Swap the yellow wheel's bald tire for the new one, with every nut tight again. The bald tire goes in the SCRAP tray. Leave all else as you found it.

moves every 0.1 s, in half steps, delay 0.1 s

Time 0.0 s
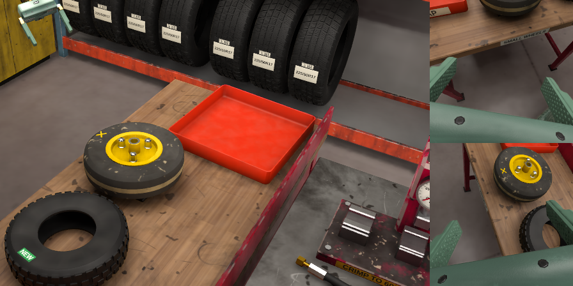C536 R368663523567564539572459444110e306664444 L386689637553565446420518443110e303670713

hold
B501501499
B503502498
L500500500 B506504496
B510505494
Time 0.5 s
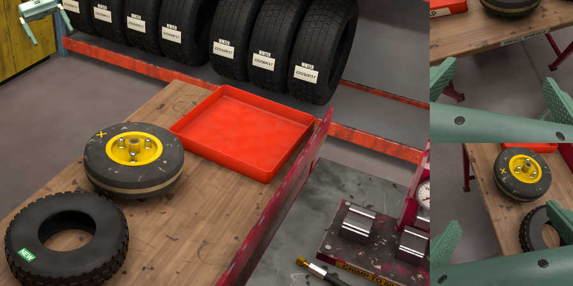C536 R370663523567563539571459443110e306664444 L388689636553565445419518443110e305670713

B513507492
B516509490
R500498500 B519511488
B522513487
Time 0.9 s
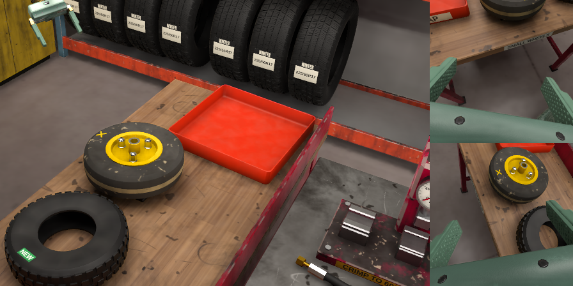C536 R376663523568563536570459441110e309664446 L398689636551565443418518446110e317670715

B524514486
B526515484
B528516482
B530517482
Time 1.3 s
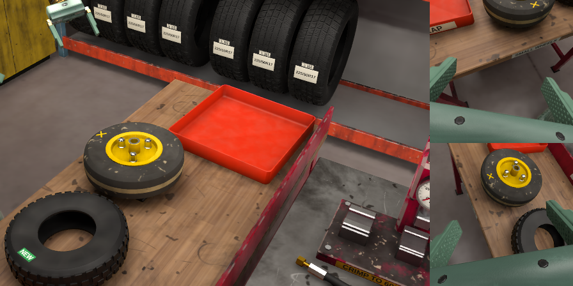C536 R385663523570563533566459437110e315664449 L414689634548565441415518450110e335670718

B532517481
B532518480
B533519480
B534519480
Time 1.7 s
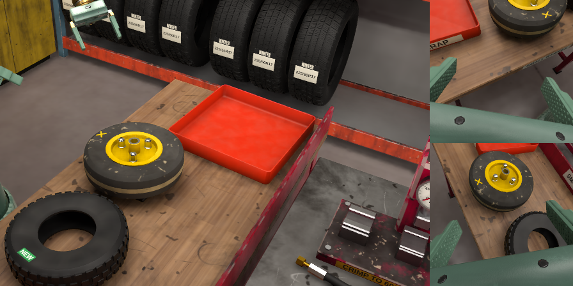C536 R396663522571563529563459434110e322664453 L430689632545565439413518455110e359670719

B533519479
B533519479
B532518480
B532517481
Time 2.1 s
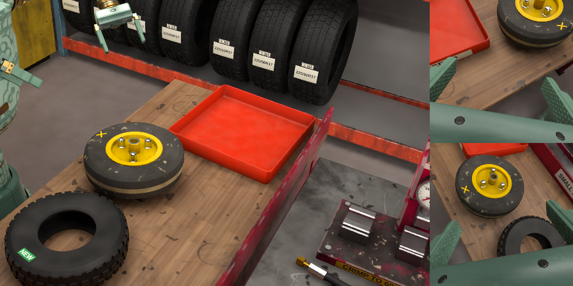C536 R408663521573564525559459430110e330664456 L448689628541565436410517460110e383670720

B531517481
B529517483
B527516484
B524514485
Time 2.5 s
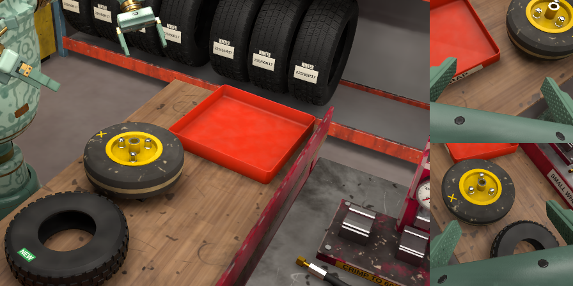C536 R420663518574564520555459427110e337664458 L466689624537565434408517466110e404670719

B522512486
B520511487
B518510489
B514508492
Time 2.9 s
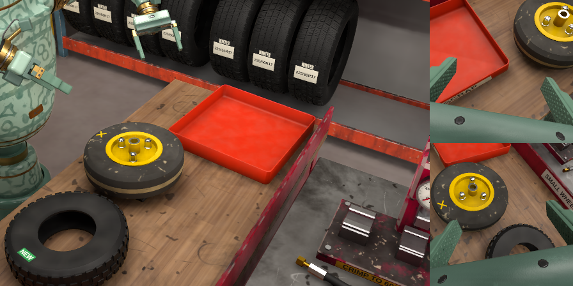C536 R426663516575564518552460425110e342664460 L477689620534565432406517469110e419670717

B511507493
B508505495
L498498500 B505503497
hold
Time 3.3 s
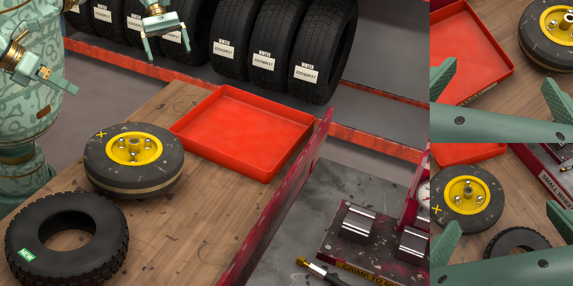C536 R429663516575564517551460424110e344664460 L481689619534565432406517470110e425670717

hold
hold
hold
hold
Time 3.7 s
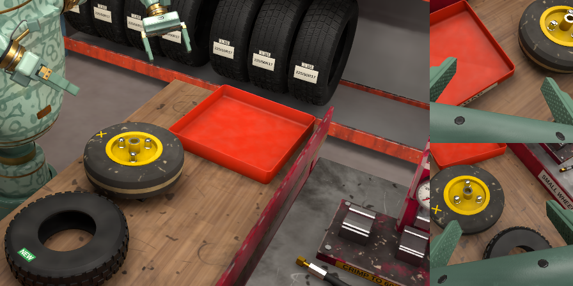C536 R428663516575564517551459424110e344664460 L480689619534565432406518470110e425670717

R498516488505508507460 L500500500500500500460
R493534475513516516460 L498498500500500500460
R488552460521526522460 L498498500500500500460
R486566450524536528460 L500500500500500500460
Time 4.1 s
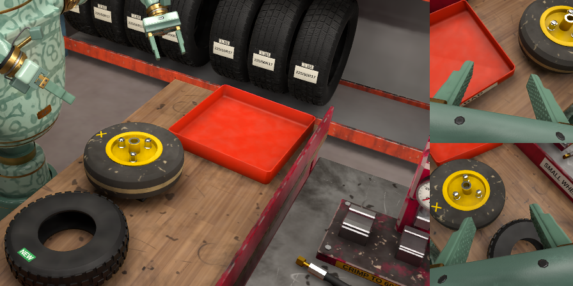C536 R427670511570570514545472416070e340665460 L480689619534565432406518470070e425670717

R485576442525542534460 L500500500500500500460
R484578440525546534484 L500500500500500500484
R484578438523550532500
R482580438521550533500
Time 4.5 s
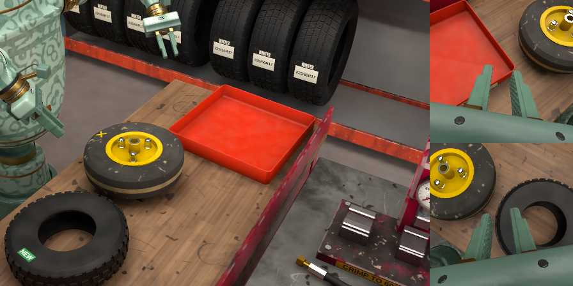C536 R424689496553585507513500401024e334667461 L480689619534565432406517470024e425670717

R483576442516548530500
R483568446513546526500
R488550460508536519500
R493532473505524513500
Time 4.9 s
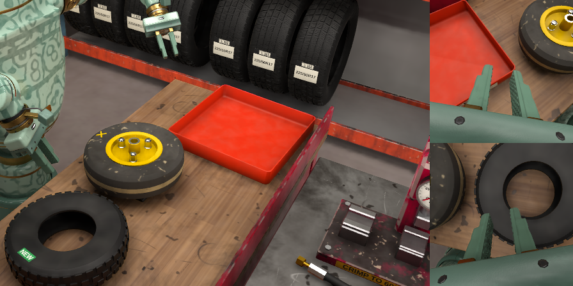C536 R421701486540592501484508402024e333669461 L480689619534565432406518470024e425670717

R495516487501512506500
hold
hold
R500498500500500500500
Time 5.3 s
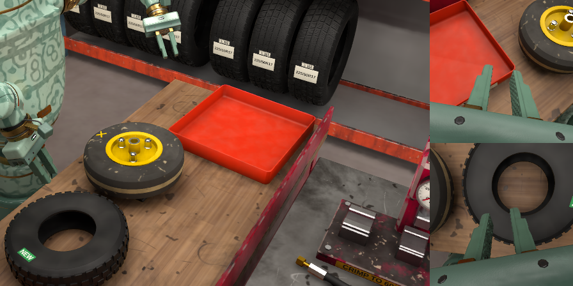C536 R421704485537593500479508403024e333669462 L480689619534565432406518470024e425670717

hold
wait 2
L500500502
L502504502500502498500e498512498
L504508501500504498500e499518496
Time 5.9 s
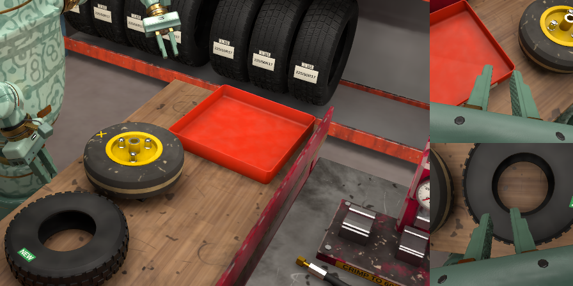C536 R421704485537593500479509403024e334669461 L481689619534565432406518471024e425671717

L504510501500506498500e499524494
L504512499500508498500e500528492
L505512493497510496500e502534487
L504516487497514496500e507540482
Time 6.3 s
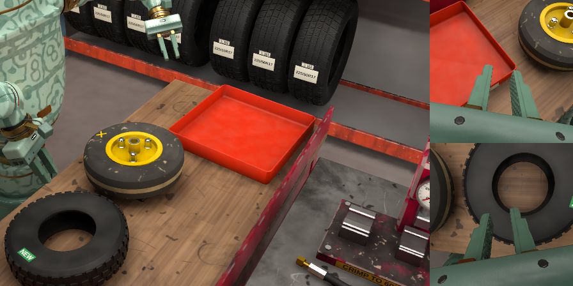C536 R421704485537593500479509403024e334669462 L482692619531564430405519475024e425677715

L500518482497516496500e510546478
L499518472497520494500e513548473
L494516460497526493500e520550466
L490514449494530491500e527550458
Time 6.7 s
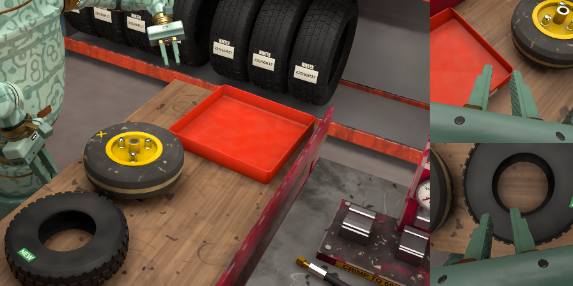C536 R421703485537593500479508403024e334669462 L482696614523561424403522488024e428687709

L483512436494536489500e533548449
L477508423493542487500e541544439
L471502412493546483500e550536431
L461496406494550479500e555528426
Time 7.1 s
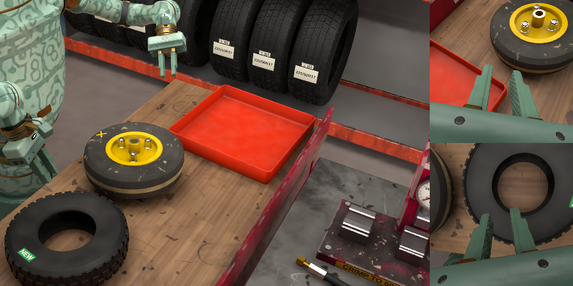C536 R421704485537593500479508403024e334669462 L478698599506557418406531515024e438697696

L452490401495554474500e559518417
L446484398495558473500e562504412
L437480398496564468500
L431480407497564466500
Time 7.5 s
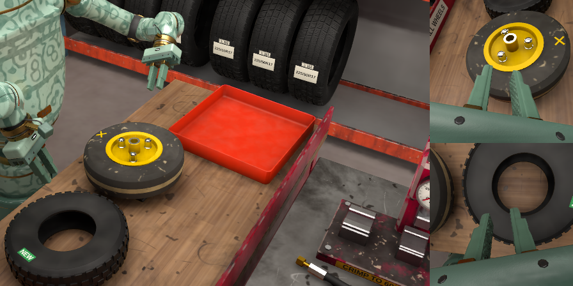C536 R421704485537593500479508403024e334669461 L468696577481555419428549550024e452698677

L427484416501564463500e559462407
L429486426502566459500e557446407
L431490438504566456500e552436409
L438496451508564456500e542428412
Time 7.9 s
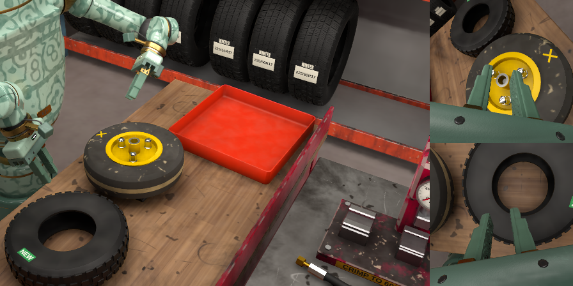C536 R421704485537593500479508403024e334669462 L451693557461567437484562577024e464687656

L446500464512560455500e535420418
L457504476514558457500e526414424
L471508485516554458500e517414431
L484510493517548460500e509416439
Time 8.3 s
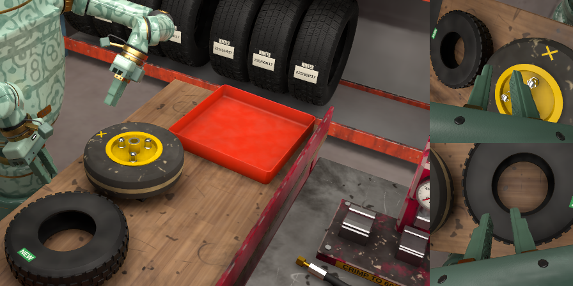C536 R421704485537593500479508403024e334669462 L443694551462584460532552579024e470669639

L496510499517542460500e504414448
L505506503517536464500e497420454
L512504508518532468500
L516500509517528470500e490434467
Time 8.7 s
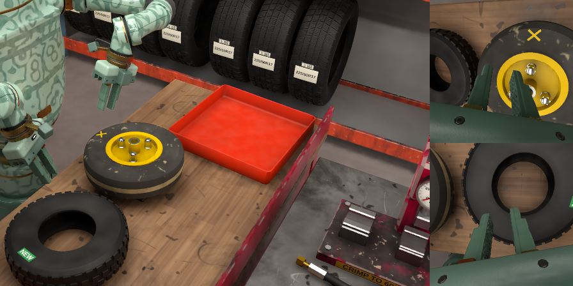C536 R421704485537593500479508403024e334669462 L442696551479596482567528569024e470652629

R498500502 L520500508517522472500e488440472
L520496508514518479500e487450476
L518496509511514484500e489460484
L514496508510510488500
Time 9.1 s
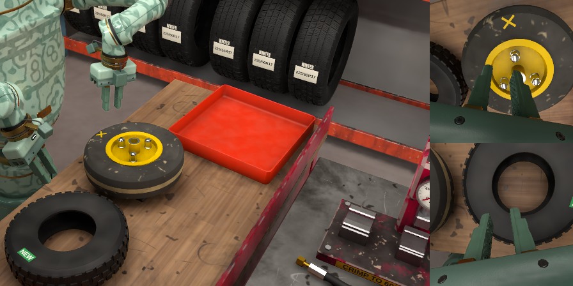C536 R421704485537593500479509403024e334669461 L447696553496600497581505558024e468641624

L507498505506506491500
hold
L500498502
L500498502
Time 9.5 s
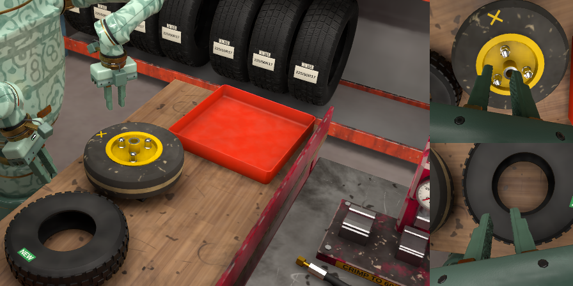C536 R421704485537593500479509403024e334669461 L448696553500600500583500556024e467639623

hold
hold
L502520500
L504544501
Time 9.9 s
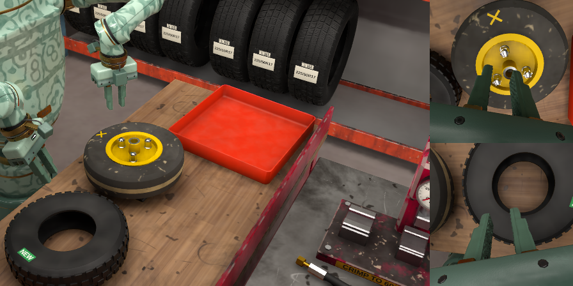C536 R421704485537593500479509403024e333669461 L448697553500600500583500556024e467640623

L506566501
L508576500
L506566501
L504548501
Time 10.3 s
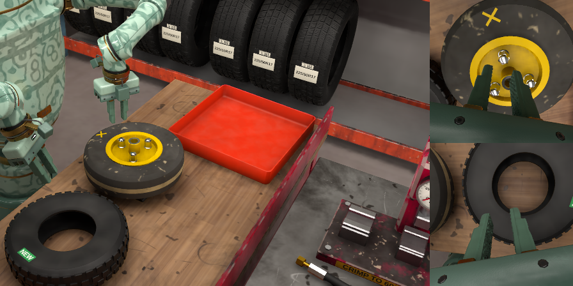C536 R421704485537593500479509403024e334669461 L450711553500600500583500556024e468648622

L502522502
L500506502
hold
hold
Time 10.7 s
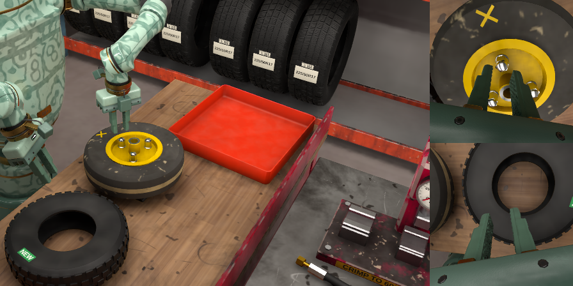C536 R421704485537593500479509403024e333669461 L450715554500600500583500556024e468650623

L502512498
L505524495
L503522495500502500500
L500516498
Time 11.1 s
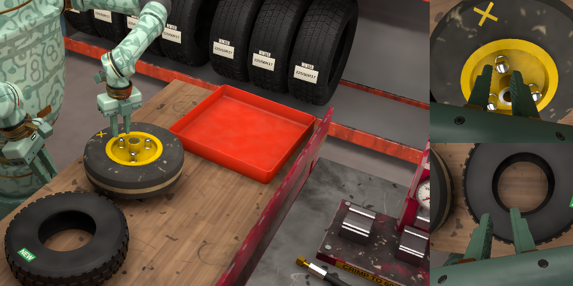C536 R421704485537593500479509403024e333669461 L451719553500600500583500556024e468652622

L498518500
L498522502
L500524502
L500524500
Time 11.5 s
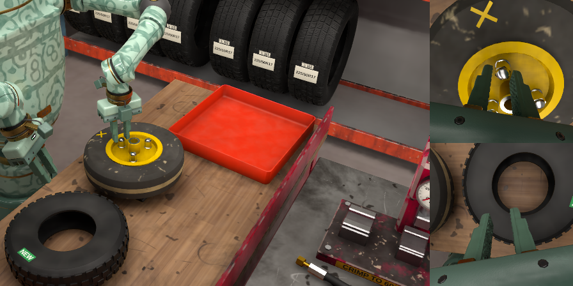C536 R421704485537593500479509403024e333669461 L451724553500600500583500555024e468655621

L498514500
hold
hold
hold
hold
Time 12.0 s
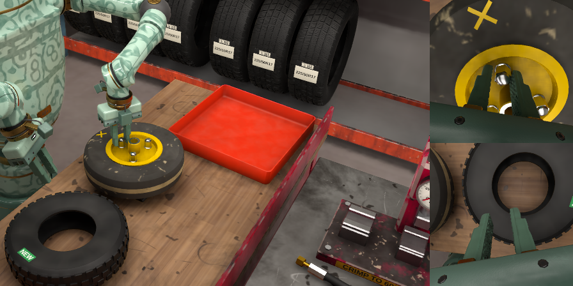C536 R421704485537593500479509403024e333669461 L451726553500600500583500555024e468656621

L500498500500500500476
hold
hold
hold
L498500500500492500500
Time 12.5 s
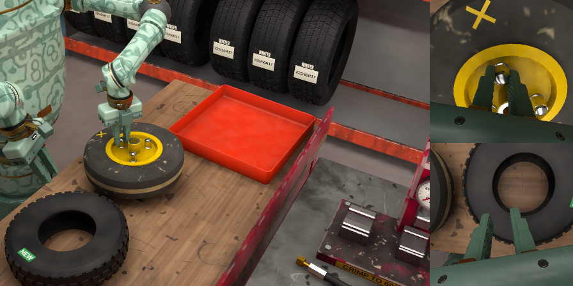C536 R421704485537593500479509403024e334669461 L451726553500600500583500556017e468656621

L498498500500454500500
L500498500500412500500e501526506
L500498500500392500500
L500498500500386500500
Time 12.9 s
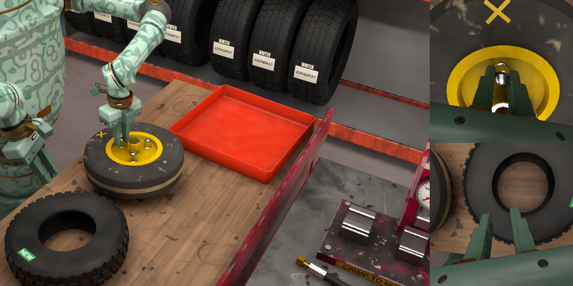C536 R421704485537593500479509403024e333669461 L451726553500600500551500586017e468660622

L500498500500388500500
L500498498500388500500e496530503
L500498498502386500500
L500498498502386500500
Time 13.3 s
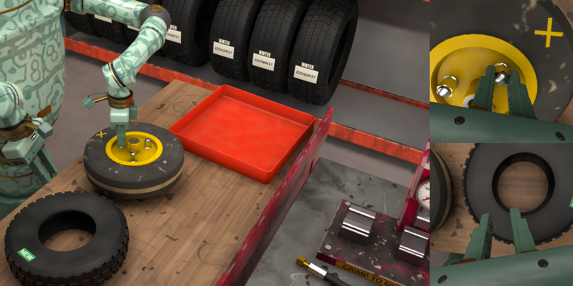C536 R421704485537593500479508403024e333669462 L451726553500600500470500595017e467666623

L500498498500388500500
L500498498500388500500e494534501
L500498498500388500500
L500498498500388500500
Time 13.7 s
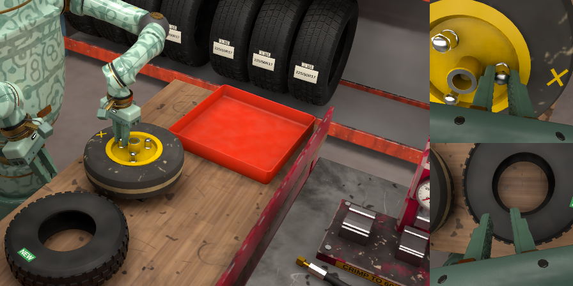C536 R421704485537593500479509403024e334669461 L451725553500600500408500540017e466673624

L500498498500388500500e493516497
L500498498502388500500e497504496
R500500500 L500498498502388500500e499498496
L500498498502388500500e500498498
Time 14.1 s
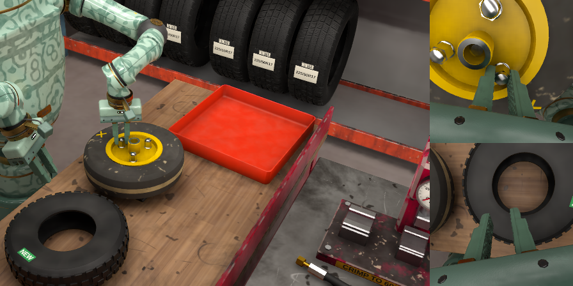C536 R421704485537593500479508403024e334669462 L451725553500600500409500459017e466675624

L500498498502388500500e500498498
L500498498502388500500e500496498
L500498498502390500500e502494498
L500498498502390500500e500500498
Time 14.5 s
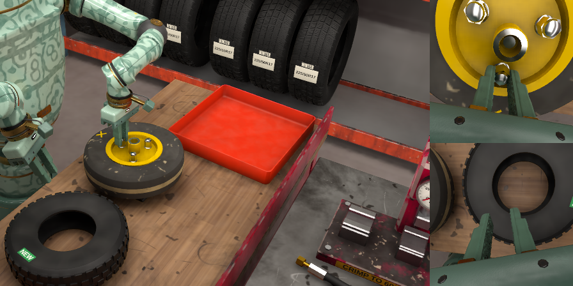C536 R421704485537593500479508403024e334669462 L451725553500600500481500402017e466675624

L502498498502388500500e500500498
L500498498502388500500e500496498
L500498500502388500500e502494498
L500498500502388502500e500496498
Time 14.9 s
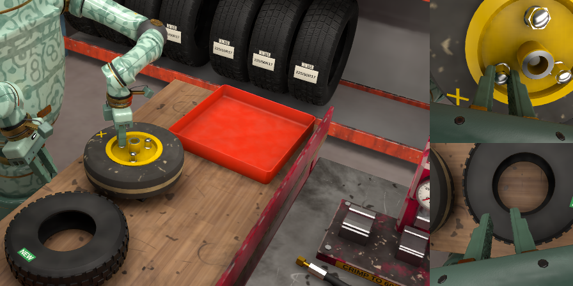C536 R421704485537593500479509403024e334669462 L451725553500600500561500421017e466675623

L500498500500390502500e500500498
L500498500500396500500
L500498500500434500500
L500498500500476502500
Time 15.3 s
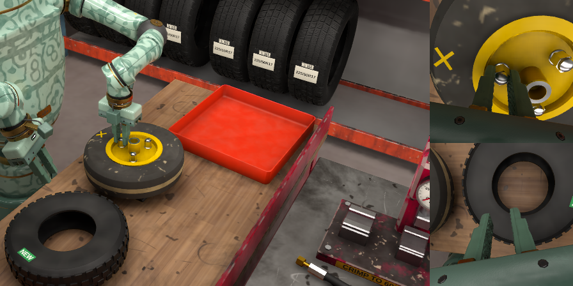C536 R421704485537593500479509403024e334669461 L451725553500600500597500476017e465677624

hold
hold
L500498500500500500510
L500498500500500500508
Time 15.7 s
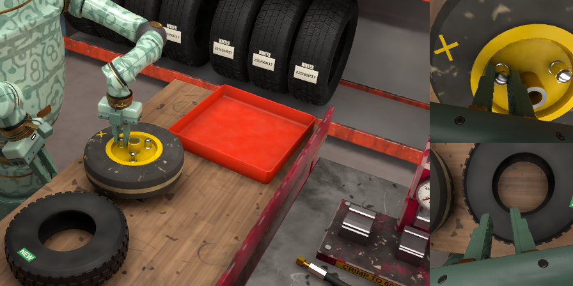C536 R421704485537593500479509403024e334669461 L451725553501600500598499481027e465677623

L498500500500510502500
L498500500500550502500
L500500500500592500500
L500500500500612500500
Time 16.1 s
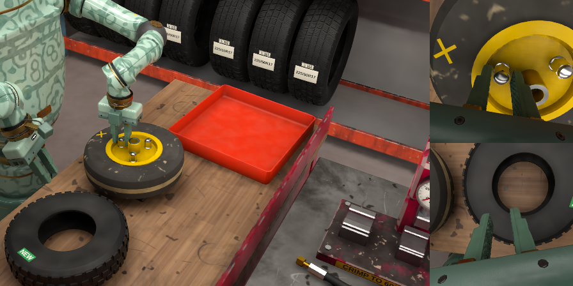C536 R421704485537593500479509403024e334669462 L451725553500600500585500447025e466674623

L498500502500616500500
L498498502500616500500
L500498500498616500500
L500498500498616502500
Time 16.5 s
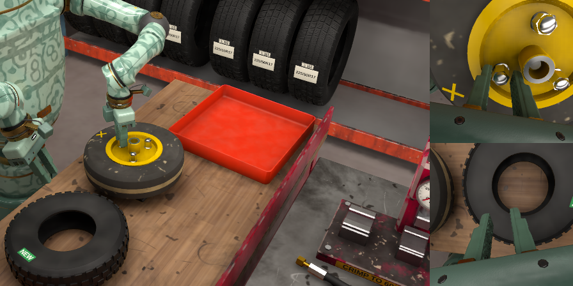C536 R421704485537593500479509403024e334669462 L451725553500600500525500403025e467666623

L500498502500616500500
L500498500500616500500
L498498500500616500500
L498498500498614500500
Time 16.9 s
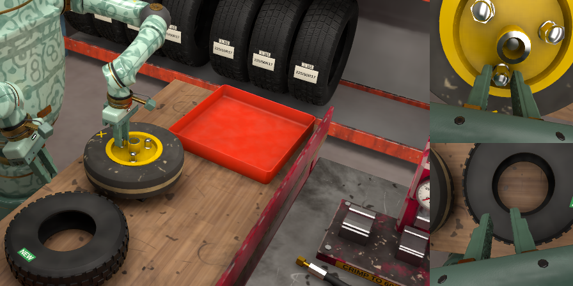C536 R421704485537593500479509403024e334669462 L451725553500600501442500419025e468659622

L500500500498616500500
L500500500500616500500e499482496
L500498500500614500500
L500498500500616502500
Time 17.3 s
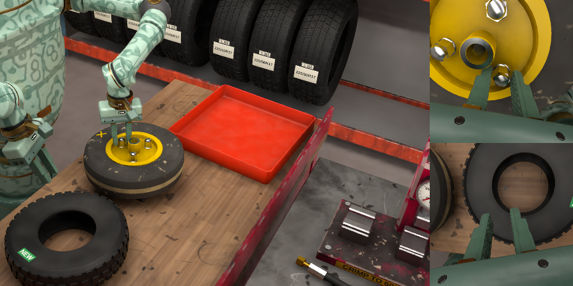C536 R421704485537593500479509403024e334669461 L451725553500600500400500493025e468655621

L500500502500614502500
L500498502498616500500
L498498500498616500500
L498498500500616500500
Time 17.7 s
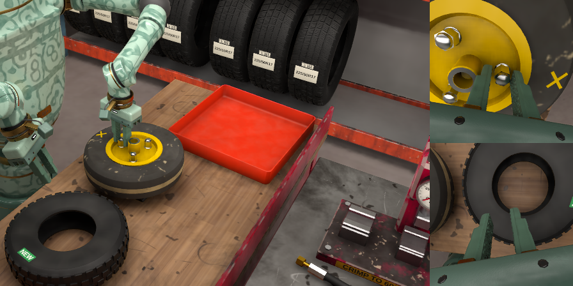C536 R421704485537593500479509403024e334669461 L452725553500600500430500571025e467650620

L500500500500616500500
L500500500500616500500
L500500502500616500500
L500498502500616502500
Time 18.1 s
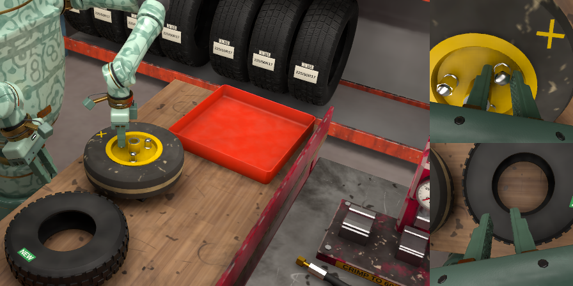C536 R421704485537593500479509403024e334669461 L451725553500600500510500599025e466646619

L498498500500606502500
L498498500500568500500
hold
hold
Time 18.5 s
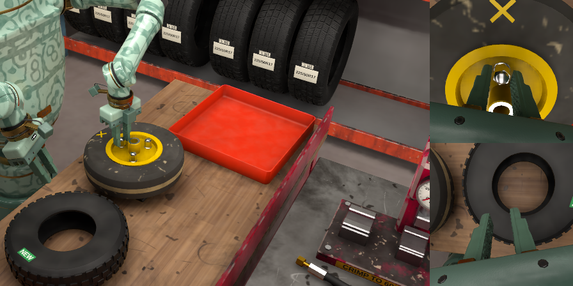C536 R421704485537593500479509403024e334669461 L451725553500600501566500575025e466644618

hold
L500500500500500500475
hold
hold
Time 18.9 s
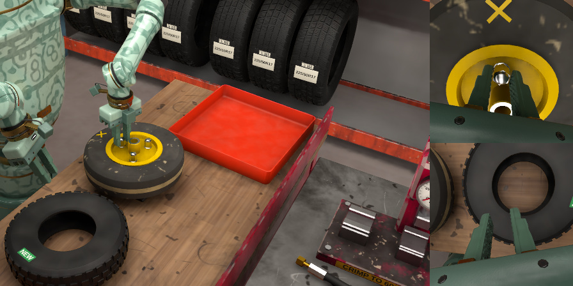C536 R421704485537593500479509403024e334669461 L451725553500600501567500575017e466644618

hold
L500498500500474500500
L500498500500428500500
L500498500500396500500e505520507
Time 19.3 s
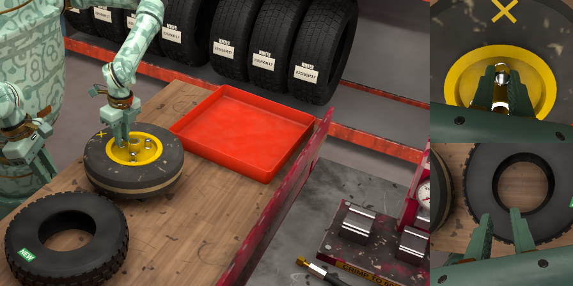C536 R421704485537593500479509403024e334669461 L451725553500600500536500593017e466645618

L500498500500388500500
L498498500500386500500
L498498500500386500500
L498498500502386500500
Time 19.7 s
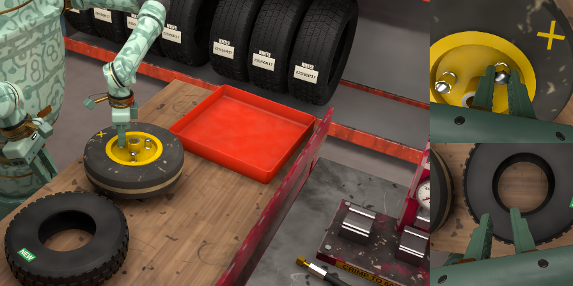C536 R421704485537593500479509403024e334669461 L451725553500600500463500593017e467649620

L500498498502386500500
L500498498502386500500
L500498498502386500500
L500498498502386500500
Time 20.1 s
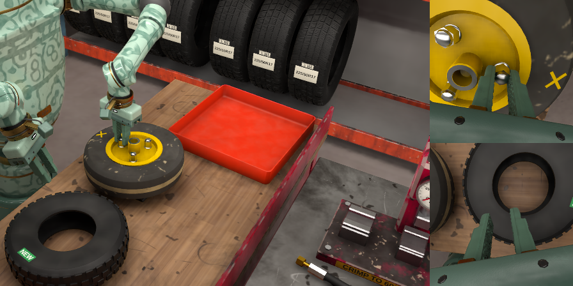C536 R421704485537593500479508403024e334669461 L451725553500600500403500523017e468652621

L500498498502384500500
L500498498500386500500e501528504
L502498498500386500500
L502498498502384500500
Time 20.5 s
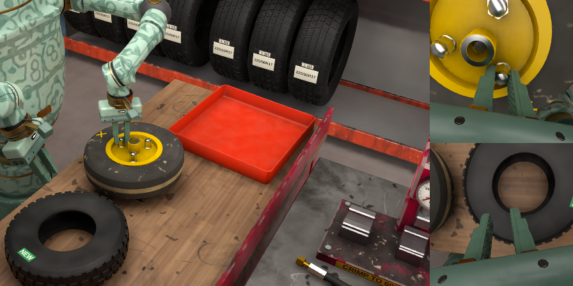C536 R421704485537593500479509403024e333669462 L451725553500600500413500450017e468658622

L502498498502384500500
L502498498500386500500
L502498498500386500500
L502498498500386500500
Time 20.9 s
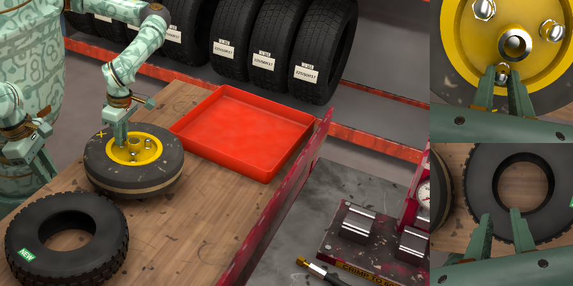C536 R421704485537593500479509403024e334669462 L451725553500600500482500402017e468663623

L502498498500386500500
L502498500500384500500
L502498500500386500500
L502498500502386500500e492536500
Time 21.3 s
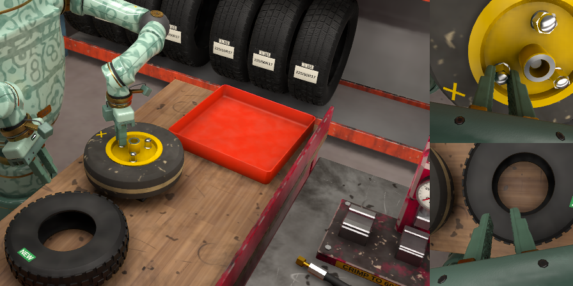C536 R421704485537593500479509403024e334669462 L451725553500600500571500429017e467670623

L502498500500386500500
L502498500500412500500
L502498500500458500500
hold
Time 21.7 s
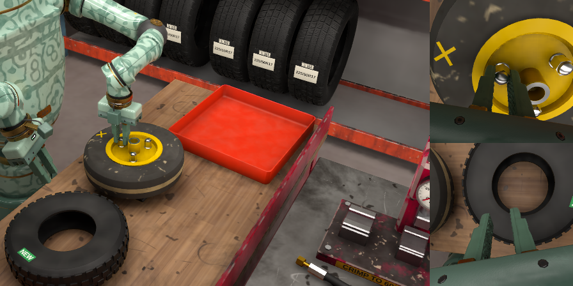C536 R421704485537593500479509403024e334669461 L451725553500600500596500474017e465675623

hold
L500500500500500500500
hold
hold
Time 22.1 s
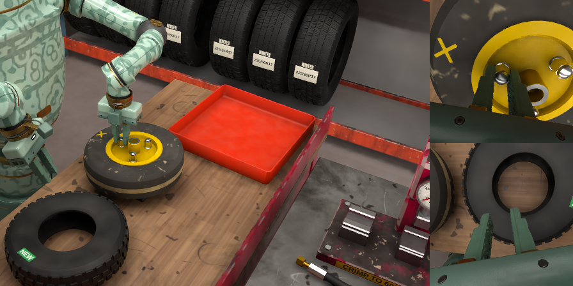C536 R421704485537593500479509403024e334669462 L451725553500600500597500474017e465675623

hold
L500500500500500500500
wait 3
L500500500500500500510
L500500500500500500508
hold
L498498502500532500500
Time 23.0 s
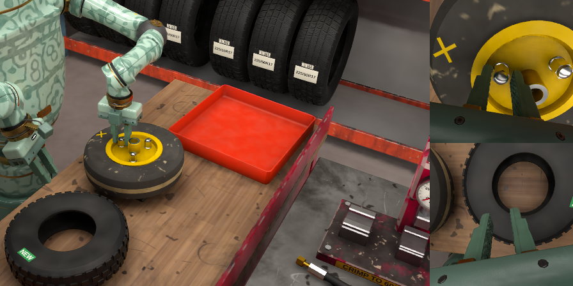C536 R421704485537593500479509403024e334669462 L451725553500600500596500472025e465675623

L498498502500580500500
L498498500500608500500
L500498500500614502500
L500498500500616502500
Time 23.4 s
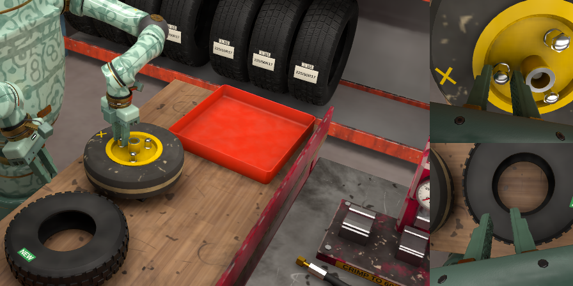C536 R421704485537593500479509403024e334669462 L451725553500600500556500417025e467669623

L500500502500616500500
L500500502498616500500
L500498500498616500500
L500498500498616500500
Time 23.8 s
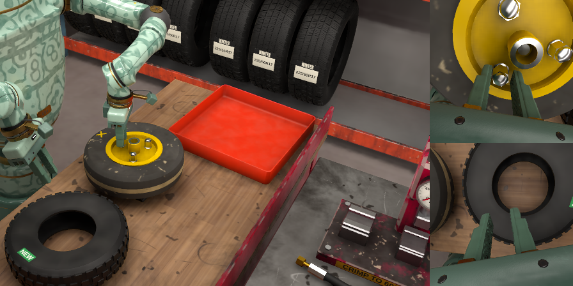C536 R421704485537593500479509403024e334669462 L451725553500600500462500407025e468662623

L498498500500616500500
L498498500500616500500
L500498500500614500500
L500500502498614500500e500484498
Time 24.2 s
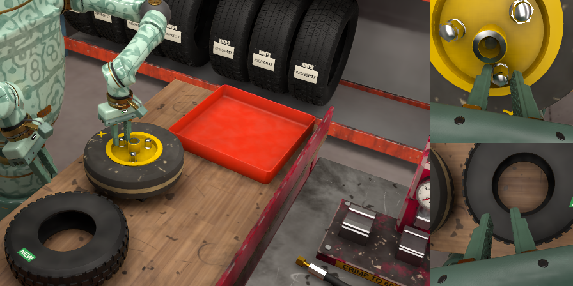C536 R421704485537593500479509403024e334669462 L451725553500600500405500469025e468656621

L500500502498616500500
L500498502500616500500
L500498500500616500500
L500498500500616500500
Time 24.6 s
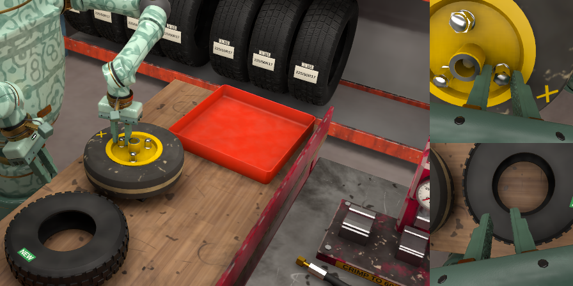C536 R421704485537593500479509403024e334669462 L451725553500600500415500552025e467652620

L500500500500616500500
L498500500500618502500
L500498500500616502500
L500498500498616500500
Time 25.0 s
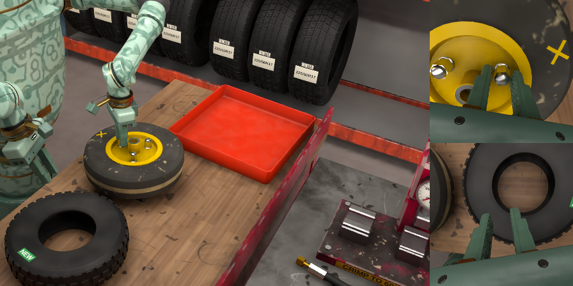C536 R421704485537593500479509403024e334669462 L452725553500600500486499599025e467647619

L500500502498614500500
L500500502500616500500
L500498502500616500500
L500498500500586500500
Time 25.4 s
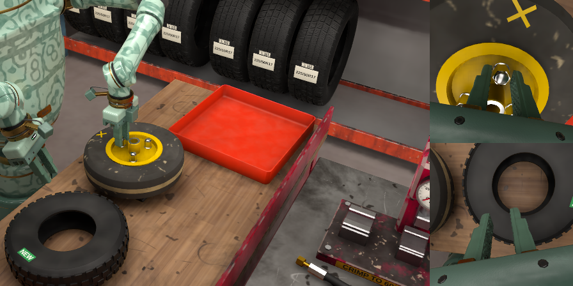C536 R421704485537593500479509403024e334669462 L452725553500600500565500576025e466644618

L498500500500538500500
L498500500500510500500
hold
L500498500500500500475
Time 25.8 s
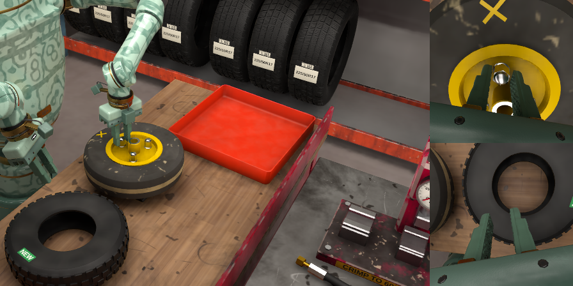C536 R421704485537593500479509403024e334669462 L451725553500600500572500570025e466643618

hold
hold
hold
L500498502500498500500
L500498502500468500500
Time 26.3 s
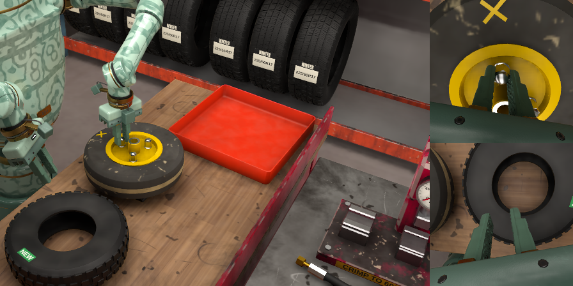C536 R421704485537593500479509403024e333669462 L451725553500600500569500572017e466643618

L500498502500422500500e505518505
L500498500500394500500
L498498500500386500500
L498498500500384500500
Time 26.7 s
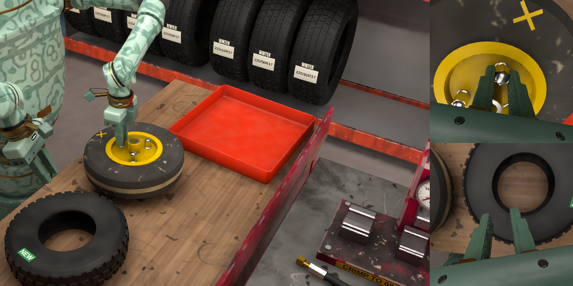C536 R421704485537593500479509403024e334669461 L452725553500600500510500600017e467647619

L498498500500384500500
L498498498502384500500
L498498498502384500500
L498498498500382500500
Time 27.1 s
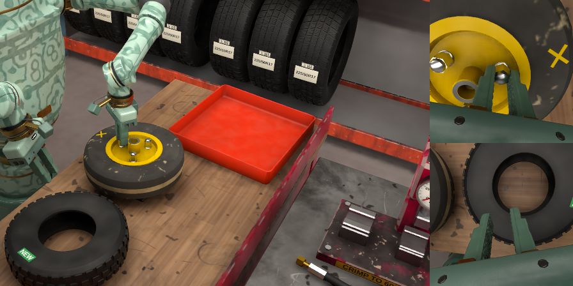C536 R421704485537593500479508403024e334669462 L451725553500600500430500571017e467650620

L500498498500384500500
L500498498500384500500
L499498496500384500500
L499498496500384500500
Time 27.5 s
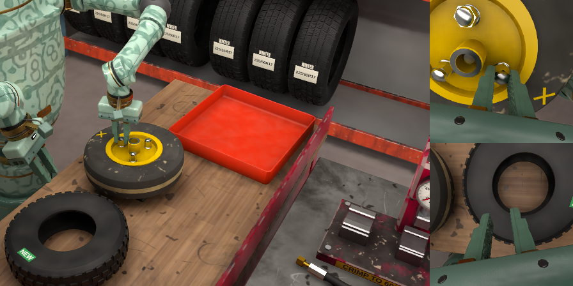C536 R421704485537593500479508403024e334669462 L451725553500600500400500492017e468654622

L499498496500384500500
L501498496500384500500
L501498496500386502500e498532502
L502498498500384500500
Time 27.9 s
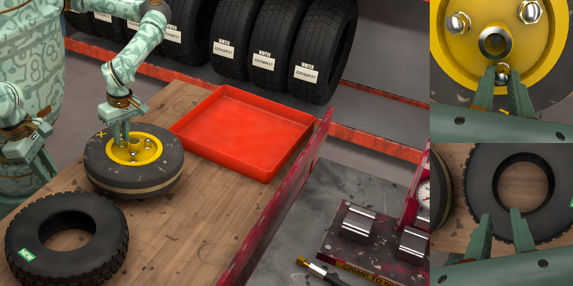C536 R421703485537593500479508403024e334669462 L451725553500600500451500413017e468660622

L502498498500382500500
L502498498500384500500
L502498498500386500500
L502498498500386500500
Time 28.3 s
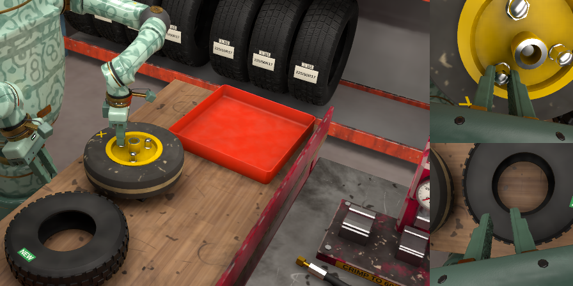C536 R421704485537593500479509403024e333669462 L451725553500600500525500403017e467666623

L502498500500382500500
L502498500500382500500
L500498500500384500500
L500498500500416500500
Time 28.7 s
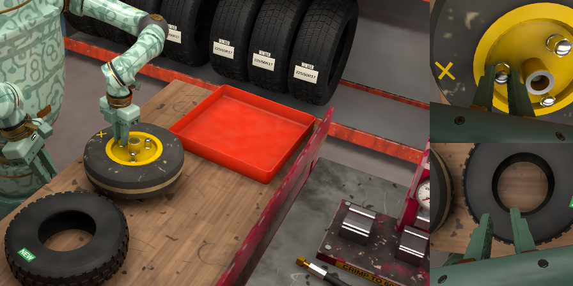C536 R421704485537593500479509403024e333669462 L451725553500600500590500457017e466672623

L500498500500462502500
hold
L500498502500500500500
hold
L500498502500500500510
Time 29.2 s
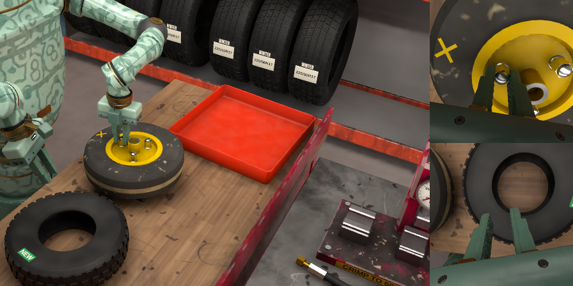C536 R421704485537593500479509403024e334669462 L451725553500600500596500473017e466674623

L500498502500500500508
hold
L498500500500530500500
L498500498500578500500
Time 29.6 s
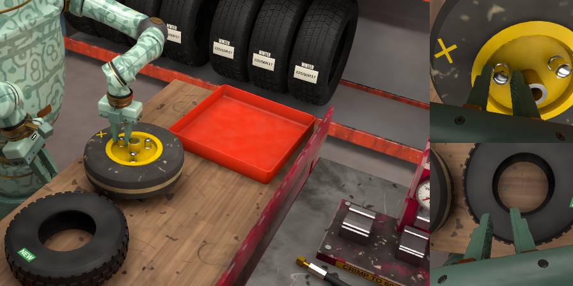C536 R421704485537593500479509403024e334669462 L451725553500600500591500457025e466673623

L498500500500608500500e506476497
L498498500500614500500
L500498500500616500500
L500498502500616500500
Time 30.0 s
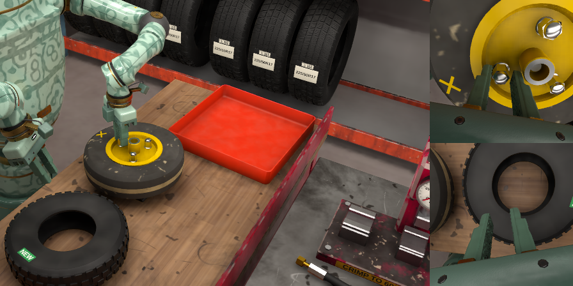C536 R421704485537593500479509403024e334669462 L451725553500600500537500407025e467667623

L498500502500616500500
L498500500500616502500
L500498500500616502500
L500498500498616500500
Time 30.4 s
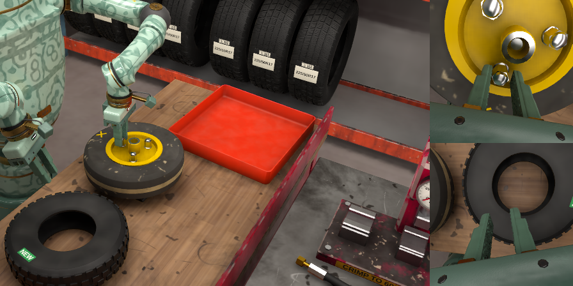C536 R421704485537593500479509403024e334669462 L451725553500600500443500418025e468660622

L500500502498616500500
L500500502500616500500
L500498500500616500500
L500498500498616500500
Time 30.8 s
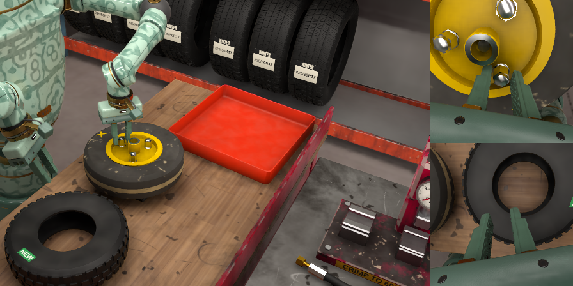C536 R421704485537593500479509403024e334669462 L451725553500600500402500479025e468654621

L500498500498616500500e500484500
L500498502500616500500
L498500502500616500500
L500498500500614500500
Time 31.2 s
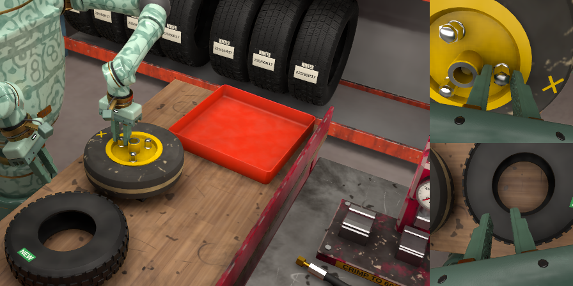C536 R421704485537593500479509403024e334669461 L451725553500600500429500570025e467650620

L500498500500616500500
L500498500500616500500
L500500500500618502500
L500500502500616502500
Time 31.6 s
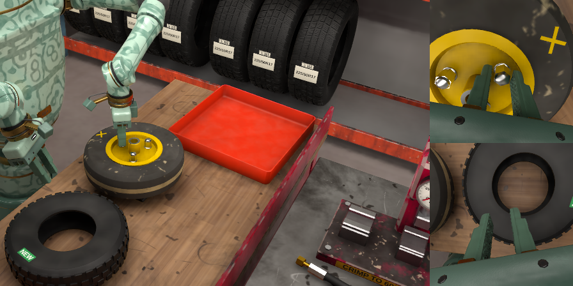C536 R421704485537593500479509403024e334669461 L451725553500600500497500600025e467646619

L500500502500614500500
L500498500498616500500
L498498500500584500500
L498500500500538500500
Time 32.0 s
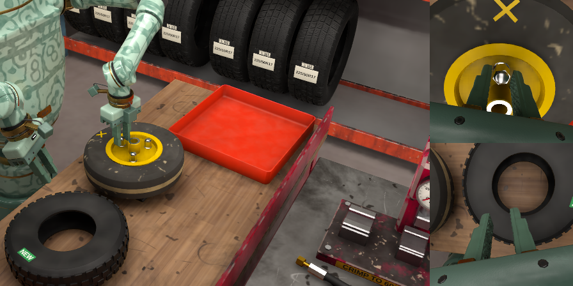C536 R421704485537593500479509403024e334669461 L451725553500600500568500573025e466643618

hold
hold
L500498502500498500475
hold
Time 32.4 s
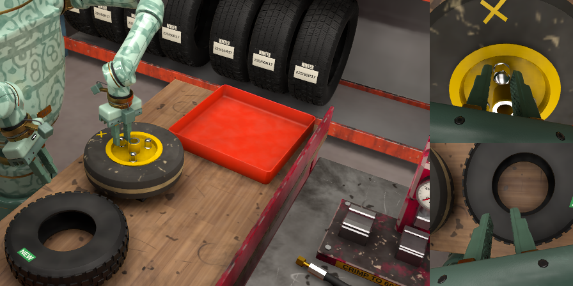C536 R421704485537593500479509403024e334669461 L451725553500600500571500570017e466643618

L498498500500500500500
hold
hold
L500498502500472500500
L500498502500426500500
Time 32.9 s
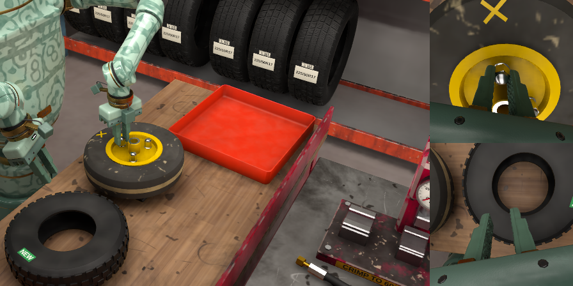C536 R421704485537593500479509403024e334669461 L451725553500600500565500576017e466643618

L498498502500398500500
L498498500500392500500e505520507
L498498500502390500500
L498498500500392500500
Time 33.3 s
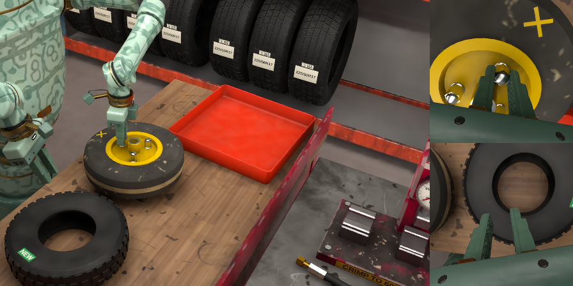C536 R421704485537593500479509403024e334669461 L452725553500600500481500598017e467647619

L498496500500392500500
L498496498502390500500
L498496498502388500500
L498496498500390500500
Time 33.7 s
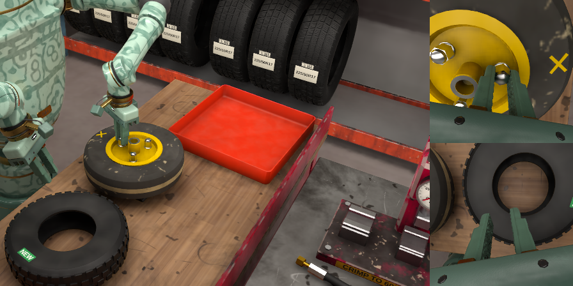C536 R421704485537593500479508403024e334669461 L451725553500600500421500561017e467650620

L498496498500390500500
L499496496500390500500
L499496496500388500500
L499496496500390500500
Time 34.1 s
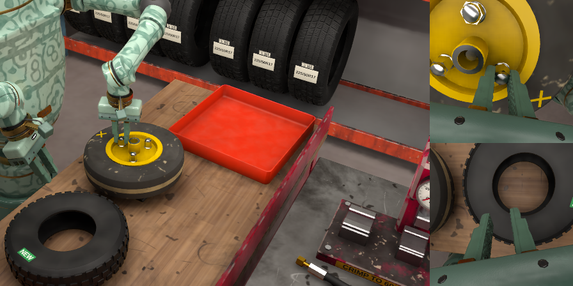C536 R421704485537593500479508403024e334669461 L451725553500600500401500483017e468654621

L499496496500390500500
L499496496500390500500
L499494496500392500500e498528502
L499494496500390500500
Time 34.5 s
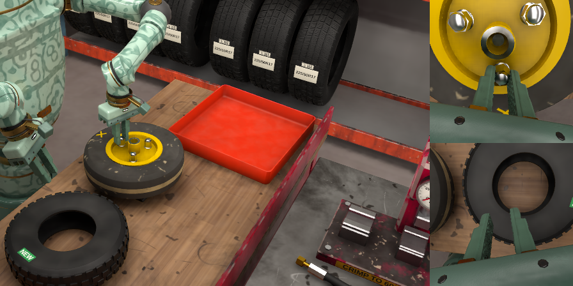C536 R421704485537593500479509403024e334669461 L451725553500600500445500416017e468659622

L500494498500390500500
L500496498500390500500
L500500500500390500500
L500500500500390500500
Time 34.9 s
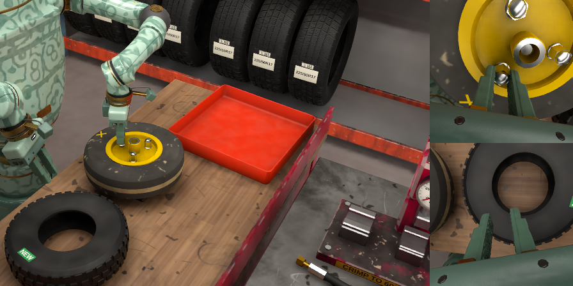C536 R421704485537593500479509403024e333669462 L451724553500600500525500403017e468665623

L500498500500390500500
L500498500500390500500
L498500500500390500500
L498500500500390500500
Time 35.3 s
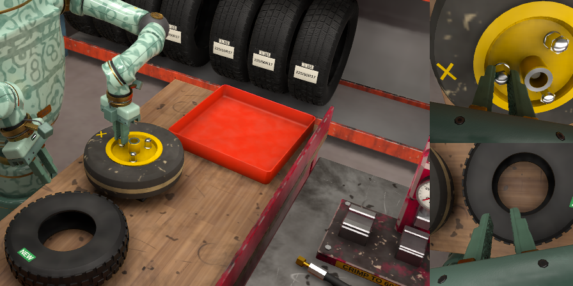C536 R421704485537593500479509403024e333669462 L451724553500600500593500463017e466671623

L498498500502420500500
L498498500502464500500
L498498500500492500500
hold
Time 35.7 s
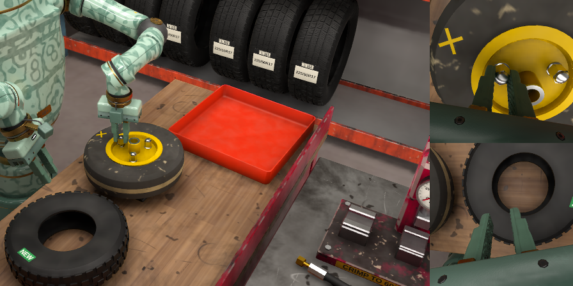C536 R421704485537593500479509403024e334669462 L451724553500600500599500489017e466674623

hold
hold
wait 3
L496476503
L497454505500504500500
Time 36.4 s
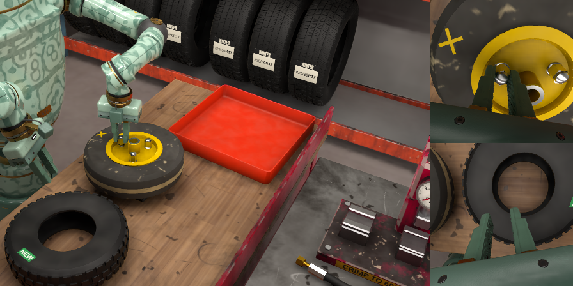C536 R421704485537593500479509403024e334669462 L451723553500600500599500488017e466673623

L499444515500528500500
L504448532500556500500
L510466561500576500500
R503500504500502500500 L510486586500588502500
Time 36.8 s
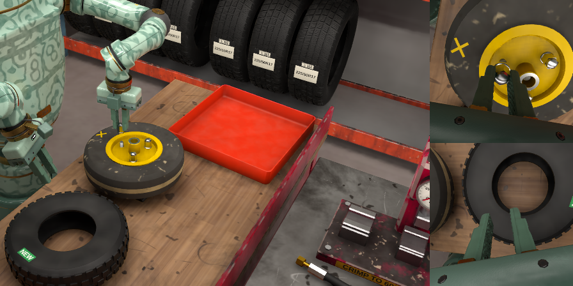C536 R421704485537593500479509403024e333669462 L451712558500600500592499460017e470664630

R511500516505514503500 L511496600500594502500
R525502532509526506500 L512498602500594500500
R540508549514542509500 L512500602500592500500
R551512563519554513500 L511502600502592500500
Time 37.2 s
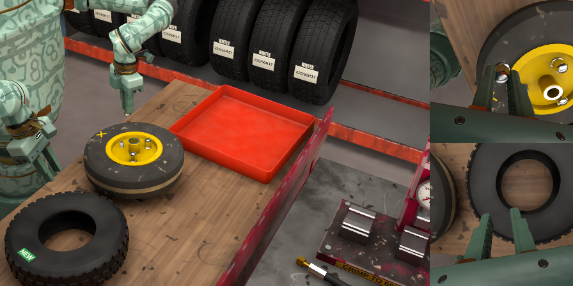C536 R424704489534594500465513407024e344674462 L453711579500600499545499411017e472658652

R557510572519562515500 L511510589502592500500
R560510576517566515500e615502525 L509522578500592502500
R562512578517568513500e609482528 L505540558500594502500
R562512576515568513500e605478535 L504560540500594500500
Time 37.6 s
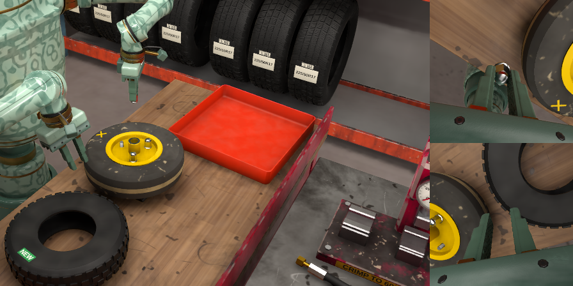C536 R439707508522597500421518441024e369675468 L455717598499600500469500405017e469655669

R560512576515568513500e600478544 L502580520500594498500
R560510576513568514500e595476551 L499592506500588500500
R562510576511568514500e591474558 L498598500500568500500
R559512574509568515500e584476565 L498596500498542500500
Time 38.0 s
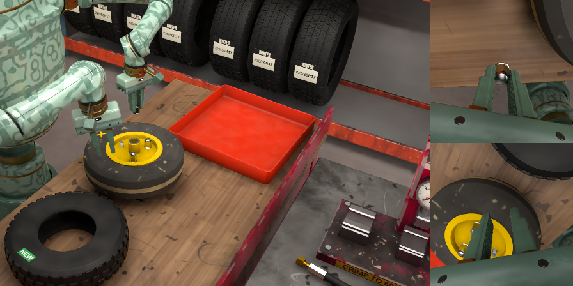C536 R452710524511599500401511489024e391670479 L456736601500600501419500442017e469662668

R554518569505570513500e573488569 L498578500498520500500
R546526560504568511500e560500566 L498558502
R528534539504554509500e537506546 L498536500
R511534516501536506500 L498520498
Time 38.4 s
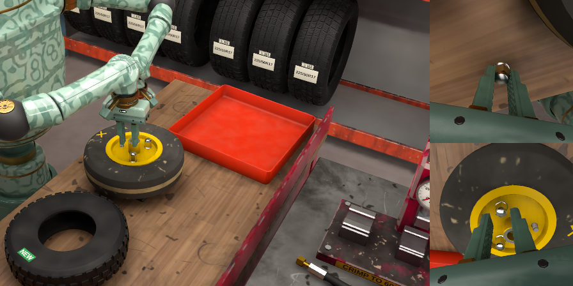C536 R461715536502600499405502533024e404668493 L456749601499600501414500449017e468669667

R500520502500518502500 L500508498
hold
R500500498502500500500
hold
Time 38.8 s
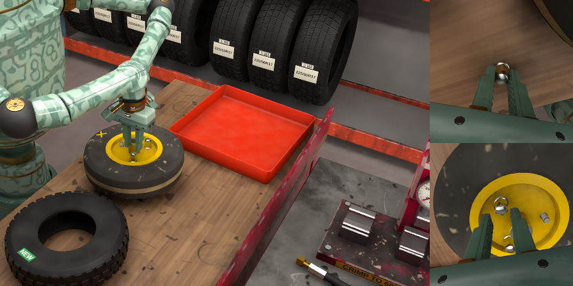C536 R462718537500600499410500544024e404670494 L456750601500600500414500449017e468669666

R500502500
R500510500500502500500
R502520498500504500500
R502524498500504500500
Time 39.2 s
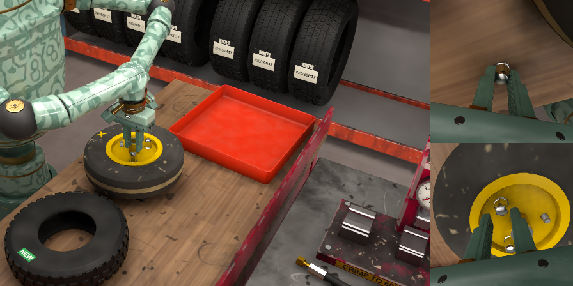C536 R462720537500600500410500545024e404671494 L456750601500600500414500449017e468669666

R500524500
R500522500
R500520500
R500512500
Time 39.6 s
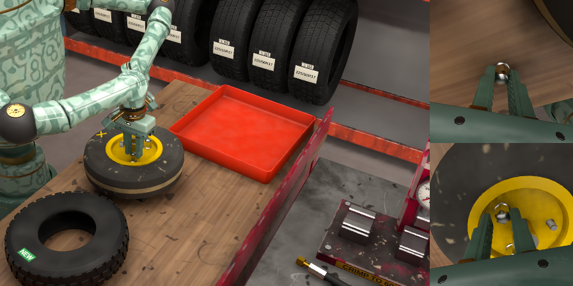C536 R462726537500600500411500546024e403674495 L456750601500600500414500449017e468669666

hold
hold
L500500500500500500500
hold
hold
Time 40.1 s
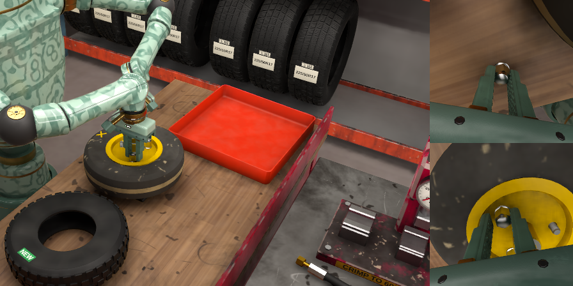C536 R462726537500600500411500546024e403675495 L456750601500600500414500449017e468669666

hold
R500500500500500500476 L500500500500500500510
L500500500500500500508
R502500500
L500500500
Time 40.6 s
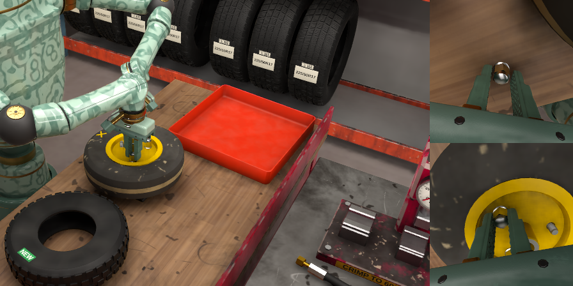C536 R461726537499600500411499546017e403675495 L456750601500600500414500449025e468669666

R504500499500496498500 L500498500
R504500499500464498500 L500482500
R502500500500420498500 L500462500500504498500
R502500500502396498500 L502434500497522494500
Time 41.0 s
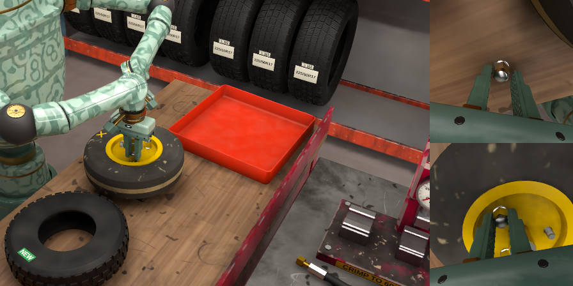C536 R461726537499600500400499508017e403672494 L455745601501600500412501452025e468667667

R502500500502392498500 L504410499496542489500
R502500500502392498500 L506396499495554483500
R502500500502390498500 L508390498496558480500
R502500500502390498500 L524398510500562478500
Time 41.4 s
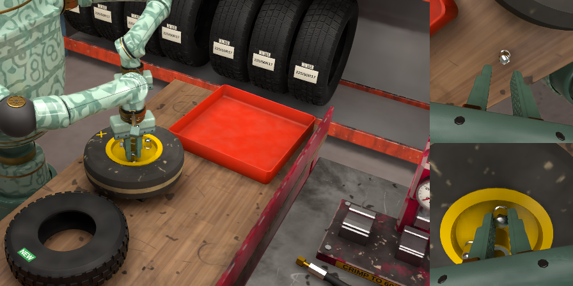C536 R461726537499600499419499442017e404667493 L457725601512599494402511485025e468653671

R502500500502390498500 L547412523501568475500
R502500502502390498500 L571438539503568475500
R502500502502392498500 L585466551503560475500
R502500502502390498500 L594480555505556475500
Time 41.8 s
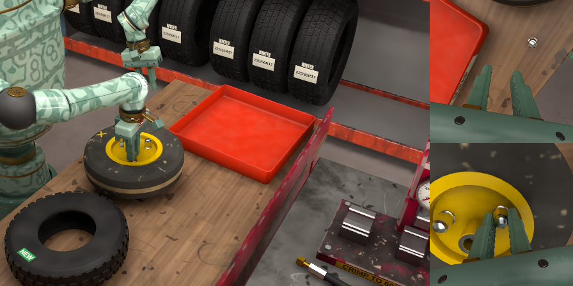C536 R461726537500600499497499400017e405661493 L473710610527595485412531537025e461644686

R502500502504390499500e500488498 L592486555507552474500
R502500502504392499500 L572490543508542480500
R502500502504390499500 L551492531507530484500
R502500502504390499500 L528496517504516491500
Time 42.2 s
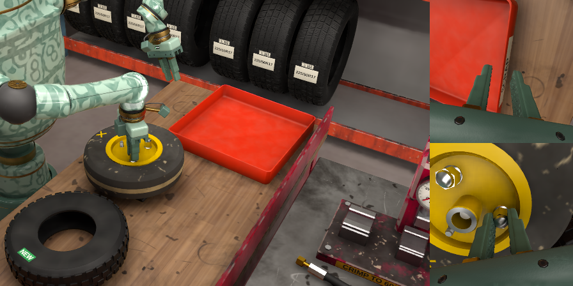C536 R461726537500600499563499422017e405657494 L486708618534592482430538560025e453646698

R502500502504390499500 L511500506
R502500502504392499500 L502500500
R502500502504392499500
R502500502504390499500
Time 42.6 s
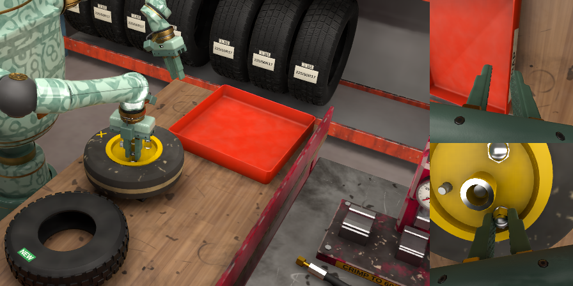C536 R462726537500600499600500493017e406654494 L487708619535592482432539562025e452646698

R500500502502392500500
R500500502502390500500
R500500502502390500500
R500500502502392500500
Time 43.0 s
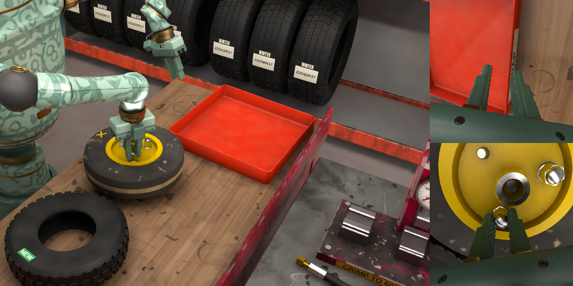C536 R462726537500600499573501568017e406650495 L487708619535592482432539562025e452646698

R500500502504396501500
R500500502502428502500
R500500502502472500500
R500500502502494500500
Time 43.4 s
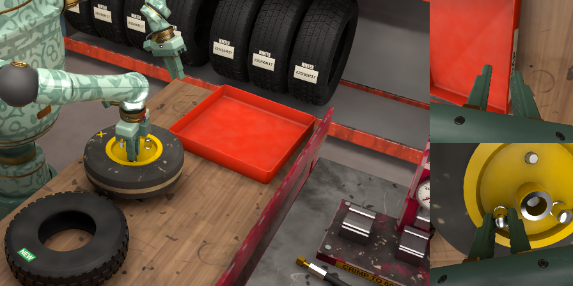C536 R462726537500600499529501596017e407648496 L487708619535592482432539562025e452646698

hold
R500500500500500500500
hold
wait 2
R500500500500502500510
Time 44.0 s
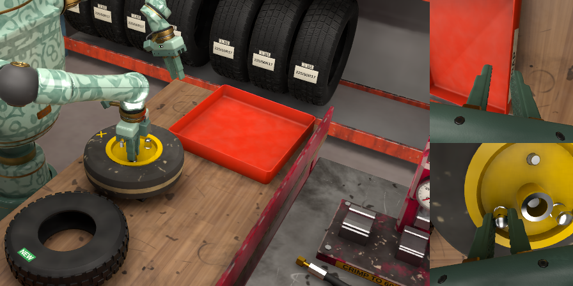C536 R462726537500600499529501596017e407648496 L487708619535592482432539562025e452646698

R500500500500500500508
R498498500500500500500
R498498500502532500500
R500500500502578500500
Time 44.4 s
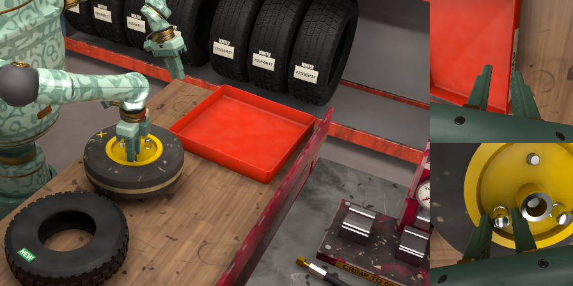C536 R462726537500600500537500593025e406649495 L487708619535592482431539562025e452646698

R500502500500608502500
R498500502498614502500
R498498502498616500500
R498498500500614500500
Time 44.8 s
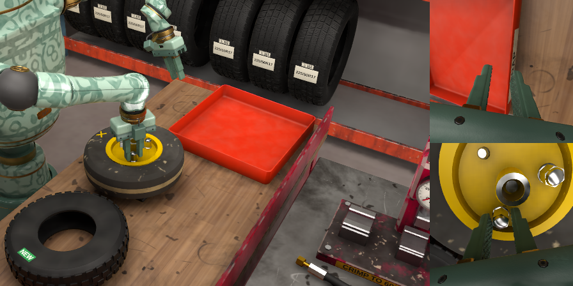C536 R462726537500600500594500534025e406651495 L487708619535592482431539562025e452646698

R500500498500616500500
R500500500498616500500
R500500500498616500500
R498500502500616500500e497524494
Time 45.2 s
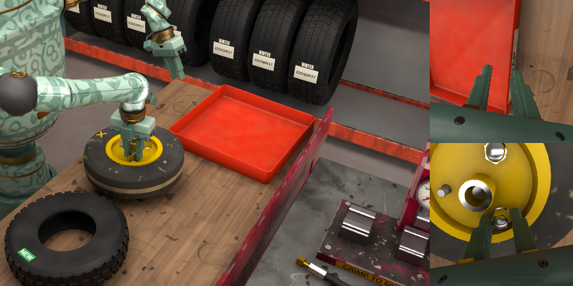C536 R462726537500600500587500450025e406654494 L487708619535592482431539562025e452646698

R500500500500616500500
R500500498500616500500
R500498500498614500500
R498498502498616502500
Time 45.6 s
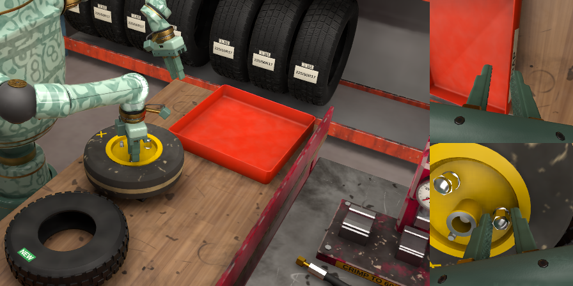C536 R462726537500600500517500402025e405659493 L487708619535592482432539562025e452646698

R498498500500614500500
R500500500500616500500
R500500500500616500500
R500500500498614502500
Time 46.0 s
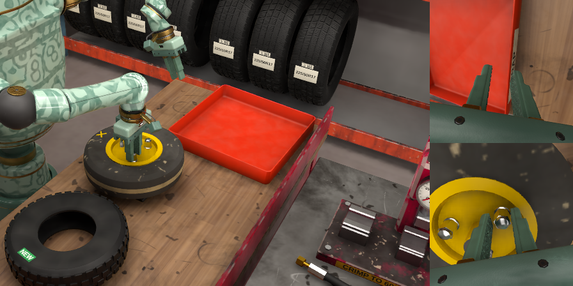C536 R462726537500600500428500431025e404663493 L487708619535592482432539562025e452646698

R498500500498616502500e496530503
R500498500500616500500
R500498500500614500500
R500500500498614500500
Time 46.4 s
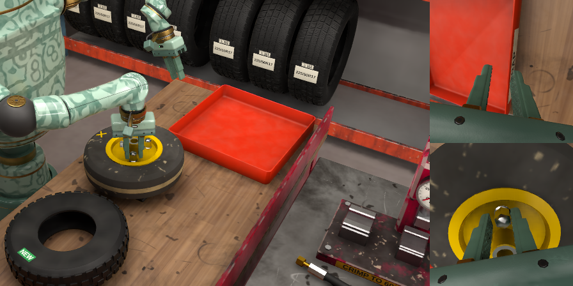C536 R462726537500600500401500511025e404669493 L487708619535592482432539562025e452646698

R498500500498616500500
R498498500500614500500
R500498500500586502500
R500500500500540502500
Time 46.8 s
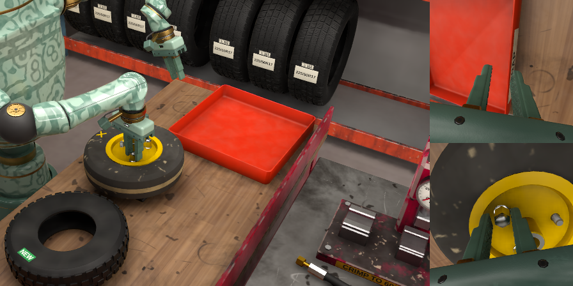C536 R462726537500600500429500570025e403674494 L487708619535592482432539562025e452646698

hold
hold
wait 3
R498498500
hold
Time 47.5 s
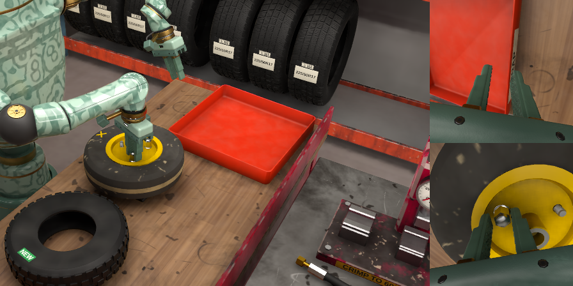C536 R462726537499600500432500573025e403674494 L487708619535592482432539562025e452646698

hold
R498500500500500500475
hold
hold
hold
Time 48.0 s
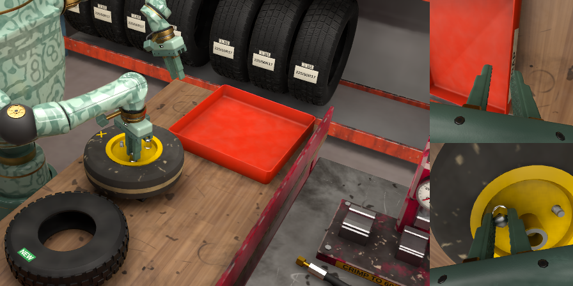C536 R462726537499600500432499573017e403674494 L487708619535592482432539562025e452646698

hold
R500500500500470498500
R500500500500422498500
R500500500500394498500
R500500500500384498500
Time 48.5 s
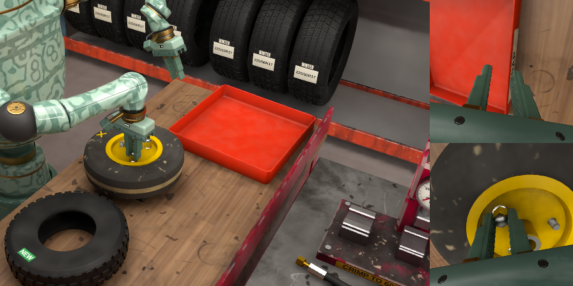C536 R462726537499600500406499533017e404670494 L487708619535592482432539562025e452646698

R500500500502382498500
R500500498502384498500
R500500500502384498500
R502500500502384498500
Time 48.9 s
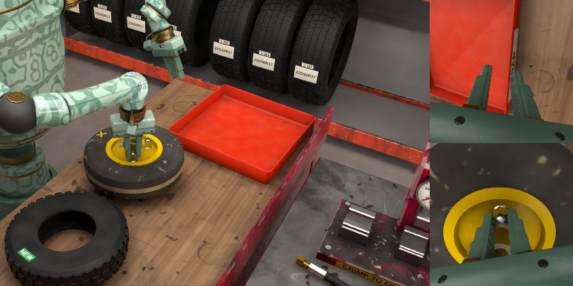C536 R461726537499600499414499449017e404664493 L487708619535592482432539562025e452646698

R502500500502384498500e500484498
R502500500502384498500
R502500500502384498500
R502500500504384499500
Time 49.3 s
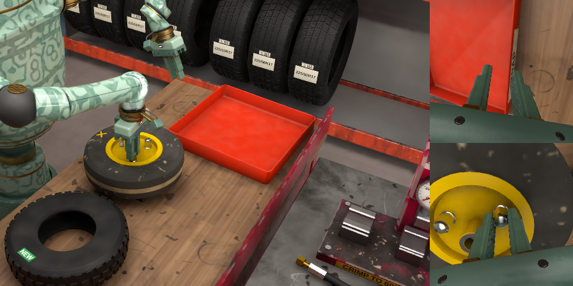C536 R461726537500600499496499400017e405660493 L487708619535592482432539562025e452646698

R502500502504386499500
R502500502502384500500
R502500502502384500500
R502500502504382499500
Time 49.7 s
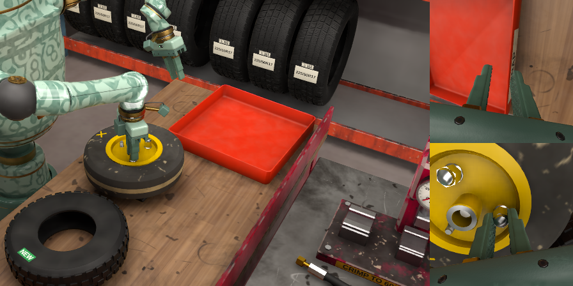C536 R461726537500600499565499424017e406655494 L487708619535592482432539562025e452646698

R500500502504384499500
R501500504504384499500
R501500504502382500500
R499500504502384500500
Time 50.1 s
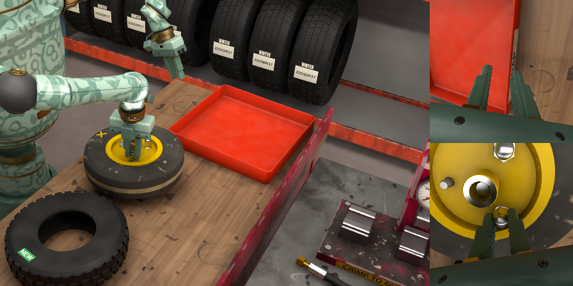C536 R462725536500600499599500513017e406651494 L487708619535592482432539562025e452646698

R499500504502384500500
R499500504504382499500
R499500504504384501500
R496500503502384502500
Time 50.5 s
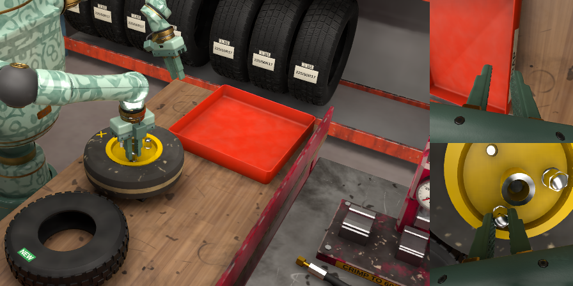C536 R462725537500600499562500578017e406648495 L487708619535592482431539562025e452646698

R496500503502416500500
R496502503502462502500
hold
hold
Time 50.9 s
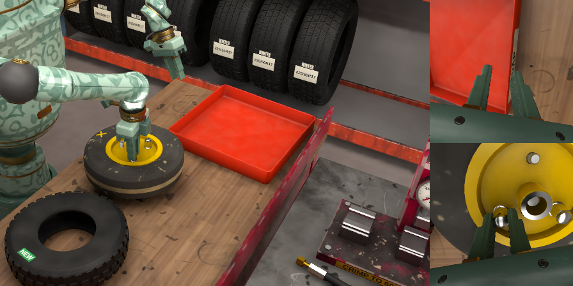C536 R462725537500600499528501596017e407647496 L487708619535592482431539562025e452646698

R500500500500500500500
hold
hold
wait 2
R498500500500500500510
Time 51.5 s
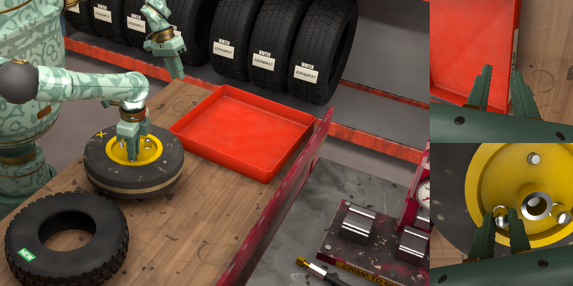C536 R462725537500600499528501596022e407647496 L487708619535592482432539562025e452646698

R498500500500500500508
R500498500
R500498500
R498498500502524500500
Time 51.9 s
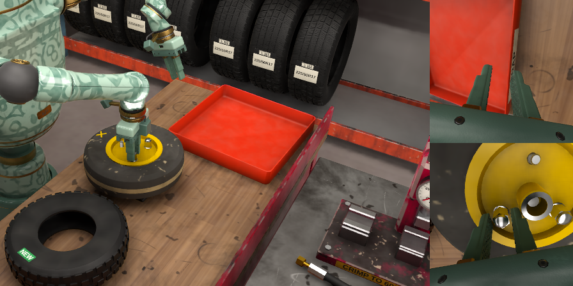C536 R462725537500600499527501596025e407647496 L487708619535592482432539562025e452646698

R498500500502568502500
R498502500500602502500
R498500500498614500500
R498500500498616500500
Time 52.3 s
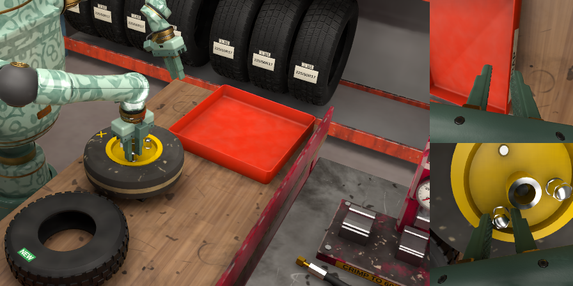C536 R462726537500600500581500559025e406649495 L487708619535592482431539562025e452646698

R498500500500616500500
R500500500500616500500
R500498500500614500500
R498498500500616500500
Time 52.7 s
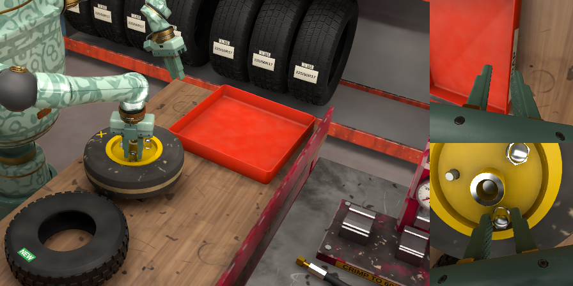C536 R462726537500600500594500465025e406651494 L487708619535592482431539562025e452646698

R498500502498616500500
R500500500498616502500
R500500500500616500500e497522496
R500498500500616500500
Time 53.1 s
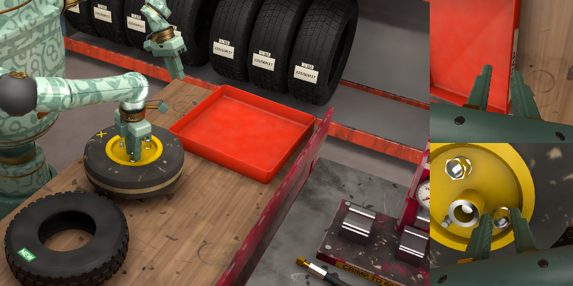C536 R462726537500600500534500406025e405655494 L487708619535592482431539562025e452646698

R498498500500616500500
R498500500498616500500
R500500500498616500500
R500498502500616500500
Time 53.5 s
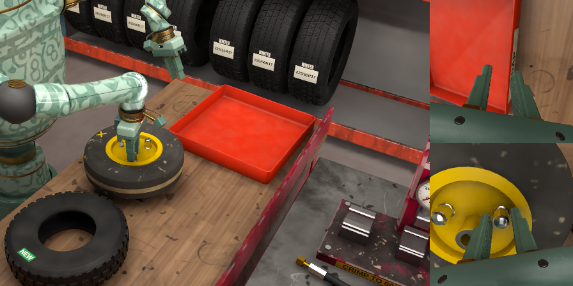C536 R462726537500600500450500414025e405659493 L487708619535592482431539562025e452646698

R498498500500616500500
R498500500500616502500
R500500500500616502500
R500500500498614500500e498530502
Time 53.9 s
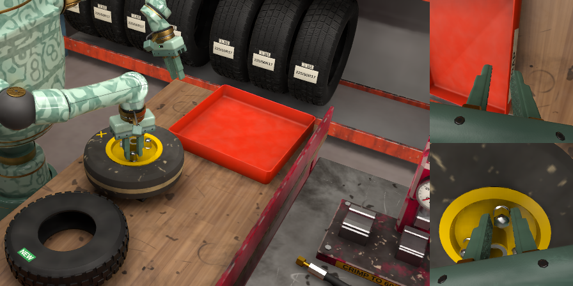C536 R462726537500600500402500483025e404663493 L487708619535592482432539562025e452646698

R500500500498616500500
R498498500500618500500
R500498500500616500500
R498500500500592502500
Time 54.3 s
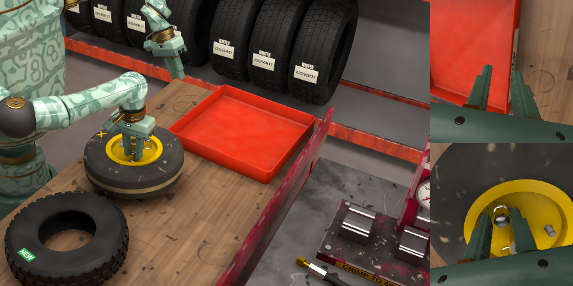C536 R462726537500600500423500564025e403670493 L487708619535592482432539562025e452646698

R498500500500546500500
hold
hold
R500498500500500500475
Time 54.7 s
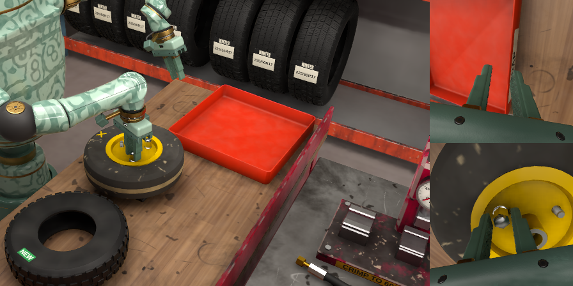C536 R462726537500600500431500572025e403671493 L487708619535592482432539562025e452646698

hold
hold
hold
R500498500500494500500
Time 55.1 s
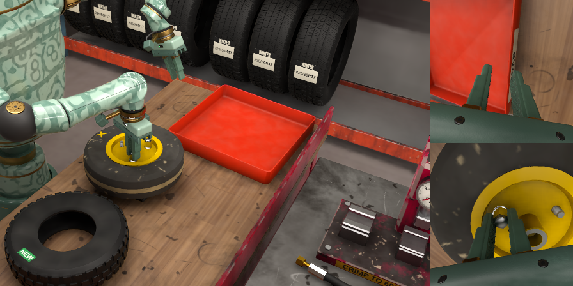C536 R462726537500600500431500572017e403671493 L487708619535592482432539562025e452646698

R500498500500458500500
R500498500500418500500
R500498500500396500500
R500500500500392500500
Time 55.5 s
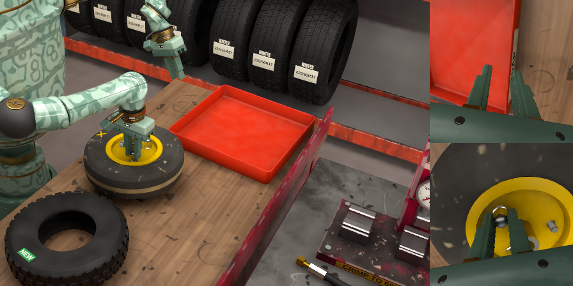C536 R461726537500600500404500529017e404667493 L487708619535592482432539562025e452646698

R500500500500392500500
R500500500500394500500
R500500500502392500500
R500500500502392500500
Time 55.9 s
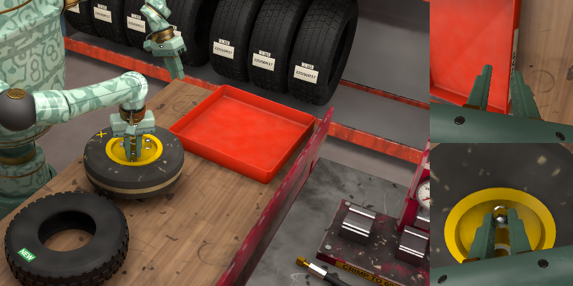C536 R461725537500600500413500450017e405662493 L487708619535592482432539562025e452646698

R500500500502392500500
R502500500502392500500
R502500500502394500500
R502500502502392500500
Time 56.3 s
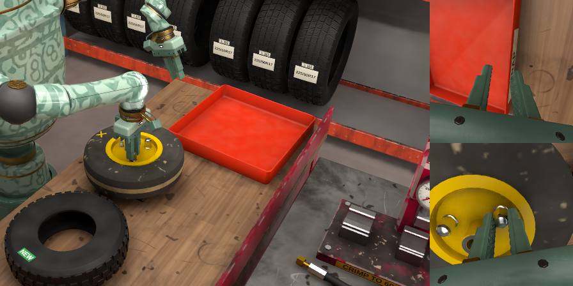C536 R461725537500600499486499401017e405657493 L487708619535592482432539562025e452646698

R502500502502392500500
R500500502502392500500
R500500502504392499500
R500500502504390499500
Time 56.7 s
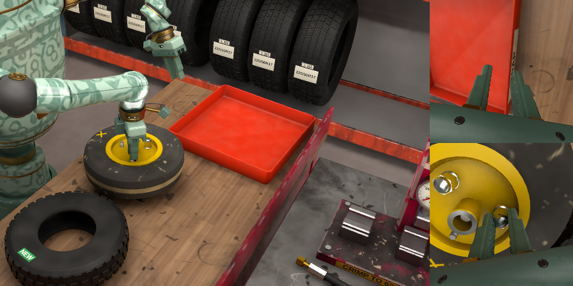C536 R461725537500600499554499416017e406653494 L487708619535592482432539562025e452646698

R500500502502392500500
R500500502502392500500
R500500502504392499500
R500500502502392502500
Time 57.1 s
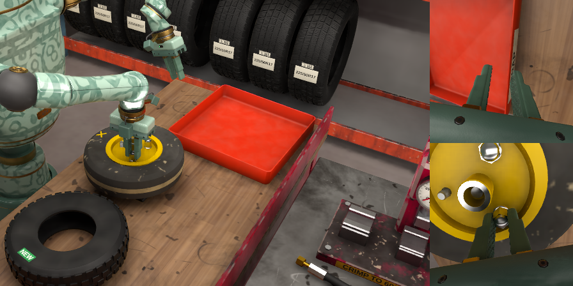C536 R462725537500600499598499482017e406650495 L487708619535592482432539562025e452646698

R500500502502392500500
R500500502502392500500
R500500502502392502500
R498500502502392502500
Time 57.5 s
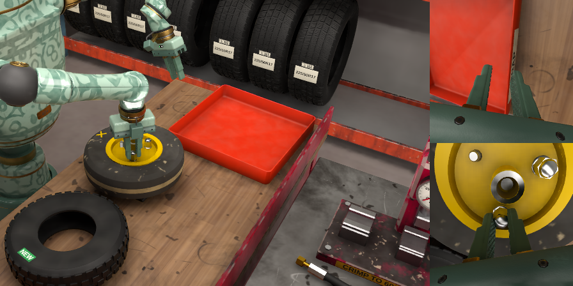C536 R462725537500600499581500559017e407648496 L487708619535592482432539562025e452646698

R498500502502394502500
R498500500502398502500
R498500500502432502500
R498500500502474502500
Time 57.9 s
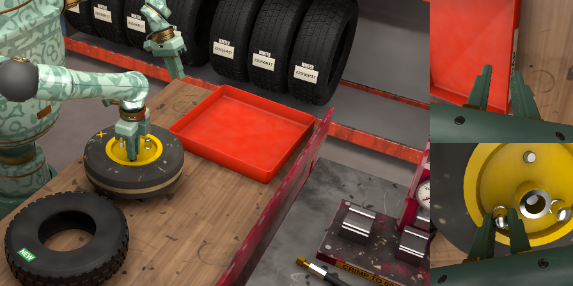C536 R462725537500600499524501597017e407646496 L487708619535592482431539562025e452646698

hold
hold
R498500500502502502510
R498500500502502502508
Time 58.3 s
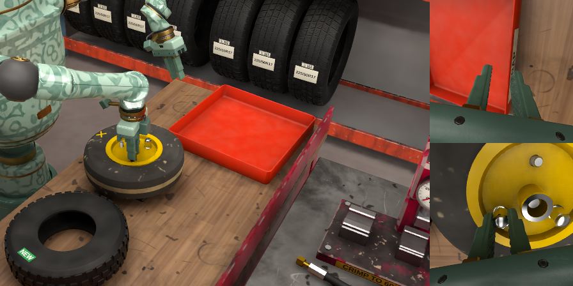C536 R462725537500600499523501597019e407646496 L487708619535592482431539562025e452646698

hold
hold
R500500500500504500500
R500500500500544500500
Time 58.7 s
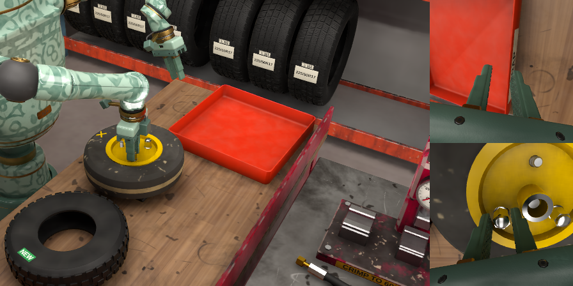C536 R462725537500600500525500597025e407646496 L487708619535592482432539562025e452646698

R498498500500588500500e497514493
R498498500498610500500
R498500500498616502500
R500500502500616502500
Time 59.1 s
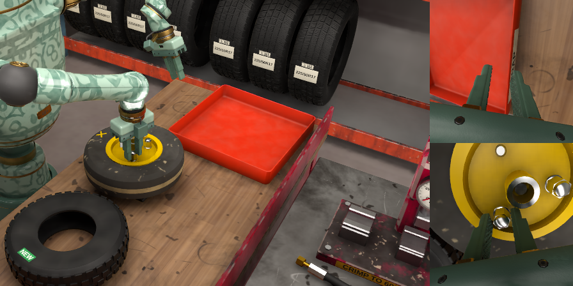C536 R462725537499600500584501554025e406649495 L487708619535592482432539562025e452646698

R500500502500616500500
R498500500498616500500
R498498500498616500500
R500498500500616500500
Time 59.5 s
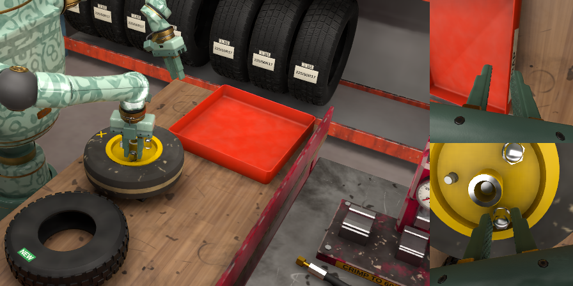C536 R462725537500600500596500470025e406651495 L487708619535592482432539562025e452646698

R500500500500616500500
R500500500498614500500
R498498500498616502500
R498498500500616500500
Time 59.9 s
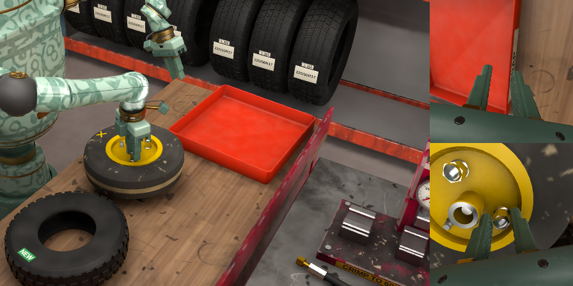C536 R462725537500600500539500408025e406654494 L487708619535592482432539562025e452646698

R500500500500616500500e495524493
R500500500498616500500
R500498500498616502500
R498498502500616502500
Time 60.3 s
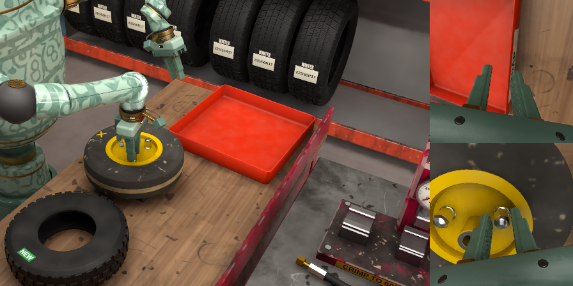C536 R462725537500600500445500417025e405659493 L487708619535592482432539562025e452646698

R498500500500616500500
R498500500498616500500
R500500500498616502500
R500500500500616502500
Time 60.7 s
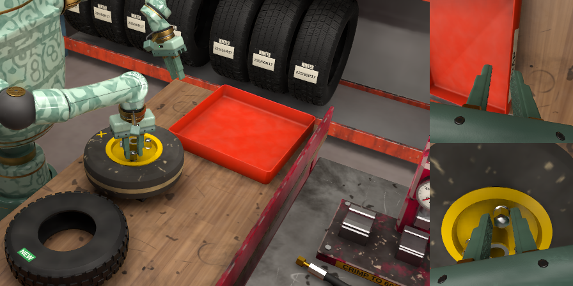C536 R462725537500600500402500478025e404663493 L487708619535592482432539562025e452646698

R500498500500616500500e496530501
R498498500498616500500
R498500500498610500500
R500500500500570500500
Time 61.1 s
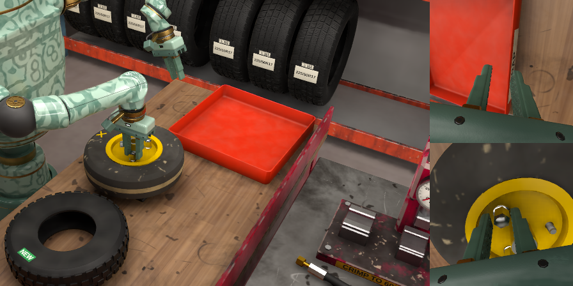C536 R462725537500600500424500565025e404669493 L487708619535592482432539562025e452646698

R500500500500526500500
hold
hold
R498500500500498500475
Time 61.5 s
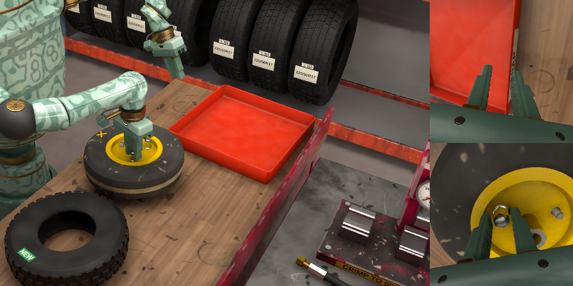C536 R462725537500600500428500569025e403670493 L487708619535592482432539562025e452646698

hold
R500498500
hold
R500498500500494500500
R500498500500458500500
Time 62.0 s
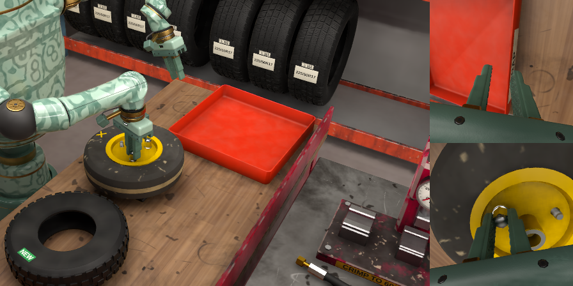C536 R462725537500600500426500567017e403670493 L487708619535592482432539562025e452646698

R500498500500416500500
R500498500500394500500
R500498500502390500500
R500498500502390500500
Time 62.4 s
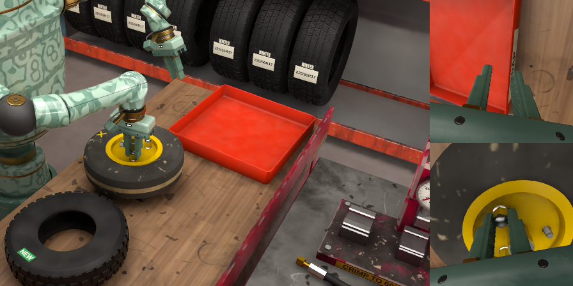C536 R461725537500600500400500502017e404665493 L487708619535592482432539562025e452646698

R500498500502390500500
R500498500502390500500
R500498500502390500500
R502498500502390500500
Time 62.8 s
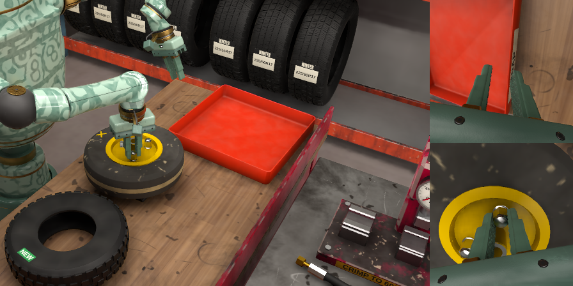C536 R461725537500600500424499435017e405660493 L487708619535592482432539562025e452646698

R502498500502390500500
R502498500502390500500
R502498502504390499500
R502496502504388499500
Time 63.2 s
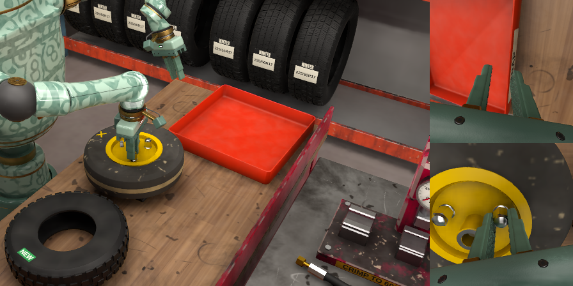C536 R461725537499600499506499400017e406655494 L487708619535592482432539562025e452646698

R502496502504388499500
R502496502504390499500
R500496502504390499500
R500496502504390499500
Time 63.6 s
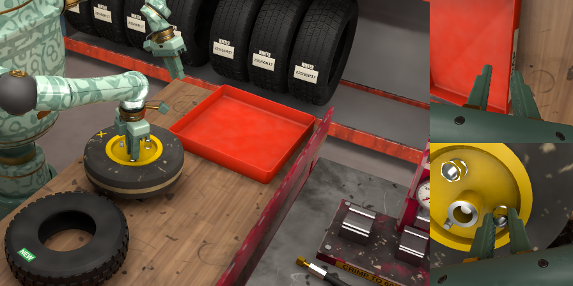C536 R461725537500600499578500438017e406652494 L487708619535592482432539562025e452646698

R500496502504390499500
R501496504504388499500
R501496504504388499500
R498496502504390499500
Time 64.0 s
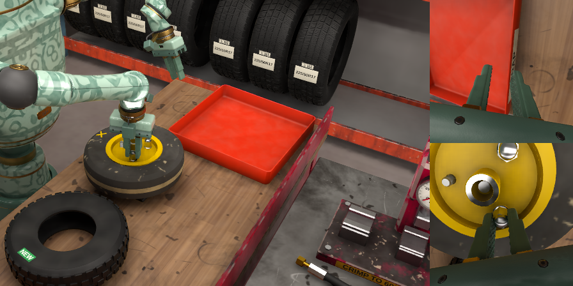C536 R462725537500600499600500506017e406649495 L487708619535592482432539562025e452646698

R498496502502390500500
R498498502502390500500
R498498502500390500500
R498498502500388500500
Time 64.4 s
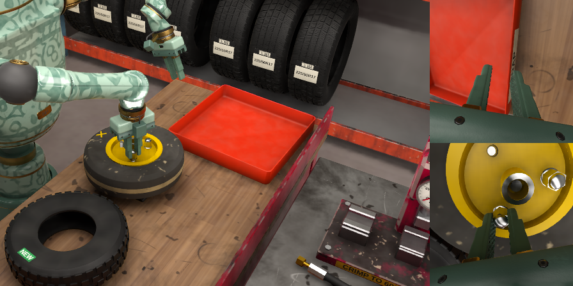C536 R462724537500600500555500584017e406646496 L487708619535592482431539562025e452646698

R498498500500394500500
R498498500502432500500
R498498500500474500500
hold
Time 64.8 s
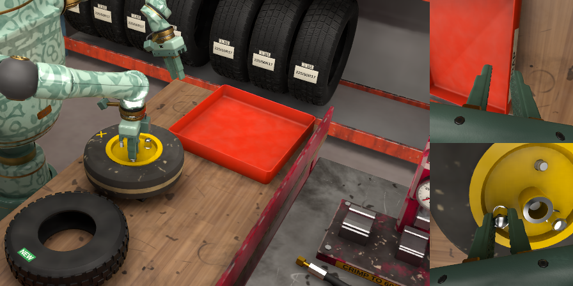C536 R462724537500600500507500600017e407645496 L487708619535592482431539562025e452646698

R498500500
R498498500
R498482500
R496462501
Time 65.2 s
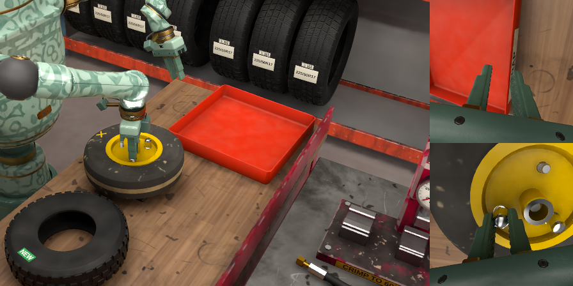C536 R462723537500600500506500600017e406644496 L487708619535592482431539562025e452646698

R486448501500496500500
R471444497500492500500
R442460495500490500500
R413482494500488502500
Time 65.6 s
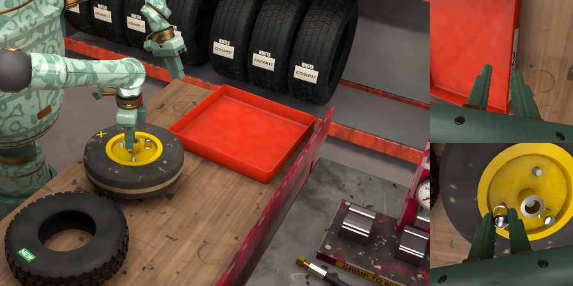C536 R455713536501600500501500600017e402637492 L487708619535592482431539562025e452646698

R399494493500486502500e449488447 L495500483502504502500
R397498494500486502500e450494451 L489502463507510503500
R399500493500486502500 L482504440511518504500
R399502493500486502500 L478504421514524508500
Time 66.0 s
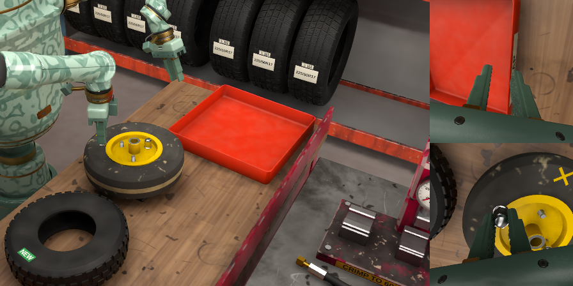C536 R434712535500600500491500600017e391634481 L485709612532593483436535568025e458643691

R399510495500486502500 L475504411516528509500
R405524494500486502500 L474504407516530509500
R428550496500484500500 L471506404514530509500
R455576499500484500500 L472506406512530510500
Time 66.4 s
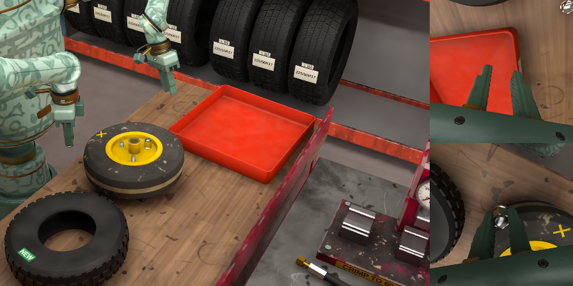C536 R415718533500600500480500598017e383636474 L480710591522597489450521584025e468639667

R478592500500486502500 L473504405512530512500
R492598502500486502500 L474504407512530512500
R498592500 L474504407510530510500
R498586500 L474506407509530513500
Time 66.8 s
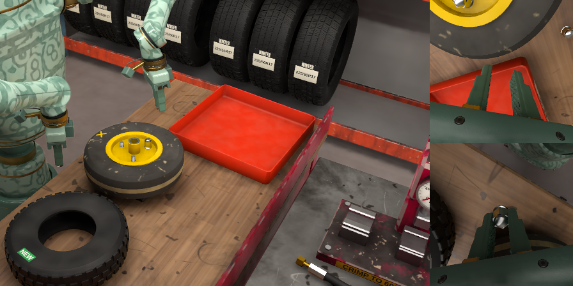C536 R412739533499600500471500596017e387649475 L475711571512599495469509595025e470638643

R498566500502500498500 L475512413509530513500
R500544500 L477520425507530513500
R500528502 L485528452506524509500
R500518502 L492530481503516506500
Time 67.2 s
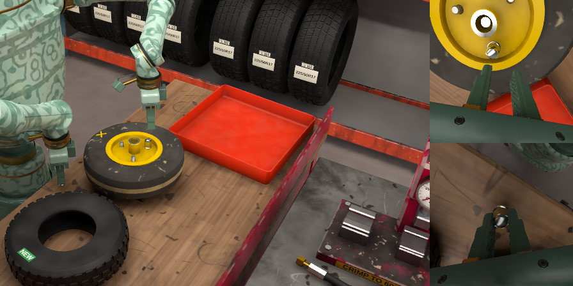C536 R412750533500600501471499596017e389657476 L470715555502600499488501599025e468642624

R500508502 L498520498501510504500
L500508502
hold
hold
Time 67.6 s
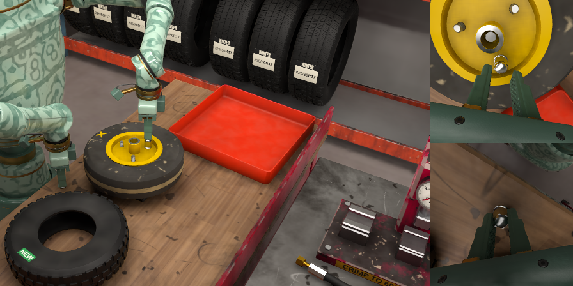C536 R412751533500600500471500596017e389657476 L470718554500600500494500600025e468644623

hold
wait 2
L502498500
hold
hold
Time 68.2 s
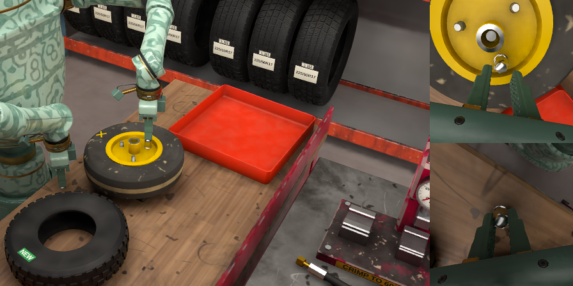C536 R412751533500600500471500596017e389657476 L470718554500600500494500600025e468644623

hold
L498508502
L498518502
L498522502
L500520500
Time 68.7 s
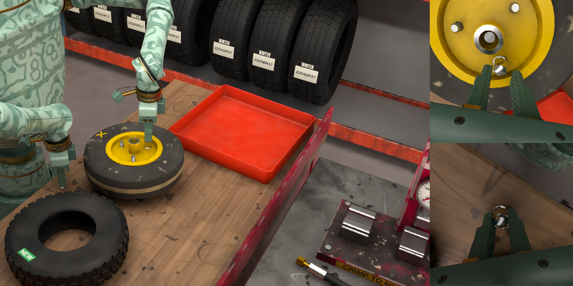C536 R412751533500600500471500596017e389657476 L470722555500600500494500600025e468646623

L500520500
L500518500
L500512500
hold
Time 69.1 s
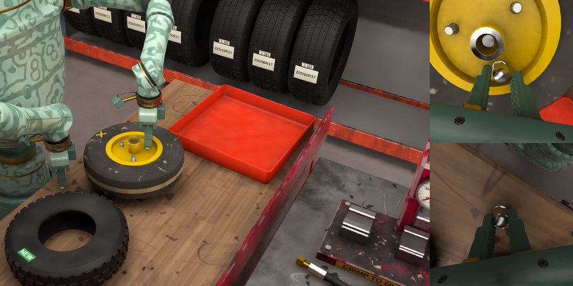C536 R412751533500600500471500596017e389657476 L470725555500600500494500600025e468648623

hold
hold
R500500500500500500500
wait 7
R500500500500500500510 L498498500500500500475
R500500500500500500508
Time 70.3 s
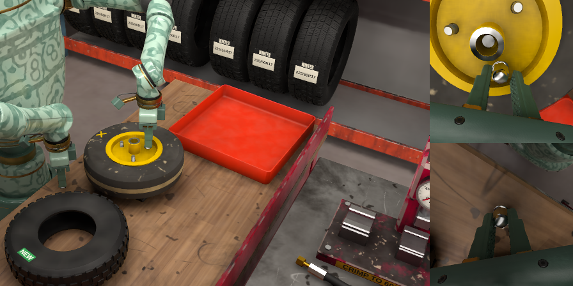C536 R412751533500600500471500596027e389657476 L470725554500600500494500600017e468648623

hold
R498498502
R498494502 L498498502500488500500
R498478500500504500500 L498498502500448500500
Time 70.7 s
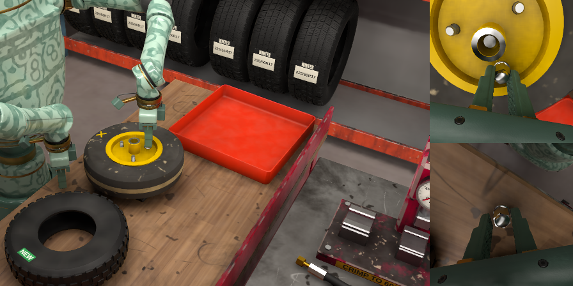C536 R412751533500600500470500596025e389657476 L470725554500600500490500600017e468648623

R498462500500514500500 L498498502500408500500
R500452500497538496500 L498498500500390500500
R500446500497560494500 L498498500500388500500
R502444500498570492500 L500498500500386500500
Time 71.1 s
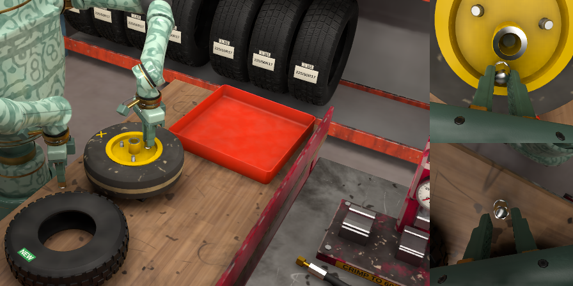C536 R412742533502600499490501599025e386652474 L470725554500600500432500574017e468650624

R502444498498574492500 L500498498500386500500
R502446498500574492500 L500498498500388500500
R502448500502572491500 L502498498500388500500
R502448498502572491500 L502498498500386500500
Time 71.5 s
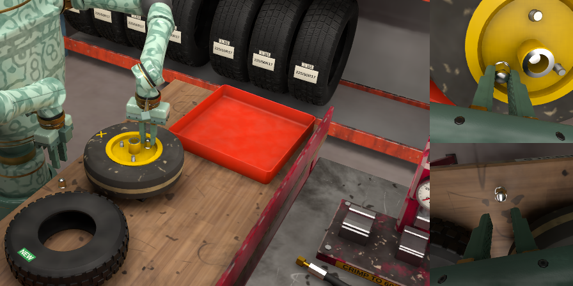C536 R412730533508600497544499590025e382650471 L470725555500600500400500498017e469653625

R503450495502572491500 L502498498500388500500
R505452493504572491500 L504498497500388500500
R504458487506572489500 L504498497500388500500
R504464479506572489500 L504498497500388500500
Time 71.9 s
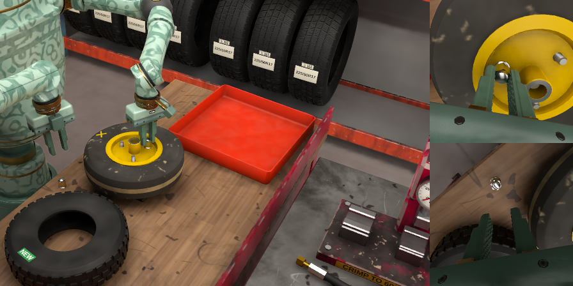C536 R413718531514599495587490548025e378648469 L469725554500600500444500417017e469657625

R507472472508572488500 L504498499500388500500e500526500
R508478466508572488500 L504498499500386500500
R508484460510572488500 L504498499500386500500
R509488453510572488500 L504498501500386500500
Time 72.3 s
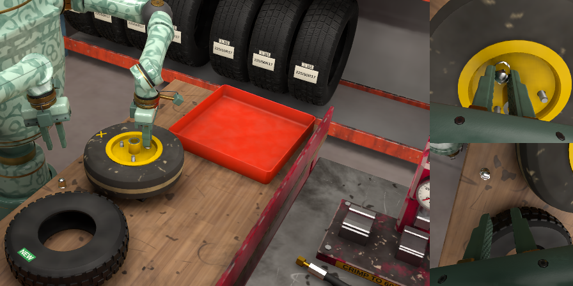C536 R415713524519598493598480494025e369650465 L469725554500600500525500403017e469662626

R509494449510572488500 L504498501500388500500
R510494447511572486500 L504498501500386500500
R508496447513570485500 L503498504500388500500
R510494447513570485500 L503498504500386500500
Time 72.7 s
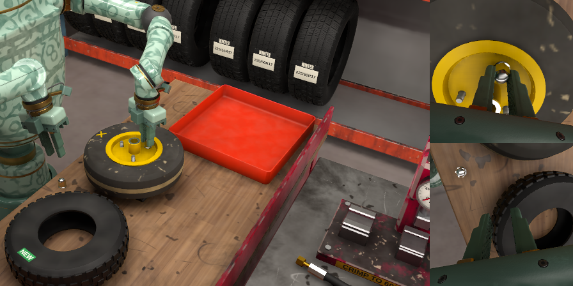C536 R417712512524596490578474443025e358654461 L470725554500600500589500454017e468667626

R510494449513570485500 L503498504500398500500
R509494449515570485500 L501498504500438500500
R508494447517570484500
R508494447517570484500
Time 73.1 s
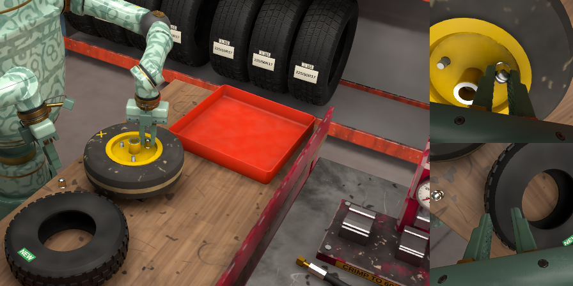C536 R419711502529595488541477412025e347657460 L470725554500600500600500501017e468670626

R508494447517568484500
R510494447519568482500
R509494449521568482500
R508494456519560484500
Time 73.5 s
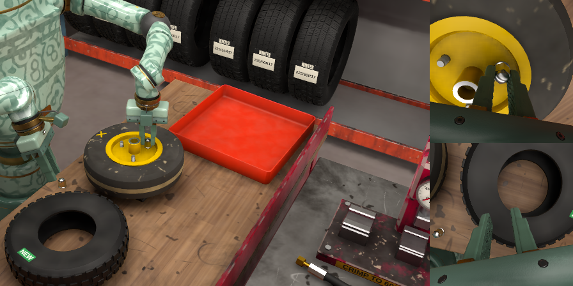C536 R421710490534593486488489401025e339659460 L470725554500600500600500501017e468670626

R505494464514546487500
R502496481507524493500
R501498496502508498500
hold
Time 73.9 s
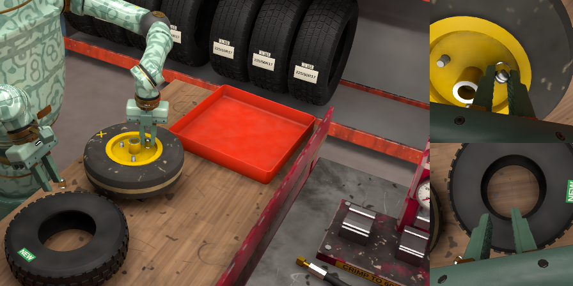C536 R422709483537592485461500408025e336659460 L470725554500600500600500501017e468670626

hold
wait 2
R499498504
hold
hold
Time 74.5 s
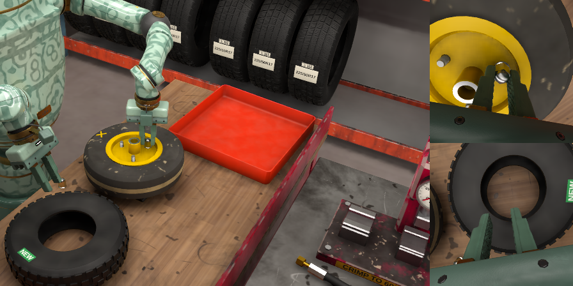C536 R422709483537592485461500408025e337659460 L470725554500600500600500501017e468670626

L498498502500500500500
hold
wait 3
L498498502500500500500
hold
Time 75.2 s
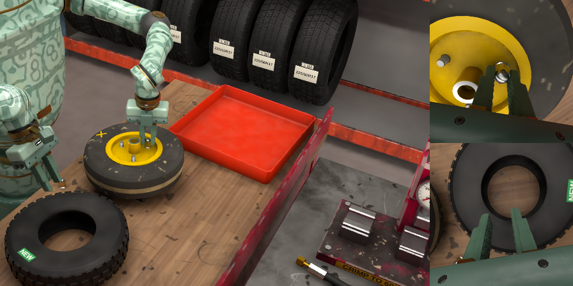C536 R422709484537592485461500408025e337659460 L470725554500600500600500502017e468670626

hold
hold
L498498500500502500510
L498498500500502500508
hold
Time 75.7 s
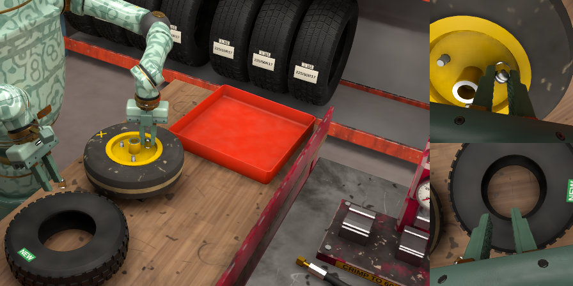C536 R422709484537592485461500408025e337659460 L470725554500600500600500502027e468670626

hold
L500500502500516500500
L500500502500560500500
L500500502500598500500
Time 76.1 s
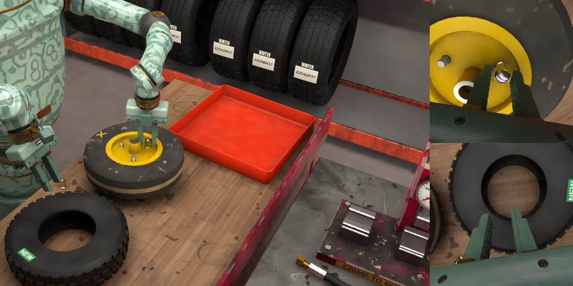C536 R422709484537592485461500408025e337659460 L470725554500600500600500492025e468668626

L500498502500614500500
L500498502500616500500
L500498500500616500500
L500500500500616500500
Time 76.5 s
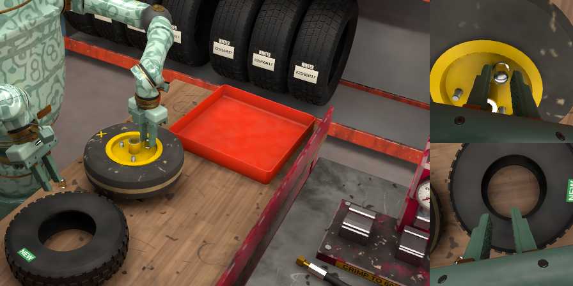C536 R422709484537592485461500408025e337659460 L470725554500600500551500414025e469663626

L500500500500616500500
L500498502500616500500
L500498502500616500500
L498498500500616500500
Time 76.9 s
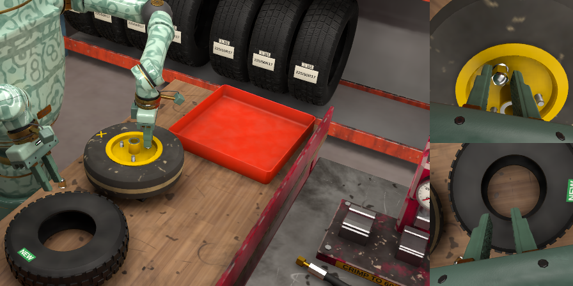C536 R422709484537592485461500408025e337659460 L470725554500600500467500406025e469658625

L498498500500616500500
L500500500500616500500
L500498500500616500500
L498498502500616502500
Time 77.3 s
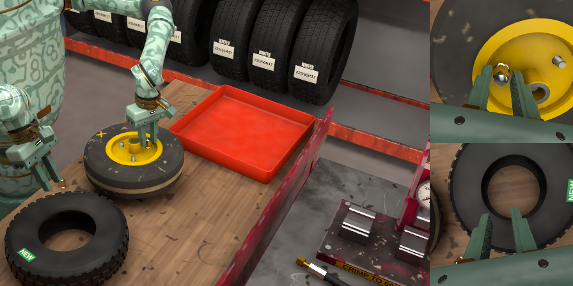C536 R422709484537592485461500408025e337659460 L470725554500600500406501465025e469653624

L500498502500616502500
L500500502498616500500
L500500500498616500500
L500500502500616500500
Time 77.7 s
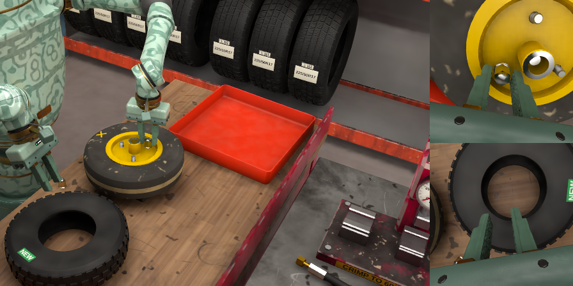C536 R422709484537592485461500408025e337659460 L470725554500600500408500540025e468650623

L500498502500614500500
L500498500500616500500
L498498500500616500500
L498500500500616500500
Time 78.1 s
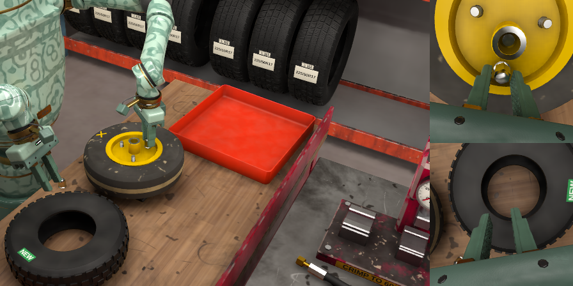C536 R422709484537592485461500408025e337659460 L470725554500600500482500598025e468647622

L500498500500614500500
L500498502500600500500
L500500502500558500500
hold
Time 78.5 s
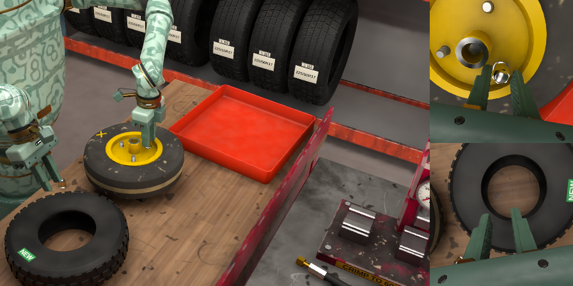C536 R422709484537592485461500408025e337659460 L470725554500600500546500589025e468645622

hold
L498498500500498500475
hold
hold
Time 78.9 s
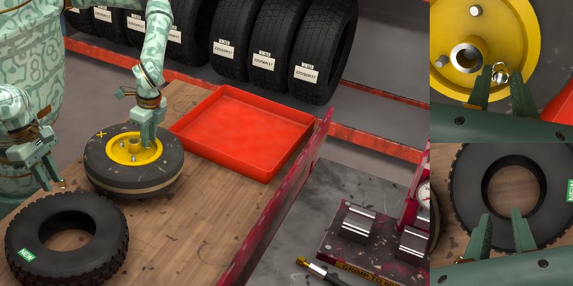C536 R422709484537592485461500408025e337659460 L470725554500600500549500587017e468646622

hold
hold
L501498504500466500500
L500498502500418500500
L500498502502392500500e502516502
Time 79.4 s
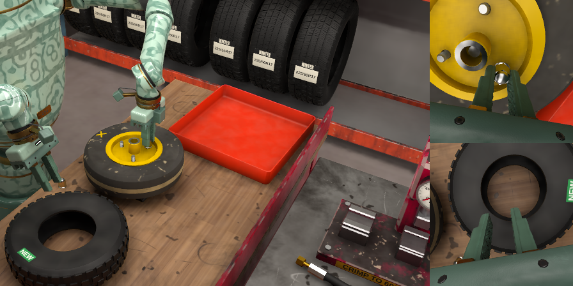C536 R422709484537592485461500408025e337659460 L470725554500600500512500599017e468646622

L498498502502384500500
L498498502500384500500
L498498500500386500500
L500498500500384500500
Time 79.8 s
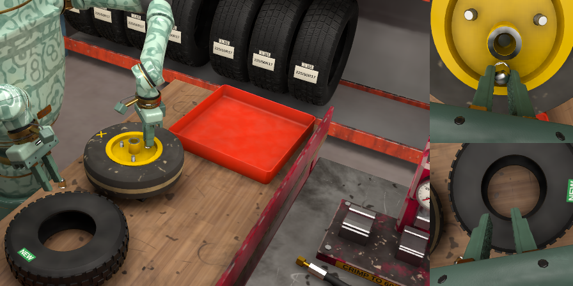C536 R422709484537592485461500408025e337659460 L470725554500600500441500580017e468649623

L500498500500382500500
L500498498500384500500
L500498498500386500500
L500498498500386500500
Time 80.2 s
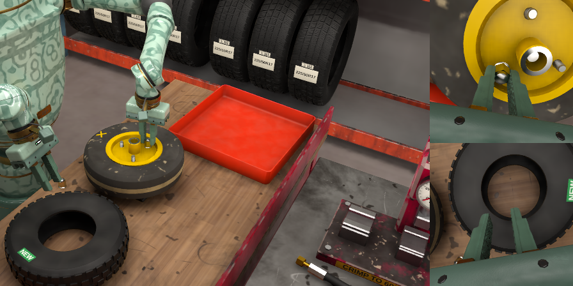C536 R422709484537592484461500408025e337659460 L470725554500600500400500505017e469652624

L502498498500384500500
L502498498500384500500
L502498498500386500500
L502498498500386500500
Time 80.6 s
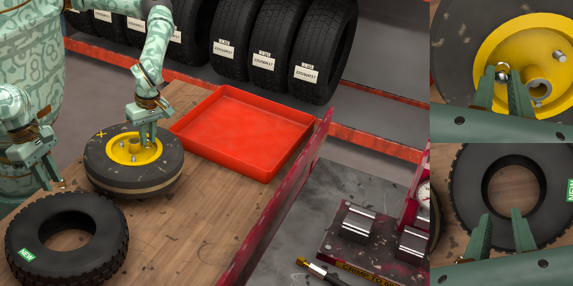C536 R422709484537592484461500408025e337659460 L470725554500600500432500427017e469655625

L502498498500384500500
L502498498500384500500
L502498498500384500500
L502498498500384500500
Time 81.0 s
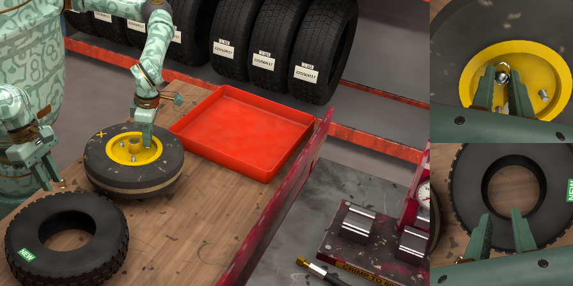C536 R422709484537592485461500408025e337659460 L469725554500600500523500403017e469659625

L502498500500386500500
L502498500500386500500
L502498500500384500500e496530503
L502498500500384500500
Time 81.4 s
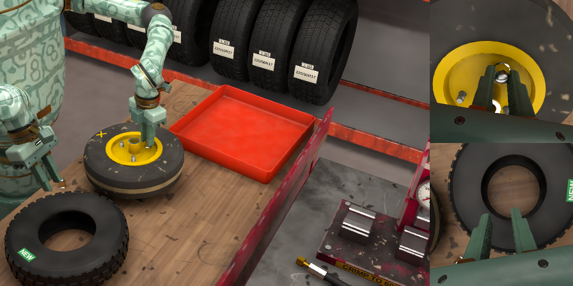C536 R422709484537592485461500408025e337659460 L470725554500600500583500444017e468665626

L502498500500386500500
L500498500500418500500
L500498500500464500500
hold
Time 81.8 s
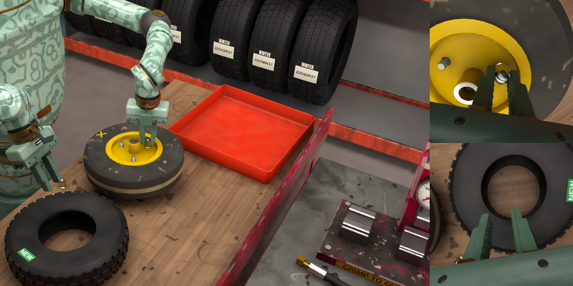C536 R422709484537592485461500408025e337659460 L470725554500600500600500500017e468669626

hold
L500498500500500500510
L500498500500500500508
hold
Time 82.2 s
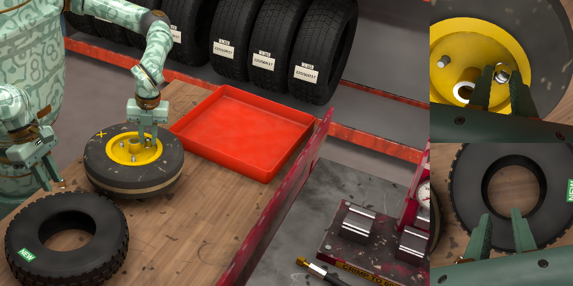C536 R422709484537592485461500408025e337659460 L470725554500600500600500500025e468669626

hold
L498500500500516500500
L498500502500558500500
L500500502500598500500
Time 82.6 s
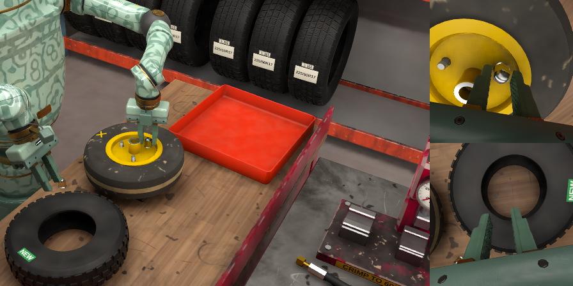C536 R422709484537592485461500408025e337659460 L470725554500600500598500481025e468667626

L500498500500612500500
L500498500500614500500
L498498502500616500500
L498498502500616500500
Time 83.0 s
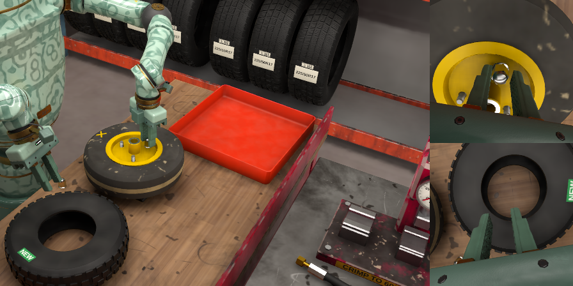C536 R422709484537592485461500408025e337659460 L470725554500600500540500408025e469662625

L500500502500616500500
L500500500498616500500
L500498500498618500500
L500498502500616500500
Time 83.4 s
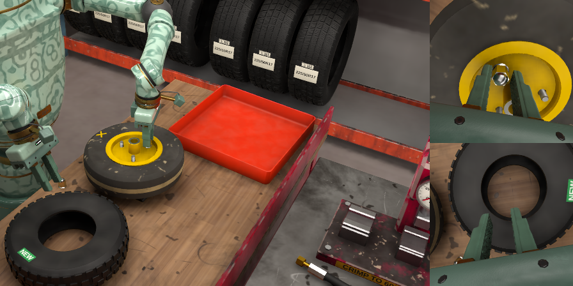C536 R422709484537592485461500408025e337659460 L470725554500600500455500411025e469657625

L498498500500614500500
L498500500500614500500
L500498500500618500500
L500498502500616500500
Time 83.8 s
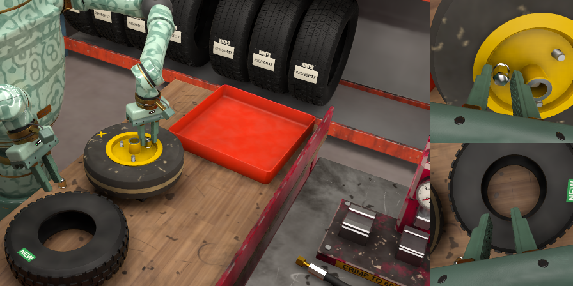C536 R422709484537592485461500408025e337659460 L470725554500600500406500467025e469653624

L500498502500614500500
L500500502500616500500
L500498500500614500500
L498500500500616500500
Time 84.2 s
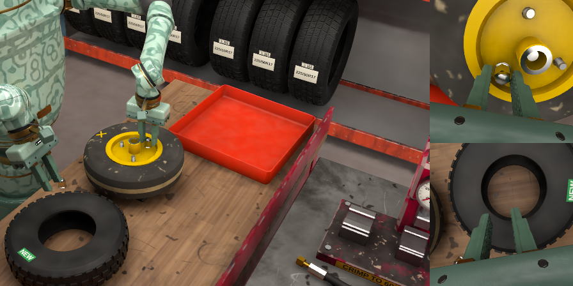C536 R422709484537592485461500408025e337659460 L470725554500600500414500551025e468649623

L500498500500616500500
L500498502500616502500
L498500502500616502500
L500500500500616500500
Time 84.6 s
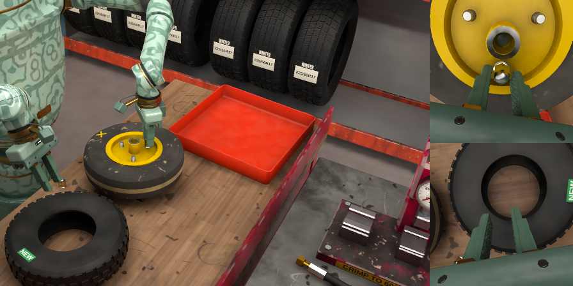C536 R422709484537592485461500408025e337659460 L470725554500600500494500600025e468647622

L500498500500614500500
L500498502500602500500
L498498502500560500500
hold
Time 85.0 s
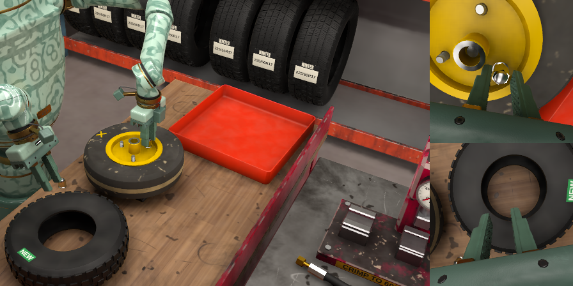C536 R422709484537592485461500408025e337659460 L470725554500600500550500586025e467645622

L500500500
hold
L500500500500500500475
hold
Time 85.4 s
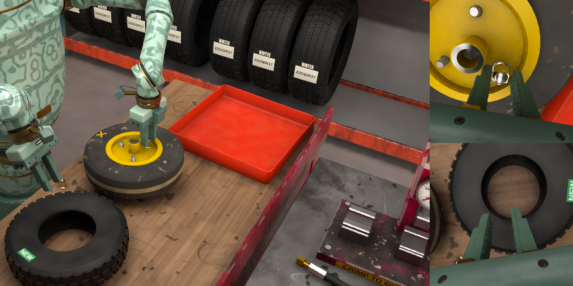C536 R422709484537592485461500408025e337659460 L470725554500600500550500586017e467645621

hold
hold
L500498502500484500500
L500498502500442500500
L500498502500402500500e503512507
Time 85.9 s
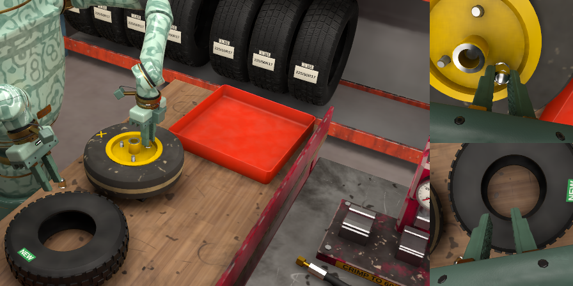C536 R422709484537592485461500408025e337659460 L470725554500600500541500591017e467646622

L500498502500386500500
L500498502500384500500
L500498500500384500500
L500498500500384500500
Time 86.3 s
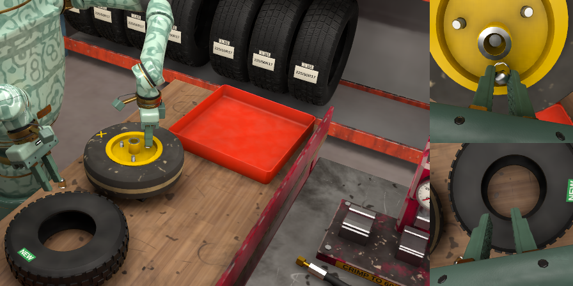C536 R422709484537592485461500408025e337659460 L470725554500600500450500587017e468648623

L500498500500382500500
L500498498500384500500
L500498498500386500500
L500498498500386500500
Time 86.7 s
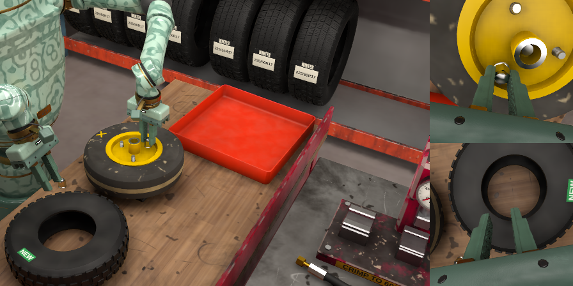C536 R422709484537592484461500408025e337659460 L470725554500600500402500517017e469651624

L500498498500384500500
L502498498500384500500
L502498498500384500500e501522504
L502498498500384500500
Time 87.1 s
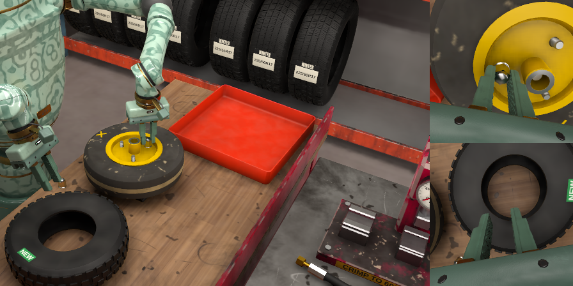C536 R422709484537592484461500408025e337659460 L470725554500600500417500445017e469655625

L502498498500382500500
L502498498500382500500
L502498498500384500500
L502498498500384500500
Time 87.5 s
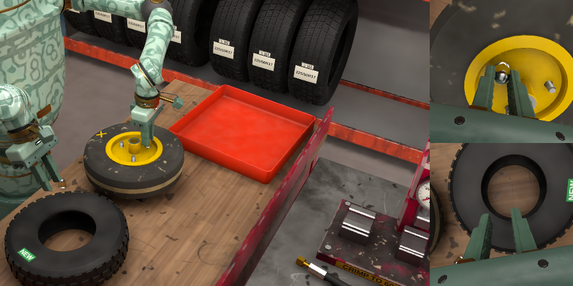C536 R422709484537592484461500408025e337659460 L469725554500600500490500401017e469659625

L502498498500384500500
L502498498500384500500
L502498500500386500500
L502498500500386500500
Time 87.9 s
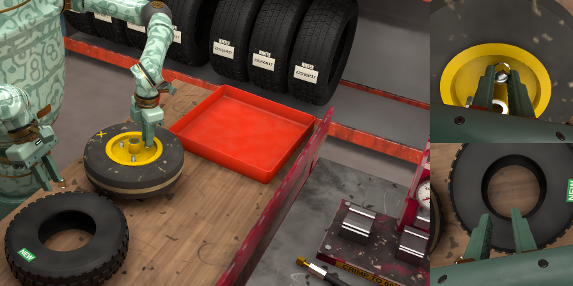C536 R422709484537592485461500408025e337659460 L470724554500600500569500428017e469663626

L502498500500384500500
L500498500500398500500
L500498500500442500500
L500498500500480500500
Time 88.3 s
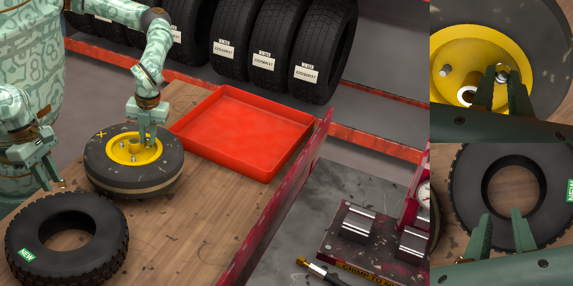C536 R422709484537592485461500408025e337659460 L470724554500600500600500496017e468667626

hold
hold
L500498500500502500510
L500498500500500500508
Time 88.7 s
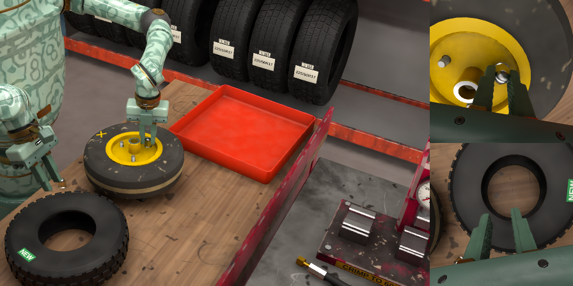C536 R422709484537592485461500408025e337659460 L470724554500600500600500500017e468667626

L500498500500500500500
L498500500
L498500500500514500500
L498500500500558500500
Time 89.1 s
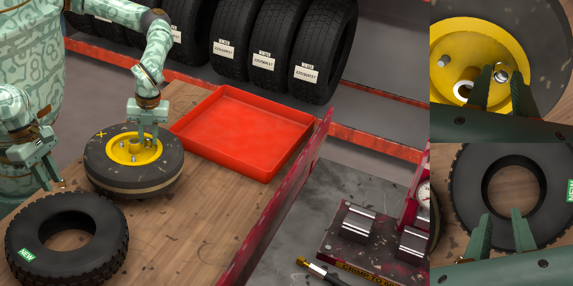C536 R422709484537592485461500408025e337659460 L470724554500600500600500498025e468667626

L500500502500598500500
L500500502500614500500
L500498502500616500500
L498498500500614500500
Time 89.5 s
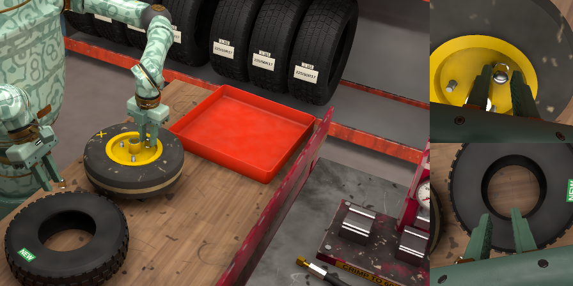C536 R422709484537592485461500408025e337659460 L470725554500600500574500433025e469662625

L498498500500614500500
L500498500500616500500
L500498502500618500500
L500500502500616500500
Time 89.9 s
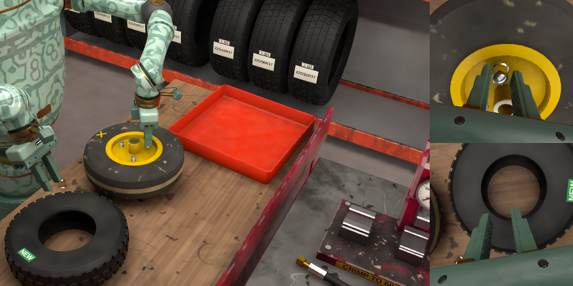C536 R422709484537592485461500408025e337659460 L470724554500600500498500400025e469657625

L500498500498616500500
L500498500500616500500
L500498502500616500500
L498500500500616502500e500492498
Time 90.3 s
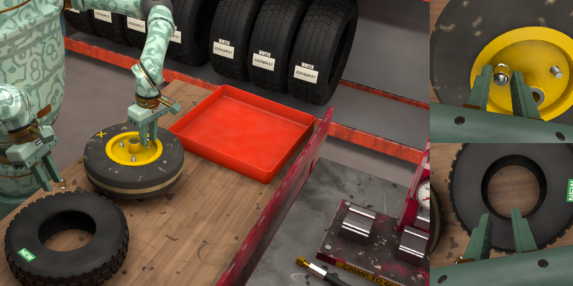C536 R422709484537592484461500408025e337659460 L470724554500600500422500438025e469653624

L500500500500616500500
L500500502500614500500
L498498502500616500500
L498498500500616500500
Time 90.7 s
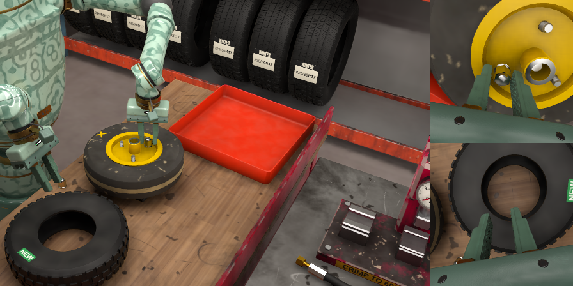C536 R422709484537592485461500408025e337659460 L470725554500600500402500520025e468650623

L500498500500618500500
L500498502500616500500
L500500502500616502500
L498500500500614502500
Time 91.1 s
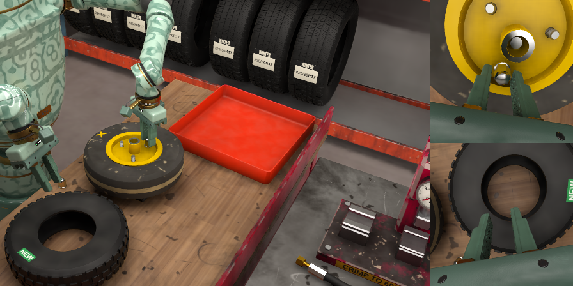C536 R422709484537592485461500408025e337659460 L470724554500600500453500588025e468647623

L500498500500614500500
L500498500500616500500
L500500502500602500500
L500500502500558500500
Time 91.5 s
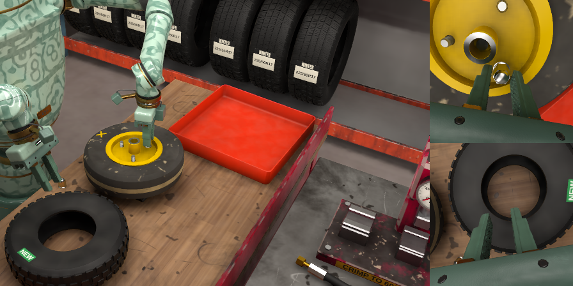C536 R422709484537592485461500408025e337659460 L470725554500600500543500590025e467645622

hold
hold
L498498500500500500475
hold
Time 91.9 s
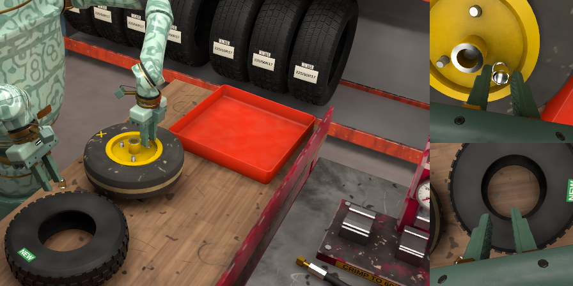C536 R422709484537592485461500408025e337659460 L470724554500600500550500586025e467645622

hold
hold
L500498502500498500500
L500498502500466500500
L500498502500422500500
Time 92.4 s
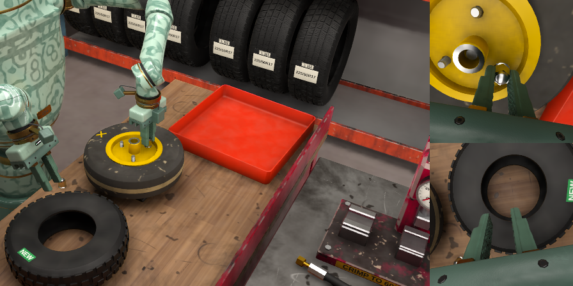C536 R422709484537592485461500408025e337659460 L470724554500600500548500588017e467645622

L500498502500396500500
L500498502500390500500
L500498502500390500500
L500498500500390500500
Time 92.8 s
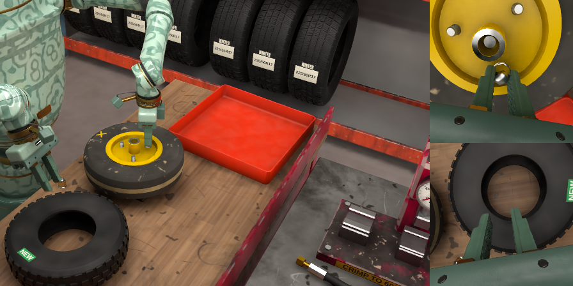C536 R422709484537592485461500408025e337659460 L470724554500600500474500597017e468647623

L500496500500388500500
L500496500500390500500
L500496500500390500500e503518506
L500496500500390500500
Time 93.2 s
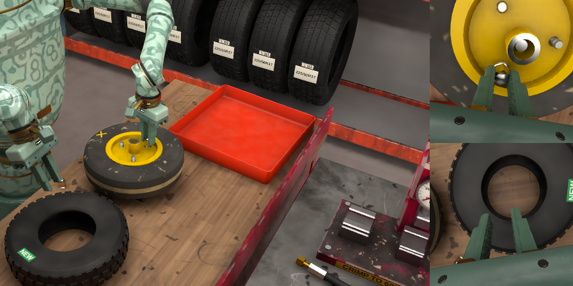C536 R422709484537592485461500408025e337659460 L470724554500600500407500536017e468650624

L500496498500390500500
L500496498500392500500
L502496498500392500500
L502496498500388500500
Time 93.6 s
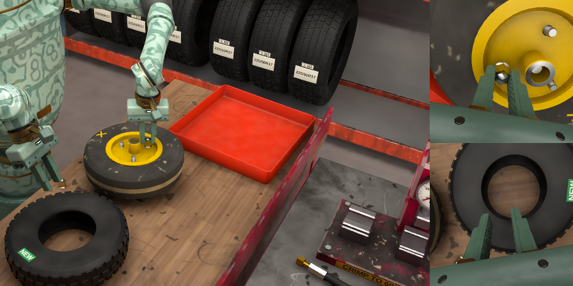C536 R422709484537592484461500408025e337659460 L470724554500600500410500456017e469653625

L502496498500390500500
L502496498500390500500
L502496498500390500500
L502494498500390500500
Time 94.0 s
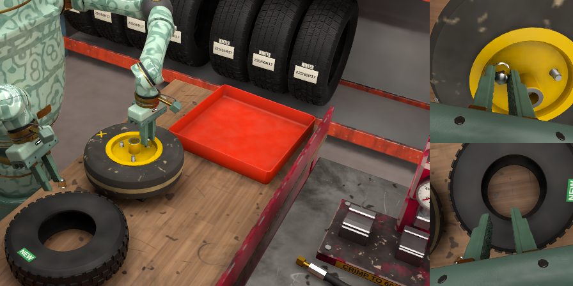C536 R422709484537592485461500408025e337659460 L470724554500600500472500404017e469657625

L502494498500390500500
L502494498500390500500
L502494498500390500500
L502494500500392500500
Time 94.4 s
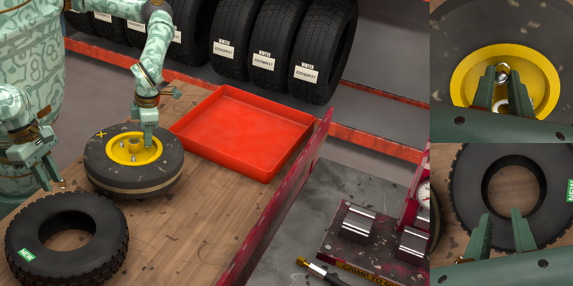C536 R422709484537592485461500408025e337659460 L470724554500600500552500414017e469661626

L502494500500390500500
L500498500500390500500
L500498498500390500500
L500498500500392500500
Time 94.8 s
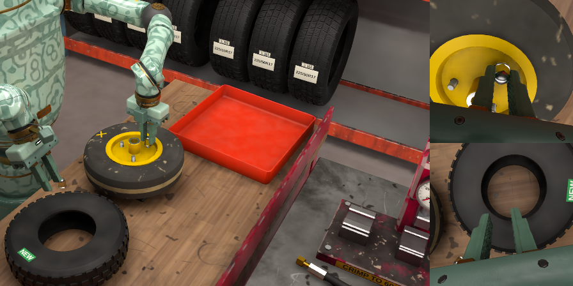C536 R422709484537592485461500408025e337659460 L470723554500600500598500480017e468665626

L498500500500424500500
L498500500500466500500
hold
hold
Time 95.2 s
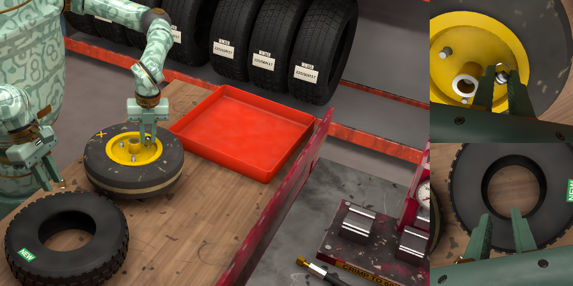C536 R422709484537592485461500408025e337659460 L470723554500600500599500516017e468667626

hold
hold
R500498502500500500521 L500478500
L499456504500504500500
L498444521500524500500
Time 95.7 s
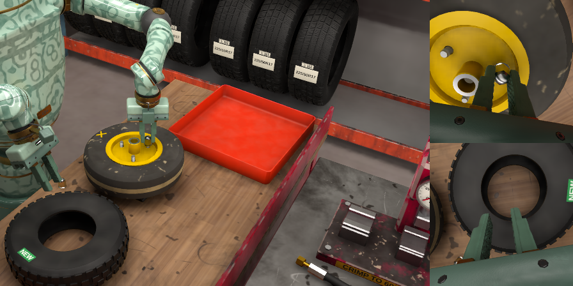C536 R422709484537592485461500408046e337659460 L470720554500600500599500515017e469665626

R498500500 L497444545500544500500
L496462576500558500500
R501498504 L493484601500564502500
R510500520500494500500 L493496611502566502500
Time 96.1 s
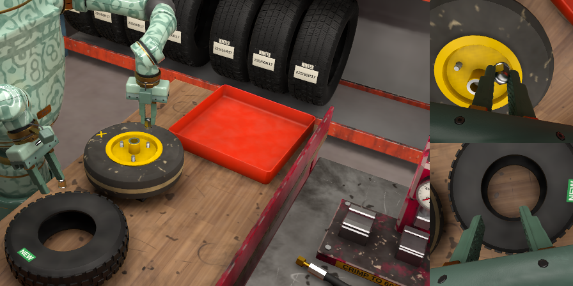C536 R422709484537592485461500408046e337659460 L469711566501600499598499481017e472658641

R524500538500488500500 L493500611502566500500
R538504560500484502500 L493500609502566502500
R548504578500478502500 L493500609502566502500
R556504589500474500500 L492504614500568502500
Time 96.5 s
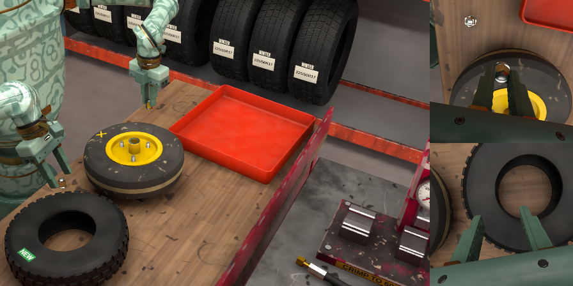C536 R430710496537592490473500404046e350661461 L467711592500600500573500432017e470654665

R556504591500474500500 L493510609500568500500
R556504589502474500500 L494536593502574500500
R558504591502474500500 L494566573502582500500
R558504589502474498500 L497588539500578500500
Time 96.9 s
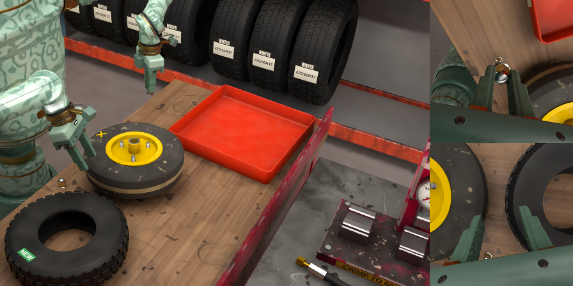C536 R441711514538592496490500401046e370664466 L465717611500600500533500405017e463655684

R556504591502474498500 L499602515500568500500
R556504591501474496500 L496606503500548500500
R558504591501474496500 L496600501500528500500
R553508585499474496500 L498578500
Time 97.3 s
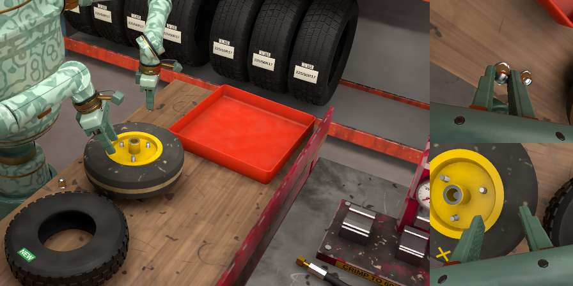C536 R455712536540592505512501401046e388666477 L465742614500600501488500401017e463664682

R548514578499476496500 L500556500
R532522551501480496500 L500534500
R515528524501486496500 L498520498
R503518506 L498508498
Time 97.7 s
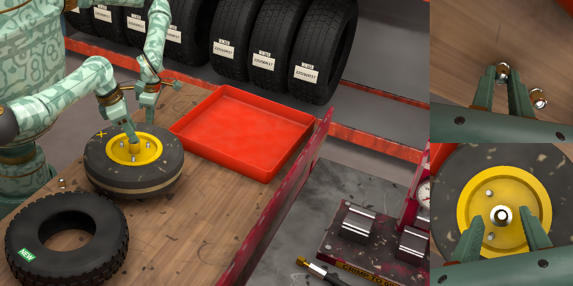C536 R462716548540591510526500403046e396669484 L465750614500600500487500401017e463668681

R500506500502498498500
hold
R500500500 L498506500500500500500
hold
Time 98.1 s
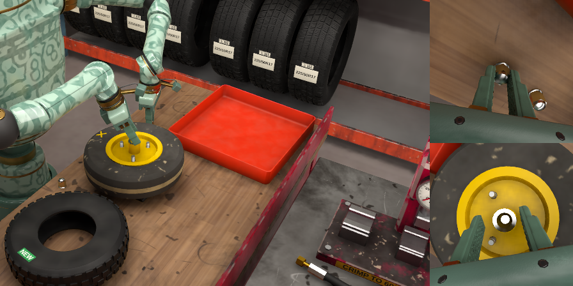C536 R462718548541590512527500404046e395670484 L465750614500600500487500401017e463668681

hold
hold
R502500498
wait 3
L500500500
hold
hold
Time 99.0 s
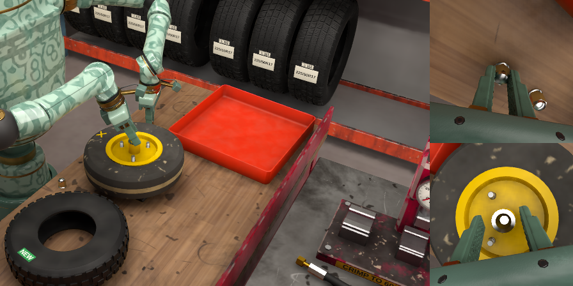C536 R462718548541590512527500404046e395671484 L465750614500600500487500401017e463668681

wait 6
L500500500500500500510
L500500500500500500508
hold
L498498500
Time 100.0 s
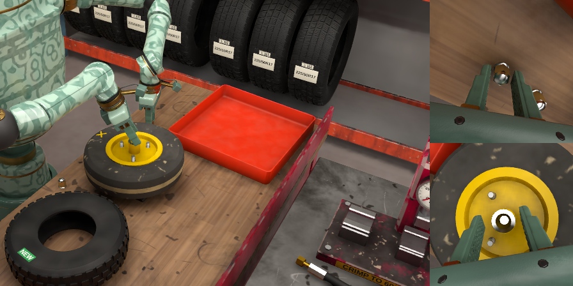C536 R462718548541590512527500404046e395670484 L465750614500600500487500401025e463668681

R500506498 L498488500
R500518498 L498472500
R500526500 L500462500
R500528500 L500458502
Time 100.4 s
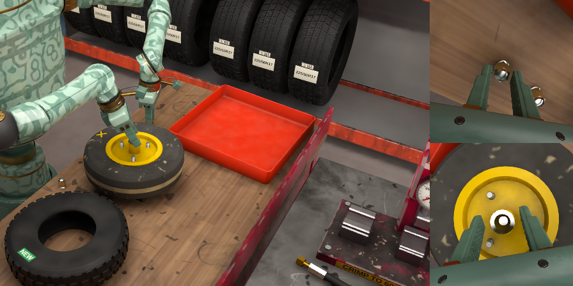C536 R463721548541590512527500404046e395672484 L465746614500600500487500401025e463666682

R500526500 L500466500
R498522500
R498516500 L498498500
hold
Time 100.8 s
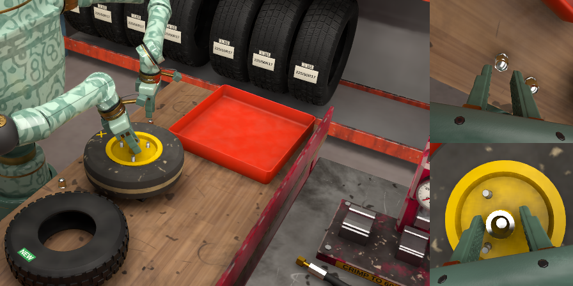C536 R463726548541590512527500404046e394675485 L465741614500600500487500401025e462664683

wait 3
R500500500
hold
L500500498
hold
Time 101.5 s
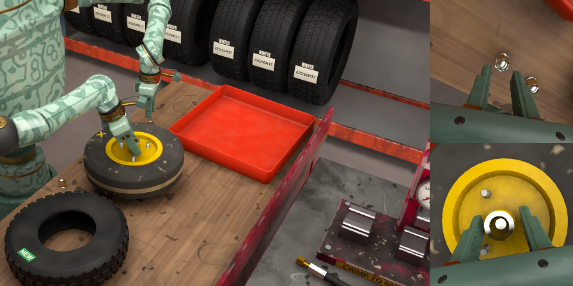C536 R463727548541590512527500404046e394675485 L465741614500600500487500401025e463664683

hold
hold
R498498500500500500460 L498498500500500500540
R498498500500500500460 L498498500500500500540
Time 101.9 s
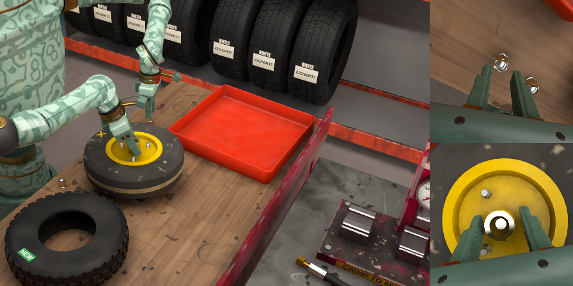C536 R463727548541590512527500404044e394675485 L465741614500600500487500401040e463664683

R500500500500500500460 L500500500500500500530
R500500500500500500490 L500500500
R500492500500500500490
R500478500500500500490
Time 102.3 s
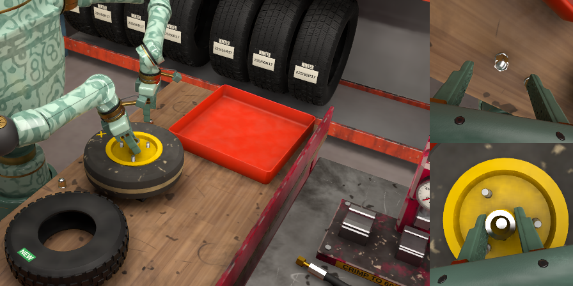C536 R463727548541590512528500404034e394675485 L465741614500600500487500401070e463664683

R500462500
R500448500
R505434493499502496500
R508426480499506496500
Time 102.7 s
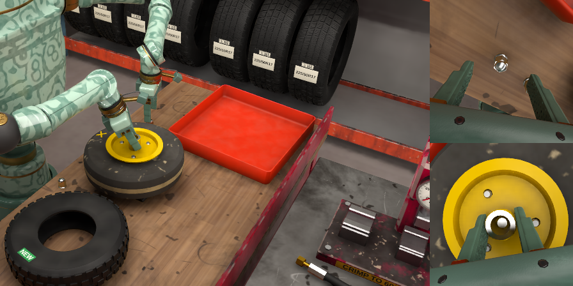C536 R463720547540591511527500404034e395671484 L465741614500600500487500401070e463664683

R520432455500510500500 L498494500
R537458428500514500500 L498484500
R547482407500514498500 L498470500
R546494403500514498500 L498462500
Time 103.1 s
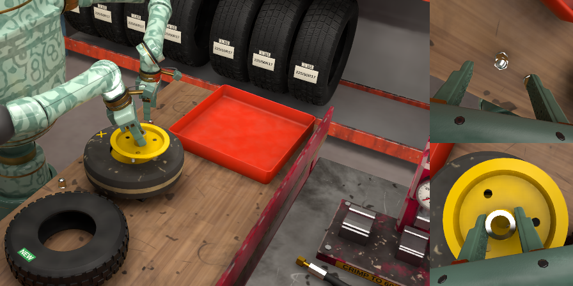C536 R471713534540591508518501402034e394666481 L465738614500600500487500401070e462663683

R548492401500514498500 L498452500494502501500
R549492405500514498500 L498444498487504505500
R549490405498514498500 L499438494481506506500
R548490403498512498500 L497434486477508509500
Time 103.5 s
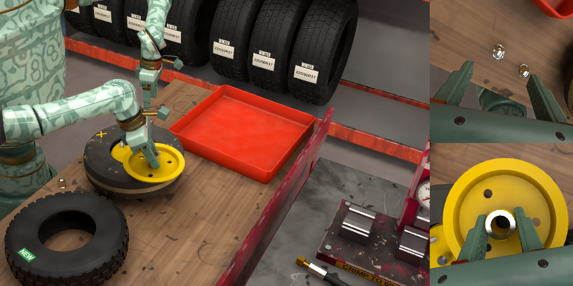C536 R483714510540591503507500400034e393666481 L465724613497599489483489402070e460659689

R548492403499512496500 L501438473475508509500
R549496405499514496500 L506450456471508510500
R541516419498516498500 L509468441471510508500
R528548444498516498500 L510484435473508507500
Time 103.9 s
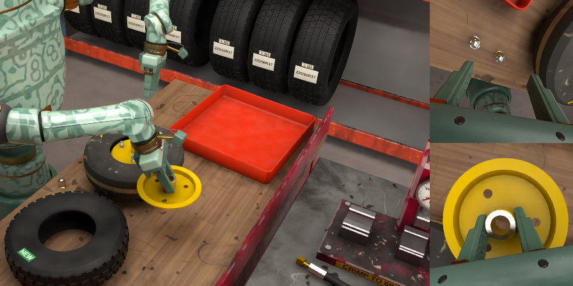C536 R493717492541591500498500400034e397666485 L467716604490595472478470407070e459658690

R513578471499514496500 L511494431475506507500e518512468
R504590489499512496500 L511496431476506505500e519510464
R498588498500510498500 L509500431476506505500
R497578505 L510504435476506505500
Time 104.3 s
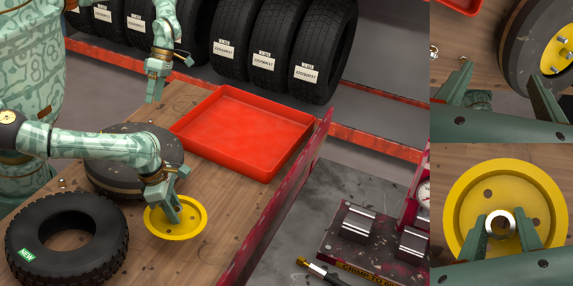C536 R495740487542591495488500401034e400677491 L470715587483587455475452416070e463661683

R497558505 L509508441476506505500
R497536505 L503514453478504502500
R496516503 L498520468484504501500
R497508505 L495518485488502500500
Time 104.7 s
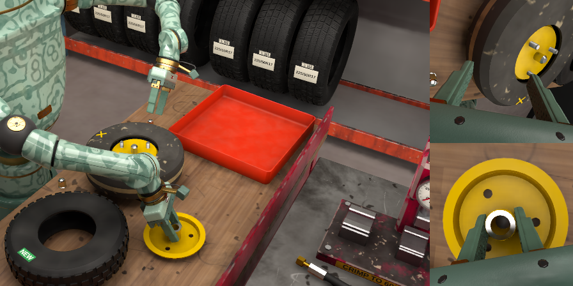C536 R495750488542591495488500401034e401682496 L472718577479580444473440424070e465666678

R498500502 L495514495
R496498503 L496506501496500501500
hold
hold
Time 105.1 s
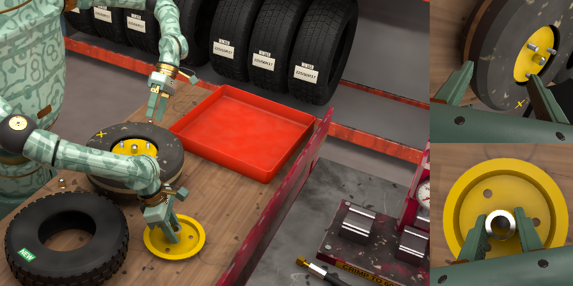C536 R495750488542591494488500401034e401682497 L471720577479578442474438426070e464668678

hold
R498498502
hold
L498498500
L498498500
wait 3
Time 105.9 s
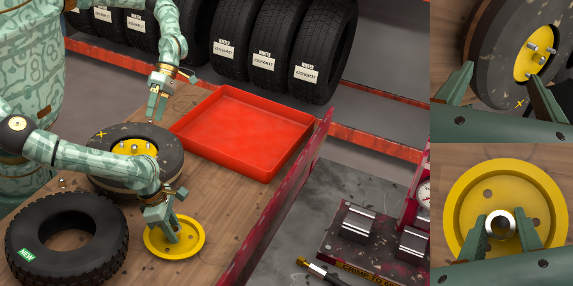C536 R494750488542591495488500401034e401682497 L471720577479579442474438426070e464668678

R498490500500500500500
hold
hold
hold
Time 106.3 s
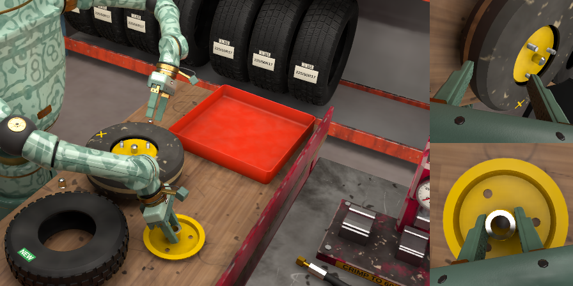C536 R494750488542591495488500401034e401682496 L471720577479579442474438426070e464668678

R496490503
hold
hold
hold
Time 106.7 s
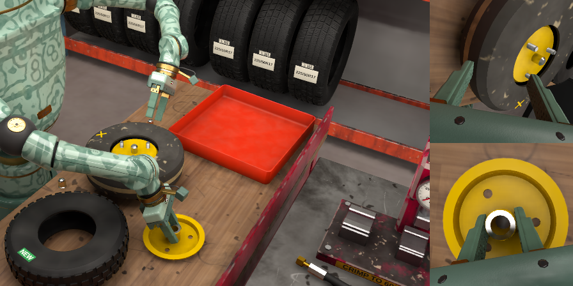C536 R494750488542591495488500401034e401682496 L471720577479579442474438426070e464668678

R496488503
hold
hold
hold
R498498500500500500540
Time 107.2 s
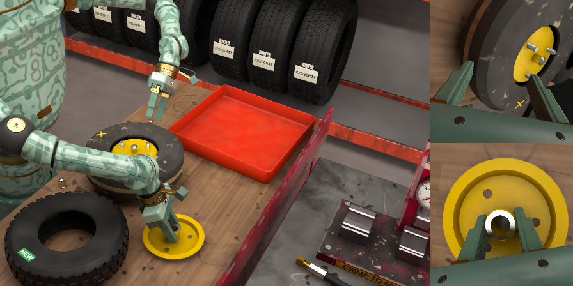C536 R494750488542591495488500401039e400682496 L471720577479579442474438426070e464668678

R498498500500500500540
R496502501500500500538
hold
hold
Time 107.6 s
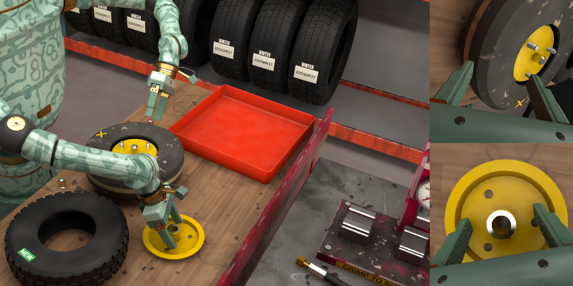C536 R494750488542590495488500401093e401682496 L471720577479579442474438426070e464668678

hold
R496498501
R492486502
R486470503502500500500
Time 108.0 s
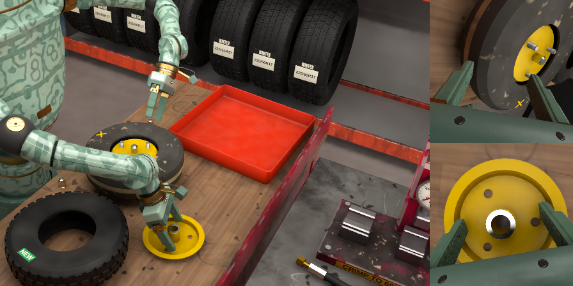C536 R493748488542590495488500401093e400682494 L471720577479578442474438426070e464668678

R486444503508504500500 L498498500
R488420502514510499500
R494400503518514499500
R495394507522518498500
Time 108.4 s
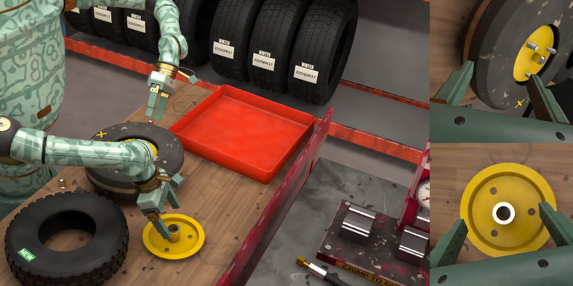C536 R492730489543590501480510403093e396675486 L471720577479578442474438426070e464668678

R479402520528520499500
R457416533533522500500
R431448546531522500500
R415478557529520501500
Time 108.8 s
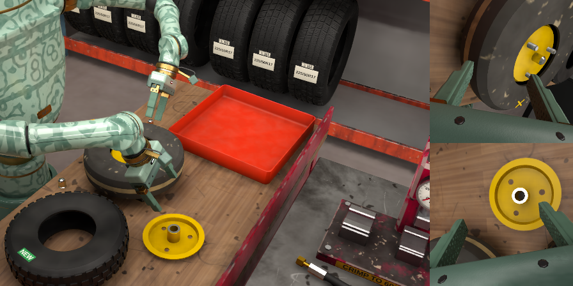C536 R483716495545589512467529410093e387671477 L471720577479578442474438426070e464668678

R408496563527518501500
R409500565527516503500
R409502565527516503500
R409502565525516505500
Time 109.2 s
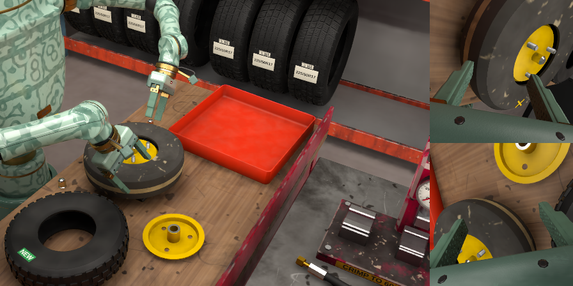C536 R464715508547585522455545423093e371676469 L471720577479578442474438426070e464668678

R407500565525516505500
R409500565527516505500
R413506564527516505500
R422512558526516507500
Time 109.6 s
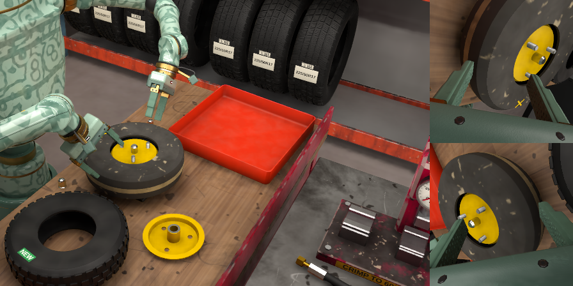C536 R444716522548582532445557439093e356681466 L471720577479578442474438426070e464668678

R452522544522512506500
R481530528517508505500
R496522513
hold
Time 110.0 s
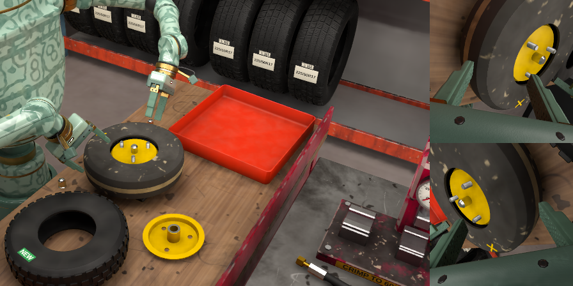C536 R438721528547579539439561450093e351685467 L471720577479579442474438426070e464668678

hold
hold
R500498500500500500517 L500498500500500500540
hold
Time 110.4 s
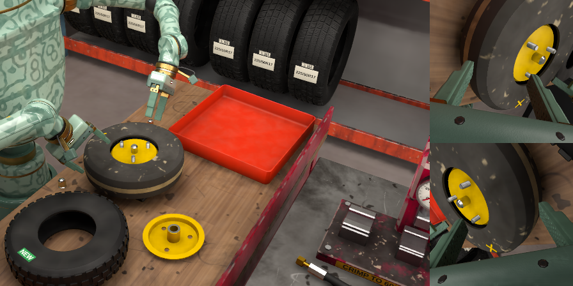C536 R437721528547579539439561450095e351685467 L471720577479579442474438426072e464668678

hold
hold
R500508502 L498508500
R503524506 L497524496
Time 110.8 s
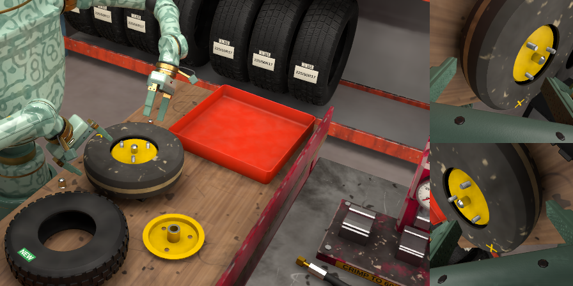C536 R438722528547579539439561450110e351685467 L471721577479579442474438426110e464668678

R505542507 L495542493
R510556508 L494556489
R512556510 L493556485
R513544514 L491544483
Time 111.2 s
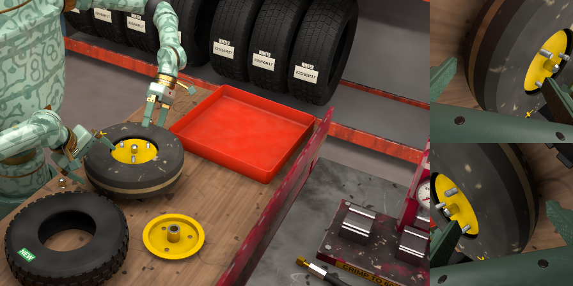C536 R440732530547579539439561450110e352691470 L470731574479578442474438426110e464674675

R512532512 L493530483
R512524510 L493522485
R510516508 L494516489
L497508494
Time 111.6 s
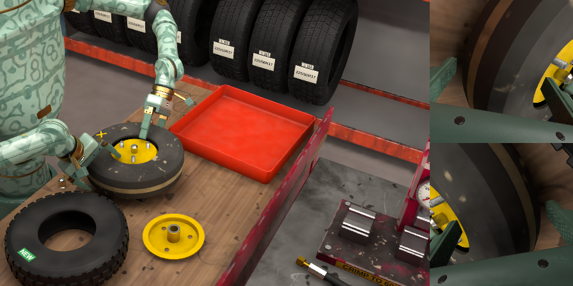C536 R443738532547579539439561450110e355695473 L469737571479579442474438426110e464677671

R500500502
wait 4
L500500500
hold
hold
R500500500502502500460 L500498500500500500460
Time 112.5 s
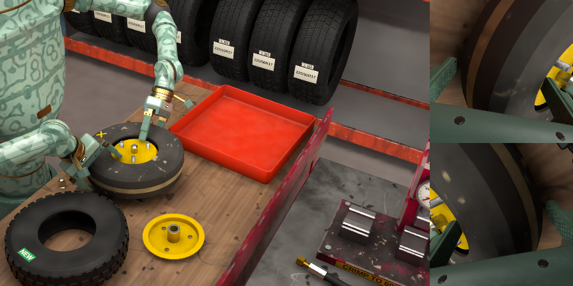C536 R443738533547579539439561450110e355695473 L469737571479579442474438426110e464677671

R500500500502502500460 L500498500500500500460
R498502498500500500460 L500498500500500498460
R500504502498500500490 L500502500500500500490
R500504502498500500490 L500502500500500500490
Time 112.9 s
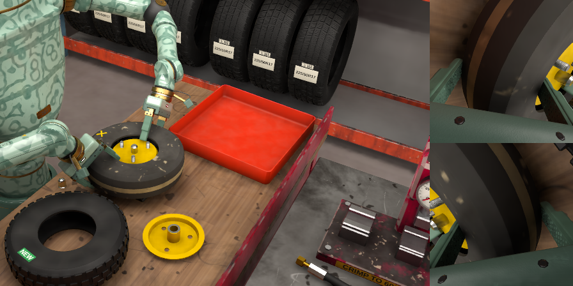C536 R443738532548579539439562451094e354695473 L469737571479579442474438426094e464677671

R500504502500500500490 L500500500502500500490
R500502502
R500492502 L500490500
R500480502 L500478500
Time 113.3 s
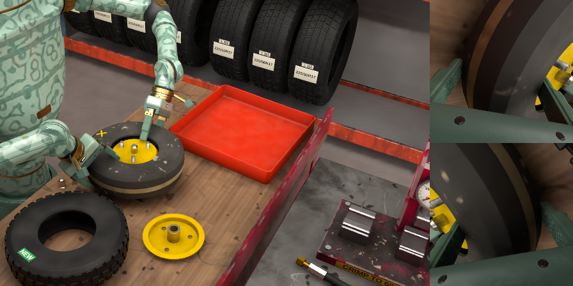C536 R443738532548579539438562451094e354695473 L469737571479579442474438426094e465677671

R500468502 L500466500
R500458502 L500458500497502496500
R498450500 L500450502
R498450500 L500448502
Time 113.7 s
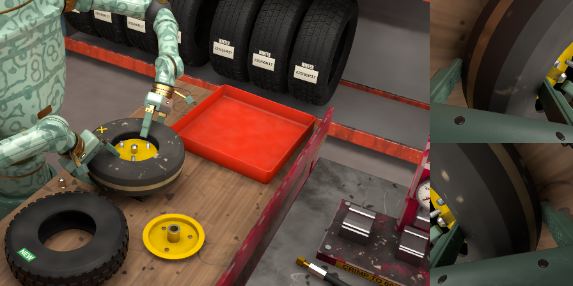C536 R443731532547579539437561452094e356693471 L469730571479579443475439425094e465674672

R498452500 L500448502
R498450500 L500448502
R498446500 L500444502
R498442500 L500440502
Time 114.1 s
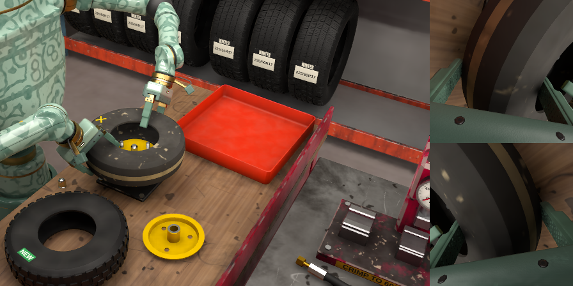C536 R443721532548579539438562452094e357689470 L469720571480579443475439425094e466669673

R496442501 L498442502
R496440499498496500500 L500438500
R496446501 L500444502
R496456501 L498454502
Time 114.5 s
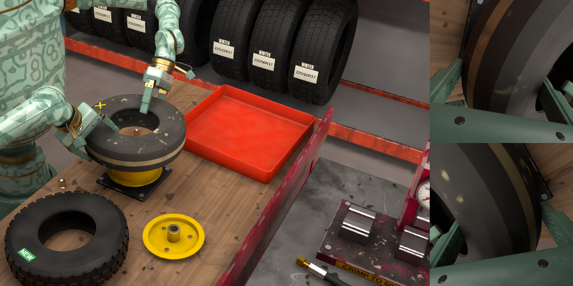C536 R443711532548579539438562452094e360684468 L469710571479579442474439425094e467665673

R498474500 L498470502
hold
hold
R496498499
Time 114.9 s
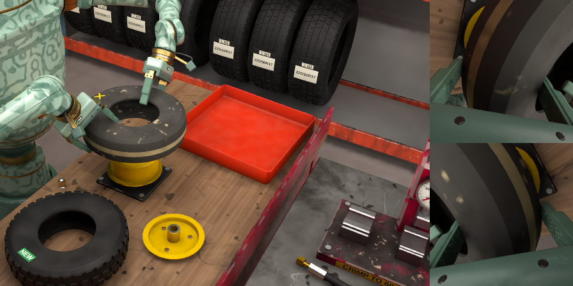C536 R443707532548578539438562452094e361682468 L469705571480579442474439425094e467663674

R496492501500500500500
hold
L500496502
hold
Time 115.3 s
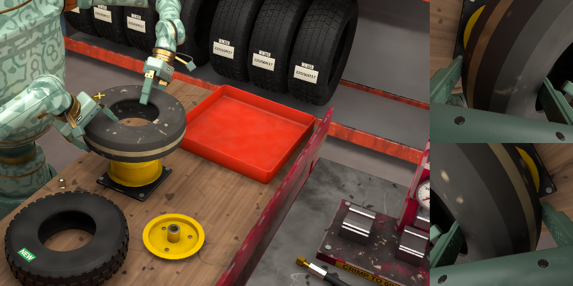C536 R443706533548579539438562452094e361682468 L469705571479579442474439426094e467663673

R500502500500500498515
hold
hold
hold
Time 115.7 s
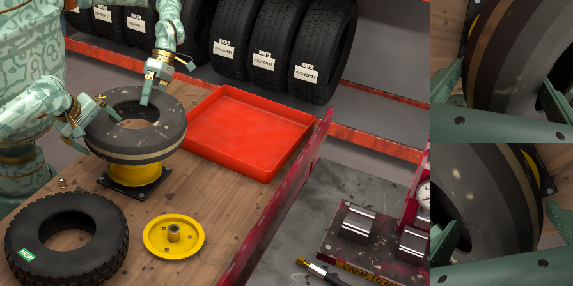C536 R443706532548578539438562452109e361682468 L469706571480581445472441424094e467662672

hold
R494496499500498500500
R489490494498498500500
R484478489
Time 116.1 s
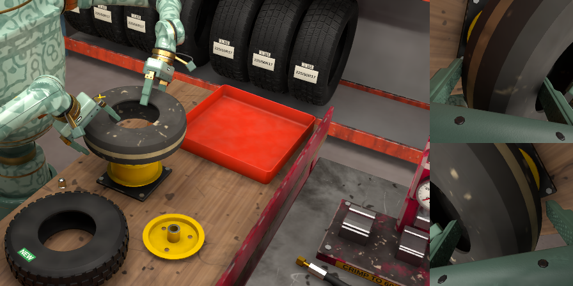C536 R442706532548579539438562451109e360682467 L469706571480581445473441424094e467663673

R479468486
R473468477
R467474468498502500500
R465488458498504500500 L510492510494498503500
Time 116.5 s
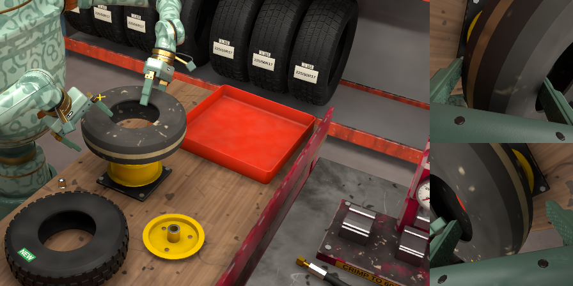C536 R437699526548579538438561451109e354677464 L469706571480581444473441424094e467663673

R466504452500506502500 L528492527494494501500
R468514449500506502500 L552492545494488501500
R467516447498508502500 L571494562494484503500
R467518447498508502500 L581494570494482503500
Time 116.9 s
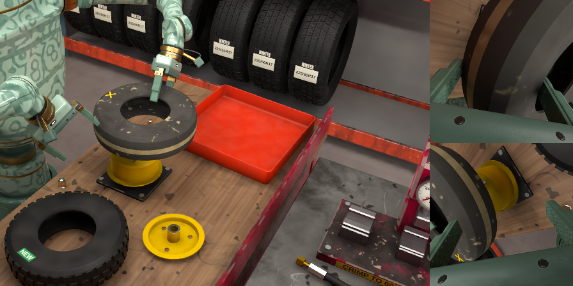C536 R430702515549580535435560454109e340674462 L480705580483581444478441422094e465662679

R467518445498508502500 L585494573496480501500
R467520445498508502500 L585492573498480498500
R469520445500508500500 L587492573496480499500
R469518447500508500500 L585492573494480501500
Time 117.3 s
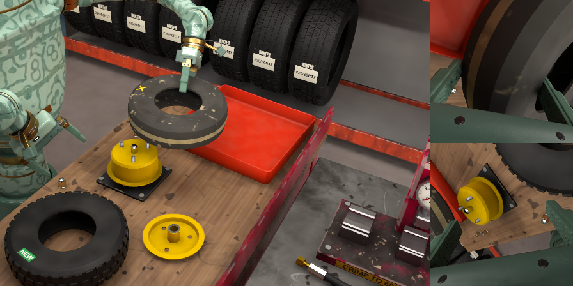C536 R422707501550580532431560458109e327668462 L501705598492582443490442419094e461661686

R467518445498508502500 L588492575496480501500
R467518447498508502500 L585490573496480499500
R467520445498508500500 L588490575493480497500
R467518445498508500500 L585492573494482499500
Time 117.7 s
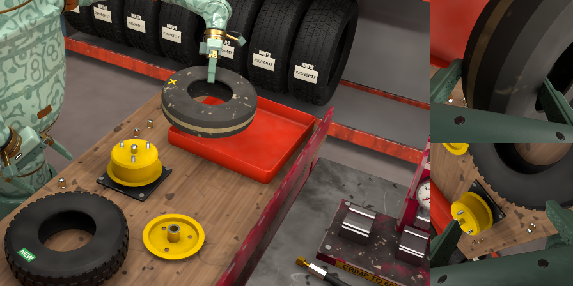C536 R416711489552581528429559462109e317660464 L520705615500582443501443418094e460660688

R467518445500508500500 L585494573494482499500
R467518445500508502500 L580512566493478497500
R467520445498508502500 L573536559491476498500
R467520445498510500500 L547568542491478498500
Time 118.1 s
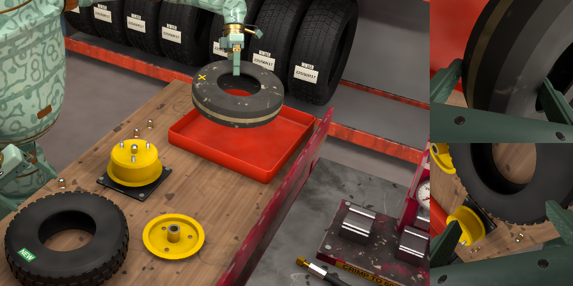C536 R410715479552582525426558465109e311652466 L535710628508582443512442419094e462662684

R467520447500510500500 L520592517493480497500
R470524449500508500500 L503600504494488499500
R470530453498508500500 L495596497494496499500
R477532464498508500500 L495580497494498499500
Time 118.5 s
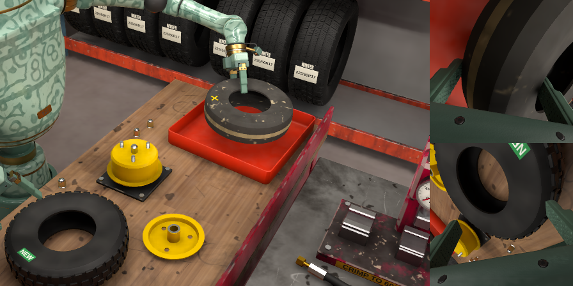C536 R403721466554582520424558471109e308648467 L538734631515581444521442422094e462672681

R485532474500508500500 L496560499
R491528487 L495534497
R495522497500504500500 L495522497
R496512501 L496510501
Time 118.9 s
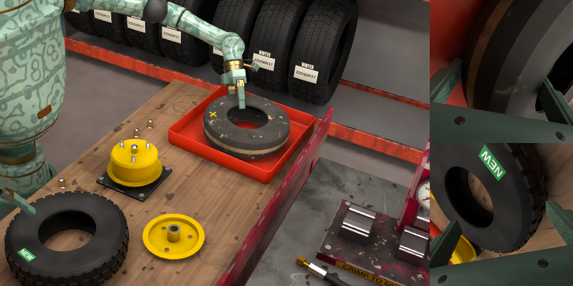C536 R402727464554582519423558474109e308649467 L538742630517579441520439423094e462677678

R498504500
hold
hold
L498494500498500500500
hold
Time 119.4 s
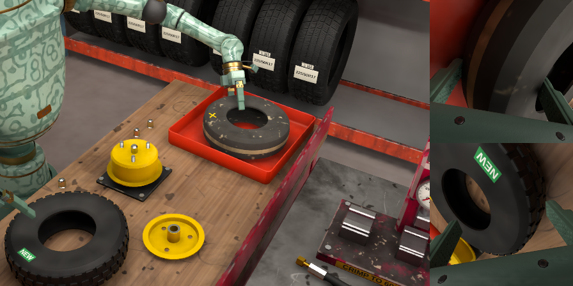C536 R402727464554582519423558474109e308649467 L538742630517579441520438424094e461678679

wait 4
L498494502
hold
hold
hold
L498498500500500500512
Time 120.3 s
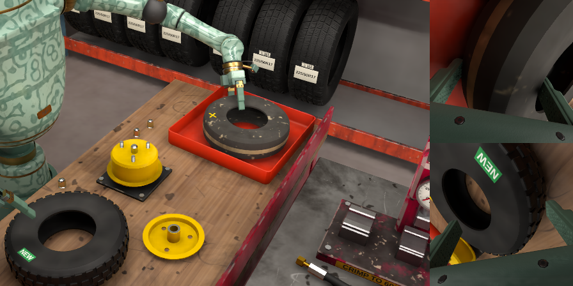C536 R402727464554582519423558474109e308649467 L538742630517579441520439423094e461678678

hold
hold
hold
R500504502 L498500502
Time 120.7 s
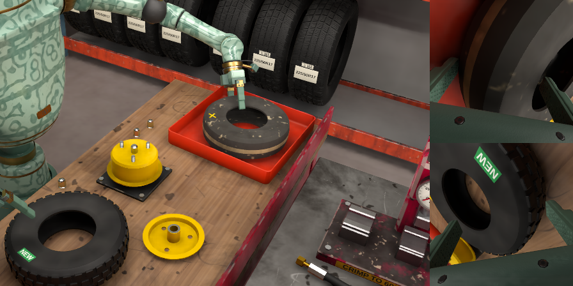C536 R402727464555582519423558474109e308649467 L538742630517579441519439423106e461677679

R500518502 L496494509503500504500
R503534504 L493482516
R505550505 L494462520
R507556505500502500500 L494448522
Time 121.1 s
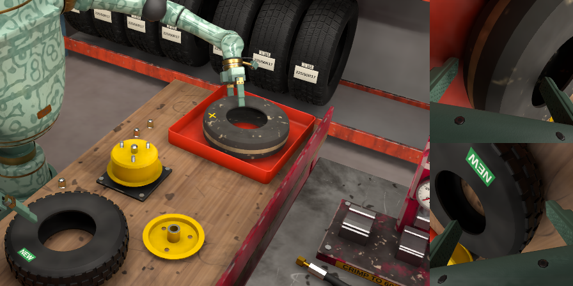C536 R403736465554582519423558474109e310654466 L537736634516580442520440423106e461675682

R511546504 L496442519
R515534505 L494446513
R515524505 L498458509
R513518504 L499472506
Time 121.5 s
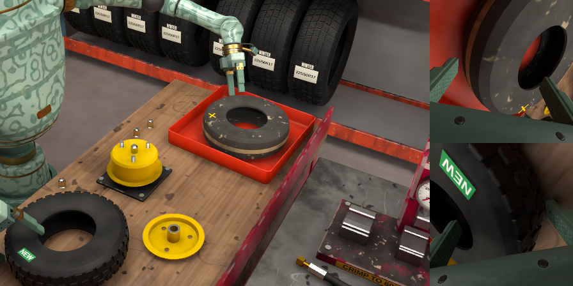C536 R406743466555582518422558474109e314661465 L536727637516580442520440423106e459670687

R507510503 L498486502
hold
hold
hold
hold
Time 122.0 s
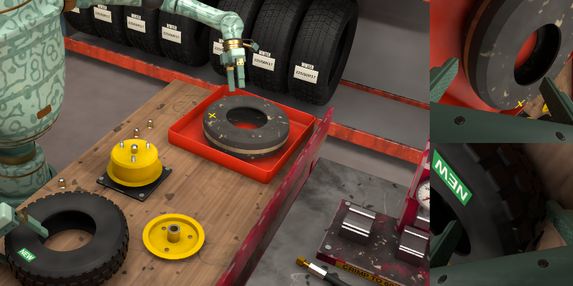C536 R407744466555582518422557474109e315662465 L536725637515580442520440423106e459669688

R500498500500500500460
R500498500500500500460
R500500500500500500460
R500498500500500500490
R500496502500500500490
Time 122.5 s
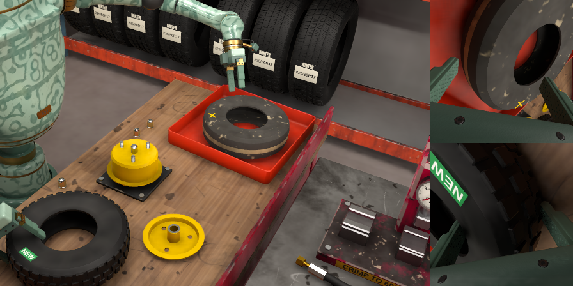C536 R407745466555582518422558474094e315663465 L536725637515580442520440423106e459669688

R500496502500500500490
R500492500 L498494502
R500476500 L496478513
R500454500 L494456520500498502500
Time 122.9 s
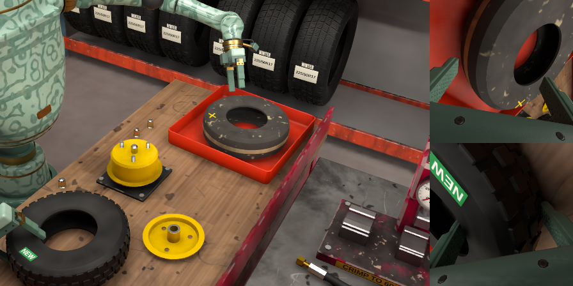C536 R407744466553583518422556474094e315662465 L536724637515580442520440423106e458668689

R503424504 L493426516504496509500
R501400504500496492500 L490408500507496515500
R500392502501494494500 L476410472508496519500
R503394506501492494500 L457426447508494521500
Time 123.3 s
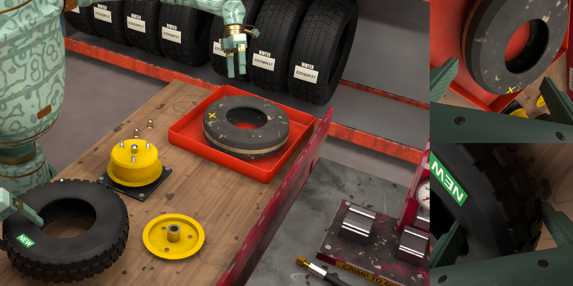C536 R406725466551584519421554471094e311653466 L533706637509583445528445421106e459660690

R512398518503490493500 L445452429508494519500
R521406535503490493500 L437472416508494519500
R534434561503490493500 L434482413508494519500
R546464581503488493500 L432484413507496517500
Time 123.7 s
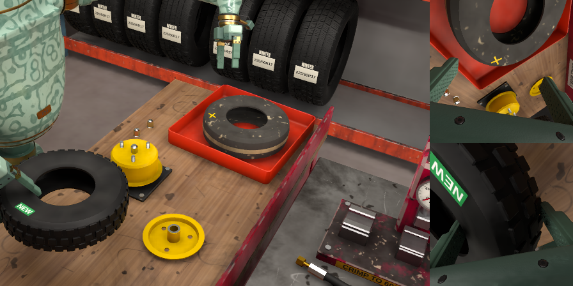C536 R408708470549584521423554466094e311651466 L522699622501587451539454420106e461657687

R552482592504486491500 L432484413507496517500
R552488592504486491500 L434484413507494517500
R550492592505486493500e563558488 L434482413509494517500
R550494592507488493500 L432482413509496517500
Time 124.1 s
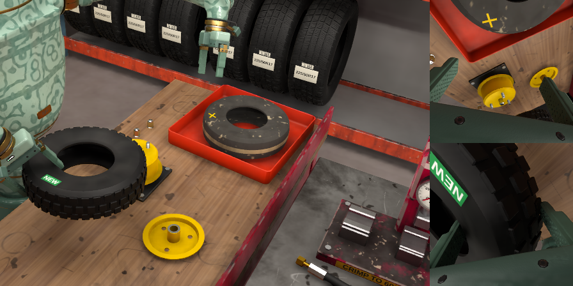C536 R419706489547585524425553460094e324665462 L508696603492589456547465419106e465656679

R550492590506488491500 L435482415507496515500
R549494592506488491500 L433482415507494515500e519486441
R551494594507486493500 L432480413509494517500
R548494590507488493500 L432482413509494517500
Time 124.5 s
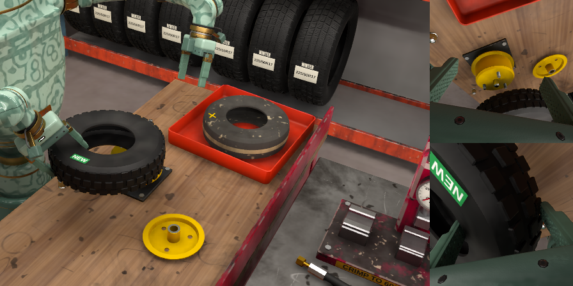C536 R430706509546584528429554455094e344676463 L494692583483591462554476419106e470653665

R550494590507488493500 L434486413509494517500
R545500585507488493500 L438498420509494517500
R535522566506488491500 L447530437511494516500
R523542544507490493500 L461558457511494516500
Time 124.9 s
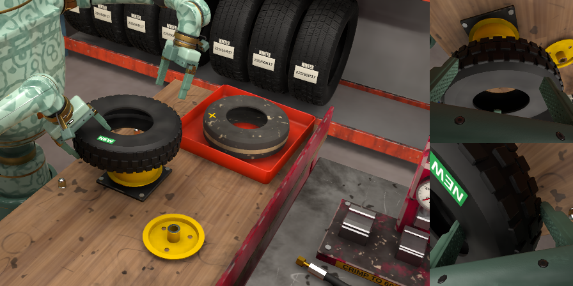C536 R440707528544584532433555450094e362683468 L480691565473591468560490421106e472653648

R509546523 L477560478509494513500
R502532508505498495500 L491544496503496507500
R498514500 L499522504
R496502501 L499504504500500500500
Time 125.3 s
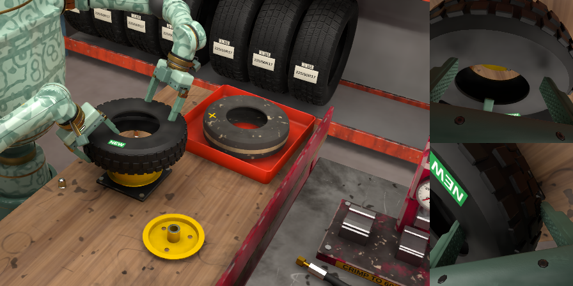C536 R442717532543583535435555448094e362688470 L477703561466590472563500423106e472659644

hold
R500494500505500493500 L498498500
R500494500
R498494502505500493500
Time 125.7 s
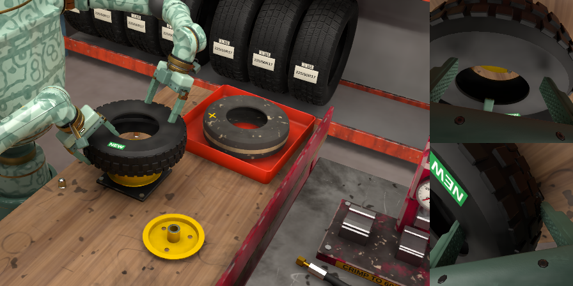C536 R442717532544583535436556448094e361688470 L477703561466590472563500423106e472658644

hold
R498494502505500493500
hold
R500494500505500495500
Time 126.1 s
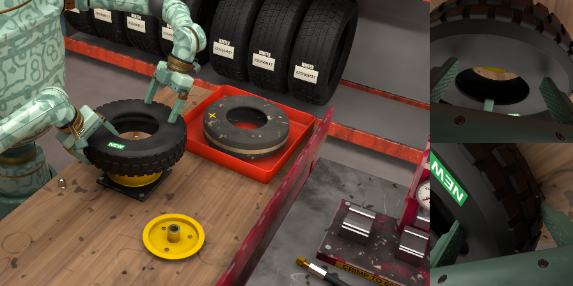C536 R442717532545582536437558448094e360688470 L477703561466590472563500423106e472658644

hold
hold
hold
hold
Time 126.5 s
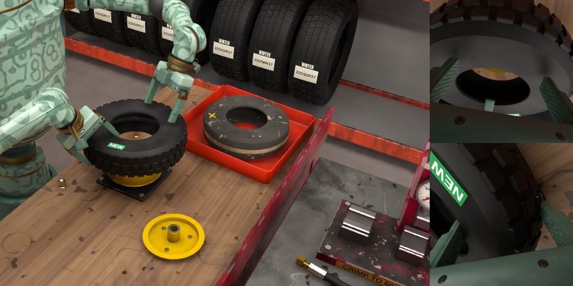C536 R442717532545582536436558448094e360688470 L477703561466590472563500423106e472658644

R497492505
hold
R499492504
hold
hold
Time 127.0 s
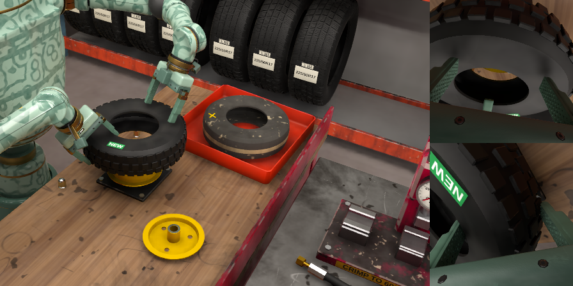C536 R442717532545582536436558448094e361688470 L477703561466590472563500423106e472658644

L496500501
R498500500505500495500 L496506501
R498508498 L498512500
R498514498505500495500 L498516500
R498516500 L498516500
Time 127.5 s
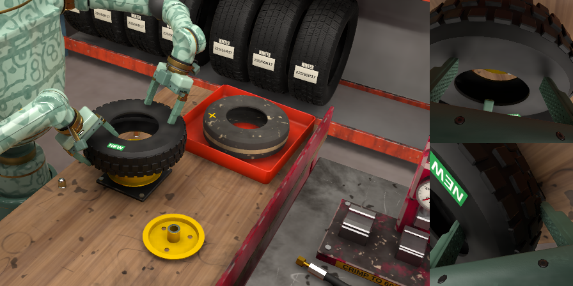C536 R442719532545581537437558449094e359690471 L476705561466590472563500423106e472660644

R498518500 L498518502
R498520502 L498522502
R500520502 L498524500
R500518502 L498524500
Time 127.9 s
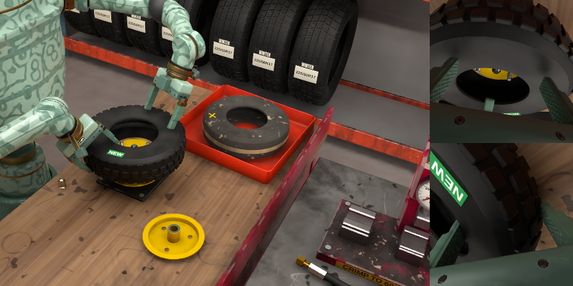C536 R442724532545581537437558449094e357692472 L476710561466590472563500423106e472662644

R498524502 L498524500
R501528504 L500524502
R501526504 L500524502
R499526504 L500524502
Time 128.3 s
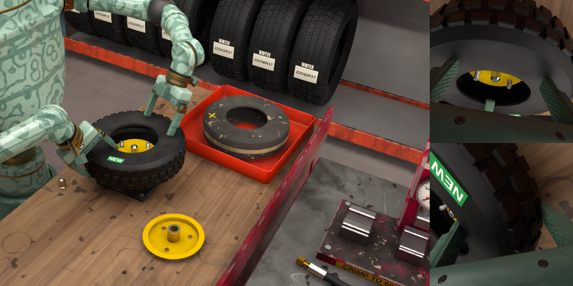C536 R442730532546580537437559449094e356694473 L476715561466590472563500423106e471665644

R499526504 L498524502
R499528504 L498524500
R499526504 L500522500
R499526504 L500524502
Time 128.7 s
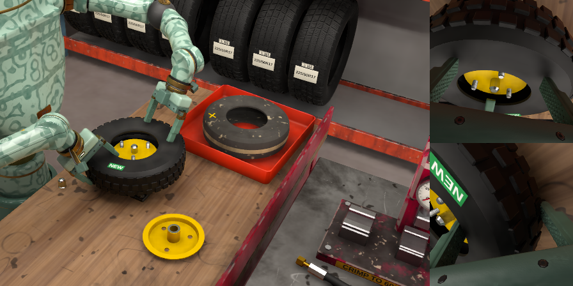C536 R442735532546580537437559449094e354697474 L476720561466590472563500423106e471668644

R499526504 L498524502
R499524504 L498524500
R499526504e503504506 L500528500
R501524504e501504504 L500534500
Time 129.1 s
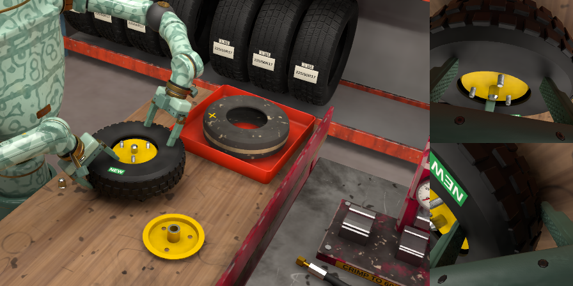C536 R442737531545581536437558449094e355696474 L476724561466590472563499423106e470670644

R501514506e499508506 L500534500
R501502506e501504504 L500530500
R501500506e501504504 L500520500
Re501506504 L500508500
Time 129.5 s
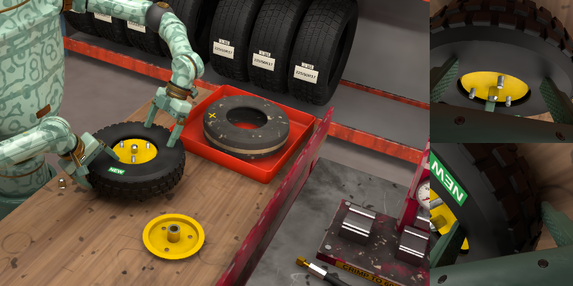C536 R442737531545581536436558449094e356696473 L476724561466590472563500423106e471670644

L500506500
hold
hold
R501504506502498500512 L500504500500500500464
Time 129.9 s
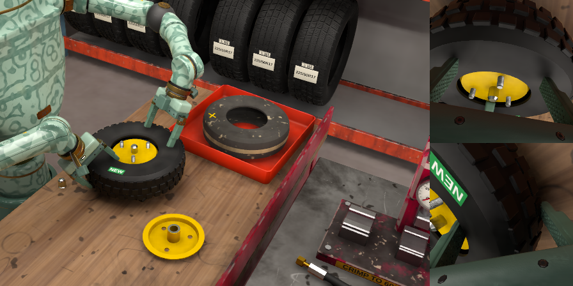C536 R442737531545582536436558449094e355696473 L476724561466590472563500423106e471670644

hold
hold
hold
R493488495500500500500 L504494501
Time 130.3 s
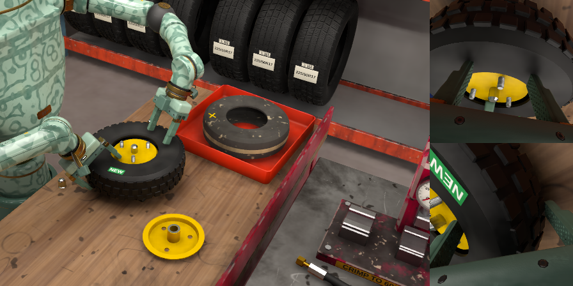C536 R442738532545581537437558449106e356696474 L476724561466590472563500423070e470670644

R486470489 L509480504
R480444483494496499500 L508460511497512493500
R478420482487490496500 L501446518495530485500
R501418471481484496500 L488450531493546477500
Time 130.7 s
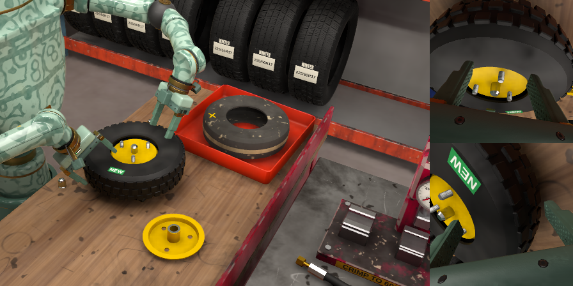C536 R439726529545582535439557444106e354690469 L477717563468591474555495416070e471665646

R540438456475480495500 L473466548493556475500
R572464443470480494500 L464486564493558475500
R588486440473482495500 L459500573493558477500
R592498437475482495500 L452504577495560476500
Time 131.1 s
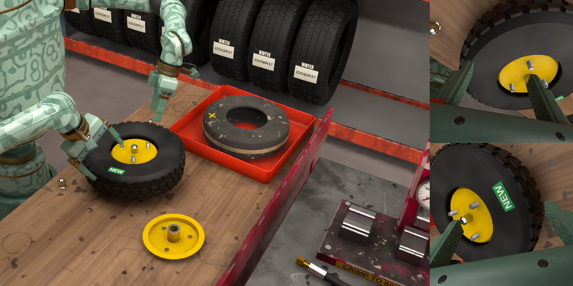C536 R455717516544587523452544424106e365681469 L469713578478596482507483402070e471659658

R593502435475482495500 L450504579498560478500
R593502435475482497500 L454508576500560480500
R595500435475482497500 L455514574502562481500
R595502435475482497500 L462526566502564481500
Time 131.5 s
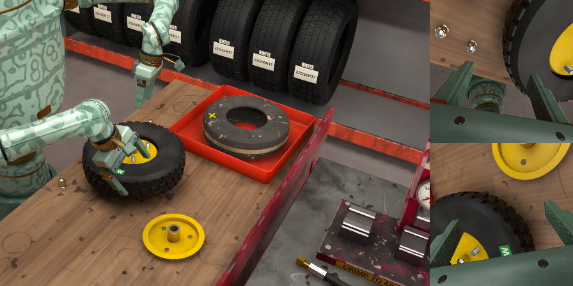C536 R472718504543589515464532413106e380676474 L460715592487598489466485407070e469656670

R593504435475482497500 L468540553505564483500
R588518438471480497500 L479556537505564485500
R577544444469478498500 L492572520507562484500
R553570459471480499500 L498578509506552487500
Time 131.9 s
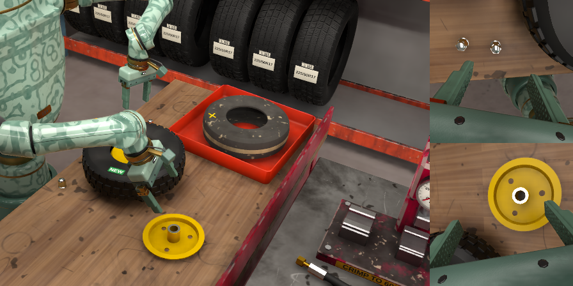C536 R493724490542591502481512403106e395672485 L455729601497600498422497438070e468657672

R524592479474482501500 L498576502504538491500
R505590493480486500500 L498562500503522495500
R498568498 L498544500
R498542500 L500526500
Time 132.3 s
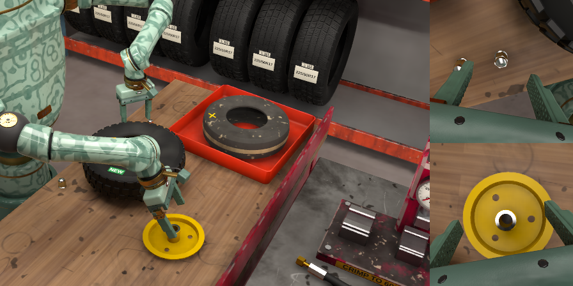C536 R494740488542591496489501401106e400678492 L455742601500600500414500449070e469663668

R498518500498500498500 L500512502
hold
hold
R500500500
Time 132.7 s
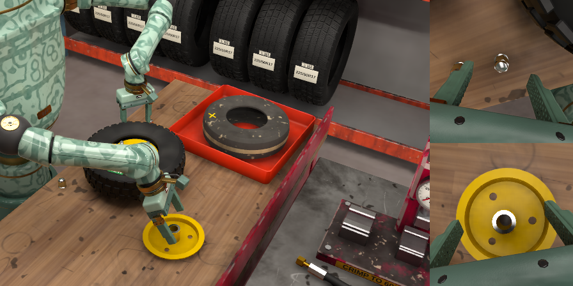C536 R494742488543590495489500401106e399680492 L455743601500600500414500449070e469664668

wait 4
R498500500
hold
R500500498
hold
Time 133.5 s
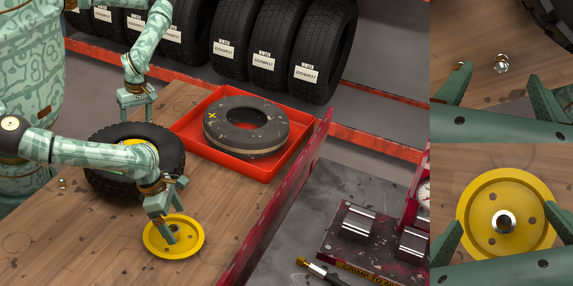C536 R494742488542590495489500401106e399680493 L456742601500600500414500449070e469664668

hold
R496510501500500500460
R494522501500502500460
R496528501500502500460
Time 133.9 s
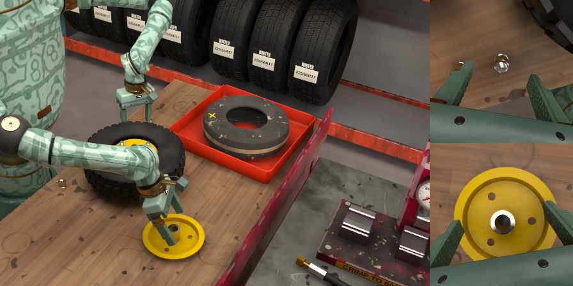C536 R494744488542590495488500401073e399681493 L456742601500600500414500449070e469664668

R498526500500500500477
R500522500
R498520500
R498512500
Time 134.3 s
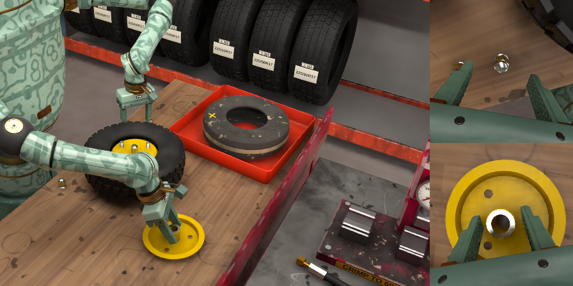C536 R494750488542590495488500401050e400683495 L456742601500600500414500449070e469664668

hold
hold
R500498500500500500460 L498498500500500500460
R500498500500500500460
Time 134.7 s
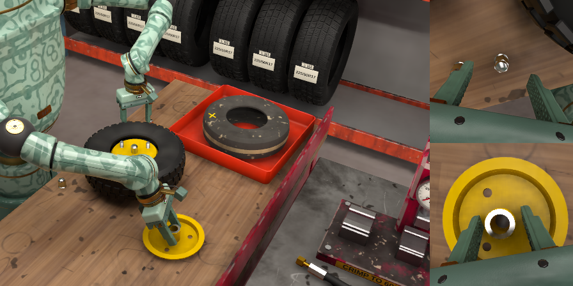C536 R494750488542591495488500401034e400684496 L455742601500600500414500449046e469664668

R500498500500500500465
hold
L500500500
hold
R500494500
R500476500
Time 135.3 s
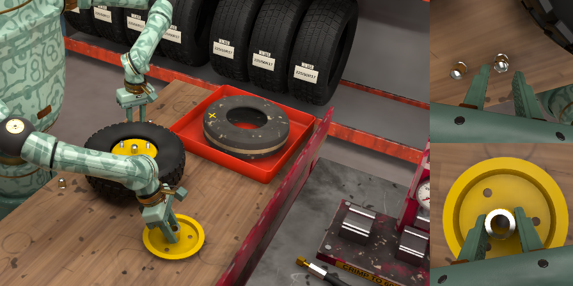C536 R494750488542591495488500401034e400684496 L456742601500600500414500449030e469664668

R500450500
R500412502
R496378503500498498500
R499368504500492498500
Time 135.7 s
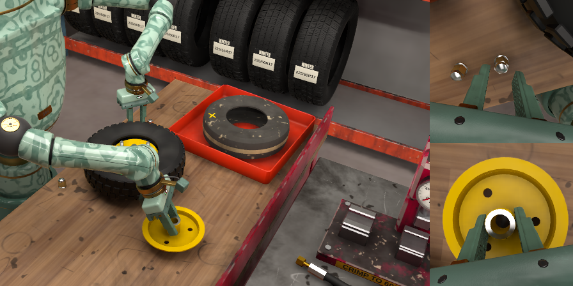C536 R493733488541591495489500401034e399677490 L456742601500600500414500449030e469664668

R500374508500486498500
R488394531500484498500
R472410556502484498500
R457440584502484498500
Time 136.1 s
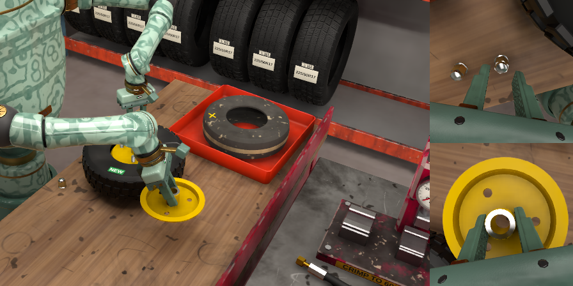C536 R490715496541591500501500400034e396667484 L456743601500600500414500449030e469664668

R451468595500486498500
R448484602500486498500e484512489
R448484602502486498500e488512492
R446482602502484498500e495504497
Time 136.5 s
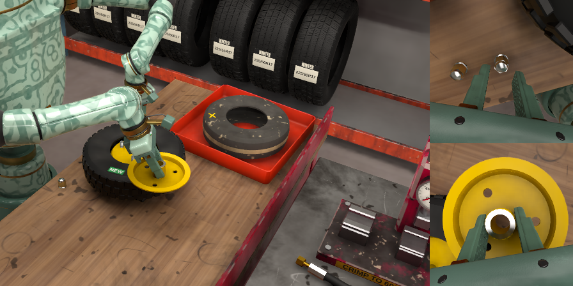C536 R480714514541591503509499400034e392668480 L456743601500600500414500449030e469664668

R445484602502484500500e502500502 L496500503
R447482604502486498500e507498507 L498514500
R448484602502486498500e512500512 L498530500
R450490597502484498500e515502515 L498532500
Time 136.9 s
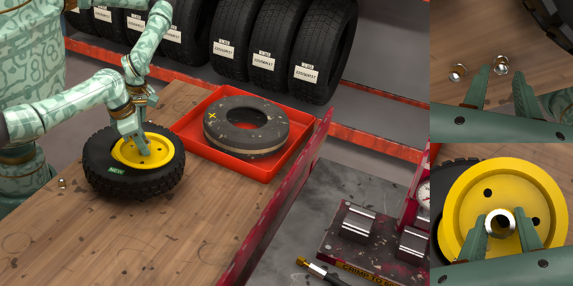C536 R468714538540591509521500402034e393669482 L456747601500600500414500449030e469666667

R454500586502486498500e515506515 L498528502
R470512555500488498500e509514513 L498516500
R486520523500492498500e501516506
R495512505502496498500e498510500
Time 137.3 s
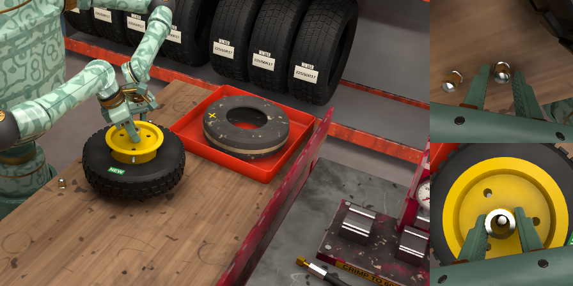C536 R462719548540591511528499404034e395672485 L456750601500600500414500449030e468668666

Re498500498 L498498500
hold
hold
hold
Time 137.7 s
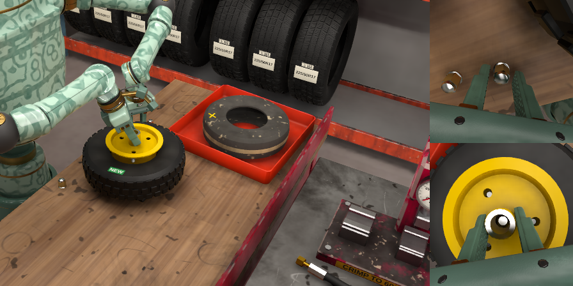C536 R462719548540591512529500404034e395673485 L456750601500600500414500449030e468668666

hold
R496492501
R496496501
R496500501
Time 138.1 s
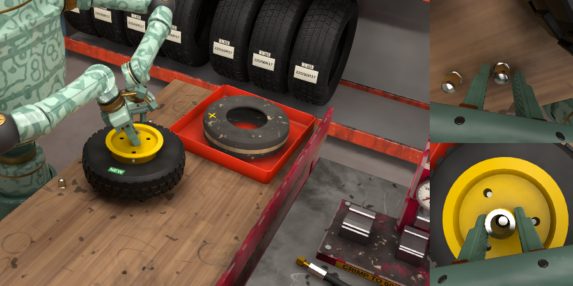C536 R462720548540591512529500404034e395673485 L456750601500600500414500449030e468668666

R498500500
R498500500
R496500501
R496502501
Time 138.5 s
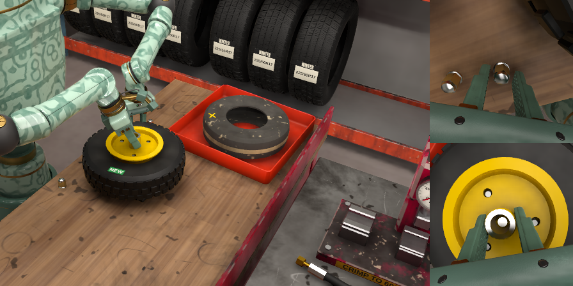C536 R462723548541591512529500404034e394675485 L456750601500600500414500449030e468668666

R498502498
R498502500
R496502501
R496502501
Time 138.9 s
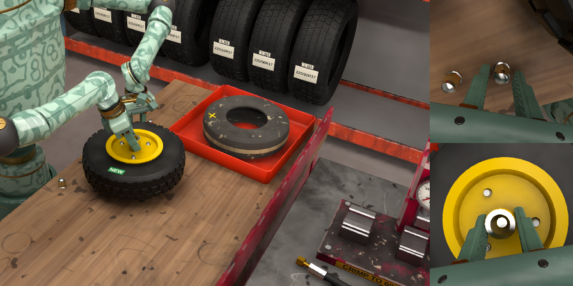C536 R462725548541591512529500404034e394676485 L456750601500600500414500449030e468668666

R498500500
R498502500
R498508498
R498512498
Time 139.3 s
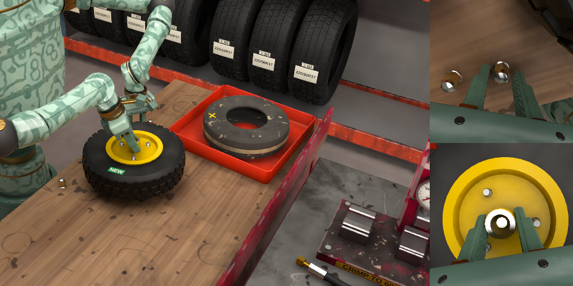C536 R462726548541590512529500404034e394677485 L456750601500600500414500449030e468668666

R498512500
R498512500
R498516500
R498522500
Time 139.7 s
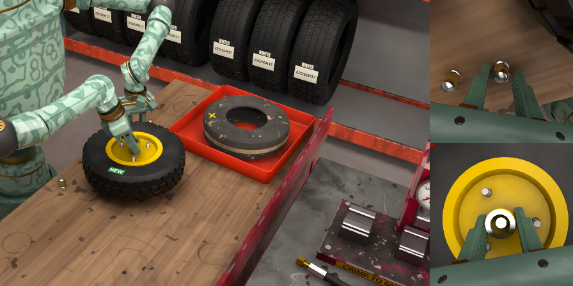C536 R462727548541590512529499404034e394677485 L455750601500600500414500449030e468668666

R500492500500500500500
hold
hold
hold
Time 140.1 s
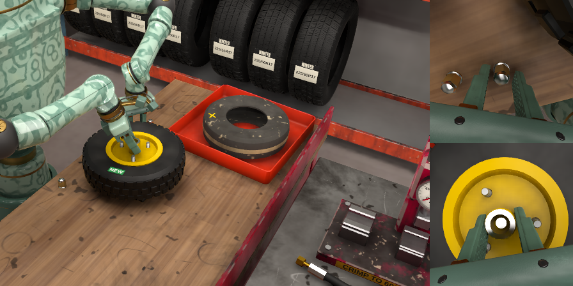C536 R462727548541590512528499404034e394677485 L456750601500600500414500449030e468668666

hold
hold
R498490500
hold
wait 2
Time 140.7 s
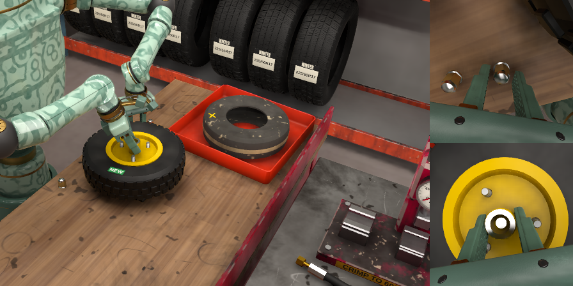C536 R462727548541590512528499404034e394677485 L456750601500600500414500449030e468668666

R496490501
hold
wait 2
R496490501500500500512 L498500500500500500470
R498498500
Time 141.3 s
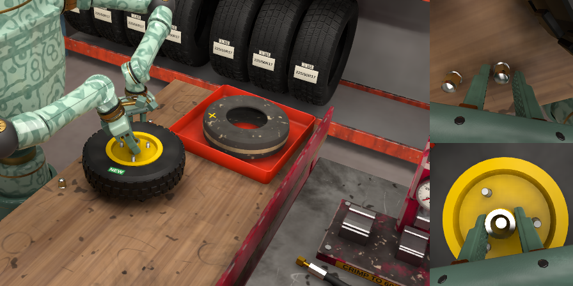C536 R463726548542590512529499404046e394677485 L456750601500600500414500449017e468668666

hold
hold
hold
hold
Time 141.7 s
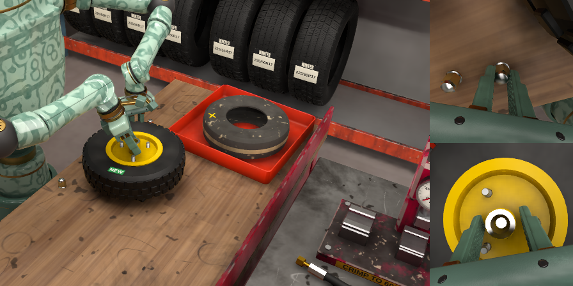C536 R462726548541590512528499404046e394677485 L456750601500600500414500449017e468668666

hold
R496492499 L500486500
R489478498500500502500 L500468500
R483458495499500504500 L498450500
R478440494498500509500 L498440500500498500500
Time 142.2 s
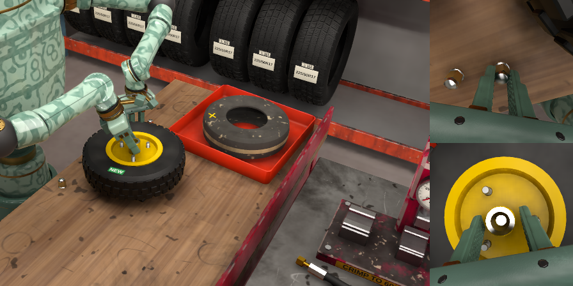C536 R460722547540591512528500404046e393674484 L456744601500600500414500449017e469665667

R459446490496498513500 L500430500500480500500
R433466482495498517500 L500416500500454500500
R416484476495500517500 L500406498502434500500
R410498475495500517500 L499402496502422502500
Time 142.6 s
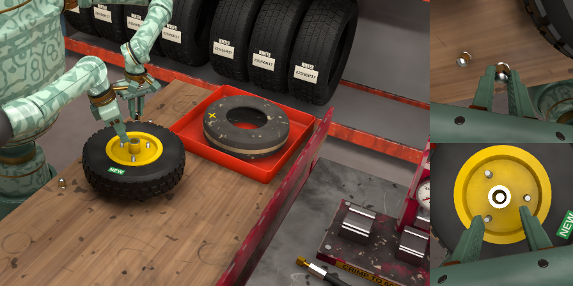C536 R448714544530595509529500404046e390667479 L456726601501600500433500426017e468657670

R410504475495500515500 L497412484500418502500
R410506477495500515500 L495430466500418500500
R410508477497498517500 L493454442502416500500
R410512475497498517500 L488478419502416500500
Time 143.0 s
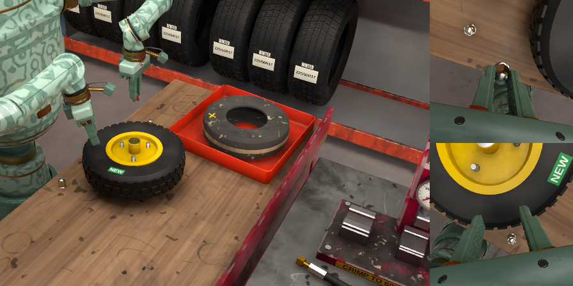C536 R431715539521598506529500404046e381665472 L455712596500600500482500402017e470654664

R416526476495500517500 L488492405500418500500e513512400
R425544480494500520500 L487498401498420500500
R447564488496500519500 L487500401498420500500
R472578493495500517500 L486502399500418498500
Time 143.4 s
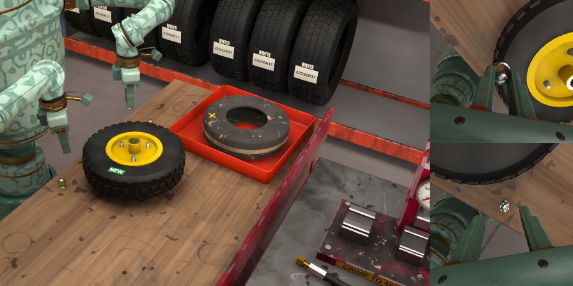C536 R413724534507600502530500404046e375668469 L453710572500600500549500413017e472657642

R489580498496498513500 L487504403500420498500
R496574501498498509500 L490506408498424500500
R496560501499500504500 L493514432498434500500
R498542500 L495526462498450498500
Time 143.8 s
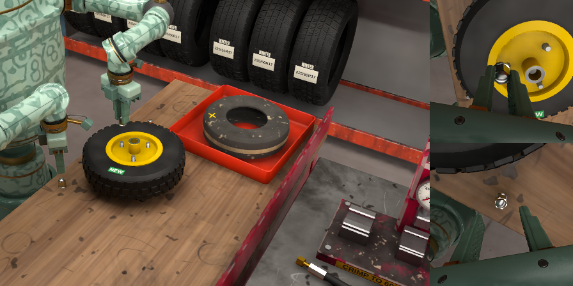C536 R412739533500600500530500405046e376676471 L451711555499600501585501448017e468662623

R498522502 L497524486498470498500
R498508502
L500502502500498500500
hold
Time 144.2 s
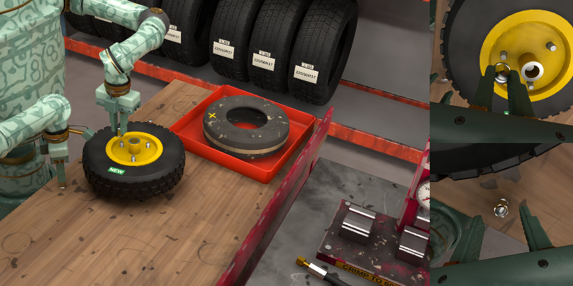C536 R412743533500600500530500405046e375677471 L450715552500600500594500465017e467665622

L500500500
hold
hold
L500504502
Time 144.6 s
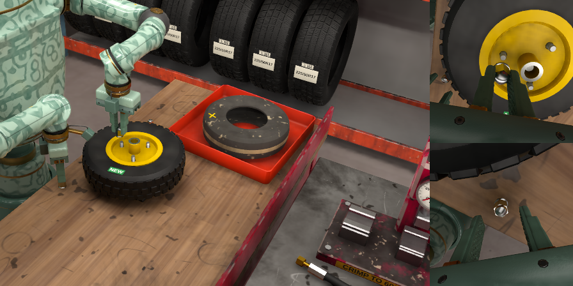C536 R412743533500600500530500405046e375677471 L450715551500600500594500465017e467665621

L501508504
L501510504
L501510504
R500500500 L499510504
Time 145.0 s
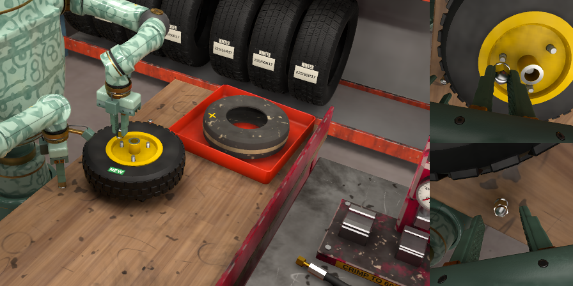C536 R412743533500600500530500405046e375677471 L451717552500600500594500465017e467667622

L499508504
L501508504
L501510504
L501510504
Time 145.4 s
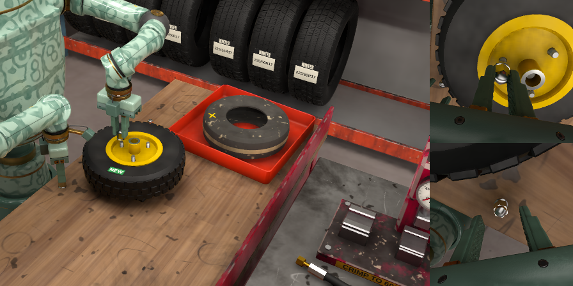C536 R412743533500600500530500405046e375677471 L451719553500600500594500465017e467668623

L500510502
L500510500
L500510500
L498510500
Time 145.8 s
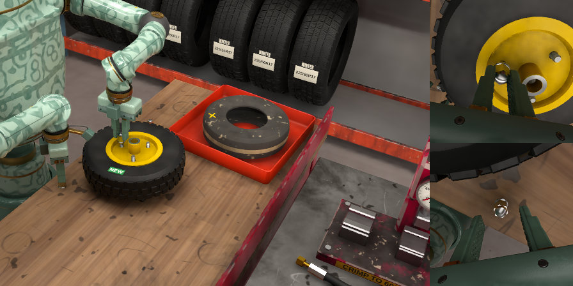C536 R412743533500600500530500405046e375677471 L451722553500600500594500465017e467670623

L498510500
L498510502
L498510502
hold
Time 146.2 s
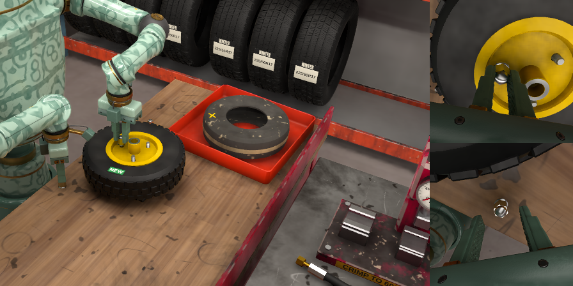C536 R412743533500600500530500405046e375677471 L451724553500600500594500465017e467671623

hold
L498502502500548500500
L500502502500598500500
L500502502500616500500
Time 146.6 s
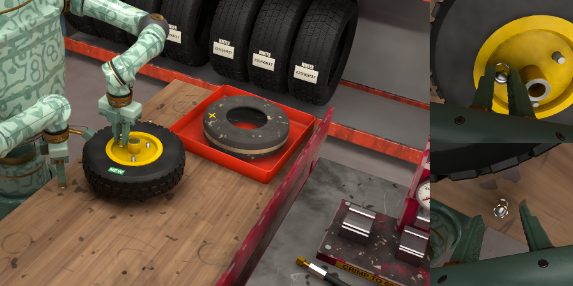C536 R412743533500600500530500405046e375677471 L451724553500600500576500435017e467668623

L502502502500616500500
L502502502500616500500
L504502499500618500500
L504502499500620500500
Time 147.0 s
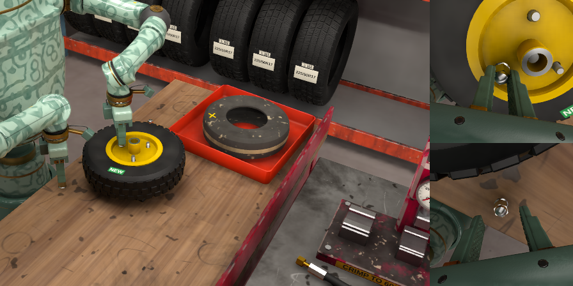C536 R412743533500600500530500405046e375677471 L451724553500600500510500400017e468661623

L504500497500618498500
L504500497500618498500
L504500497498618500500
L503500495498618500500
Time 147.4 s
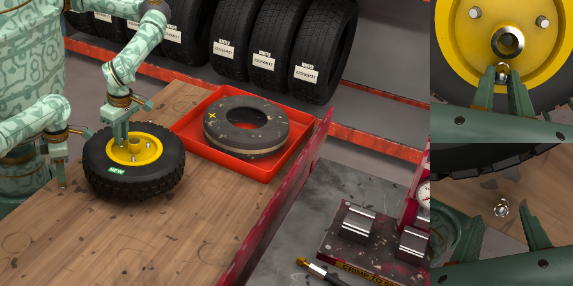C536 R412743533500600500530500405046e375677471 L451724553500600500429500429017e468655621

L503500495498618498500
L503500493498616500500
L501500494498616500500
L501500494498618500500
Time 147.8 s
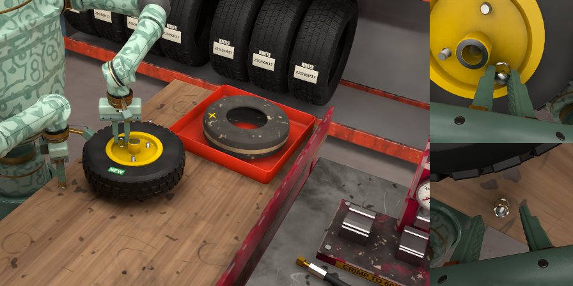C536 R412743533500600500530500405046e375677471 L451724553500600501402500519017e467650620

L499500494498618500500
L499498494498620500500
L497498494498618500500
L497498496498620502500
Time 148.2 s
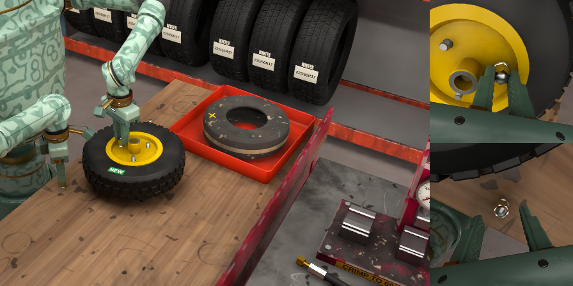C536 R412743533500600500530500405046e375677471 L451724553501600501452500588017e466646619

L495498497498618502500
L495498497498618502500
L496498499500618502500
L496498501500616502500
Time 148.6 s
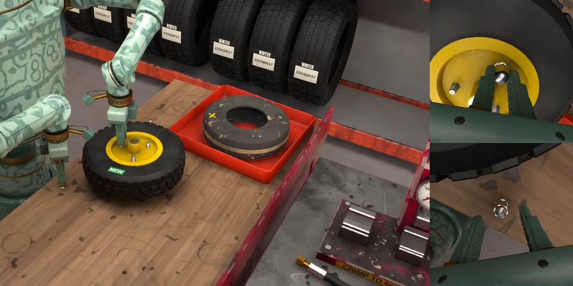C536 R412743533500600500530500405046e375677471 L451724553501600500537500593017e466643618

L496498501500610502500
L496498501500568502500
L496498503500524502500
hold
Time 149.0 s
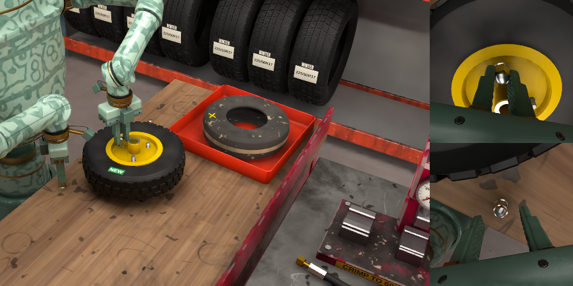C536 R412743533500600500530500405046e375677471 L451725553501600500579500561017e465641617

hold
L498498500500500500500
hold
hold
hold
L498498500500500500500
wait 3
L498498500500500500510
L498498500500500500508
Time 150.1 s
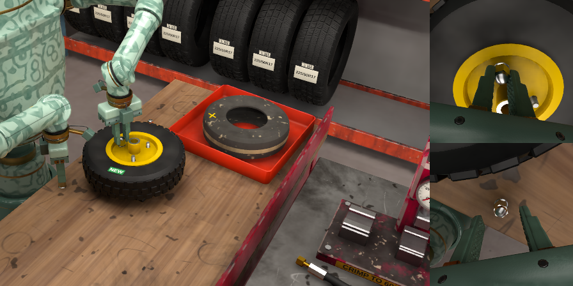C536 R412743533500600500530500405046e375677471 L451725553501600500579500561023e465641617

hold
hold
L500500502500488500500
L502500502500446502500
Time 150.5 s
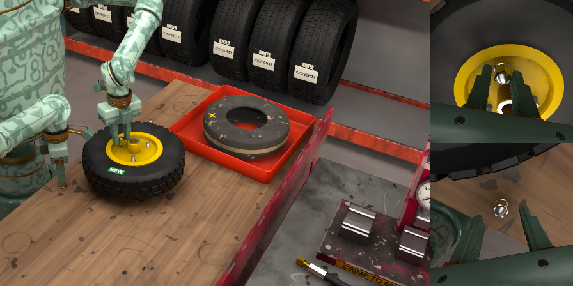C536 R412743533500600500530500405046e375677471 L451724553501600500579500562025e465641617

L500498500500404502500
L500498500500386500500
L498500500500386500500
L498500500500384500500
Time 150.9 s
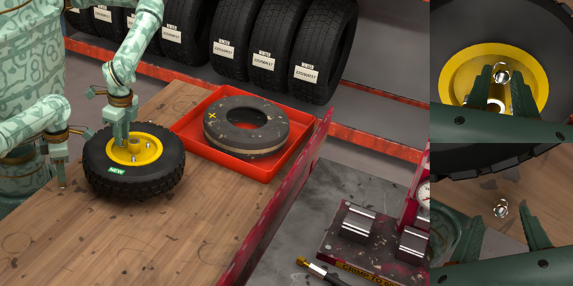C536 R412743533500600500530500405046e375677471 L451724553500600500510500599025e466643618

L500500500500384500500
L500500500500386500500
L498498500500382500500
L498498500500384500500
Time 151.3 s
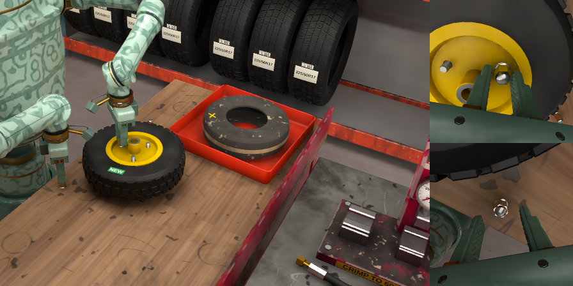C536 R412743533500600500530500405046e375677471 L451724553500600500438500579025e467646619

L498500500500384500500
L500500502500386500500
L500498500500384500500
L498500500500384500500
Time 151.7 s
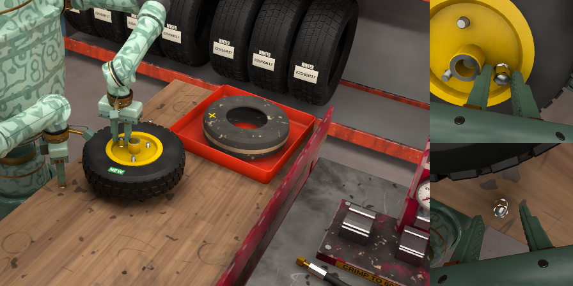C536 R412743533500600500530500405046e375677471 L451724553500600500400500504025e467650620

L498500500500384500500
L498500500502382500500
L500498500502384500500
L498500500500384500500e501530504
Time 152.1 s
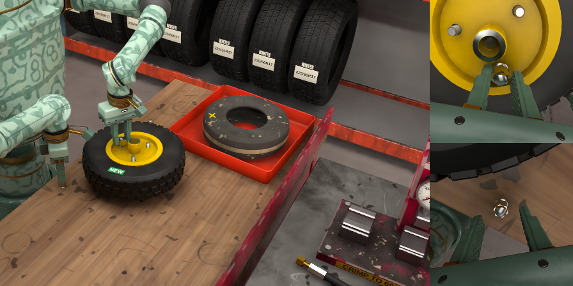C536 R412743533500600500530500405046e375677471 L451724553500600500433500426025e468654621

L500500500500384498500
L500500500500384500500
L498498500500384500500
L498498500500384500500
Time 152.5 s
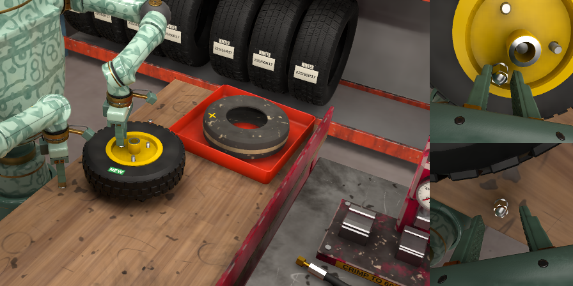C536 R412743533500600500530500405046e375677472 L451724553500600500514500401025e468661622

L498500500500384500500
L498500500502386500500
L500500500502396500500
L500500500500436500500
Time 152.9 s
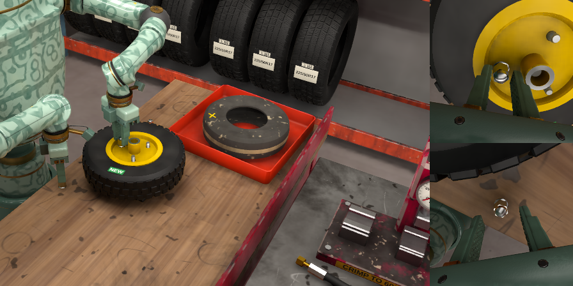C536 R412743533500600500530500405046e375677472 L451724553500600500584500446025e467666623

hold
hold
L498498500500500500475
hold
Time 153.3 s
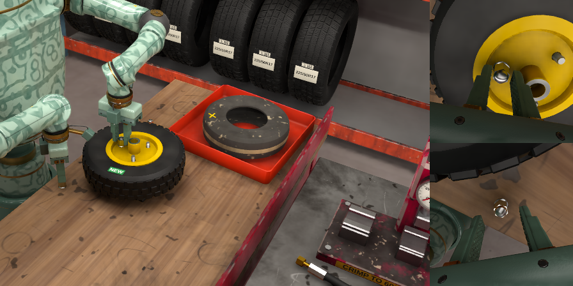C536 R412743533500600500530500405046e375677472 L451724553500600500593500463024e467667623

hold
hold
L500498500500502500500
L500498500500530500500
L500500500500572500500
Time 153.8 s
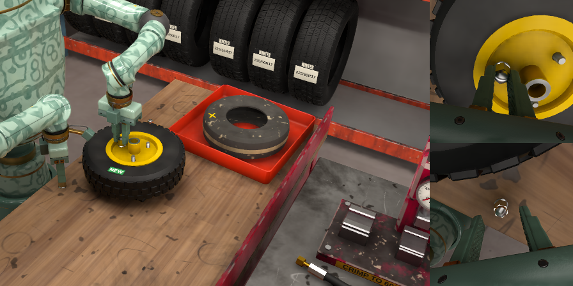C536 R412743533500600500530500405046e375677472 L451724553500600500592500460017e467666623

L500500500500600500500
L500500500500608500500
L502500500500608500500
L502500500498608500500
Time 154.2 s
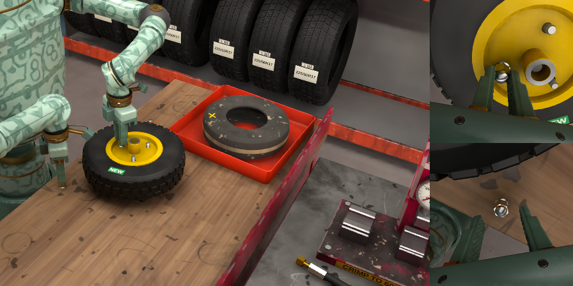C536 R412743533500600500530500405046e375677472 L451724553500600500532500405017e468661622

L502500500498608500500
L504500497500608500500
L504500497500610500500
L504500497498610500500
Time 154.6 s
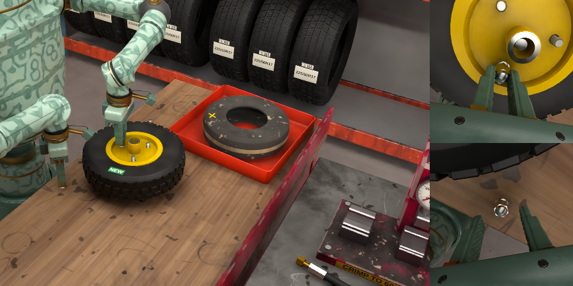C536 R412743533500600500530500405046e375677472 L451724553500600501453500412017e468655621

L504500497498608500500
L503500495498608500500
L501500496498608500500
L501500496498608500500
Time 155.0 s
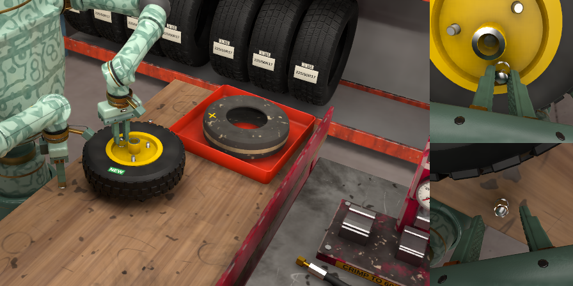C536 R412743533500600500530500405046e375677472 L451724554500600501404500472017e467651620

L501500496498610500500
L501500496498610500500
L499500496498608500500
L499500496498608502500
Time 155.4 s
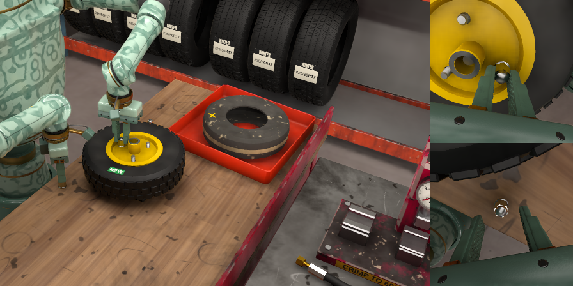C536 R412743533500600500530500405046e375677471 L451725553501600500414500550017e467647619

L499500496500610502500
L499500496500608502500
L497500496500610502500
L498500498500610502500
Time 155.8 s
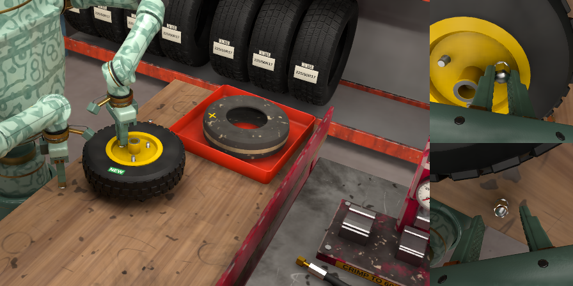C536 R412743533500600500530500405046e375677471 L452725553501600500478500597017e466643618

L498500498500610502500
L498500498500608500500
L498500500500608502500
L498500500500606502500
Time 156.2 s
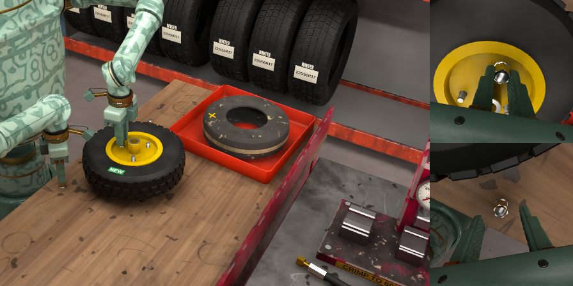C536 R412743533500600500530500405046e375677471 L452725553500600500556500583017e465641617

L498500500500580500500
L498500502500536500500
hold
hold
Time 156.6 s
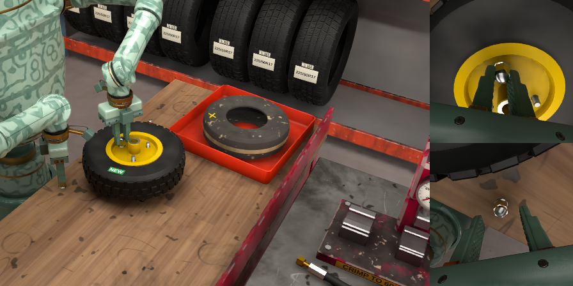C536 R412743533500600500530500405046e375677471 L451725553500600500582500557017e465640617

L500498502500500500510
L500498502500500500508
hold
hold
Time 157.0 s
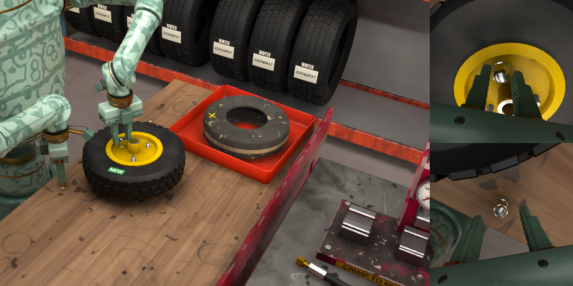C536 R412743533500600500530500405046e375677471 L452725553500600500582500557025e465640617

L498500500500488500500
L498500500500446500500
L500500500500406500500
L500500500500388500500e505516505
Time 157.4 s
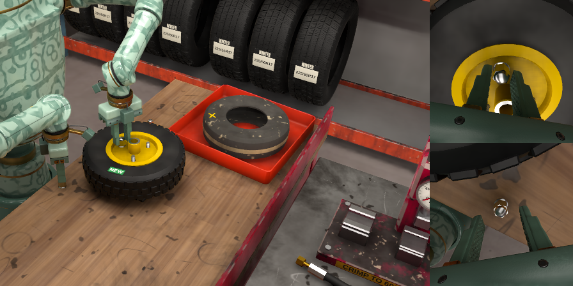C536 R412743533500600500530500405046e375677472 L451725553500600500555500583025e465641617

L498498500500384500500
L498500502500382500500
L500498500500384500500
L498500500500384500500
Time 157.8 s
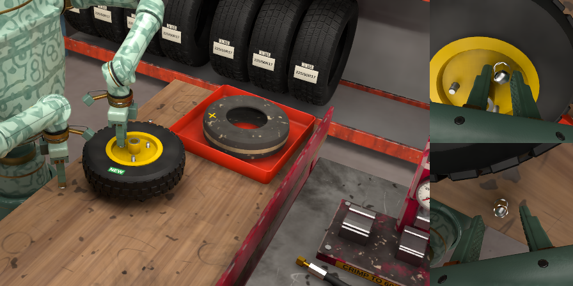C536 R412743533500600500530500405046e375677471 L452725553500600500471500596025e466644618

L498500500500384500500
L498498500500386500500
L500500500500386500500
L500500500500384500500
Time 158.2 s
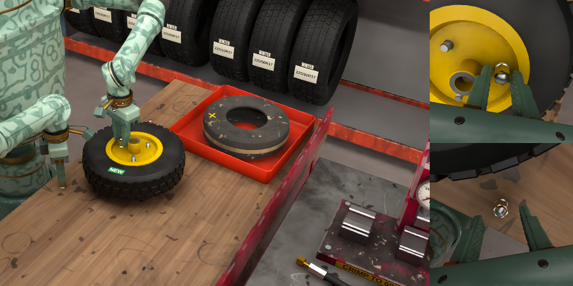C536 R412743533500600500530500405046e375677471 L451725553500600500413500550025e467647619

L500500500500384500500
L498498500500384500500
L498498500500384500500
L498500500500384500500
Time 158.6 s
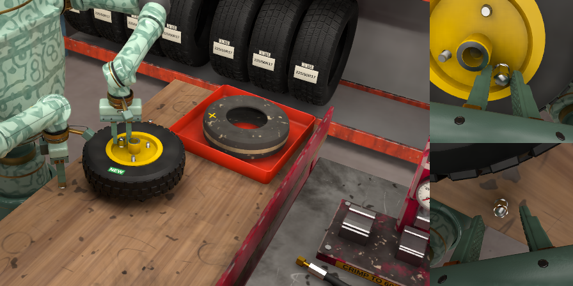C536 R412743533500600500530500405046e375677471 L451724553500600500411500455025e468651621

L498500500502384500500e503528507
L498500500502384500500
L500500500500386500500
L498498500500386498500
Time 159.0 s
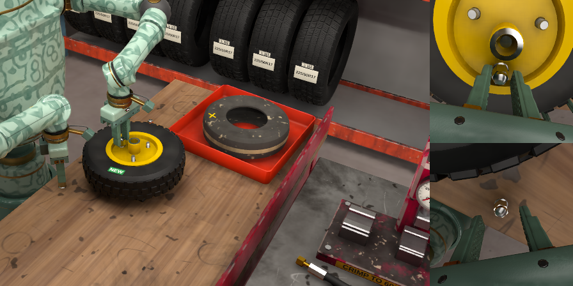C536 R412743533500600500530500405046e375677471 L451725553499600500466500406025e468657622

L498498500502384500500
L498500500500384500500
L500500500500384500500
L500500500500382500500
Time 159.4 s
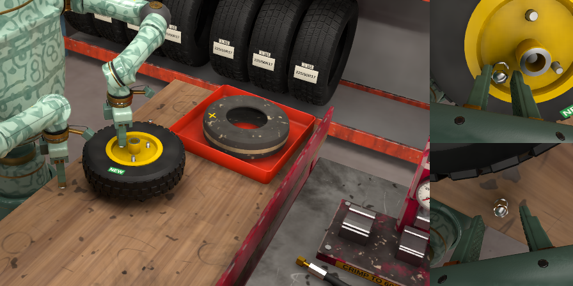C536 R412743533500600500530500405046e375677471 L451725553500600500550500413025e468663623

L498500500500394500500
L498500500500438500500
L500500500500480500500
hold
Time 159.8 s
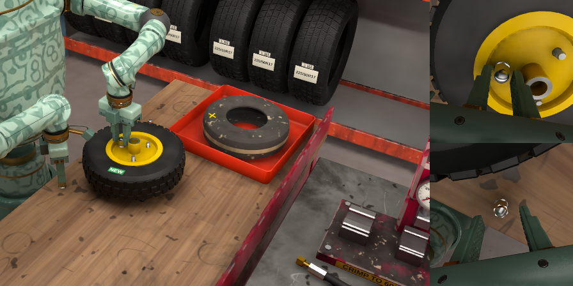C536 R412743533500600500530500405046e375677471 L451725553500600500591500458025e468667623

hold
L498498500500500500475
hold
hold
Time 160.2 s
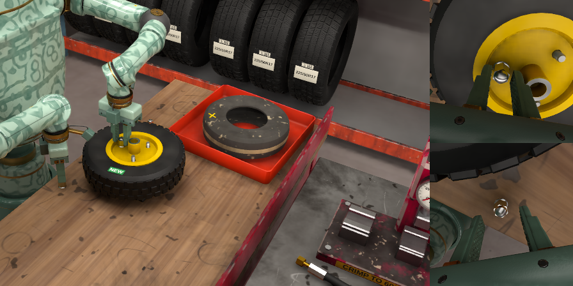C536 R412743533500600500530500405046e375677471 L451725553500600500591500458017e468667623

hold
L500498500500512500500
L500498500500554500500
L500498500500596500500
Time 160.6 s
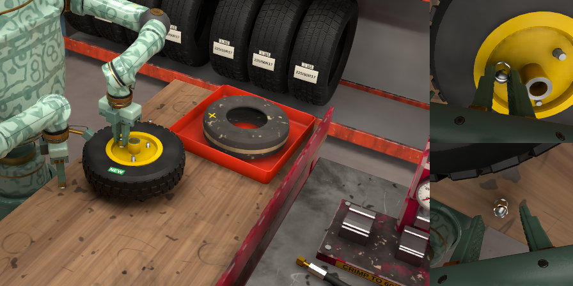C536 R412743533500600500530500405046e375677471 L451725553500600500583500444017e468665623

L500500500500614500500
L502500500500618500500
L502500500500616500500
L502500500500618500500
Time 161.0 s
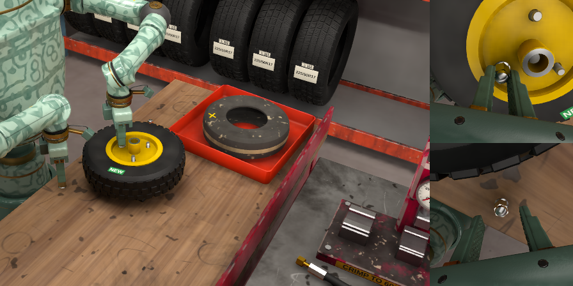C536 R412743533500600500530500405046e375677471 L451725553499600500512500401017e468659622

L502500500500620500500
L502500498500618500500
L504500497498618500500
L502500498498618500500
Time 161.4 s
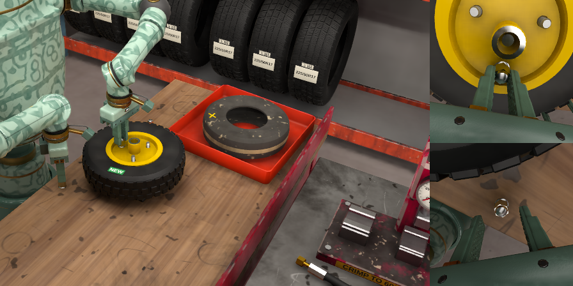C536 R412743533500600500530500405046e375677471 L451725553500600501431500427017e468654621

L501500496498618500500
L501500496498618500500
L501500496498618500500
L501500496498620500500
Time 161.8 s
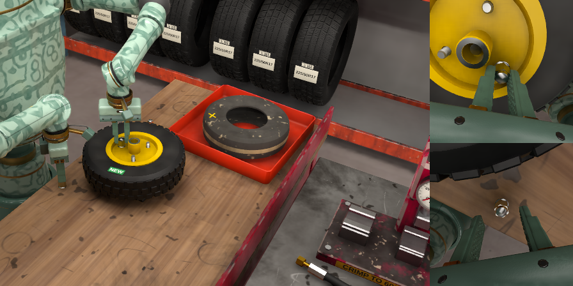C536 R412743533500600500530500405046e375677471 L451725554500600501400500506017e467649620

L499500496498618502500
L499498496498618502500
L499498496500618502500
L497498496500616502500
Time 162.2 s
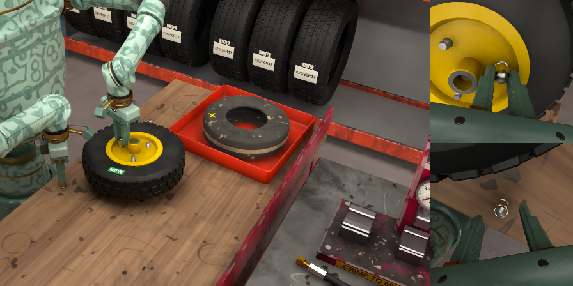C536 R412743533500600500530500405046e375677471 L452725553501600500441500581017e466645619

L498498498500618502500
L498498498500618502500
L498498500500616502500
L498498500500616502500
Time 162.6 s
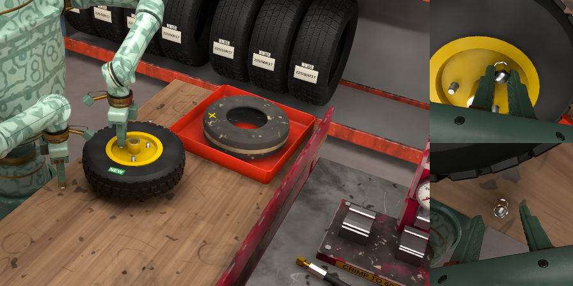C536 R412743533500600500530500405046e375677471 L452725553501600500525500597017e466642618

L498498500500616502500
L498498502500606502500
L498498502502564502500
hold
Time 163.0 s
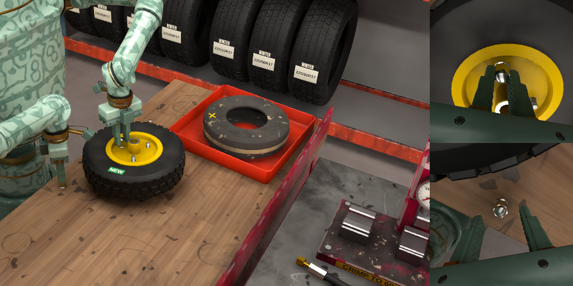C536 R412743533500600500530500405046e375677471 L451725553500600499582500557017e465640617

hold
R500498502500500500484 L498498502500500500510
L498498502500500500508
hold
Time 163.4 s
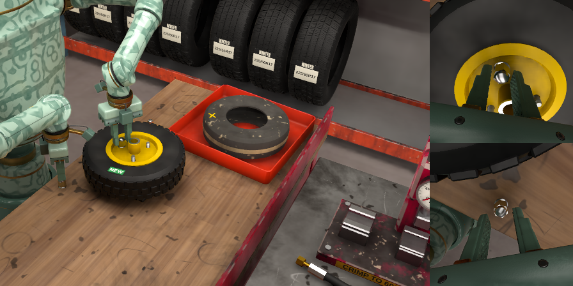C536 R412743533500600500530500405030e376677471 L451725553500600499583500556025e465640617

R496510501 L500500502502468502500
R494526501500502500500 L500500500502422500500
R494534501 L500500500500394500500
R498532500 L498500500500384500500
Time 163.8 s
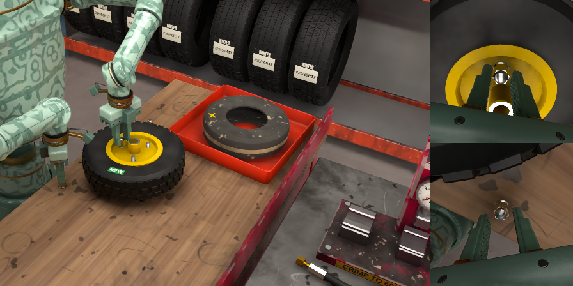C536 R411748533499600500529500404030e375680472 L451725553500600500547500588025e465641617

R500520500 L498498500500384500500
R498508502 L498498500500384500500e505518505
L498500500500384500500
L500500502500384500500
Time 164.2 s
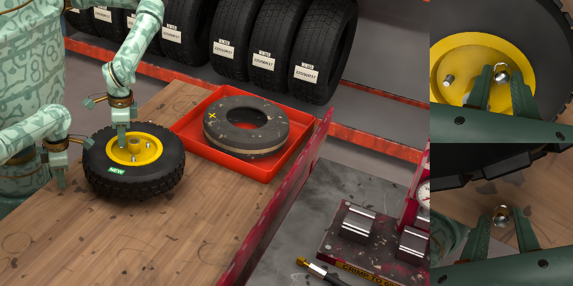C536 R411751533499600500529500404030e374681472 L451725553500600500463500593025e466645618

R500500500 L500500502500384498500
L498498500500384498500
L498500500500384500500
L498500500500382500500
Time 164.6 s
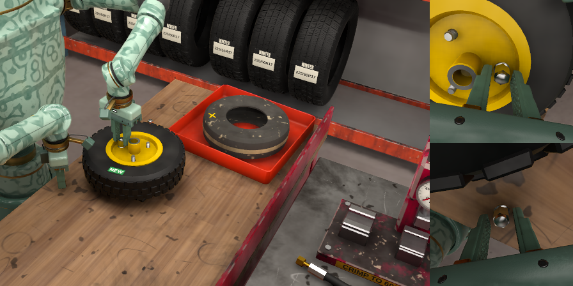C536 R411751533500600500529500404030e374682472 L451725553500600500402500520025e467648619

L500500500500384500500
L500498498500386500500
L498498500502386500500
L498500500502384500500
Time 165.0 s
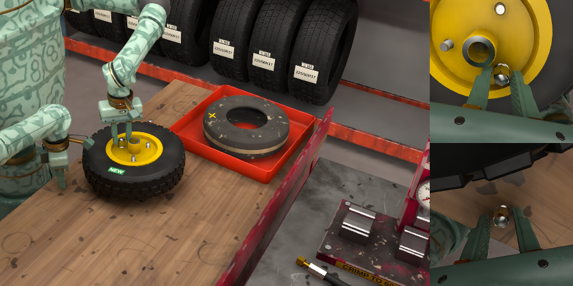C536 R411751533500600500529500404030e374682472 L451725553500600501415500447025e468652620

L498500500500384498500
L498500500500384498500
L500498500500382500500
L500500500500382500500
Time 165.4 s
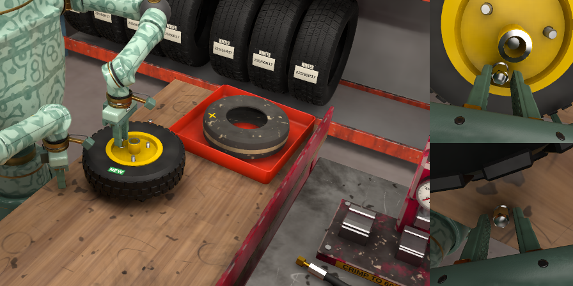C536 R411751533500600500529500404030e374682472 L451725553500600500486500401025e468657621

L500500500500384500500e499534506
L498500500500386500500
L498500500500384500500
L498500500502384500500
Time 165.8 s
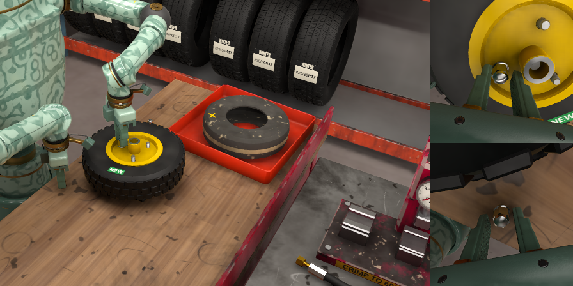C536 R411751533500600500529500404030e374681473 L451725553500600500567500426025e468664623

L498498500502414500500
L498498500500460500500
hold
hold
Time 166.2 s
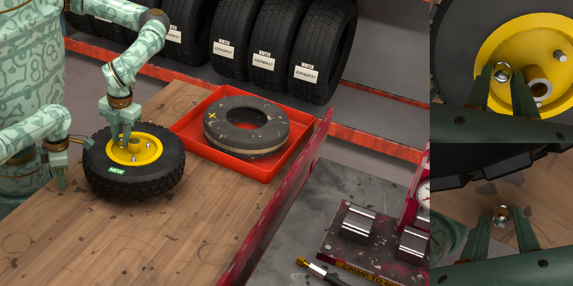C536 R411751533500600500529500404030e374681473 L451725553499600500590500457025e467666623

L500500500500502500475
hold
hold
hold
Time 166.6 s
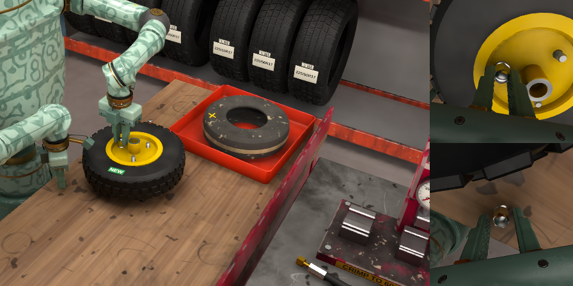C536 R411751533500600500529500404030e374681473 L451725553499600500590501457017e467666623

hold
L500498500500526500500
L500498500500568500500
L500498500500594500500
L500500500500602500500
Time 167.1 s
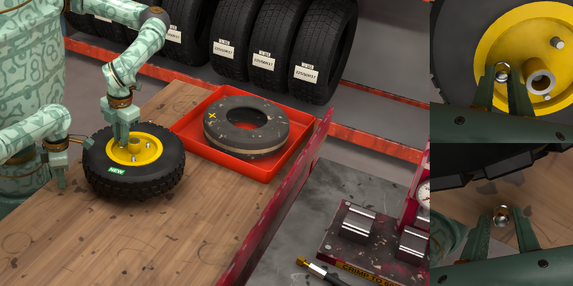C536 R411751533500600500529500404030e374681473 L451725553499600500557501418017e468663622

L502500500500602500500
L502500500498602500500
L502500500498602500500
L502500500500602500500
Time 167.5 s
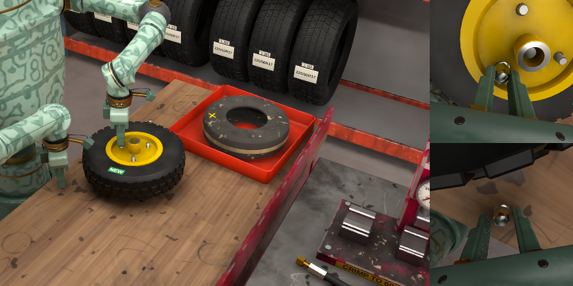C536 R411751533500600500529500404030e374681473 L451725553500600501493501400017e468658622

L502500500500602500500
L502500498498602500500
L504500497498604500500
L504500497498602500500
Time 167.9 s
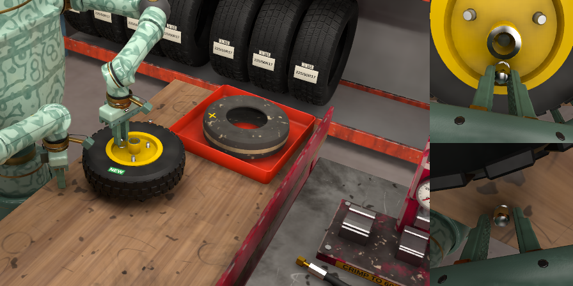C536 R411751534500600500529500404030e374681473 L451725553500600501426501433017e468653621

L502500498498598500500
L501500496500590500500
L501500496500584500500
L501500496498584502500
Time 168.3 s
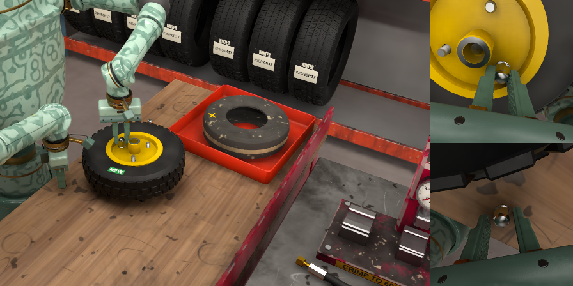C536 R411751534500600500529500404030e374681473 L451725553501600501400501496017e467649619

L501500496500584502500
L501500496500584500500
L499500496498584500500
L499500496498584502500
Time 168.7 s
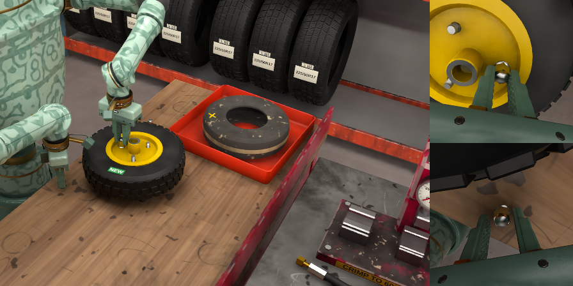C536 R411751533500600500529500404030e374681473 L451725553501600501421500561017e467646619

L499500496500584502500
L499500496500584502500
L499500496500584502500
L498500498500586500500
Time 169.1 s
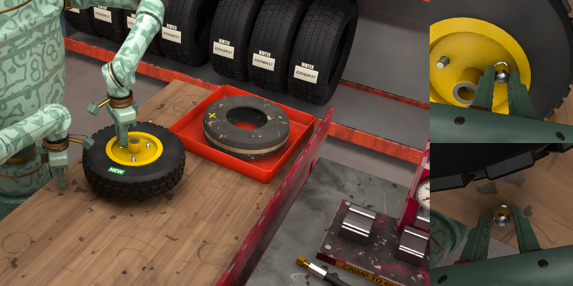C536 R411751533500600500529500404030e374681473 L452725553500600501463499593017e466644618

L500500500500484500500
hold
L500500500500478500500
hold
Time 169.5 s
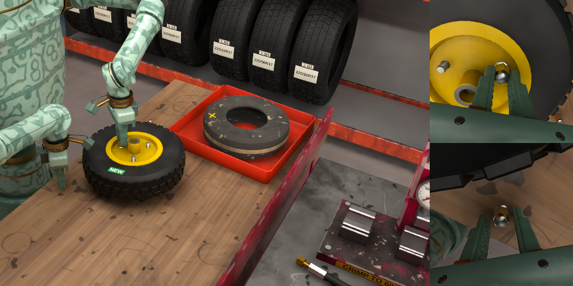C536 R411751533500600500529500404030e374681473 L452725553500600501457499590017e466644618

hold
R500500500500500500470 L500500500500498500510
L500500500500498500508
hold
hold
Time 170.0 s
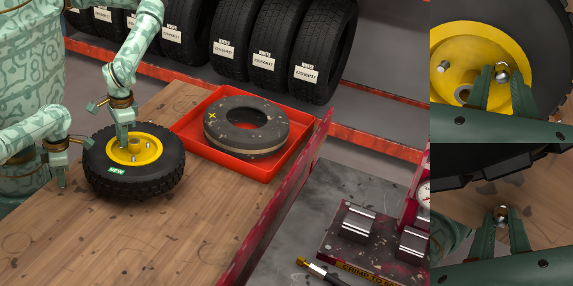C536 R411751533500600500529500404017e374681473 L452725553500600501456499590025e466644618

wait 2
R498496500 L498494500
R498480500 L498476500500498500500
R500462500 L500458502500490500500
R500450500 L503446516500464500500
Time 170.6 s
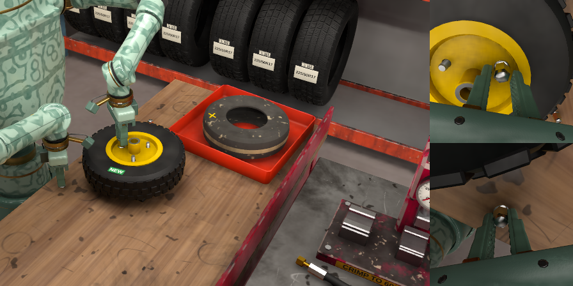C536 R411748533500600500529500404017e375679472 L452722553500600501455499589025e466641619

R498442500500496500500 L506448533500438500500
R500432502500476500500 L513466559500426498500
R500424502500456500500 L519486576500424498500
R500414500500440500500 L521498588500422500500
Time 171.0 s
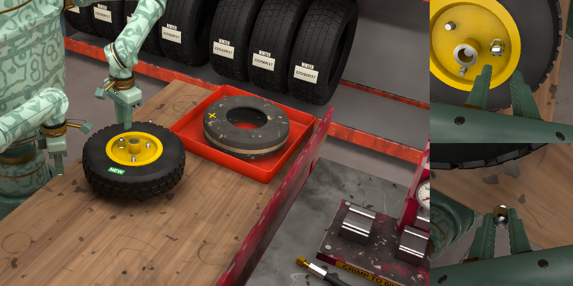C536 R411734533500600501541500409017e376670470 L453713562501600500420501560025e469637632

R502410500500430500500 L520502592500422500500
R512416500500424500500 L520504594500422500500
R529430503500422502500 L521504596500420500500
R554452504500422502500 L523504595502420500500
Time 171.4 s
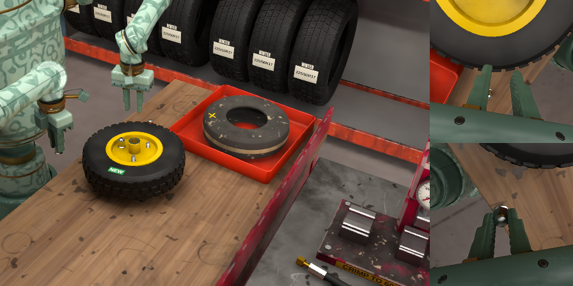C536 R414715533500600500585500448017e380655470 L458714585501600500400501498025e470639653

R572472504500422500500 L523504595502420502500
R584488502502424498500 L520506592500422500500
R592498502502426498500 L519510586500422500500
R595502504502426498500 L516522574502422500500
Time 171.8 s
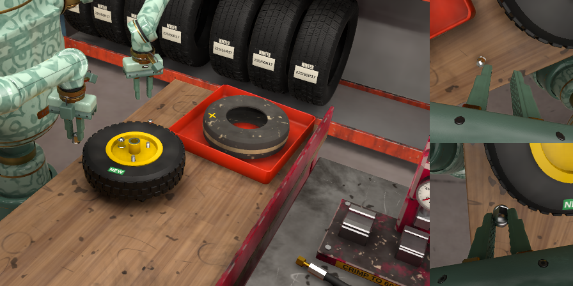C536 R429711534499600501600501496017e389648477 L462715603501600499415500448025e466643675

R593502504500426498500 L513536559502424500500
R594502502499428496500 L507556537500424500500
R594502502501428496500 L504572522500424500500
R586506504502430498500 L502582508500436500500
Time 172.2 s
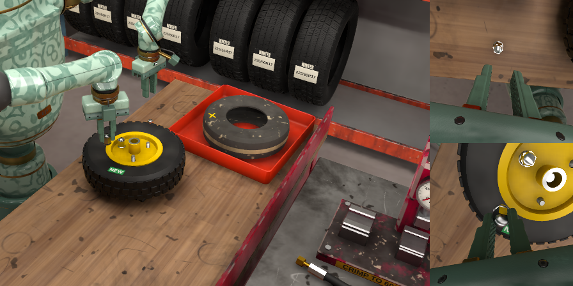C536 R450711535499600500587501549017e400645487 L465725614500600500458500409025e463652683

R572512502500434498500 L498582502500450500500e506542487
R545520501500448498500 L498564500500472500500e506528487
R518526500500464498500 L498542498
R502518500500482498500 L498520498
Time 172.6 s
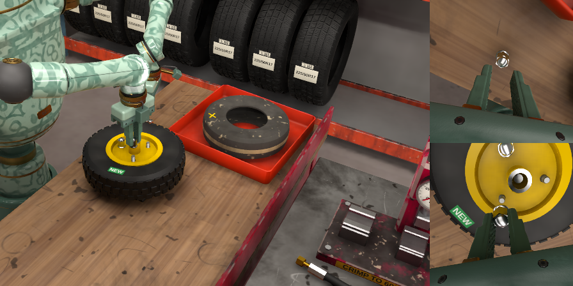C536 R463715536499600500556500583017e406646494 L465742614500600500487500401025e464659681

hold
hold
hold
R498502500
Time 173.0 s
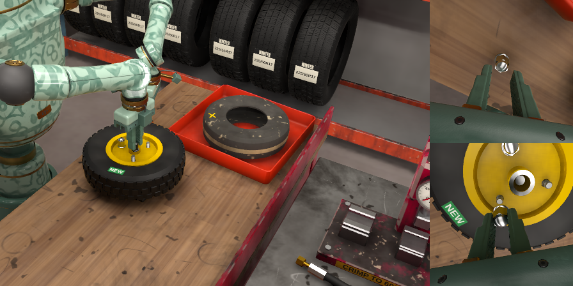C536 R463716536500600500554500584017e405647494 L465742614500600500487500401025e464659681

R498506500
R496510501
R496510503
R494510503
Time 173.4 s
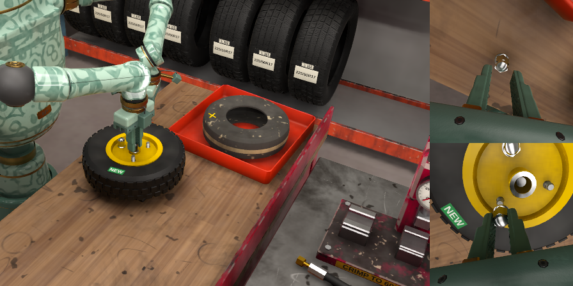C536 R463718536500600500554500584017e406648494 L465742614500600500487500401025e464659681

R494510503
R496510501
R496508501
R496508503
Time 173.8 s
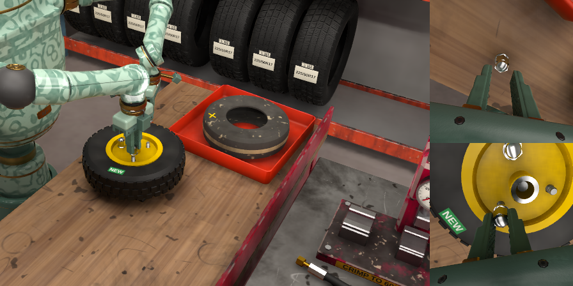C536 R462720537500600500555500584017e405649494 L465742614500600500487500401025e464659681

R496510503
R498510500
R500510500
R500510500
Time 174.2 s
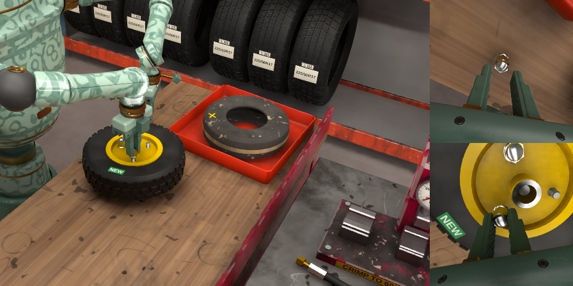C536 R462723537500600500554500584017e406651494 L465742614500600500487500401025e464659681

R498510500
R498510500
R498510500
R498506502
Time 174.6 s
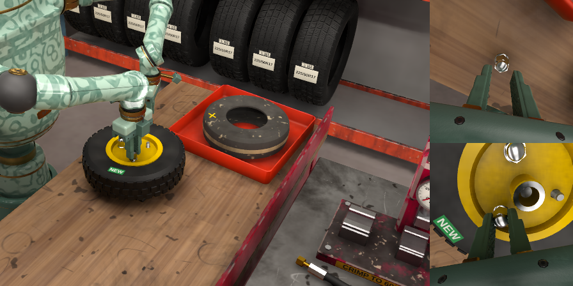C536 R462725537500600499555500584017e406652494 L465742614500600500487500401025e464659681

hold
hold
R498504502502546502500
R500504502500594502500
R500504502500610502500e497526496
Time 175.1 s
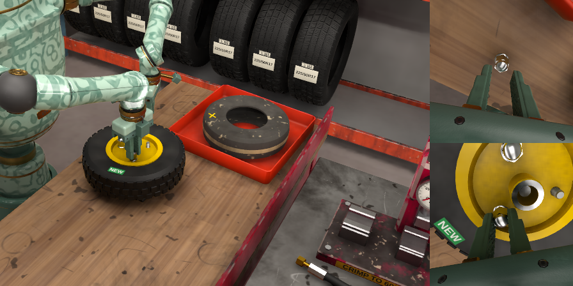C536 R462725537500600500579500561017e406653494 L465742614500600500487500401025e464659680

R500504502500614502500
R500504502500614502500
R502504502500612502500
R502504502500614502500
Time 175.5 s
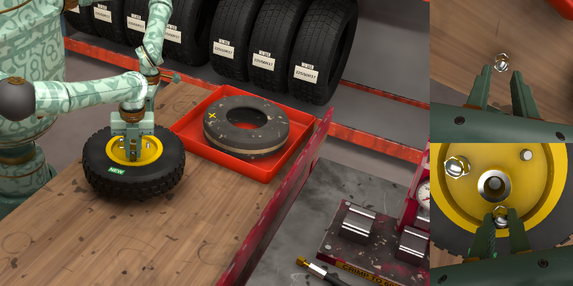C536 R462725536500600500600500492017e405657493 L465742614500600500487500401025e464659681

R502502502500614502500
R504502501500614502500
R504502501500614502500e501528504
R504502501500614502500
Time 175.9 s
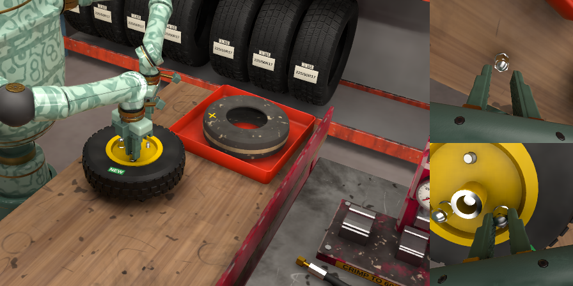C536 R461725537500600500560500420017e404662493 L465742614500600500487500401025e464659681

R506502501500612502500
R506502499500612502500
R506502499500614502500
R506500499500614502500e497530505
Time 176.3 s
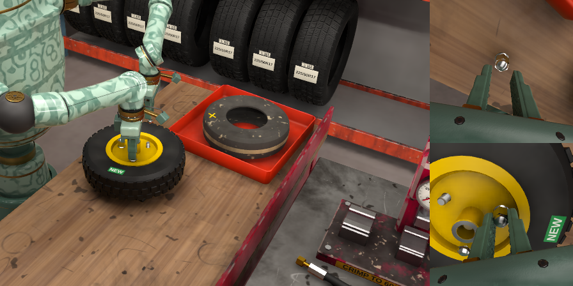C536 R461725537500600500471500404017e404667493 L465742614500600500487500401025e464659681

R506500497498616500500
R506500497498614500500
R506500497498612500500
R504500497498614502500e499514506
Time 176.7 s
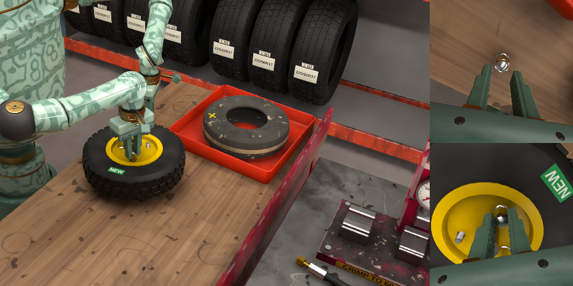C536 R461725537500600500414500449017e403673494 L465742614500600500487500401025e464659681

R504500497498614502500e501504504
R504500497498614502500e503500504
R502500498498614502500e502498502
R502498498498614502500e502496502
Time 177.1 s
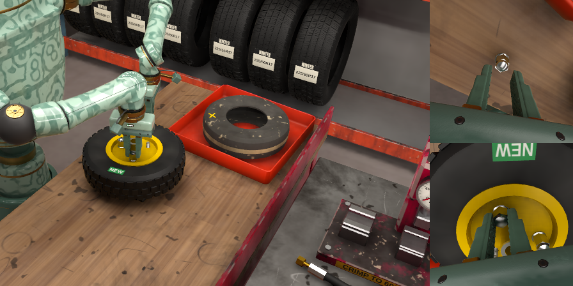C536 R461725537500600501405500531017e403674494 L465742614500600500487500401025e464659681

R502498498498606502500
R500498498500568502500
R500498498500526502500
hold
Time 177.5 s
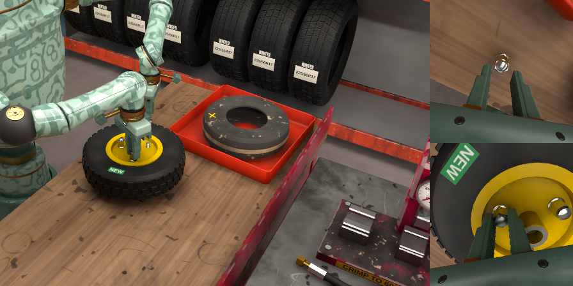C536 R462725537501600500440500580017e403675494 L465742614500600500487500401025e464659681

hold
R500498498500500502510
R500498498500500502508
hold
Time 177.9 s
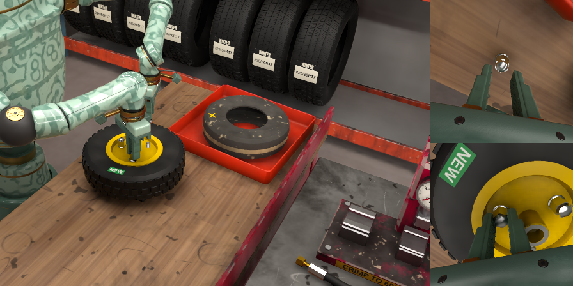C536 R462725537500600500440500580025e403675494 L465742614500600500487500401025e464659681

hold
R498500500500492500500
R500500500500452500500
R500498500500408500500
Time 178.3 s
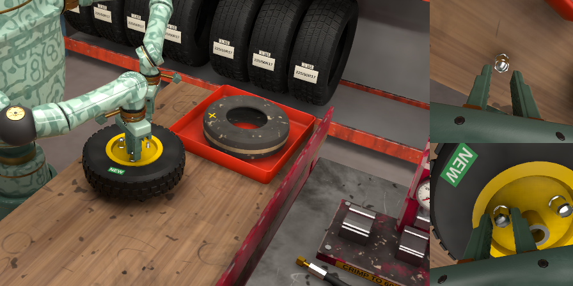C536 R462725537500600500435500576025e403674494 L465742614500600500487500401025e464659680

R500498502500388500500
R498498500502384500500
R498498500502384500500
R498500500502386498500
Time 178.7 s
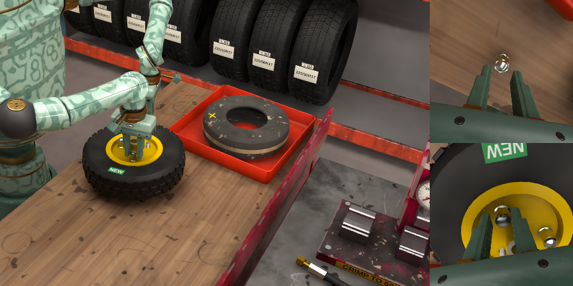C536 R462725537499600500400499503025e404667493 L465742614500600500487500401025e464659681

R500500500502384498500
R500498500500384498500
R498498500500386500500
R498498500502386500500
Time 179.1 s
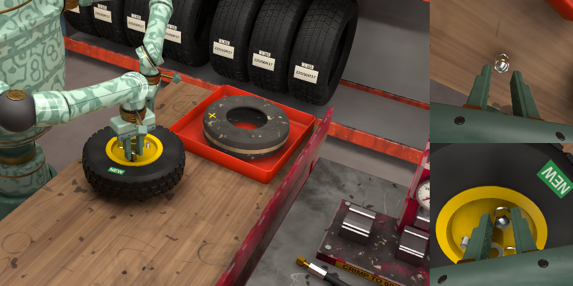C536 R462725537500600500433500426025e405662493 L465742614500600500487500401025e464659681

R500498500502384500500
R498500500502384498500
R498498500502382498500
R500498500502386500500
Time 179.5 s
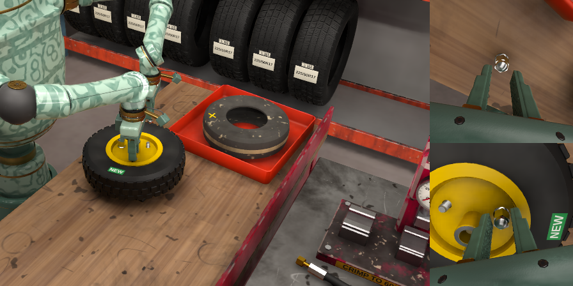C536 R462725537500600500515500401025e405657493 L465742614500600500487500401025e464659681

R500500500500386500500
R500500500500384498500
R498498500502384498500
R498498498502384500500
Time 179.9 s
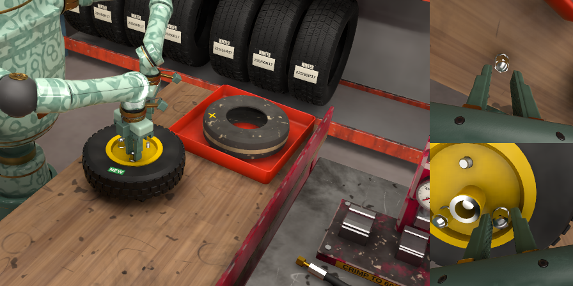C536 R462725537500600500590500457025e406653494 L465742614500600500487500401025e464659681

R498498498502384500500
R500498500502384500500
R500498500502384500500
R500500500502384498500
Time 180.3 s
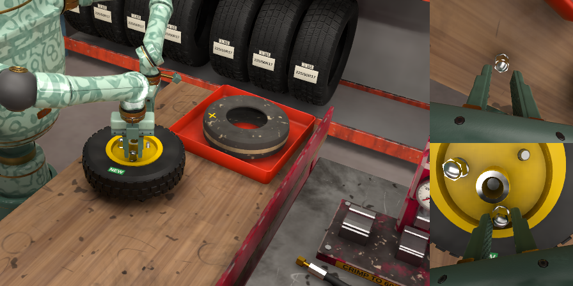C536 R462725537499600500591500541025e406650495 L465742614500600500487500401025e464659681

R500498500502384498500
R498498500500394500500
R498500500500432500500
R498500500500474500500
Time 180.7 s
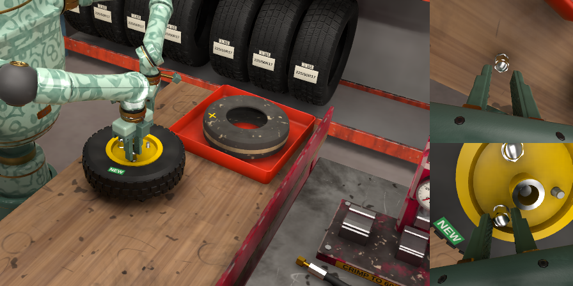C536 R462725537499600500544500590025e406647496 L465742614500600500487500401025e464659681

hold
R500498500
R500498500500502500475
hold
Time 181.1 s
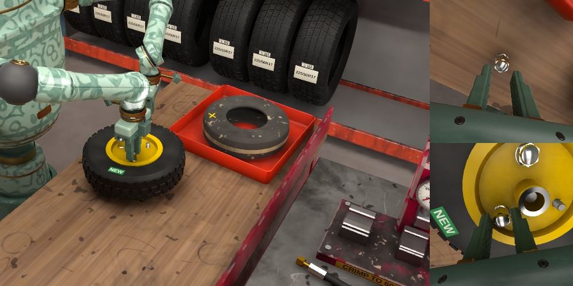C536 R462725537499600500540500592017e407647496 L465742614500600500487500401025e464659681

hold
hold
R498500500500508500500
R498500500500548500500
R498500500498592500500e499516496
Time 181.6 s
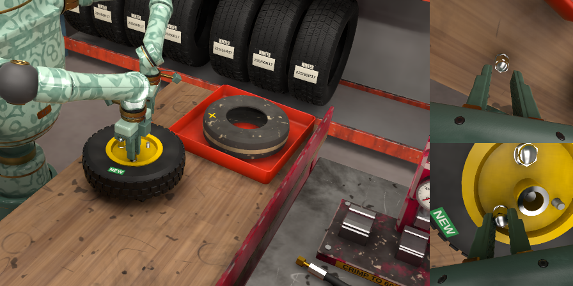C536 R462725537500600500553500585017e406648495 L465742614500600500487500401025e464659681

R500500500498610500500
R500500500498614500500
R500500500498616502500
R500500502498616502500
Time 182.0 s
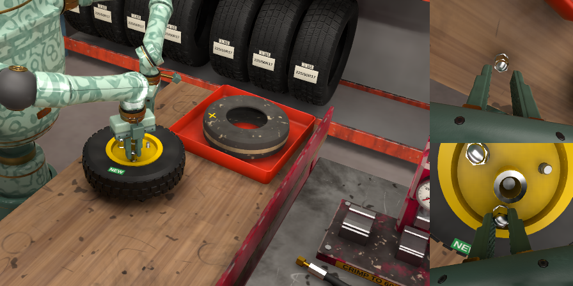C536 R462725536500600501599500516017e406651494 L465742614500600500487500401025e464659680

R500500502498616502500
R502498502498616502500
R502498502498616502500
R502498502498616502500
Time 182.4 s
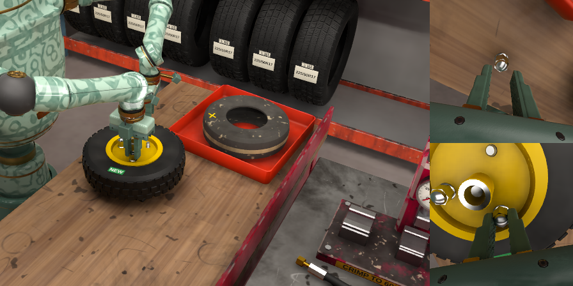C536 R461725537500600500582500443017e405654493 L465742614500600500487500401025e464659681

R504498501500616502500
R504498501500616502500e498524498
R504498499498614500500
R504498499498616500500
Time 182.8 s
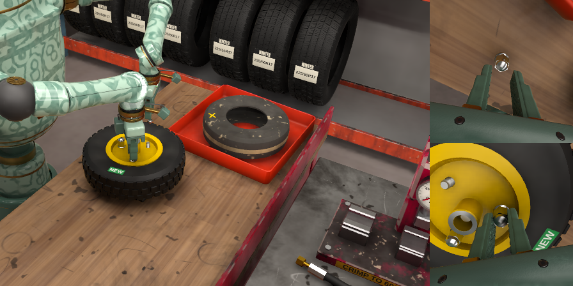C536 R461725537500600500510500400017e405658493 L465742614500600500487500401025e464659681

R504498499500616500500
R504498499498616500500
R504498499498616502500
R504498497500616502500
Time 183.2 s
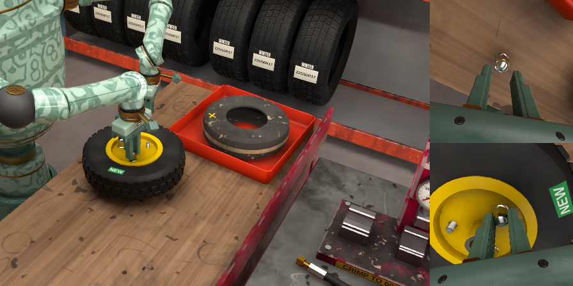C536 R461725537500600500430500429017e404663493 L465742614500600500487500401025e464659681

R504498497498614500500
R504498497498616502500
R504498497498616502500e499530506
R504498497498616502500
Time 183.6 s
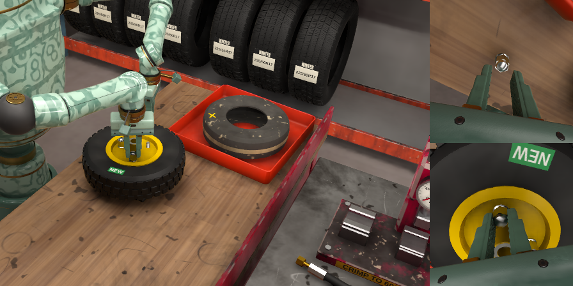C536 R461725537500600500400500507017e404668493 L465742614500600500487500401025e464659681

R502498498498618502500
R502498498500608502500
R502498498500568502500
hold
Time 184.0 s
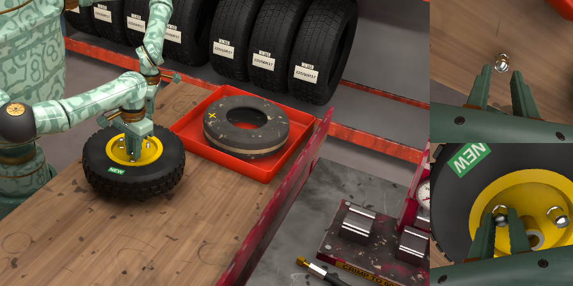C536 R462725537500600500438500579017e403674494 L465742614500600500487500401025e464659681

R500498498500504500500
hold
hold
R500498498500500500510
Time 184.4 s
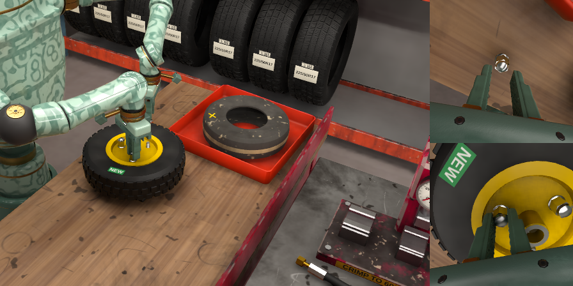C536 R462725537500600500440500580017e403674494 L465742614500600500487500401025e464659681

R500498498500500502508
R500498498500498502500
hold
R500498502500490500500
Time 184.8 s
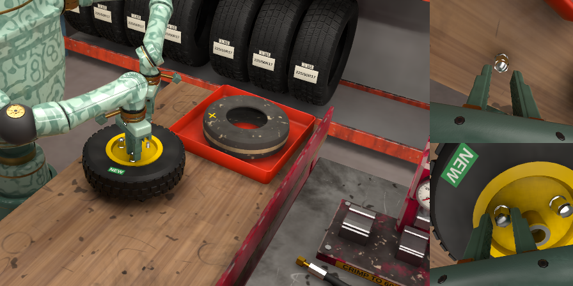C536 R462725537499600500440499580025e403673494 L465742614500600500487500401025e464659681

R500498502500452498500
R498498502500408498500
R498500500500388500500
R500500500500384500500
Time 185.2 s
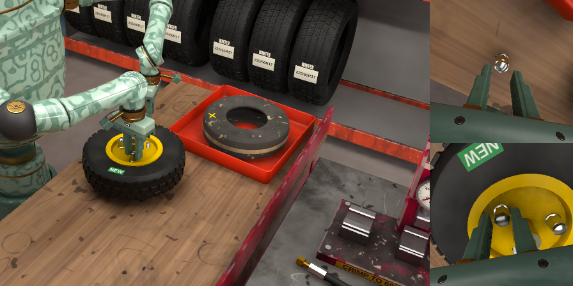C536 R462725537500600500406500534025e404669494 L465742614500600500487500401025e464659681

R500500500502386500500
R498498500502386500500
R498498498502386498500
R498498500502384498500
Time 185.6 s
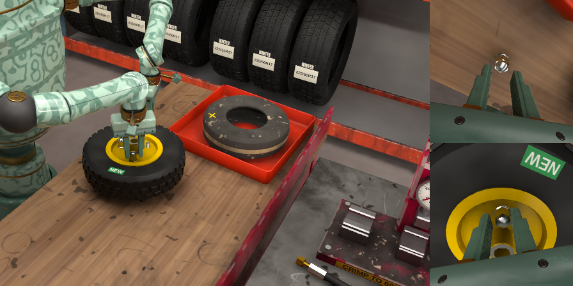C536 R462725537500600500419500441025e404664493 L465742614500600500487500401025e464659681

R498500500500384500500
R500498500500384500500
R500498500502384498500
R498498500502384498500
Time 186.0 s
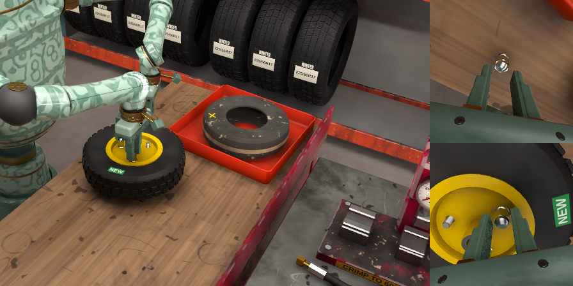C536 R462725537500600500493500400025e405658493 L465742614500600500487500401025e464659681

R498500500502384500500
R500500500502386500500
R500498500502384498500
R498498500500382498500e500490502
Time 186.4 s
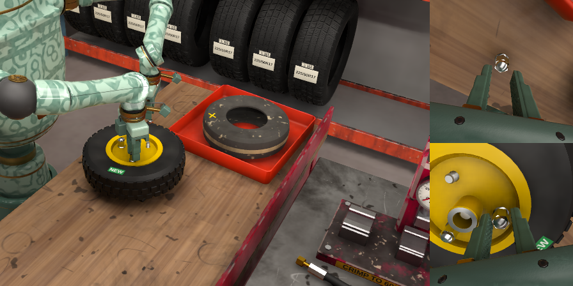C536 R462725537500600500572500431025e405654494 L465742614500600500487500401025e464659681

R498498500500384500500
R500500500502384500500
R500500498502386500500
R498500500502384500500
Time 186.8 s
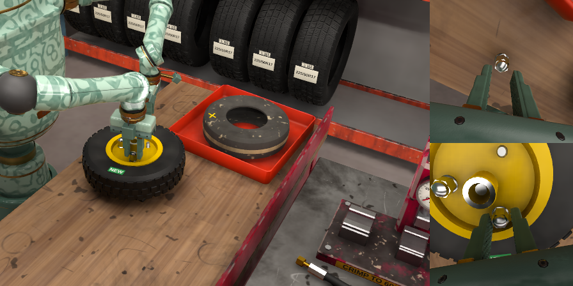C536 R462725537499600500600501500025e406652494 L465742614500600500487500401025e464659680

R498498500502384498500
R498498500502384498500
R498500500500386500500
R500498500500392500500
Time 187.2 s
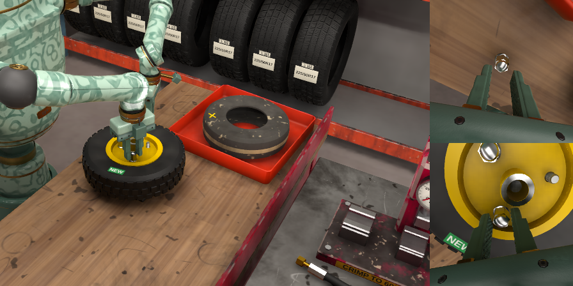C536 R462725537499600500556500583025e406649495 L465742614500600500487500401025e464659680

R500498500500432500500
R500498500500476500500
hold
hold
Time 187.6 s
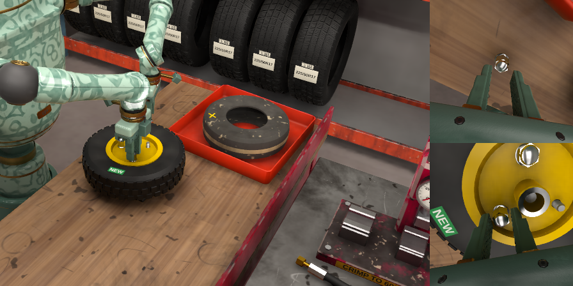C536 R462725537499600500539500592025e407648496 L465742614500600500487500401025e464659680

R498500500500500500475
hold
hold
hold
R498500500500508500500
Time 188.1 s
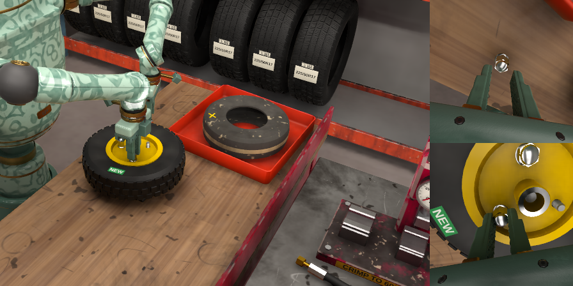C536 R462725537499600500538500592017e407648496 L465742614500600500487500401025e464659680

R498500500500550500500
R498500500500592500500
R498500500500612500500
R498500500498616500500
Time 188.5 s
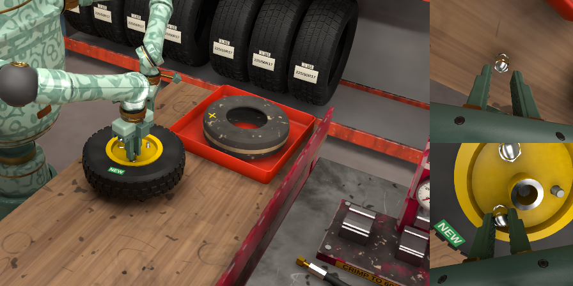C536 R462725537500600500576500565017e406649495 L465742614500600500487500401025e464659680

R500500502498614502500
R500500502498616502500e500520498
R500500502498616502500
R500500502500616502500
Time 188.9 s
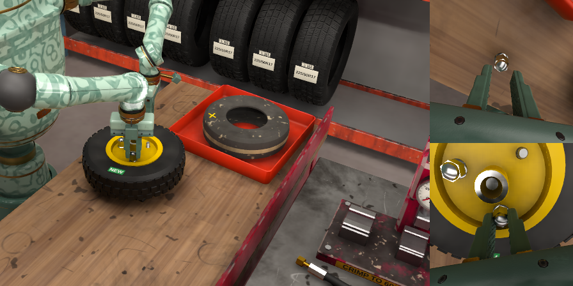C536 R461725536500600500596500474017e405653494 L465742614500600500487500401025e464659680

R502500502500616502500
R502500502500616502500
R502500502500616502500
R504500501500618502500
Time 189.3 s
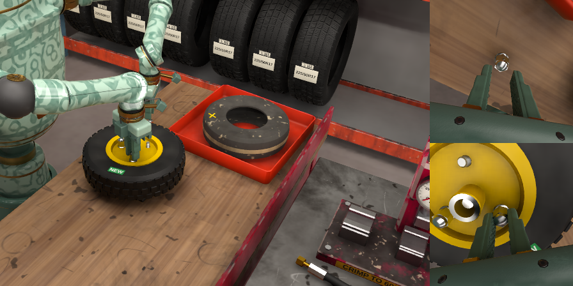C536 R461725537501600500542500409017e405656493 L465742614500600500487500401025e464659681

R504500501500616502500
R504500499500616502500
R504500499500616502500
R504498499500616502500e498526500
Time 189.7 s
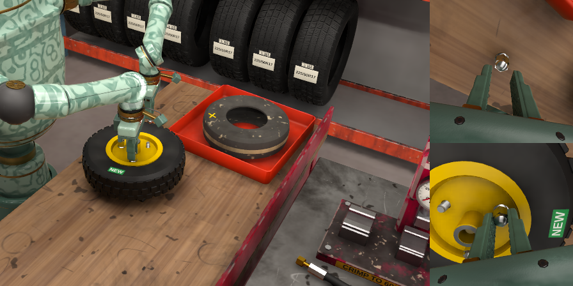C536 R461725537500600500468500405017e404660493 L465742614500600500487500401025e464659681

R504498499498618502500
R504498499498618502500
R504498497498616500500
R504498497498616500500
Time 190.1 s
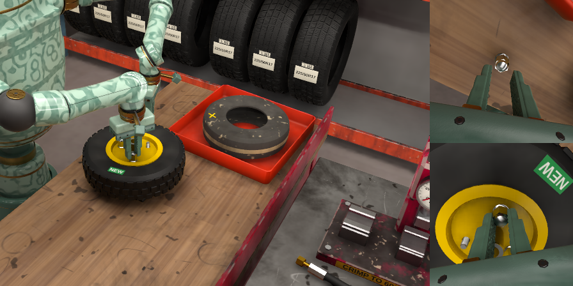C536 R461726537500600500407500464017e404665493 L465742614500600500487500401025e464659681

R502498498498616502500
R502498498498616502500
R502498498498616502500
R502498498500608502500
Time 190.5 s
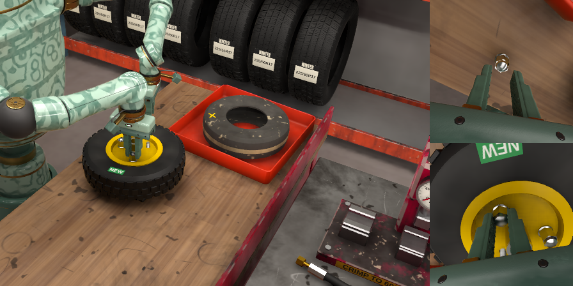C536 R462726537500600500418500558017e403671493 L465742614500600500487500401025e464659681

R500498498500568502500
R500498498500524502500e499512504
hold
hold
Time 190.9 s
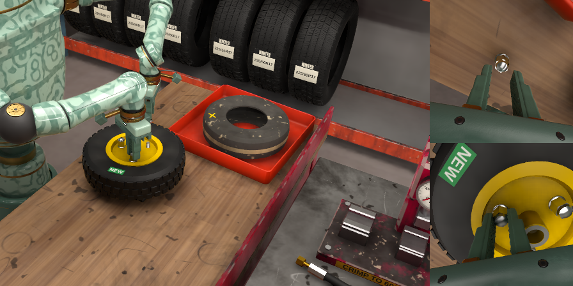C536 R462726537500600500440500580017e403674494 L465742614500600500487500401025e464659681

R500498498500500502510 L500500500500500500505
R500498498500500502508
hold
L498498500
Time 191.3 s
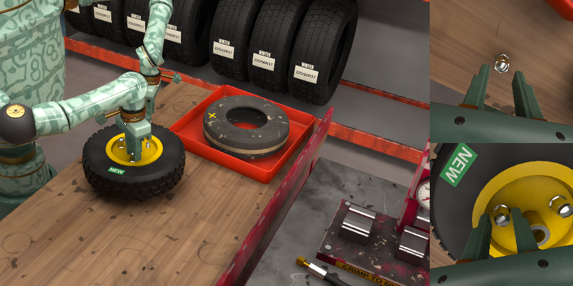C536 R462726537500600500440500580025e403673494 L465742614500600500487500401030e464659680

R498498502500492500500 L498502500
R498500502500452500500 L500516500
R498500500500412500500 L500530500
R500498500500394498500 L500532500500498500500
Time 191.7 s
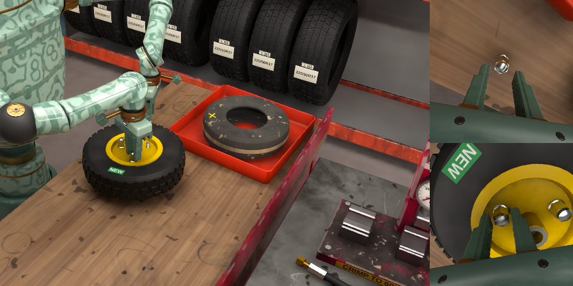C536 R462726537499600500422500563025e403671494 L465745614500600500487500401030e464661680

R500498500502388498500 L500528500
R498500500502388500500 L498516500500500498500
R498500498500388500500
R500498500500388498500
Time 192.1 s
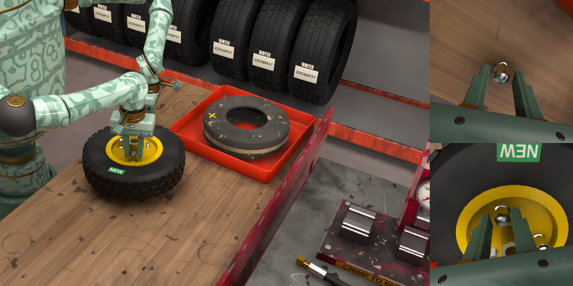C536 R462726537500600500401500485025e404665493 L465750614500600500488500401030e465663679

R500498500502390498500 L500498500
R498498500502388500500
R498500500500390500500
R500498500500390498500
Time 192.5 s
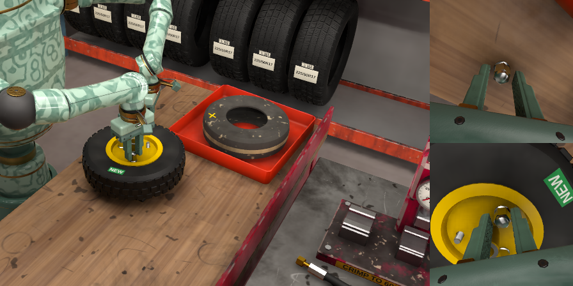C536 R462726537500600500446500416025e405660493 L465750614501600500487500401030e465663679

R500498500502390498500
R498500500502390500500
R498500500500390500500
R500498500500388498500
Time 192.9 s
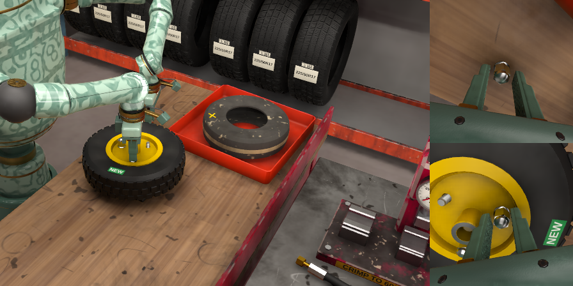C536 R462726537500600500525500403025e405656493 L465750614501600500487500401030e465663679

R500498500502388498500
R498500500502390500500
R500498500500390500500
R500498498500390500500
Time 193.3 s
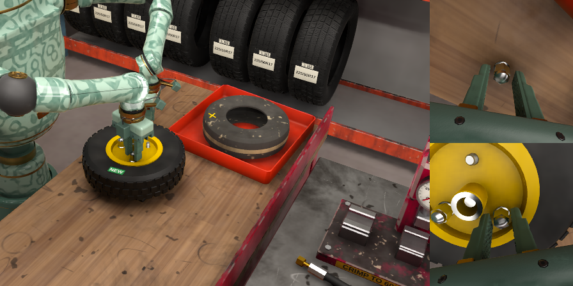C536 R462726537500600500593500463025e406652494 L465750614501600500487500401030e465663679

R498498498502396500500
R498498500502434500500
hold
hold
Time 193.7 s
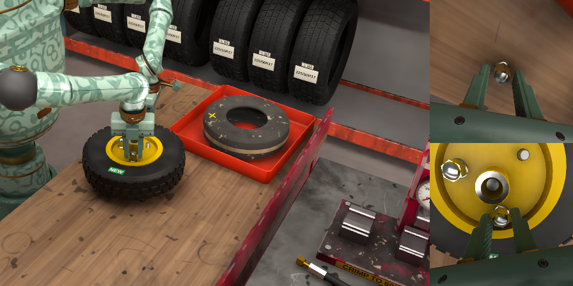C536 R462725537500600501599500513025e406650495 L465750614501600500487500401030e465663679

hold
R498500500500500500475
hold
hold
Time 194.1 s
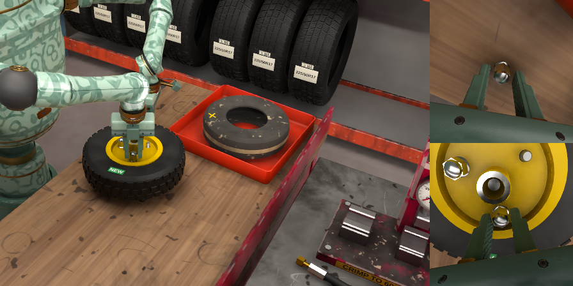C536 R462725537499600501599501513017e406650495 L465750614501600500487500401030e465663679

hold
R500500500500524500500e500510498
R500500500498568500500
R500500500498598500500
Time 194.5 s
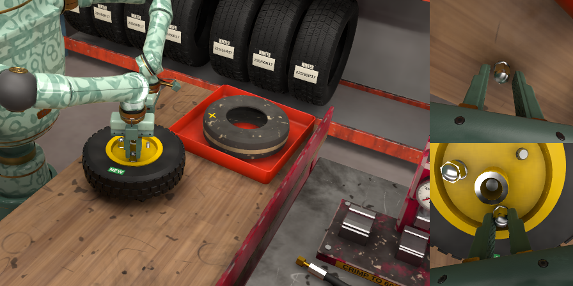C536 R462726537500600501598500479017e406652494 L465750614501600500487500401030e465663679

R500500502498608500500
R502500502498608500500
R502500502498608502500
R502500500498608502500
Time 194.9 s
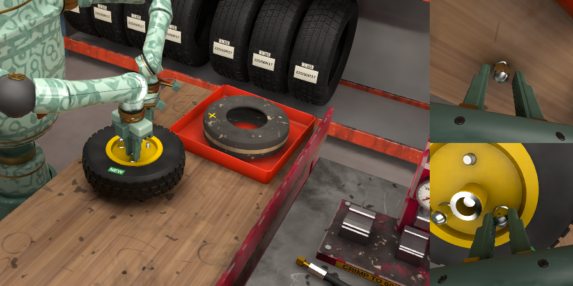C536 R461726537500600501561500420017e405655493 L465750614501600500487500401030e465663679

R502500500498610502500
R502500500498610502500e498524498
R502500500500608502500
R502500500500608500500
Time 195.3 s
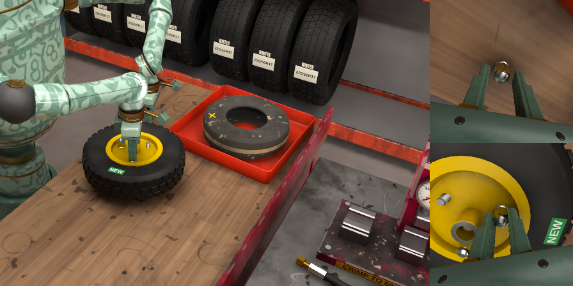C536 R461726537501600500473500404017e405659493 L465750614501600500487500401030e465663679

R502500500500608502500
R502500500500610502500
R502500500498610502500
R502498500498610502500
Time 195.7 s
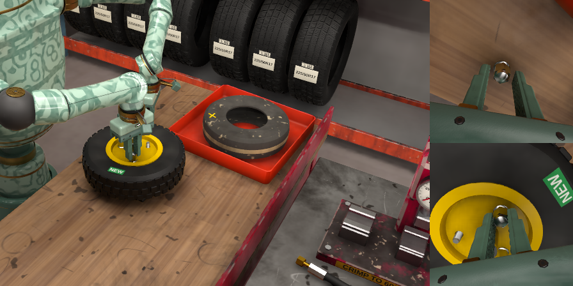C536 R461726537500600500416500445017e404663493 L465750614501600500487500401030e465663679

R502498500498608502500
R502498500500608502500
R502498500500608502500
R502498500500596502500
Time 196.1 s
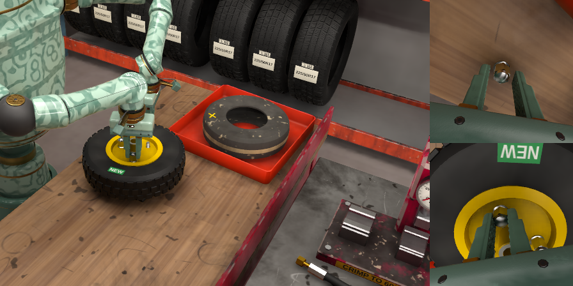C536 R461726537500600500403500523017e404668493 L465750614501600500487500401030e465663679

R502498500500574502500
R502498500500558502500
R502498500500554502500
R502498500500554502500
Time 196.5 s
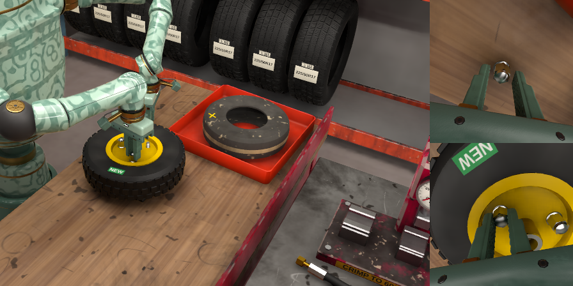C536 R462726537500600500425500566017e403671494 L465750614501600500487500401030e465663679

R502498500500554502500
R500500500500490500500
hold
hold
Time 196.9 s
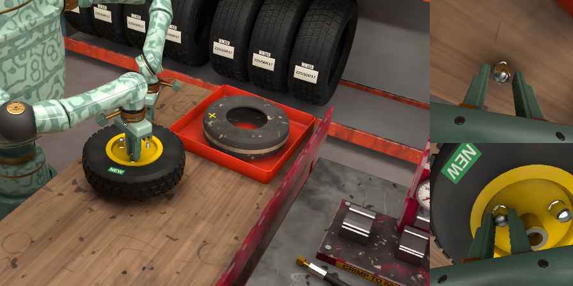C536 R462726537500600500430500571017e403671494 L465750614501600500487500401030e465663679

hold
hold
R500500500500494500510 L500498500500500500470
R500500500500494500508
hold
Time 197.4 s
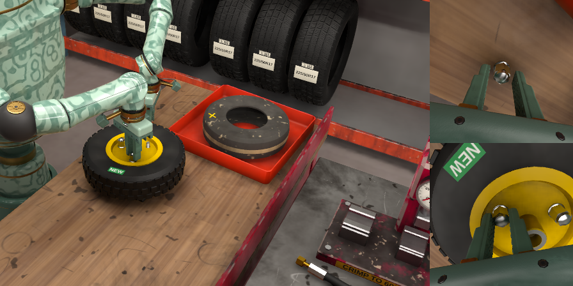C536 R462726537500600500429500570026e403671494 L465750614500600500487500401017e465663679

R498498500 L498500500
hold
hold
R498496500 L500494500
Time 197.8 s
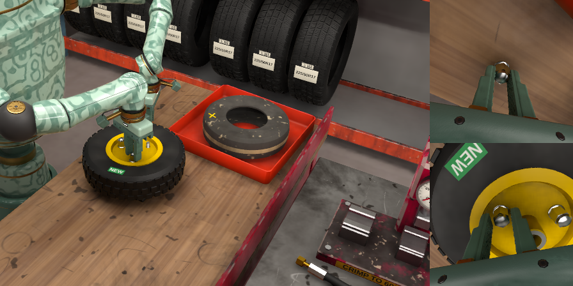C536 R462726537500600500428500569025e403671494 L465750614501600500487500401017e465663679

R498482500 L500476500
R498466498500500498500 L500456500
R495450493497492494500 L498440500500498500500
R486444482496484491500 L498428500500494500500
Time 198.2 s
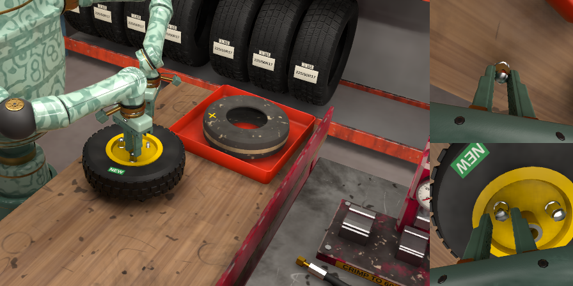C536 R461718536503600499425503566025e403667492 L465739614501600499489500401017e464659681

R472454461494480489500 L500412500500478500500
R458472441493480487500 L500400498500464500500
R452486432493480487500 L498396490502454502500
R450492430492480489500 L499400476502448502500e507456482
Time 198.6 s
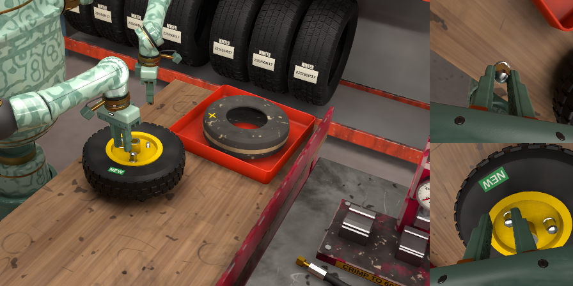C536 R452712523513599495417514554025e393663480 L465718613501600500517500401017e462652684

R450494432492480489500 L503426442500446502500
R450494432492480489500 L505458411500446500500
R452496432492480489500 L506484395500450500500
R450496430490480490500 L505496389500452500500
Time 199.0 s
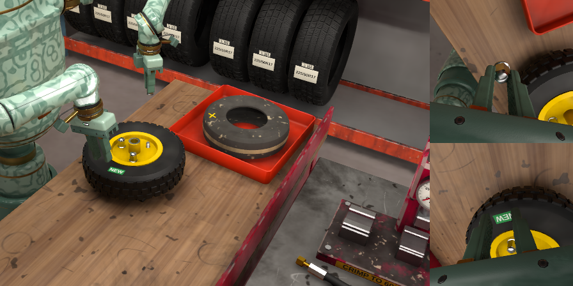C536 R442711508523597491411524539025e376662468 L466710594500600501553500415017e469647668

R450494432490482492500 L505500389498454498500
R451492434490482492500 L505500391498456498500
R451494434490482490500 L505500391498456498500
R453494436490482490500 L506502393498456498500
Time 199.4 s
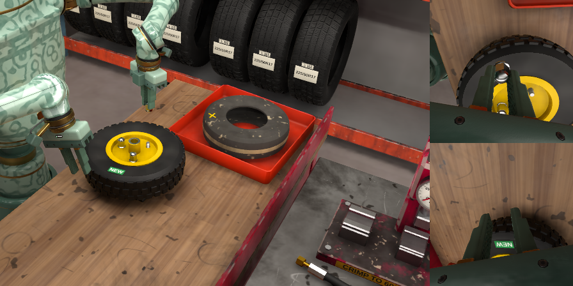C536 R433710495530595488409532526025e355660461 L468710573500600500576500435017e472650644

R456494441490484492500 L506504397498456498500
R461494448491486494500 L506508407498458498500
R472496463493490495500 L504520438498466498500
R481498475495494497500 L503528471500478500500
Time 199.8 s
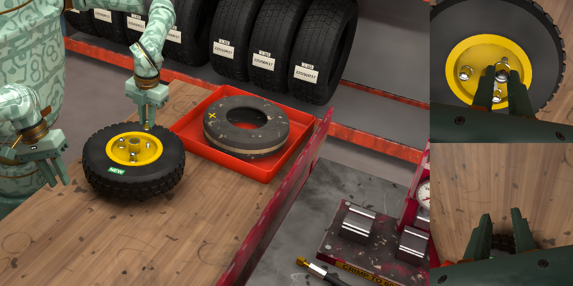C536 R424709483537592486409539513025e339659460 L469713553500600500593500462017e469653626

R492498489 L502520491500488500500
hold
L500500502498500498500
hold
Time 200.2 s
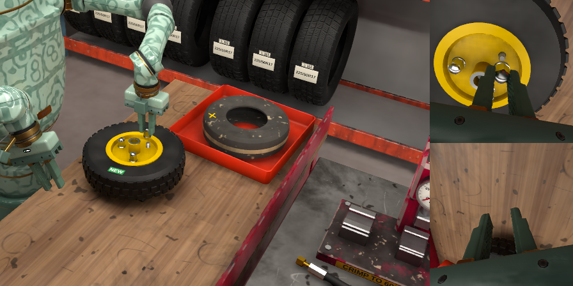C536 R424709482537592485409539513025e337659460 L469715553501600500594499465017e469655625

hold
L500500500
L500504502
L498508502
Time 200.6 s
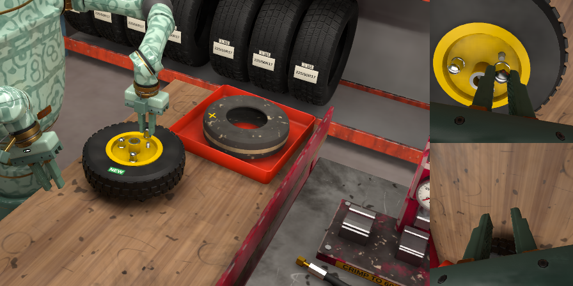C536 R424709482537592485409539513025e337659460 L469716553501600499594499465017e469655625

L499510504
L501510504
L500510502
L500510502
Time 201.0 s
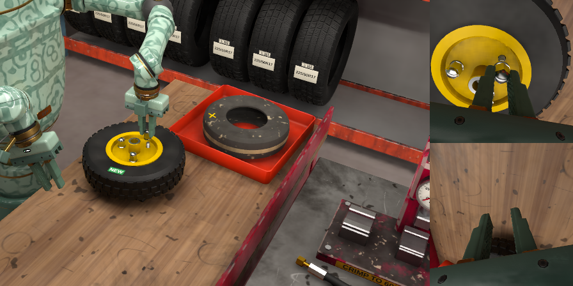C536 R424709482537592485409539513025e337659460 L469718553501600500594499465017e469657625

L498510502
L499510504
L501510504
L500510502
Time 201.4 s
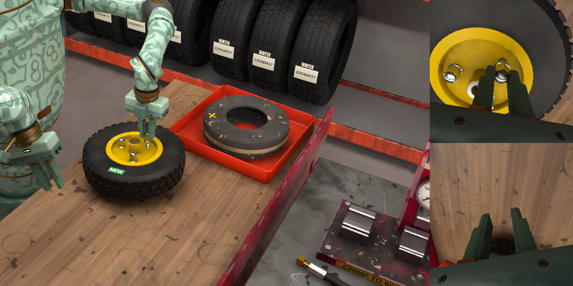C536 R424709482537592485409539513025e337659460 L470720554501600499594499465017e469658626

L500510500
L498510500
L498510500
L498510500
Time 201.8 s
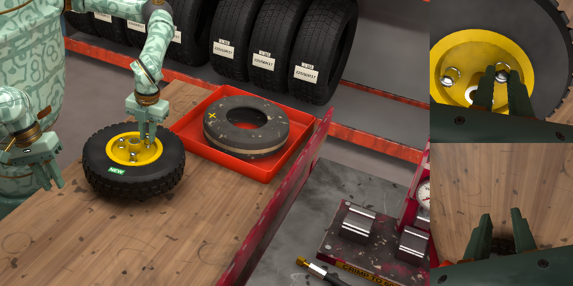C536 R424709482537592485409539513025e337659460 L469723554501600500594499465017e469660626

L500510500
L500508502
L498504502
hold
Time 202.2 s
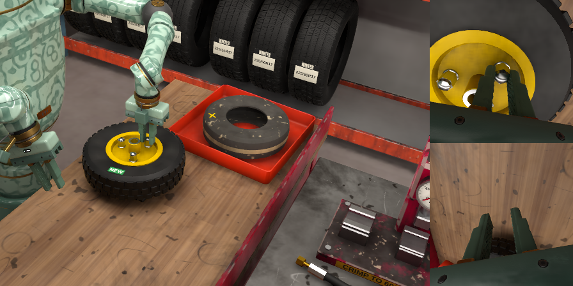C536 R423709482537592485409539513025e337659460 L470724554501600500594499465017e469660625

hold
L498504502500548500500
L498504502500596500500
L498504502500612500500
L500504502500614500500
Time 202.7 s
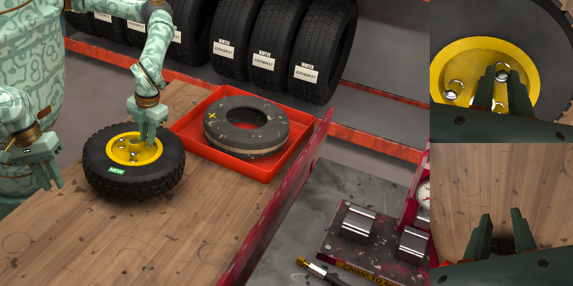C536 R423709482537592485409539513025e337659460 L469724554500600499569499428017e469658625

L500502502502616500500
L500502502500616500500
L502502502500616500500
L502502502500614500500
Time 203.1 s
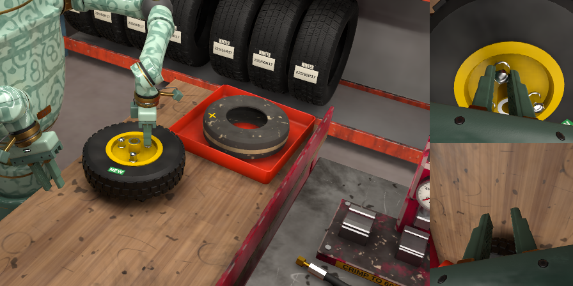C536 R423709482537592485409539513025e337659460 L469724554500600500491499400017e469653625

L502502502500616500500
L502502502500614498500
L502502500500614498500
L502502500500616500500
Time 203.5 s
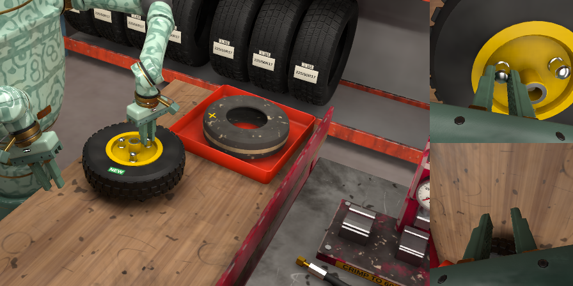C536 R423709482537592485409539513025e337659460 L469724554500600500419500442017e469650624

L502502500500616500500
L502500498500616498500
L502500498500616498500
L502500498500616500500
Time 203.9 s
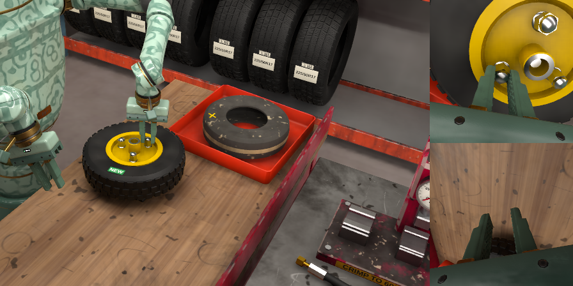C536 R424709482537592485409539513025e337659460 L470724555500600500403500523017e468647623

L502500498500616500500
L500500498500616498500
L500500498500616500500
L500500498500614500500
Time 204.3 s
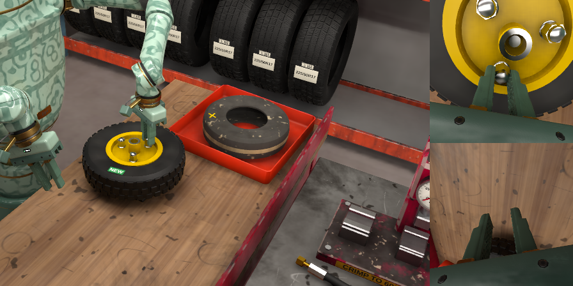C536 R424709482537592485409539513025e337659460 L470724554500600500455500589017e468645622

L500500498500614500500
L498500498500614500500
L498500500500614500500
L498498500500608500500
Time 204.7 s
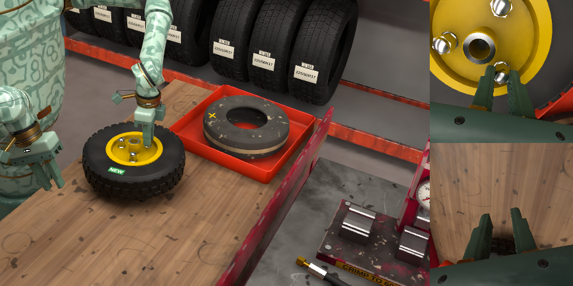C536 R424709482537592485409539513025e337659460 L470724554500600500538500593017e467643621

L498498500500568500500
hold
L498498502500504500500
hold
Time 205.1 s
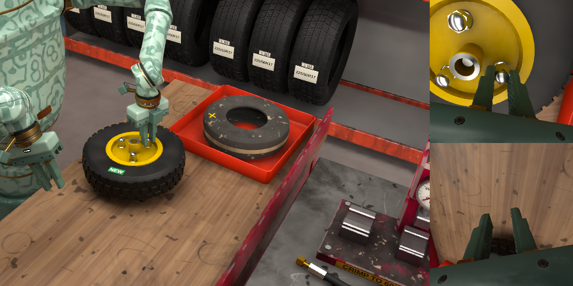C536 R424709482537592485409539513025e337659460 L470724554500600500571500570017e467643621

hold
L498498502500500500510
L498498502500500500508
hold
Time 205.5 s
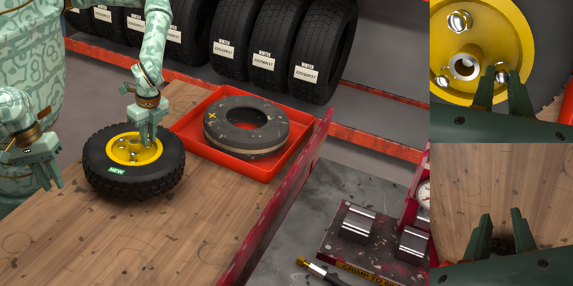C536 R424709482537592485409539513025e337659460 L470724554500600500572500570027e467643621

L500500500
L500500500500492500500
L498500500500450500500
L498498502500408500500
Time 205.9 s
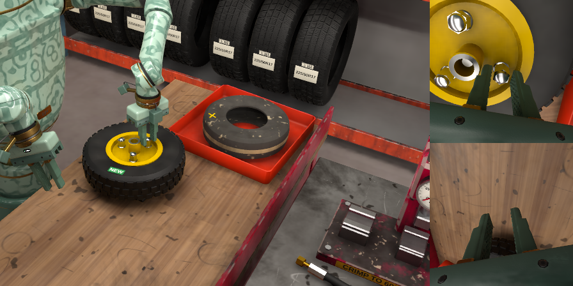C536 R424709482537592485409539513025e337659460 L470724554500600500560500580025e467643621

L498500502500388500500
L500500500500384500500
L500498500500386500500
L500498502500382500500
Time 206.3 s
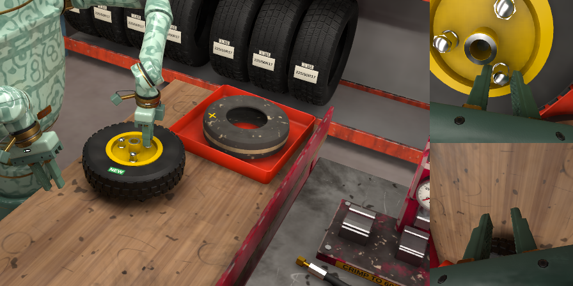C536 R424709482537592485409539513025e337659460 L470724554500600500479500598025e467645621

L498500502500384500500
L500500500500384498500
L500500500500386498500
L498500500498384500500
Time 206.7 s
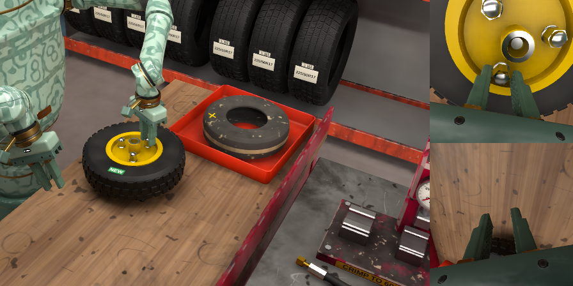C536 R424709482537592485409539513025e337659460 L470724554500600500417500556025e468647622

L498498500498384500500
L498498500500386500500
L500500500500384500500
L500500500500382500500
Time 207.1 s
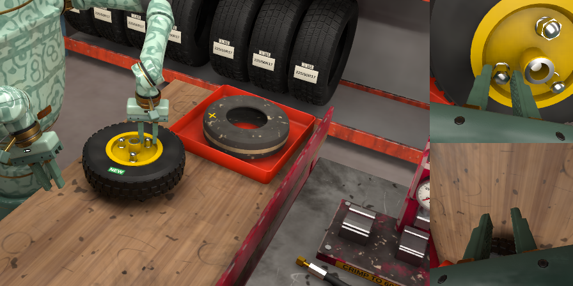C536 R424709482537592485409539513025e337659460 L470724554500600500407500462025e468649623

L500500500500384500500
L498498500500384500500
L498500500500384500500
L498500500500386500500
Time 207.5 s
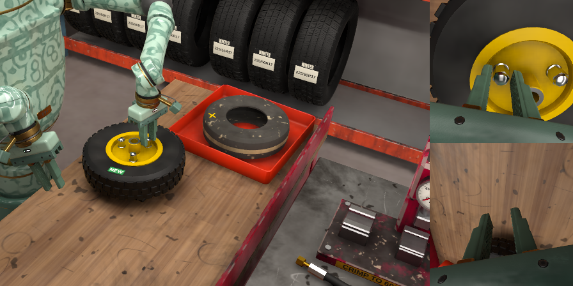C536 R424709482537592485409539513025e337659460 L470724554500600499459499409025e469652624

L498498500500384500500
L498498500500384500500
L500500500500384500500
L500500502500386500500
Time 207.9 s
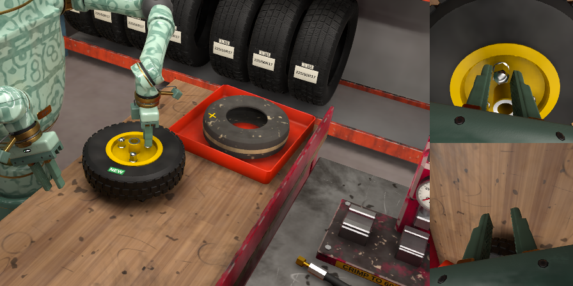C536 R424709482537592485409539513025e337659460 L470724554500600499553499415025e469656625

L498500502500386500500
L498500500500392500500
L500500500500432500500
L500498500500476500500
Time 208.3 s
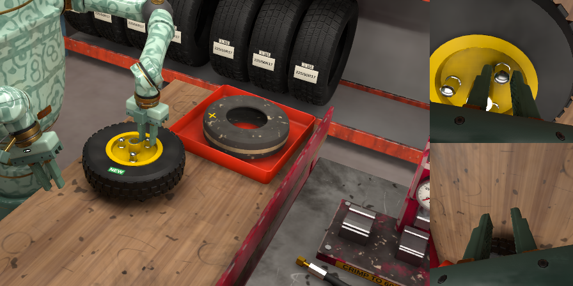C536 R424709482537592485409539513025e337659460 L470724554501600499595499469025e469659626

hold
hold
L500500500500500500475
hold
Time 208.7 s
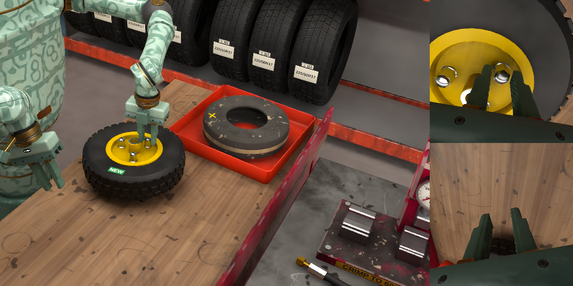C536 R424709482537592485409539513025e337659460 L470724554501600500596499473017e469659625

hold
hold
L498500500500508500500
L498500500500550500500
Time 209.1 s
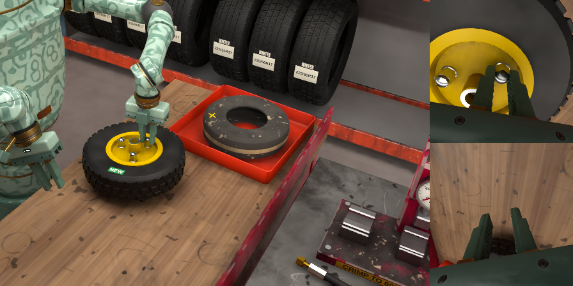C536 R424709482537592485409539513025e337659460 L470724554501600500594499467017e469659625

L498500500500594500500
L500500500500612500500
L500500500500614500500
L500500500500616500500
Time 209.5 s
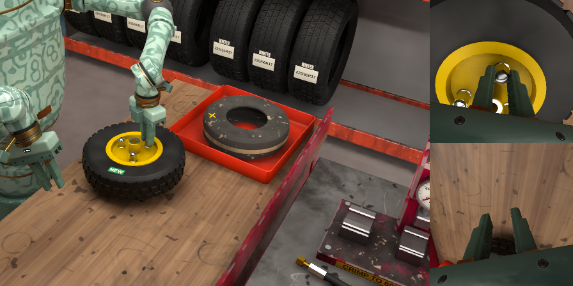C536 R423709482537592485409539513025e337659460 L470724554500600499548499412017e469655625

L500500500500616500500
L500500500500616500500
L500500500500616500500
L500500500500616500500
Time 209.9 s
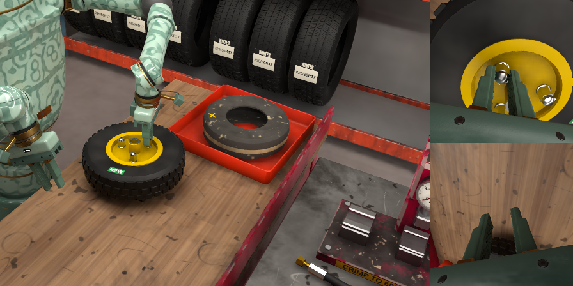C536 R424709482537592485409539513025e337659460 L470724554500600500453500411017e469652624

L500500500500616500500
L500500500500614500500
L500500500500616500500
L500500500500616500500
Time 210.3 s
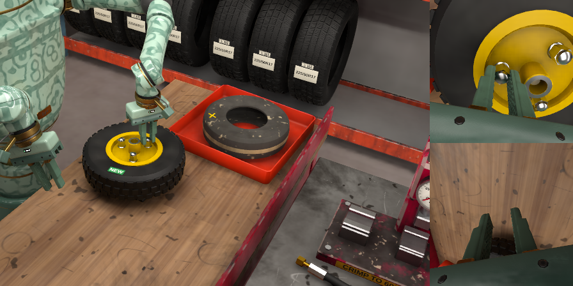C536 R424709482537592485409539513025e337659460 L470724554500600500402500479017e468649623

L500500500500616500500
L500500498500616500500
L500500498500618500500
L500500498500616500500
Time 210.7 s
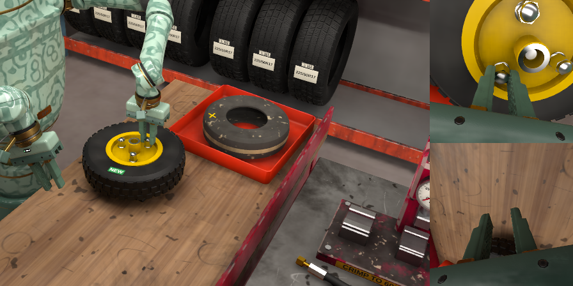C536 R424709482537592485409539513025e337659460 L470724554500600500421500561017e468646622

L500500500500614500500
L500500500500616500500
L498500500500616500500
L498500500500616500500
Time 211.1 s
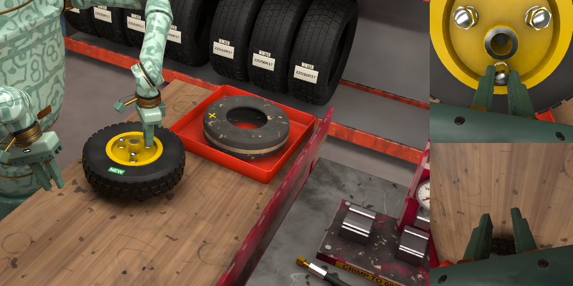C536 R424709482537592485409539513025e337659460 L470724554500600500496500600017e467644621

L498500500500616500500
L498500500500616500500
L498500500500608500500
L498500502500568500500
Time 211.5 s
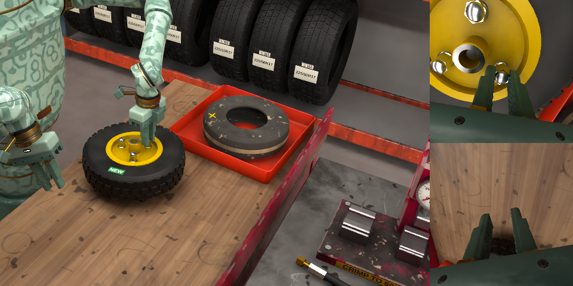C536 R424709482537592485409539513025e337659460 L470724554501600500565500576017e467643621

L498498502500524500500
hold
hold
L500498502500498500510
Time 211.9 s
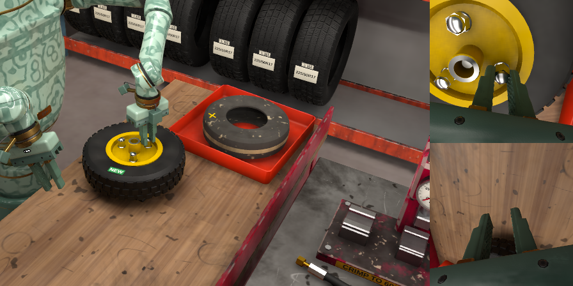C536 R424709482537592485409539513025e337659460 L470725554501600500573500568017e467643621

L500498502500498500508
hold
L498500500500500500500
L498500500500492500500
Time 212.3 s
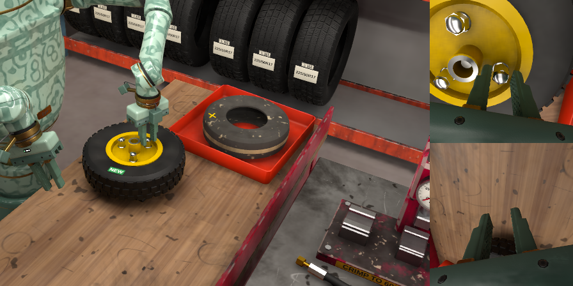C536 R424709482537592485409539513025e337659460 L470724554501600500573500569025e467643621

L500500500500452500500
L500498500500408500500
L500498500500388500500
L500500500500386500500
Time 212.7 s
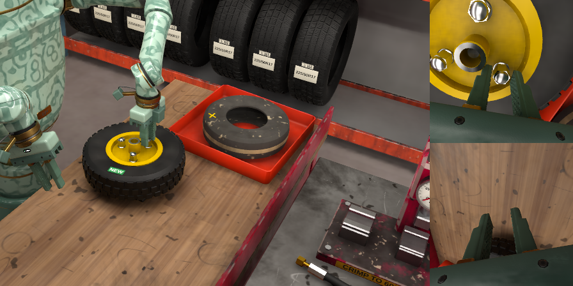C536 R424709482537592485409539513025e337659460 L470724554500600500514500599025e467644621

L498500500500384500500
L498498500500384500500
L500498502500384500500
L500500502500382500500
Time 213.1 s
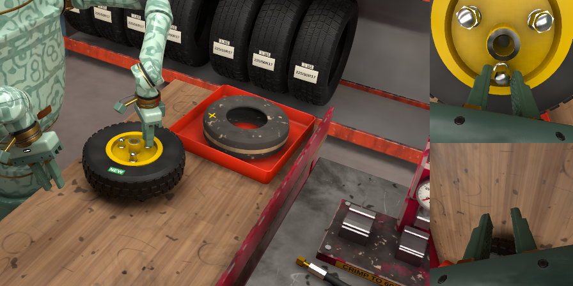C536 R424709482537592485409539513025e337659460 L470724554500600501441499581025e467645621

L500500500500384498500
L498500500500384498500
L498500500500384500500
L498498500500384500500
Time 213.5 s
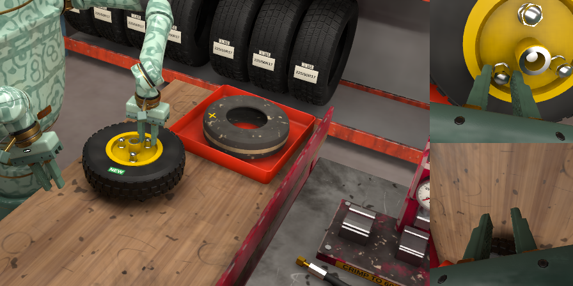C536 R424709482537592485409539513025e337659460 L470725554500600500400500496025e468647622

L500498500500384500500
L500500500500384500500
L498500500500384498500
L498500500500384498500
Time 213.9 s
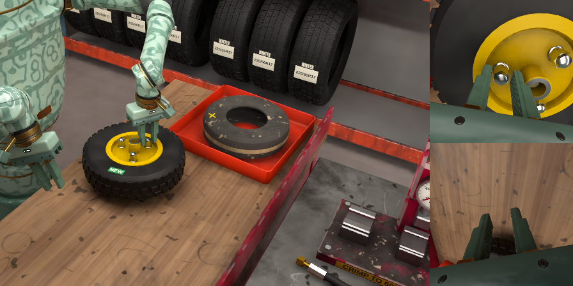C536 R424709482537592485409539513025e337659460 L470725554500600500430500428025e468650623

L498498500500384500500
L500498502500384500500e503524506
L500500502500384500500
L498500500500384500500
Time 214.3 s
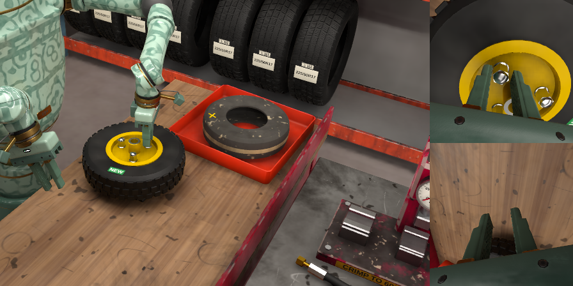C536 R424709482537592485409539513025e337659460 L470725554500600500522500402025e469654625

L498500500500384500500
L498500500500386500500
L498498500500386500500
L500500500500392500500
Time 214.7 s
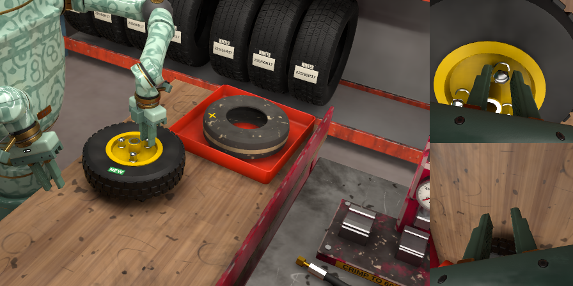C536 R424709482537592485409539513025e337659460 L470724554500600500588500453025e469658625

L500500500500432500500
L500500500500476500500
hold
L498498502
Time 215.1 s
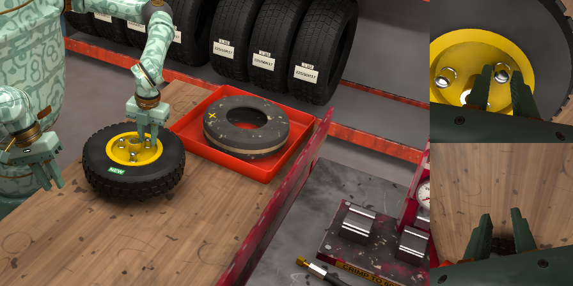C536 R424709482537592485409539513025e337659460 L470725554500600500596500472025e469660625

hold
hold
L500500500500500500475
hold
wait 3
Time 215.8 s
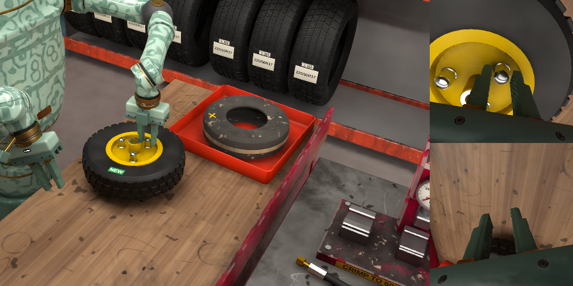C536 R424709482537592485409539513025e337659460 L470725554500600500596500472020e469660626

hold
L498498500500508500500
L498498500500548500500
L498498500500592500500
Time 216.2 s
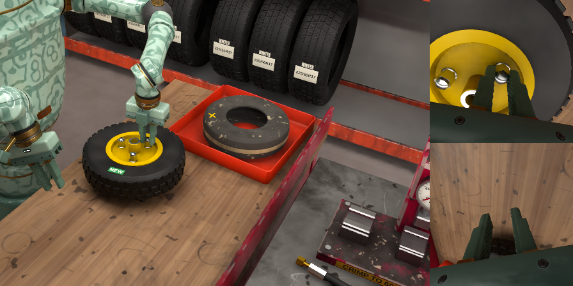C536 R424709482537592485409539513025e337659460 L470725554500600500594500465017e469659625

L500498500500612500500
L500498500500614500500
L500498500500616500500
L500498500500616500500
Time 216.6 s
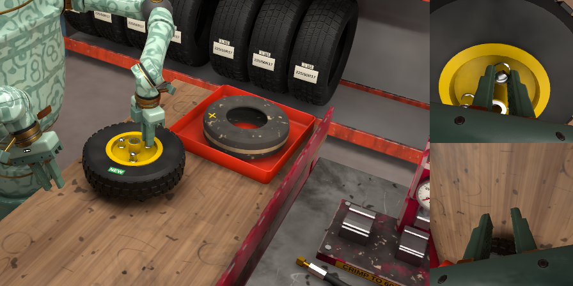C536 R424709482537592485409539513025e337659460 L470725554500600500538500407017e469655625

L500498500500616500500
L500498500500614500500
L500498500500616500500
L500498500500616500500
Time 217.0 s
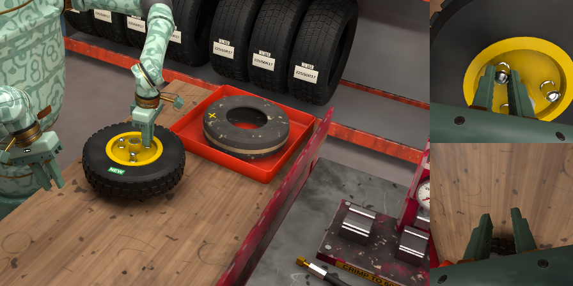C536 R424709482537592485409539513025e337659460 L470725554500600500453500412017e469651624

L500498498500616500500
L500498498500616500500
L500498498500616500500
L500498498500616500500
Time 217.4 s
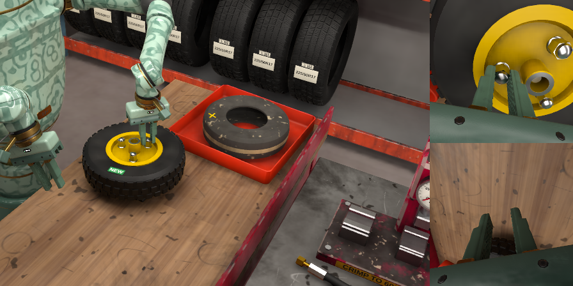C536 R424709482537592485409539513025e337659460 L470725554500600500402500479017e468648623

L500498498500616500500
L500498498500616500500
L500498498500616500500
L500498498500616500500
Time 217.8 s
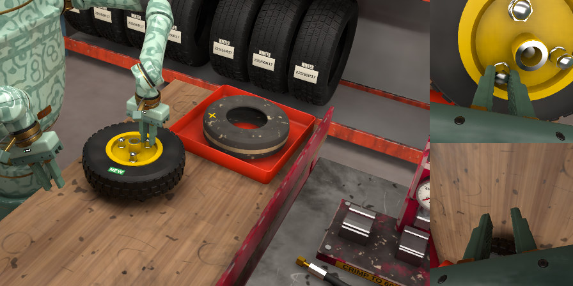C536 R424709482537592485409539513025e337659460 L470725554500600500421500561017e468646622

L500498498500616500500
L500498498500616500500
L500498498500616500500
L500498500500616500500
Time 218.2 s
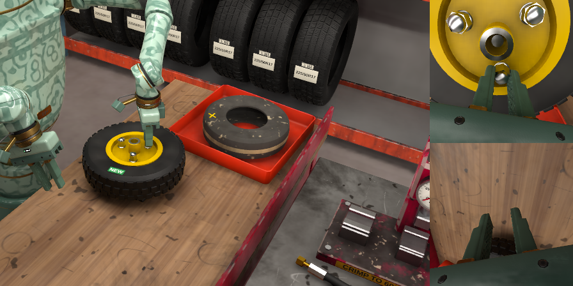C536 R424709482537592485409539513025e337659460 L470725554500600500506500600017e467644621

L500498500500618500500
L500498500500608500500
L500498500500566500500
L500498500500524500500
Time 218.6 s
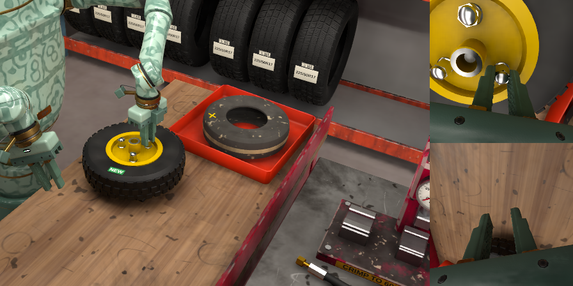C536 R424709482537592485409539513025e337659460 L470725554500600500569500573017e467643621

hold
hold
L500498500500500500510
L500498500500500500508
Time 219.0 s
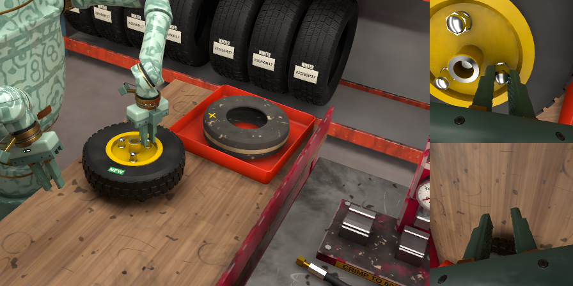C536 R424709482537592485409539513025e337659460 L470725554500600500572500569023e467643621

L498500500500492500500
L498500502500454500500
L498500502500412500500
L500498500500392500500
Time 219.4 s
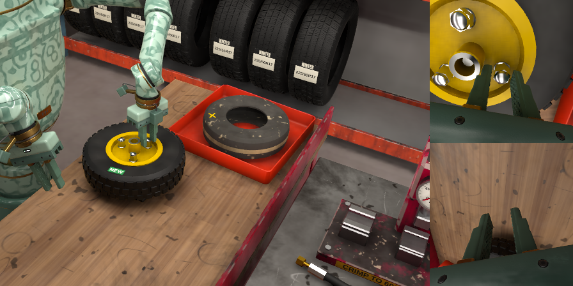C536 R424709482537592485409539513025e337659460 L470725554501600500545500589025e467644621

L500498500500388500500
L498500502500388500500
L498500502500388500500
L498500500500388500500
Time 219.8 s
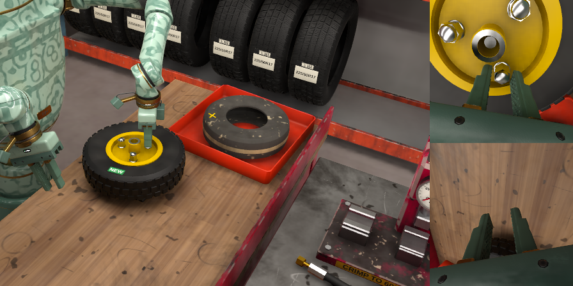C536 R424709482537592485409539513025e337659460 L470725554500600500464500593025e467645621

L500500500500388500500
L500498500500390500500
L500498500500388500500
L500500502500390500500
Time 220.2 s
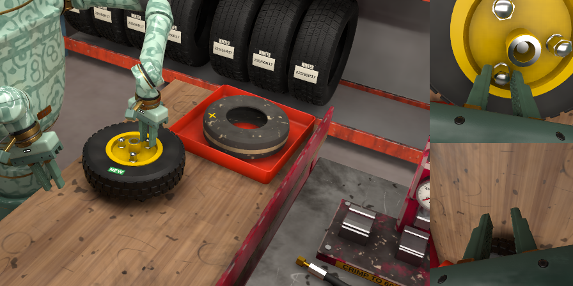C536 R424709482537592485409539513025e337659460 L470725554500600500411500545025e468647622

L498500502500390498500
L498498500500388498500
L498498500500388500500
L498500500500388500500
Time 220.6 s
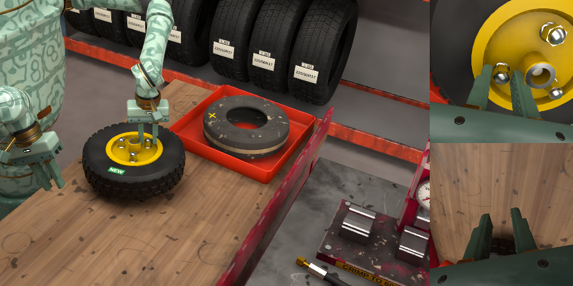C536 R424709482537592485409539513025e337659460 L470725554500600500407500464025e468649623

L500500500500388500500
L500498500500388500500
L500498500500388500500
L498500500500388500500
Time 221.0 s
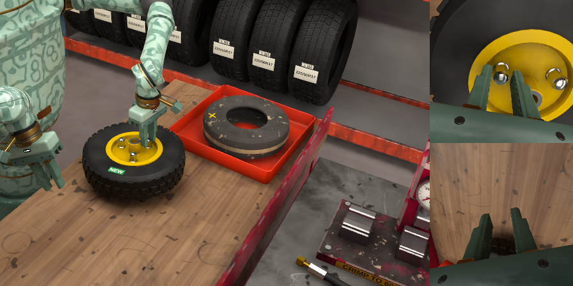C536 R424709482537592485409539513025e337659460 L470725554499600500474500403025e469652624

L500500500500396498500
L500500502500436500500
hold
hold
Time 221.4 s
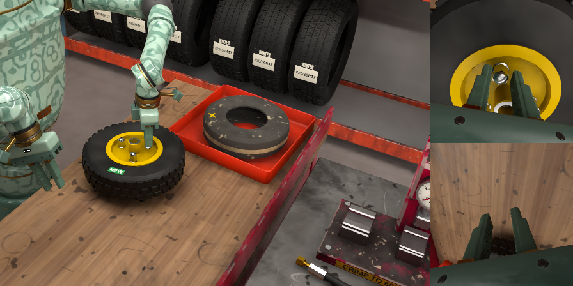C536 R424709482537592485409539513025e337659460 L470725554500600500524500403025e469654625

hold
L498498500500500500475
hold
hold
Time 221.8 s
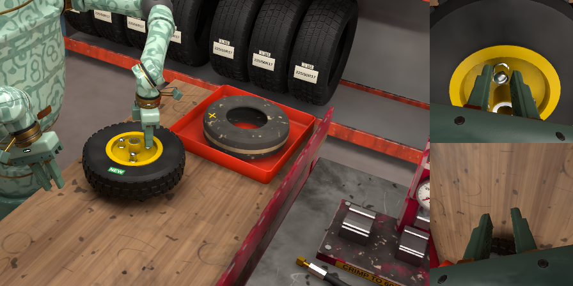C536 R424709482537592485409539513025e337659460 L470725554500600500524500403017e469654625

hold
L498498498500524500500
L498500498500566500500
L500500500500596500500
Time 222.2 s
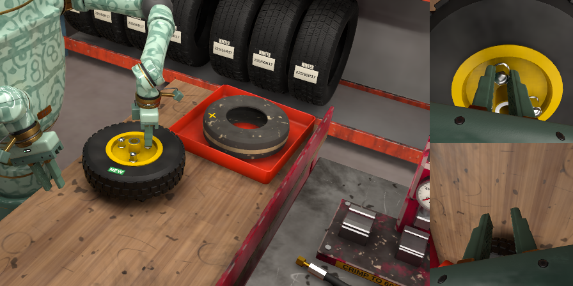C536 R424709482537592485409539513025e337659460 L470725554500600500502500400017e469653624

L500500500500606500500
L500500500500606500500
L500500500500604500500
L500500500500604500500
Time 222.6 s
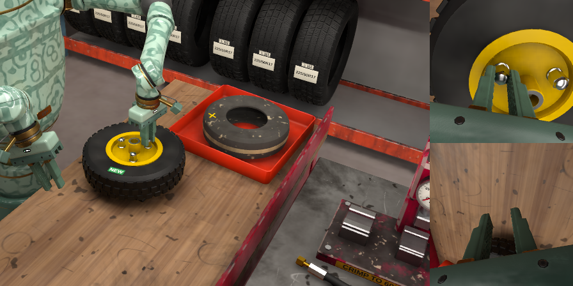C536 R424709482537592485409539513025e337659460 L470725554500600500423500436017e468650623

L500500500500606500500
L500500500500606500500
L500500500500604500500
L500500500500606500500
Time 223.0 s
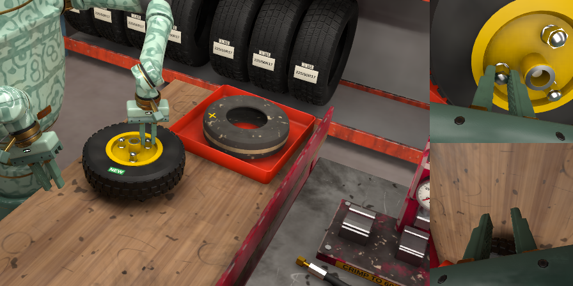C536 R423709482537592485409539513025e337659460 L470725554500600501400500500017e468648622

L500500500500606500500
L500500500500606500500
L500500502500606500500
L500500502500604500500
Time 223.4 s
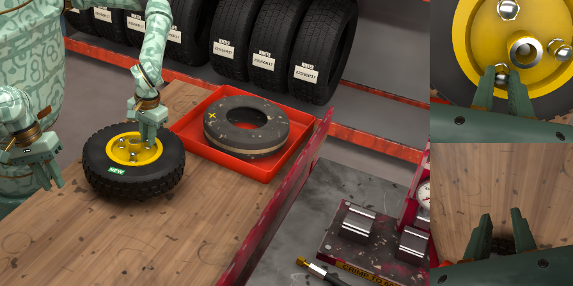C536 R423709482537592485409539513025e337659460 L470725554501600500431500572017e467646621

L502500500500604500500
L502500500500608500500
L502500500500606500500
L502500500502594500500
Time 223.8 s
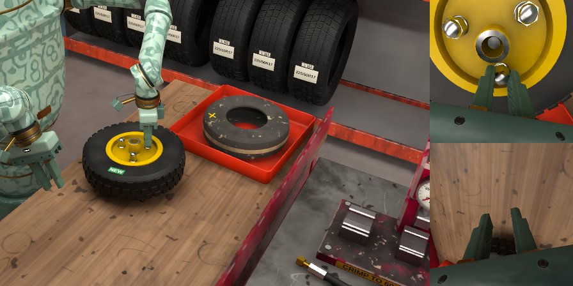C536 R423709482537592485409539513025e337659460 L470725554501600500502500600017e467644621

L502500500502574500500
L502500500502558500500
L502500500502554500500
L502500500502554500500
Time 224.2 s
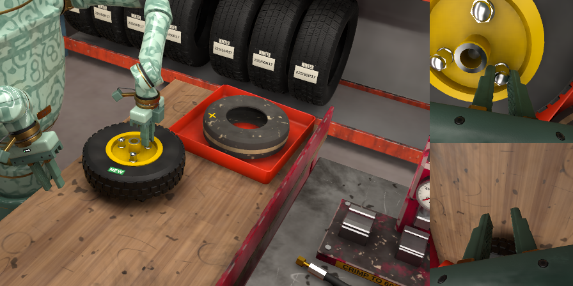C536 R423709482537592485409539513025e337659460 L470725554500600500553500585017e467643621

L502500500500554500500
L500500500500484500500
hold
hold
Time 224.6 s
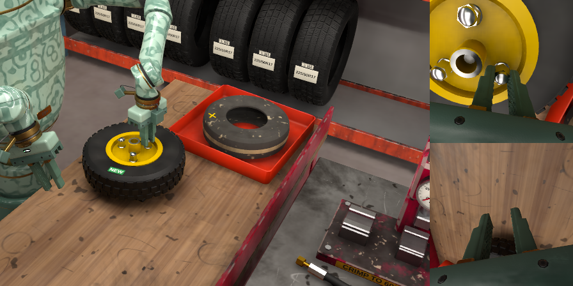C536 R424709482537592485409539513025e337659460 L470725554500600500552500585017e467643621

hold
hold
L498500500500496500510
L498500500500498500508
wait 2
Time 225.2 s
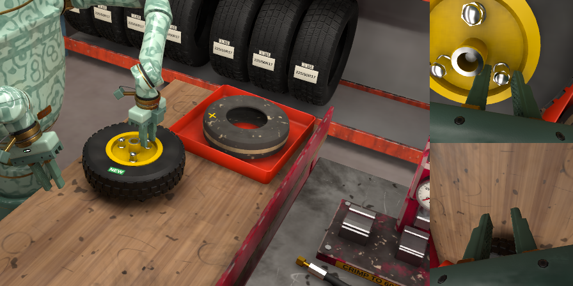C536 R424709482537592485409539513025e337659460 L470725554500600500552500585025e467643621

L500490500
L500472500
L502454508497496496500
L507442527492488489500
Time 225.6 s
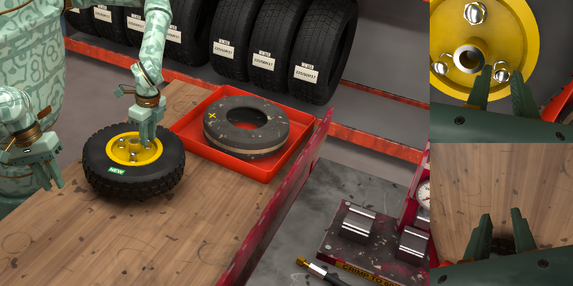C536 R424709482537592485409539513025e337659460 L470720554501600499551500586025e467640622

L514442552487482486500
L517462576485482487500
L518482592485482487500
L519490600487482486500
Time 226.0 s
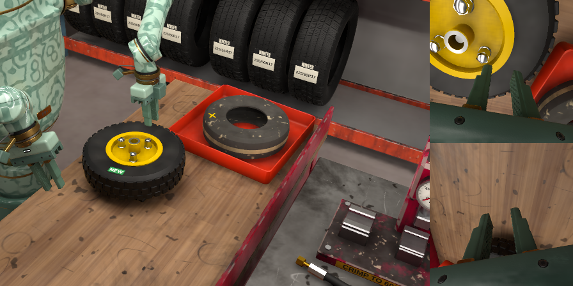C536 R424709482537592485409539513025e337659460 L473712567512599491540504591025e469632643

L519490598487482486500
L519490598485482487500
L519492596486484489500
L518492592486484489500
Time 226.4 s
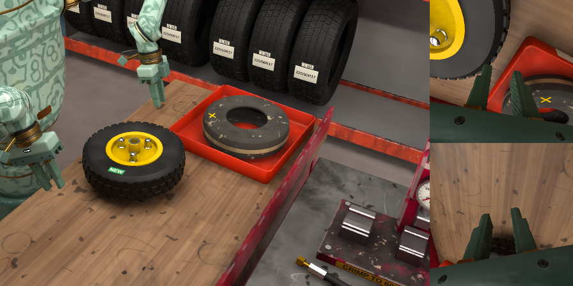C536 R424709482537592485409539513025e337659460 L476709588524595482529511595025e466632669

L518492580488486490500
L512494561493490493500e472530577
L507498537495494495500e481528549
L505500515e492516520
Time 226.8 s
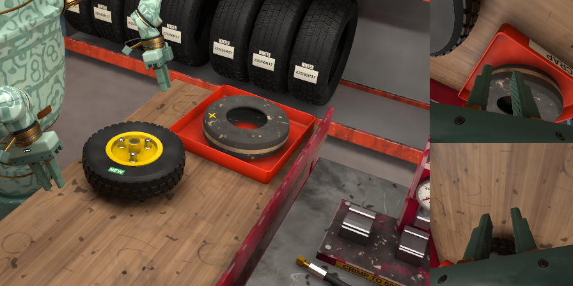C536 R423709482537592485409539513025e337659460 L479708604532592476521518596025e459637686

L501500504
hold
hold
hold
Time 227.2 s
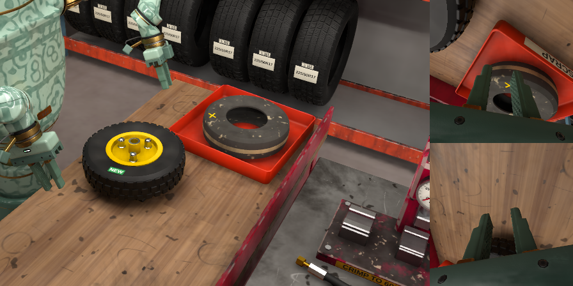C536 R424709482537592485409539513025e337659460 L479708605532592476521518596025e459638687

hold
hold
hold
hold
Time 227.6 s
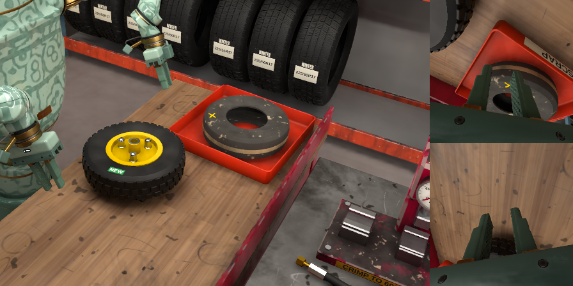C536 R424709482537592485409539513025e337659460 L480708605532592476521518596025e459638687

hold
hold
hold
hold
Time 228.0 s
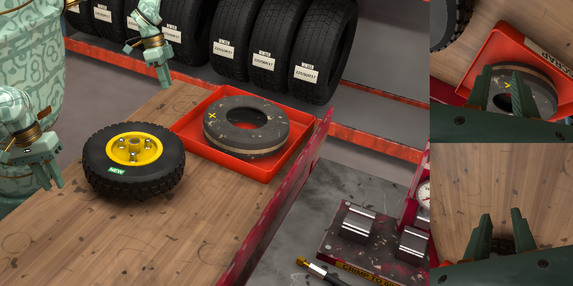C536 R424709482537592485409539513025e337659460 L480708605532592476521518596025e459638687

done
